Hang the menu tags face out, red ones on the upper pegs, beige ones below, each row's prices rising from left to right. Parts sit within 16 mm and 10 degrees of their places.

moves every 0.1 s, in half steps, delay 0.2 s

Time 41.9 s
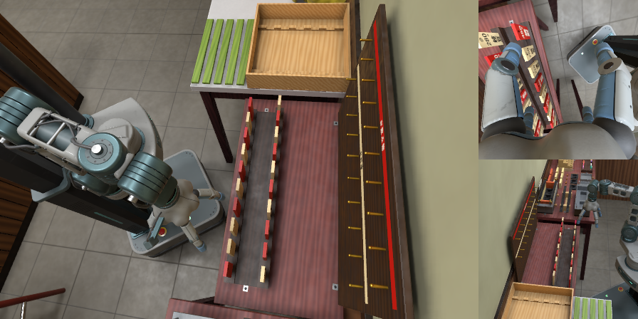C565 R450674288500600500455500589161t500407658i593500658m500593658r407500658e385605318

hold
R500496500
R500482500e500482500
R500466500e500464500
R500454500e500454500
R500446500e500456500
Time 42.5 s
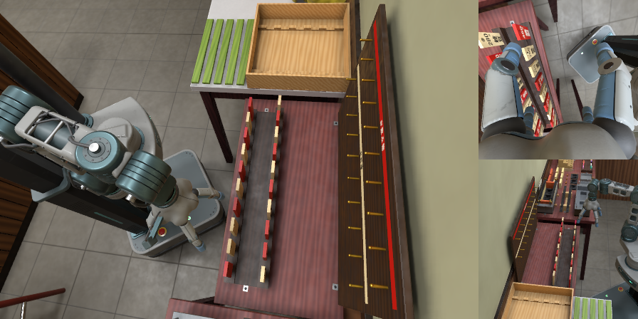C565 R450672288500600500455500589161t500407658i593500658m500593658r407500658e385604318

R500446500e500458500
R500456500e500458500
R500460500e500458500
R500460500e500458500
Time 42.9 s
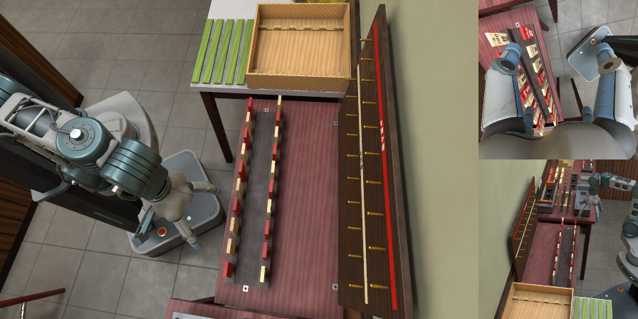C565 R450661288500600500455500589161t500407658i593500658m500593658r407500658e385595319

R501460502e500458500
R501468502e500458500
R500482500e500468500
hold
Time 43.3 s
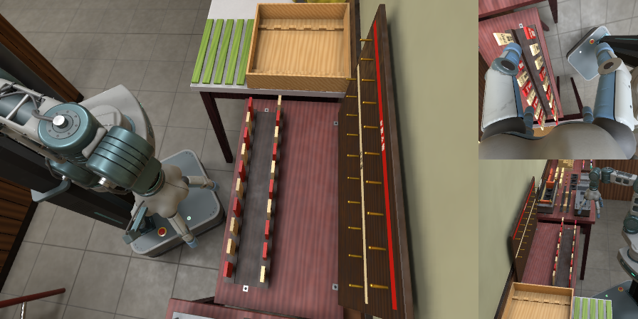C565 R450652288500600500455500589161t500407658i593500658m500593658r407500658e385586318

hold
hold
hold
hold
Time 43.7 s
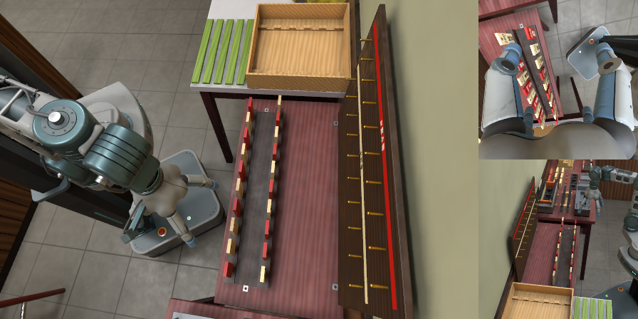C565 R450651288500600500455500589161t500407658i593500658m500593658r407500658e385582318

B500500498
B498500490
B494500476
B490500461
B488501448
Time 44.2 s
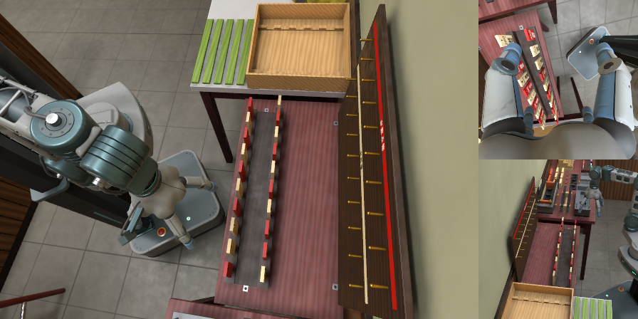C565 R448651286500600500457500590161t500407658i593500658m500593658r407500658e384582318

R497500499 B486501439
B484501434
B483501431
B484501430
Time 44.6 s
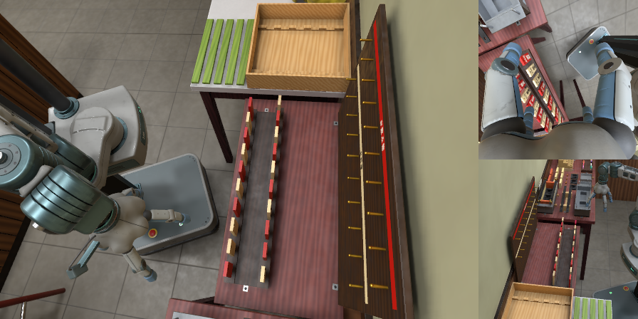C565 R430651270500600500473500596161t500407658i593500658m500593658r407500658e374582313

R500498500 B484501434
B486501441
B488501450
R503500501 B491501462
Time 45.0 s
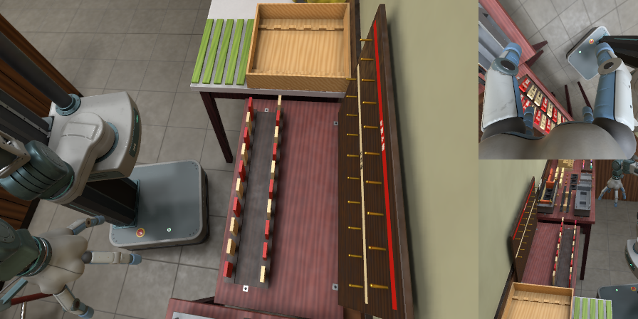C565 R404651254500600500493500600161t500407658i593500658m500593658r407500658e358582308

B494500476
R503500501 B497500490
R504500501
hold
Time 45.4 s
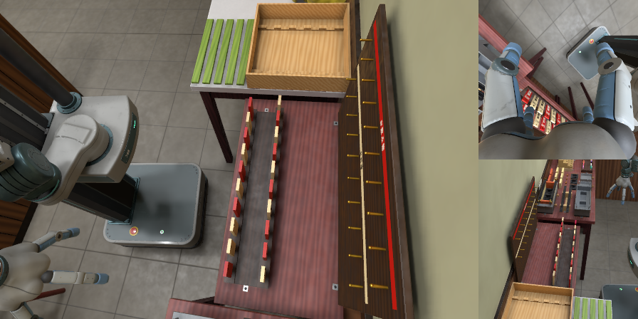C565 R391651249500600500504500600161t500407658i593500658m500593658r407500658e349582307

hold
hold
R503502497499508498500t500504500i496500500m500496500r504500500
R506506492497516499500t500512500i488500500m500488500r512500500
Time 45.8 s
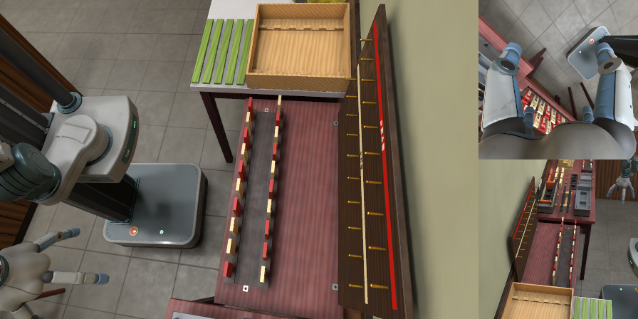C565 R391651249500600500504500600161t500407658i593500658m500593658r407500658e348582307

R510510486497526497500t500512500
R513512483494534496500t500511499i489500499m500489499r511500499
R513514483494538494500t500511499i490500499m500490499r510500499
R513514483494538494500t500511500i489500500m500489500r511500500
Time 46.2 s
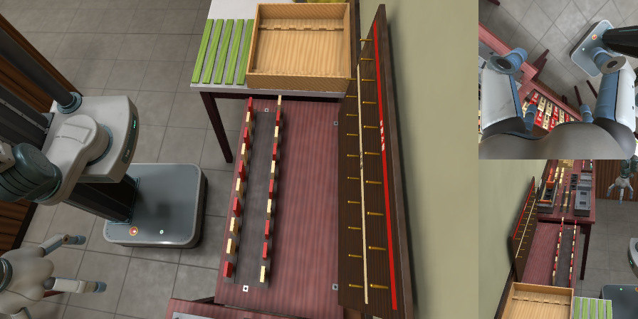C565 R392652247502600498518502598145t500419658i582500658m500582658r418500658e349582307

R513514483495538493500t500513500i488500500m500488500r512500500
R514514485495538493500t500513500i488500500m500488500r512500500
R519514487495536491500t500512500i488500500m500488500r512500500
R527516493495536491500t500512500i488500500m500488500r512500500
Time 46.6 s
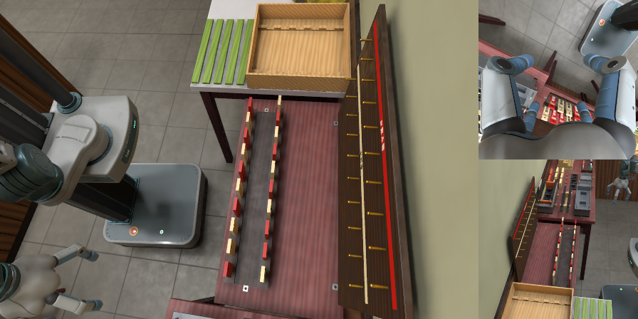C565 R395655243505600493545504589118t500433657i570500658m500570658r430500658e351582306

R542518500495538491500t500512500i488500500m500488500r512500500
R560518509492536490500t500512500i488500500m500488500r512500500
R577520522492534490500t500510500i488500500m500488500r512500500
R585522532492534488500t500505500i489500500m500490500r510500500
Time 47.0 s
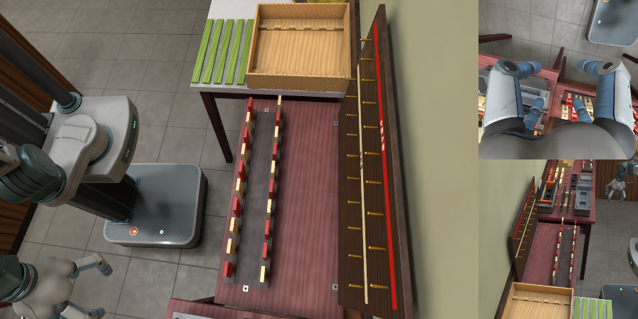C565 R403659242509599488568503573088t500448657i556500658m500556658r444500658e353582306

R590522541490530489500t500503500i495500500m500495500r505500500
R589520549489524487500t500502499i497500499m500497499r503500499
R587518556489520487500t500509498i489500497m500489497r511500497
R583518562490516484500t500503500i495500499m500495499r505500499e520500504
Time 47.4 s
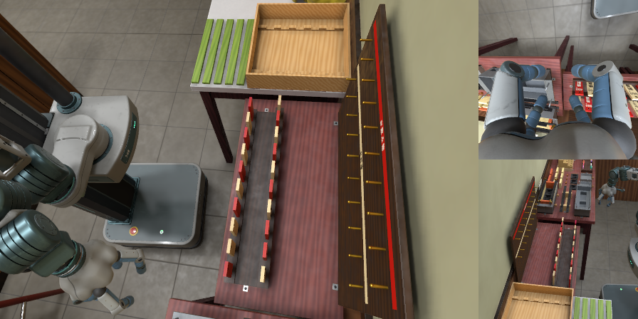C565 R421664249513597478584501555071t500456657i545500658m500546658r454500658e359582307

R581518567490512484500t500506499i489500498m500489498r511500498e518500502
R575518569490508482500t500495501i504500501m500504501r496500501
R572518574492506482500
R569516578492502482500i507500502m500507502r493500502
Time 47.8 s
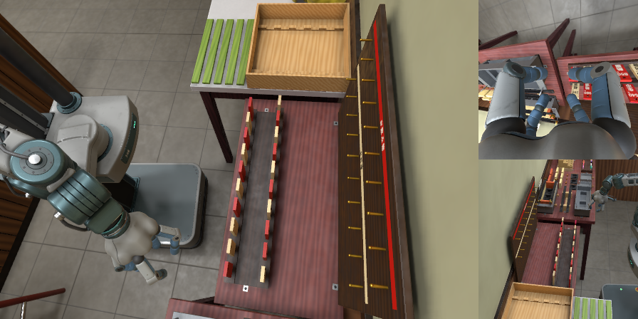C565 R439668262521593469589495545056t500462656i537500656m500537656r463500656e364582308

R562516582493500481500
R559516585495498479500
R556516587495494479500
R552514588497492478500e532498500
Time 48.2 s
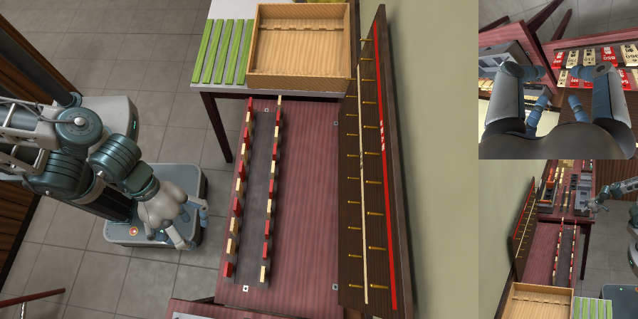C565 R454671279533587464589485544068t500456657i543500657m500543657r457500657e369582310

R545514592498490477500e532500501
R537514595500488477500e531504515
R536514598500486477500e528506524
R532514599502486476500e528508531
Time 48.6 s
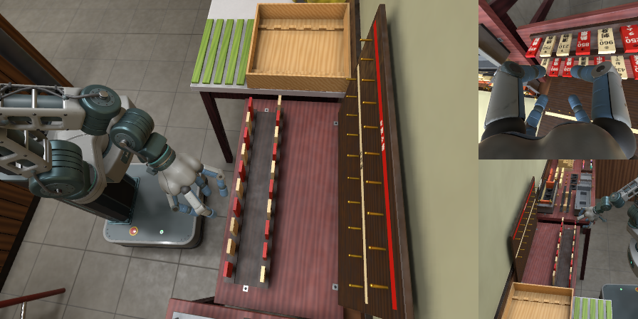C565 R464674298549580464582472550069t500456657i543500658m500544658r456500658e376582311

R526514599505484477500
R522514600505482479500
R516512600507480478500
R509512599507480478500
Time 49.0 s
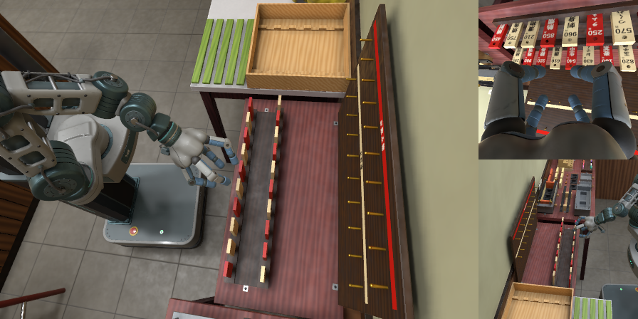C565 R471677319565570471571458557069t500456657i543500658m500544658r456500658e382583317

R503510588507482483500
R502508571506484487500
R500506549505488490500
R500504530504492494500
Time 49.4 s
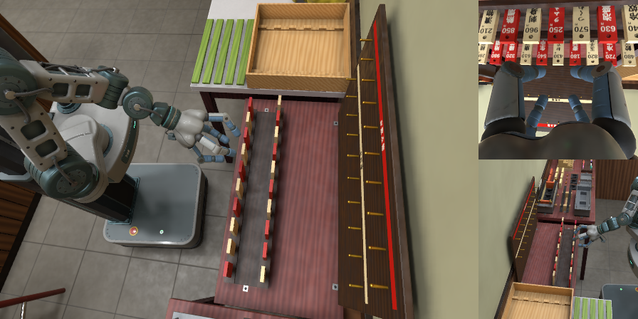C565 R474679339577562484556447563069t500456657i543500658m500544658r456500658e387585326

R499502515501496497500
hold
hold
R500500500
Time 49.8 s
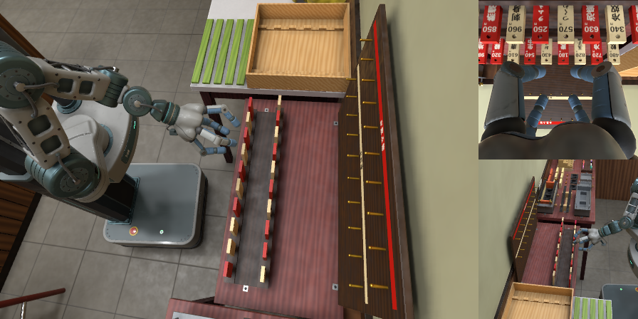C565 R473679345580559489551443565069t500456657i543500658m500544658r456500658e389586329

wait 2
R501502510
R504502524
R506504547
R507506569
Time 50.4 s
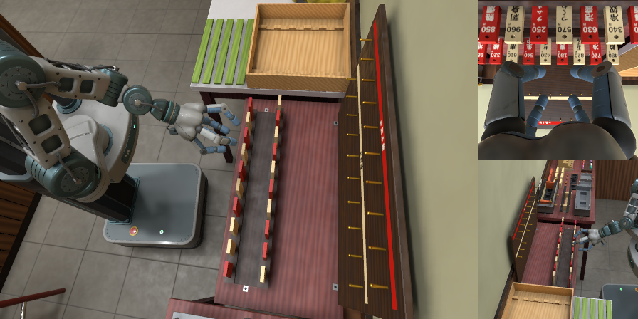C565 R474679347580559489551443565069t500456657i543500658m500544658r456500658e389586330

R510510590
R513512604
R513512610e537520582
R513514610
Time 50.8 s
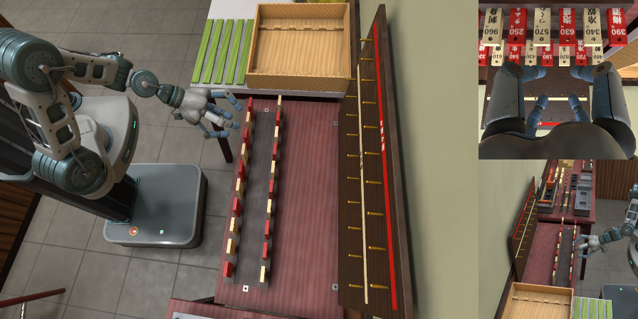C565 R476681362580559489551443565069t500456657i543500658m500544658r456500658e393589339

R514528607
R510546596
R510568577
R511584556502498499500
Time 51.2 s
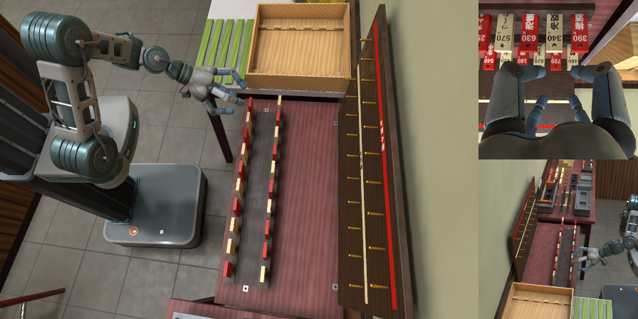C565 R478686385580559489551443565069t500456657i543500658m500544658r456500658e400594357

R508580529
R503568509
R501548502
R500530500
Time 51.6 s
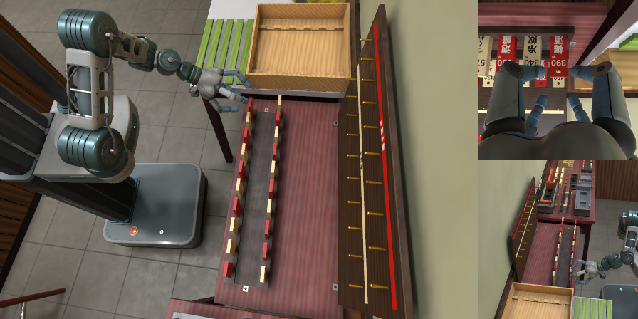C565 R480702396580559489551443565069t500456657i543500658m500544658r456500658e405607374

R499516498
hold
R500502500
hold
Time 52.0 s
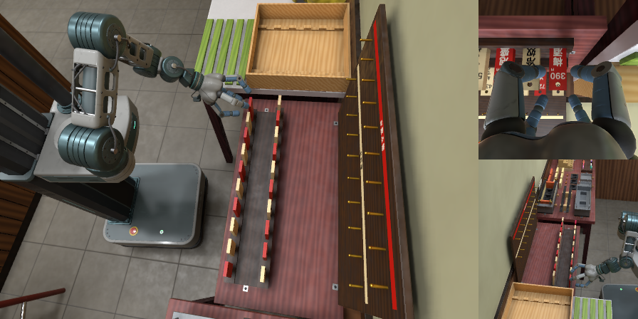C565 R480708396580559490550443565069t500456657i543500658m500544658r456500658e406612379

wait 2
R501506497
R504512499
R506518498
R506522498
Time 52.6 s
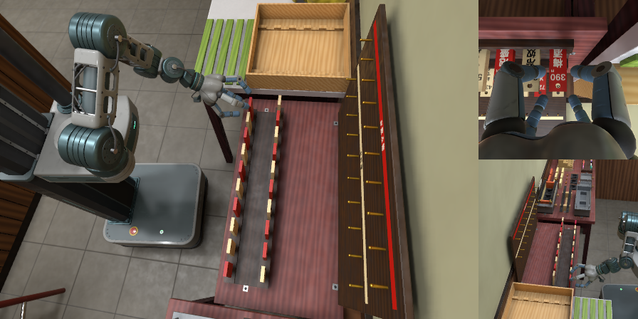C565 R480709395580559490550443565069t500456657i543500658m500544658r456500658e406612379

R504518499
R502512499
hold
hold
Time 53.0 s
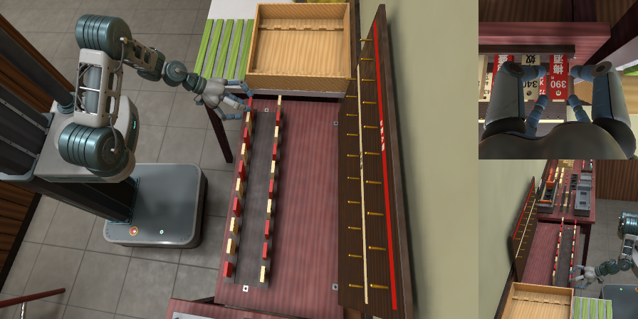C565 R482713395580559490550443565069t500456657i543500658m500544658r456500658e408615381

hold
R500500500t500504500i495500500m500495500r505500500
hold
Rt500504500m500495500r505500500
Ri495500499m500495499r505500499
Rt500507498i487500496m500487496r513500496
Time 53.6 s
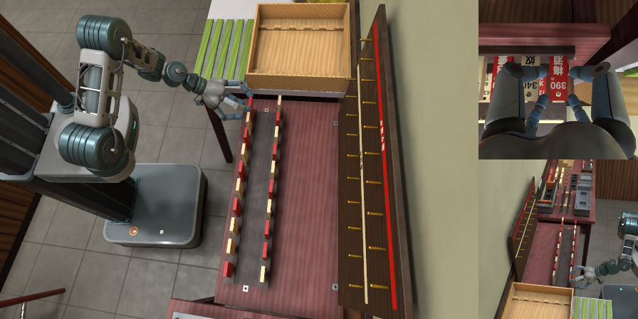C565 R482713395580559490550443565063t500459657i540500658m500541658r459500658e408616381

Rt500512496i480500493m500479493r521500493
Rt500500501i503500501m500499500r501500500
Rm500501501r499500501
R500496500
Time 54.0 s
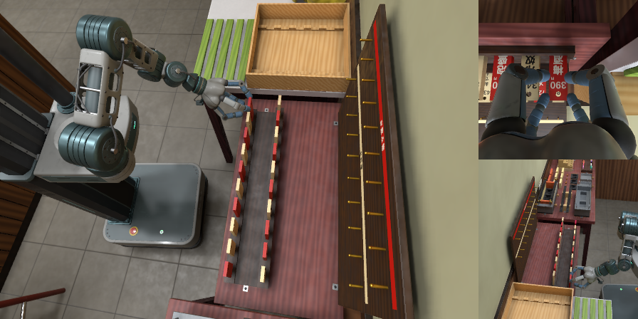C565 R482713395580559490550443565050t500469655i525500653m500537657r463500657e408616381

R500488500m500499500r501500500
R500474500t500499500
R500458500r502500499
R500440500m500498499
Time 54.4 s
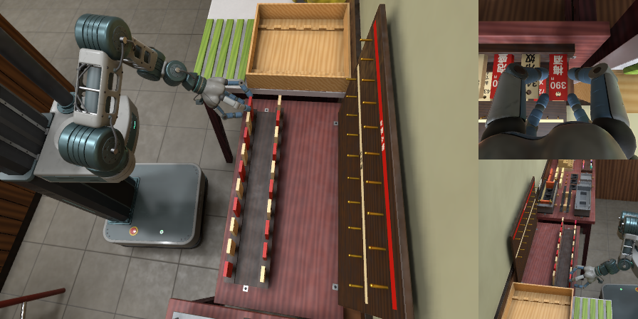C565 R481712395580559490550443565059t500462658i537500657m500540658r460500658e408615380

R502422499m500497499r503500499e487452456
R503406497
R506394494
R516392484m500497499
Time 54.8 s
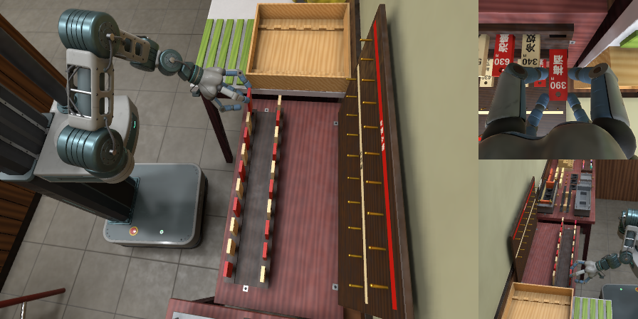C565 R482698395580559490550443565059t500462658i538500658m500539658r461500658e406606374

R530396471r503500499
R546408454
R559424444m500497499r504500499
R566436435
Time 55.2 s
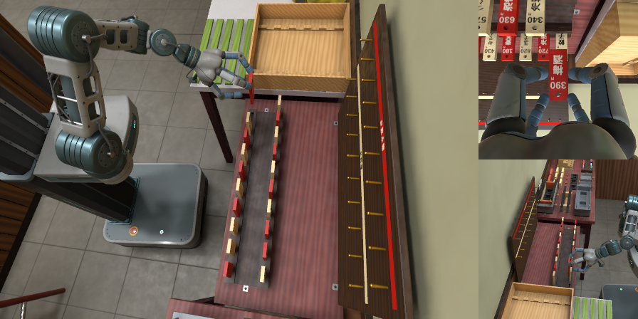C565 R486675391580559490550443565058t500462658i538500658m500539657r461500657e404594360

R572446428m500496499
R574450426
R574452426
R574452426r504500500
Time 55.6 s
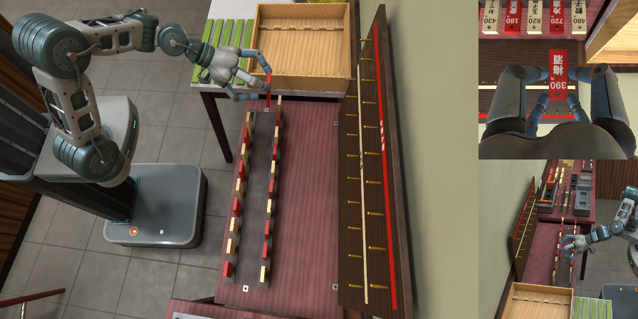C565 R501662376580559489551443565058t500462658i538500658m500539657r461500657e405588346

R574452426
R574450428
R574450426r505500499
R574454428
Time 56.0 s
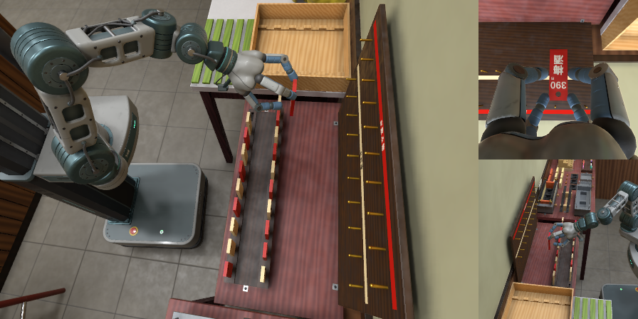C565 R516652361580559489551443565058t500462658i538500658m500539657r461500658e408587337

R578456431m500495500
R575464442
R568474457r505500498e544522493
R555484475m500495499e539522497
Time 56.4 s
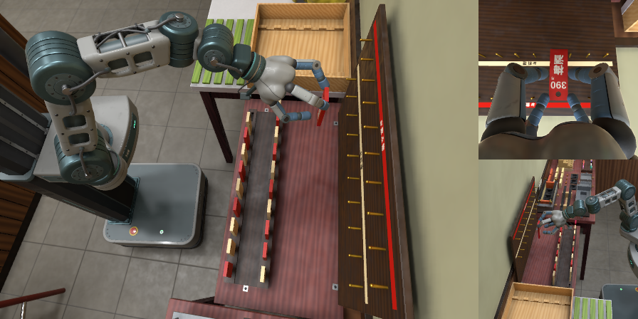C565 R533642346580559489551443565058t500462658i538500658m500539658r461500658e414588332

R539492484
R523496494m500495498
R511500500
hold
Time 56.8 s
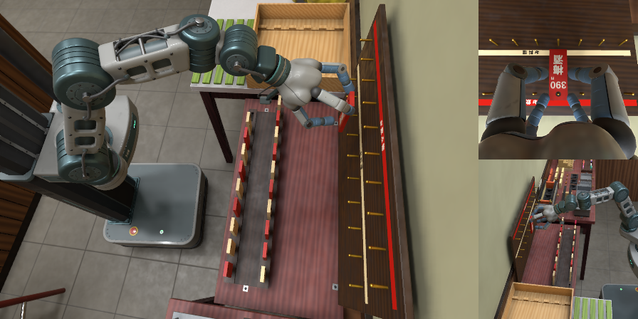C565 R543639340580559490551443565058t500462658i538500658m500539658r462500657e422592331

R500500500m500495498
hold
hold
R506500498
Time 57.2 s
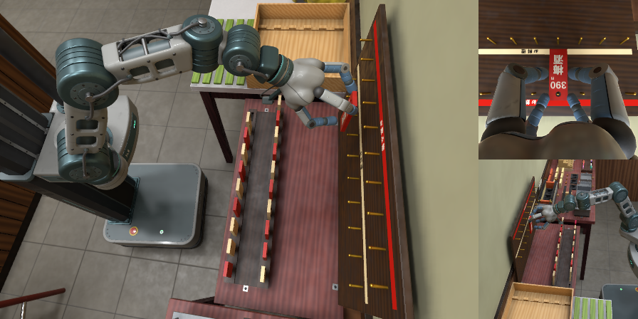C565 R544639340580559490550443565058t500462658i538500658m500539657r462500657e423593331

R512500498m500494499
R520500497
R527498497
R527498497
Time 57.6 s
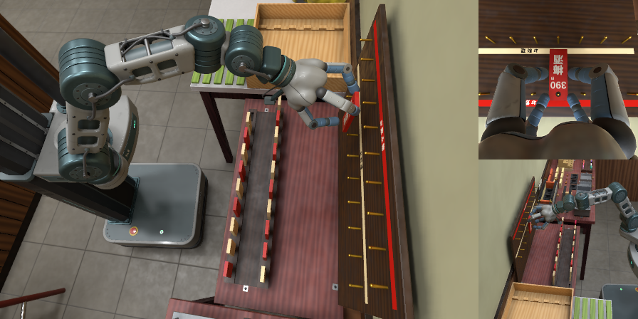C565 R546639340580559490550443565058t500462658i538500658m500538657r462500657e424593332

R524500496
R518500498
R512502498
R508500499
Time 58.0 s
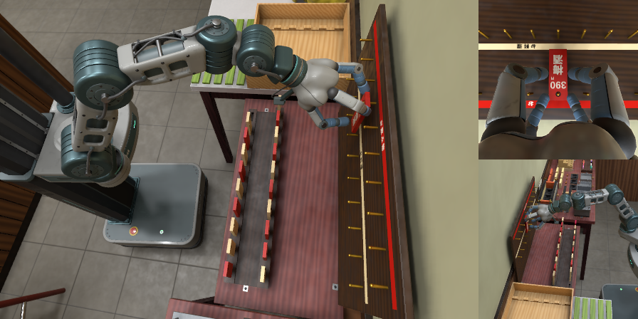C565 R551639339580559490551443565057t500462658i538500658m500538658r461500657e429595333

R506502498
hold
Rr506500499
hold
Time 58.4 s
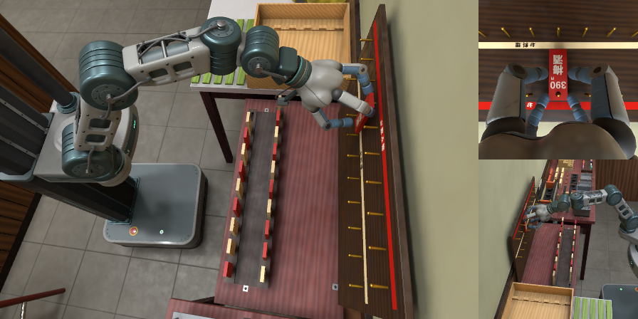C565 R553640339580559490550443565057t500462658i538500658m500538658r461500657e431596333

hold
hold
Rm500494498
Rt500495500i506500500m500501499r500500499
Rr499500499
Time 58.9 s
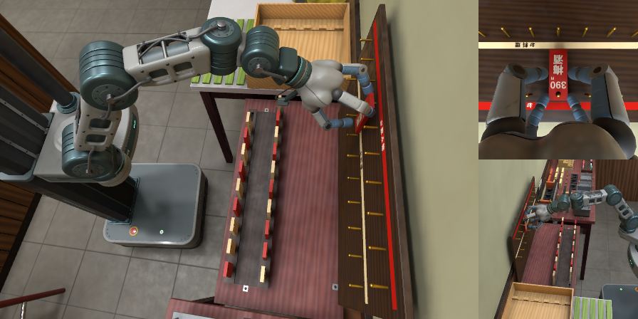C565 R553640339580559490550443565058t500462658i538500658m500538658r462500658e431596333

Rm500502499r498500499
Rt500498500m500502499r498500499
Rm500502499r498500499
Rm500502500r498500500
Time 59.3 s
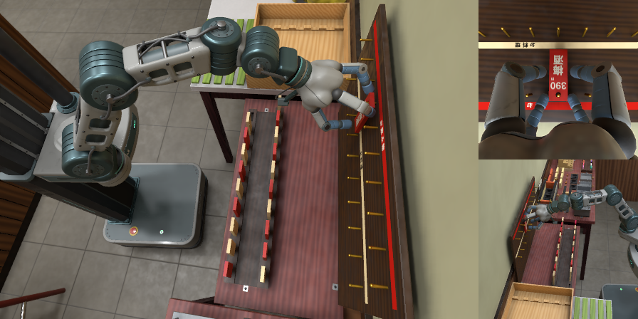C565 R553640339580559490550443565065t500457658i543500658m500540657r460500657e431596333

Rm500502501r498500501
hold
hold
hold
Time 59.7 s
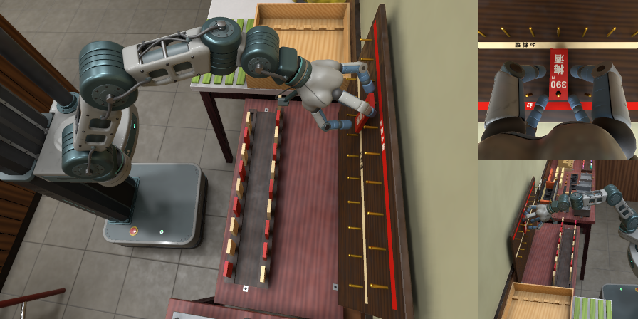C565 R553640339580559490550443565068t500456658i544500658m500543657r457500657e431596333

R498498501
R496498501
R484498503
R467494503
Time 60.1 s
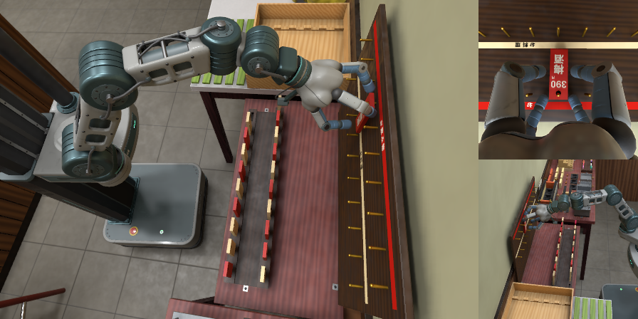C565 R553639339580559490550443565068t500456658i544500658m500544657r457500657e431596333

R443492507
R420496515
R410510527
R409532538
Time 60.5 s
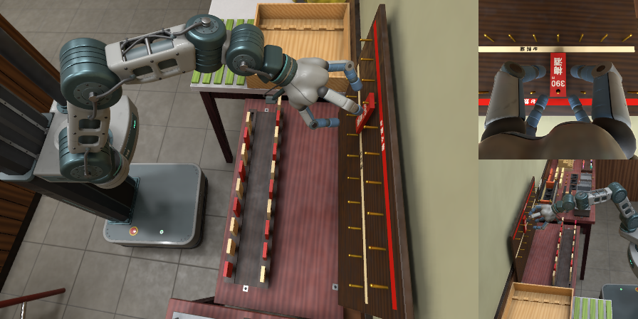C565 R544638340580558490550443565068t500456658i544500658m500544657r457500657e424593332

R415550547
R420560549
R422562550
R422562550
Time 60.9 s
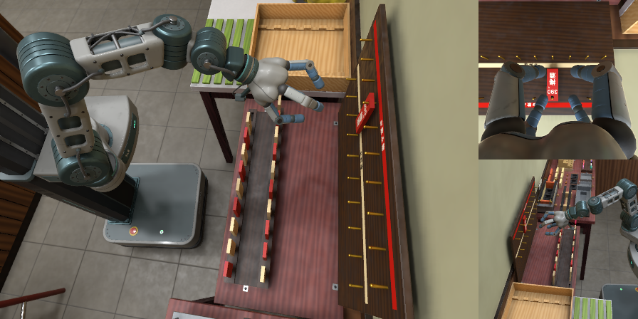C565 R525646349581558490550442565068t500456658i544500658m500544657r457500658e411587331

R423564552e482504521
R423564552e484508527
R423562552e486510532
R422562550
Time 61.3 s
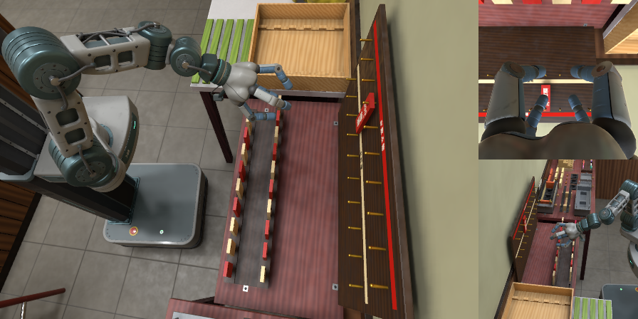C565 R509659360581558490550442565068t500456658i544500658m500544657r457500658e405587334

R424564550
R427566551
R430572548
R437580543
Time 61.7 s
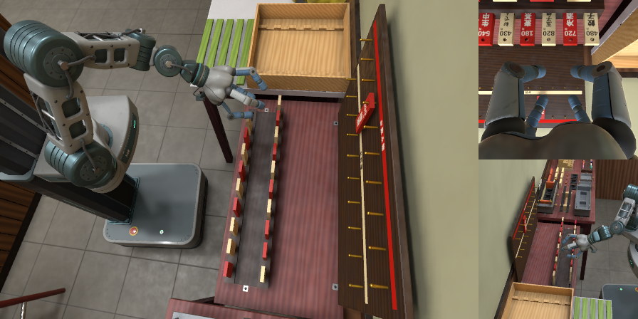C565 R492673370580559490550442565068t500456658i544500658m500543657r457500658e403589342

R450590534
R464598525
R479594514
R492580507
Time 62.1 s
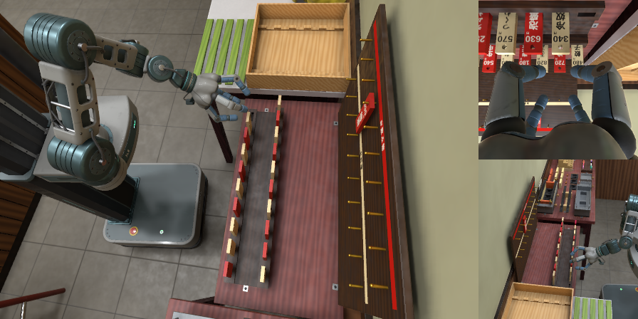C565 R480690379580559490550443565068t500456658i544500658m500543657r457500658e402595357

R496560501
R500540500
R500522500
R500510500
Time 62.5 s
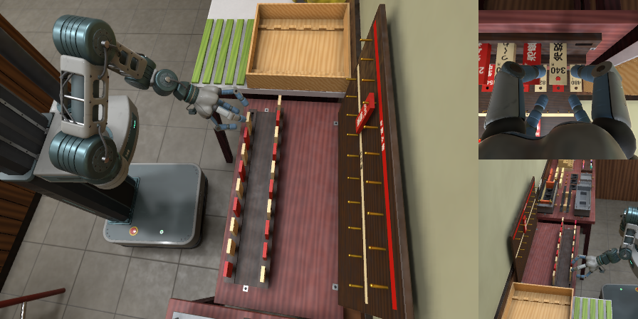C565 R478706380580559490550443565068t500456658i544500658m500543657r457500658e404606369

R500504500
hold
hold
hold
R502506499
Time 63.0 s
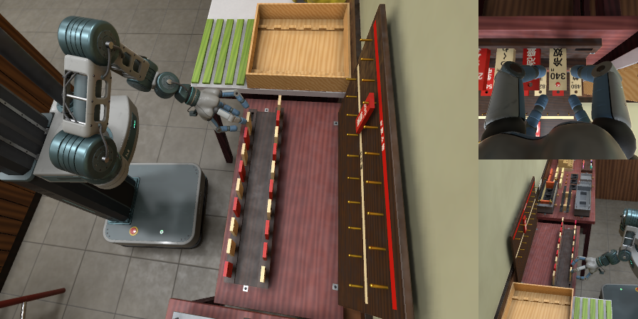C565 R478708380580559490550443565068t500456658i544500658m500543657r457500658e405609371

R504514499
R508520499
R508522499
R506518498
R504512499
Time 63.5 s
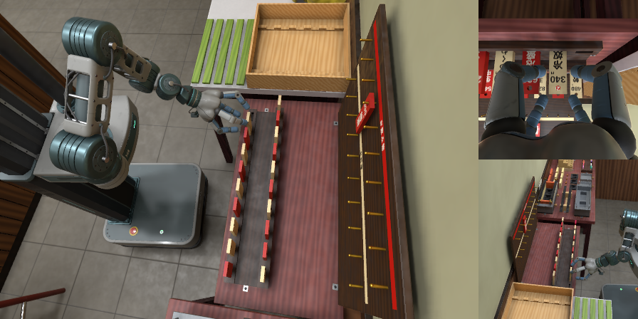C565 R479711380580559490550443565068t500456658i544500658m500543657r457500658e406611372

hold
hold
hold
Rt500505500i495500500m500495500r505500500
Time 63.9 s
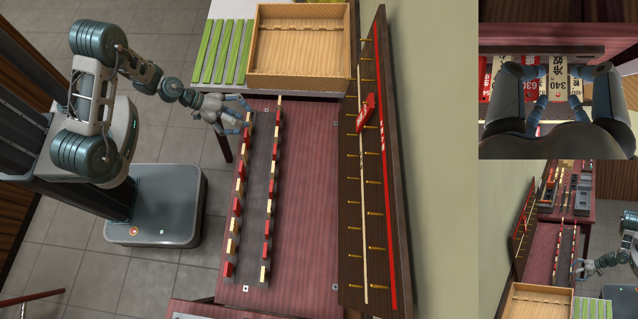C565 R480713380580559490550443565068t500456658i544500658m500543657r457500658e407613374

hold
Ri495500500
Rt500505498i491500498m500492498r509500498
Rt500510496i483500494m500483494r518500494
Rt500500501i501500500m500498500r501500500
R500498500t500497502
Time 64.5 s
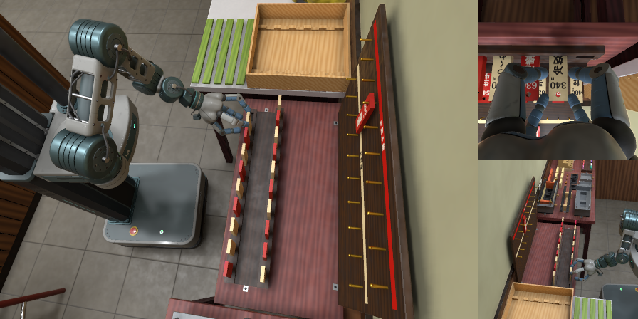C565 R480713380580559490550443565059t500462657i538500657m500539657r461500658e407613374

R500492500i509500503m500500501
R500478500
R500462500m500498500r502500500
R500448500e486464465
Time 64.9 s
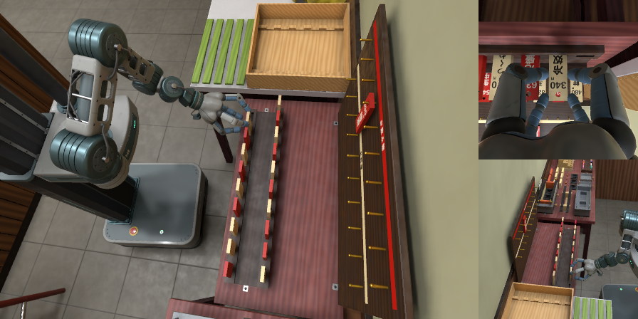C565 R480713380580559490550443565058t500463658i537500657m500539658r460500658e407612373

R500432500m500497500
R502416499r503500499
R504406499
R514402493m500497499
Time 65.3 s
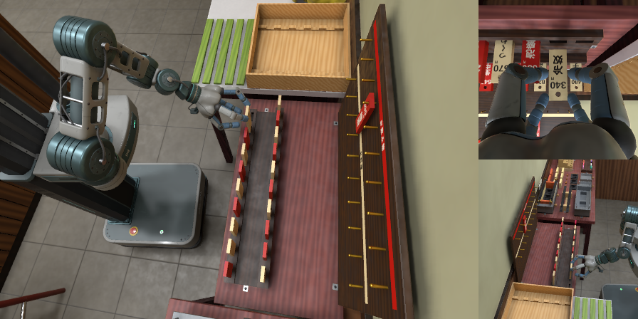C565 R480702380580559490550443565058t500462658i538500657m500539658r460500658e405604366

R533406486r503500499
R558424478
R581450470
R593474463m500497499r504500499
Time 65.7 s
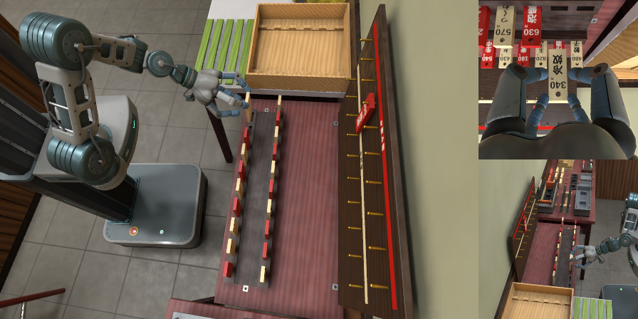C565 R483682378580559490550443565058t500462658i538500657m500539658r461500658e402592353

R599490461m500496499
R599500461
R598504459e550522487
R598504459e553526488
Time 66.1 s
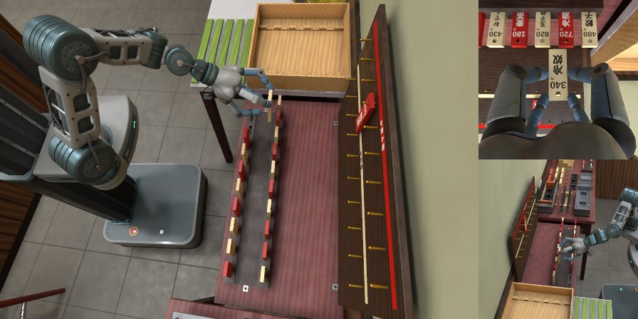C565 R502675371580559489551443565058t500462658i538500657m500539658r461500658e409591347

R600502459m500496498e554530485
R599502463
R598504464r505500499
R586504474m500496499
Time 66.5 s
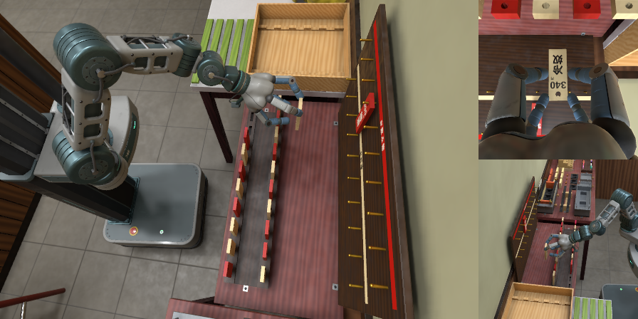C565 R523675363580559489551443565057t500462658i538500657m500539658r461500658e420596344

R570504482
R549502489
R534502494
R519502500m500495499
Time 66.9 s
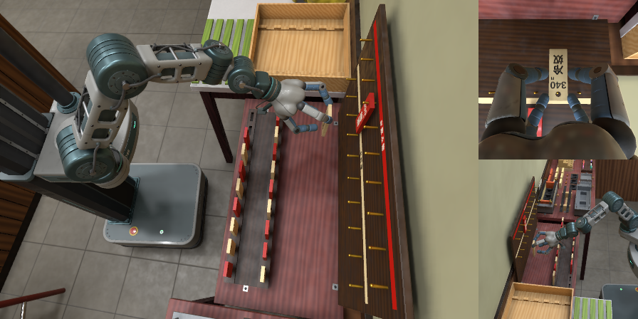C565 R541675357580559489551443565057t500462658i538500657m500539657r461500658e432602343

R508502499
hold
hold
R500500500
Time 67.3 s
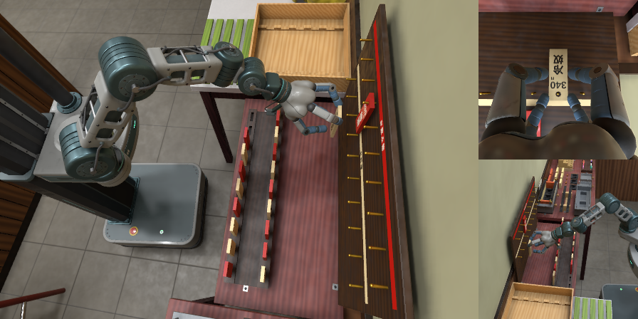C565 R546675356580559490550443565057t500462658i538500657m500539657r462500658e435604343

hold
Rm500495500
hold
Rr505500498
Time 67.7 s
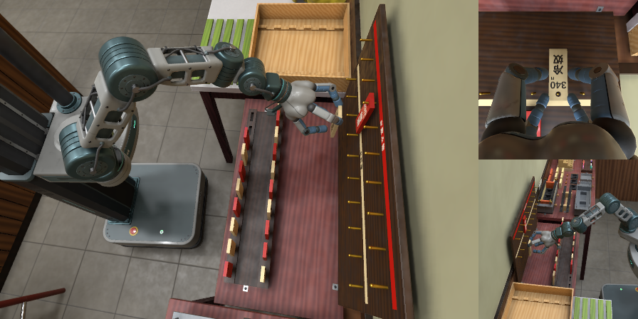C565 R547676356580559490550443565057t500462658i538500657m500539657r461500658e435604343

R506500500
R512500498
R520500497m500494498r505500499
R526498495
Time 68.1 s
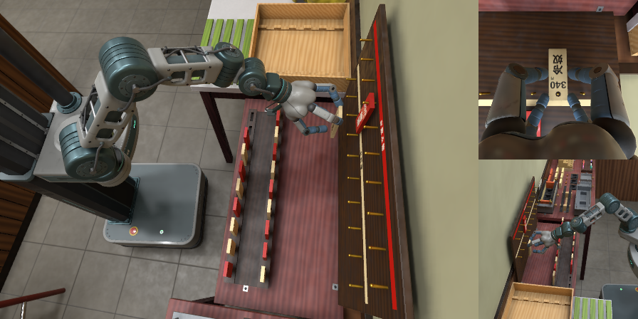C565 R547676356580559490550443565057t500462658i538500657m500539658r462500657e435604343

R526498495
R522498497
R518500498
R513502500r506500499
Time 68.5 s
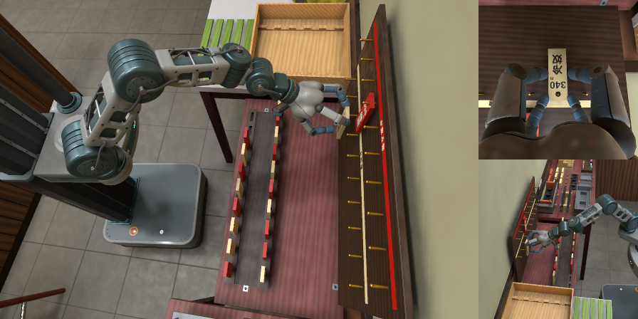C565 R552676355580559490551443565057t500462658i538500657m500538658r461500657e439606344

R509502497
R504502499m500495498
hold
R501500502
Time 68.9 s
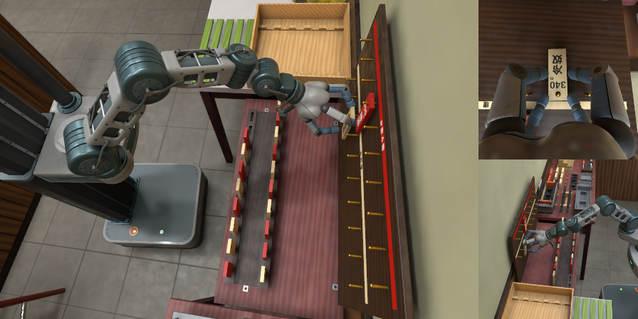C565 R555676354580559490550443565057t500462658i538500657m500538658r461500658e441608344

Rr506500498
hold
Rr507500498
Rt500494500i506500500m500501499r500500499
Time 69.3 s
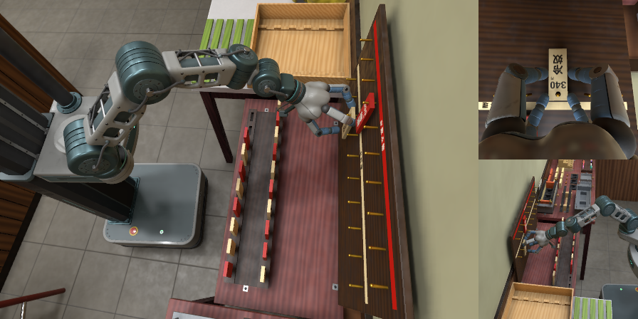C565 R555676355580559490550443565057t500462658i538500657m500538657r461500658e441608344

Rm500502499r499500499
Rm500502499r498500499
Rm500502500r498500500
Rr498500500
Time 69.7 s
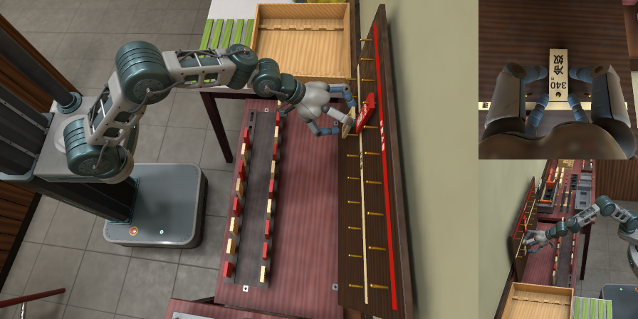C565 R555676355580559490550443565063t500458658i542500657m500540657r461500657e441608344

Rm500502500r497500500
Rm500502501r497500501
hold
hold
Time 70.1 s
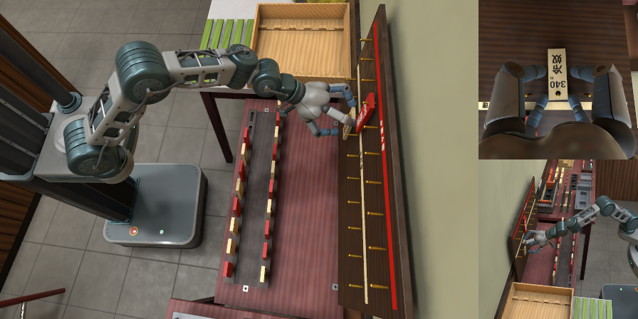C565 R555676354580559490550443565067t500456658i544500657m500542657r458500657e441608344

hold
R498500501
R496498499
R484496501
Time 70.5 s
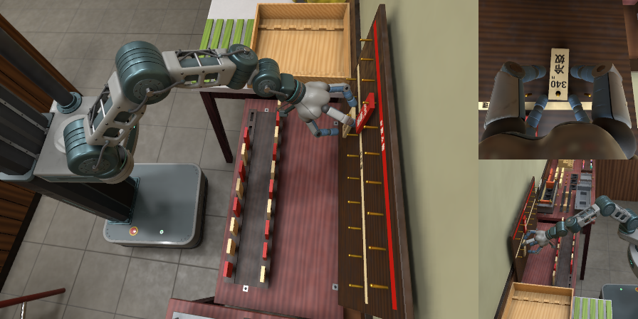C565 R555676355580559490550443565068t500456658i544500657m500544658r456500658e441608344

R467494503
R443492507
R419490511
R403494513
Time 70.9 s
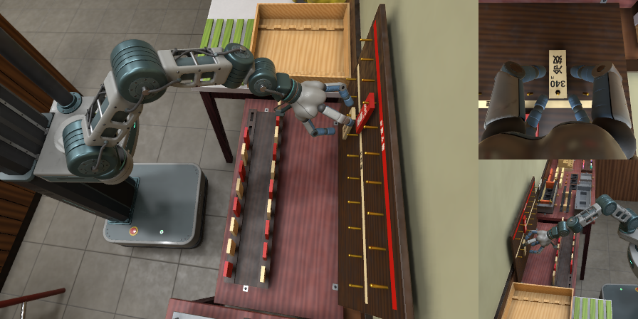C565 R552675355580559490550443565068t500456658i544500657m500544658r456500658e438606344

R395504513
R390514513e435476495
R388518513
R388518513
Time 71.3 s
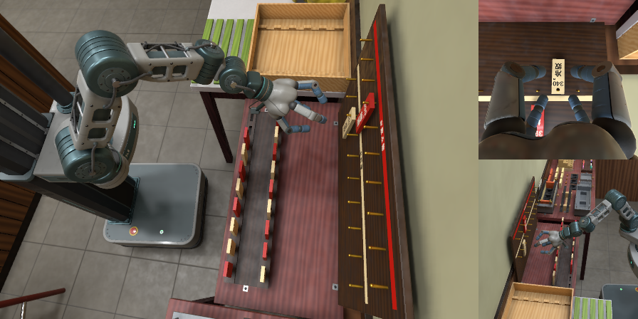C565 R532674357581558490550442565068t500456658i544500657m500544658r456500658e425597342

R391520515
R391522515
R388522513
R393528514
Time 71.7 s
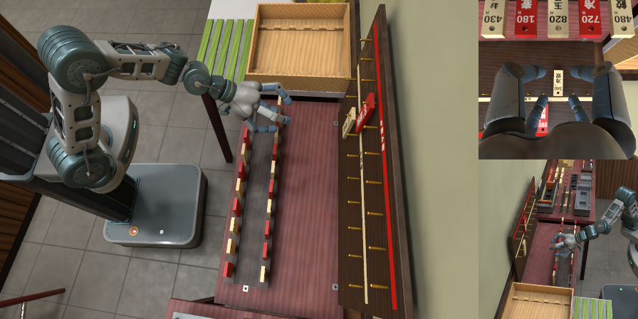C565 R509678361581558490550442565068t500456658i544500657m500544658r456500658e412593342

R399542514
R415564512
R436584510e491544565
R460590506e502556567
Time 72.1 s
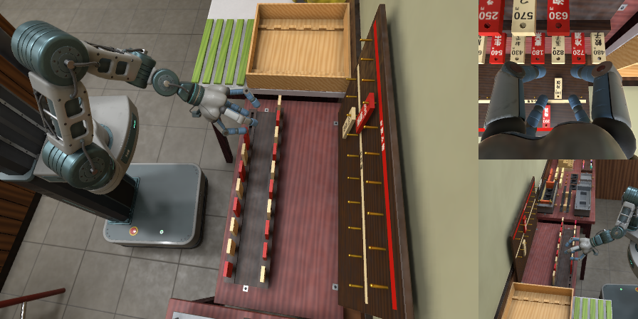C565 R486684363580559490550442565068t500456658i544500657m500544658r456500658e403591346

R479580501e509558556
R494562502
R500540500
R500524500
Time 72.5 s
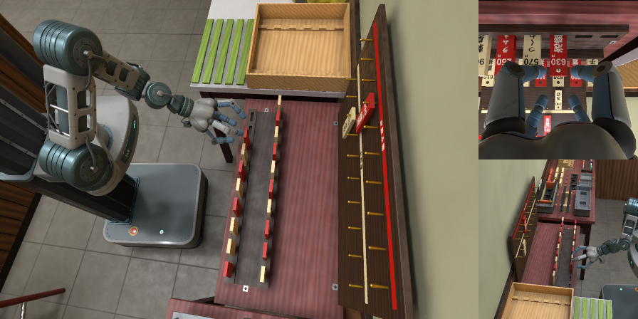C565 R476702365580558490550443565068t500456658i544500657m500544658r456500658e402602359

hold
R500504500
hold
hold
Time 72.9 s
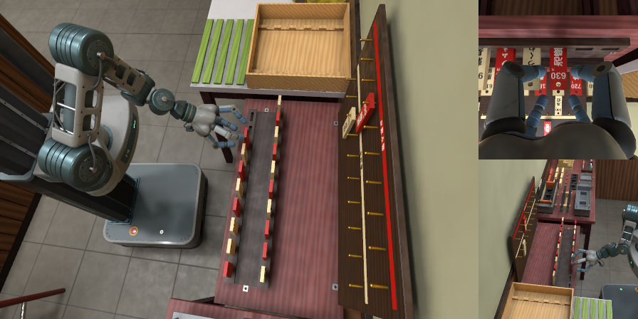C565 R476708365580559490550443565068t500456658i544500657m500544658r456500658e404607363

hold
R502506499
R504514499
R506520500
R506522500
R504518501
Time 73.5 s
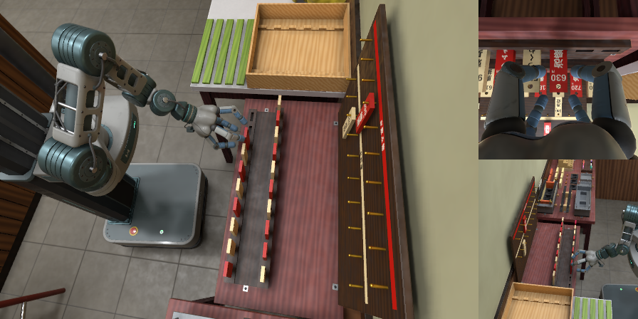C565 R477710364580559490550443565068t500456658i544500657m500544658r456500658e405608363

R504512499
hold
hold
hold
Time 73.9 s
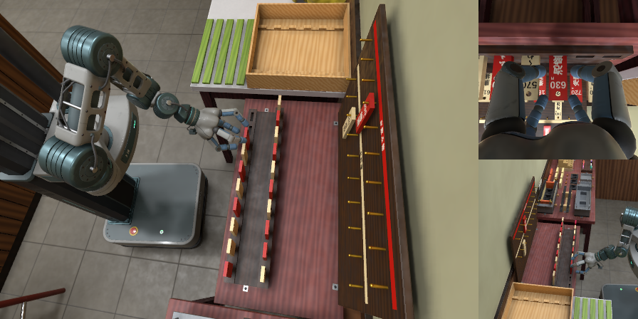C565 R478713365580559490550443565068t500456658i544500657m500544658r456500658e406611366

Rt500505500i495500500m500495500r506500500
hold
Ri495500500m500495500
Rt500505498i492500498m500492498r508500498
Rt500501500i499500500m500498500r502500500
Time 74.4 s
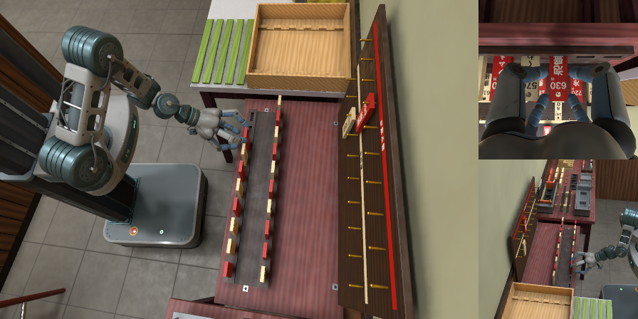C565 R478713364580559490550443565061t500461658i540500657m500540658r460500658e407611366

hold
R500498500m500498500r501500500
R500490500
R500476500r502500499
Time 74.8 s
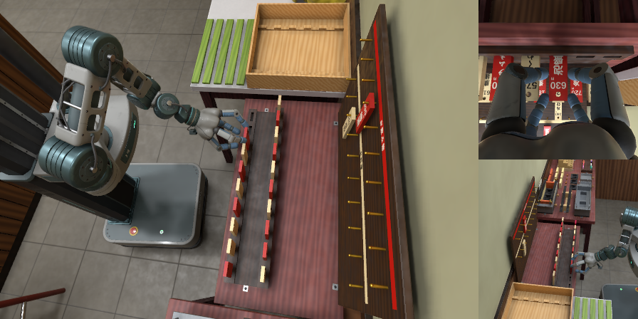C565 R478713364580559490550443565059t500462658i537500657m500540658r461500658e407611366

R500460500m500497499
R499442498r503500499
R500424500
R501408497m500497499
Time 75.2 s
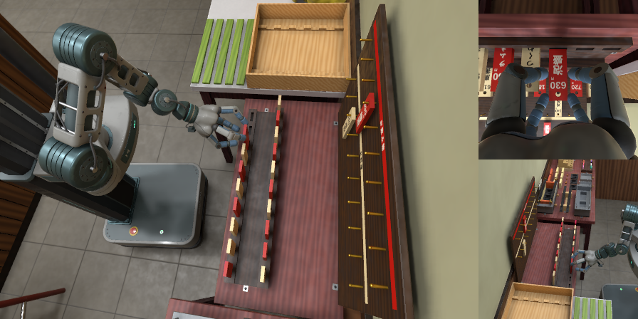C565 R478707365580559490550443565058t500462658i538500657m500539658r461500658e405607363

R504396494
R512394485r504500499
R524398471
R537410453m500497499
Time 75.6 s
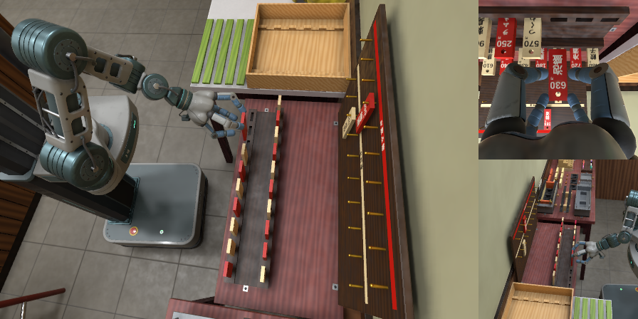C565 R478687364580559490550443565058t500462658i538500657m500539657r461500658e400593350

R548424437r504500499
R557438425
R560450418m500496499
R562456417r505500499
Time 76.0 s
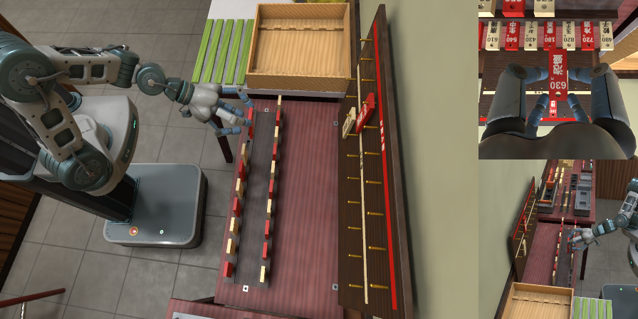C565 R487669353580559490551443565058t500462658i538500657m500539657r461500658e395584331

R563458414
R563456414
R562456415
R562458417
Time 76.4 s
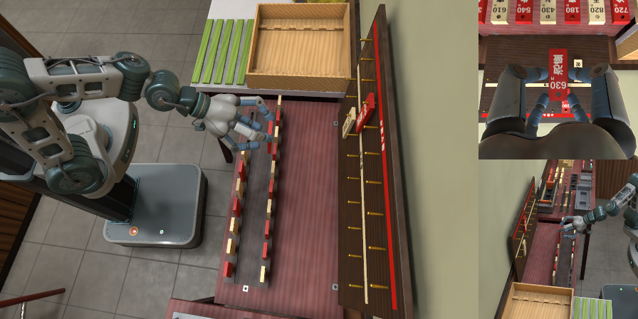C565 R500659335580559490551443565058t500462658i538500657m500539657r461500658e393583321

R562458417
R562458417
R562456415m500495500
R564458416e538520474
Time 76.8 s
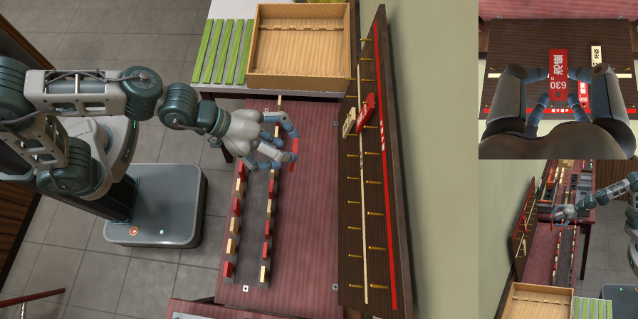C565 R513650317580559490551443565058t500462658i538500657m500539657r462500658e395584316

R568462421r505500499
R568468434m500495499
R565478454
R552488473m500495498
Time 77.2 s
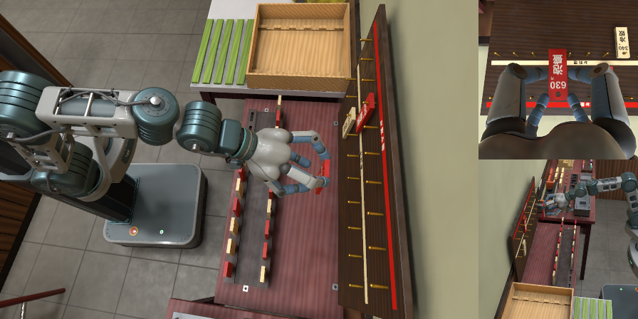C565 R527642300580559490551443565058t500462658i538500657m500539658r462500658e404588311

R535494486
R521496495
R511498500
hold
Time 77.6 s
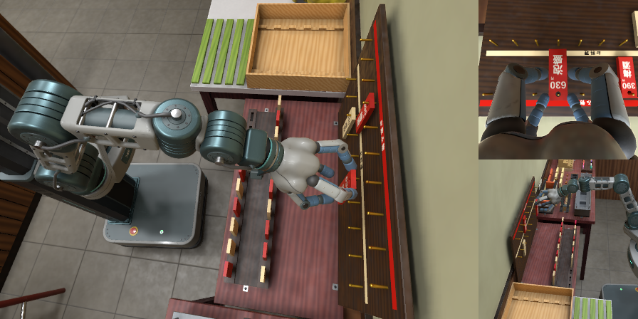C565 R537639294580559490551443565058t500462658i538500657m500538658r461500658e414591309

hold
hold
hold
Rm500495498
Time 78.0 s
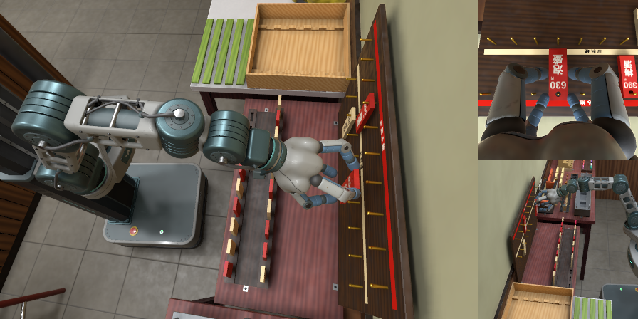C565 R538639294580559490550443565058t500462658i538500657m500538658r461500658e415592309

Rr506500498
R504498499
R510498499
R516498499
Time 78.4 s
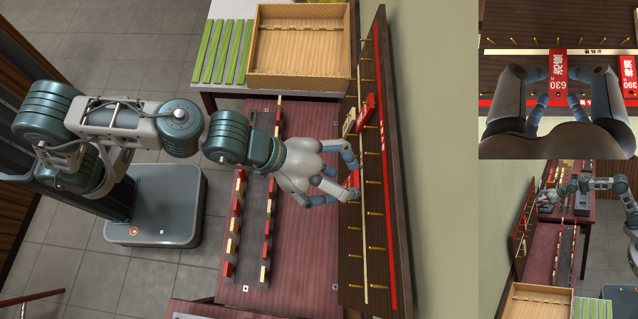C565 R538639294580559490550443565058t500462658i538500657m500538657r462500657e415592309

R525498498m500494499
R527498497r505500499
R525500498
R520500497
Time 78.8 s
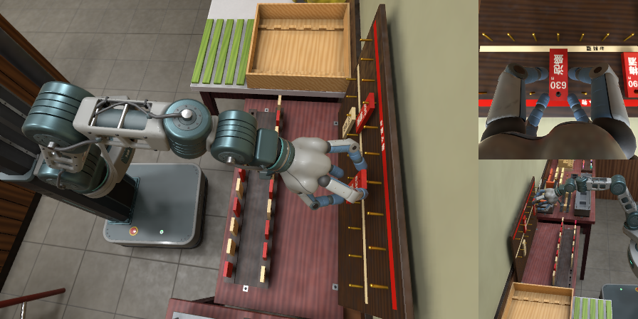C565 R542639294580559490550443565058t500462658i538500657m500539657r462500657e418593309

R516502499
R511502496
R506502498
R503500501
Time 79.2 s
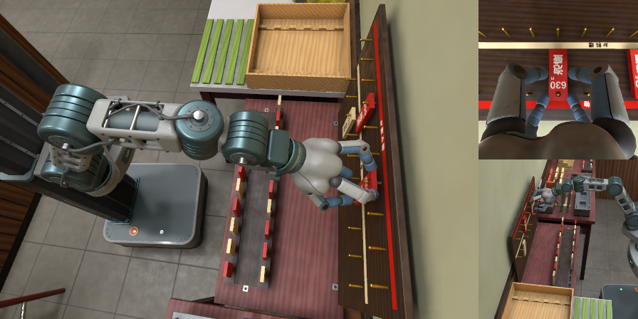C565 R547639293580559490550443565058t500462658i538500657m500538657r462500657e423596309

hold
hold
Rm500494499
hold
Rt500495500i506500500m500499499r500500499
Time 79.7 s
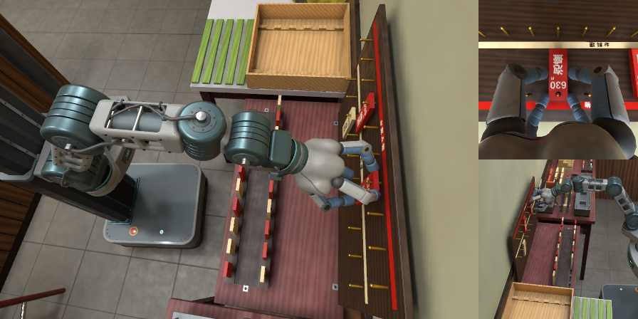C565 R547639293580559490550443565058t500462658i538500657m500538657r462500657e424596310

Rm500500499r499500499
Rm500501499r498500499
Rt500498500i502500500m500501499
R500500500m500502499r499500500
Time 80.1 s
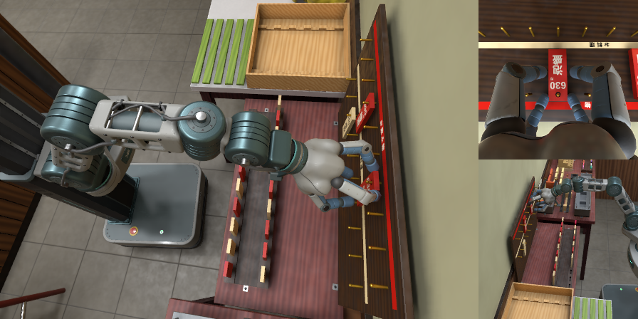C565 R547639293580559490550443565063t500458658i543500657m500539657r460500657e423596310

Rm500502500r498500500
Rm500503500
Rm500502501r498500501
Rm500502501
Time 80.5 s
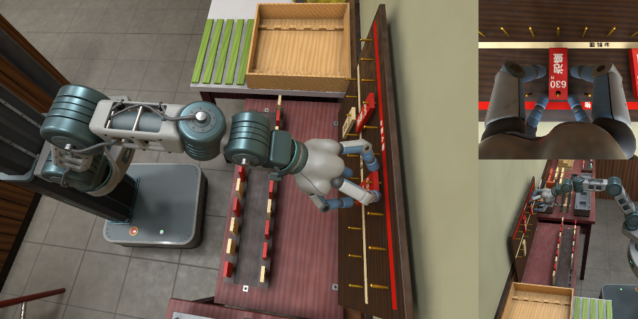C565 R547639293580559490550443565066t500457658i544500657m500541657r458500657e423596309

R498500501
R492498501
R478496503
R461492505
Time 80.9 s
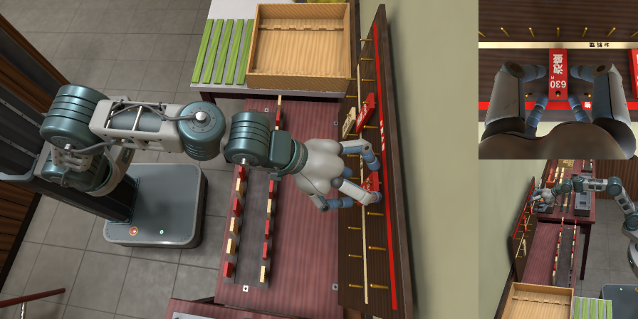C565 R547639293580559490550443565068t500457658i544500657m500544657r457500658e423596309

R438494511
R419498522
R413514537
R418532550
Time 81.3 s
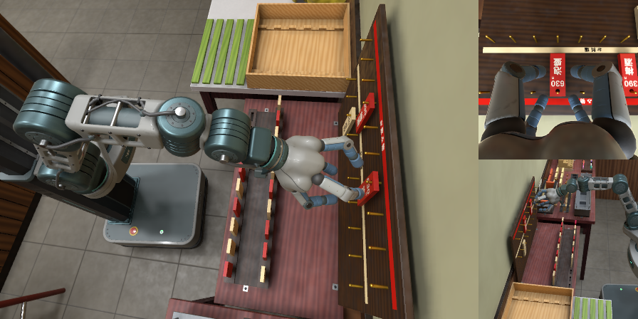C565 R537638295580558489550443565068t500457658i544500657m500544658r457500658e415592310

R426548560
R431556562
R433558563
R433556563
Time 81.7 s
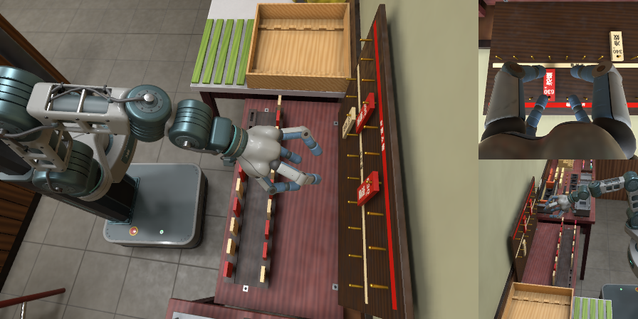C565 R519646306581558490550442565068t500457658i544500657m500544658r457500658e400586312

R433556563
R433556563
R433556563
R433556563
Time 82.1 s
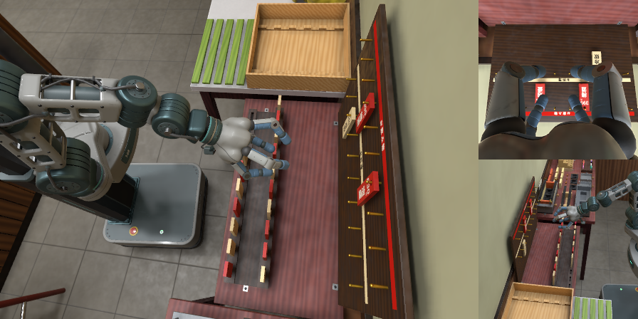C565 R505658319581558490550442565068t500457658i544500657m500544658r457500658e392584315

R434556565e501504527
R435558563e506510534
R434560561e507516544
R436564560e511520556
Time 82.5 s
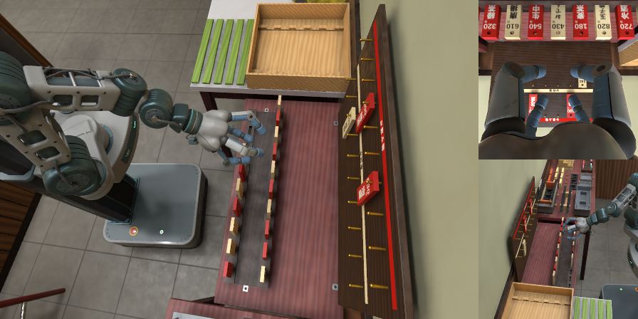C565 R491670333580558490550442565068t500457658i544500657m500544658r457500658e391583320

R446574557
R454584546
R466592535
R477594525
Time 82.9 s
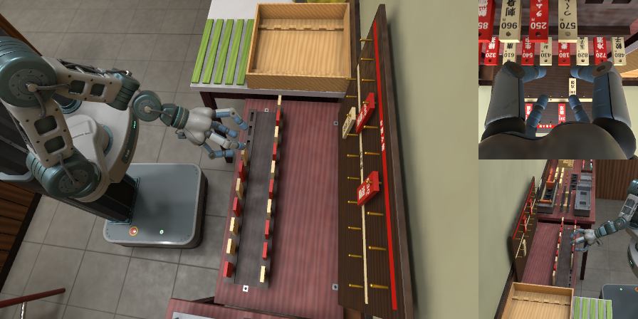C565 R478684345580559490550443565068t500457658i544500657m500544658r457500658e393587331

R489582512
R497566503
R498544501
R500528500
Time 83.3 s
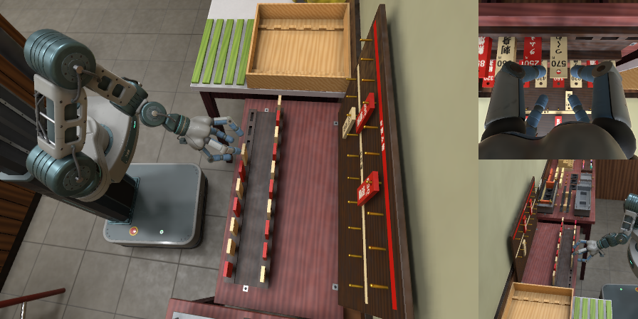C565 R474703349580559489550443565068t500457658i544500657m500544658r457500658e400599349

R500514500
R502506499
hold
R500500500
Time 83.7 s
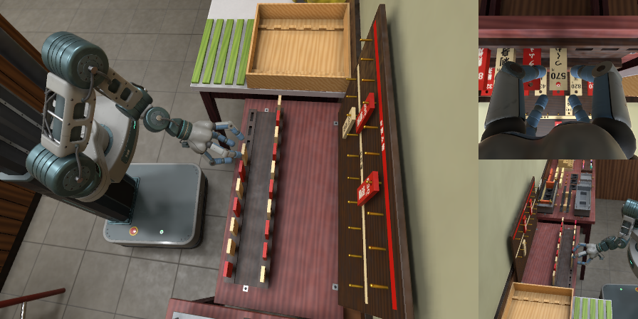C565 R474708349580559490550443565068t500457658i544500657m500544658r457500658e403605354

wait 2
R502506499
R504514499
R506520500
R506522500
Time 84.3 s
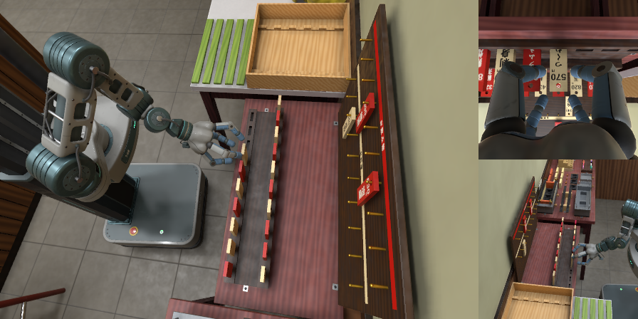C565 R474709349580559490550443565068t500457658i544500657m500544658r457500658e404606354

R504518501
R504510499
R502504499
hold
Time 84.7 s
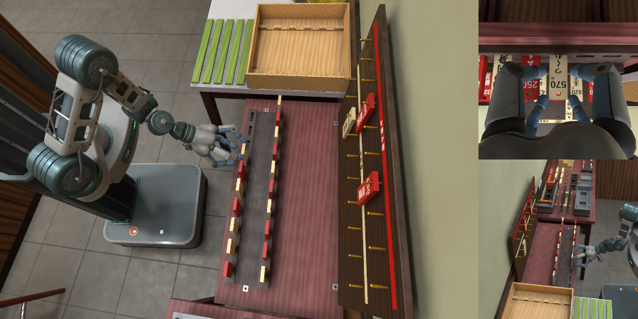C565 R475713349580559490550443565068t500457658i544500657m500544658r457500658e406610356

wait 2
Rt500505500i495500500m500495500r505500500
hold
Ri495500500m500495500
Rt500505498i492500498m500492498r508500498
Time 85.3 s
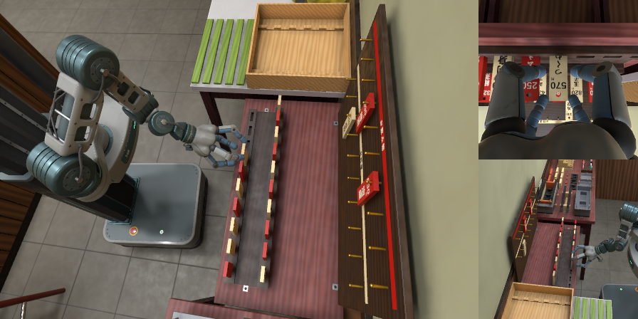C565 R476713349580559490550443565067t500457658i543500657m500543658r457500658e406610357

Rt500501500i499500500m500498500r502500500
Rm500498500
R500496500r501500500
R500490500
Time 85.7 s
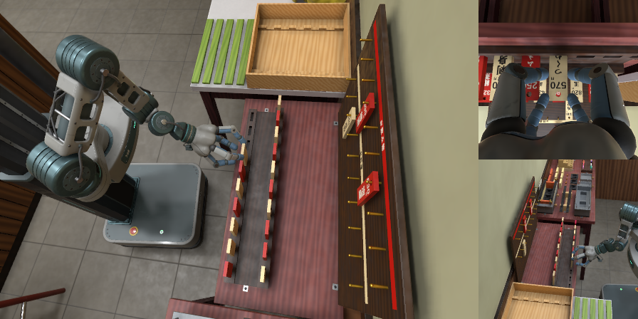C565 R476713349580559490550443565057t500463657i536500657m500539657r461500658e406610356

R500478500r502500499
R500462500m500497499r503500499
R499444498
R500426500
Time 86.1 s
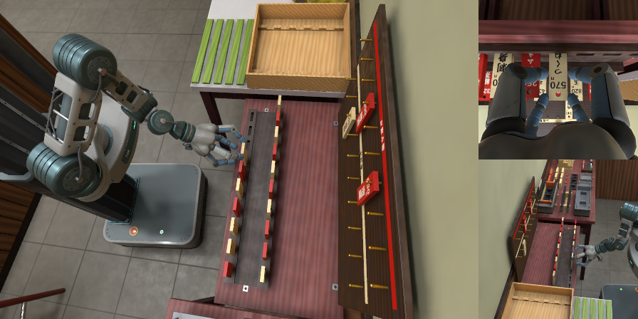C565 R476711349580559490550443565059t500462658i538500657m500539658r460500658e406608355

R502412499r503500499
R505400496m500497499
R519400487e453446413
R540408474r504500499e460464415
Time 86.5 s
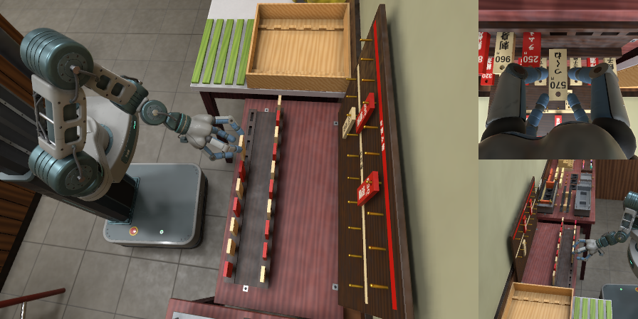C565 R476696349580559490550443565058t500462658i538500657m500539658r461500658e400595345

R560428458
R577458448m500496499
R589482439
R590494437
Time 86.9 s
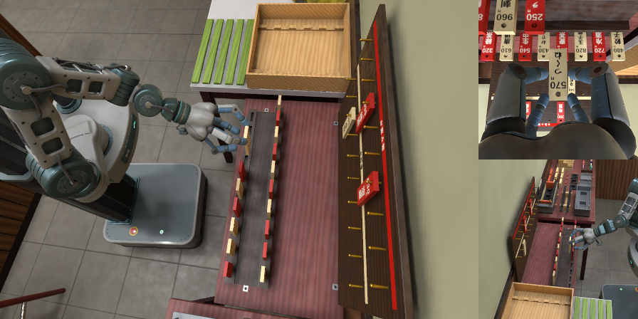C565 R483677344580559490551443565058t500462658i538500657m500539657r461500657e392586328

R590500437
R590502437
R593504438r505500499
R591504439
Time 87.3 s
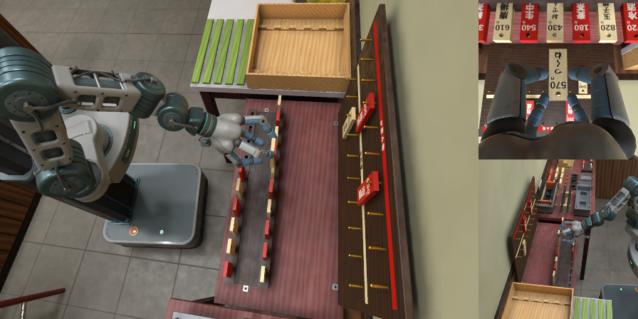C565 R502675331580559489551443565058t500462658i538500657m500539657r461500657e401588323

R592504441m500495499
R592504442
R585504453
R572504469
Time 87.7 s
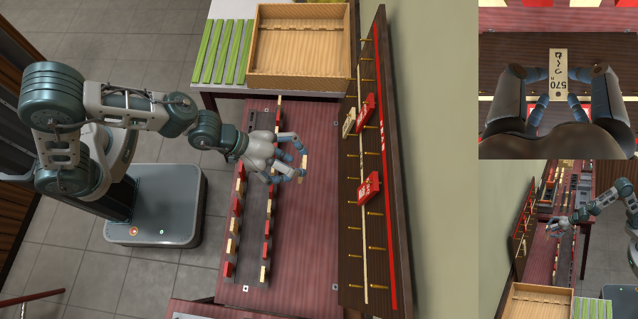C565 R522675317580559489551443565058t500462658i538500657m500539657r462500657e413593318

R554504483
R536504494
R521502499
R508502499
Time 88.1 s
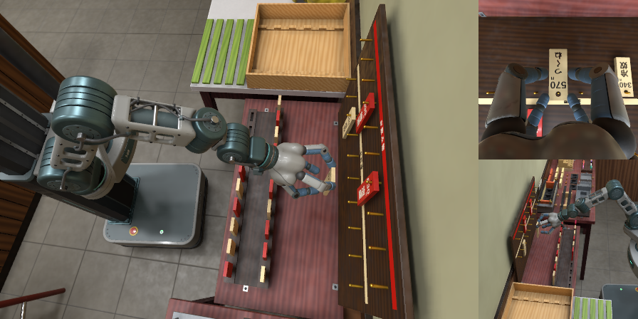C565 R537675310580559490550443565058t500462658i538500657m500539657r462500657e424599316

R504500501
Rm500495499
hold
hold
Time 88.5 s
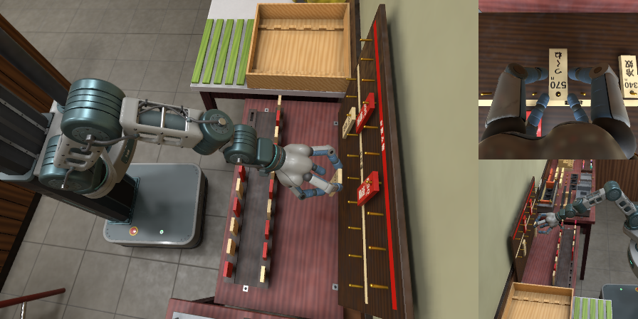C565 R540676309580559490550443565058t500462658i538500657m500539657r462500657e426600316

R504500501m500494499
R513498500
R521498499
R527498497r505500499
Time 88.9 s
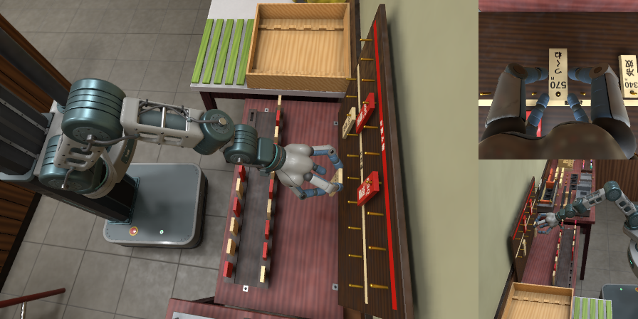C565 R541676309580559490550443565058t500462658i538500657m500538658r461500657e427600316

R525500498
R523500498r506500499
R518500498
R514502497
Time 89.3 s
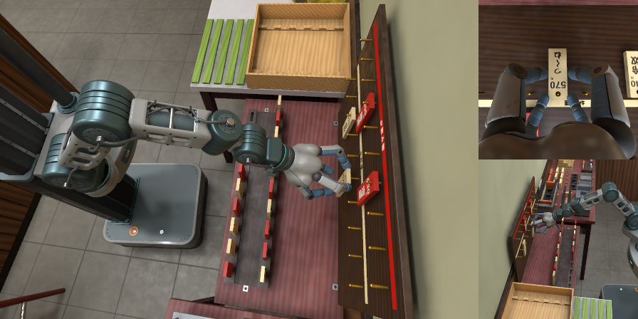C565 R546675309580559490550443565057t500462658i538500657m500538658r461500658e430602316

R508502499r506500499
R504502499
R502500499
hold
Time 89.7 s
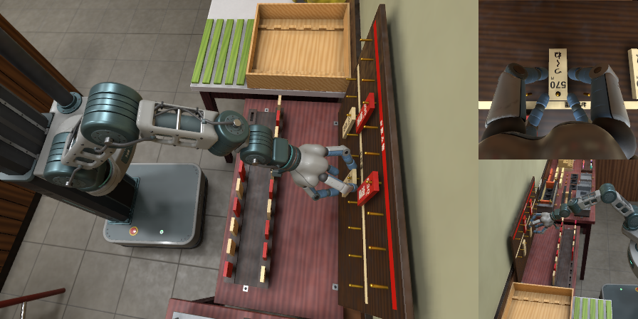C565 R549676309580559490550443565057t500462658i538500657m500538658r461500658e433604316

hold
hold
Rt500494500i506500501m500501499r500500499
Ri506500501m500502499r499500499
Ri505500500m500502499r498500499
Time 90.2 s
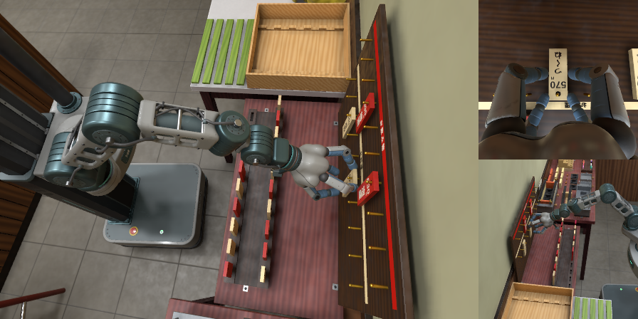C565 R549676309580559490550443565057t500462658i538500657m500538658r461500658e433604316

Rm500502499r498500499
hold
Rm500502500r498500500
Rm500502501
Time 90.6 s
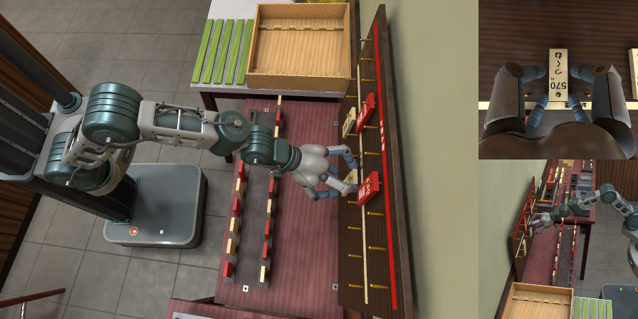C565 R549676309580559490550443565066t500456658i543500658m500541657r459500657e433604316

Rr498500501
hold
hold
R498500501
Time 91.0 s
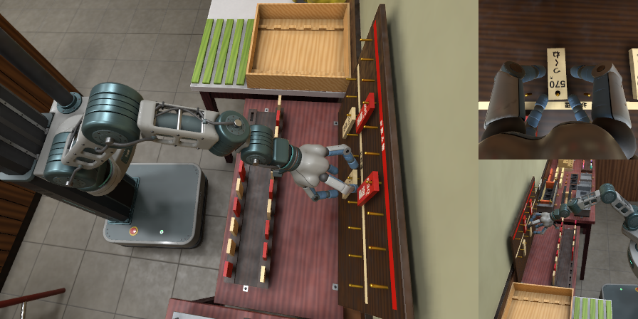C565 R549676309580559490550443565068t500456658i544500658m500543657r458500657e433604316

R496500499
R484496501
R465494504
R442492510
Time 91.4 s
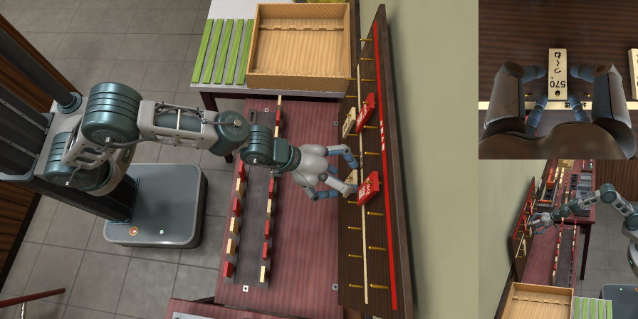C565 R549676309580559490550443565069t500456658i544500658m500544658r456500658e433604316

R419490516
R402494523e424462501
R396504530
R394514535
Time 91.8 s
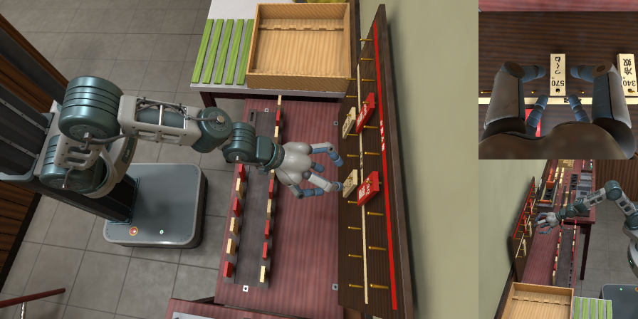C565 R537674310580559490550443565069t500456658i544500658m500544658r456500658e424598316

R395518539
R394520541
R394520541
R396522541
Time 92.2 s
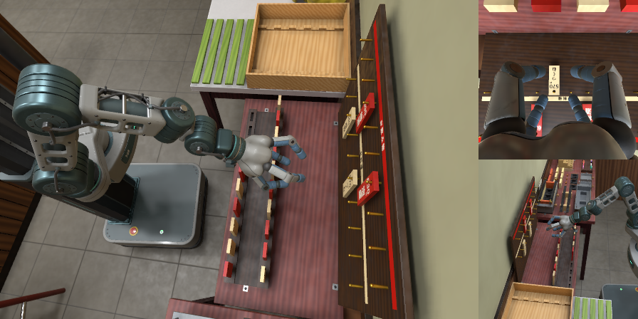C565 R515676317580558490550442565069t500456658i544500658m500544658r456500658e409591318

R396522541e449488518
R397528540e450502522
R401540539e458514532
R416562533e485526548
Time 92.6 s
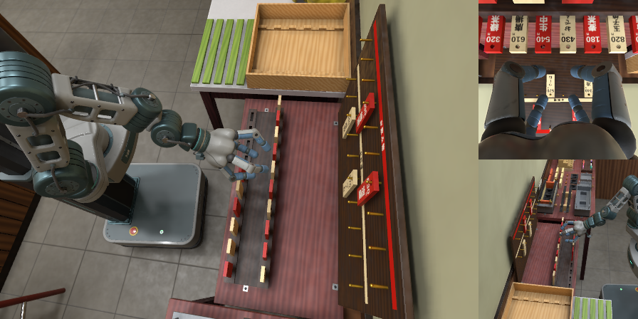C565 R492680326580559490550442565069t500456658i544500658m500544658r456500658e397587321

R437584526e514546565
R462590518e533558569
R480580509
R493562505
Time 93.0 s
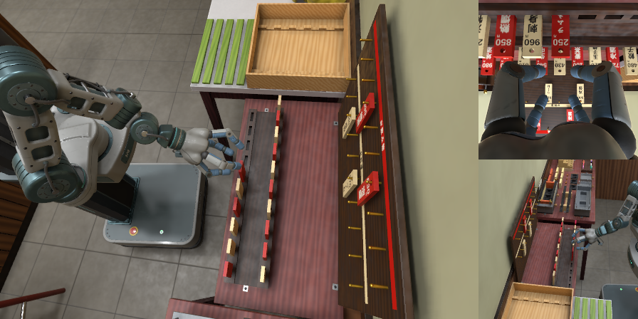C565 R474693333580559490550443565069t500456658i544500658m500544658r456500658e393592331

R500544500
R502524499
R500510500
R500504500
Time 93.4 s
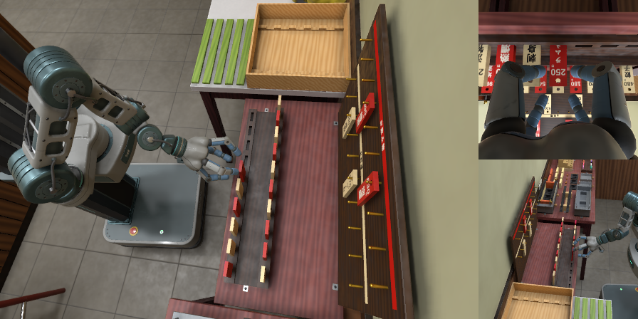C565 R472707334580559490550443565069t500456658i544500658m500544658r456500658e400603341

hold
hold
hold
R502506499
R504514499
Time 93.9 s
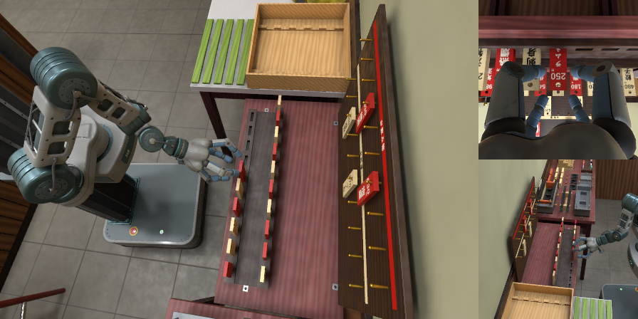C565 R472708334580559490550443565069t500456658i544500658m500544658r456500658e401604341

R506520498
R506522498
R506518500
R504512501
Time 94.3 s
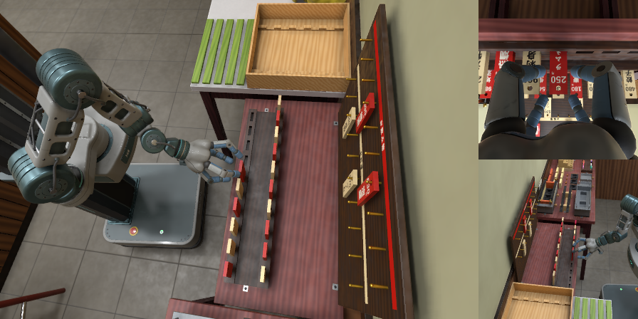C565 R473711334580559490550443565069t500456658i544500658m500544658r456500658e403607342

hold
hold
hold
Rt500506500i495500500m500495500r505500500
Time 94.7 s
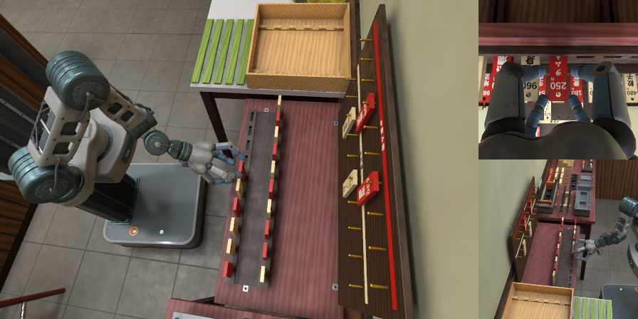C565 R474713334580559490550443565069t500456658i544500658m500544658r456500658e405609343

hold
Rt500502500i498500500m500499500r501500500
Rt500505498i491500497m500491497r510500497
Rt500501500i498500500m500498500r502500500
Rm500498500r502500500
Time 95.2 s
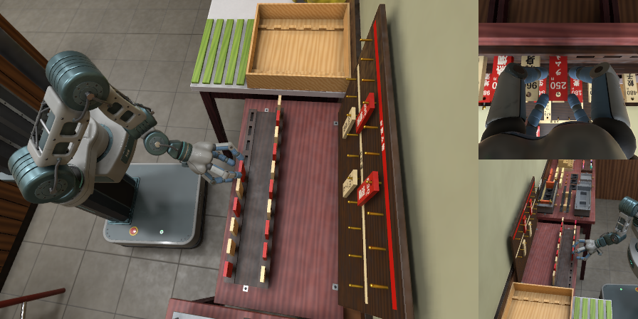C565 R474713334580559490550443565060t500461658i540500657m500540658r460500658e405609343

R500496500
R500490500m500497500r502500500
R500476500
R500458500r503500499
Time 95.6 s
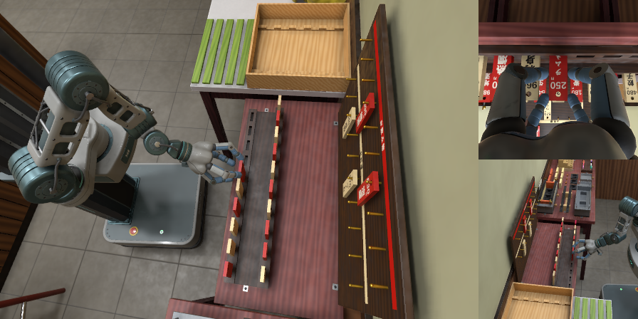C565 R474713334580559490550443565059t500462658i538500657m500540658r461500658e405609343

R500438500
R500422500m500497500
R503406501m500497499r503500499
R508394504m500496499e430436433
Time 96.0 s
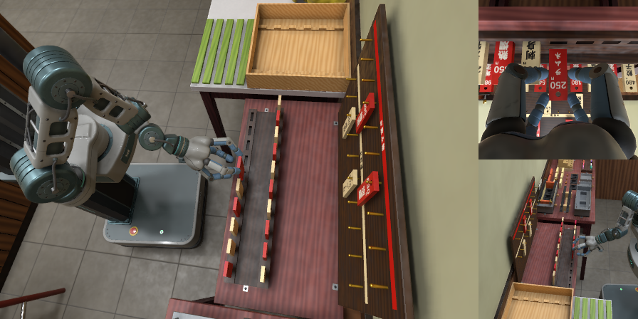C565 R474703334580559490550443565058t500462658i538500657m500539658r461500658e401601339

R518392511r503500499e433450434
R534394520e455464450
R556408533r504500499e488478470
R571422541
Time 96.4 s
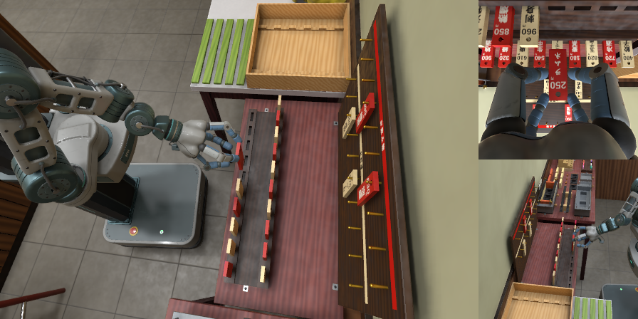C565 R476680335580559490550443565058t500462658i538500657m500539658r461500657e387588326

R582438548m500496499
R588446552
R591450553
R591452553
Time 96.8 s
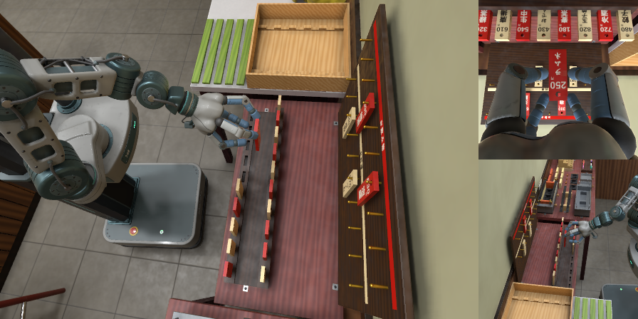C565 R492665344580559490551443565058t500462658i538500657m500539658r461500657e389585323

R591452553m500496498r505500499
R591452553m500495498
R590452551
R588452552
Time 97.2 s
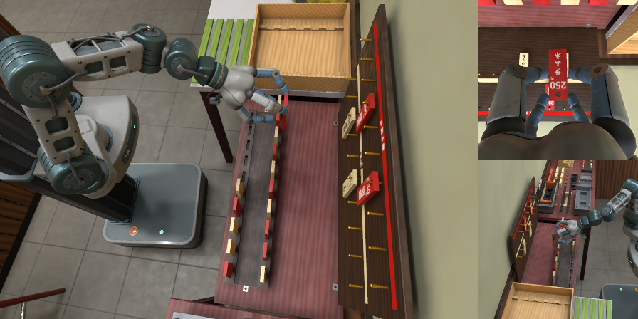C565 R511654356580559490551443565058t500462658i538500657m500539657r461500657e402587331

R590452551
R593454548
R590462539
R578474524e563534540
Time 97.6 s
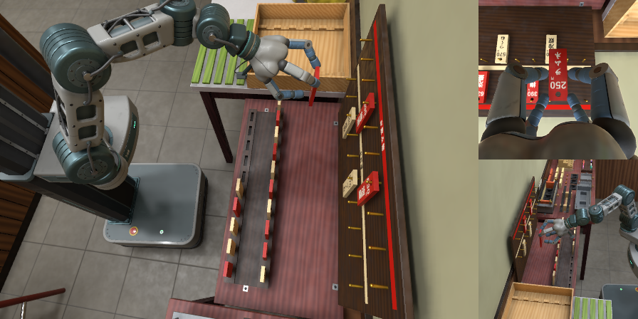C565 R531644366580560490551443565057t500462658i538500657m500538657r461500657e416592341

R559484511r505500499
R541492503r506500499
R525496500m500495499
R513498500
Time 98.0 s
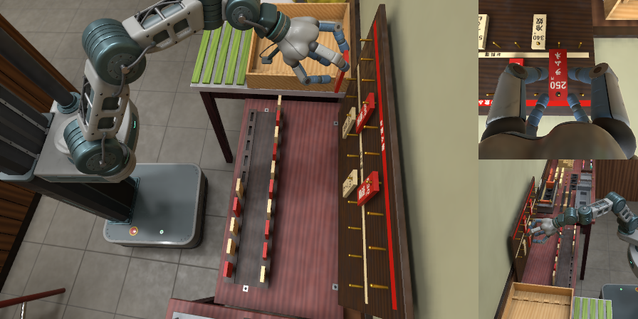C565 R546639371580559489551443565057t500462658i538500657m500538657r461500657e429598350

hold
hold
Rm500495499
hold
hold
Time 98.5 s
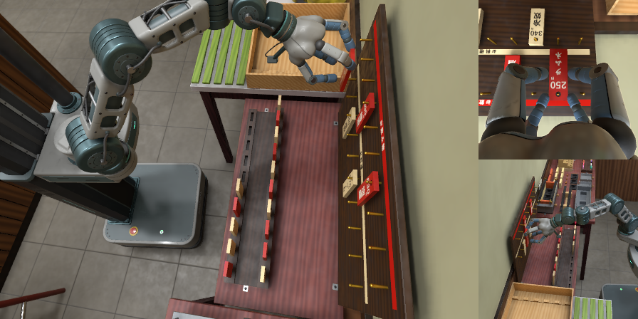C565 R548639371580559490550443565058t500462658i538500657m500539657r462500658e432599351

R506500498
R514500497m500494499
R522500497
R527500497
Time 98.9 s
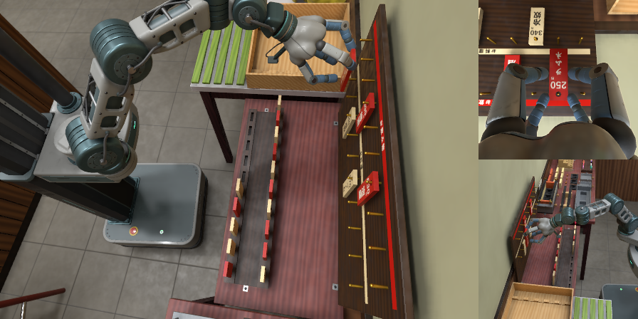C565 R549639371580559490550443565058t500462658i538500657m500539657r462500658e432599351

R525498498
R522500497
R518500498
R514502497m500494499
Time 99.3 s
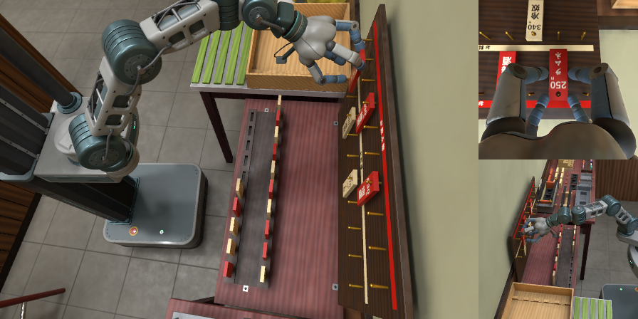C565 R554639370580559490550443565058t500462658i538500657m500539658r462500658e436602352

R508502499
R504500501
hold
hold
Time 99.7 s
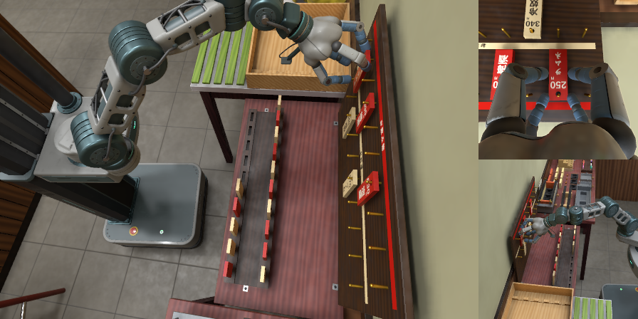C565 R557640370580559490550443565058t500462658i538500657m500538658r462500658e439603353

Rm500494498
hold
hold
Rt500494500i506500500m500500499r500500499
Rm500501499r499500499
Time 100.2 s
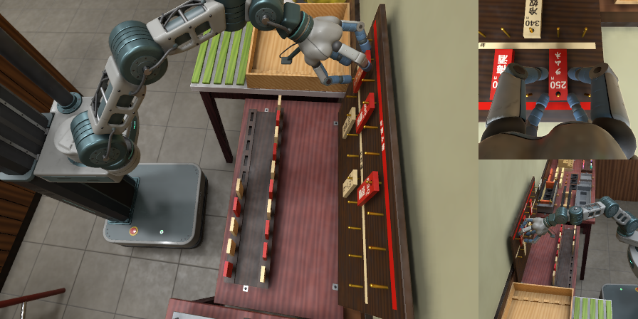C565 R557640370580559490550443565057t500462658i538500657m500538658r462500658e439603353

Rm500502499r498500499
Ri502500500r498500499
Rm500502499r498500499
hold
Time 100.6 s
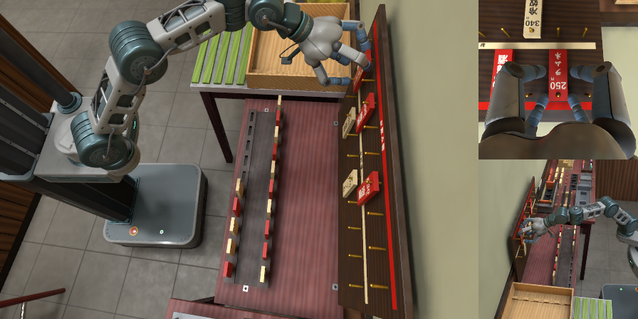C565 R557640370580559490550443565065t500456658i543500657m500540657r459500657e439603353

Rm500502501r498500501
Rm500502501
hold
hold
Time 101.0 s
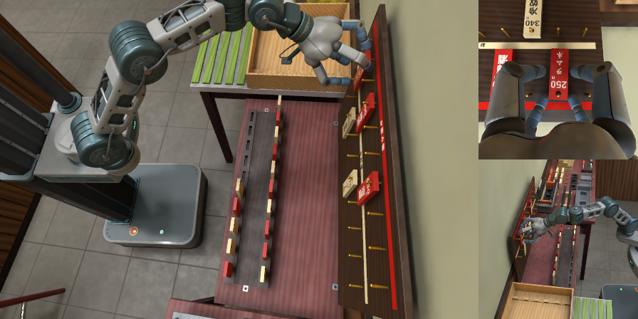C565 R557640370580559490550443565067t500456658i543500657m500542657r457500657e439603353

hold
R496500499
R484496501
R465492504
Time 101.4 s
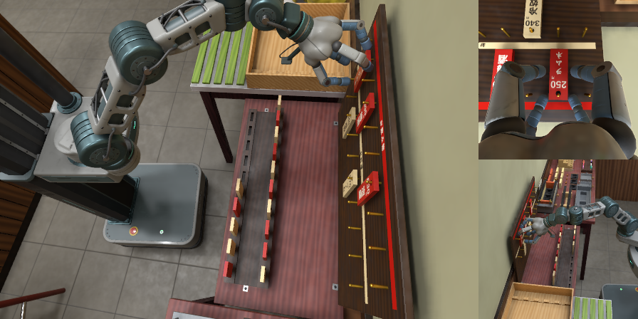C565 R557640370580559490550443565068t500456658i543500657m500543657r456500658e439603353

R442492503
R419496499
R407508484
R407528465
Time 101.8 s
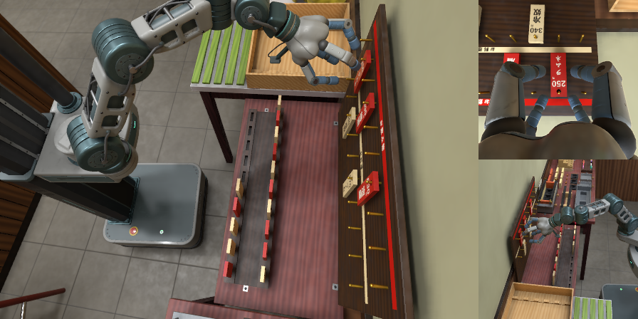C565 R548638370580558490550443565068t500456658i543500657m500543657r456500658e433599351

R413544450
R416552442
R418554440
R420554439
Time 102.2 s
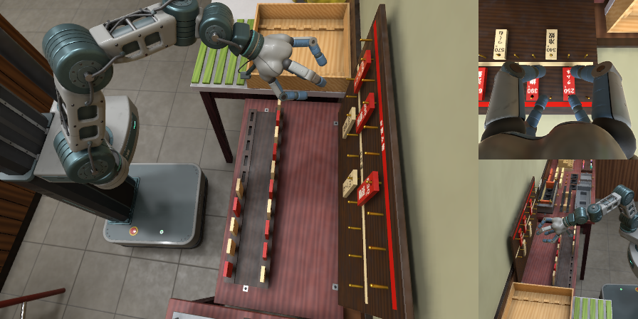C565 R528645362581558490550442565068t500456658i543500657m500543657r457500658e417592341

R420554441e441492457
R420554441
R420554439
R420554441
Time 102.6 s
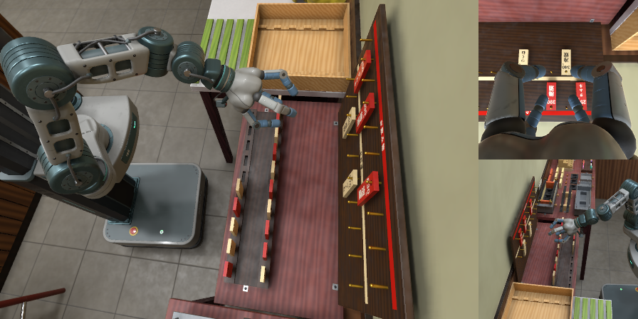C565 R511656350581558490550442565068t500456658i543500657m500543657r457500658e404588330

R420554441
R420552439
R422554440
R423556442
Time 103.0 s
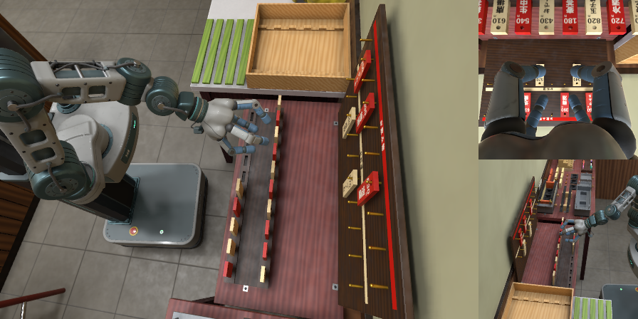C565 R494668337581558490550442565068t500456658i543500657m500543657r457500658e392586323

R426562445
R434572449e488516502
R447586457e507534514
R459596468e534548524
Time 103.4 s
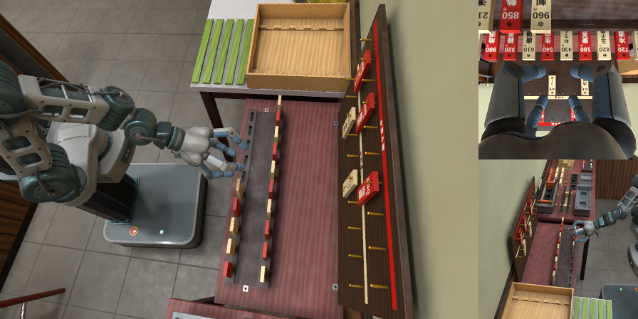C565 R478680325580559490550442565068t500456658i543500657m500543657r457500658e385585319

R476594481e554552528
R490582491e557554529
R496562495e542548523
R499542498
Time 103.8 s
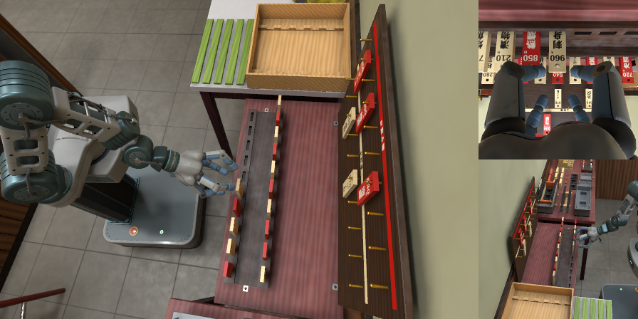C565 R470700319580559490550443565068t500456658i543500657m500543657r457500658e391594324

R500524500
R500510500
R500502500
hold
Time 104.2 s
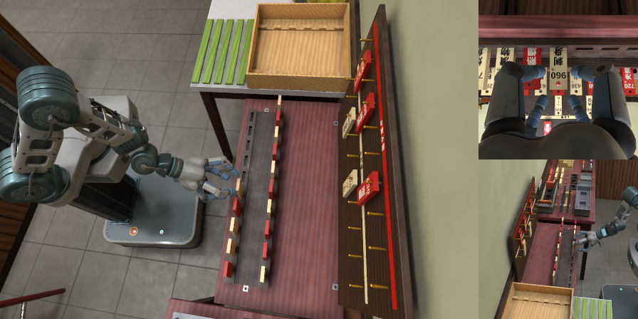C565 R470708318580559490550443565068t500456658i543500657m500543657r457500658e398602327

hold
R502508499
R504514499
R508520499
R506524500
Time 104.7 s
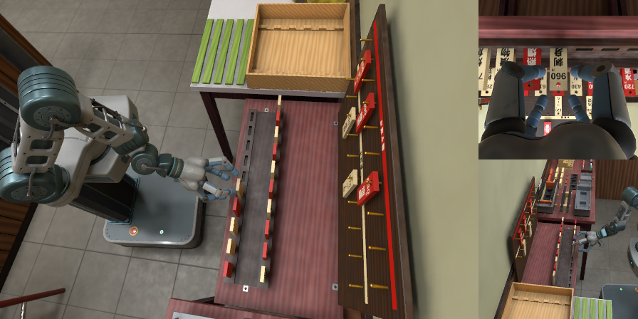C565 R470709318580559490550443565068t500456658i543500657m500543657r457500658e399603328

R506520500
R504512499
hold
hold
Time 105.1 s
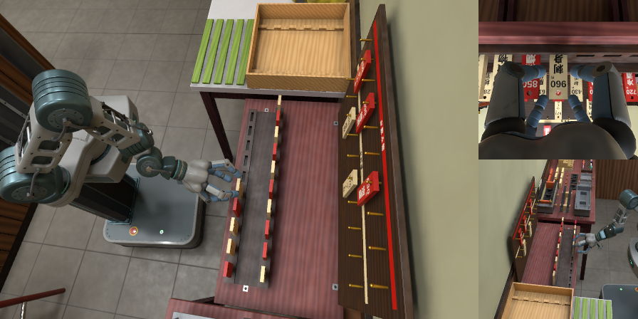C565 R472713318580559490550443565068t500456658i543500657m500543657r457500658e402607329

hold
Rt500506500i495500500m500495500r505500500
hold
Rt500502500i499500500m500499500r501500500
Rt500505498i491500498m500492498r509500498
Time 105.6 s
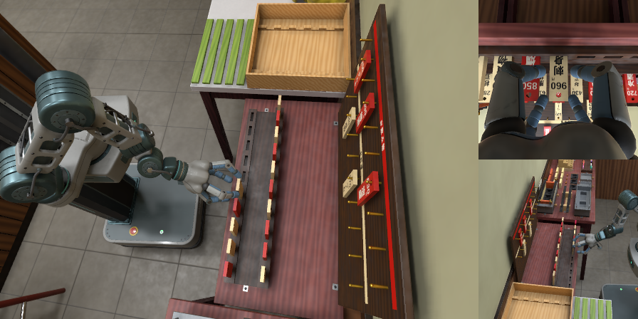C565 R472714318580559490550443565066t500457658i543500657m500542657r457500658e403607329

Rt500501500i498500500m500498500r502500500
Ri499500500m500498500r502500500
R500496500
R500490500m500498500r502500499
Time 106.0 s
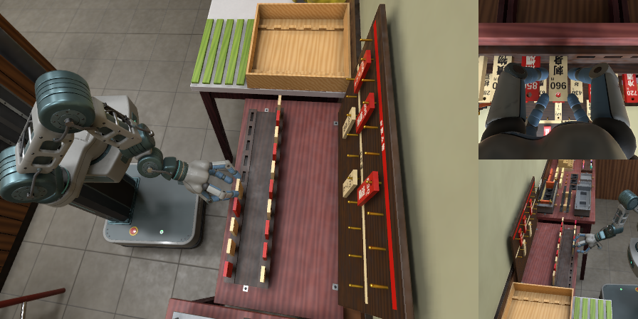C565 R472713318580559490550443565057t500463657i536500657m500539657r461500657e403607329

R500476500m500497500
R500460500r503500499
R500438500r503500500
R500422500m500497500
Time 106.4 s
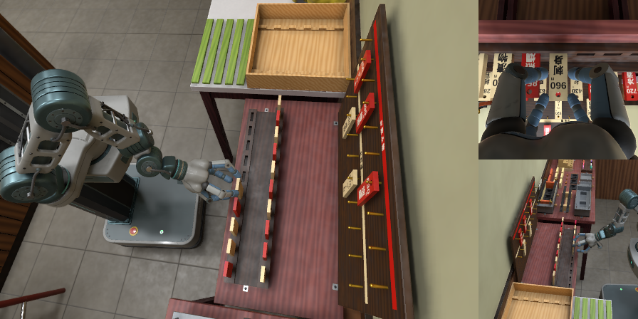C565 R472711318580559490550443565059t500462658i538500657m500540658r461500657e401605328

R501406497
R506394494m500496499
R517396477r504500499e420454447
R533410455e435470448
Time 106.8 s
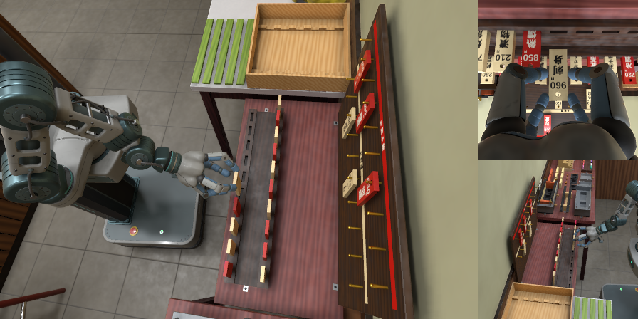C565 R472695318580559490550443565058t500462658i538500657m500539658r461500658e391592322

R551434434e472488457
R563464419
R568488411
R569496406
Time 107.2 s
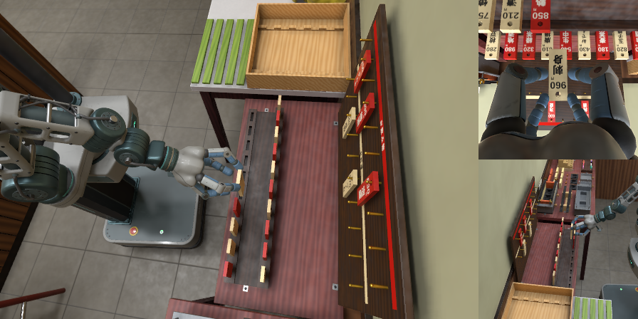C565 R478676309580559489551443565058t500462658i538500657m500539658r461500658e378585312

R567500407r505500499
R568502409
R570504408
R570504408m500496498
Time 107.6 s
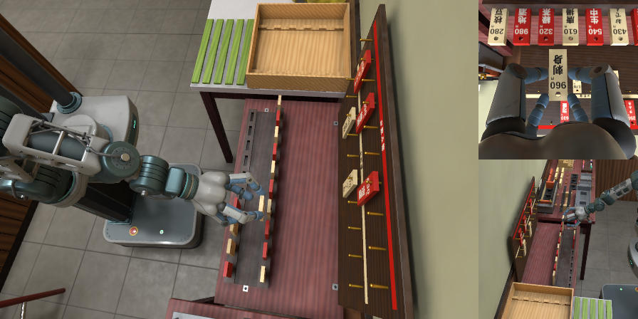C565 R493674290580559490551443565058t500462658i538500657m500539658r461500658e387588304

R570504408
R568504409m500495498r505500498
R570504410e553552452
R574504415
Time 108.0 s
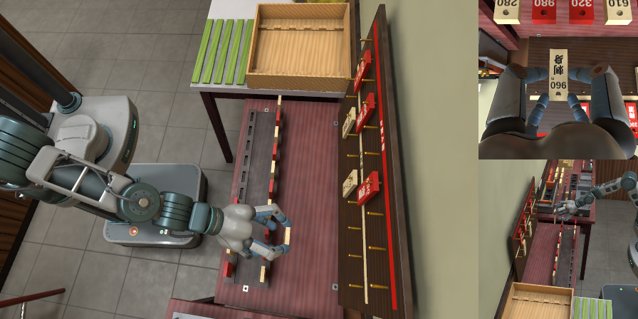C565 R508675270580559490550443565058t500462658i538500657m500539657r462500658e399595294

R572504428
R569504448m500495499
R557502470
R540502486
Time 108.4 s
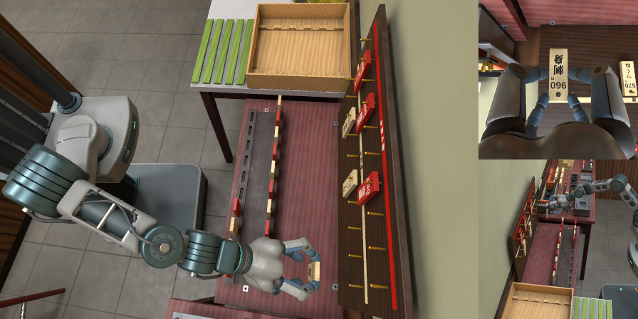C565 R523675252580559490550443565058t500462658i538500657m500539657r462500657e411606284

R523502494
R512500498
R506500500
Rm500494499r505500499
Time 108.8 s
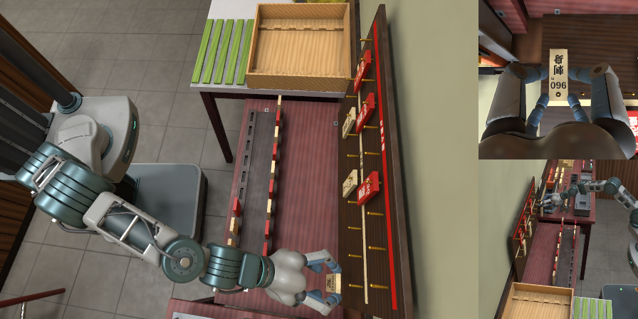C565 R532676248580559490550443565058t500462658i538500657m500539657r462500657e419612282

hold
hold
hold
R506498500r505500499
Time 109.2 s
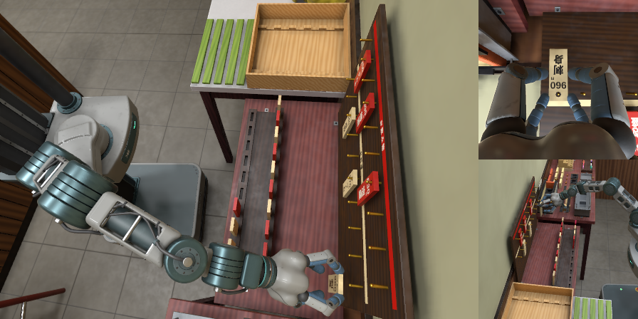C565 R532676248580559490550443565058t500462658i538500657m500538657r462500657e419612282

R513498500
R521500499
R527500497
R527500497
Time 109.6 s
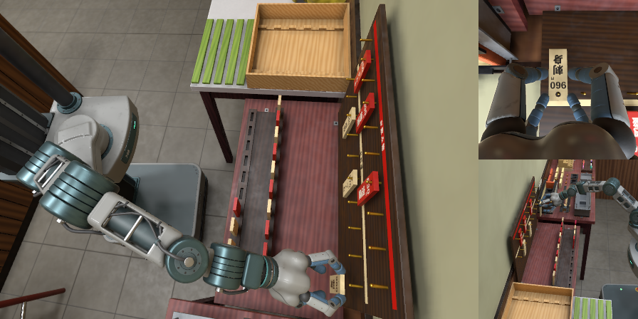C565 R534675248580559490550443565057t500462658i538500657m500538657r461500657e420613282

R522500497
R516500499r506500499
R515502499
R510500499
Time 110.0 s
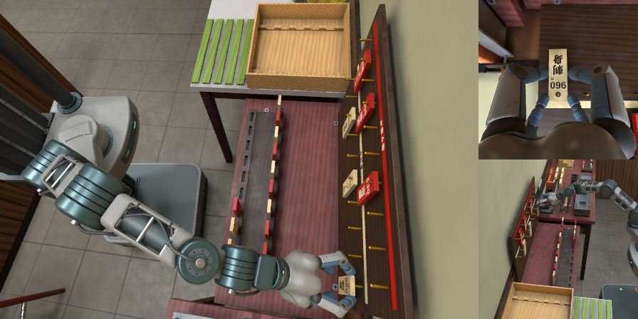C565 R539676247580559490550443565057t500462658i538500657m500538657r461500657e424616282

R506502498
hold
R500500500
hold
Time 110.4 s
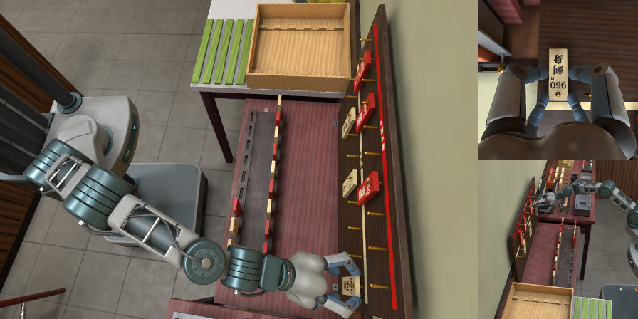C565 R541676247580559490550443565057t500462658i538500657m500538657r462500658e426618282

hold
hold
Rt500494500i506500501m500500499r500500499
Rm500501500r499500499
Ri505500500m500502499r498500498
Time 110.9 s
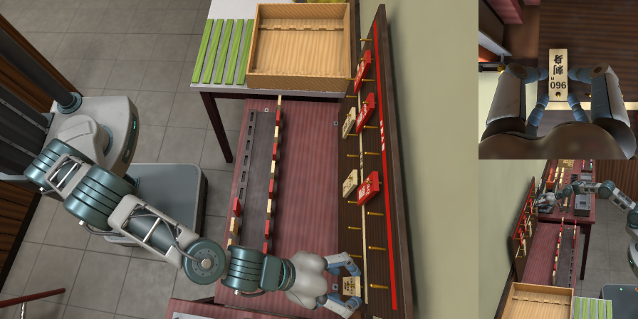C565 R541676247580559490550443565057t500462658i538500657m500538657r462500658e426618282

Rm500502500
Rm500502500r498500500
Rm500502500
Rm500502500r498500501
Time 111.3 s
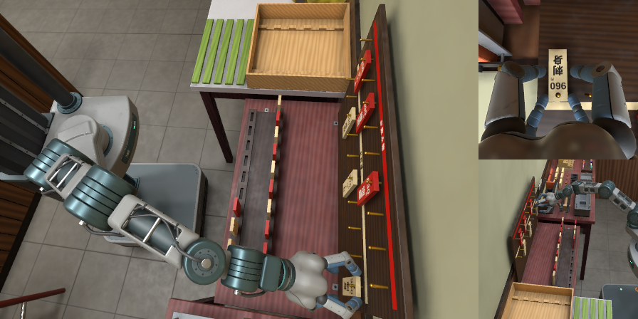C565 R541676247580559490550443565066t500456658i543500658m500541657r459500656e426618282

Rm500502500r498500501
hold
hold
R498500501
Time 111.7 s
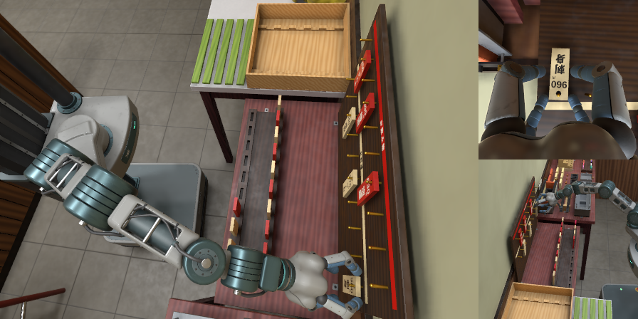C565 R541676247580559490550443565068t500456658i544500657m500543657r457500657e426618282

R496500501
R484496503
R466494506
R443490512
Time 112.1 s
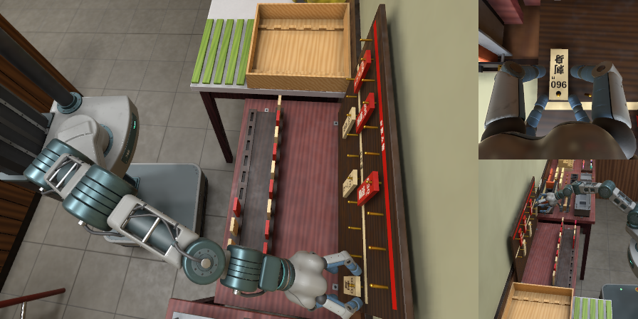C565 R541676247580559490550443565068t500456658i544500657m500543657r456500658e426617282

R418490520
R407494537
R407502556e422450525
R412510571
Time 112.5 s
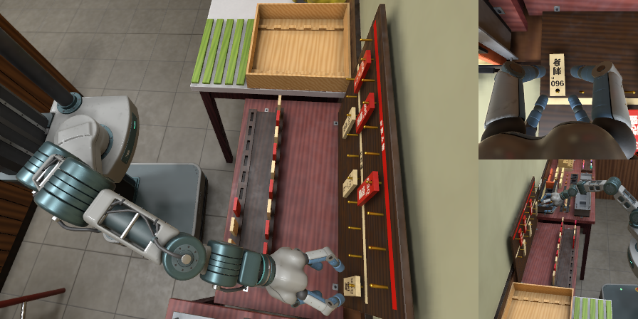C565 R529674249580559489550443565068t500456658i544500657m500543657r456500658e416609283

R416514576
R419516577
R419518579
R418516580
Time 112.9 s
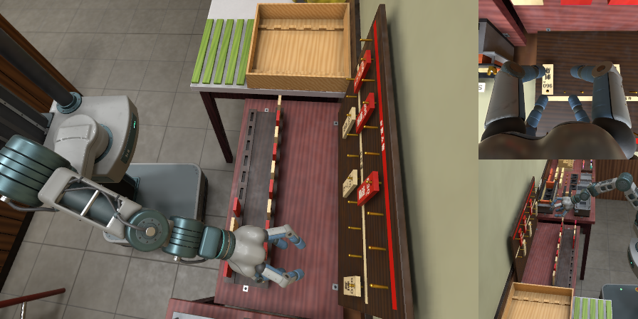C565 R512675260581558489550443565068t500456658i544500657m500543657r456500658e401599290

R418516580
R419518579
R419518579
R421524578
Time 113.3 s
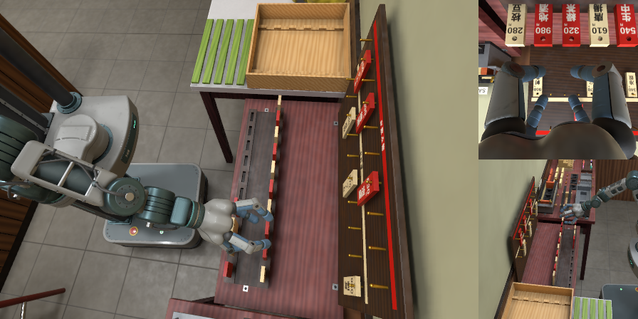C565 R495679277581558489550443565068t500456658i544500657m500543657r456500658e389591298

R424536573e476498536
R437558562e495514534
R452580551e526536533
R469588534e546550528
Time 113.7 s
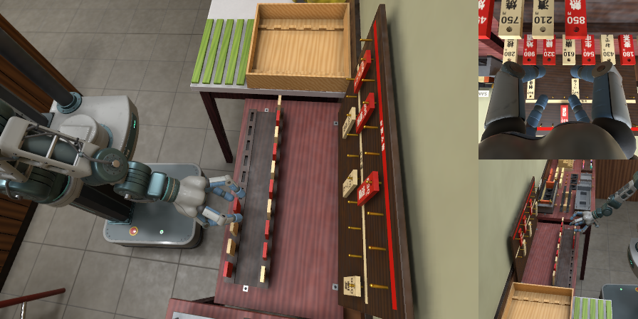C565 R475684295580558489550443565068t500456658i544500657m500543657r456500658e381588306

R487582517
R496562506
R501542502
R501524502
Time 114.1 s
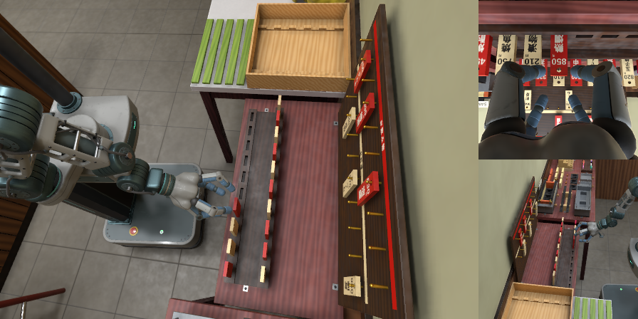C565 R468702303580559489550443565068t500456658i544500657m500543657r456500658e389597312

R500512500
hold
R500502500
hold
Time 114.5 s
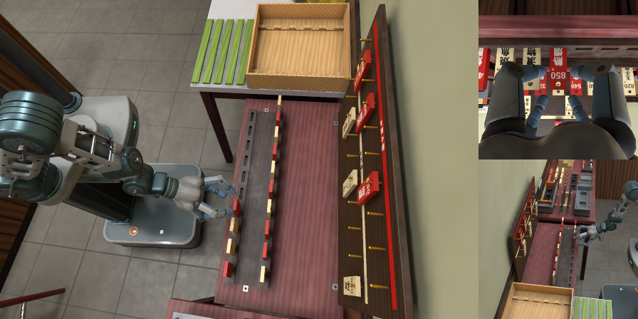C565 R468708303580559490550443565068t500456658i544500657m500543657r456500658e394601313

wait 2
R502506499
R504512501
R508520499
R508522499
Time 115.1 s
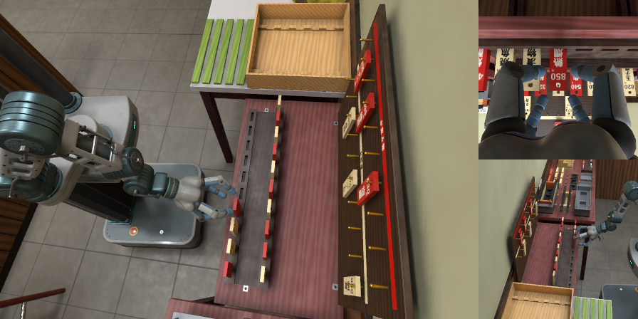C565 R468709303580559490550443565068t500456658i544500657m500543657r456500658e395602313

R506518498
R504510499
R502504499
R500502500
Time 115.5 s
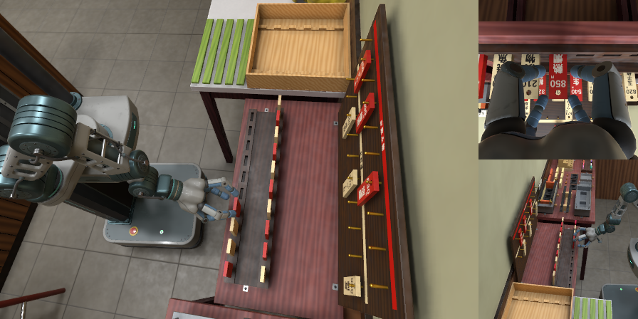C565 R470713303580559490550443565068t500456658i544500657m500543657r456500658e399605313

hold
hold
Rt500506500i495500500m500495500r505500500
hold
Ri495500500
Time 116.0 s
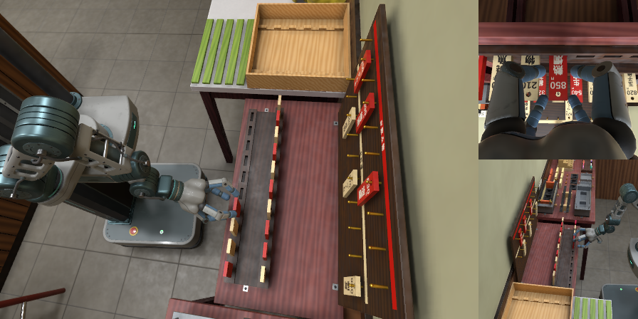C565 R470713303580559490550443565068t500456658i544500657m500543657r456500658e399606313

Rt500505498i492500498m500492498r509500498
Rt500500499i499500500m500498500r502500500
Rt500499500
R500498500t500498501r501500500
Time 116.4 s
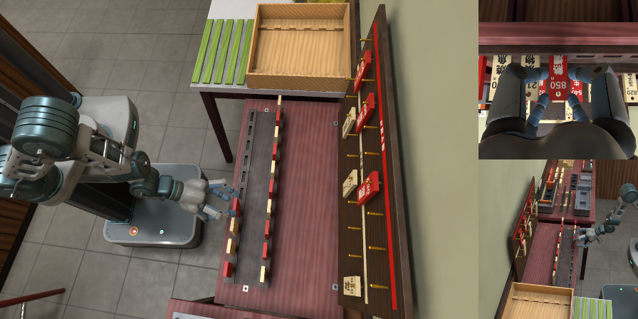C565 R470713303580559490550443565056t500464657i536500657m500539657r461500657e399606313

R500490500m500498500
R500476500r503500499
R500462500m500497500
R500444500
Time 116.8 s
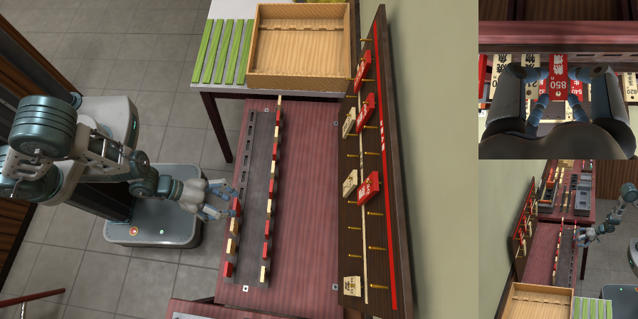C565 R470712303580559490550443565059t500462657i538500657m500540658r460500658e399605313

R500428500
R502412499m500497499
R506400498m500496499r503500499
R514394491
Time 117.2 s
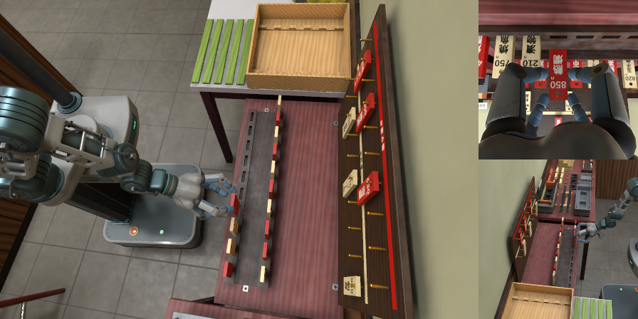C565 R470699303580559490550443565059t500462657i538500657m500539658r461500658e390596312

R526396483
R543404472
R556418461m500496499r504500500
R568430453
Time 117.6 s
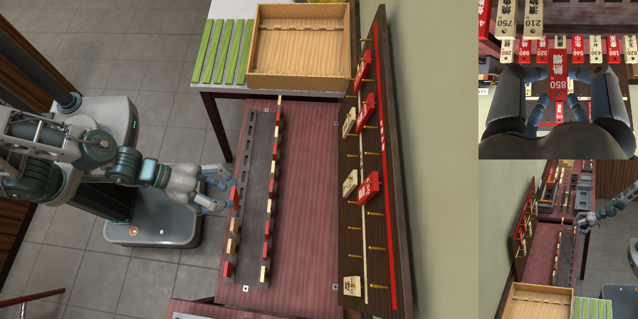C565 R474677300580559490551443565058t500462657i538500657m500539658r461500657e374586309

R577440448
R580446445r504500499
R580450445m500495499e543520479
R580450445m500495498e547522477
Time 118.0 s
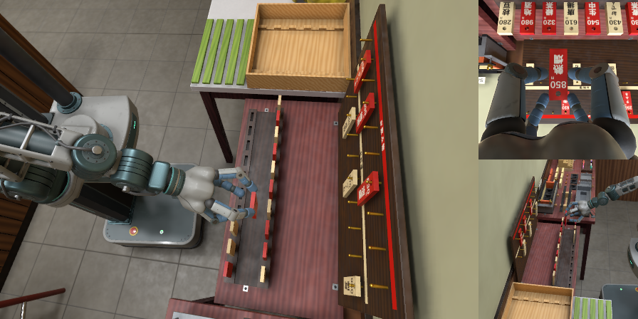C565 R489662290580559490551443565058t500462657i538500657m500539658r461500658e375585305

R578448443
R582450444
R582450444
R581450446r505500498
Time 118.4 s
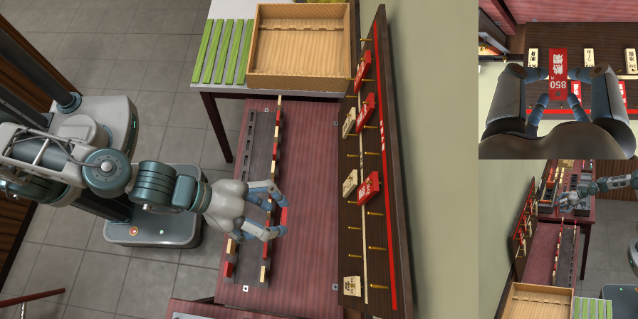C565 R506652278580559490551443565058t500462657i538500657m500538657r461500658e386589300

R584454450
R581464459
R570476471
R551484482m500495499
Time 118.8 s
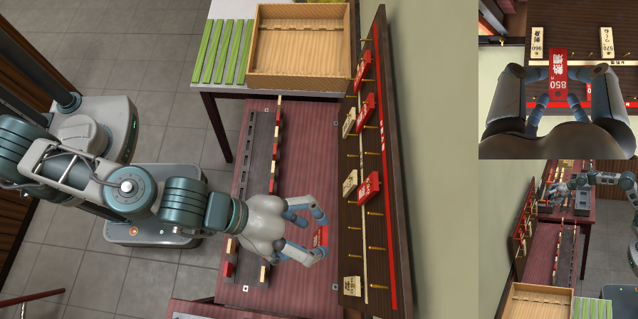C565 R524642267580560490551443565058t500462657i538500657m500538657r461500657e401594295

R535492490
R521496495r505500499
R510500499
hold
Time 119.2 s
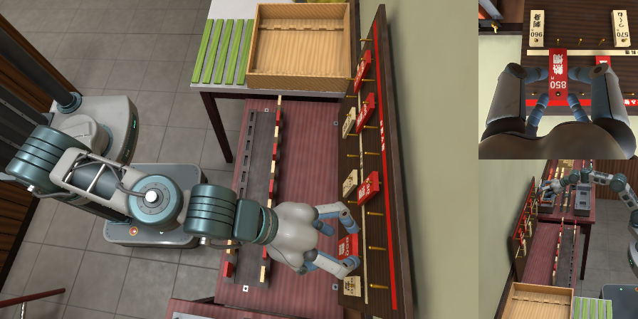C565 R534639263580559490551443565058t500462657i538500657m500538657r461500657e413599293

hold
Rm500495500
Rr506500499
hold
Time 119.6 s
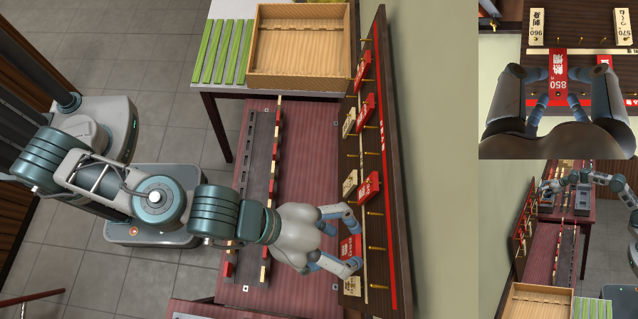C565 R534639263580559490550443565058t500462657i538500657m500538657r461500657e414600292

Rm500495499
hold
R502498499
R506498500m500494498
R513498500
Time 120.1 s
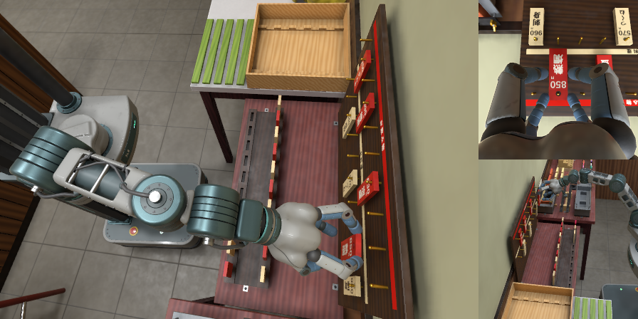C565 R534639263580559490550443565058t500462657i538500657m500539658r462500658e414600293

R520500497
R526498495
R527498497
R523500498m500494498
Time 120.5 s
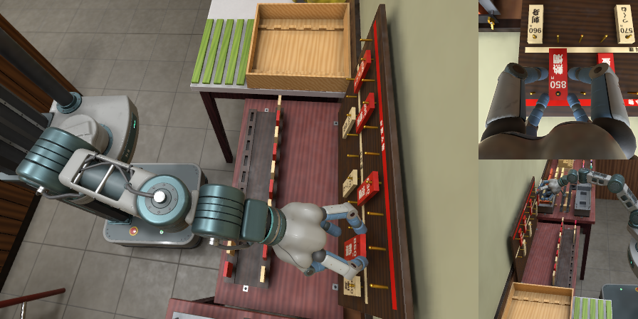C565 R537639263580559490550443565058t500462657i538500657m500538658r462500658e417601292

R518500498r506500498
R514502497
R509502497
R506502500
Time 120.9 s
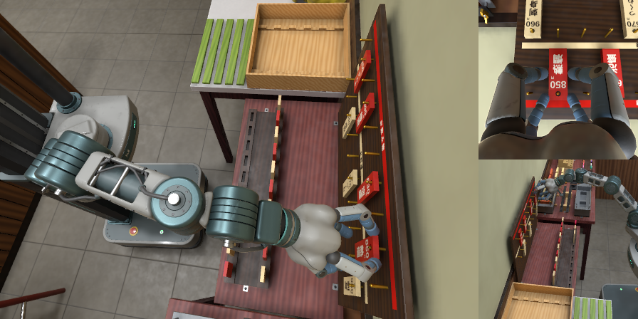C565 R542639263580559490550443565058t500462657i538500657m500538658r462500658e422604292

hold
hold
hold
Rt500495500i506500500m500500498r500500499
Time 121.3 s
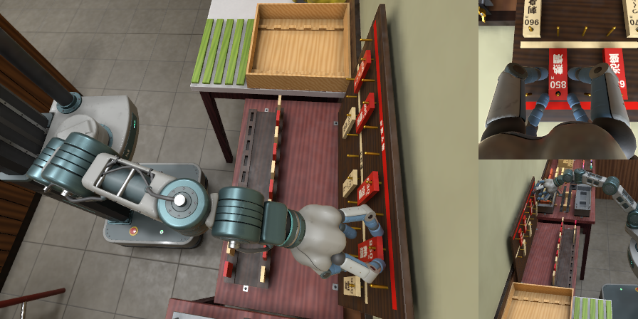C565 R543639262580559490550443565058t500462657i538500657m500538658r462500657e423605292

Rm500501498r499500499
Rm500502498r499500499
Ri502500500m500502499r499500499
Rm500502500r498500499
Rm500502501r498500500
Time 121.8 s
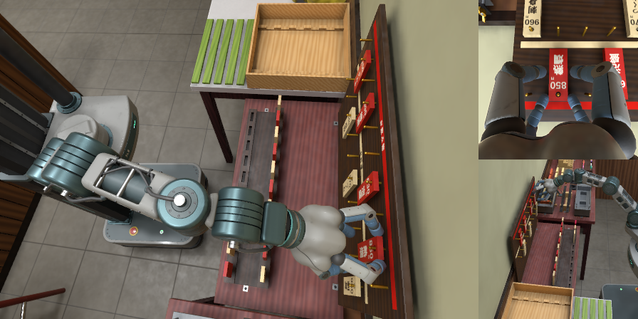C565 R543639262580559490550443565064t500457657i543500657m500540656r460500657e423605292

Rr498500501
Rm500502501r498500501
Rm500501501
R496500501
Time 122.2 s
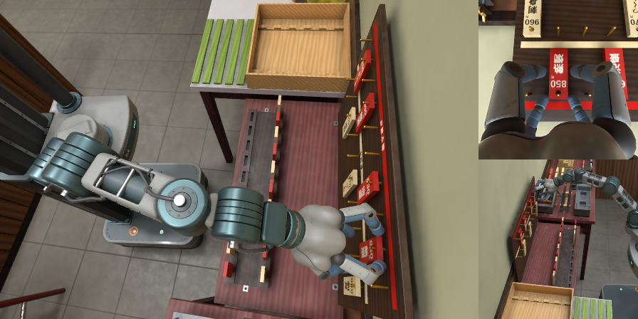C565 R543639262580559490550443565067t500457657i544500657m500542656r458500656e423605292

R492498501
R478494503
R460494507
R434494510
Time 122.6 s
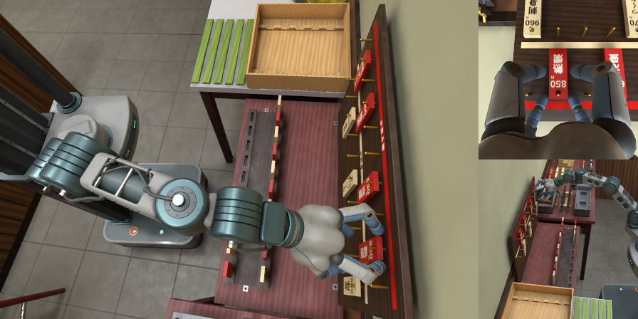C565 R543639262580559490550443565068t500457657i544500657m500544657r457500657e422604292

R416498514e413462507
R408518521e408466511
R408540528
R414556532
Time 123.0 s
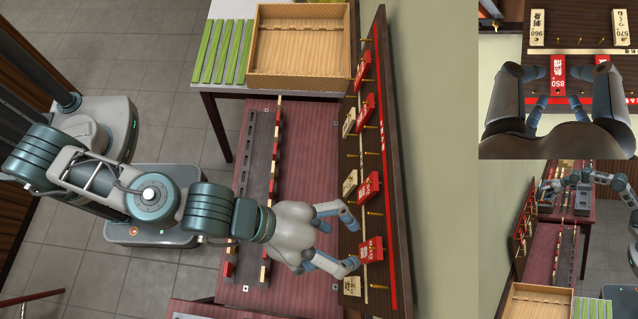C565 R530638264580558489550443565068t500457657i544500657m500544657r457500657e409597293

R416560531
R416564531
R418566531
R418566533
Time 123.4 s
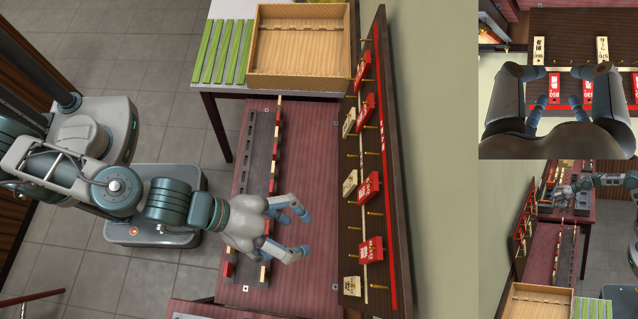C565 R511649270581558489550443565068t500457657i544500657m500544657r457500657e392591297

R418566533
R418564531
R418566531
R419568530
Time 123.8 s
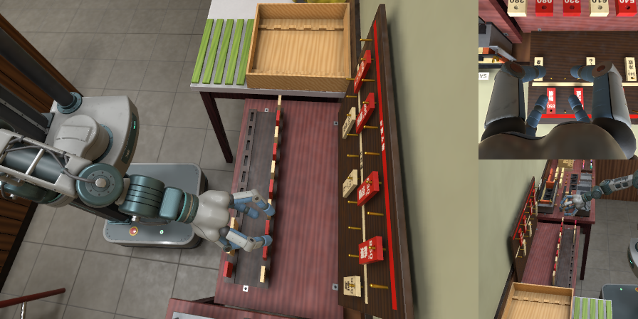C565 R493662277581558489550443565068t500457657i544500657m500544657r457500657e380588300

R424570531
R433578527
R444588522e515526501
R459596516
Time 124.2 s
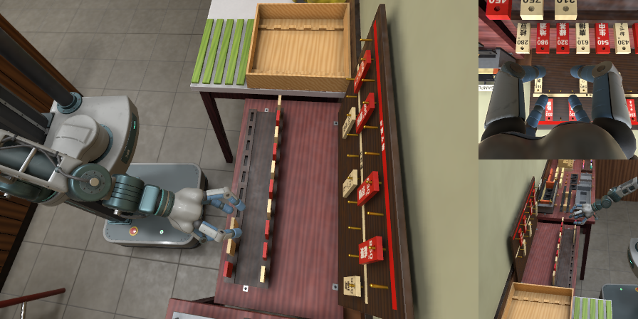C565 R476677284580558489550443565068t500457657i544500657m500544657r457500657e374587302

R470598512
R487586506
R496568501
R498544501
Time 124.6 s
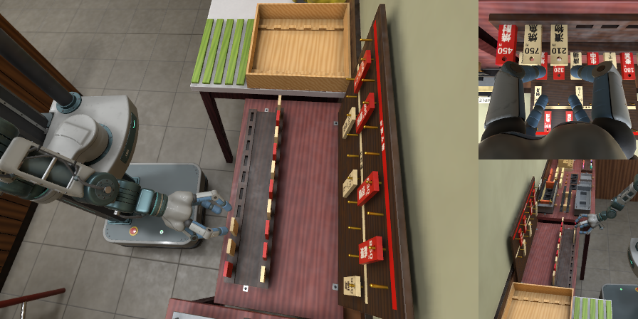C565 R467696288580559489550443565068t500457657i544500657m500544657r457500657e382594301

R500528500
R502514499
R500506500
hold
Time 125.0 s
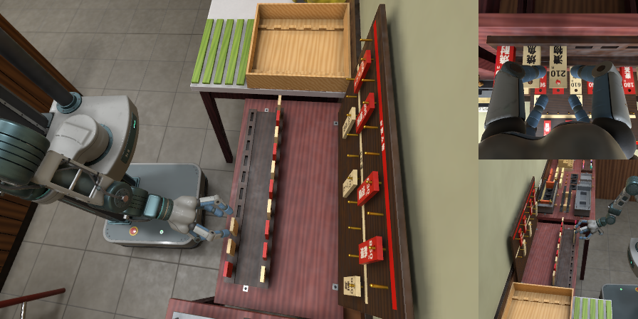C565 R466707288580559490550443565068t500457657i544500657m500544657r457500657e390601298

hold
hold
R502508499
R504514501
R506520500
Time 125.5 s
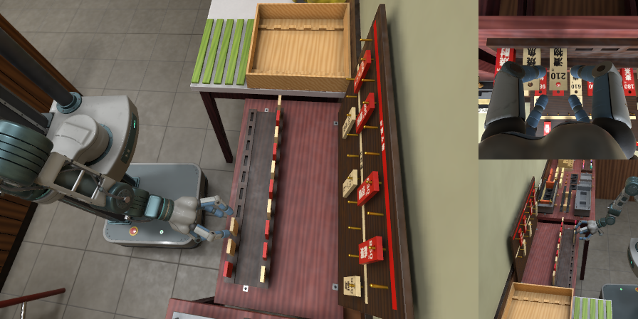C565 R466708288580559490550443565068t500457657i544500657m500544657r457500657e390602298

R508522499
R506520498
R504512499
hold
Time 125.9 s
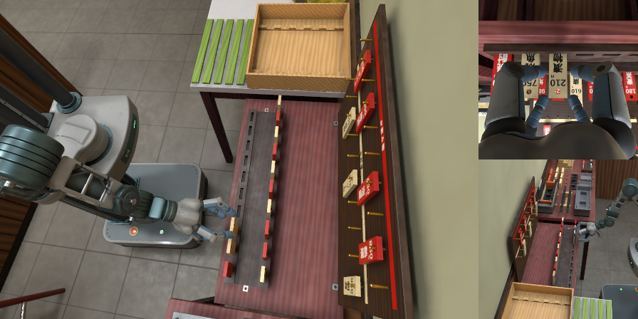C565 R468712288580559490550443565068t500457657i544500657m500544657r457500657e394605297

R500500500
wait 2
Rt500505500i495500500m500495500r504500500
hold
Rr504500500
Rt500502499i496500499m500496499r504500499
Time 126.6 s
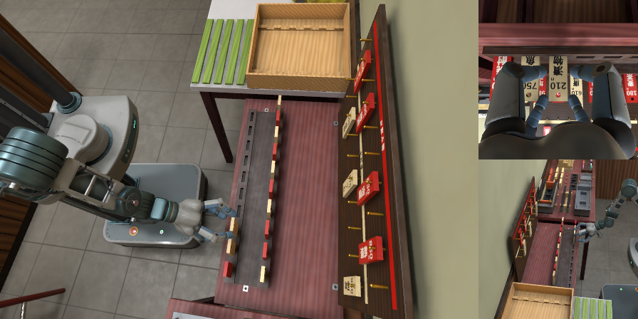C565 R468713288580559490550443565064t500459657i542500657m500542657r458500657e395606297

Rt500506498i490500497m500489497r511500497
Rt500510497i484500495m500483495r517500495
Ri487500496m500485495r515500495
Rt500495502i507500503m500500501r500500501
R500498500i512500504m500501501
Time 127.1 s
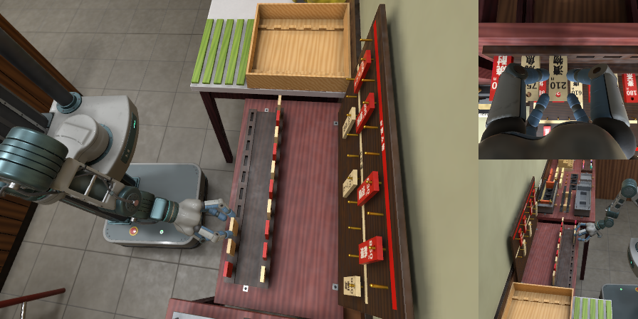C565 R468713288580559490550443565052t500467656i531500655m500538657r462500657e395606297

R500490500
R500474500
R500458500
R500440500m500498500r502500500
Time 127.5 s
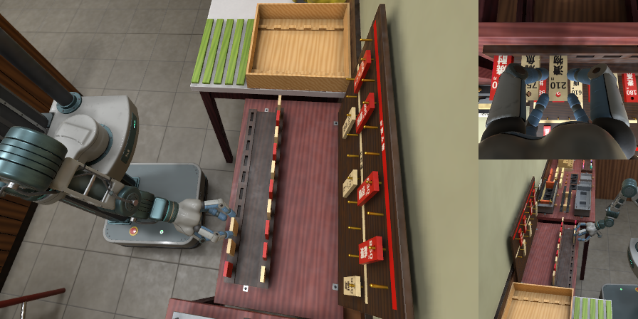C565 R468713288580559490550443565058t500463657i536500657m500540658r460500658e395605297

R500422500
R503406503m500497499e427446521
R507394508e418446526
R517396524m500497499r503500499e428456531
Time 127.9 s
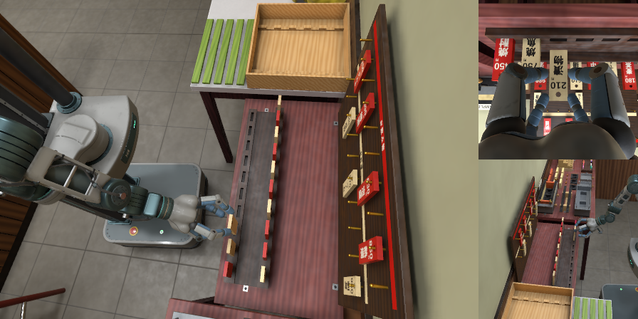C565 R468700288580559490550443565059t500462658i538500657m500540658r461500658e386596299

R532408544e454468533
R550436565m500497499
R562466582r503500499
R569486590
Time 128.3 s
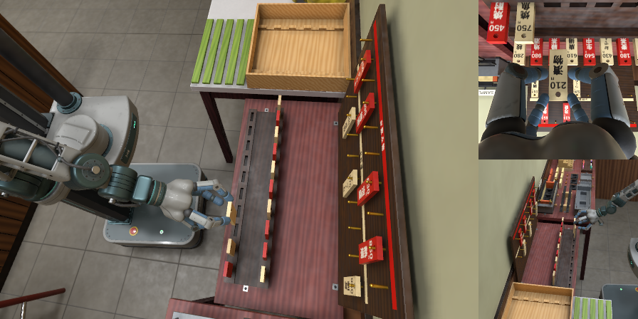C565 R471679293580559490550443565058t500462658i538500657m500539658r461500658e372587306

R570496592r504500499
R568500593
R567502595
R567502595m500496499e563526548
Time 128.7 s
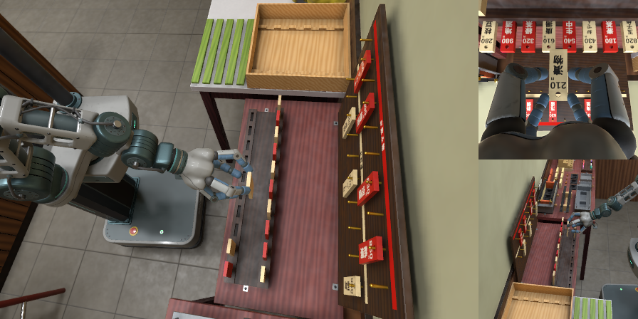C565 R485674311580559490551443565058t500462658i538500657m500539658r461500658e380587312

R568502593r504500499
R568502591
R568502593
R568502593r505500499
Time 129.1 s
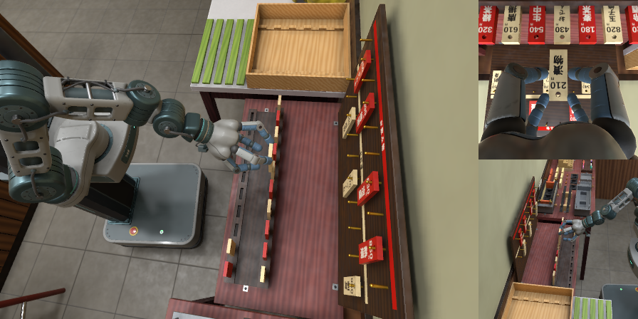C565 R500675331580559490551443565058t500462658i538500657m500539658r461500658e394592322

R568500591
R568500591
R566502593e562542561
R566502593m500495499e560544562
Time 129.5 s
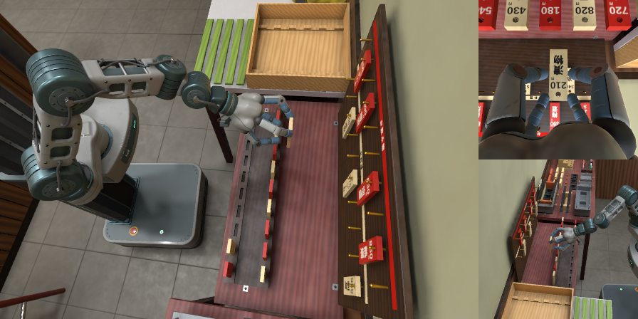C565 R514675350580559490551443565058t500462658i538500657m500539658r461500658e409598334

R568500591e563544565
R569500590
R573502587
R574500572
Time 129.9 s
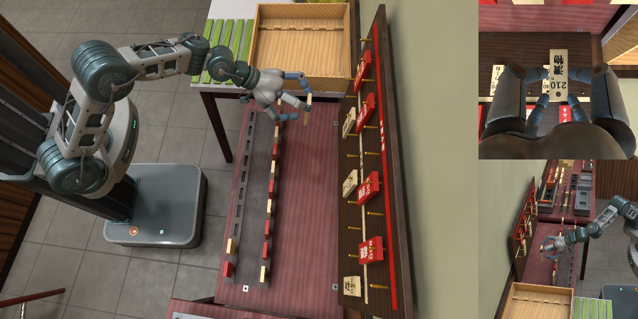C565 R529676370580559489551443565058t500462658i538500657m500539658r462500658e422607347

R570500548
R555498523r505500498
R539498508
R525498500
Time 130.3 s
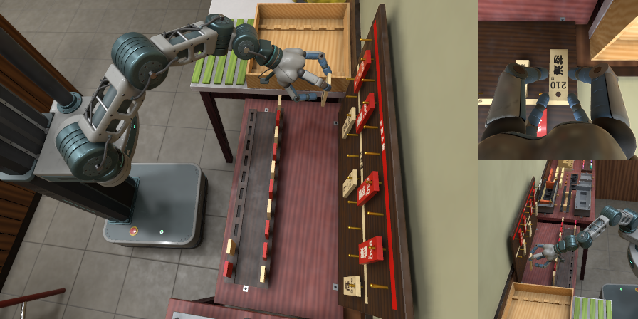C565 R544676385580559489551443565058t500462658i538500657m500539658r462500658e435615360

R514500497
Rm500494498r505500499
hold
hold
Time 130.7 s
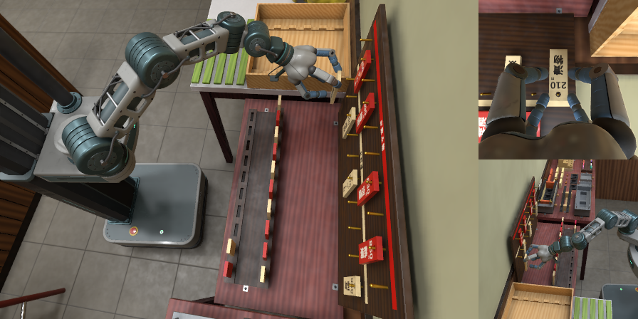C565 R550676387580559489551443565058t500462658i538500657m500539658r462500657e439618362

hold
hold
R506498498m500495499
R512498498
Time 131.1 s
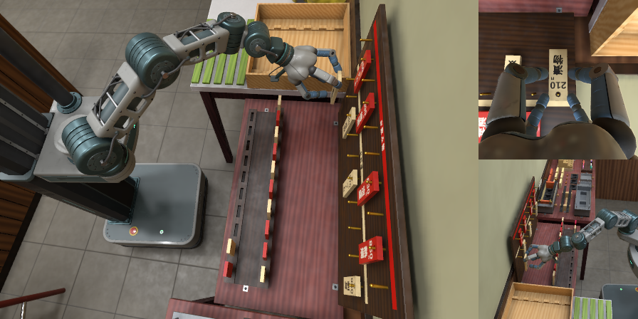C565 R550676386580559490550443565057t500462658i538500657m500538657r461500657e439618362

R520498497
R526498495r506500499
R526498495
R522500497
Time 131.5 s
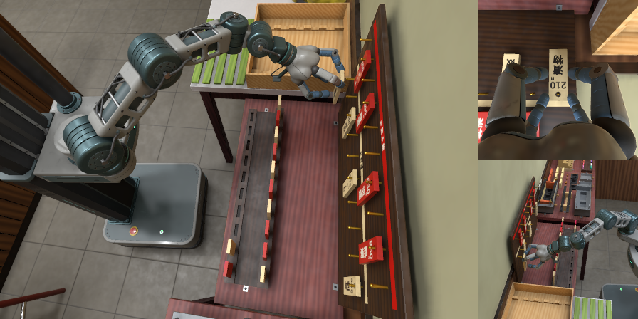C565 R553676386580559490550443565057t500462658i538500657m500538657r461500657e441619362

R518500498
R514502497
R508502499
R504502501
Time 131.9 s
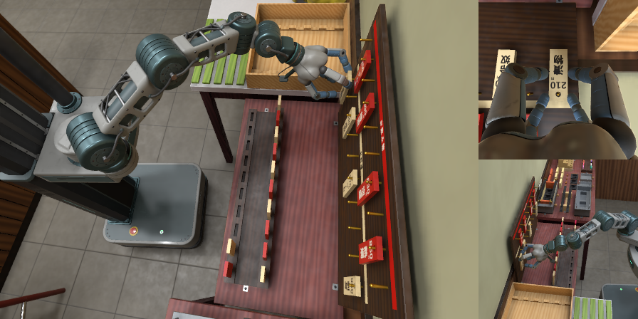C565 R558675385580559490550443565058t500462658i538500657m500538657r462500658e444620363

Rm500494499
hold
hold
hold
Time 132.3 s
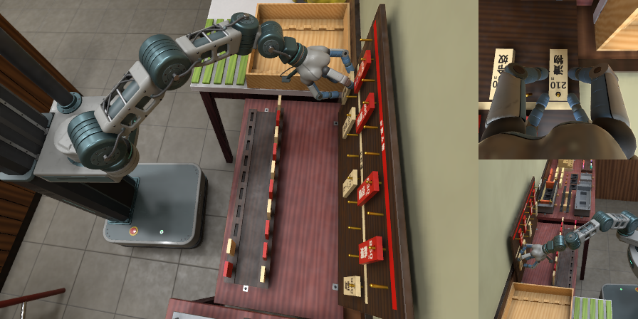C565 R559676385580559490550443565058t500462658i538500657m500538657r462500658e445621363

hold
Rt500495500i506500500m500500499r500500499
Rm500501499r499500499
Rm500502499r498500499
Rt500498500i502500500m500502499
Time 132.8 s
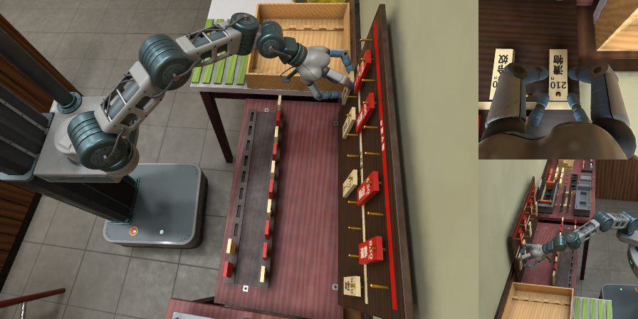C565 R559676385580559490550443565059t500461658i539500657m500539658r461500658e445621363

Rm500502499r498500499
Rm500502500r498500500
Rm500502501r498500501
Rr498500501
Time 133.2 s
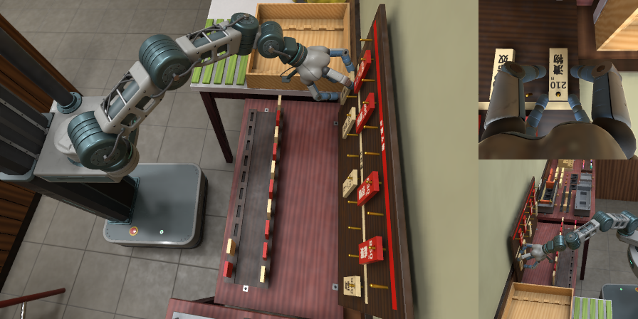C565 R559676385580559490550443565066t500457658i544500657m500541657r459500657e445621363

hold
hold
hold
R496498499
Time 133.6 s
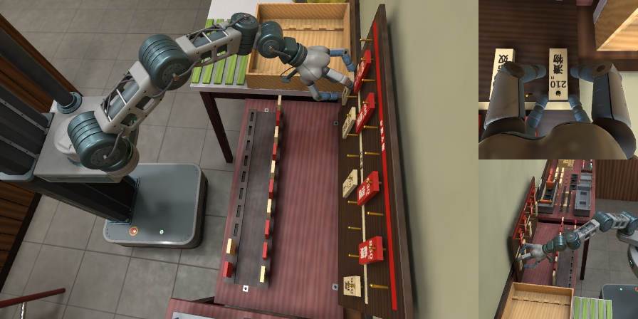C565 R559676385580559490550443565068t500456658i544500657m500543657r457500657e445621363

R484496501
R467494503e476490491
R445490500e461478486
R421488492e443464475
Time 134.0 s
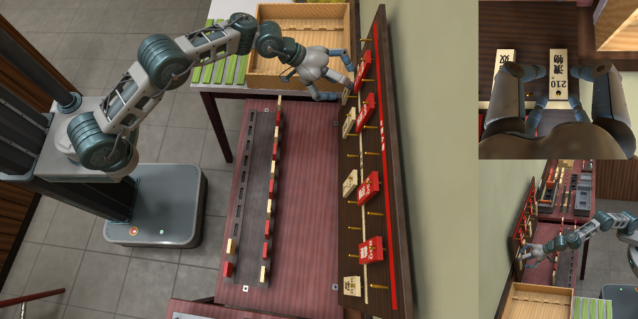C565 R557676385580559490550443565068t500456658i544500657m500543658r457500657e444620363

R412490471e433458460
R416496442
R425506418
R432510409
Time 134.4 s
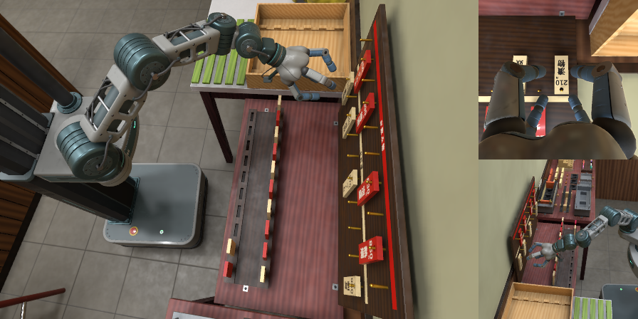C565 R543674383581558490550442565068t500456658i544500657m500543658r457500657e433614357

R436510406
R436510406
R436510406
R436508408
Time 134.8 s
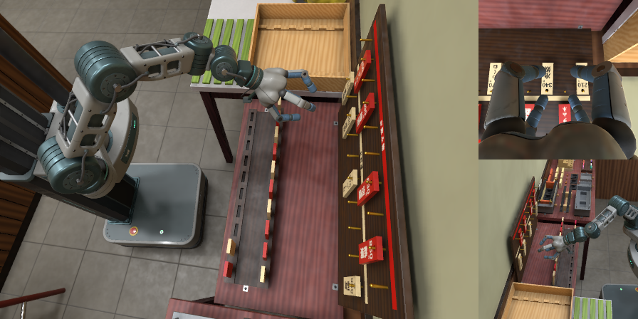C565 R528675365581558490550442565068t500456658i544500657m500543658r457500657e420605344

R436508408
R436510408e441476446
R436510408e444478449
R436510408e443482452
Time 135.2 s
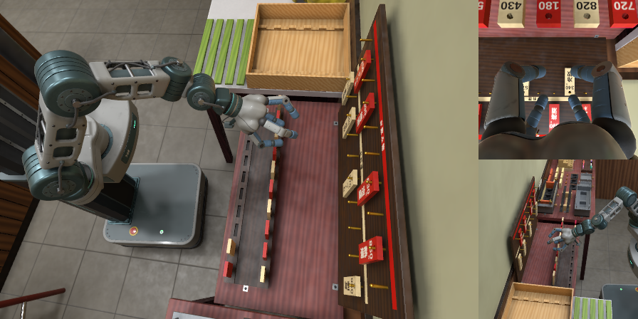C565 R514677345581558490550442565068t500456658i544500657m500543658r457500657e408598331

R438510407
R436510406
R436508408
R436510408
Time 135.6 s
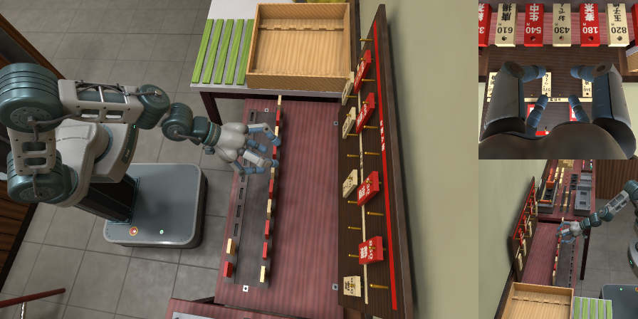C565 R500679326580559490550443565068t500456658i544500657m500543658r457500657e395594321

R438510407
R438510407
R436510408
R436510408
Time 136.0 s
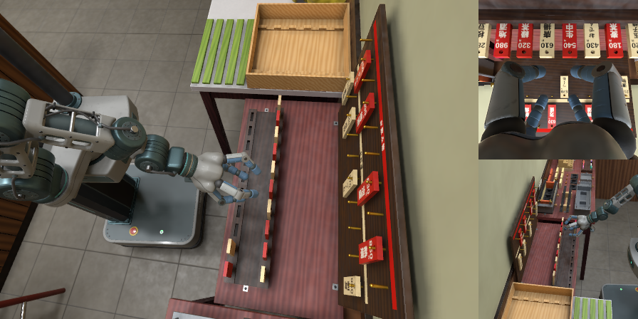C565 R486681306580559490550443565068t500456658i544500657m500543658r457500657e385590311

R437518410
R442530412e474516456
R450554424e494530447
R462576439e518544443
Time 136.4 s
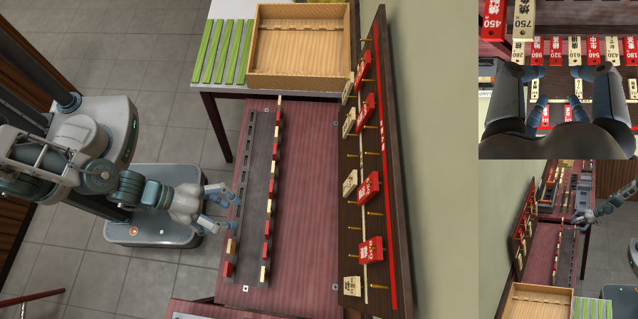C565 R473684286580559489550443565068t500456658i544500657m500543658r457500657e376589302

R478584461
R489578481
R498560494
R500542500
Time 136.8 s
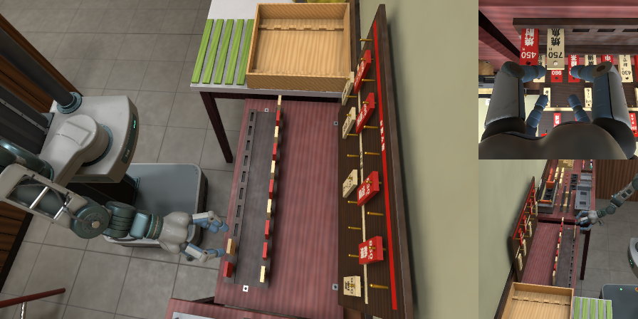C565 R464698273580559490550443565068t500456658i544500657m500543658r457500657e379598291

R501524502
R500510500
hold
R500500500
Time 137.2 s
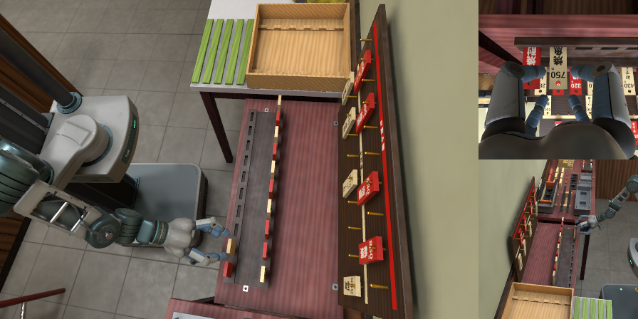C565 R464708272580559490550443565068t500456658i544500657m500543658r457500657e384604287

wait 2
R502506499
R504514501
R506520500
R508522499
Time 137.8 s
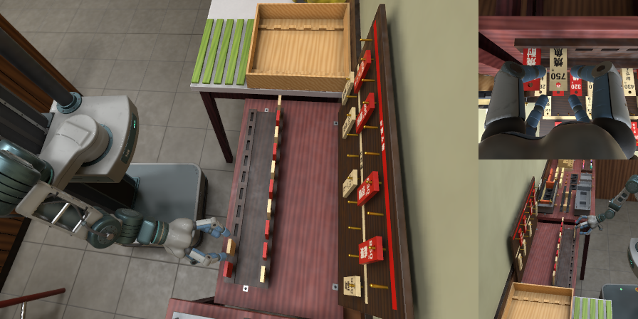C565 R464708272580559490550443565068t500456658i544500657m500543658r457500657e385605287

R506518498
R504512499
hold
hold
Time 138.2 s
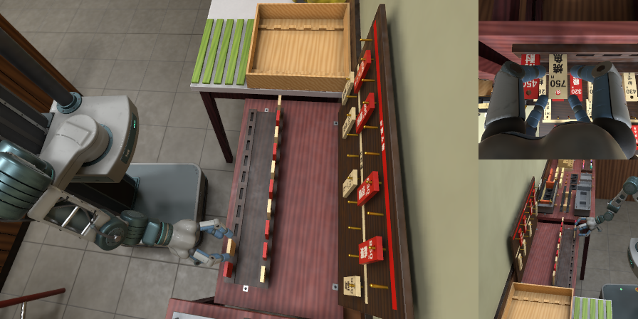C565 R466713272580559490550443565068t500456658i544500657m500543658r457500657e388608285

hold
Rt500505500i495500500m500495500r505500500
hold
Rt500502500i499500500m500499500r501500500
Rt500506498i491500497m500491497r509500497
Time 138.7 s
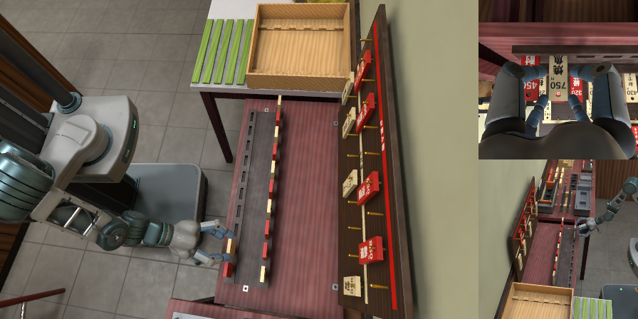C565 R466713272580559490550443565064t500459658i542500657m500541658r459500657e389609285

Rt500511496i483500494m500482494r518500494
Rt500513496i480500493m500479493r521500493
R500496500t500507497i488500496m500482494r517500494
R500490500t500492503i512500504m500501501r499500501
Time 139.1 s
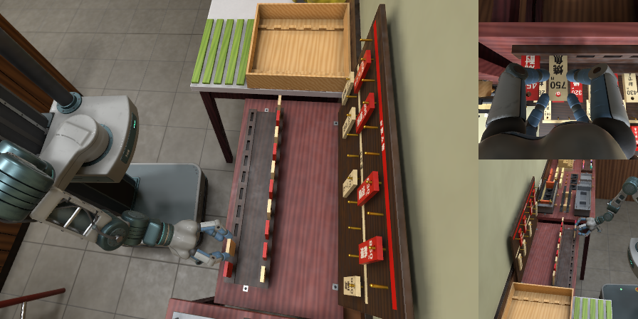C565 R466713272580559489550443565051t500468655i530500654m500537657r463500656e388609285

R500476500i516500506
R500458500m500501501r499500501
R502438499r501500501
R501420502
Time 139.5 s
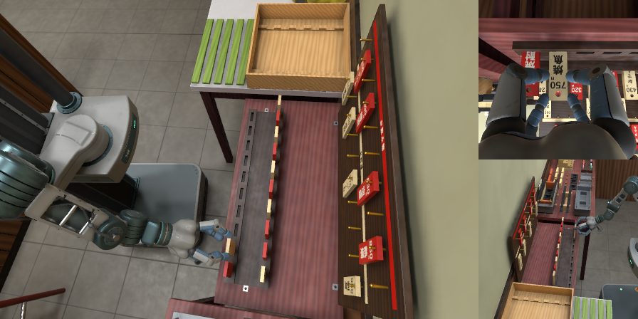C565 R466710272580559490550443565057t500464657i535500656m500539658r460500657e387607286

R504404501m500498500e439442538
R511394500r502500500
R531396504
R560412509r503500499
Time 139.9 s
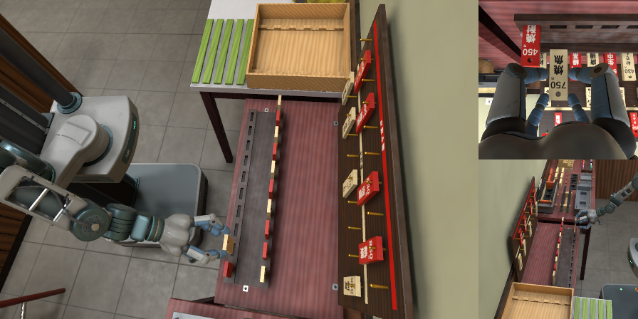C565 R466692272580559489551443565058t500462657i538500657m500540658r460500658e378596292

R586440510m500497499
R603468511
R613488514r503500499
R617498514m500497499
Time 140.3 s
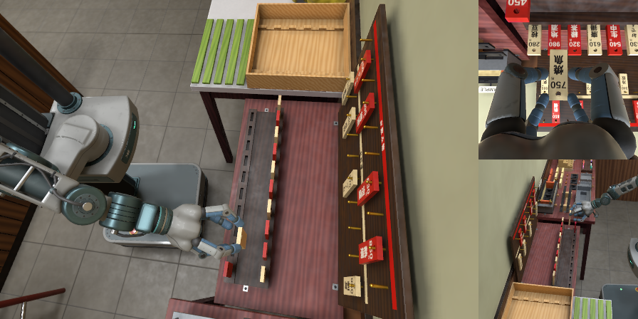C565 R480675274580559490550443565058t500462657i538500657m500539658r461500658e375590297

R615502515e585534500
R615504515r503500498
R613504514m500496499
R614504511r504500498
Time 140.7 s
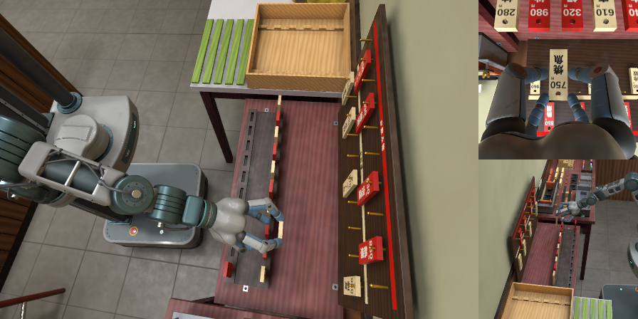C565 R505675277580559490551443564058t500462657i538500657m500539658r461500658e392595297

R604504508
R588502503r504500499
R565500499
R543500496r504500500
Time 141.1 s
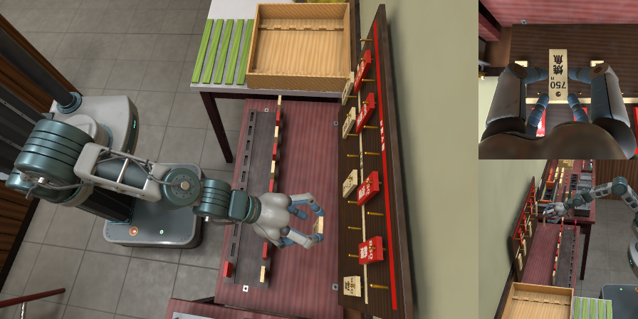C565 R528675279580559490551443565058t500462657i538500657m500539658r461500657e411602298

R524500496
R512500498m500495499
hold
hold
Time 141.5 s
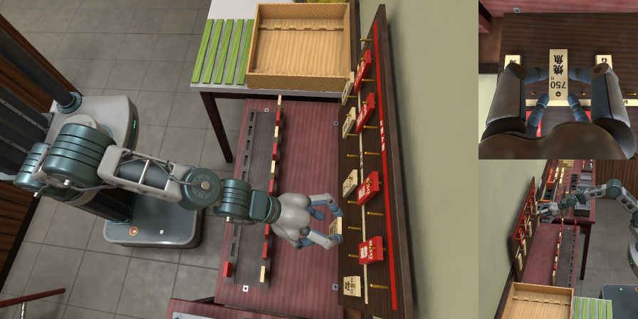C565 R536675279580559490550443565058t500462657i538500657m500539658r461500658e420607298

hold
R500500500
hold
R506498500r505500499
R512498498
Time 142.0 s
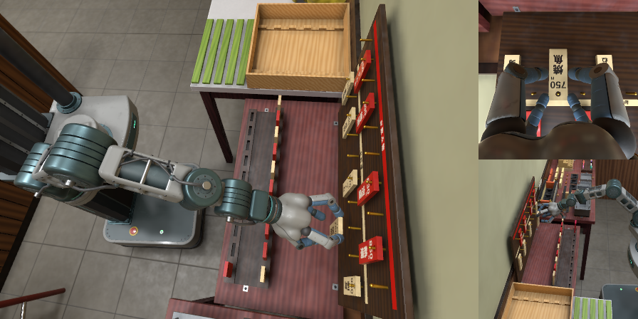C565 R537676279580559490550443565057t500462657i538500657m500538658r461500658e420607298

R520500497m500495498
R526498495
R527500497
R523500498
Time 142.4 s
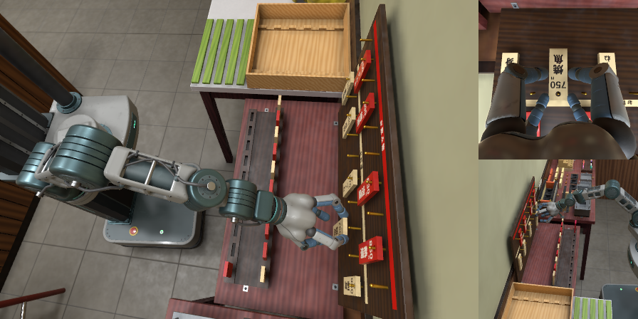C565 R540675278580559490550443565057t500462657i538500657m500538657r461500658e422608298

R518500498m500495499r505500498
R512502498
R508502499r506500498
R506500500
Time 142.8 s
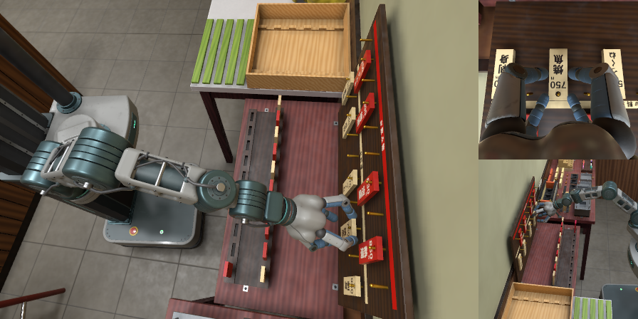C565 R544676277580559490551443565057t500462657i538500657m500538657r461500658e426610298

hold
hold
hold
Rt500494500i505500500m500500499r500500499
Rm500501499r499500499
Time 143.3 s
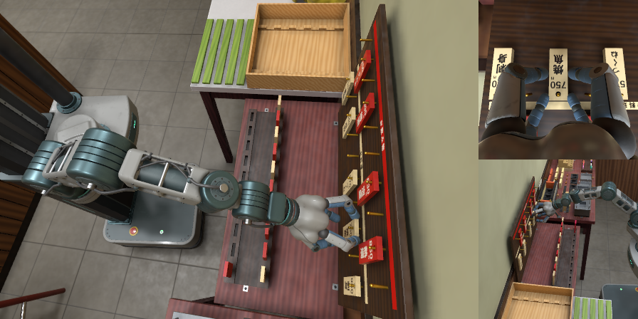C565 R545676277580559490550443565057t500462657i538500657m500539657r462500657e427611298

Rm500502499r498500499
Ri502500500m500502500r498500500
Rm500502500r498500500
Rr498500500
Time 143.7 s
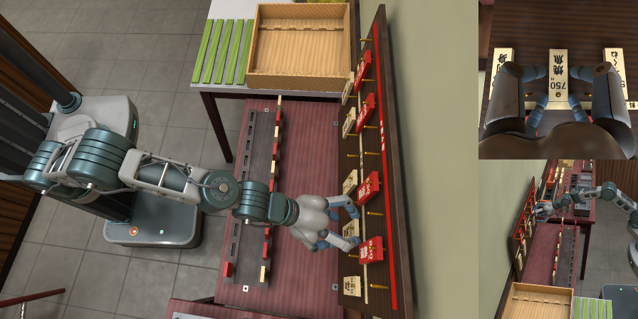C565 R545676277580559490550443565065t500457657i543500657m500541657r460500657e427611298

Rm500502501r498500501
Rr498500501
hold
R496500501
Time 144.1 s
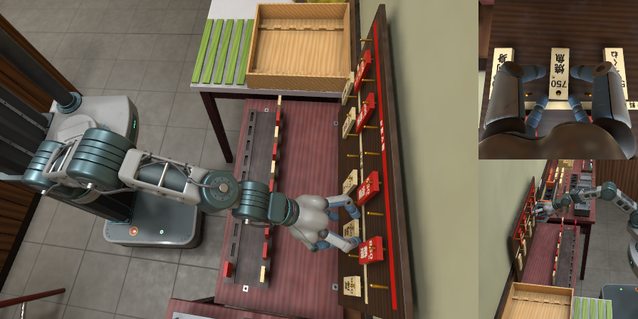C565 R545676277580559490550443565067t500456657i543500657m500543657r457500657e427611298

R492498501
R478496503
R460494506
R436490505e444474498
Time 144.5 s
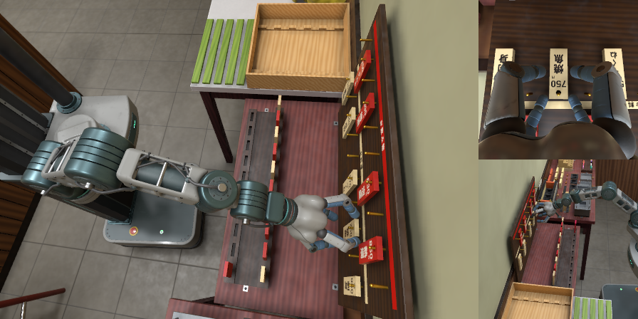C565 R544675277580559490550443565068t500456657i543500657m500543658r456500658e427611298

R416490502
R402496492
R397506483
R395514473
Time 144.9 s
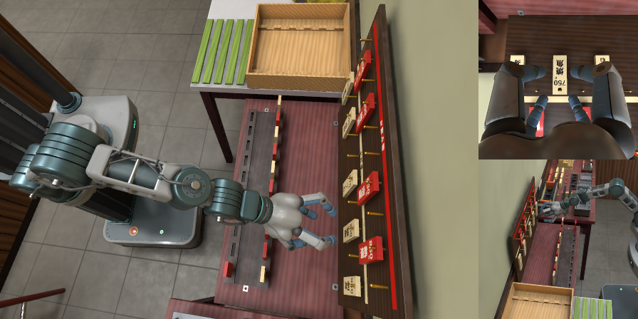C565 R529674278580558489550443565068t500456657i543500657m500543658r456500658e415605298

R396516468
R397518466
R399518465
R399518465
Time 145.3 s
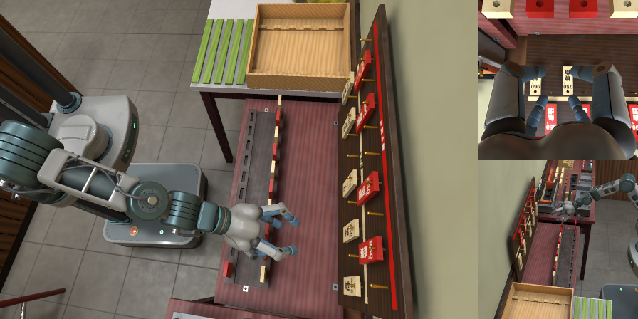C565 R507676272580558489550443565068t500456657i543500657m500543658r456500658e399598295

R398520468
R398520468e430494486
R402524467
R406536467
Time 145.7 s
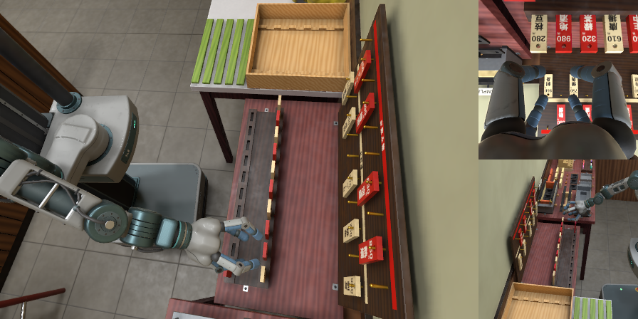C565 R485680265580559489550443565068t500456657i543500657m500543658r456500658e385594292

R415554470
R437574477
R456586483
R480582490
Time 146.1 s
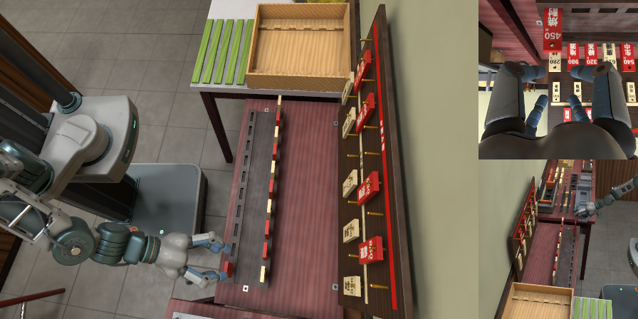C565 R466689259580559489551443565068t500456657i543500657m500543658r456500658e374596287

R492566496
R500546500
R500528500
R500514500
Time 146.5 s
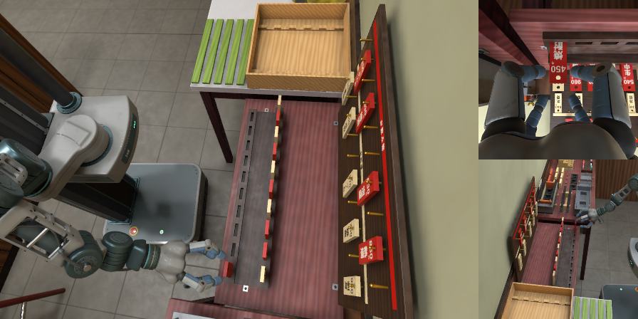C565 R462705257580559490550443565068t500456657i543500657m500543658r456500658e378605279

hold
R500502500
hold
R500500500
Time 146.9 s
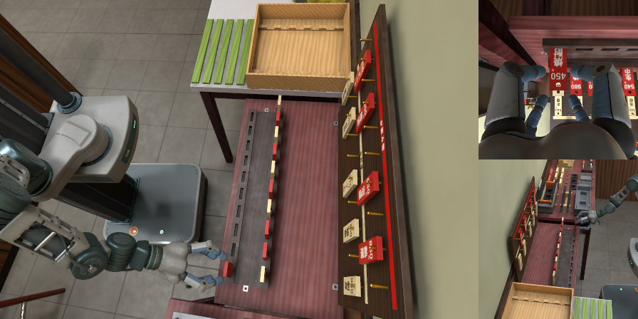C565 R462708257580559490550443565068t500456657i543500657m500543658r456500658e380608278

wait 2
R503506501
R506512500
R508520499e509516497
R508522497e508518497
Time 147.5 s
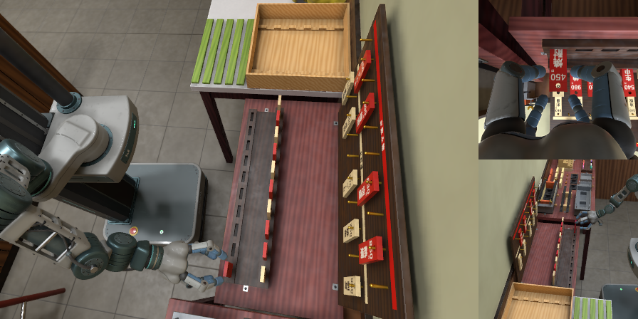C565 R462709257580559490550443565068t500456657i543500657m500543658r456500658e380608277

R506516498
R504510501
R503504501
R500502500
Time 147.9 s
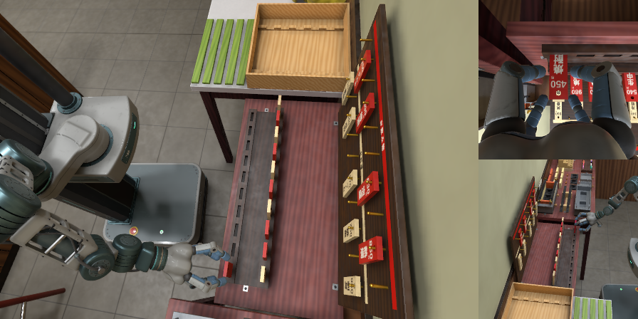C565 R464713257580559490550443565068t500456657i543500657m500543658r456500658e382612276

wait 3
Rt500505500i495500500m500495500r505500500
hold
Rr505500500
Rt500505499i492500498m500491498r509500498
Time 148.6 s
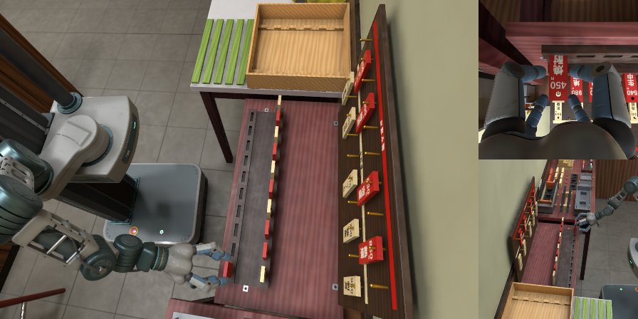C565 R464713257580559490550443565064t500459657i541500657m500541658r458500658e383612276

Rt500510497i483500495m500481494r518500494
Rt500500501i501500501m500499500r501500500
R500498500t500497501i506500502
R500490500
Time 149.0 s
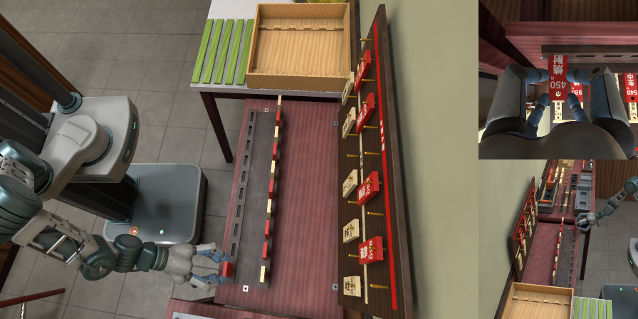C565 R464713257580559489550443565051t500467656i529500655m500537657r462500657e383612276

R500476500i504500501
R500460500
R500442500m500498499r502500499
R500426500
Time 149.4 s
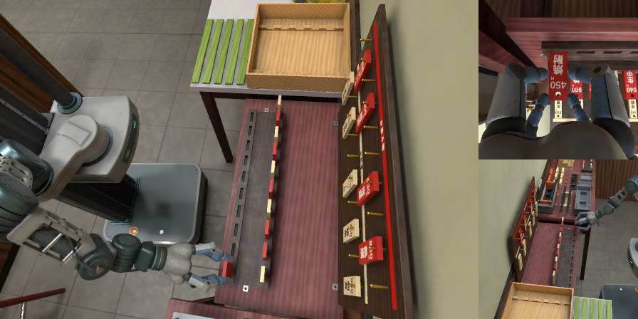C565 R464710257580559490550443565058t500462657i538500658m500539658r460500658e382610277

R503410501r503500499
R506398504
R513394514m500497500
R527398529
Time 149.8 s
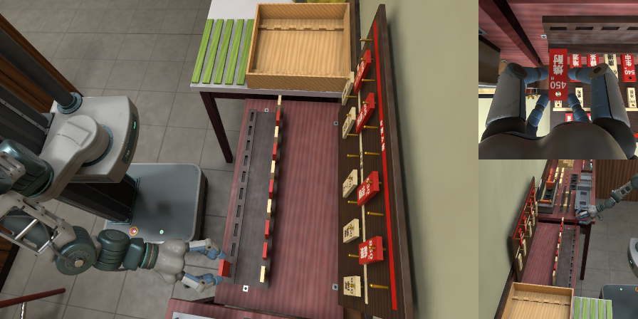C565 R464693257580559489550443565058t500462657i538500658m500539658r461500658e375600283

R544410542m500497499r504500499
R560428556m500497499
R567444566
R574454572
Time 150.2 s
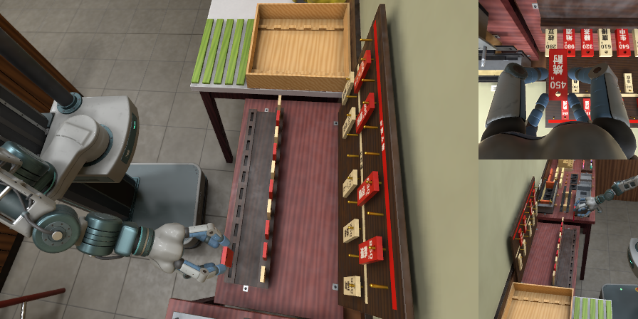C565 R471673264580559490550443565058t500462657i538500658m500539658r461500657e369590293

R575460576m500496499r504500500
R575462576
R575462576
R575462576r504500499
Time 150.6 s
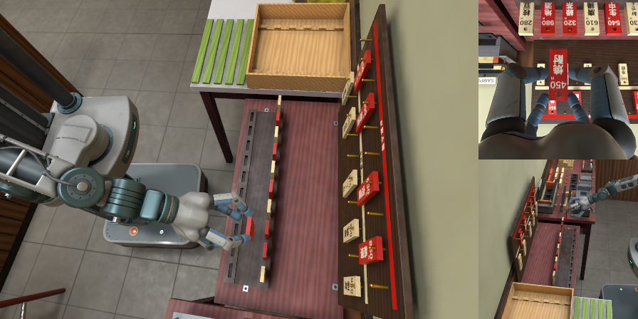C565 R486663279580559490550443565058t500462657i538500658m500539658r461500658e374587300

R575462576e548510522
R574464574r505500499
R572462572
R577462575
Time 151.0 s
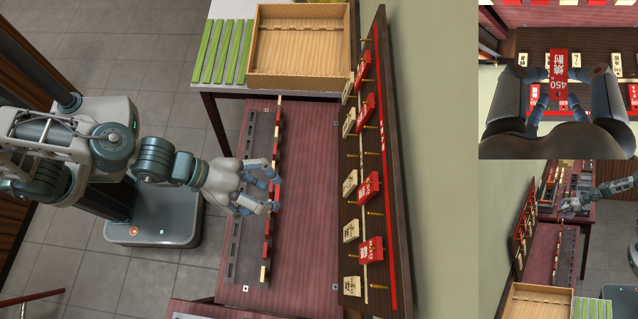C565 R503655295580559490551443565058t500462657i538500658m500539658r461500658e383587305

R577462575m500495499r504500498
R574462574
R576464571
R581466567
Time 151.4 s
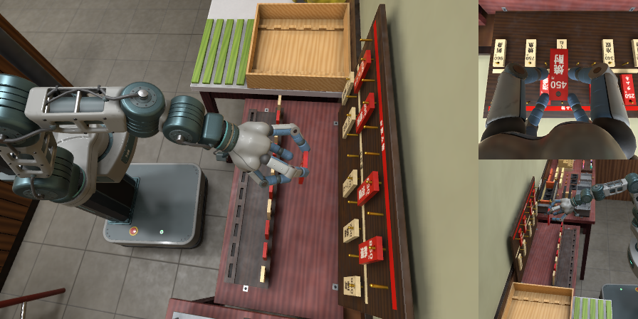C565 R518647311580559490551443565058t500462657i538500658m500539658r462500658e396589311

R576472554r505500499
R569480535m500495499
R555488517
R537494504
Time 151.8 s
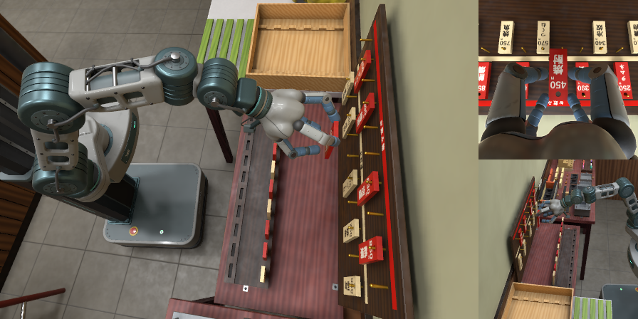C565 R535640324580559490551443565058t500462657i538500658m500539658r462500657e411592319

R521498499
R510498499
hold
hold
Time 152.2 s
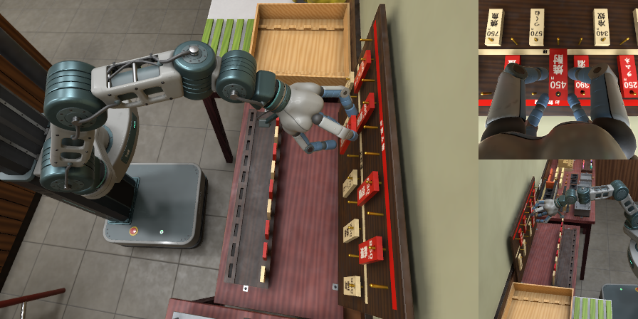C565 R542639325580559490551443565058t500462657i538500658m500539658r462500657e419595322

Rm500494499
hold
hold
hold
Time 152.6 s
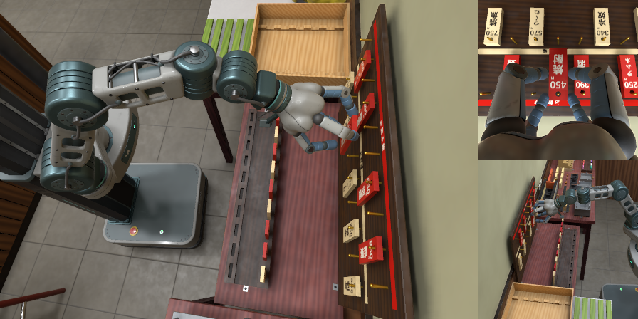C565 R542639325580559490550443565057t500462657i538500658m500538658r461500657e419595322

R506498500m500495498r506500499
R512498498
R520498497
R526498495e526520502
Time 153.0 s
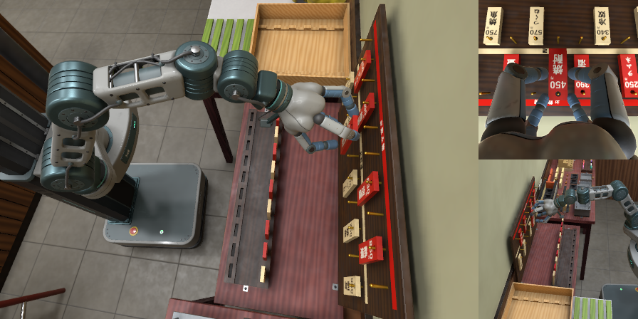C565 R543639325580559490550443565057t500462657i538500658m500538658r461500658e420596322

R527500499e524520502
R522502497
R518500498
R514502497m500494499
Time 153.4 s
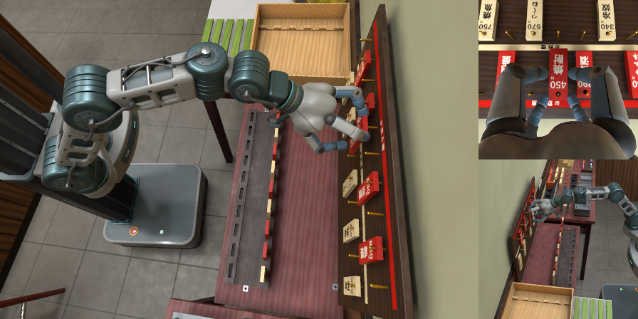C565 R548639324580559490550443565057t500462657i538500658m500538657r462500658e424599322

R510502499
hold
hold
hold
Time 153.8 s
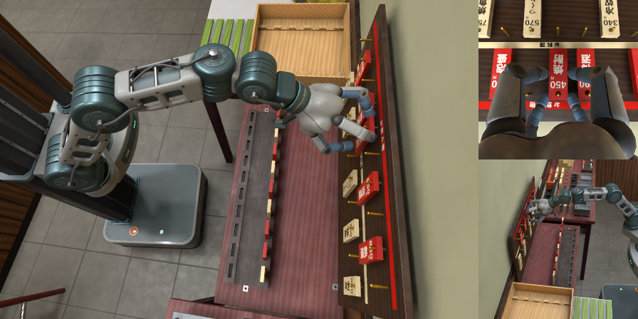C565 R551639324580559490550443565057t500462657i538500658m500538658r462500658e428600323

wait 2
Rt500494501i506500500m500500499r500500499
Rt500494501m500501499r499500499
Rt500495500m500502499r498500499
Rm500502499
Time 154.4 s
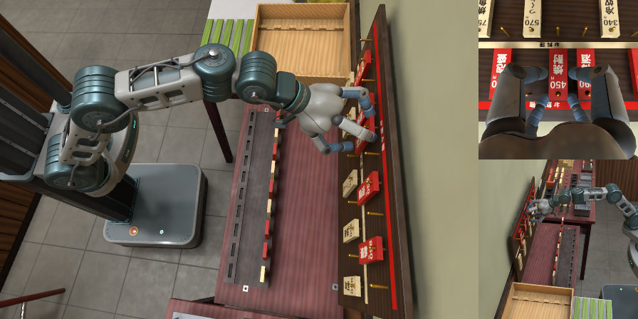C565 R551639324580559490550443565061t500459658i540500658m500539657r461500658e428600323

Rm500502499r498500499
Rm500502500r498500500
Rm500502501
Rr498500501
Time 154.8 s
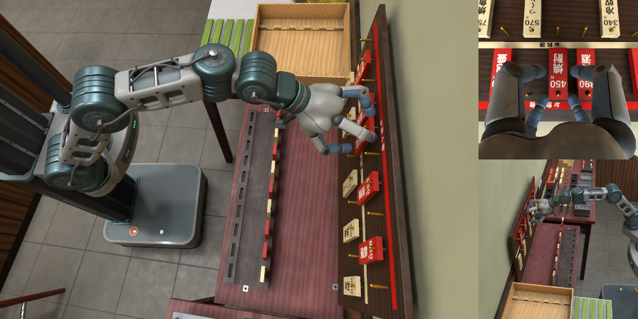C565 R551639324580559490550443565066t500456657i544500658m500541656r459500657e428600323

hold
hold
hold
R496500501
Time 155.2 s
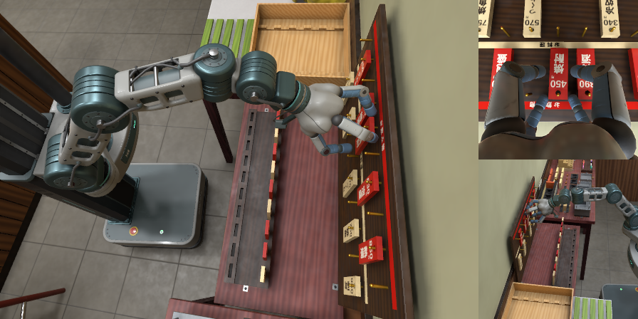C565 R551639324580559490550443565068t500456657i544500658m500543657r457500657e428600323

R485498501
R469494502
R447490512
R428494523
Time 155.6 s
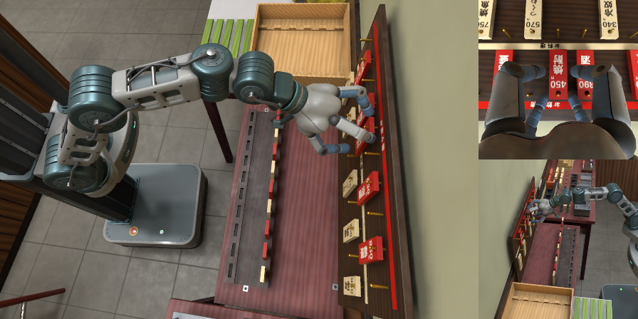C565 R549639324580559490550443565068t500456657i544500658m500543657r456500657e426600323

R421508542
R431530562
R447546578
R458554587
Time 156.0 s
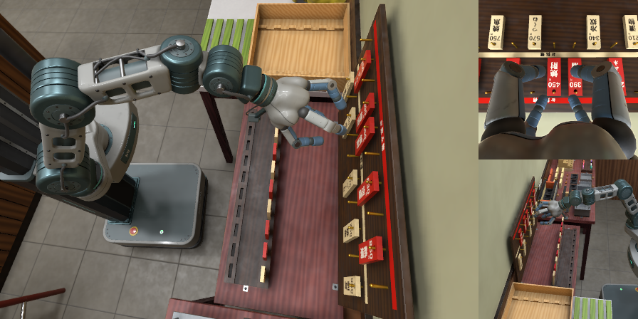C565 R534639330581558490550442565068t500456657i544500658m500543657r456500657e414594322

R461556588
R461558588
R461558588e501514546
R460556586e503522550
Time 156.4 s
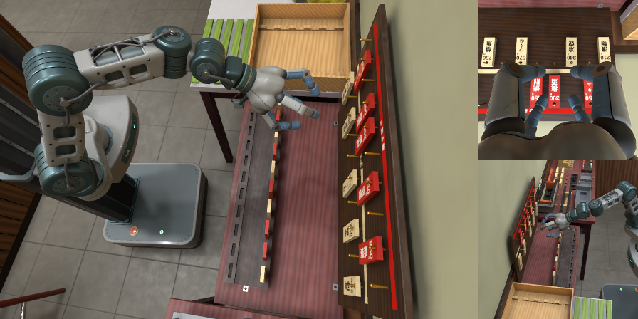C565 R525651348580558490550442565068t500456657i544500658m500543657r456500657e410593329

R461556588
R461556588
R463558587
R463560583
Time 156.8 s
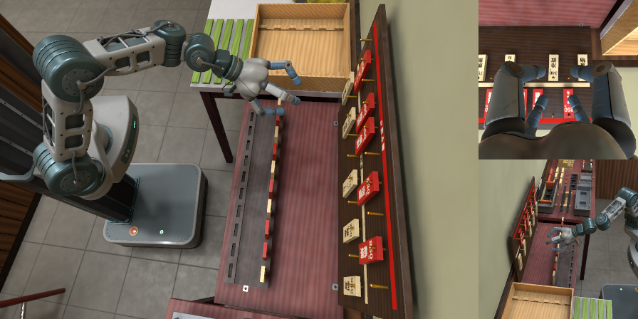C565 R516663367580559490550442565068t500456657i544500658m500543657r456500657e410596339

R466566578
R469576570
R477586557
R485596541e514560552
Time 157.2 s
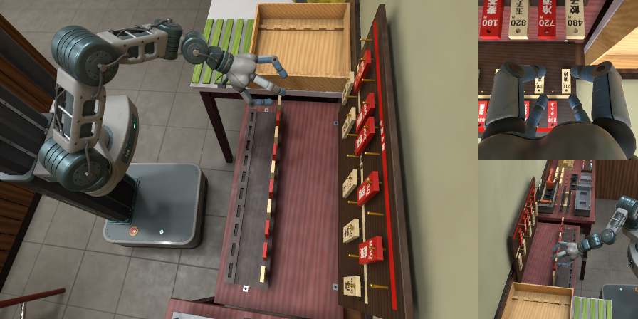C565 R509677384580559490550443565068t500456657i544500658m500543657r456500657e412602352

R491592524e514556540
R495578510
R499556504
R500538500
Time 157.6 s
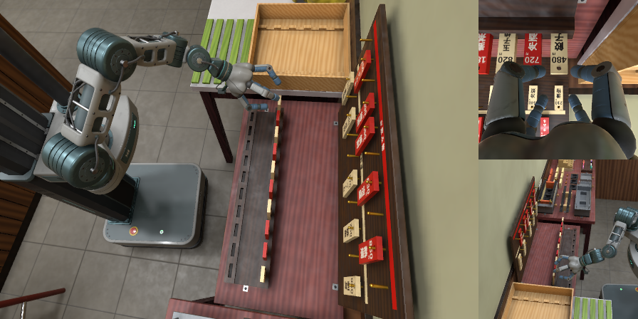C565 R506696392580559489550443565068t500456657i544500658m500543657r456500657e415613364

R500520500
R500510500
R500504500
hold
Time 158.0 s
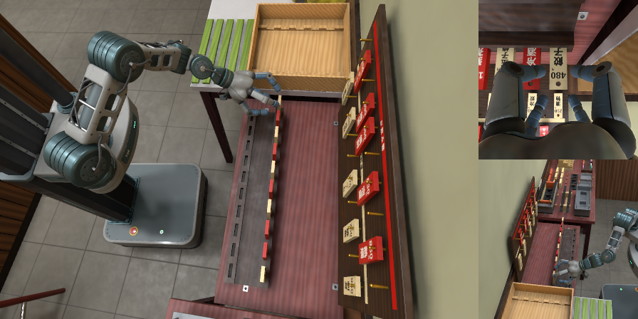C565 R506703392580559490550443565068t500456657i544500658m500543657r456500657e417618367

hold
hold
R502506499
R504512499
R506518500
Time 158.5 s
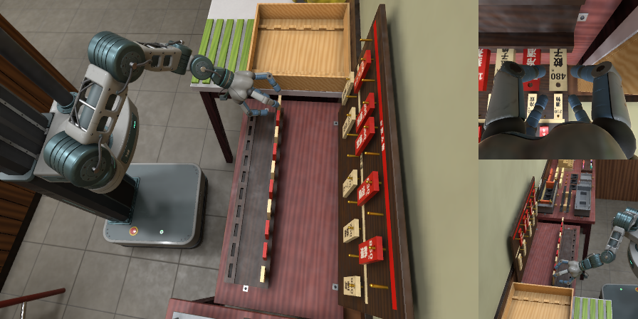C565 R506704392580559490550443565068t500456657i544500658m500543657r456500657e417618367

R506522500
R506518498
R504512499
hold
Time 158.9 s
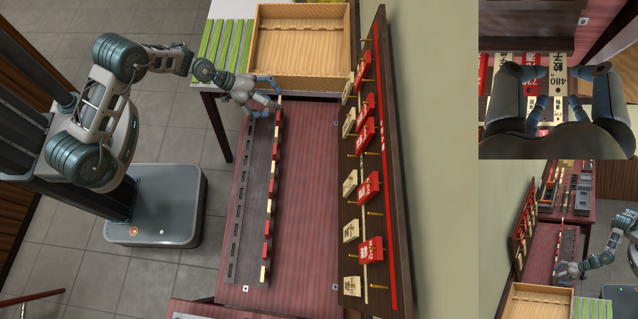C565 R507707392580559490550443565068t500456657i544500658m500543657r456500657e418620368

hold
hold
Rt500505500i494500500m500495500r505500500
hold
Rt500505500i495500500
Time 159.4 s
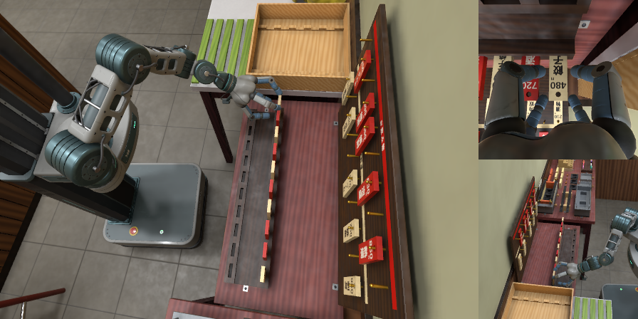C565 R507709392580559490550443565068t500456657i544500658m500543657r456500657e419622368

Rt500505498i491500497m500491497r509500497
Rt500511496i483500494m500482494r518500494
Rt500500501i501500500m500499500r502500500
R500500500
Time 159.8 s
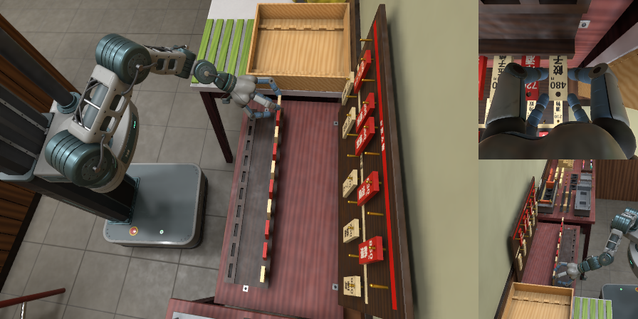C565 R507709392580559490550443565056t500463656i535500657m500538657r461500657e419622368

R500494500t500494502m500500501r500500501
R500484500
R500470500r502500500
R500454500m500498500
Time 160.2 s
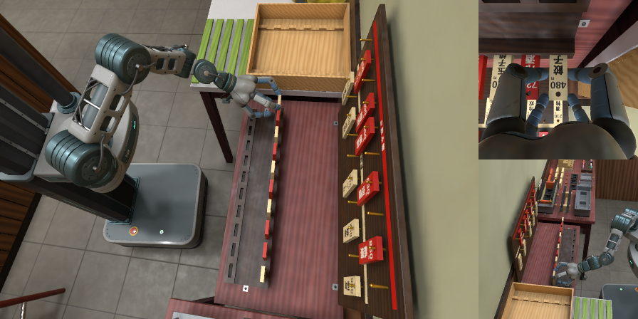C565 R507708392580559490550443565058t500462658i537500657m500540658r460500658e419621368

R500436500
R500422500m500497499r503500499
R502408495e481454469
R507402485e480454460
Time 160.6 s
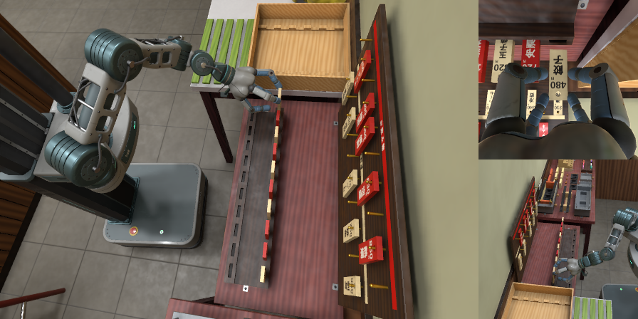C565 R507697392580559490550443565059t500462657i538500657m500539658r461500658e417615366

R517412458r503500499
R528434433m500497499
R537464411r504500499
R540486401
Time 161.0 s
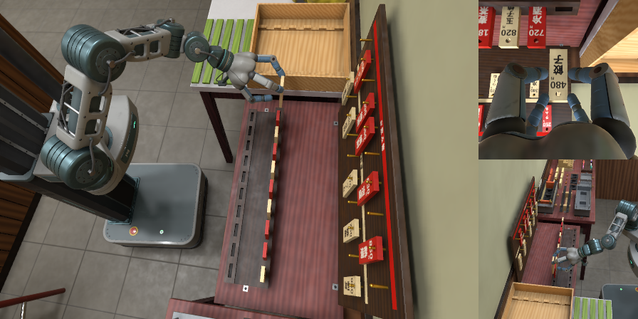C565 R510678386580559490550443565059t500462657i538500657m500539658r461500658e413605357

R539498398m500496499
R541500399
R540502397
R540502397e507502442
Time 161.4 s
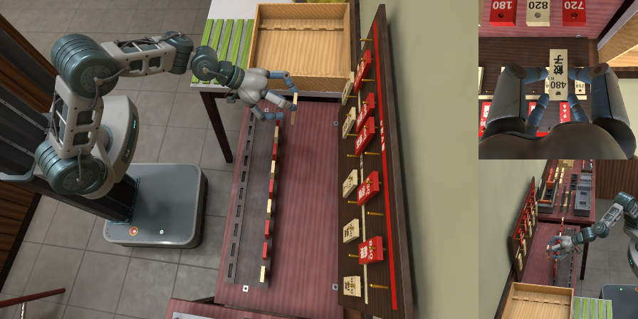C565 R518675365580559490550443565058t500462657i538500657m500539658r461500658e414600344

R539502400e509510446
R542500401r504500499
R545502404m500495499
R551504410r505500499
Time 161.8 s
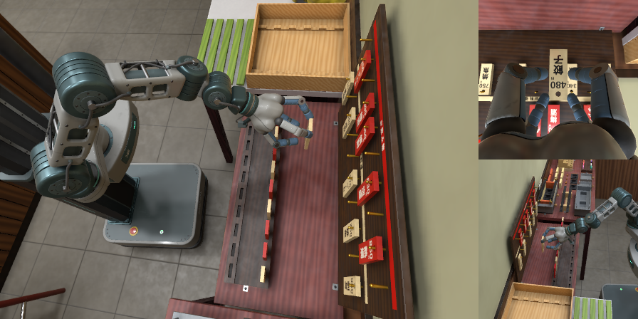C565 R527675344580559489551443565058t500462657i538500657m500539658r461500658e416601333

R551502434
R547498458
R537500479
R526500489
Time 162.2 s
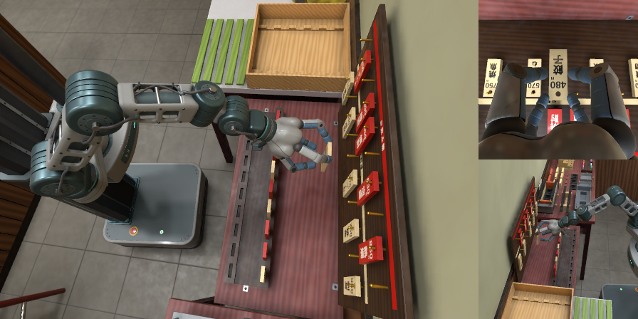C565 R537676327580559490550443565058t500462657i538500657m500538658r461500658e422603324

R514500497
R506498500r505500499
hold
Rm500495499
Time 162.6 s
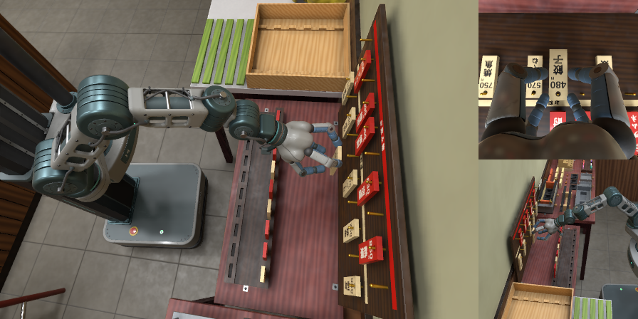C565 R542676325580559490550443565058t500462657i538500657m500538658r461500658e426606323

hold
hold
hold
Rr506500499
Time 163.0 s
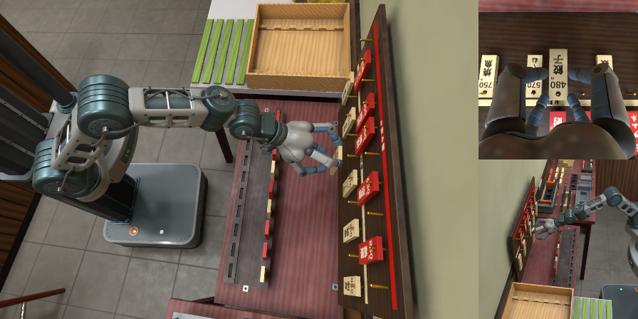C565 R542676325580559490550443565058t500462657i538500657m500538658r461500658e426606323

R504498499
R508498497
R516498497
R525500498
R527500497m500494499
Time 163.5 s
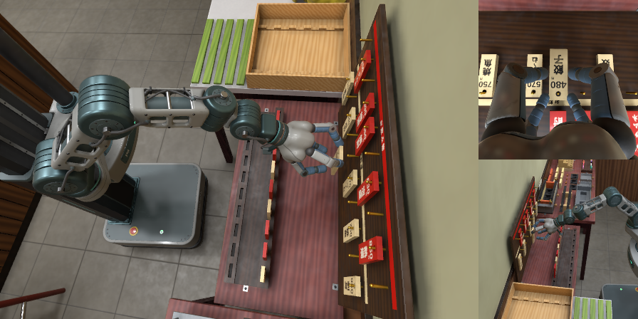C565 R543675325580559490550443565058t500462657i538500657m500539658r462500658e427606323

R525500498
R520498495r505500498
R515502499
R510502499m500494498
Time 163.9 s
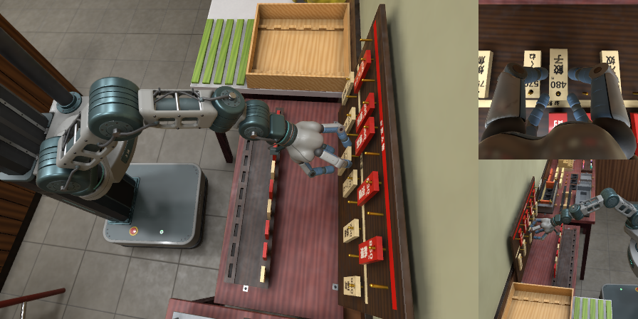C565 R548675324580559490550443565058t500462657i538500657m500539658r462500658e431608323

R508502499
hold
Rr506500498
hold
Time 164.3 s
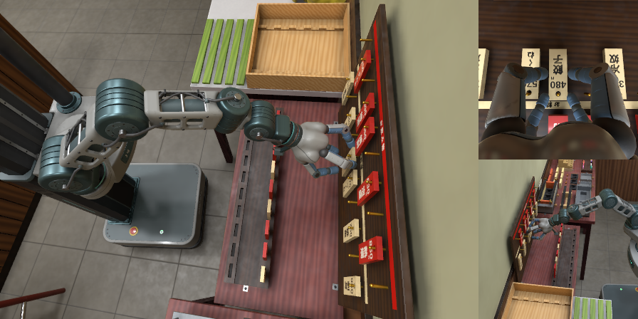C565 R551676324580559490550443565057t500462657i538500657m500538658r461500657e433610323

hold
hold
Rt500495500i506500500m500501498r500500499
Rr499500499
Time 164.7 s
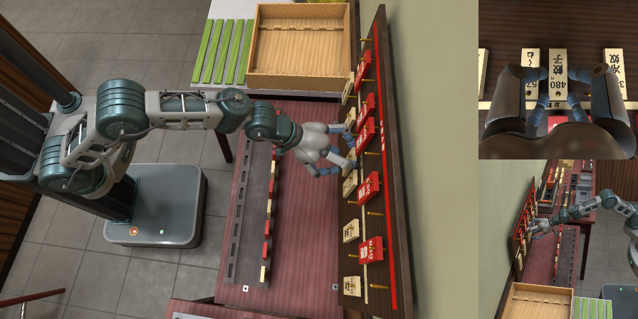C565 R551676324580559490550443565058t500462657i538500657m500538658r462500657e433610323

Rm500502499r498500499
Rm500502500r498500500
Rm500502500r498500500
Rm500502500r498500500
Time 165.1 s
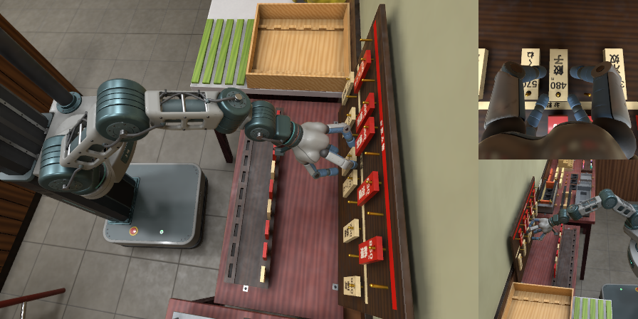C565 R551676324580559490550443565064t500457657i543500657m500540656r460500656e433610323

Rm500502501r498500501
hold
R498500501
R496498499
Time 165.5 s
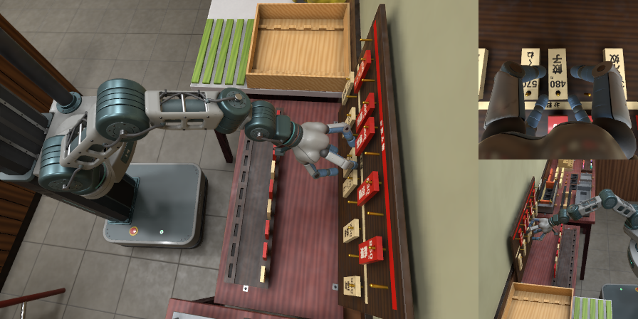C565 R551676324580559490550443565067t500457657i544500657m500542656r458500657e433610323

R485496501
R472494504
R451492511
R431488520e446472502
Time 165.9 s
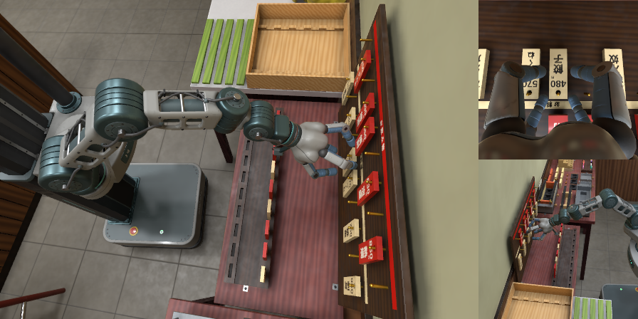C565 R550676324580559490550443565068t500457657i544500657m500543657r457500657e432609323

R420490536e440472510
R420498557
R430506577
R438512589
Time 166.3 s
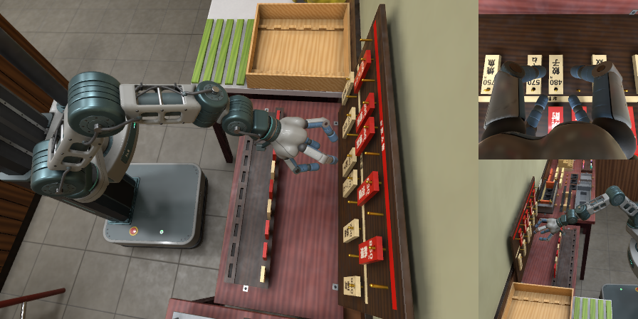C565 R536673328580559490550443565068t500457657i544500657m500543657r457500657e421603324

R443512592
R443514592
R443514592
R443514592
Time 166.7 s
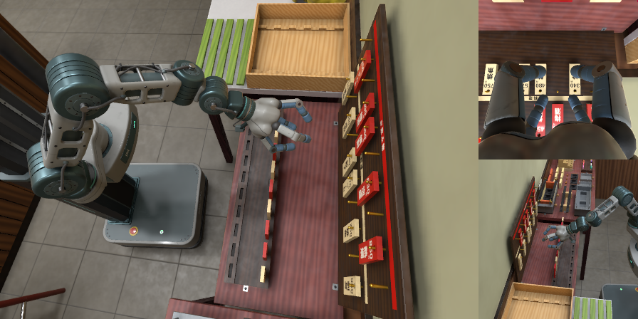C565 R522675346580559490550442565068t500457657i544500657m500543657r457500657e414599332

R446524589e484514552
R450542583
R460562569
R473580552
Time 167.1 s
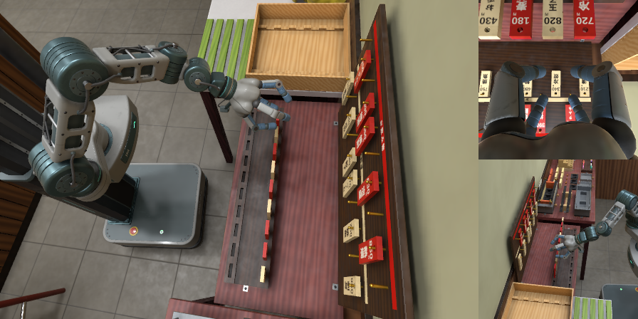C565 R510679365580559490550443565068t500457657i544500657m500543657r457500657e410600343

R485584531
R494572513
R497554503
R500536500
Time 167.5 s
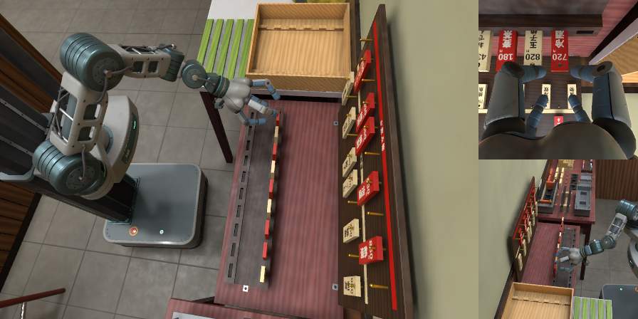C565 R504694376580559490550443565068t500457657i544500657m500543657r457500657e412608354

R500520500
R502508499
R500502500
R500502500
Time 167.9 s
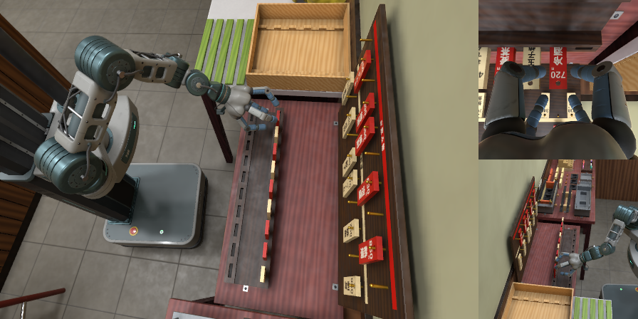C565 R504703377580559490550443565068t500457657i544500657m500543657r457500657e415613358

hold
hold
hold
R502506499
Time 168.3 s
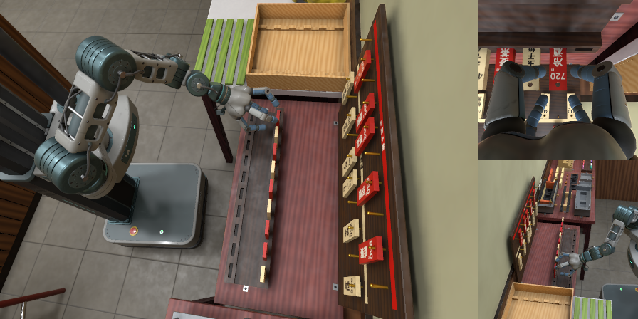C565 R504703377580559490550443565068t500457657i544500657m500543657r457500657e415614358

R504512499
R508520497
R508522497
R506518500
R503512501
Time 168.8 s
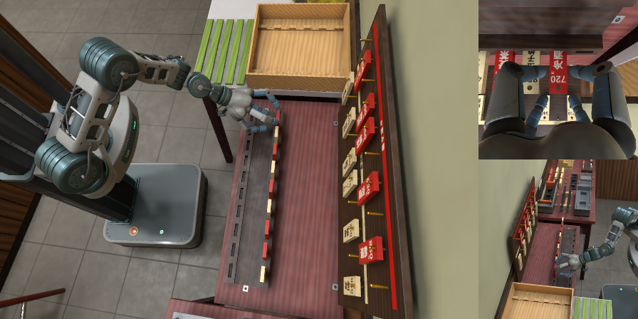C565 R505706377580559490550443565068t500457657i544500657m500543657r457500657e416615359

hold
hold
hold
Rt500505500i495500500m500495500r505500500
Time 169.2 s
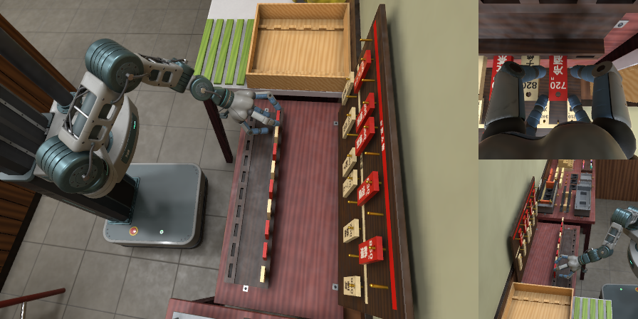C565 R505709377580559490550443565068t500457657i544500657m500543657r457500657e417617359

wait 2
Ri497500499m500496499r504500499
Rt500505498i490500497m500489497r511500497
Rt500510496i484500494m500483494r518500494
Rt500508497i488500496m500485495r515500495
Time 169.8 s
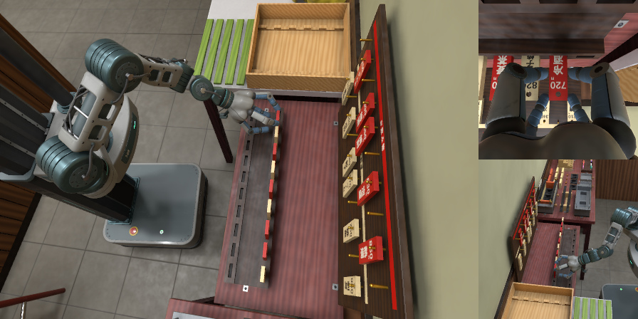C565 R505709377580559490550443565059t500462657i538500657m500539657r461500657e417617359

Rt500496502i507500503m500500501r499500501
R502498499e496504495
R502490499t500493503m500500501
R500476500
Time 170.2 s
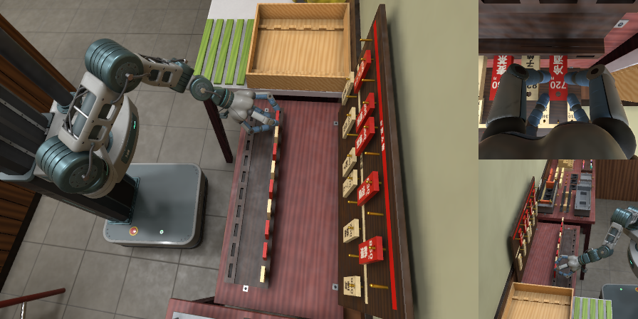C565 R505709377580559490550443565054t500466656i531500655m500539657r461500657e417617359

R500462500r502500500
R500444500m500498500
R500428500
R501412497r503500499
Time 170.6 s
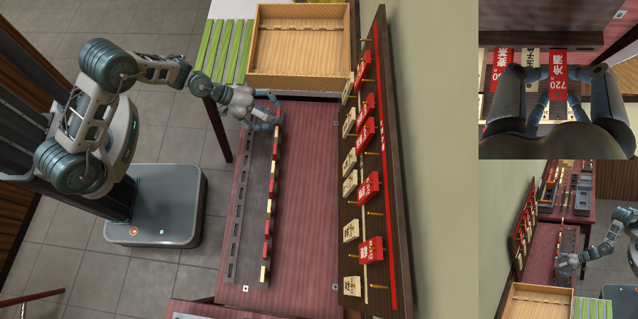C565 R505703376580559490550443565059t500462658i538500658m500540658r460500658e416615357

R502400493m500497499
R505400477
R511408454r503500499
R518422430m500497499
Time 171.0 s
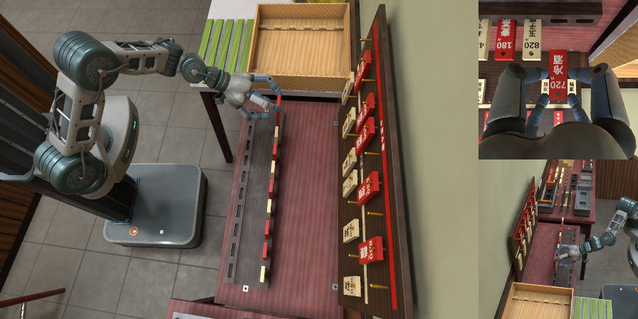C565 R506683375580559490550443565058t500462658i538500658m500539658r461500658e411604351

R521442414e475474435
R522454404r503500499
R523460401m500496499
R525464400
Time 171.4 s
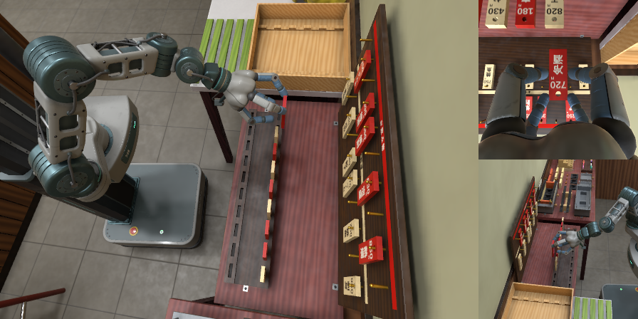C565 R509668360580559490551443565058t500462658i538500658m500539658r461500658e406595339

R524464398
R521462397r504500499
R522462399
R525464400
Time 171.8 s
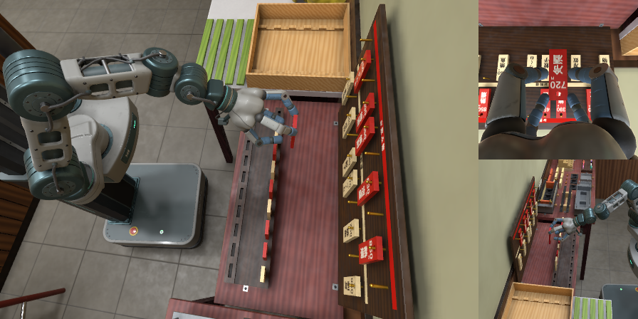C565 R514660338580559490550443565058t500462658i538500658m500539658r461500658e402592326

R524464398
R522462399m500495499
R522462399e496506459
R522464399m500495498r504500498e505510460
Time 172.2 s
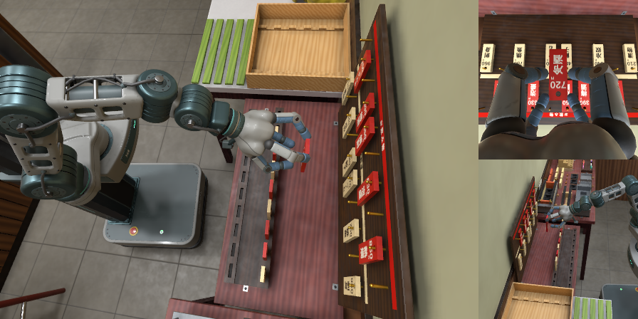C565 R519653317580559490551443565058t500462658i538500658m500539658r461500658e400590316

R524464398r505500498e510510461
R527464402e518510462
R533466406e527514463
R538472419r505500499e537522466
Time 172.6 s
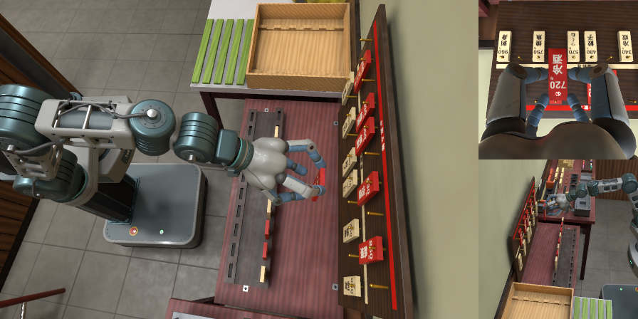C565 R524645295580559490551443565057t500462658i538500658m500538657r461500657e401591308

R544480443
R541488465
R533494484
R521498495m500495499
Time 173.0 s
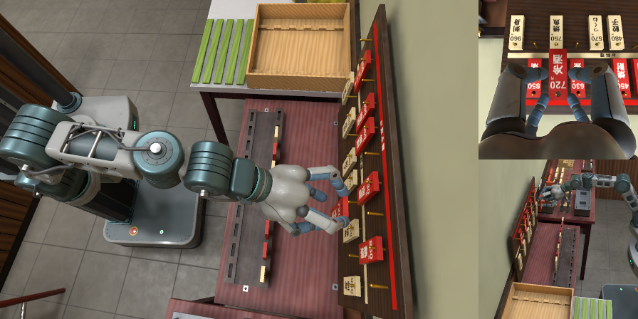C565 R533639280580559490551443565058t500462658i538500658m500538657r461500657e409595301

R510498499
hold
hold
Rm500495500r506500500
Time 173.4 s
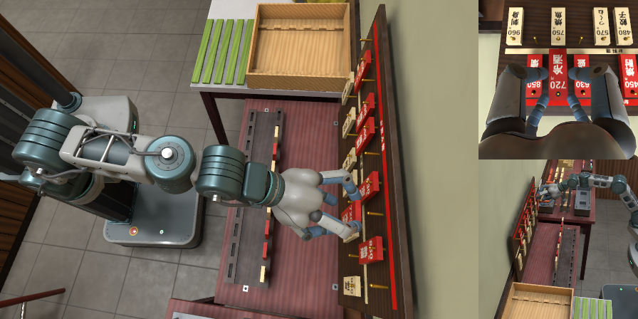C565 R537639279580559490550443565058t500462658i538500658m500538657r461500657e414598300

hold
hold
Rm500495499
hold
R506500500r505500498
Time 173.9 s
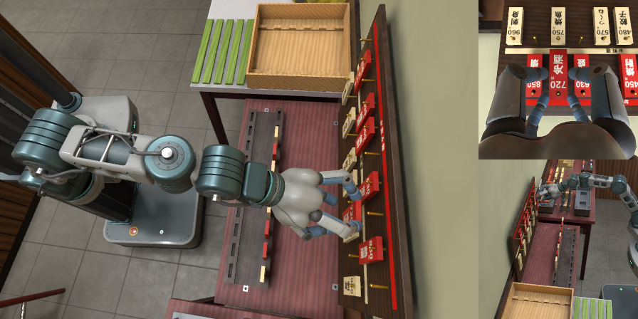C565 R537639279580559490550443565058t500462658i538500658m500539658r462500658e414598300

R512500498m500494498
R522502497
R526500495
R527500497
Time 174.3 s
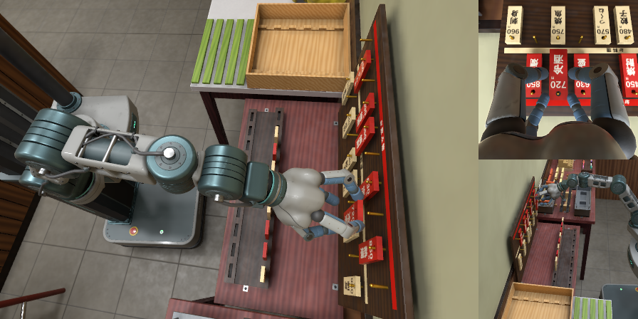C565 R538639279580559490550443565058t500462658i538500658m500539658r462500658e415598300

R523500498
R518500498r506500498
R515502499m500495498
R508502497
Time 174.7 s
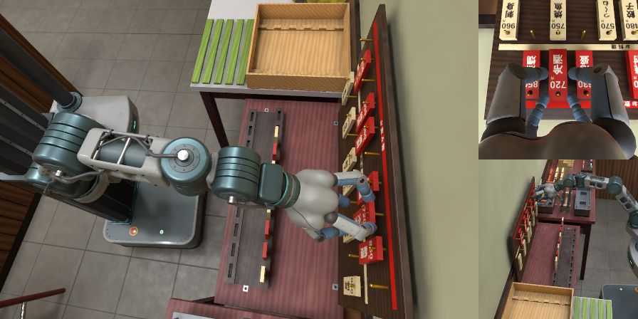C565 R543639278580559490550443565057t500462658i538500658m500538658r462500658e420601300

R504500499
R502500499m500494498
hold
hold
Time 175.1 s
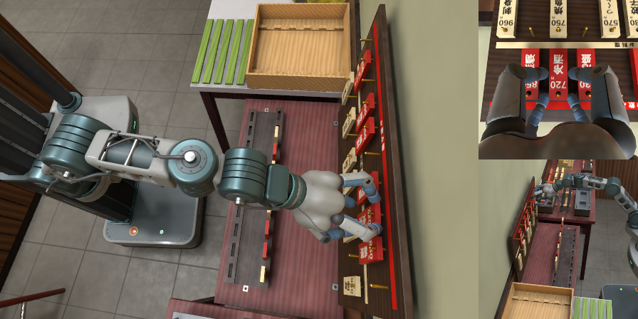C565 R545639277580559490550443565058t500462658i538500658m500539657r462500657e422602300

hold
hold
hold
Rt500494500i505500500m500500499r499500499
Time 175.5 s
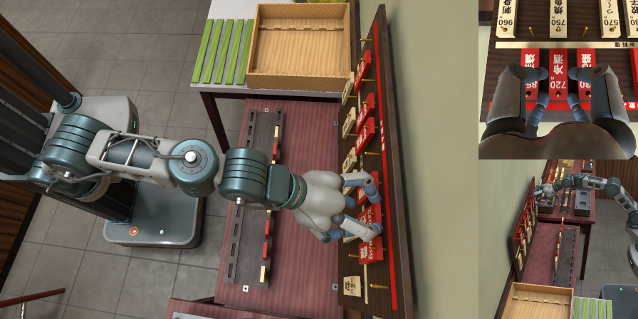C565 R545639278580559490550443565058t500462658i538500658m500538657r462500657e423602300

Rm500501499r498500499
Rt500496500m500502499r498500499
Rm500502500r498500500
Rm500502500r498500500
Rm500502501
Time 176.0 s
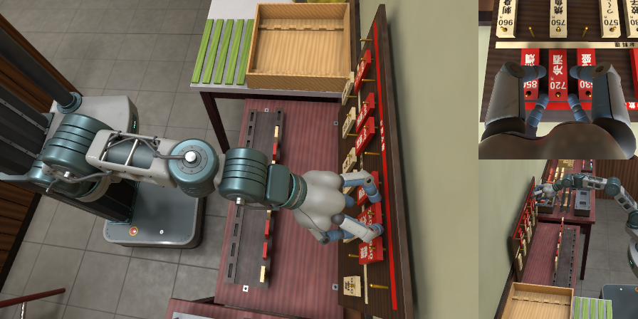C565 R545639277580559490550443565065t500457658i542500658m500540656r459500657e423602300

Rm500502501r498500501
Rm500502501
R498500501
R496500501
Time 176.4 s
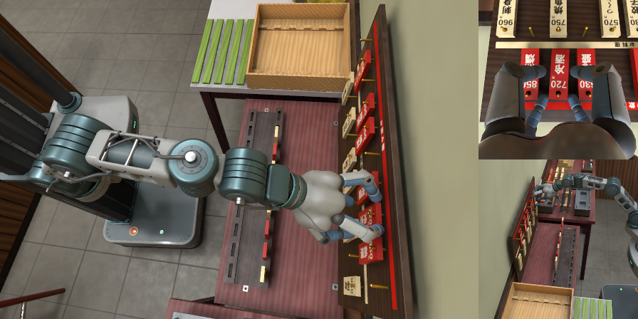C565 R545639277580559490550443565067t500457658i543500658m500542657r458500657e423602300

R486496503
R470494504
R447492512
R428494523
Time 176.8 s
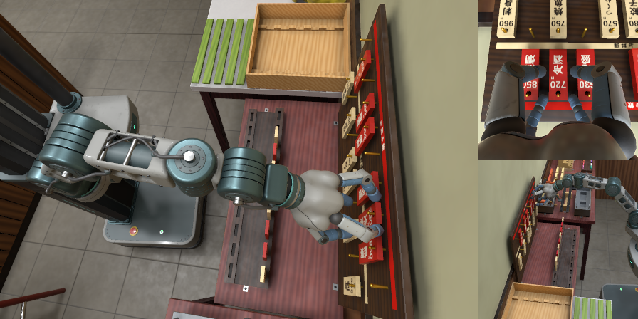C565 R544639278580559490550443565068t500457658i543500658m500543658r456500658e421601300

R424504543
R436524567
R451540585
R463548593e469490534
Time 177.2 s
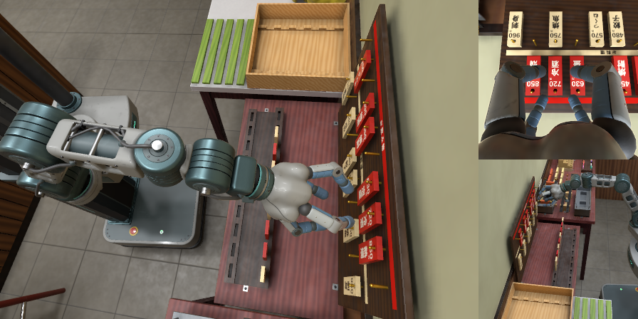C565 R531639283581558489550442565068t500457658i543500658m500543658r456500658e407594302

R466548592e482496534
R469548593e485494535
R469550593e493498534
R469550593
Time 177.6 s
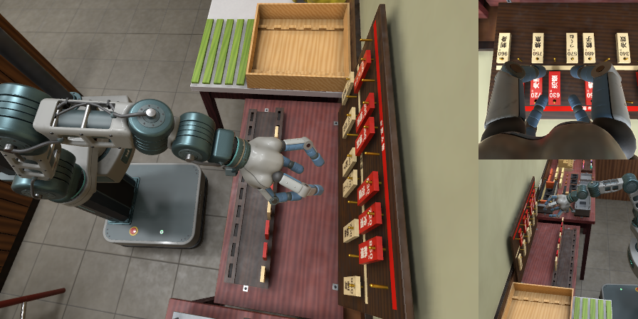C565 R521648302580558490550443565068t500457658i543500658m500543658r456500658e400591309

R466548592
R469550593
R470550595
R469550593
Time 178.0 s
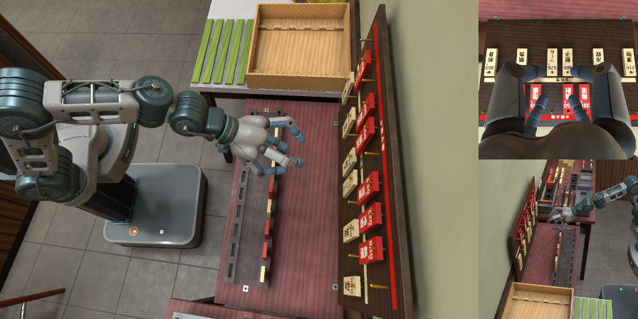C565 R514658321580559490550442565068t500457658i543500658m500543658r456500658e398590317

R469550593
R468552591
R470560585e518528559
R476572576e524536562
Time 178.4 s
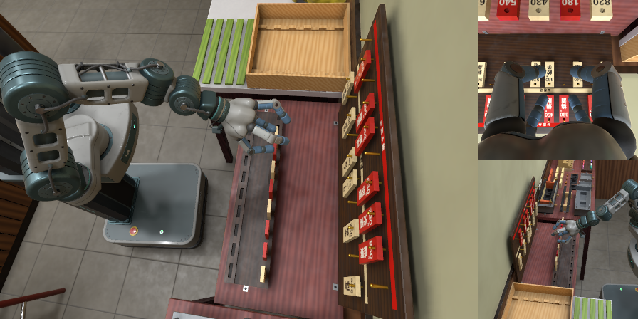C565 R508669341580559490550442565068t500457658i543500658m500543658r456500658e401592327

R481584562e527544560
R487594547e530550557
R493590528
R498576513
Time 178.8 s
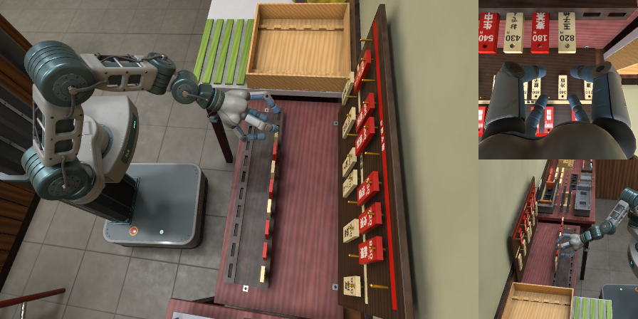C565 R502684358580559490550443565068t500457658i543500658m500543658r456500658e406599340

R501556502
R500536500
R500520500
R500510500
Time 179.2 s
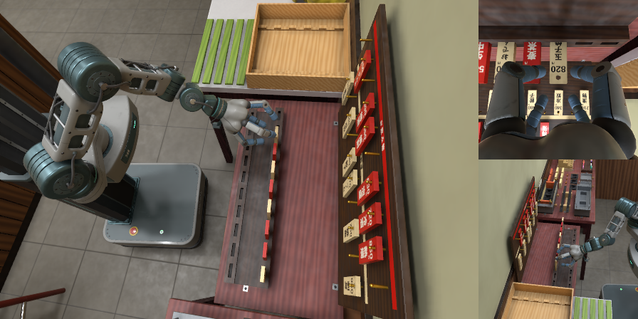C565 R502700361580559489550443565068t500457658i543500658m500543658r456500658e412608348

R500504500
hold
hold
R502506499
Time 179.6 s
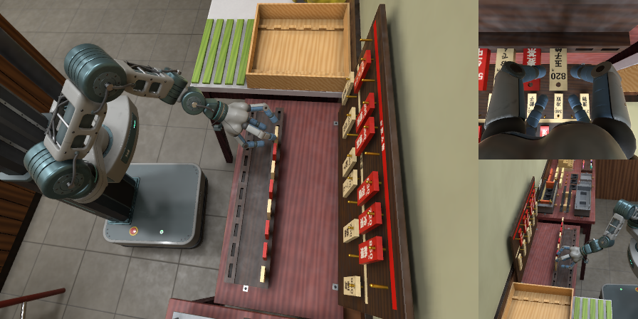C565 R502703361580559490550443565068t500457658i543500658m500543658r456500658e413610349

R504514499
R506520500
R506522500
R504520499
R504512499
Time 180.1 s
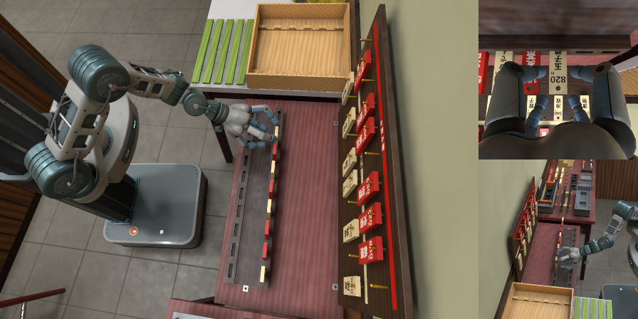C565 R503706361580559490550443565068t500457658i543500658m500543658r456500658e414612349

hold
hold
hold
Rt500504499i494500499m500495499r506500499
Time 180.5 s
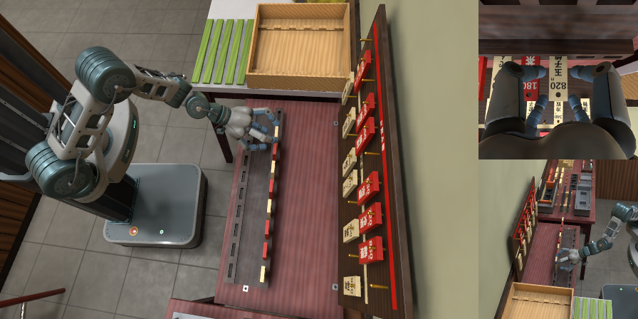C565 R503709361580559490550443565068t500457658i543500658m500543658r456500658e416614350

Rt500514496i478500494m500479494r521500494
Rt500505499i492500498m500492498r508500498
Rt500514496i479500492m500478492r522500492
Rt500496502i508500503m500500501r500500501
hold
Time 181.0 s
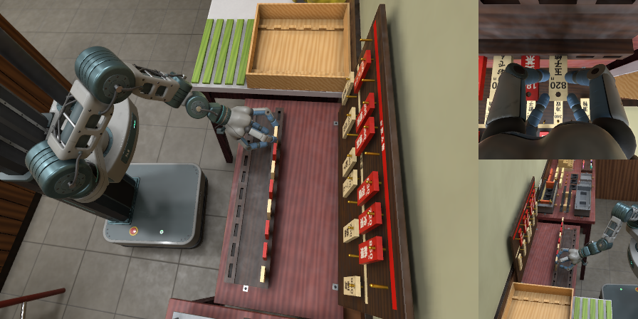C565 R503709361580559490550443565054t500465656i530500655m500538657r462500657e416614350

R500498500
R500490500m500499501
R500476500
R500460500m500498500
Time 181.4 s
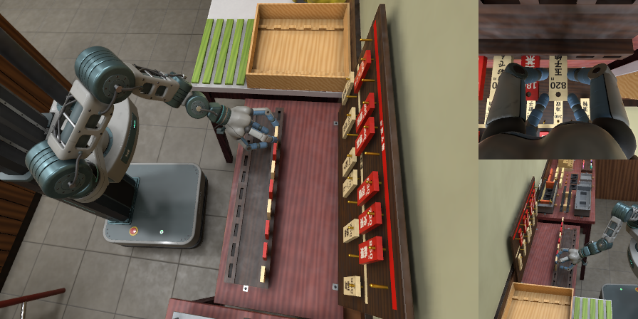C565 R503708361580559490550443565058t500463657i536500657m500540658r460500658e415614350

R500442500i501500500
R500426500m500497499r502500500e472458474
R501410496e465454466
R502398489m500497499r503500500e462448458
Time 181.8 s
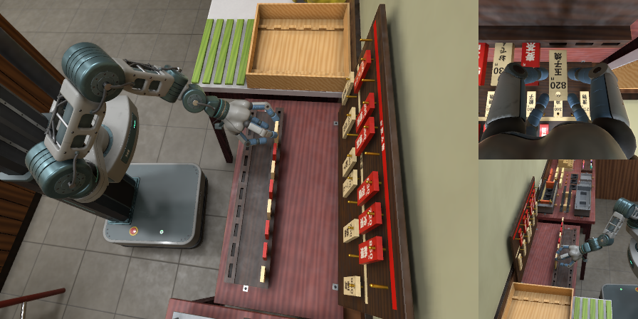C565 R503699361580559490550443565059t500462657i538500658m500540658r461500658e413608348

R508404468m500497499r503500499
R516426437m500497499
R522454410r503500499
R525478396m500497499
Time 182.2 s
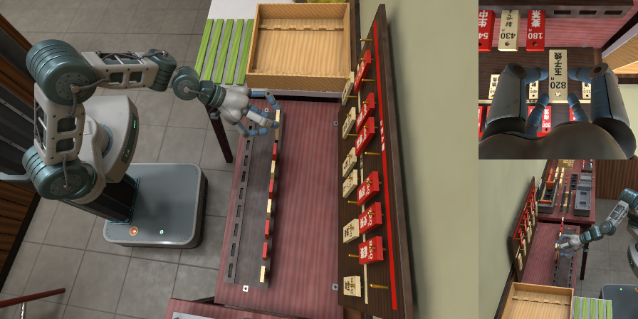C565 R504679357580559490550443565058t500462657i538500658m500539658r461500658e405598339

R526494392r504500499
R525502390m500496499
R523502390
R523500390e501508447
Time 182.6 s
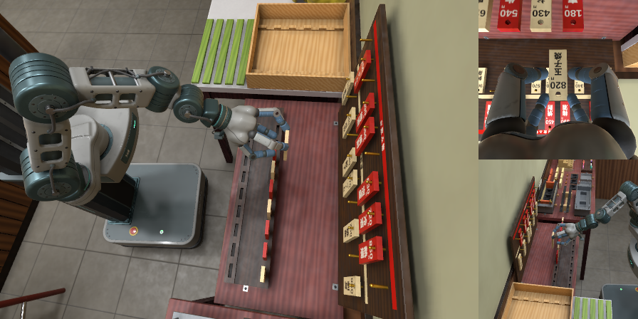C565 R510675335580559490550443565058t500462657i538500658m500539658r461500658e403594326

R525500390e502514446
R525502390
R526502392r504500498
R524502392r505500498
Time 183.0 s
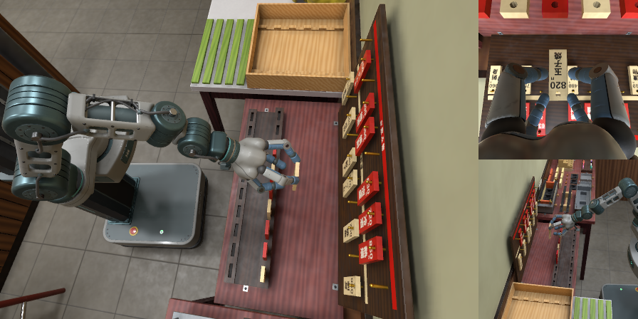C565 R515675311580559489550443565058t500462657i538500658m500539658r461500658e404595315

R523500390m500496498
R523502390
R528502393m500495498r504500499
R534500397m500495499
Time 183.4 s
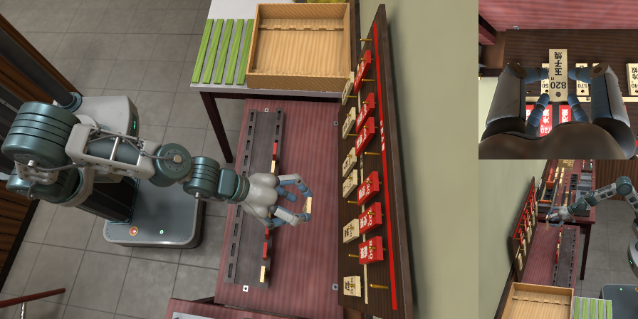C565 R520675288580559490551443565058t500462657i538500658m500539657r462500657e407598304

R539500412
R543502434e532538465
R542500462e531534479
R533500480
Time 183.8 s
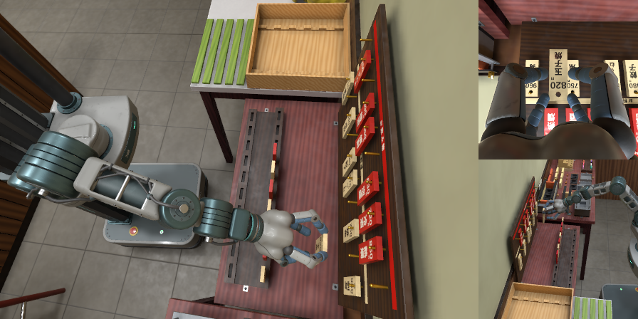C565 R528676268580559490550443565058t500462657i538500658m500539657r462500657e413604293

R521498493m500495499r504500500
R510500499m500494499
R504498499
Rr505500499
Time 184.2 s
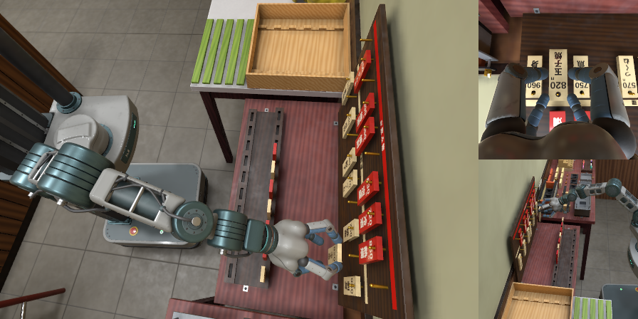C565 R534676264580559490550443565058t500462657i538500658m500539657r461500657e418610290

hold
Rr506500499
hold
Rr506500498
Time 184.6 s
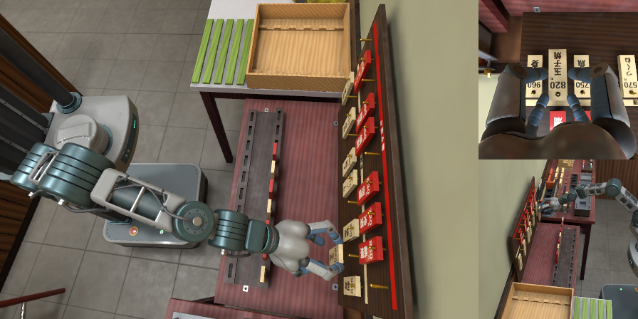C565 R534676263580559490550443565057t500462657i538500658m500538657r461500658e418610290

R506500500r506500498
R513500500m500495499
R521500499r506500498
R527498497m500495499
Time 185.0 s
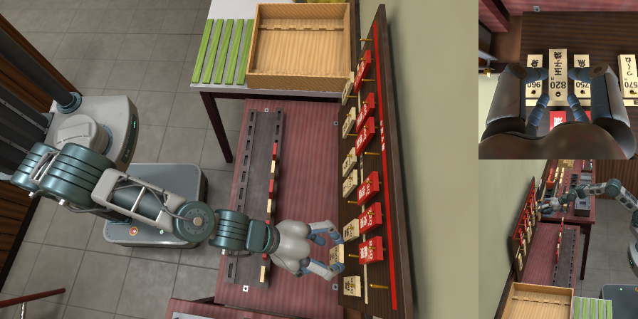C565 R535676263580559490550443565057t500462657i538500658m500538657r461500658e419610290

R526498495
R522500497
R518500498
R514502497
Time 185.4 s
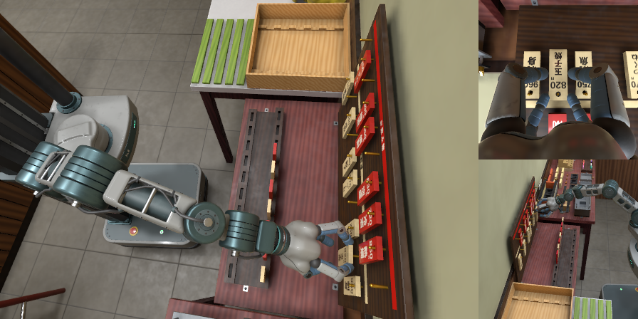C565 R540676263580559490550443565058t500462657i538500658m500539658r462500657e423612290

R508502499
R504502499
hold
hold
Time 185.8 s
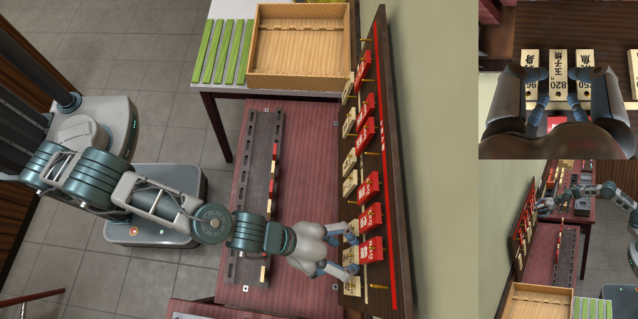C565 R543676263580559490550443565058t500462657i538500658m500539658r462500657e426614290

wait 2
Rt500494500i506500500m500500499r500500499
Rr499500499
Rm500501498r498500499
Ri502500500m500501499r498500499
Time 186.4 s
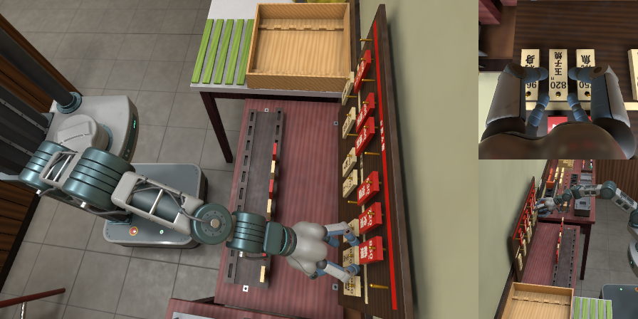C565 R543676262580559490550443565059t500461657i539500658m500539658r462500657e426614290

Rm500502499r498500500
Rm500502500r498500500
Rm500502501r498500501
Rm500502501
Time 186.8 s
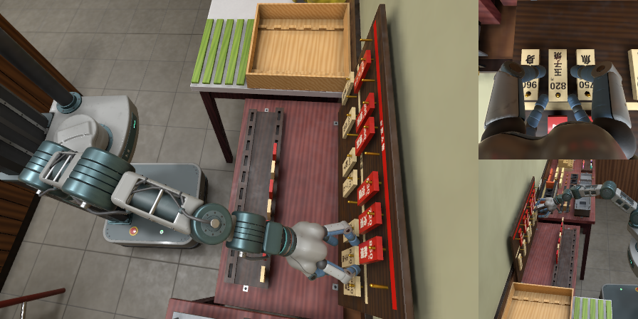C565 R543676262580559490550443565066t500456657i544500658m500541656r459500656e426614290

hold
R498498501
R492498501
R478496503
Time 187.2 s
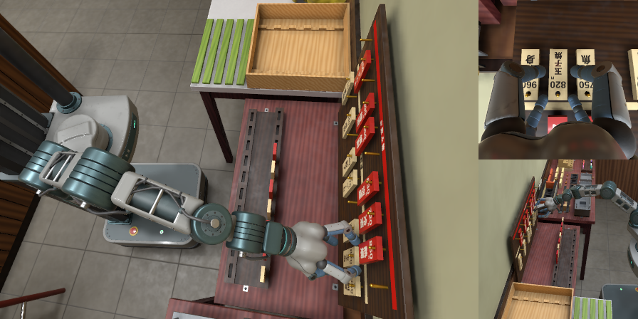C565 R543676262580559490550443565068t500456657i544500658m500543657r457500657e426614290

R460492507
R439488519
R425488533
R427494559
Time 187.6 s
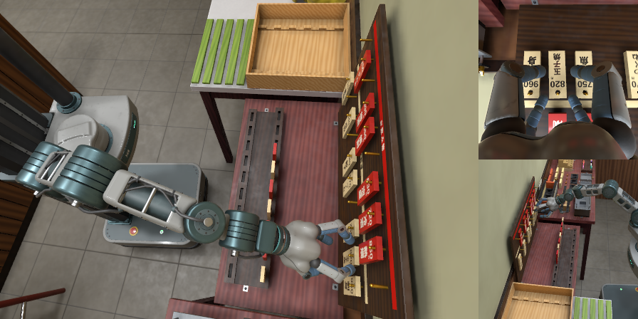C565 R538675263580559489550443565068t500456657i544500658m500543657r457500657e422611290

R442502582e451462540
R456508598e461472547
R462508604
R465508605
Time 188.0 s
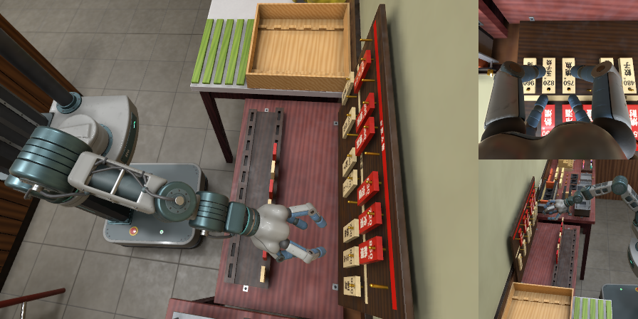C565 R524674274581558489550443565068t500456657i544500658m500543657r457500657e409602296

R467508605
R466508603
R466508603
R466510603
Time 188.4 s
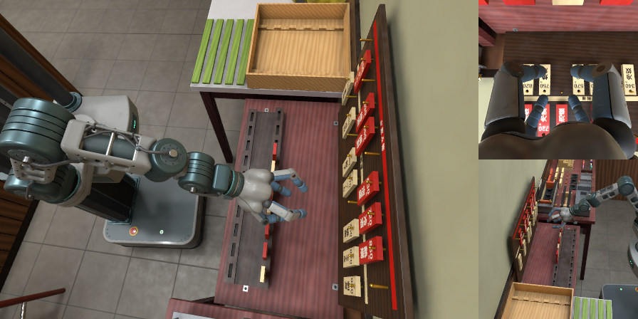C565 R516676297580559490550443565068t500456657i544500658m500543657r457500657e404597306

R464510604e484496550
R467510605
R465514601
R468528598
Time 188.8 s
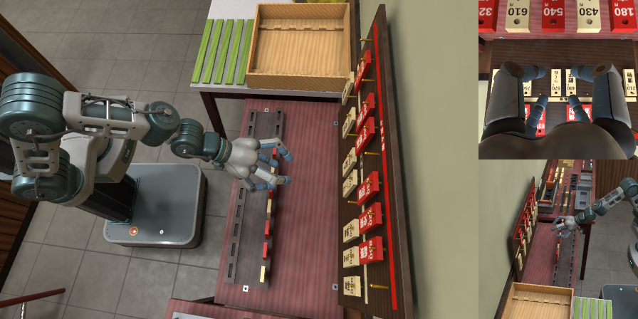C565 R508677319580559490550442565068t500456657i544500658m500543657r457500657e401594317

R472546590
R478568571
R487584549
R494580525
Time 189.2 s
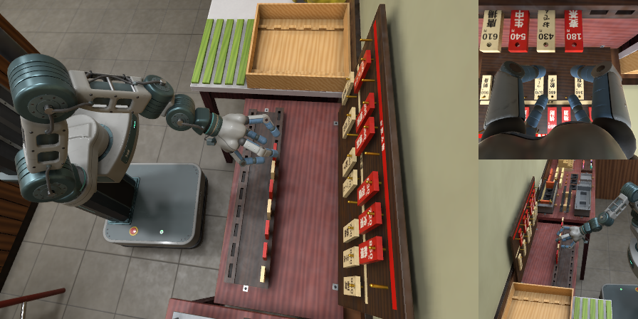C565 R501683339580559490550443565068t500456657i544500658m500543657r457500657e402596329

R500564511
R501544502e518532515
R500528500e506522506
R500514500
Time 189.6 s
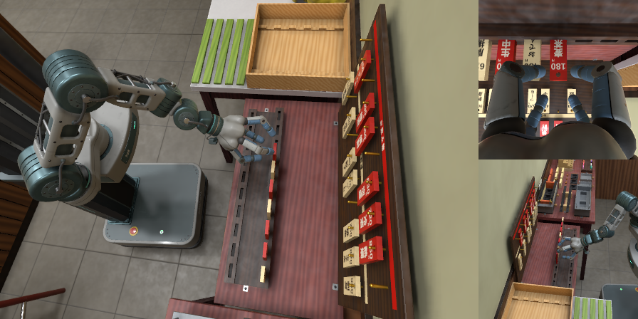C565 R500699346580559490550443565068t500456657i544500658m500543657r457500657e409604338

R500508500
hold
hold
hold
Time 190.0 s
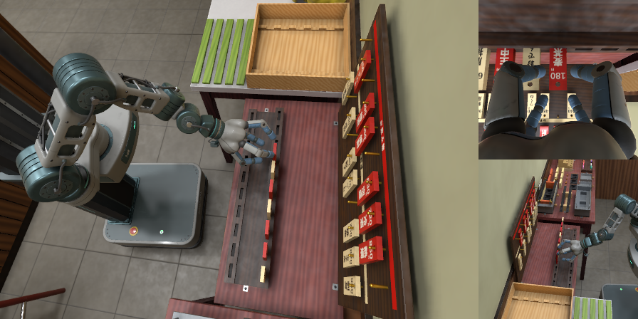C565 R500703346580559490550443565068t500456657i544500658m500543657r457500657e411608339

R502506499
R504512499
R508520499
R508522497
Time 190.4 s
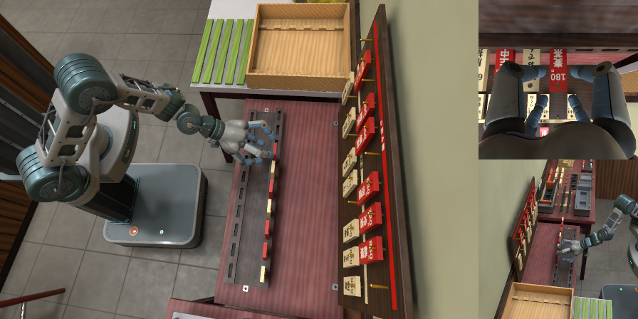C565 R500704346580559490550443565068t500456657i544500658m500543657r457500657e411608339

R506518498
R502512499
R503506501
hold
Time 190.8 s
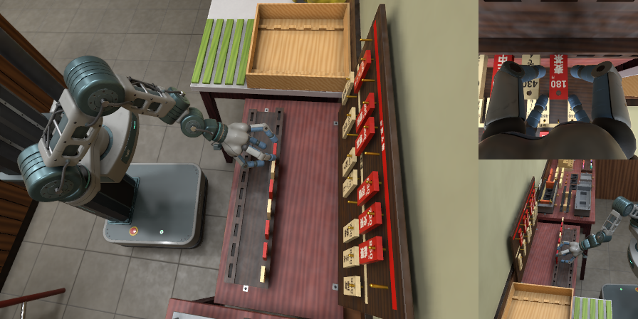C565 R501708346580559490550443565068t500456657i544500658m500543657r457500657e413611340

hold
hold
hold
hold
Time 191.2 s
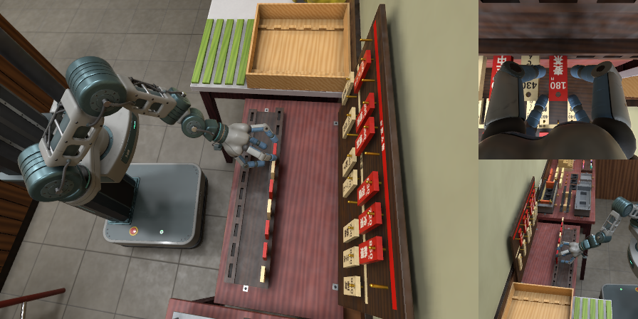C565 R502709346580559490550443565068t500456657i544500658m500543657r457500657e414612341

hold
Rt500505500i495500500m500495500r505500500
hold
Ri495500500
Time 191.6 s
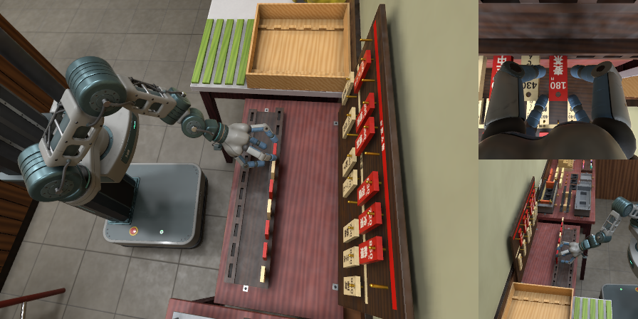C565 R502709346580559490550443565068t500456657i544500658m500543657r457500657e414612341

Rt500502500i495500499m500495499r505500499
Rt500507498i487500496m500487496r513500496
Rt500511496i481500493m500480493r520500493
R500498500t500499501i503500501m500500501r500500501
R500492500t500495502
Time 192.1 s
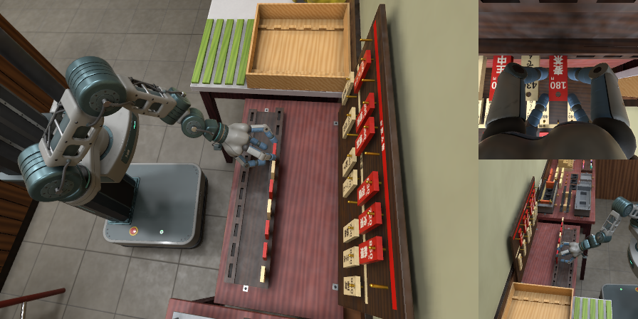C565 R502709346580559490550443565057t500463657i535500657m500538657r461500657e414611341

R500484500
R500468500
R500452500r502500499
R500434500m500498499
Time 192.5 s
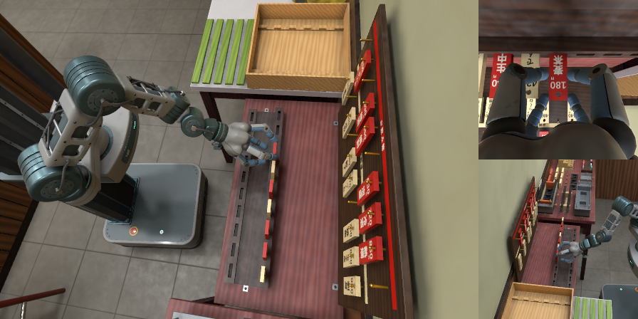C565 R502707346580559490550443565058t500463657i536500657m500540658r460500658e413610340

R500420500r503500499
R503406503m500497499
R509398507
R522400522r503500499
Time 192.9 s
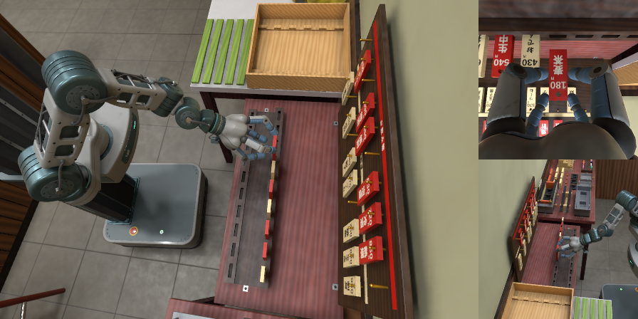C565 R501694346580559490550443565058t500462657i538500658m500540658r461500658e408602336

R536406536m500497499e490482495
R549420551e510498511
R557432561r503500499
R563440567m500496499
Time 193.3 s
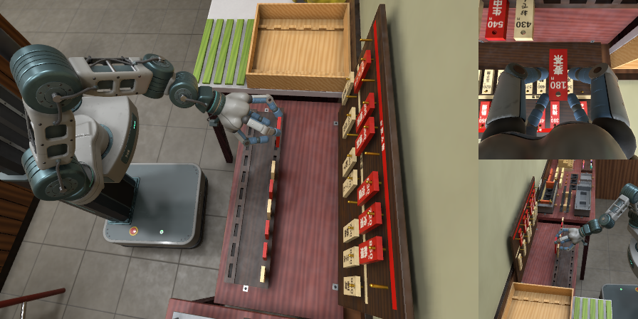C565 R506673350580559490550443565058t500462657i538500658m500539658r461500658e402594332

R564442569r504500499
R563442567
R563444567
R566444568
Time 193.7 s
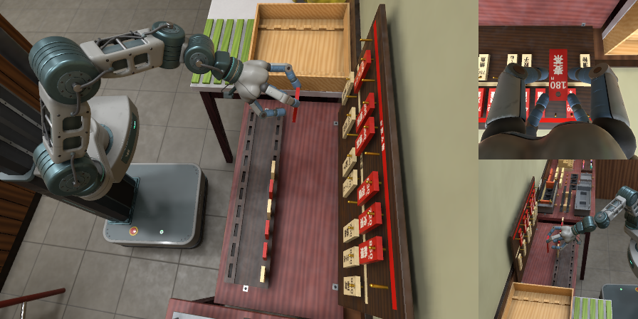C565 R519659364580559490551443565058t500462657i538500658m500539657r461500657e410595339

R565444566
R569446563
R570454554m500495499
R566468536r505500499
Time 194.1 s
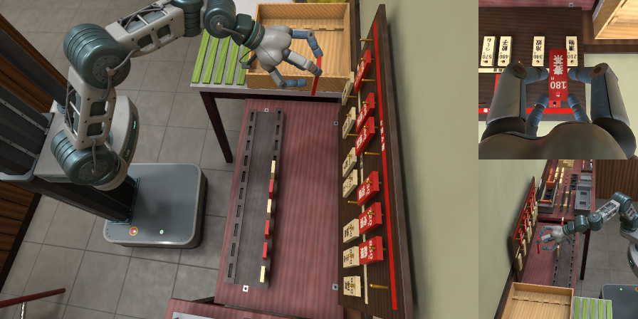C565 R533647378580559490551443565058t500462657i538500658m500539657r461500657e422599350

R556478521
R542488506
R528494501
R514498497
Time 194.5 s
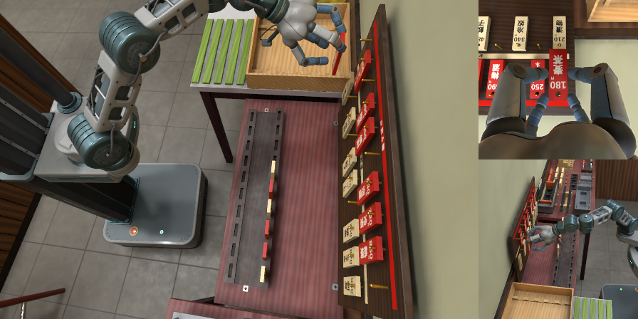C565 R546640386580560489551443565057t500462657i538500658m500539657r461500657e434604361

hold
R500500500
hold
Rm500495499
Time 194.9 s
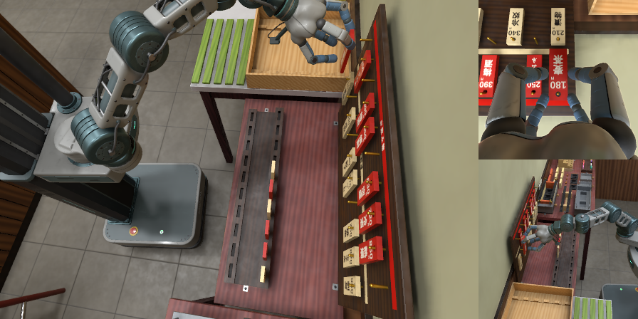C565 R550639386580559490550443565058t500462657i538500658m500539657r461500657e437605363

hold
hold
R502500499
R506500498r506500499
R512500498
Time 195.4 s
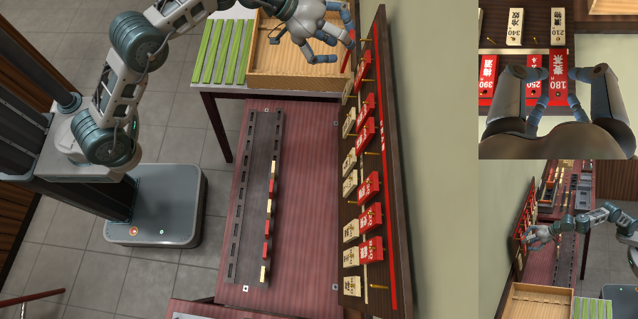C565 R550639387580559490550443565057t500462657i538500658m500538658r461500657e437605363

R520500497
R526500495
R526500495m500494499
R524498496
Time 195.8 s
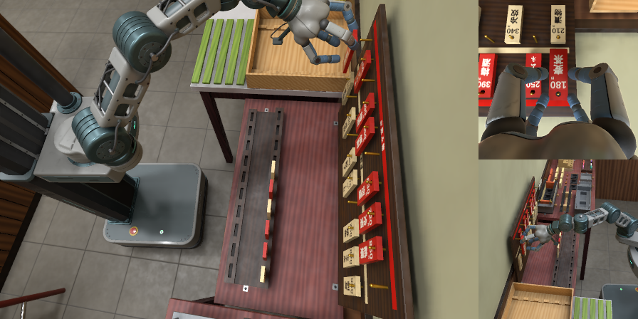C565 R553639386580559490550443565058t500462657i538500658m500539658r462500658e439606364

R518500498
R515502499
hold
R504502499
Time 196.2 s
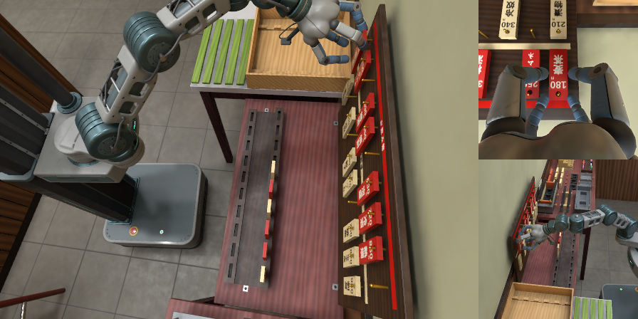C565 R558639385580559490551443565057t500462657i538500658m500538658r462500658e443608365

hold
R502500499m500494498
hold
hold
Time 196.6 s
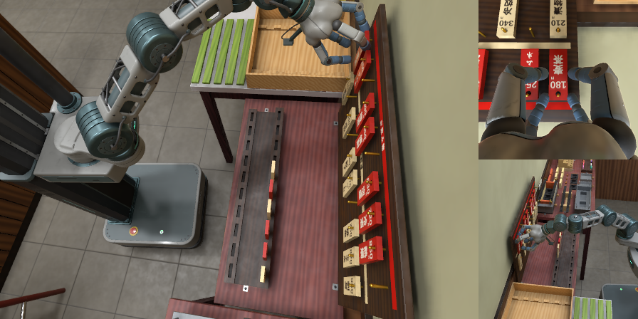C565 R559640385580559490550443565057t500462657i538500658m500538658r462500658e443609366

hold
hold
hold
Rt500494500i506500500m500500499r500500499
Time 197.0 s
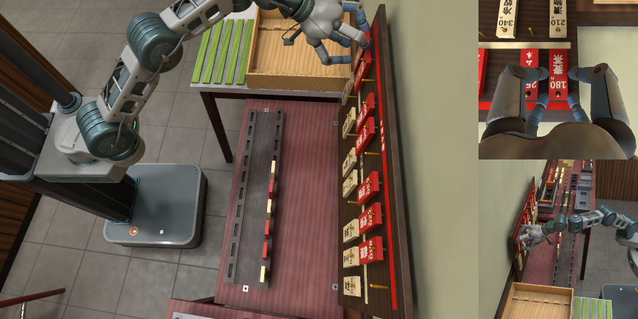C565 R559640385580559490550443565057t500462657i538500658m500538658r462500658e444609366

Rm500501499r499500499
Rm500502499r498500499
Ri502500500m500502499r498500499
Rm500502499
Rm500502500r498500500
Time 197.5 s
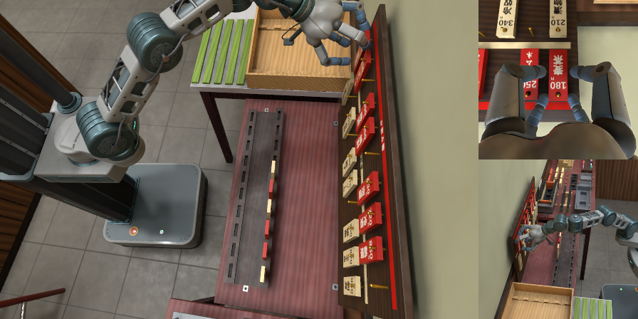C565 R559639385580559490550443565064t500457657i543500658m500540657r460500657e444609366

Rm500502501
Rm500502501r498500501
hold
hold
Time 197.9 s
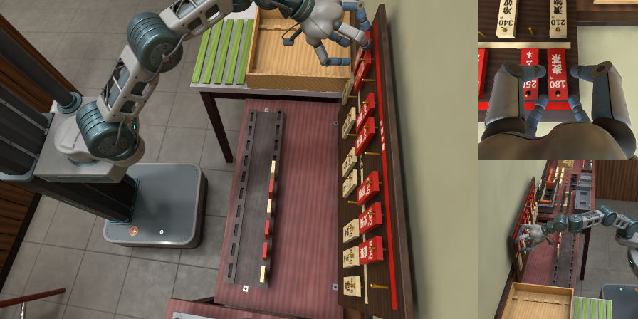C565 R559639385580559490550443565067t500456657i543500658m500542657r458500657e444609366

R497500499
R496500499
R485496501e492500494
R470494504
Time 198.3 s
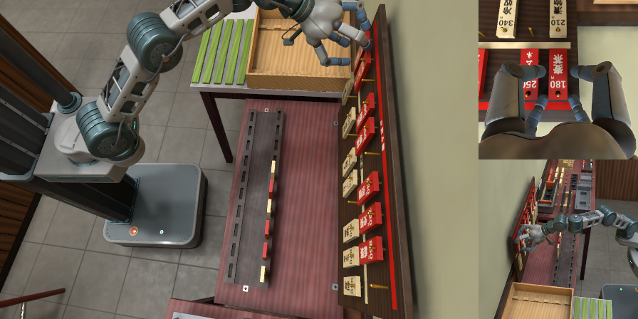C565 R559640385580559490550443565068t500456657i543500658m500543657r456500658e443609366

R446494502
R423496497
R415506481
R419528456
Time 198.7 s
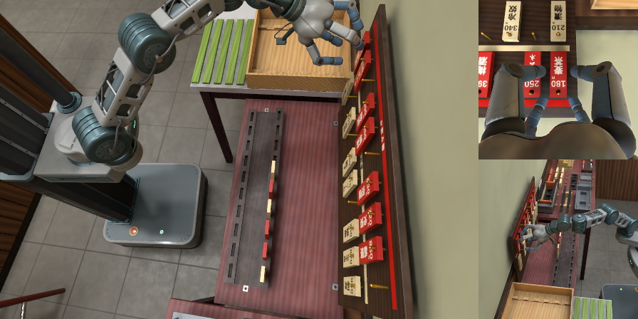C565 R553639386580559490550443565068t500456657i543500658m500543657r456500658e439606363

R427546436
R435554427
R438556426
R441556427
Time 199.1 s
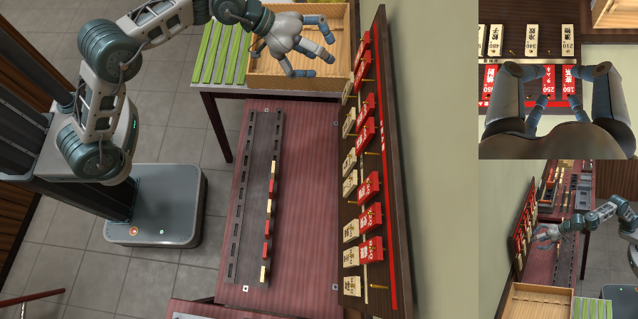C565 R535644378581558489550442565068t500456657i543500658m500543657r456500658e424599351

R440556426
R440556426
R440556426e451494456
R441556427
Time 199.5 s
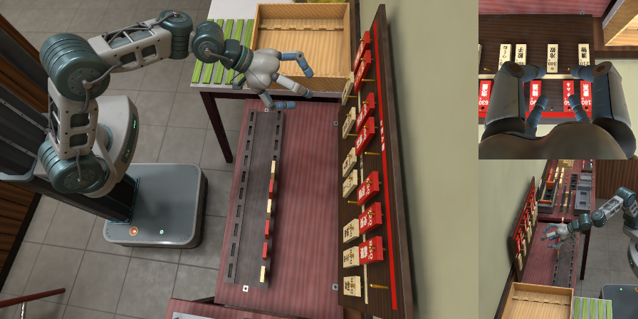C565 R522656362581558490550442565068t500456657i543500658m500543657r456500658e412595338

R441556427
R442560429
R447568434
R454576440
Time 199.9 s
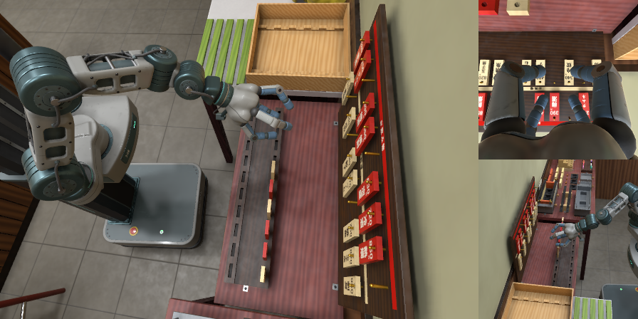C565 R510668347581558490550442565068t500456657i543500658m500543657r456500658e402594329

R464588451
R475596464
R484592478e532544512
R494576487
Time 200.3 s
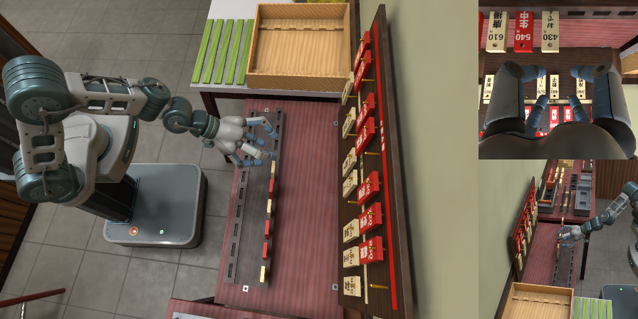C565 R500684334580559490550442565068t500456657i543500658m500543657r456500658e400595326

R499556496
R502538499
R500522500
R500508500
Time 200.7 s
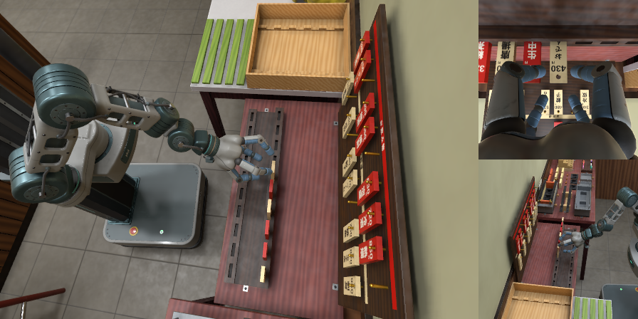C565 R498700331580559490550443565068t500456657i543500658m500543657r456500658e407604329

hold
hold
R500500500
hold
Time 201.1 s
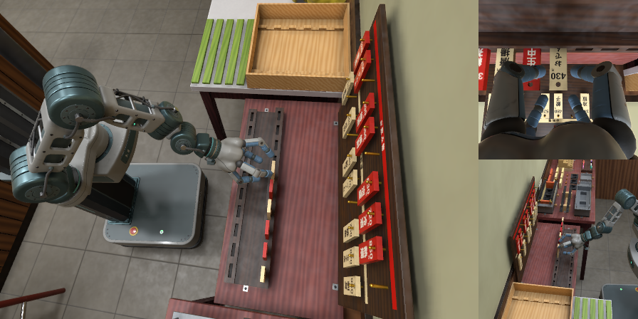C565 R498703331580559490550443565068t500456657i543500658m500543657r456500658e409605330

hold
R502506499
R504512499
R506520500
R506522500
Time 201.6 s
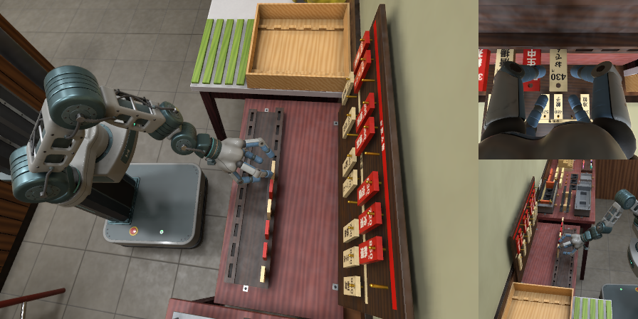C565 R498704330580559490550443565068t500456657i543500658m500543657r456500658e409606330

R504518501
R504510499
R502504499
hold
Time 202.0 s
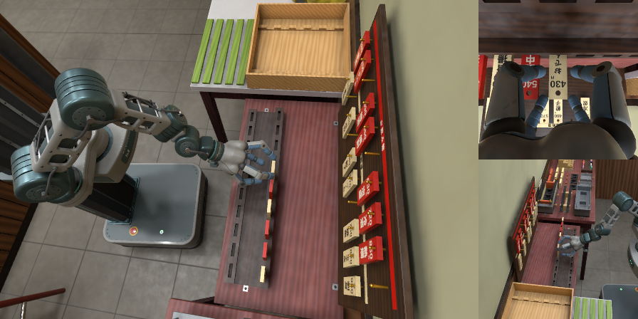C565 R499708331580559490550443565068t500456657i543500658m500543657r456500658e412609331

hold
Rt500505500i495500500m500496500r505500500
hold
Rt500505500m500496500r505500500
Rt500502499i496500499m500496499r504500499
Rt500506498i489500497m500489497r512500497
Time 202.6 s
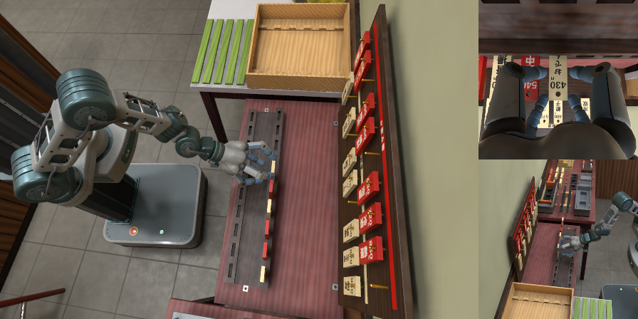C565 R499708330580559490550443565062t500460657i540500658m500541657r459500658e412609331

Rt500510496i482500493m500482494r519500493
Rt500508497i486500495m500484495r516500494
R500494500t500495502i508500502m500500501r499500500
R500484500r498500501
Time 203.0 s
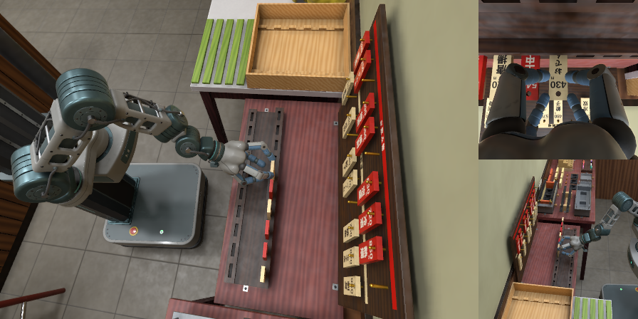C565 R499708330580559490550443565050t500469655i527500654m500538656r463500657e412609331

R500468500t500493503m500500501
R500452500i506500502
R500432500i502500501m500498500
R502418499r502500500
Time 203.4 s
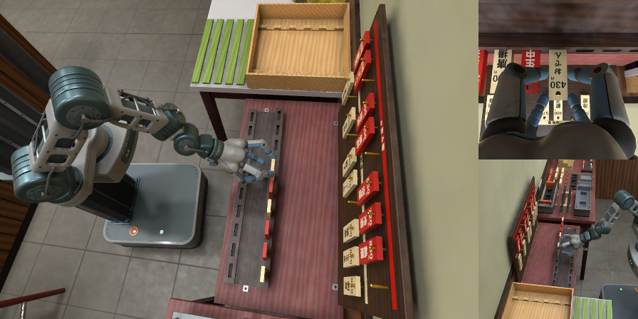C565 R499704330580559490550443565059t500462657i537500657m500540658r460500658e410607330

R507404502m500497500
R522400507r503500500e459462478
R550416516
R578442524
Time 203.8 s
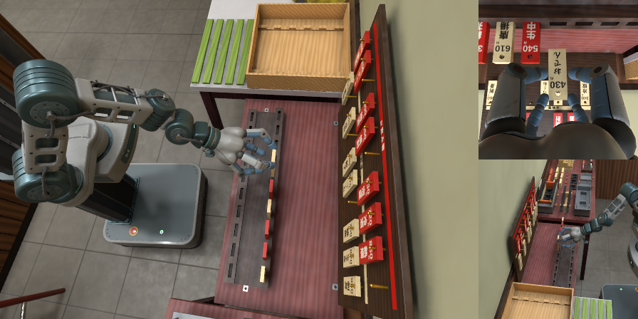C565 R500685331580559490550443565058t500462657i538500657m500539658r460500658e402597325

R599472529m500497499r503500499
R606492531
R607502528r504500499
R604504525
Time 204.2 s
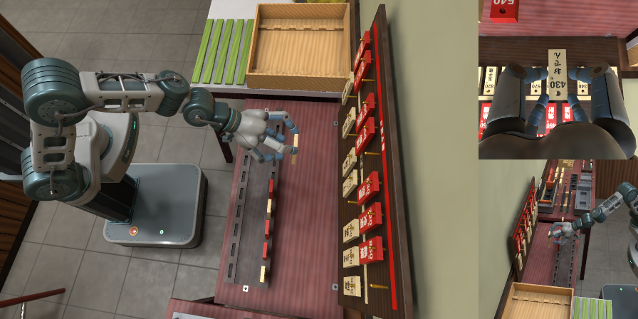C565 R518675336580559490551443565058t500462657i538500657m500539658r461500658e407596325

R591504517m500497499
R571502509r504500499e551534512
R549500500m500497498e534528505
R531500498
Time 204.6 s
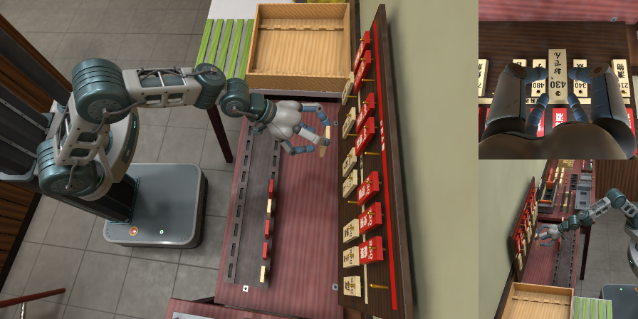C565 R538675341580559490551443565058t500462657i538500657m500539658r461500658e423604330

R516500499m500496498
R507500502m500496499r505500498
hold
hold
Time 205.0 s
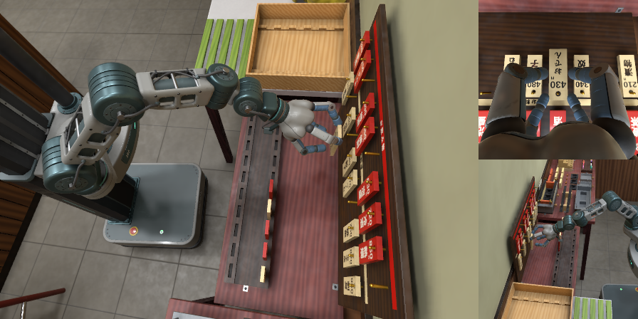C565 R544675340580559490551443565058t500462657i538500657m500539657r461500658e429608331

hold
Rr504500499
R504500499
R509500497m500495499
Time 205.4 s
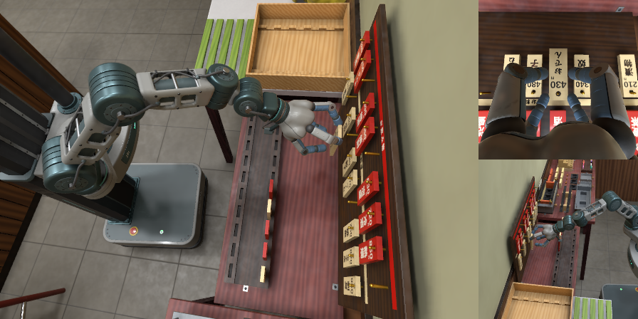C565 R544675340580559490550443565058t500462657i538500657m500539657r462500657e429608331

R516500497
R524498496
R526498495m500495500
R525500498
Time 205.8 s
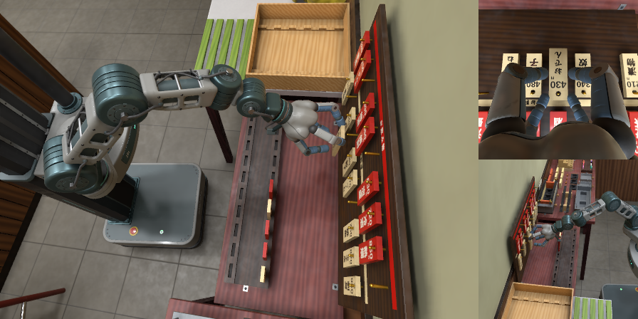C565 R547675340580559490550443565058t500462657i538500657m500539657r462500657e430609331

R520502497m500494500
R516500499m500494499r504500500
R510502499
R506502500
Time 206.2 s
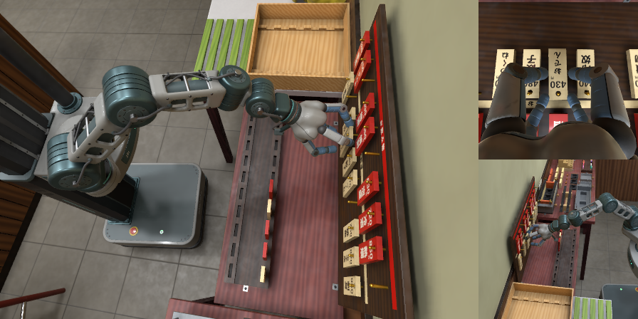C565 R552675339580559490551443565058t500462657i538500657m500539658r462500657e434611332

Rr505500499
R502500499m500495498
hold
Rr506500498
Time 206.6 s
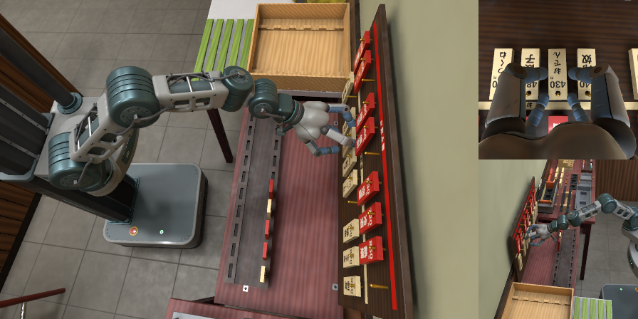C565 R553676339580559490550443565057t500462657i538500657m500538658r461500658e436612332

Rm500495498
hold
hold
Rt500495500i505500500m500500499r500500499
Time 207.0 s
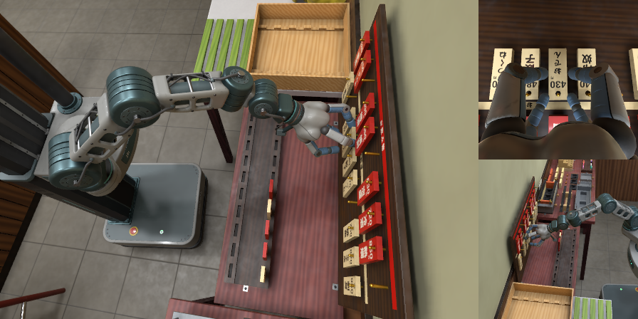C565 R553676339580559490550443565058t500462657i538500657m500538658r462500658e436612332

Rm500501499r499500499
Rm500502499r498500499
Rt500498500m500502499r498500499
Ri501500500
Rm500502500r498500500
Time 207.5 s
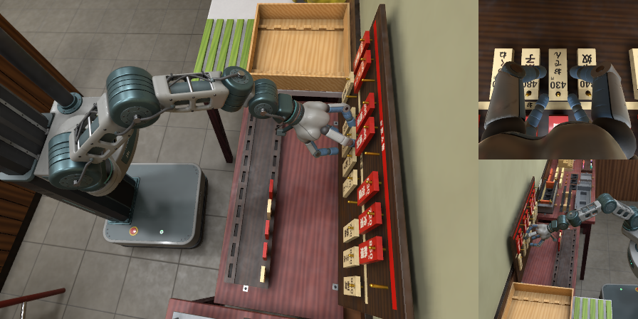C565 R553676339580559490550443565064t500457657i542500657m500540657r460500657e436612332

Rm500502501r498500501
hold
hold
R498500501
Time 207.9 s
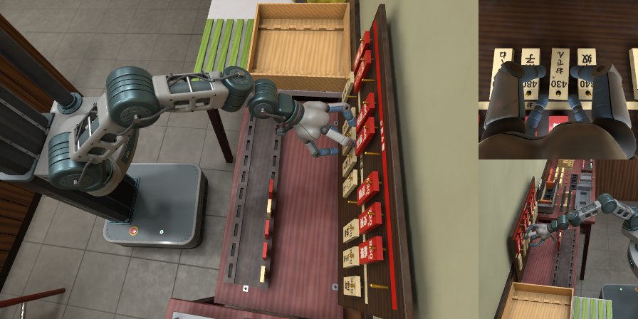C565 R553676339580559490550443565067t500456657i543500657m500542656r458500657e436612332

R492498501
R477494502
R460492506
R436490503
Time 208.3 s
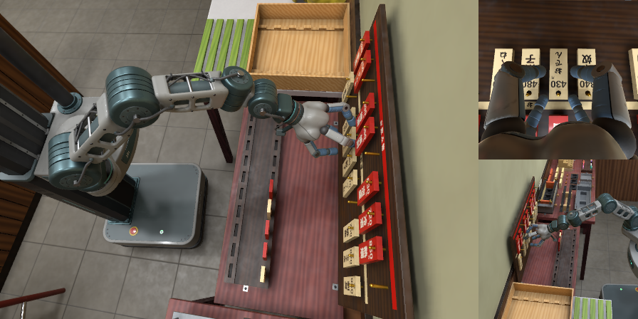C565 R552676339580559490550443565068t500456657i543500657m500543657r457500657e435611332

R416490497
R404496480
R401506465
R404512451e422474466
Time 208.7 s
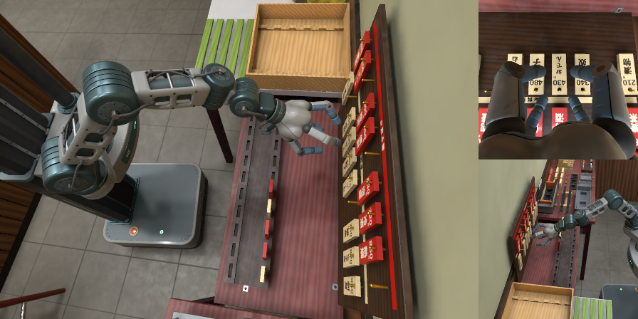C565 R540674339580559490550443565068t500456657i543500657m500543657r457500657e425605330

R407514446
R406518444
R409522445
R416536447
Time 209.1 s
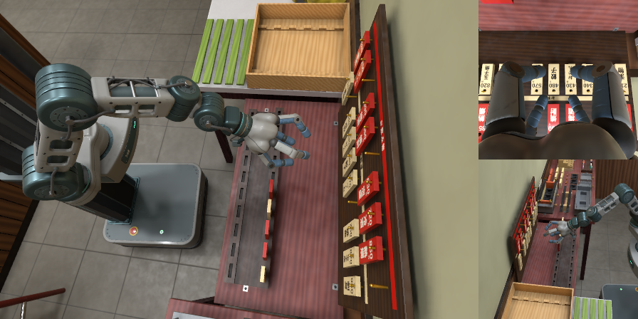C565 R519675330581558489550442565068t500456657i543500657m500543657r457500657e409598323

R423552450
R443574463
R462586475
R480580486
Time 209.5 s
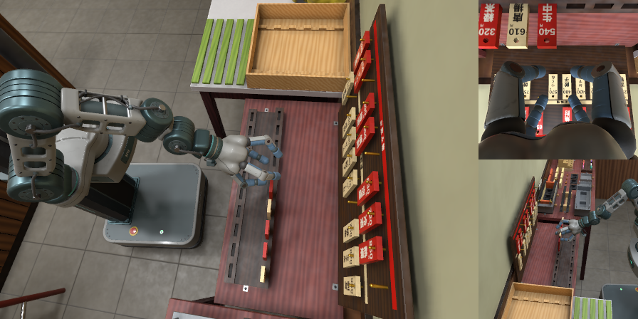C565 R501683319580558490550442565068t500456657i543500657m500543657r457500657e398595318

R493564492
R499546498
R500530500
R500514500e505514502
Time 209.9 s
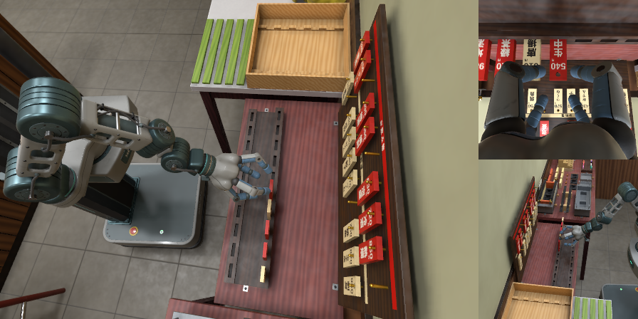C565 R496699315580559490550443565068t500456657i543500657m500543657r457500657e404601319

R500506500e498508501
R500502500
hold
hold
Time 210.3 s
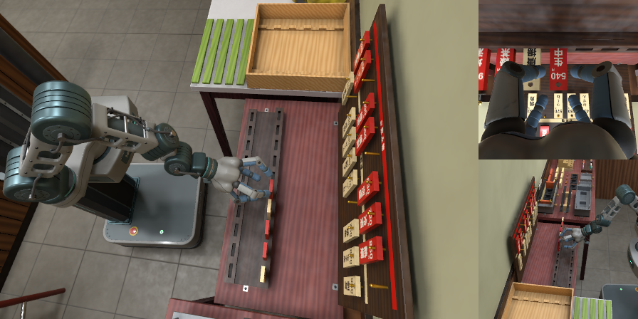C565 R496703315580559490550443565068t500456657i543500657m500543657r457500657e406604319

hold
R502506499
R504514501
R508520499
R508522499
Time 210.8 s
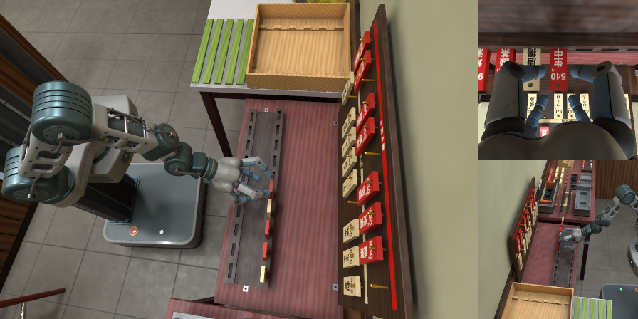C565 R496704315580559490550443565068t500456657i543500657m500543657r457500657e407604319

R506516500
R504510499
R502504499
hold
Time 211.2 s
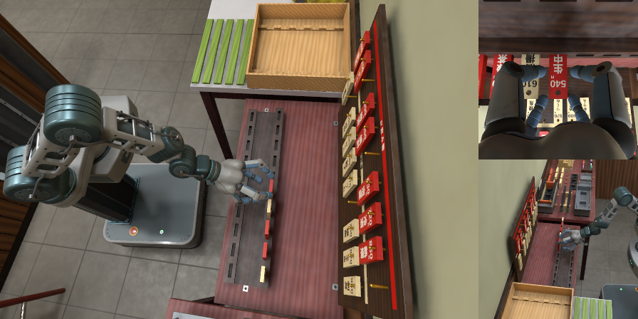C565 R497708315580559490550443565068t500456657i543500657m500543657r457500657e410607320

hold
Rt500505500i495500500m500496500r505500500
hold
Rm500496500
Rt500505499i491500498m500491498r509500498
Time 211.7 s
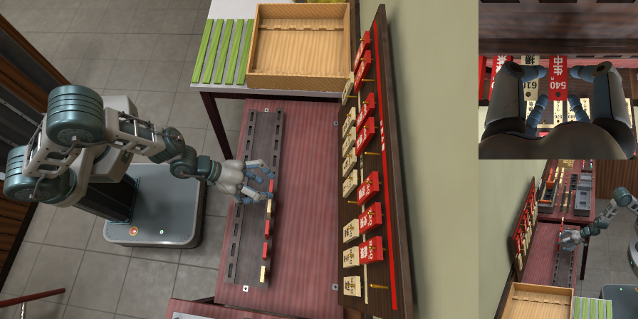C565 R498709315580559490550443565067t500457657i543500657m500543657r457500657e411608320

Rt500511496i483500494m500482494r518500494
Rt500500501i501500500m500498500r501500500
Rt500497502m500500501
R500494500t500494502
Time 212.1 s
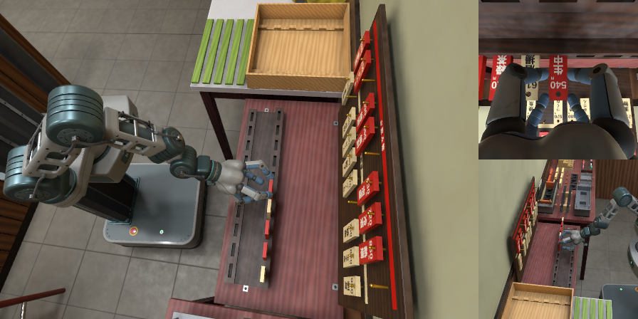C565 R498708315580559490550443565054t500465656i532500656m500538657r462500657e410608320

R500484500
R500466500m500498500
R500448500m500497500r502500500
R500428500
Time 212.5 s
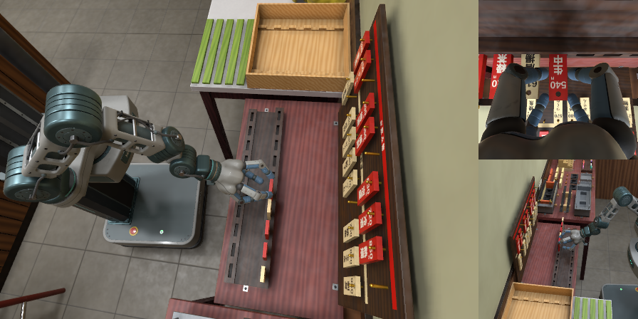C565 R498707315580559490550443565059t500462658i538500657m500540658r461500658e410607320

R502414499m500497499
R506400500
R515392499m500497499r503500499e443458484
R528390496e454470484
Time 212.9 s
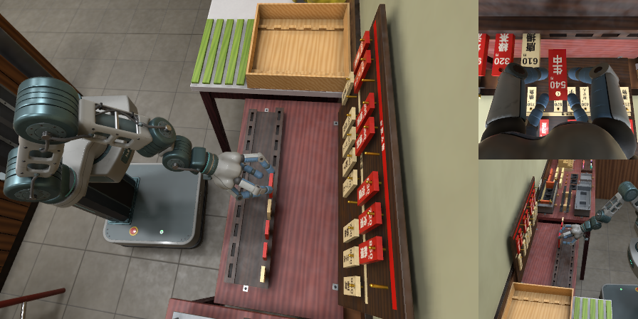C565 R498693315580559490550443565058t500462658i538500657m500539658r460500658e402598317

R544396493m500497499r504500499
R562404491
R576412493
R579416489r504500499
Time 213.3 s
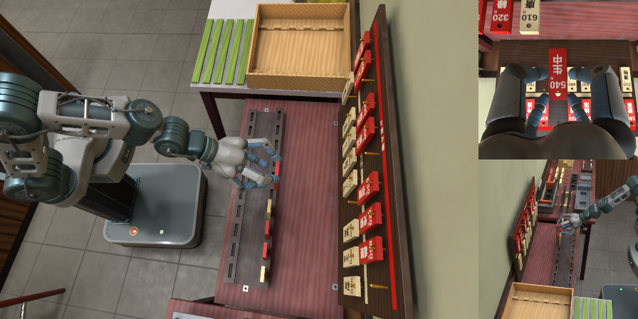C565 R503670314580559489551443565058t500462658i538500657m500539658r461500658e393591314

R579418489
R583422488
R585430489
R577448490m500496499r505500499
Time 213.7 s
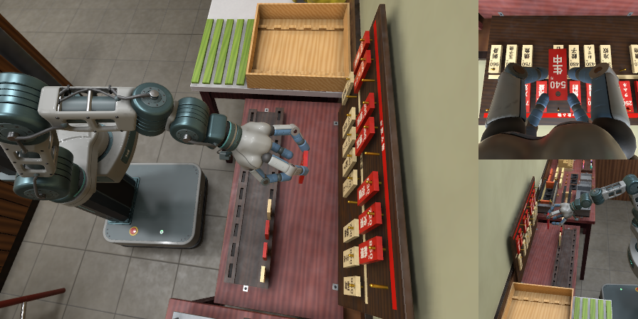C565 R519652312580559490551443565058t500462658i538500657m500539658r461500658e399590313

R565466492
R549480494
R532492495
R516498499
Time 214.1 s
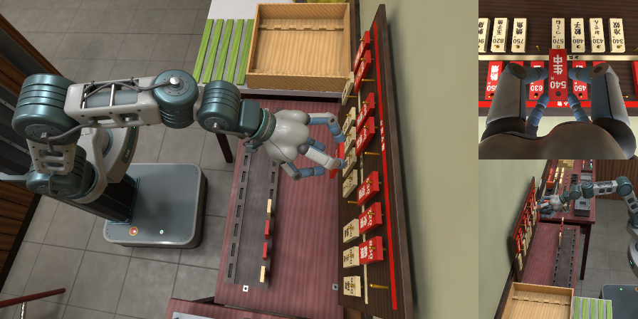C565 R536640310580559490551443565058t500462657i538500657m500539658r461500658e412594314

R506498500
R502500499
Rr505500498
hold
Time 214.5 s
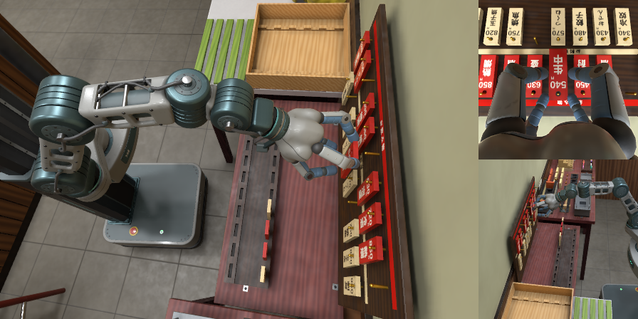C565 R540639309580559490550443565058t500462657i538500657m500539658r461500658e417595314

Rm500495498
hold
hold
Rm500495499r505500499
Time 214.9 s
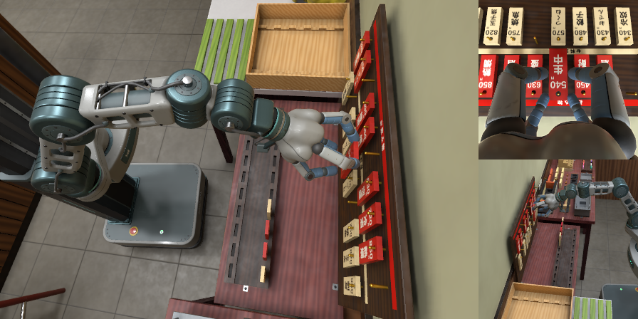C565 R541639309580559490550443565058t500462657i538500657m500539658r462500657e417595314

hold
R502500499
R508498499
R516498499
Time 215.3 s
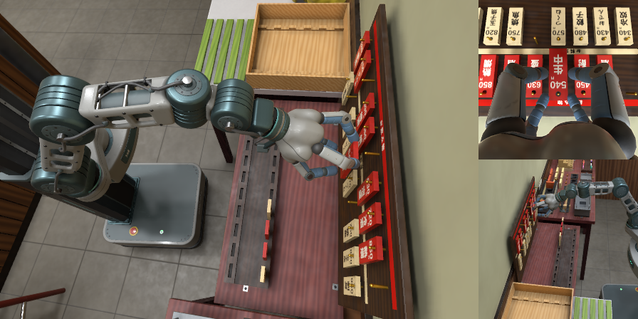C565 R541639309580559490550443565058t500462657i538500657m500539657r462500657e417595314

R525498498m500494499
R527500497
R525500498e523518500
R520500497r505500499
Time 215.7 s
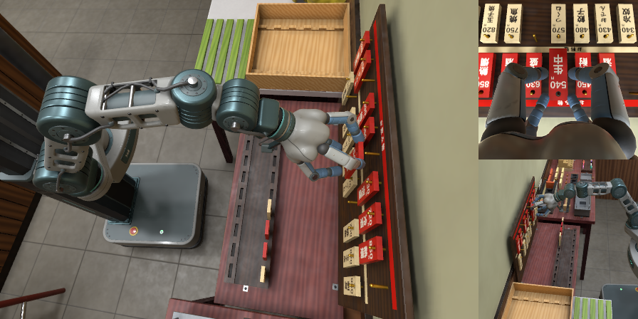C565 R544639309580559490551443565058t500462658i538500657m500539657r462500657e420596314

R516500499
R513500500
R508502499
Rr506500499
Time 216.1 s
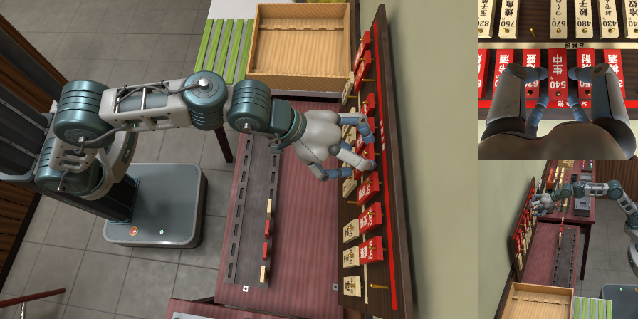C565 R548639308580559490550443565058t500462658i538500657m500538658r461500657e424599315

R500500500
hold
hold
hold
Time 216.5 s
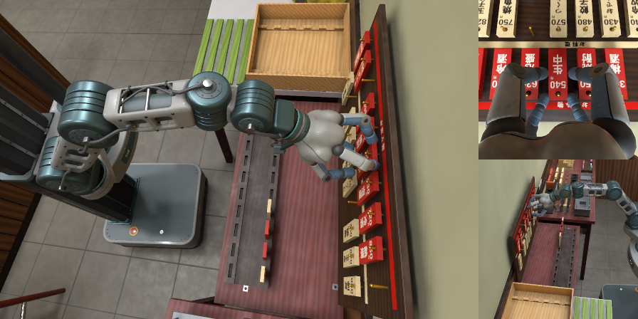C565 R549639308580559490550443565058t500462657i538500657m500538658r461500658e425600315

Rt500495500i505500500m500500499r500500499
R500500500m500501499r499500499
Rm500502499r498500499
Rm500502499r498500499
Rm500502500r498500500
Rm500502500r498500500
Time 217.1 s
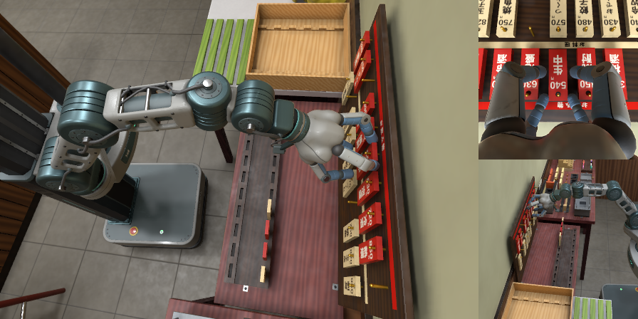C565 R549639308580559490550443565064t500457658i542500657m500540657r460500657e425600315

Rm500502501r498500501
hold
hold
hold
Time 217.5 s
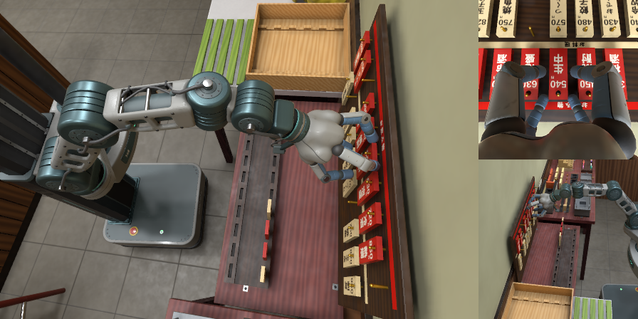C565 R549639308580559490550443565066t500457658i543500657m500542657r458500657e425600315

R498500501
R496498501
R485496501
R469494502
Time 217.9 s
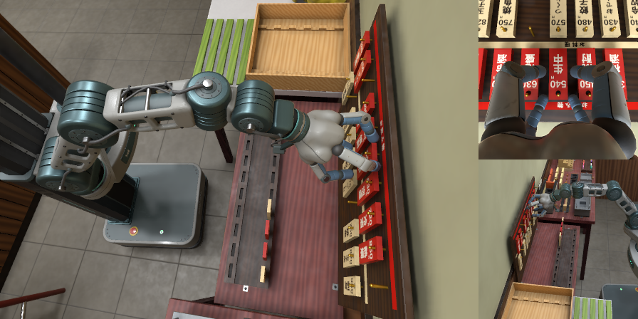C565 R549639308580559490550443565068t500457658i543500657m500543658r457500658e425600315

R444494505
R422498506
R410516502
R411544493
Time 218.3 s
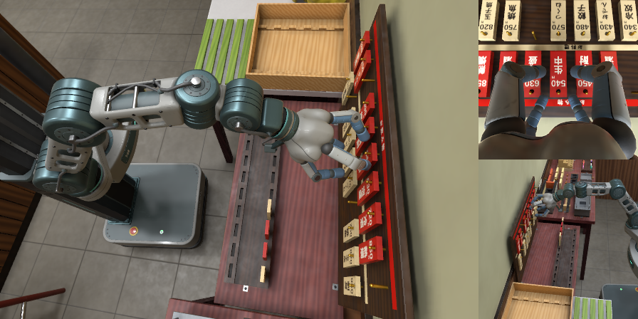C565 R543639309580559490550443565068t500457658i543500657m500543658r457500658e418597314

R417566487
R422576483
R424578482
R426580481
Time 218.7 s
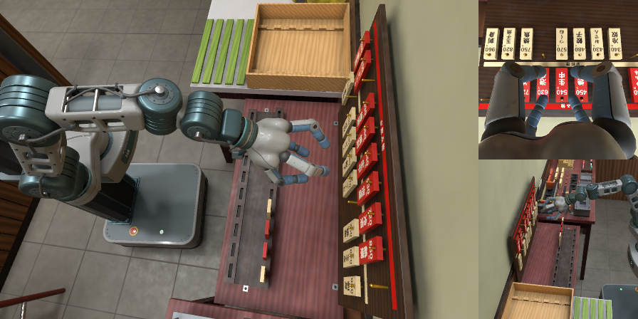C565 R524646308581558489550443565068t500457658i543500657m500543658r457500658e402591312

R428582481e464504494
R430584482e472508493
R435588483e485512494
R444594486
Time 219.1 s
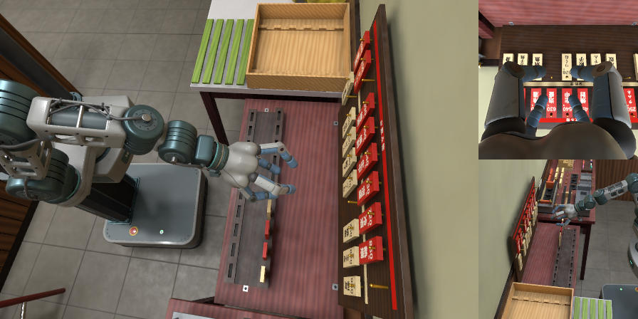C565 R508663304581558489550443565068t500457658i543500657m500543658r457500658e393590310

R458600489
R471602491
R483594493
R490580497
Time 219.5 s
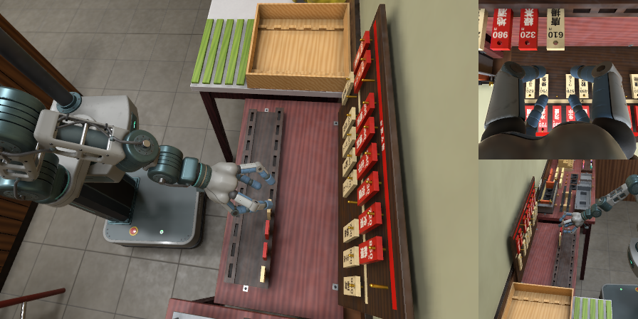C565 R496683301580559490550443565068t500457658i543500657m500543658r457500658e393594309

R497558499
R500538500
R502520499
R500510500
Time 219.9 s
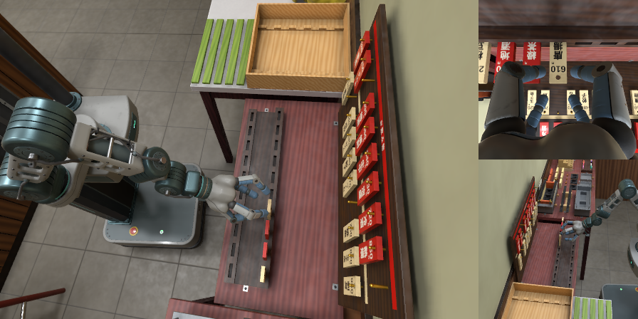C565 R494700300580559490550443565068t500457658i543500657m500543658r457500658e402601308

R500504500
hold
hold
R502506499
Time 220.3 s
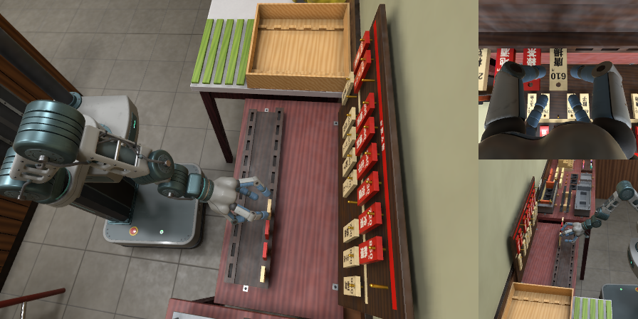C565 R494703300580559490550443565068t500457658i543500657m500543658r457500658e404603308

R504512501e503514501
R508520499
R506522500
R506518500
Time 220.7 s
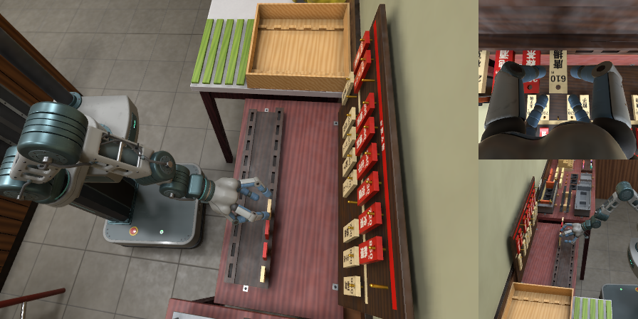C565 R494705300580559490550443565068t500457658i543500657m500543658r457500658e405605309

R504512501
hold
hold
hold
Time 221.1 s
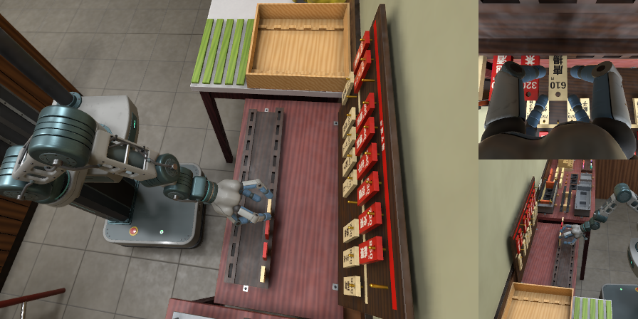C565 R496709300580559490550443565068t500457658i543500657m500543658r457500658e408608308

Rt500505500i496500500m500495500r505500500
hold
Ri496500500
Rt500505499i493500499m500492498r508500498
Rt500509497i485500496m500484495r517500495
Rt500499500i500500501m500499500r502500500
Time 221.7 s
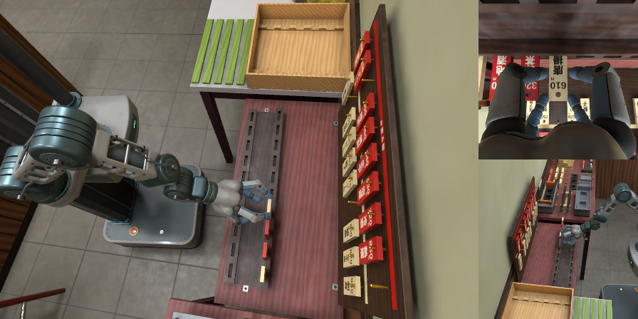C565 R496709300580559490550443565060t500461658i540500657m500540658r460500658e408608308

R500500500i504500501
R500494500
R500484500t500498501
R500468500
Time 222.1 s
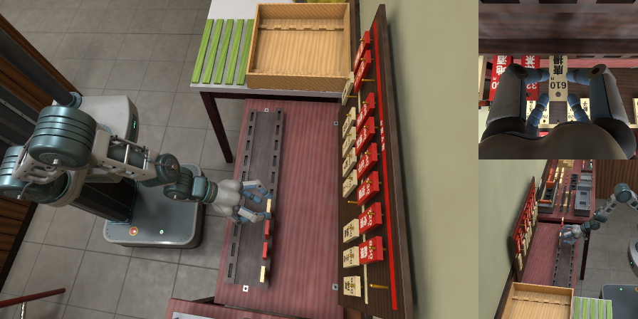C565 R495709300580559490550443565057t500464657i535500657m500539658r461500658e408608308

R500454500m500498499r502500499
R500436500m500497499
R502420499
R508406499r503500499
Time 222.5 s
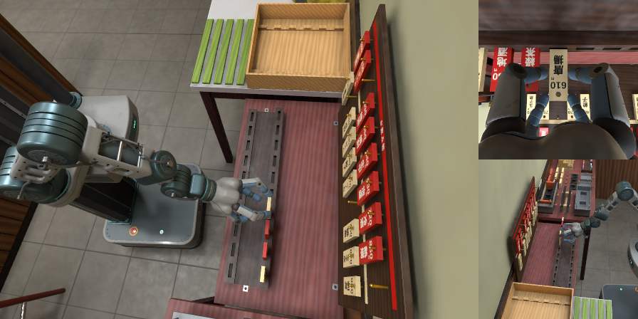C565 R495702300580559490550443565059t500461658i538500657m500540658r461500658e404604308

R516402499
R544414493
R575436491m500497500
R597466487m500496500e551522493
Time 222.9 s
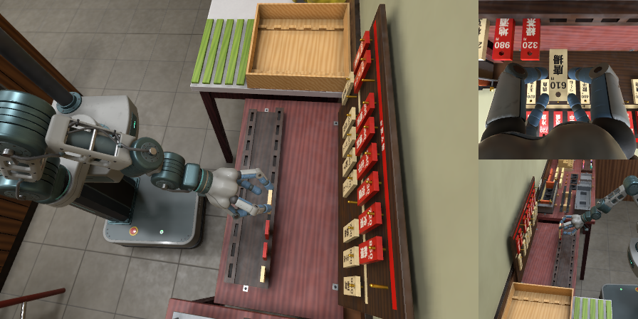C565 R497684300580559490550443565059t500461658i538500657m500539657r461500657e394594308

R605488487r503500499
R605500485m500496499r504500499
R604504487
R587504489
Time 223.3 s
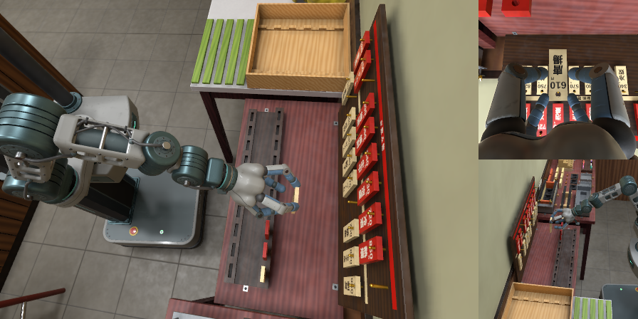C565 R516675297580559490551443565059t500461658i538500657m500539658r461500657e403597307

R567502492
R544500493m500496499
R528502496
R514500497r505500500
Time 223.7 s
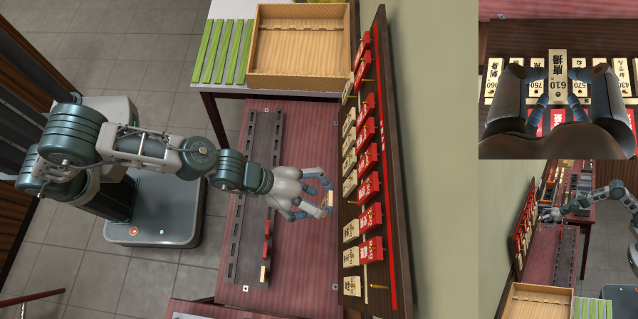C565 R534675295580559490551443565058t500461658i538500657m500539658r461500657e418604306

R506500500
hold
Rr505500499
Rm500496498
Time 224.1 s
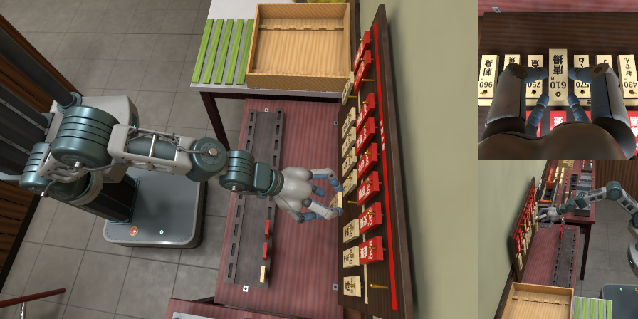C565 R538675294580559490550443565058t500461658i538500657m500539658r461500658e421605306

Rr505500498
Rm500495498
hold
hold
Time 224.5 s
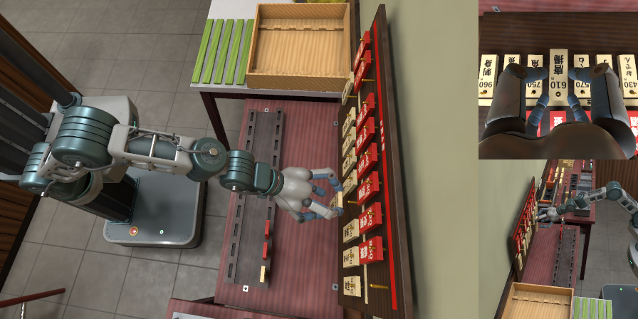C565 R538675294580559490550443565058t500461658i538500657m500539657r462500658e421606306

Rm500495499
R504500499
R510500499
R516500499
R525500498
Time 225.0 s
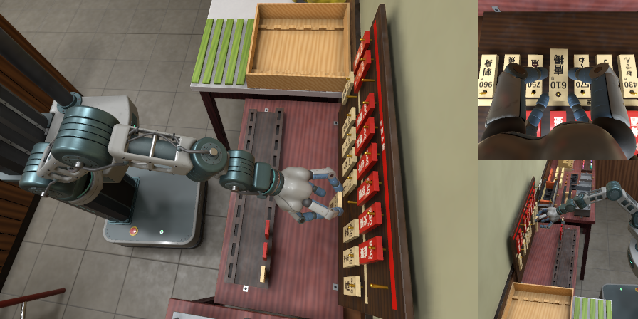C565 R539675294580559490550443565058t500461658i538500657m500539657r462500658e422606306

R527500497m500494499
R524500496
R520498497
R516500497
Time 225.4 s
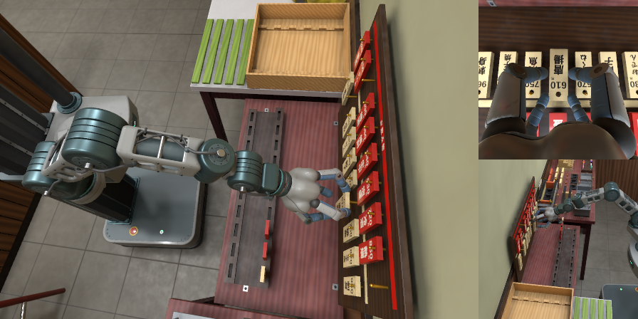C565 R543676293580559490550443565058t500461658i538500657m500539657r462500658e425608306

R513502500
R506502500
R502500499
hold
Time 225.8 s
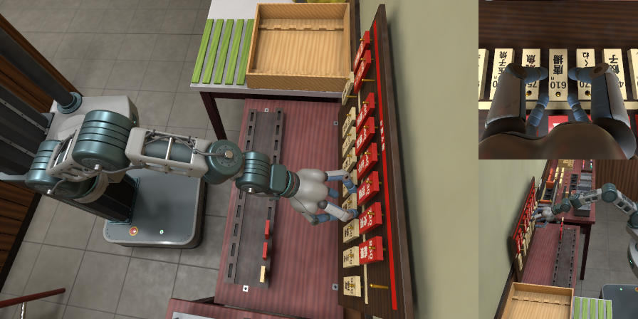C565 R547676293580559490550443565058t500461658i538500657m500538657r461500658e428610306

Rr506500498
hold
Rm500494499
hold
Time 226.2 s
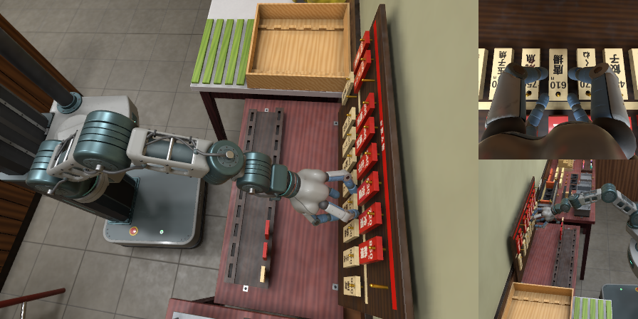C565 R547676293580559490550443565058t500461658i538500657m500538657r462500658e429610306

Rt500495500i506500500m500499499r500500499
Rm500500499r499500499
Rm500501499r498500499
Ri502500500m500502499r498500499
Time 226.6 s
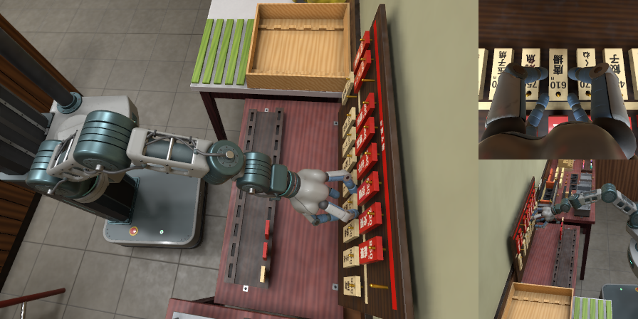C565 R547676293580559490550443565059t500461658i539500657m500539658r461500657e429610306

Rr498500500
Rm500502500r498500500
Rm500502501r498500501
Rm500502501
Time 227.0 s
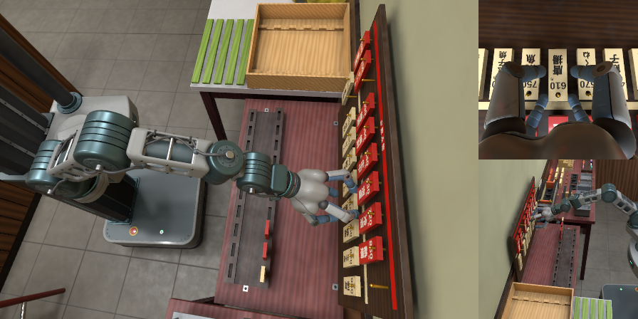C565 R547676293580559490550443565065t500457658i544500657m500541657r459500656e429610306

hold
R498500501m500501500
R492498501
R476496504e478492499
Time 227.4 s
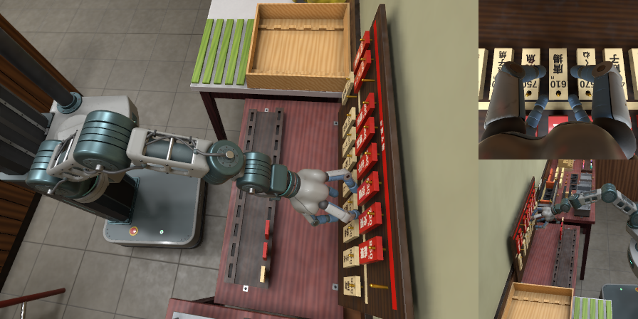C565 R547676293580559490550443565067t500457658i544500657m500543657r457500657e429610306

R455492505e457482498
R427490504
R408492502
R396498494
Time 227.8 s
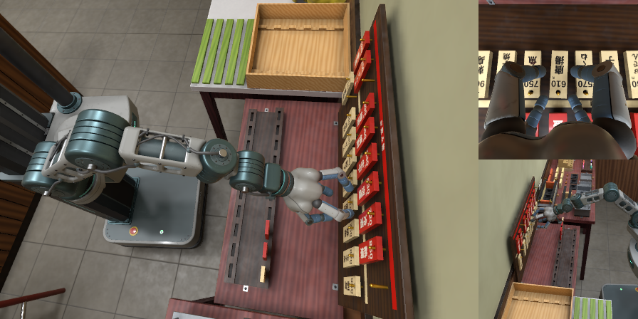C565 R542675294580559490550443565068t500457658i544500657m500543657r457500657e424608306

R393508484
R392516476
R392522474
R395534473
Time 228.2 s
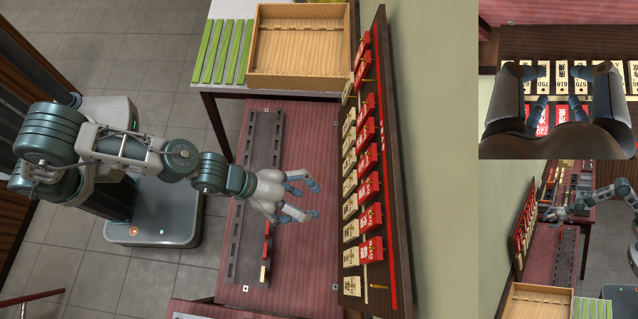C565 R521675292581558489550443565068t500457658i544500657m500543657r457500657e407599304

R404550474
R425572479e480514484
R449588486e505530483
R471586491e524538485
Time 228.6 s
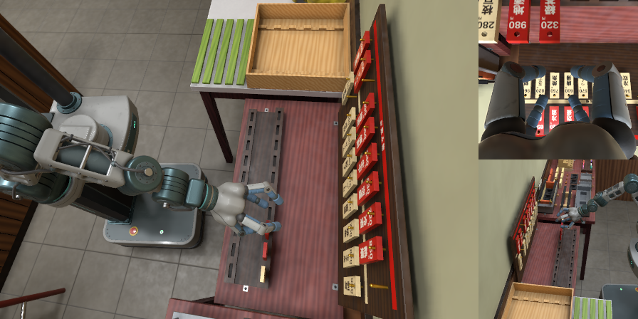C565 R499682287580558489550443565068t500457658i544500657m500543657r457500657e394595302

R488572496e532536489
R497550499e527528493
R500532500
R502516499
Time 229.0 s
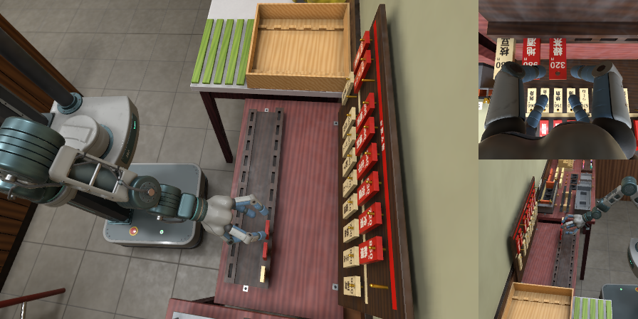C565 R492699285580559490550443565068t500457658i544500657m500543657r457500657e398602299

R500508500
hold
R500500500
hold
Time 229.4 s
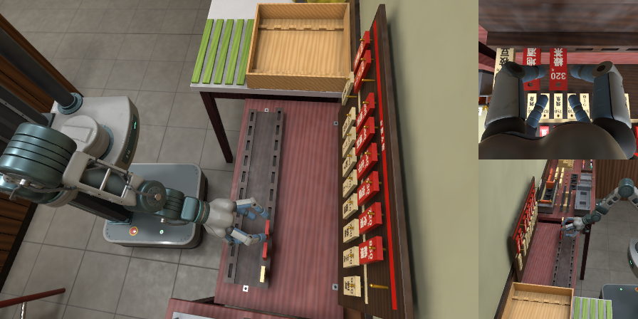C565 R492703284580559490550443565068t500457658i544500657m500543657r457500657e400605298

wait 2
R502506499
R504514501
R508520499
R508520497
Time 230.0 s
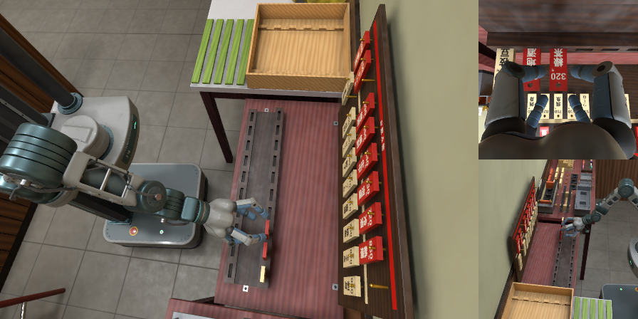C565 R492704284580559490550443565068t500457658i544500657m500543657r457500657e401605298

R506518498
R504512501
hold
hold
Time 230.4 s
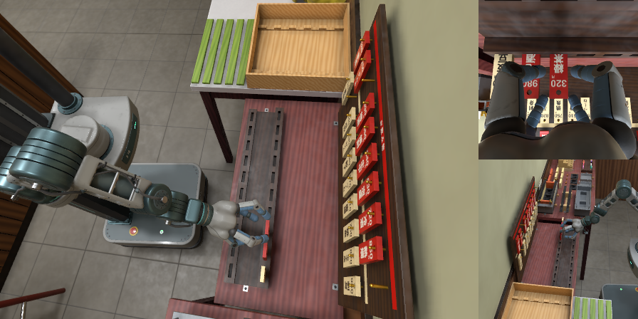C565 R493708284580559490550443565068t500457658i544500657m500543657r457500657e404608297

hold
Rt500505500i496500500m500495500r504500500
hold
Ri496500500r504500500
Rt500503499i496500499m500496499r504500499
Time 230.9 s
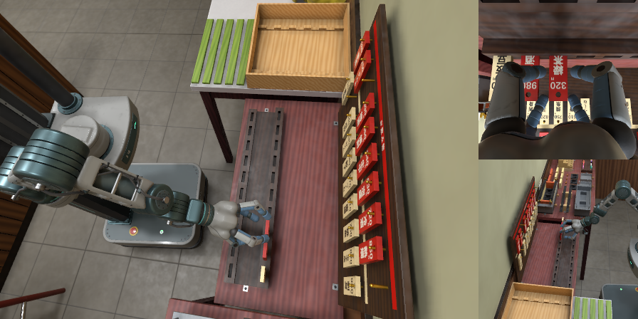C565 R494709284580559490550443565064t500459658i542500657m500542657r458500657e405609297

Rt500507497i490500497m500490497r510500497
Rt500501500i499500500m500498500r502500500
R500496500t500498501i501500501
R500490500r501500501
R500478500
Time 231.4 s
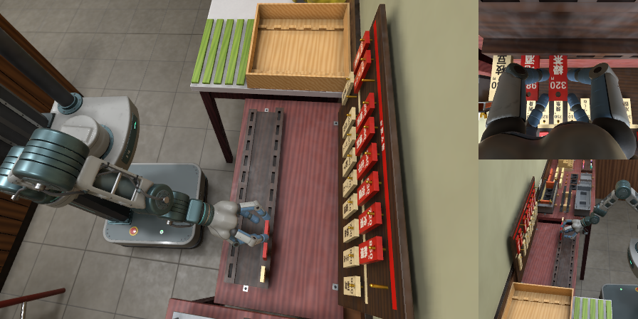C565 R494709284580559490550443565054t500465656i534500656m500538657r461500657e405609297

R500464500r503500500
R500446500m500498500
R500430500r503500500
R501414502m500497500
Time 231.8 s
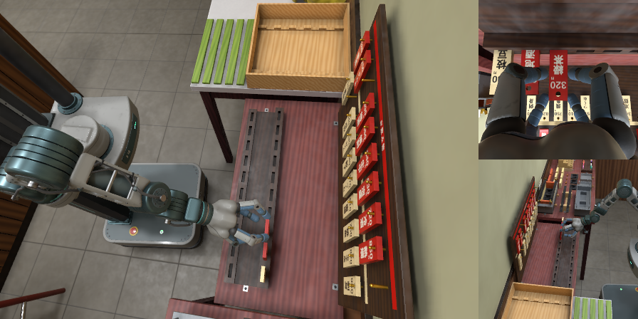C565 R494704284580559490550443565059t500462658i538500657m500539658r460500658e402606298

R504402505r503500499
R511400519
R523404536m500497499r504500499
R536418555m500496499
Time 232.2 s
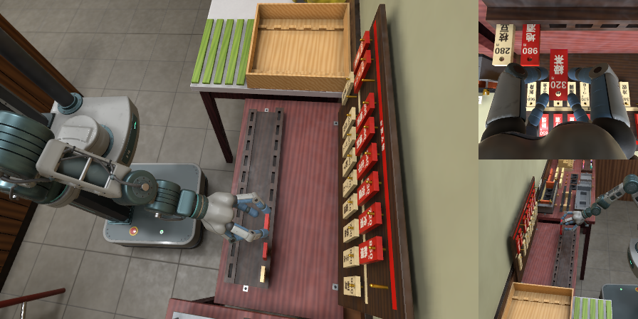C565 R494687285580559490550443565059t500462658i538500657m500539658r461500658e393596300

R546436573
R550450582m500496498
R551456586r504500499
R554458587
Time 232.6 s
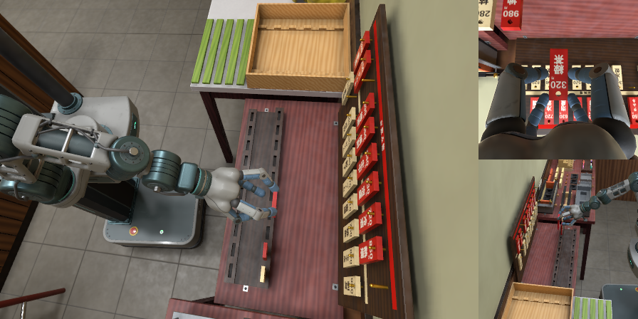C565 R501669296580559490550443565059t500462658i538500657m500539658r461500658e389590306

R553460585m500496499
R553460585r504500498
R553458585
R553458585
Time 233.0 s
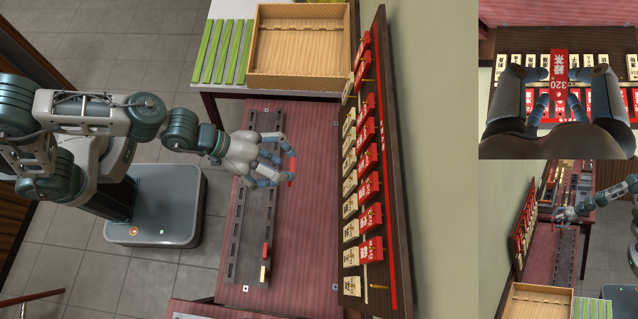C565 R512660314580559490550443565058t500462658i538500657m500539657r461500658e396590313

R554458587m500495499
R552458588r504500499
R551460586
R554460583e556528551
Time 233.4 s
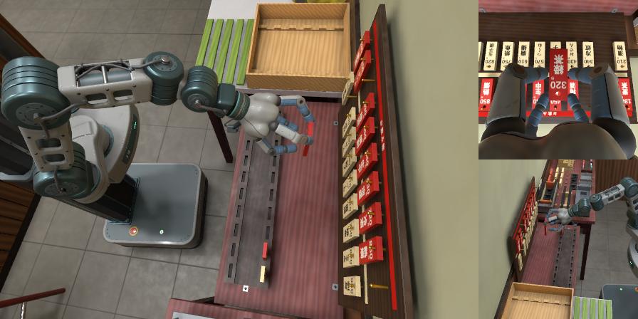C565 R523651332580559490551443565058t500462658i538500657m500539657r462500657e405591322

R561462578
R560468562
R559478541m500495499
R550488521
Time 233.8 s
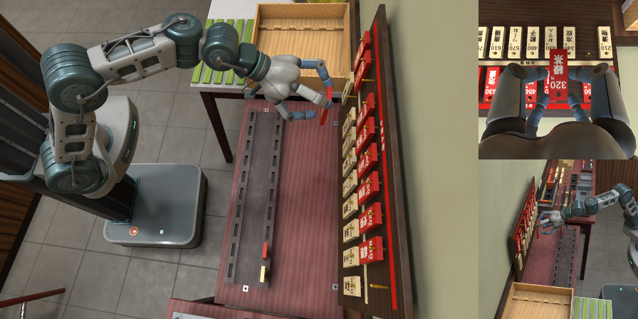C565 R535642350580559490551443565058t500462658i538500657m500539657r461500657e417595333

R534492505r505500500
R520496502
R510498499m500495499
R504500499
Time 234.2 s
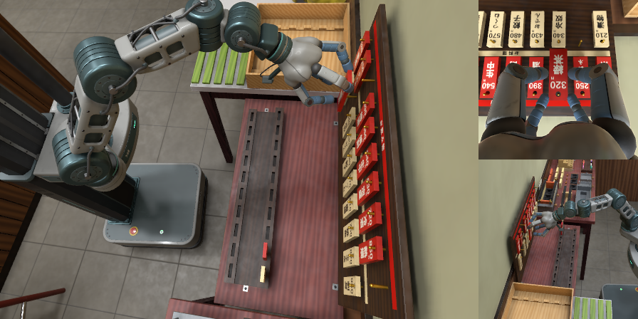C565 R545639356580559490551443565058t500462658i538500657m500538657r461500657e427599339

hold
Rr505500498
hold
hold
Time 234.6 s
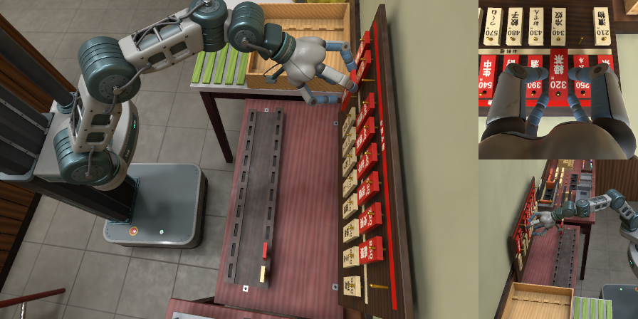C565 R547639356580559490550443565058t500462658i538500657m500538657r461500658e428600340

Rm500494499
R504498499
R508498499r505500499
R516498499
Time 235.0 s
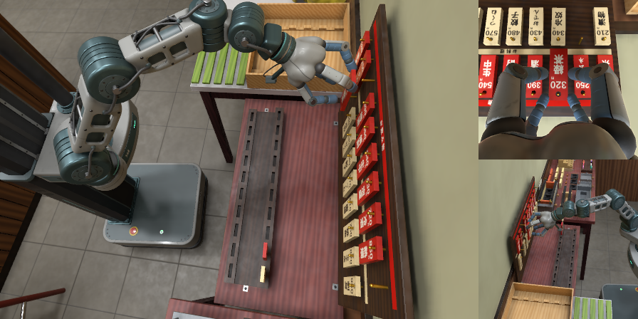C565 R547639356580559490550443565058t500462658i538500657m500538658r462500658e428599340

R525498498
R526498495r506500498
R524500496
R520498497
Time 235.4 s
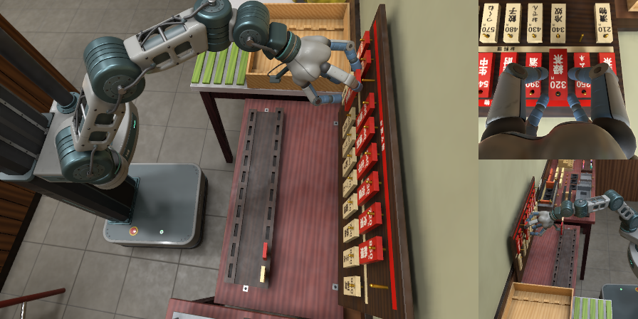C565 R550639355580559490550443565057t500462658i538500657m500538658r461500658e431601340

R516500499
R512502498
R506502500r506500499
hold
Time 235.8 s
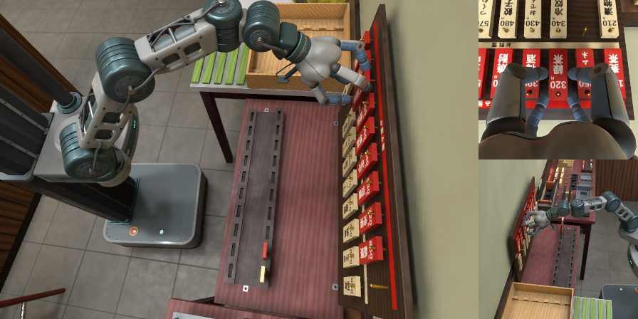C565 R554639354580559490551443565058t500462658i538500657m500538658r462500657e435603341

hold
R500500500
Rm500494498
hold
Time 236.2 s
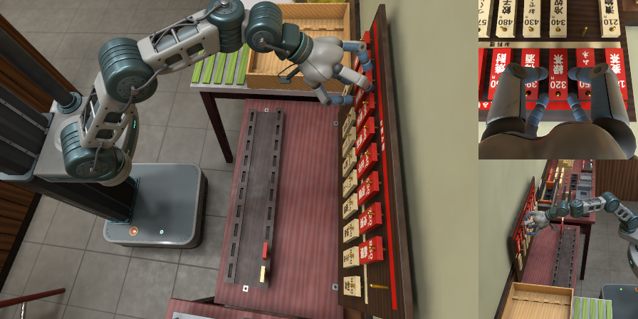C565 R555639355580559490550443565058t500462658i538500657m500538658r462500658e435603342

Rt500495500i506500500m500500498r501500499
Rm500501499r500500499
Rm500502499r499500499
Rr499500499
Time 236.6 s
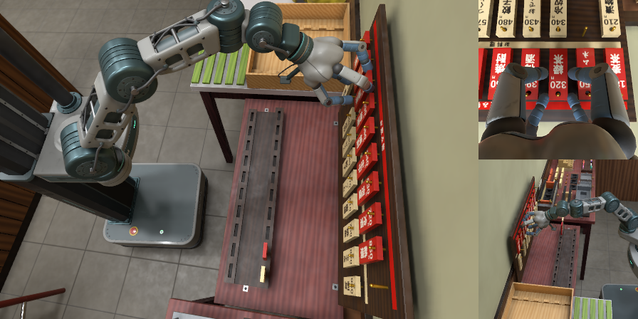C565 R555639354580559490550443565059t500461658i539500657m500539657r461500658e435603342

Rm500502499r498500499
Rm500502500r498500500
Rr498500500
Rm500502501r498500501
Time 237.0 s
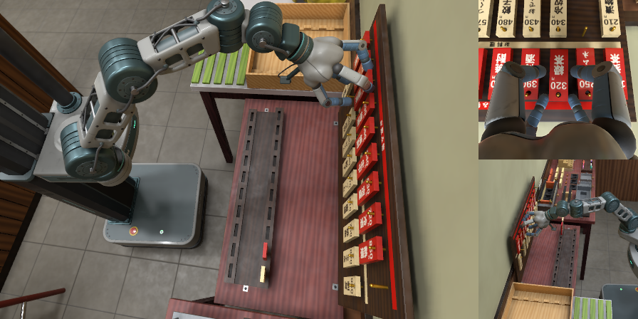C565 R555639354580559490550443565065t500457658i543500657m500541656r460500657e435603342

Rr498500501
R498500501
R492498501
R477494502
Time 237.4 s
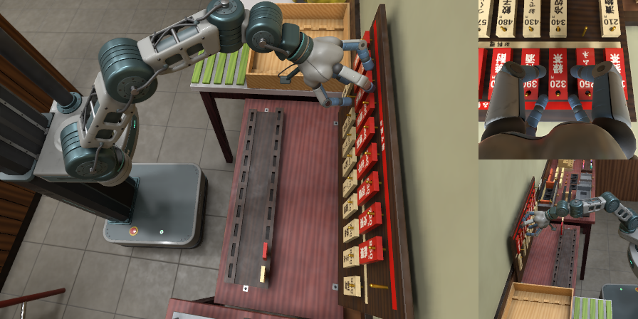C565 R555639354580559490550443565068t500457658i544500657m500543657r457500657e435603342

R459492504
R434494498
R417498487e429474467
R420512458e429476455
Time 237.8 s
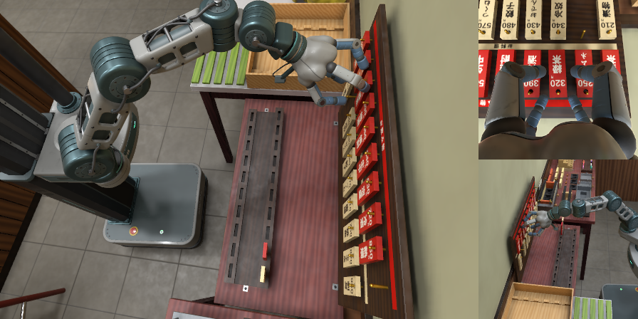C565 R551638355580559490550443565068t500457658i544500657m500544657r456500658e431601340

R430528433
R442540419
R446544413
R448544412
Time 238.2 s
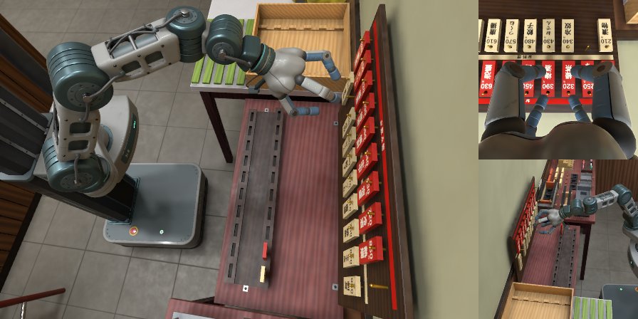C565 R534641347581558489550443565068t500457658i544500657m500544657r456500658e416595331

R448544412
R448542412
R450544411
R450544411
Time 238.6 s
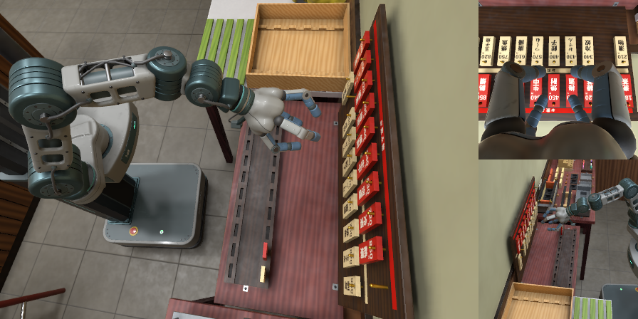C565 R523650329581558489550443565068t500457658i544500657m500544657r456500658e404592320

R450544411
R448542412
R450542411
R450544411e470508462
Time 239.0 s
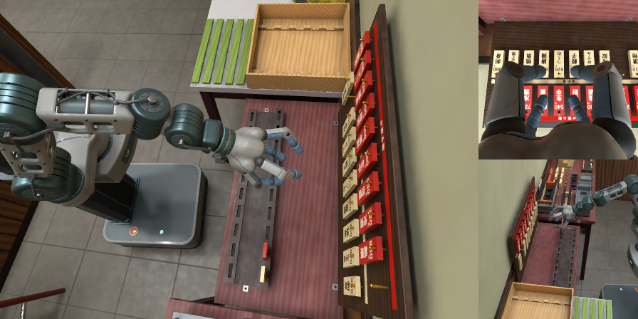C565 R512660310580559490550443565068t500457658i544500657m500544657r456500658e395590312

R448544412e472512461
R448546412e476512462
R451550415e482514460
R458562421
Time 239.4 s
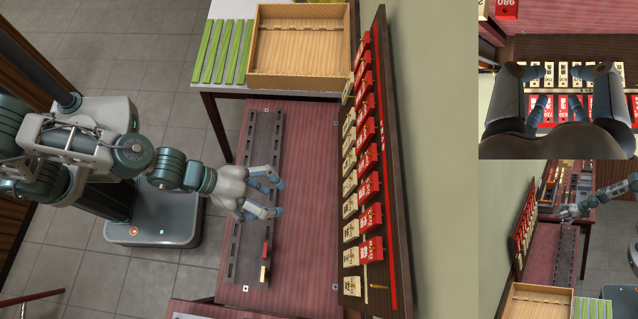C565 R501669291580559489550443565068t500457658i544500657m500544657r456500658e389591304

R462572433
R471588449
R483594464
R491584480
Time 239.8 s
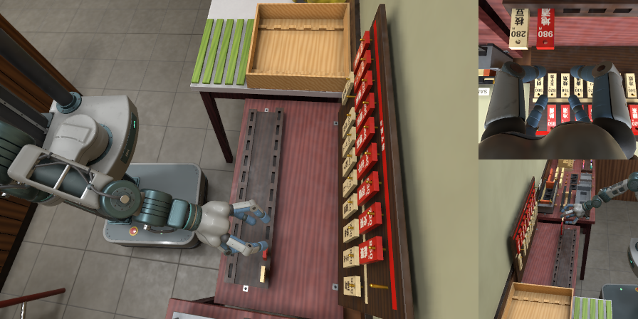C565 R492681274580559490550443565068t500457658i544500657m500544657r456500658e388596296

R497566491
R501546497
R502528499
R501514502
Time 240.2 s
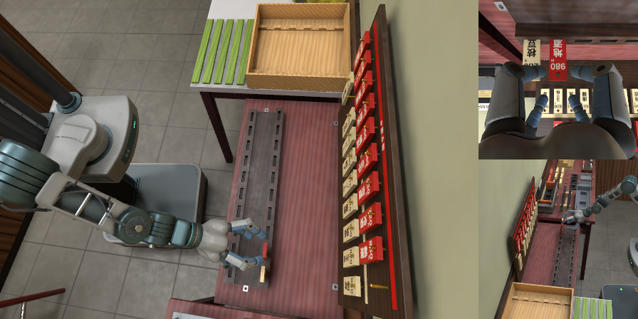C565 R490699269580559490550443565068t500457658i544500657m500544657r456500658e395604289

R499506503
hold
R500502500
hold
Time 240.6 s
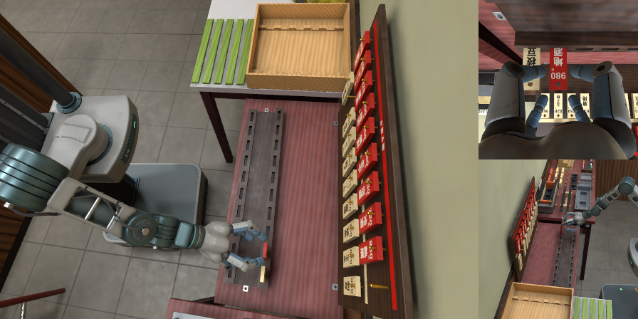C565 R490703269580559490550443565068t500457658i544500657m500544657r456500658e397607288

hold
hold
R502504499
R504512499
R506520500
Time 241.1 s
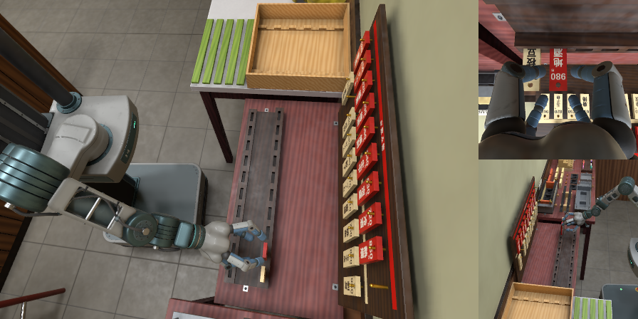C565 R490703269580559490550443565068t500457658i544500657m500544657r456500658e397607288

R508524499
R506518500
R504510499
hold
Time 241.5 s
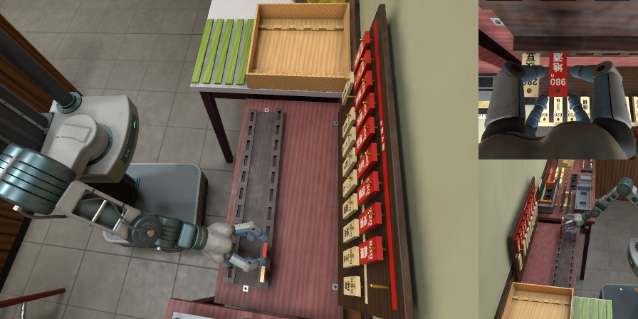C565 R491707269580559490550443565068t500457658i544500657m500544657r456500658e400610287

hold
R500500500
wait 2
Rt500505500i495500500m500496500r505500500
hold
Rm500496500
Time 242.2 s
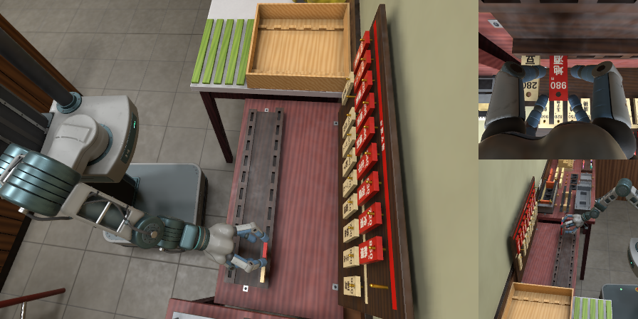C565 R492709269580559490550443565068t500457658i544500657m500544657r457500658e401611287

Rt500503499i497500499m500496499r504500499
Rt500506498i491500498m500490498r510500497
Rt500499500i499500500m500497500r502500500
R500498500t500498501i501500501
R500492500
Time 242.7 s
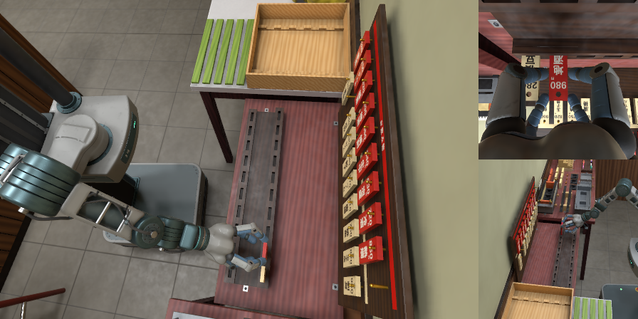C565 R492708269580559490550443565057t500464657i537500657m500539657r462500657e401611287

R500478500
R500462500m500497500
R500446500
R500432500r503500500e463466515
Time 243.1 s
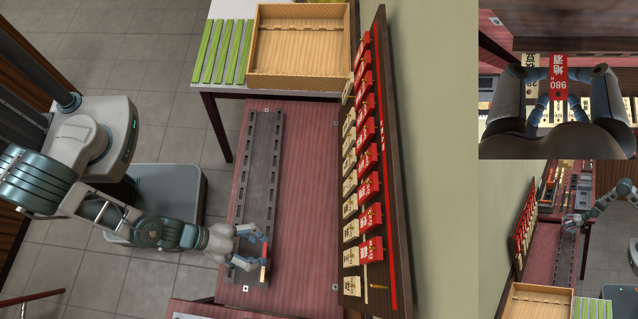C565 R491706269580559490550443565059t500462658i537500657m500540658r461500658e400609287

R502418499m500497500r503500499
R504404499
R513398494r503500499
R523398486m500496499r503500499
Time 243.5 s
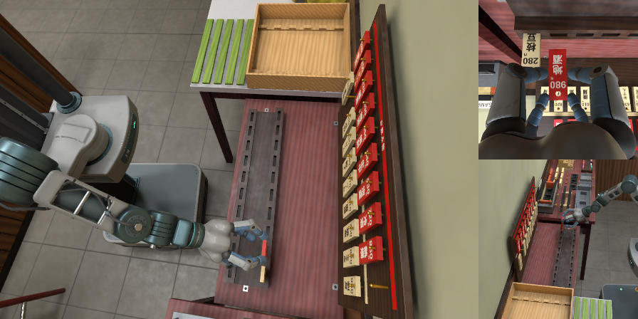C565 R491692269580559490550443565059t500462658i538500657m500539658r461500658e393602290

R536404477
R551414470m500496498
R562420464r504500499
R565424462
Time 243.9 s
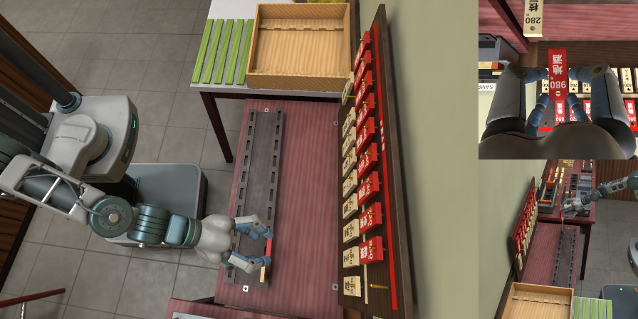C565 R496671266580559490550443565058t500462658i538500657m500539658r461500658e387594293

R567426460m500496499
R568426459e547522482
R569432461
R572438462
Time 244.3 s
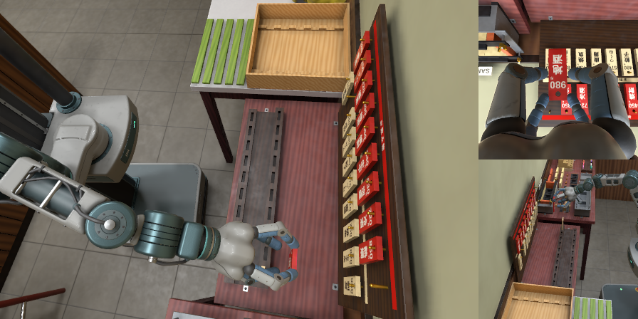C565 R509655258580559490551443565058t500462658i538500657m500539657r461500658e394595290

R570448469r505500499
R562466478
R548480485
R533492493
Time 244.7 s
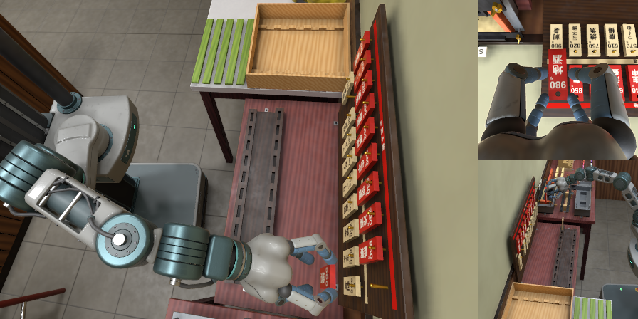C565 R524642250580560490551443565058t500462658i538500657m500538657r461500658e407601286

R520496495
R510498499m500495499
Rr505500499
hold
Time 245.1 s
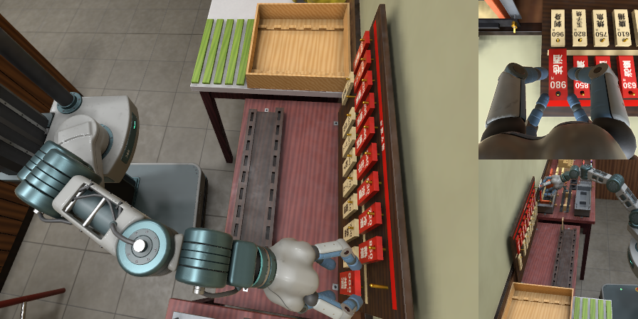C565 R532639248580559490550443565058t500462658i538500657m500539658r461500658e415605284

hold
R506498498
R512498498
R521500499
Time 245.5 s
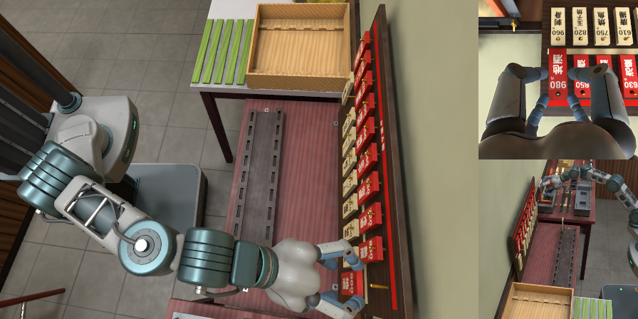C565 R533639248580559490550443565058t500462658i538500657m500539658r461500658e416605284

R527500497r506500498
R527498497
R522500497
R516500499
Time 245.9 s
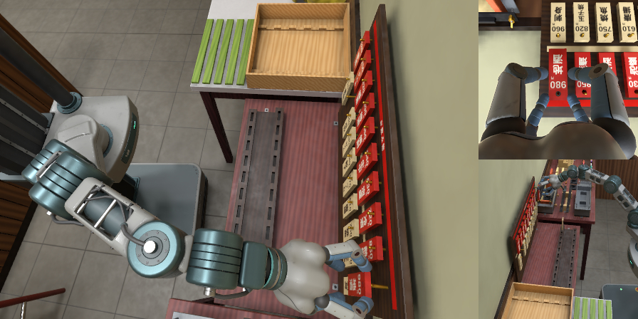C565 R536639247580559490550443565058t500462658i538500657m500539658r462500658e420608284

R514500497
R510502499m500494498
R506502498r505500499
hold
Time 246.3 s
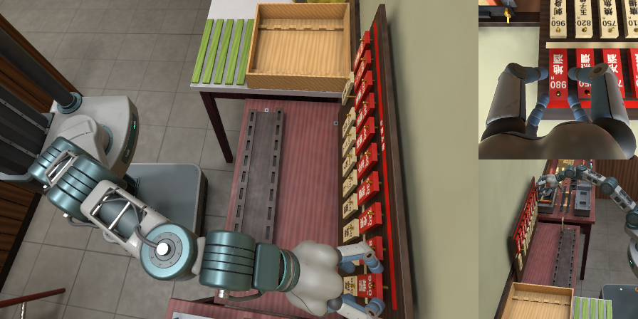C565 R540639247580559490550443565058t500462658i538500657m500539658r462500657e425611284

R501500502
hold
Rm500494499
hold
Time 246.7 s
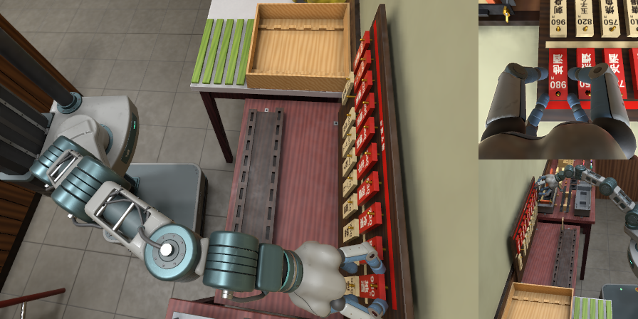C565 R541639247580559490550443565058t500462658i538500657m500538657r462500657e426611283

hold
Rt500495500i506500500m500500499r499500499
Rm500501499r498500499
Rm500502499r498500499
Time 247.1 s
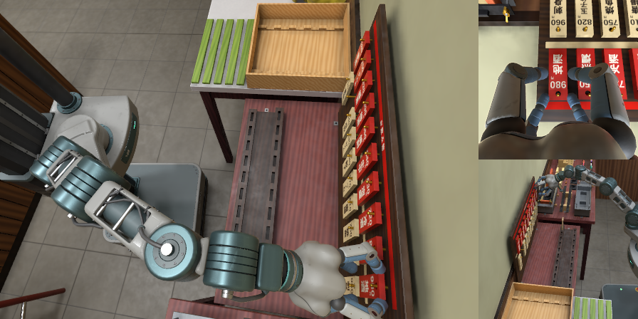C565 R541639247580559490550443565058t500462658i538500657m500538658r462500658e425611284

Rm500502499r498500499
Rr498500500
Rm500502500r498500500
Rm500502501r498500501
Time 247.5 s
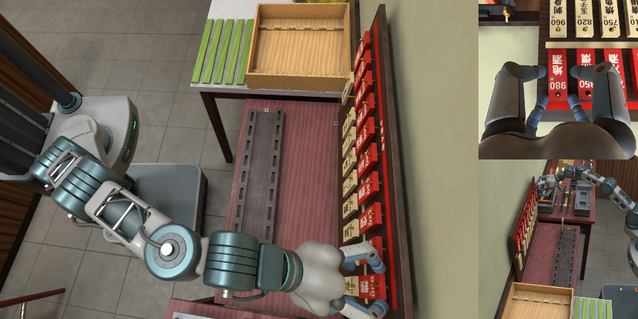C565 R541639247580559490550443565065t500457658i543500658m500541657r459500657e425611284

Rm500502501
hold
hold
R498500501
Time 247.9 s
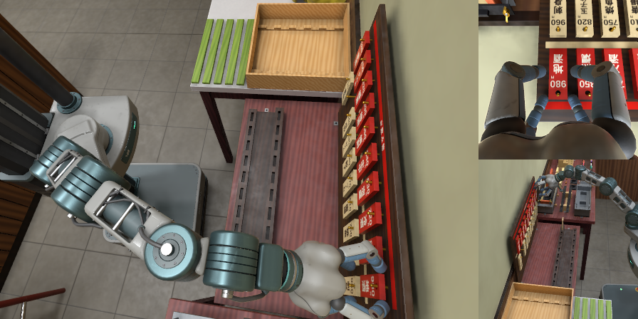C565 R541639247580559490550443565067t500457658i544500658m500543657r457500657e425611284

R496498499
R485496501
R470494504
R447494506
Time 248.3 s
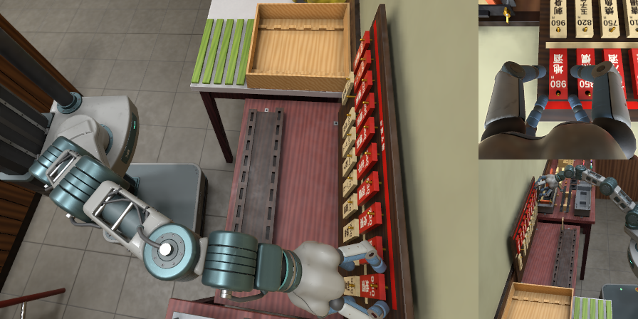C565 R541639247580559490550443565068t500457658i544500658m500543657r456500657e425611284

R423498510e417456506
R411516512e407458507
R408542511
R417564512
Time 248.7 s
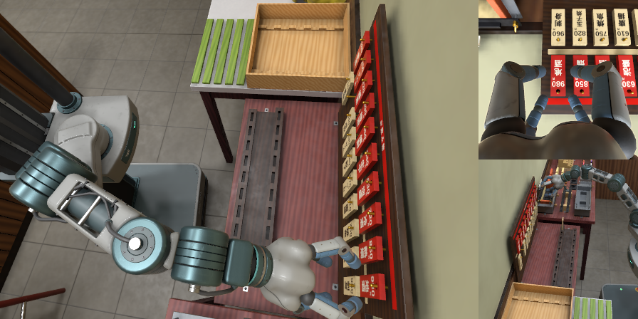C565 R528639249580558489550443565068t500457658i544500658m500543657r456500657e413604285

R426578511
R427582510
R427584509
R429582510
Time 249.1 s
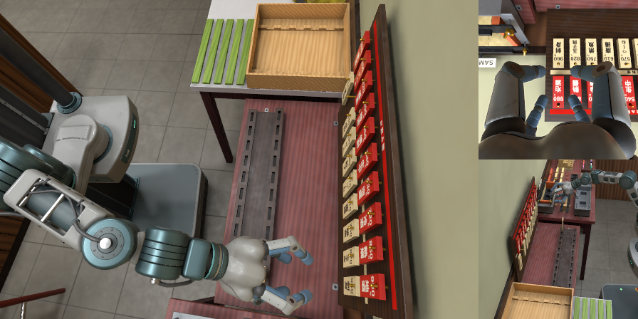C565 R511653251581558489550443565068t500457658i544500658m500543657r456500657e396598286

R433584508
R439590508
R448596508e488522489
R460600506e502536482
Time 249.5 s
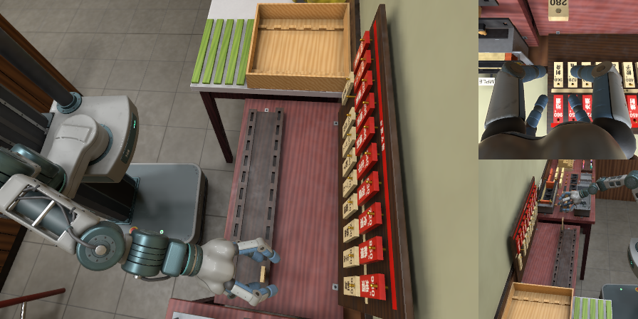C565 R496671253580558489550443565068t500457658i544500658m500543657r456500657e388597286

R472602504
R485594501
R494578502
R498554501
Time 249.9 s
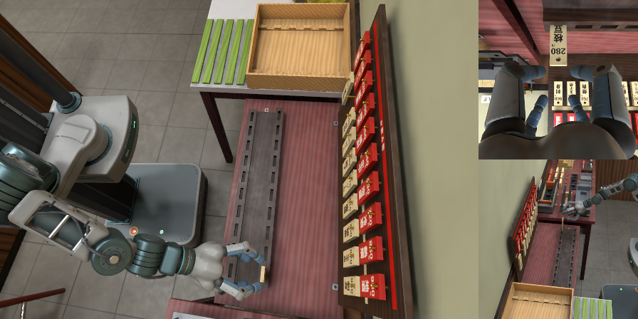C565 R488692254580559490550443565068t500457658i544500658m500543657r456500657e388603283

R500536500
R502522499
hold
R500502500
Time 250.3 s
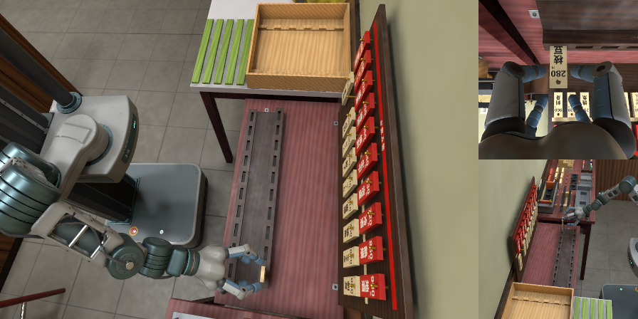C565 R488703254580559490550443565068t500457658i544500658m500543657r456500657e393610280

hold
hold
hold
R503506501
R504512501
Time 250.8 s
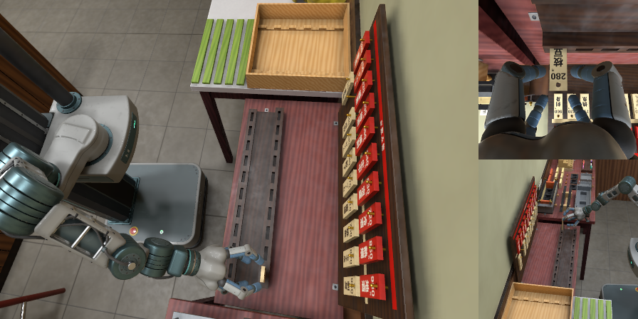C565 R488703254580559490550443565068t500457658i544500658m500543657r456500657e394611279

R506518500
R506522498
R504518499
R503512501
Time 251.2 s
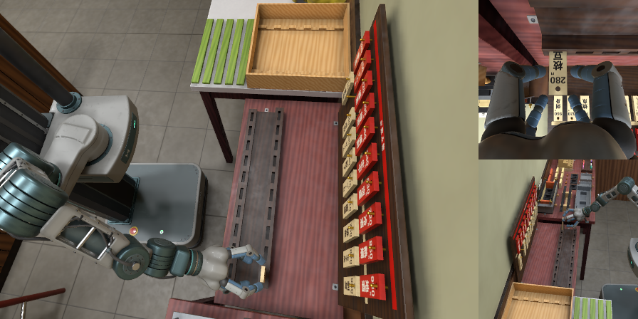C565 R489706254580559490550443565068t500457658i544500658m500543657r456500657e395612279

hold
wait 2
Rt500505500i495500500m500495500r505500500
hold
Ri495500500r505500500
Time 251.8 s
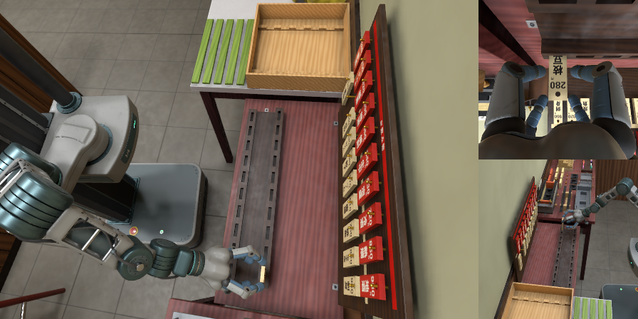C565 R489708254580559490550443565068t500457658i544500658m500543657r456500657e397614278

Rt500505498i492500498m500492498r508500498
Rt500501500i499500500m500498500r502500500
Rr502500500
R500496500
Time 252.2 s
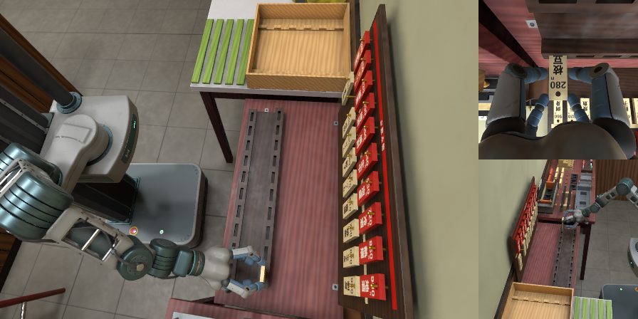C565 R489708254580559490550443565058t500462657i538500657m500539657r460500658e397614278

R500490500
R500476500m500498500r503500500
R500458500
R500438500m500497500r503500499
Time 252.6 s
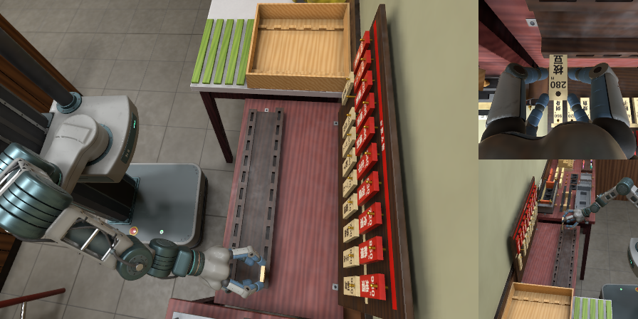C565 R489707254580559490550443565059t500462658i538500657m500540658r460500658e396614278

R500422500r503500499
R502408506e461452528
R507396514m500496499r503500499e459450535
R517404536e470454542
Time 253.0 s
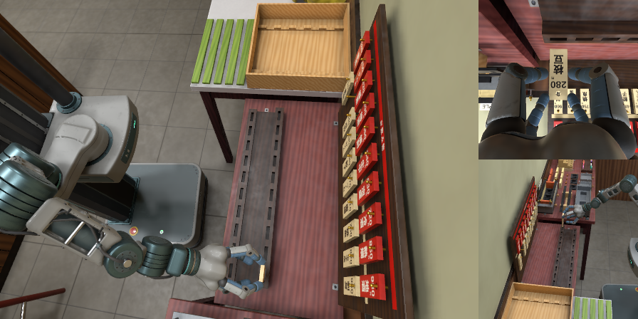C565 R489695254580559489550443565058t500462658i538500657m500539658r461500658e392606281

R530430568
R540462592m500496498
R546484602
R547496604r504500499
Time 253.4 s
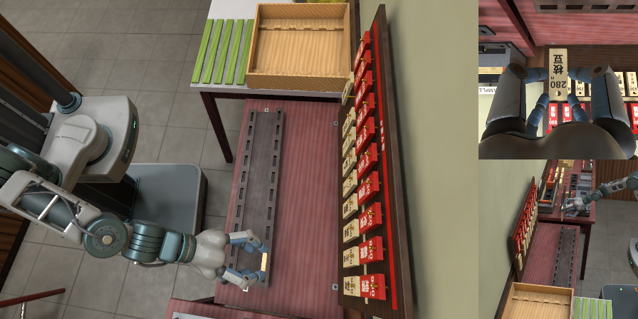C565 R492676261580559490550443565058t500462658i538500657m500539658r461500658e386597290

R546502607m500496499
R546502607
R544502608e536506549
R546502607e535508551
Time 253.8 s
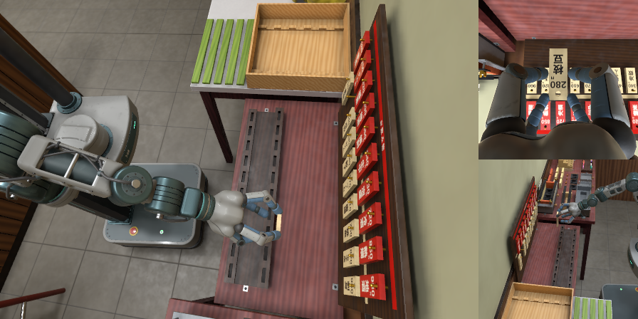C565 R502674284580559490550443565058t500462658i538500657m500539657r461500658e392594300

R545500605r505500499e539508550
R545500605e541510551
R545502605
R544500608
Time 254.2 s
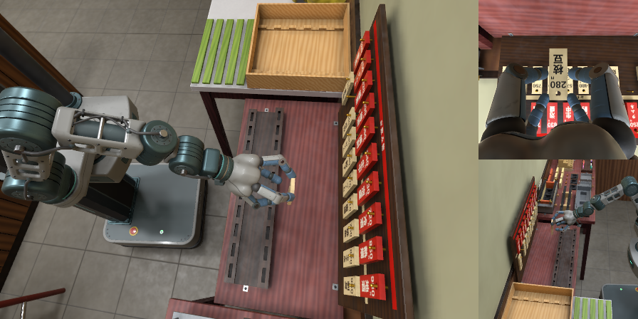C565 R512675306580559490550443565058t500462658i538500657m500539657r461500658e400595311

R544502608m500495499
R546502607
R545500605
R545500605r505500498
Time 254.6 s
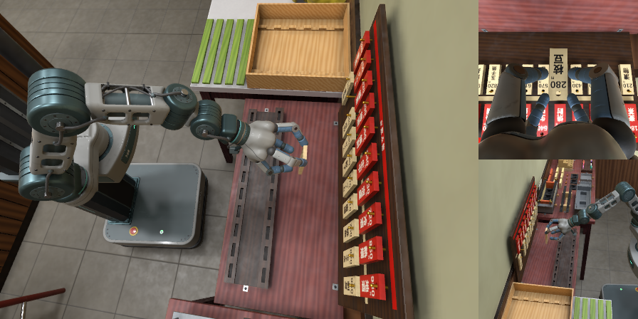C565 R521675329580559490550443565058t500462658i538500657m500539657r461500658e410599323

R543500606e546534566
R547502604
R550502601
R555500585r505500499
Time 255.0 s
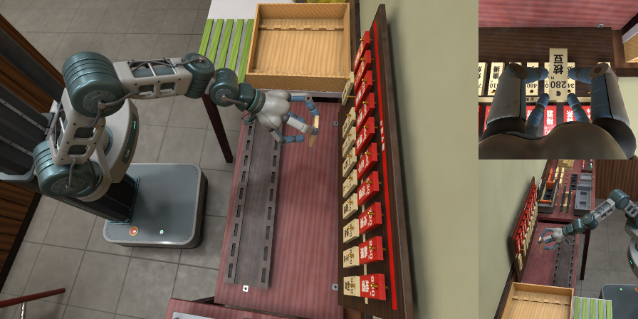C565 R531675351580559490551443565058t500462658i538500657m500539657r462500657e421604336

R557500561
R549498532
R536500513
R523500505m500494500
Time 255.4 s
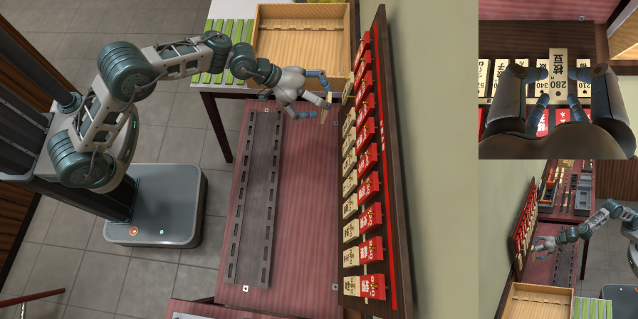C565 R542675369580559489551443565058t500462658i538500657m500539657r462500657e432611349

R513498500
Rm500494499
hold
hold
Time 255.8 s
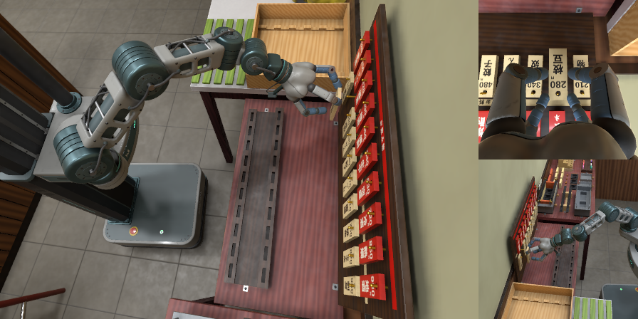C565 R548676371580559490551443565057t500462658i538500657m500539658r462500657e436613351

Rr506500499
R504500499
R508498497m500495498
R516498497
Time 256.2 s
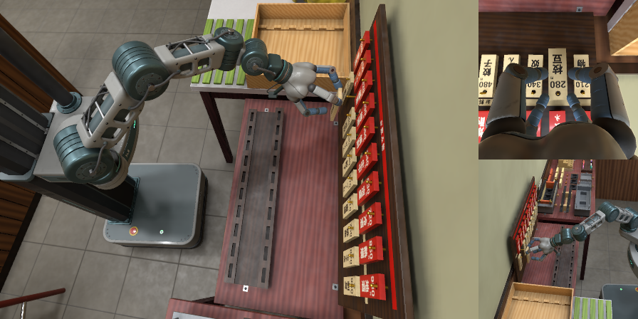C565 R548675371580559490550443565057t500462658i538500657m500538658r461500657e436613351

R524498496
R527500497
R526498495
R520500497
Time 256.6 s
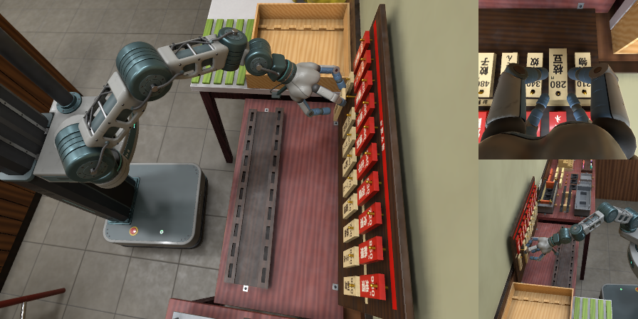C565 R551675370580559490550443565057t500462658i538500657m500538658r462500658e438615351

R516500497
R510502499
R506500500m500495498
R504502499
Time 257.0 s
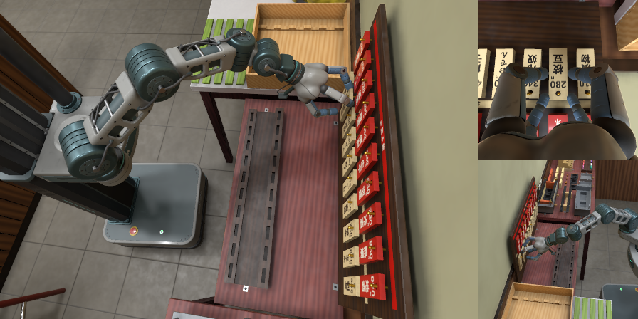C565 R556675370580559490550443565057t500462658i538500657m500538658r462500658e441616352

Rr507500499
hold
hold
hold
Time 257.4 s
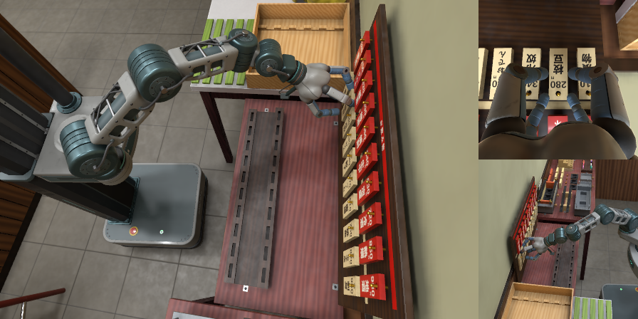C565 R557676370580559490550443565057t500462658i538500657m500538657r462500658e442617352

Rm500494499r506500498
Rt500494500i506500500m500500499r500500498
Rm500501499r498500498
Rm500501499r498500499
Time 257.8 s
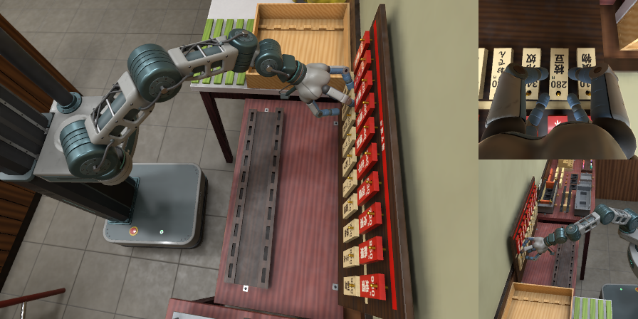C565 R557676370580559490550443565058t500462658i538500657m500539657r462500658e442617352

Ri502500500m500501499r498500499
Rm500501500r498500500
Rm500502500r498500500
Rm500502501r498500501
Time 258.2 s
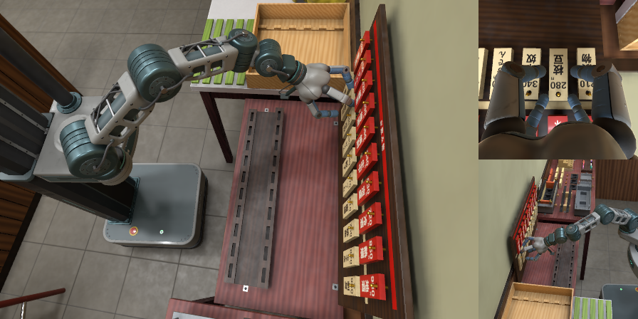C565 R557676370580559490550443565065t500456658i544500657m500541656r460500657e442617352

Rm500502501r498500501
hold
hold
R498498501
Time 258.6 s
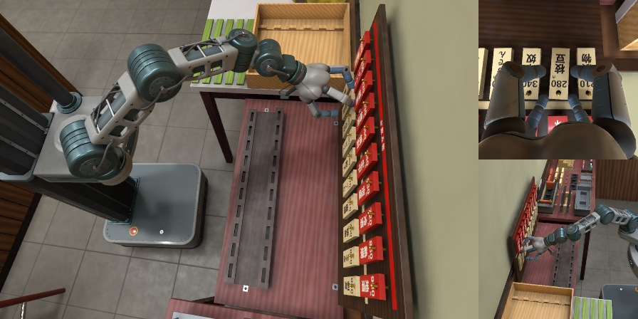C565 R557676370580559490550443565068t500456658i544500657m500543657r457500657e442617352

R496498501
R484496501
R467494503
R445488506e459480491
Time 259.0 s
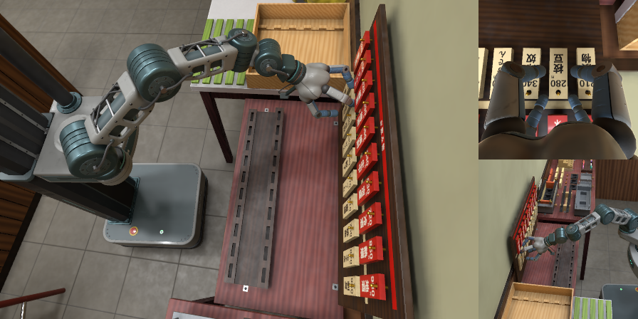C565 R557675370580559490550443565068t500456658i544500657m500543657r457500657e442617352

R423488510
R407486511
R396488513
R403494513
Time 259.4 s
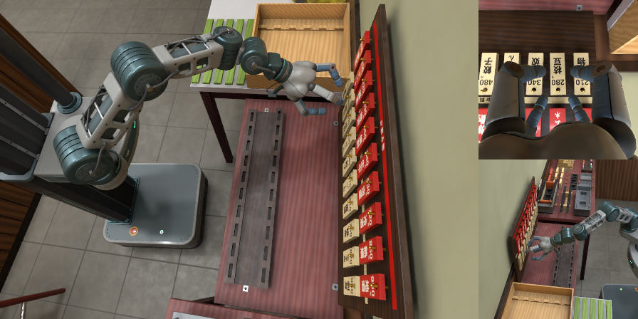C565 R546674371580559490550443565068t500456658i544500657m500543657r457500657e434612350

R419496511
R441498508
R461500505
R478500503
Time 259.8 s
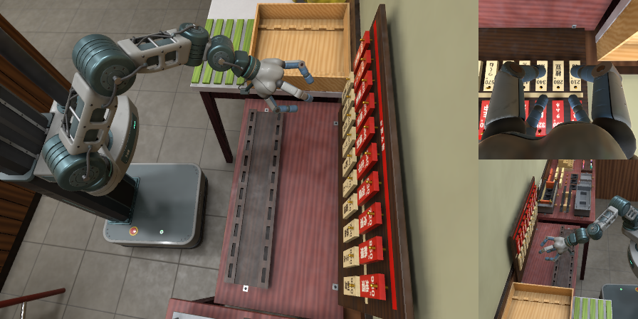C565 R526672374581558490550442565068t500456658i544500657m500543657r457500657e420604348

R490500501
hold
hold
hold
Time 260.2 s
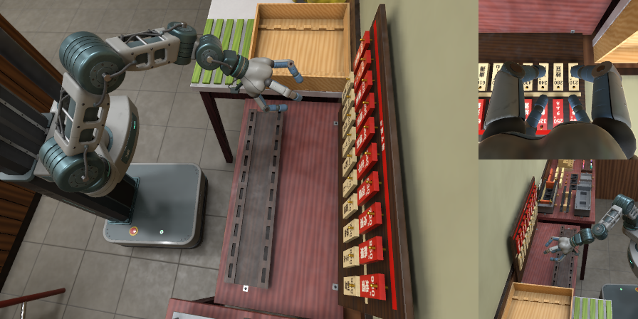C565 R520672374580559490550443565068t500456658i544500657m500543657r457500657e416602348

hold
hold
hold
hold
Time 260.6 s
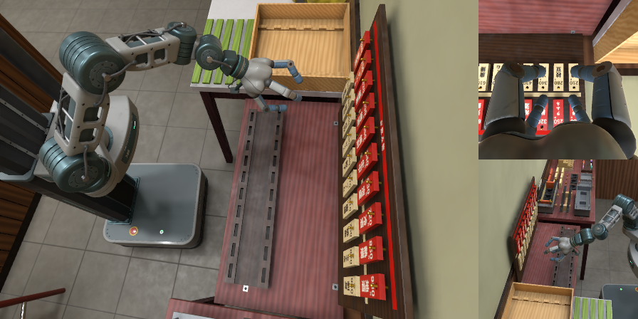C565 R520672374580559490550443565068t500456658i544500657m500543657r457500657e416602348

hold
hold
hold
hold
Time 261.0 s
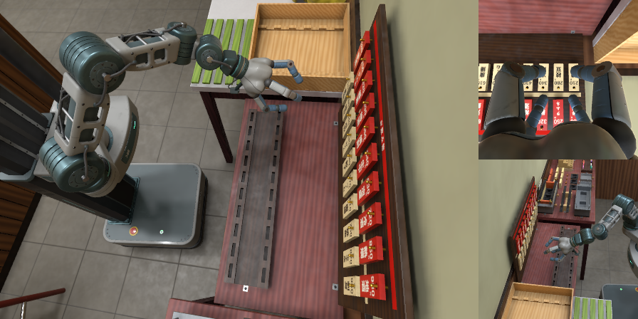C565 R520672374580559490550443565068t500456658i544500657m500543657r457500657e416602348

done
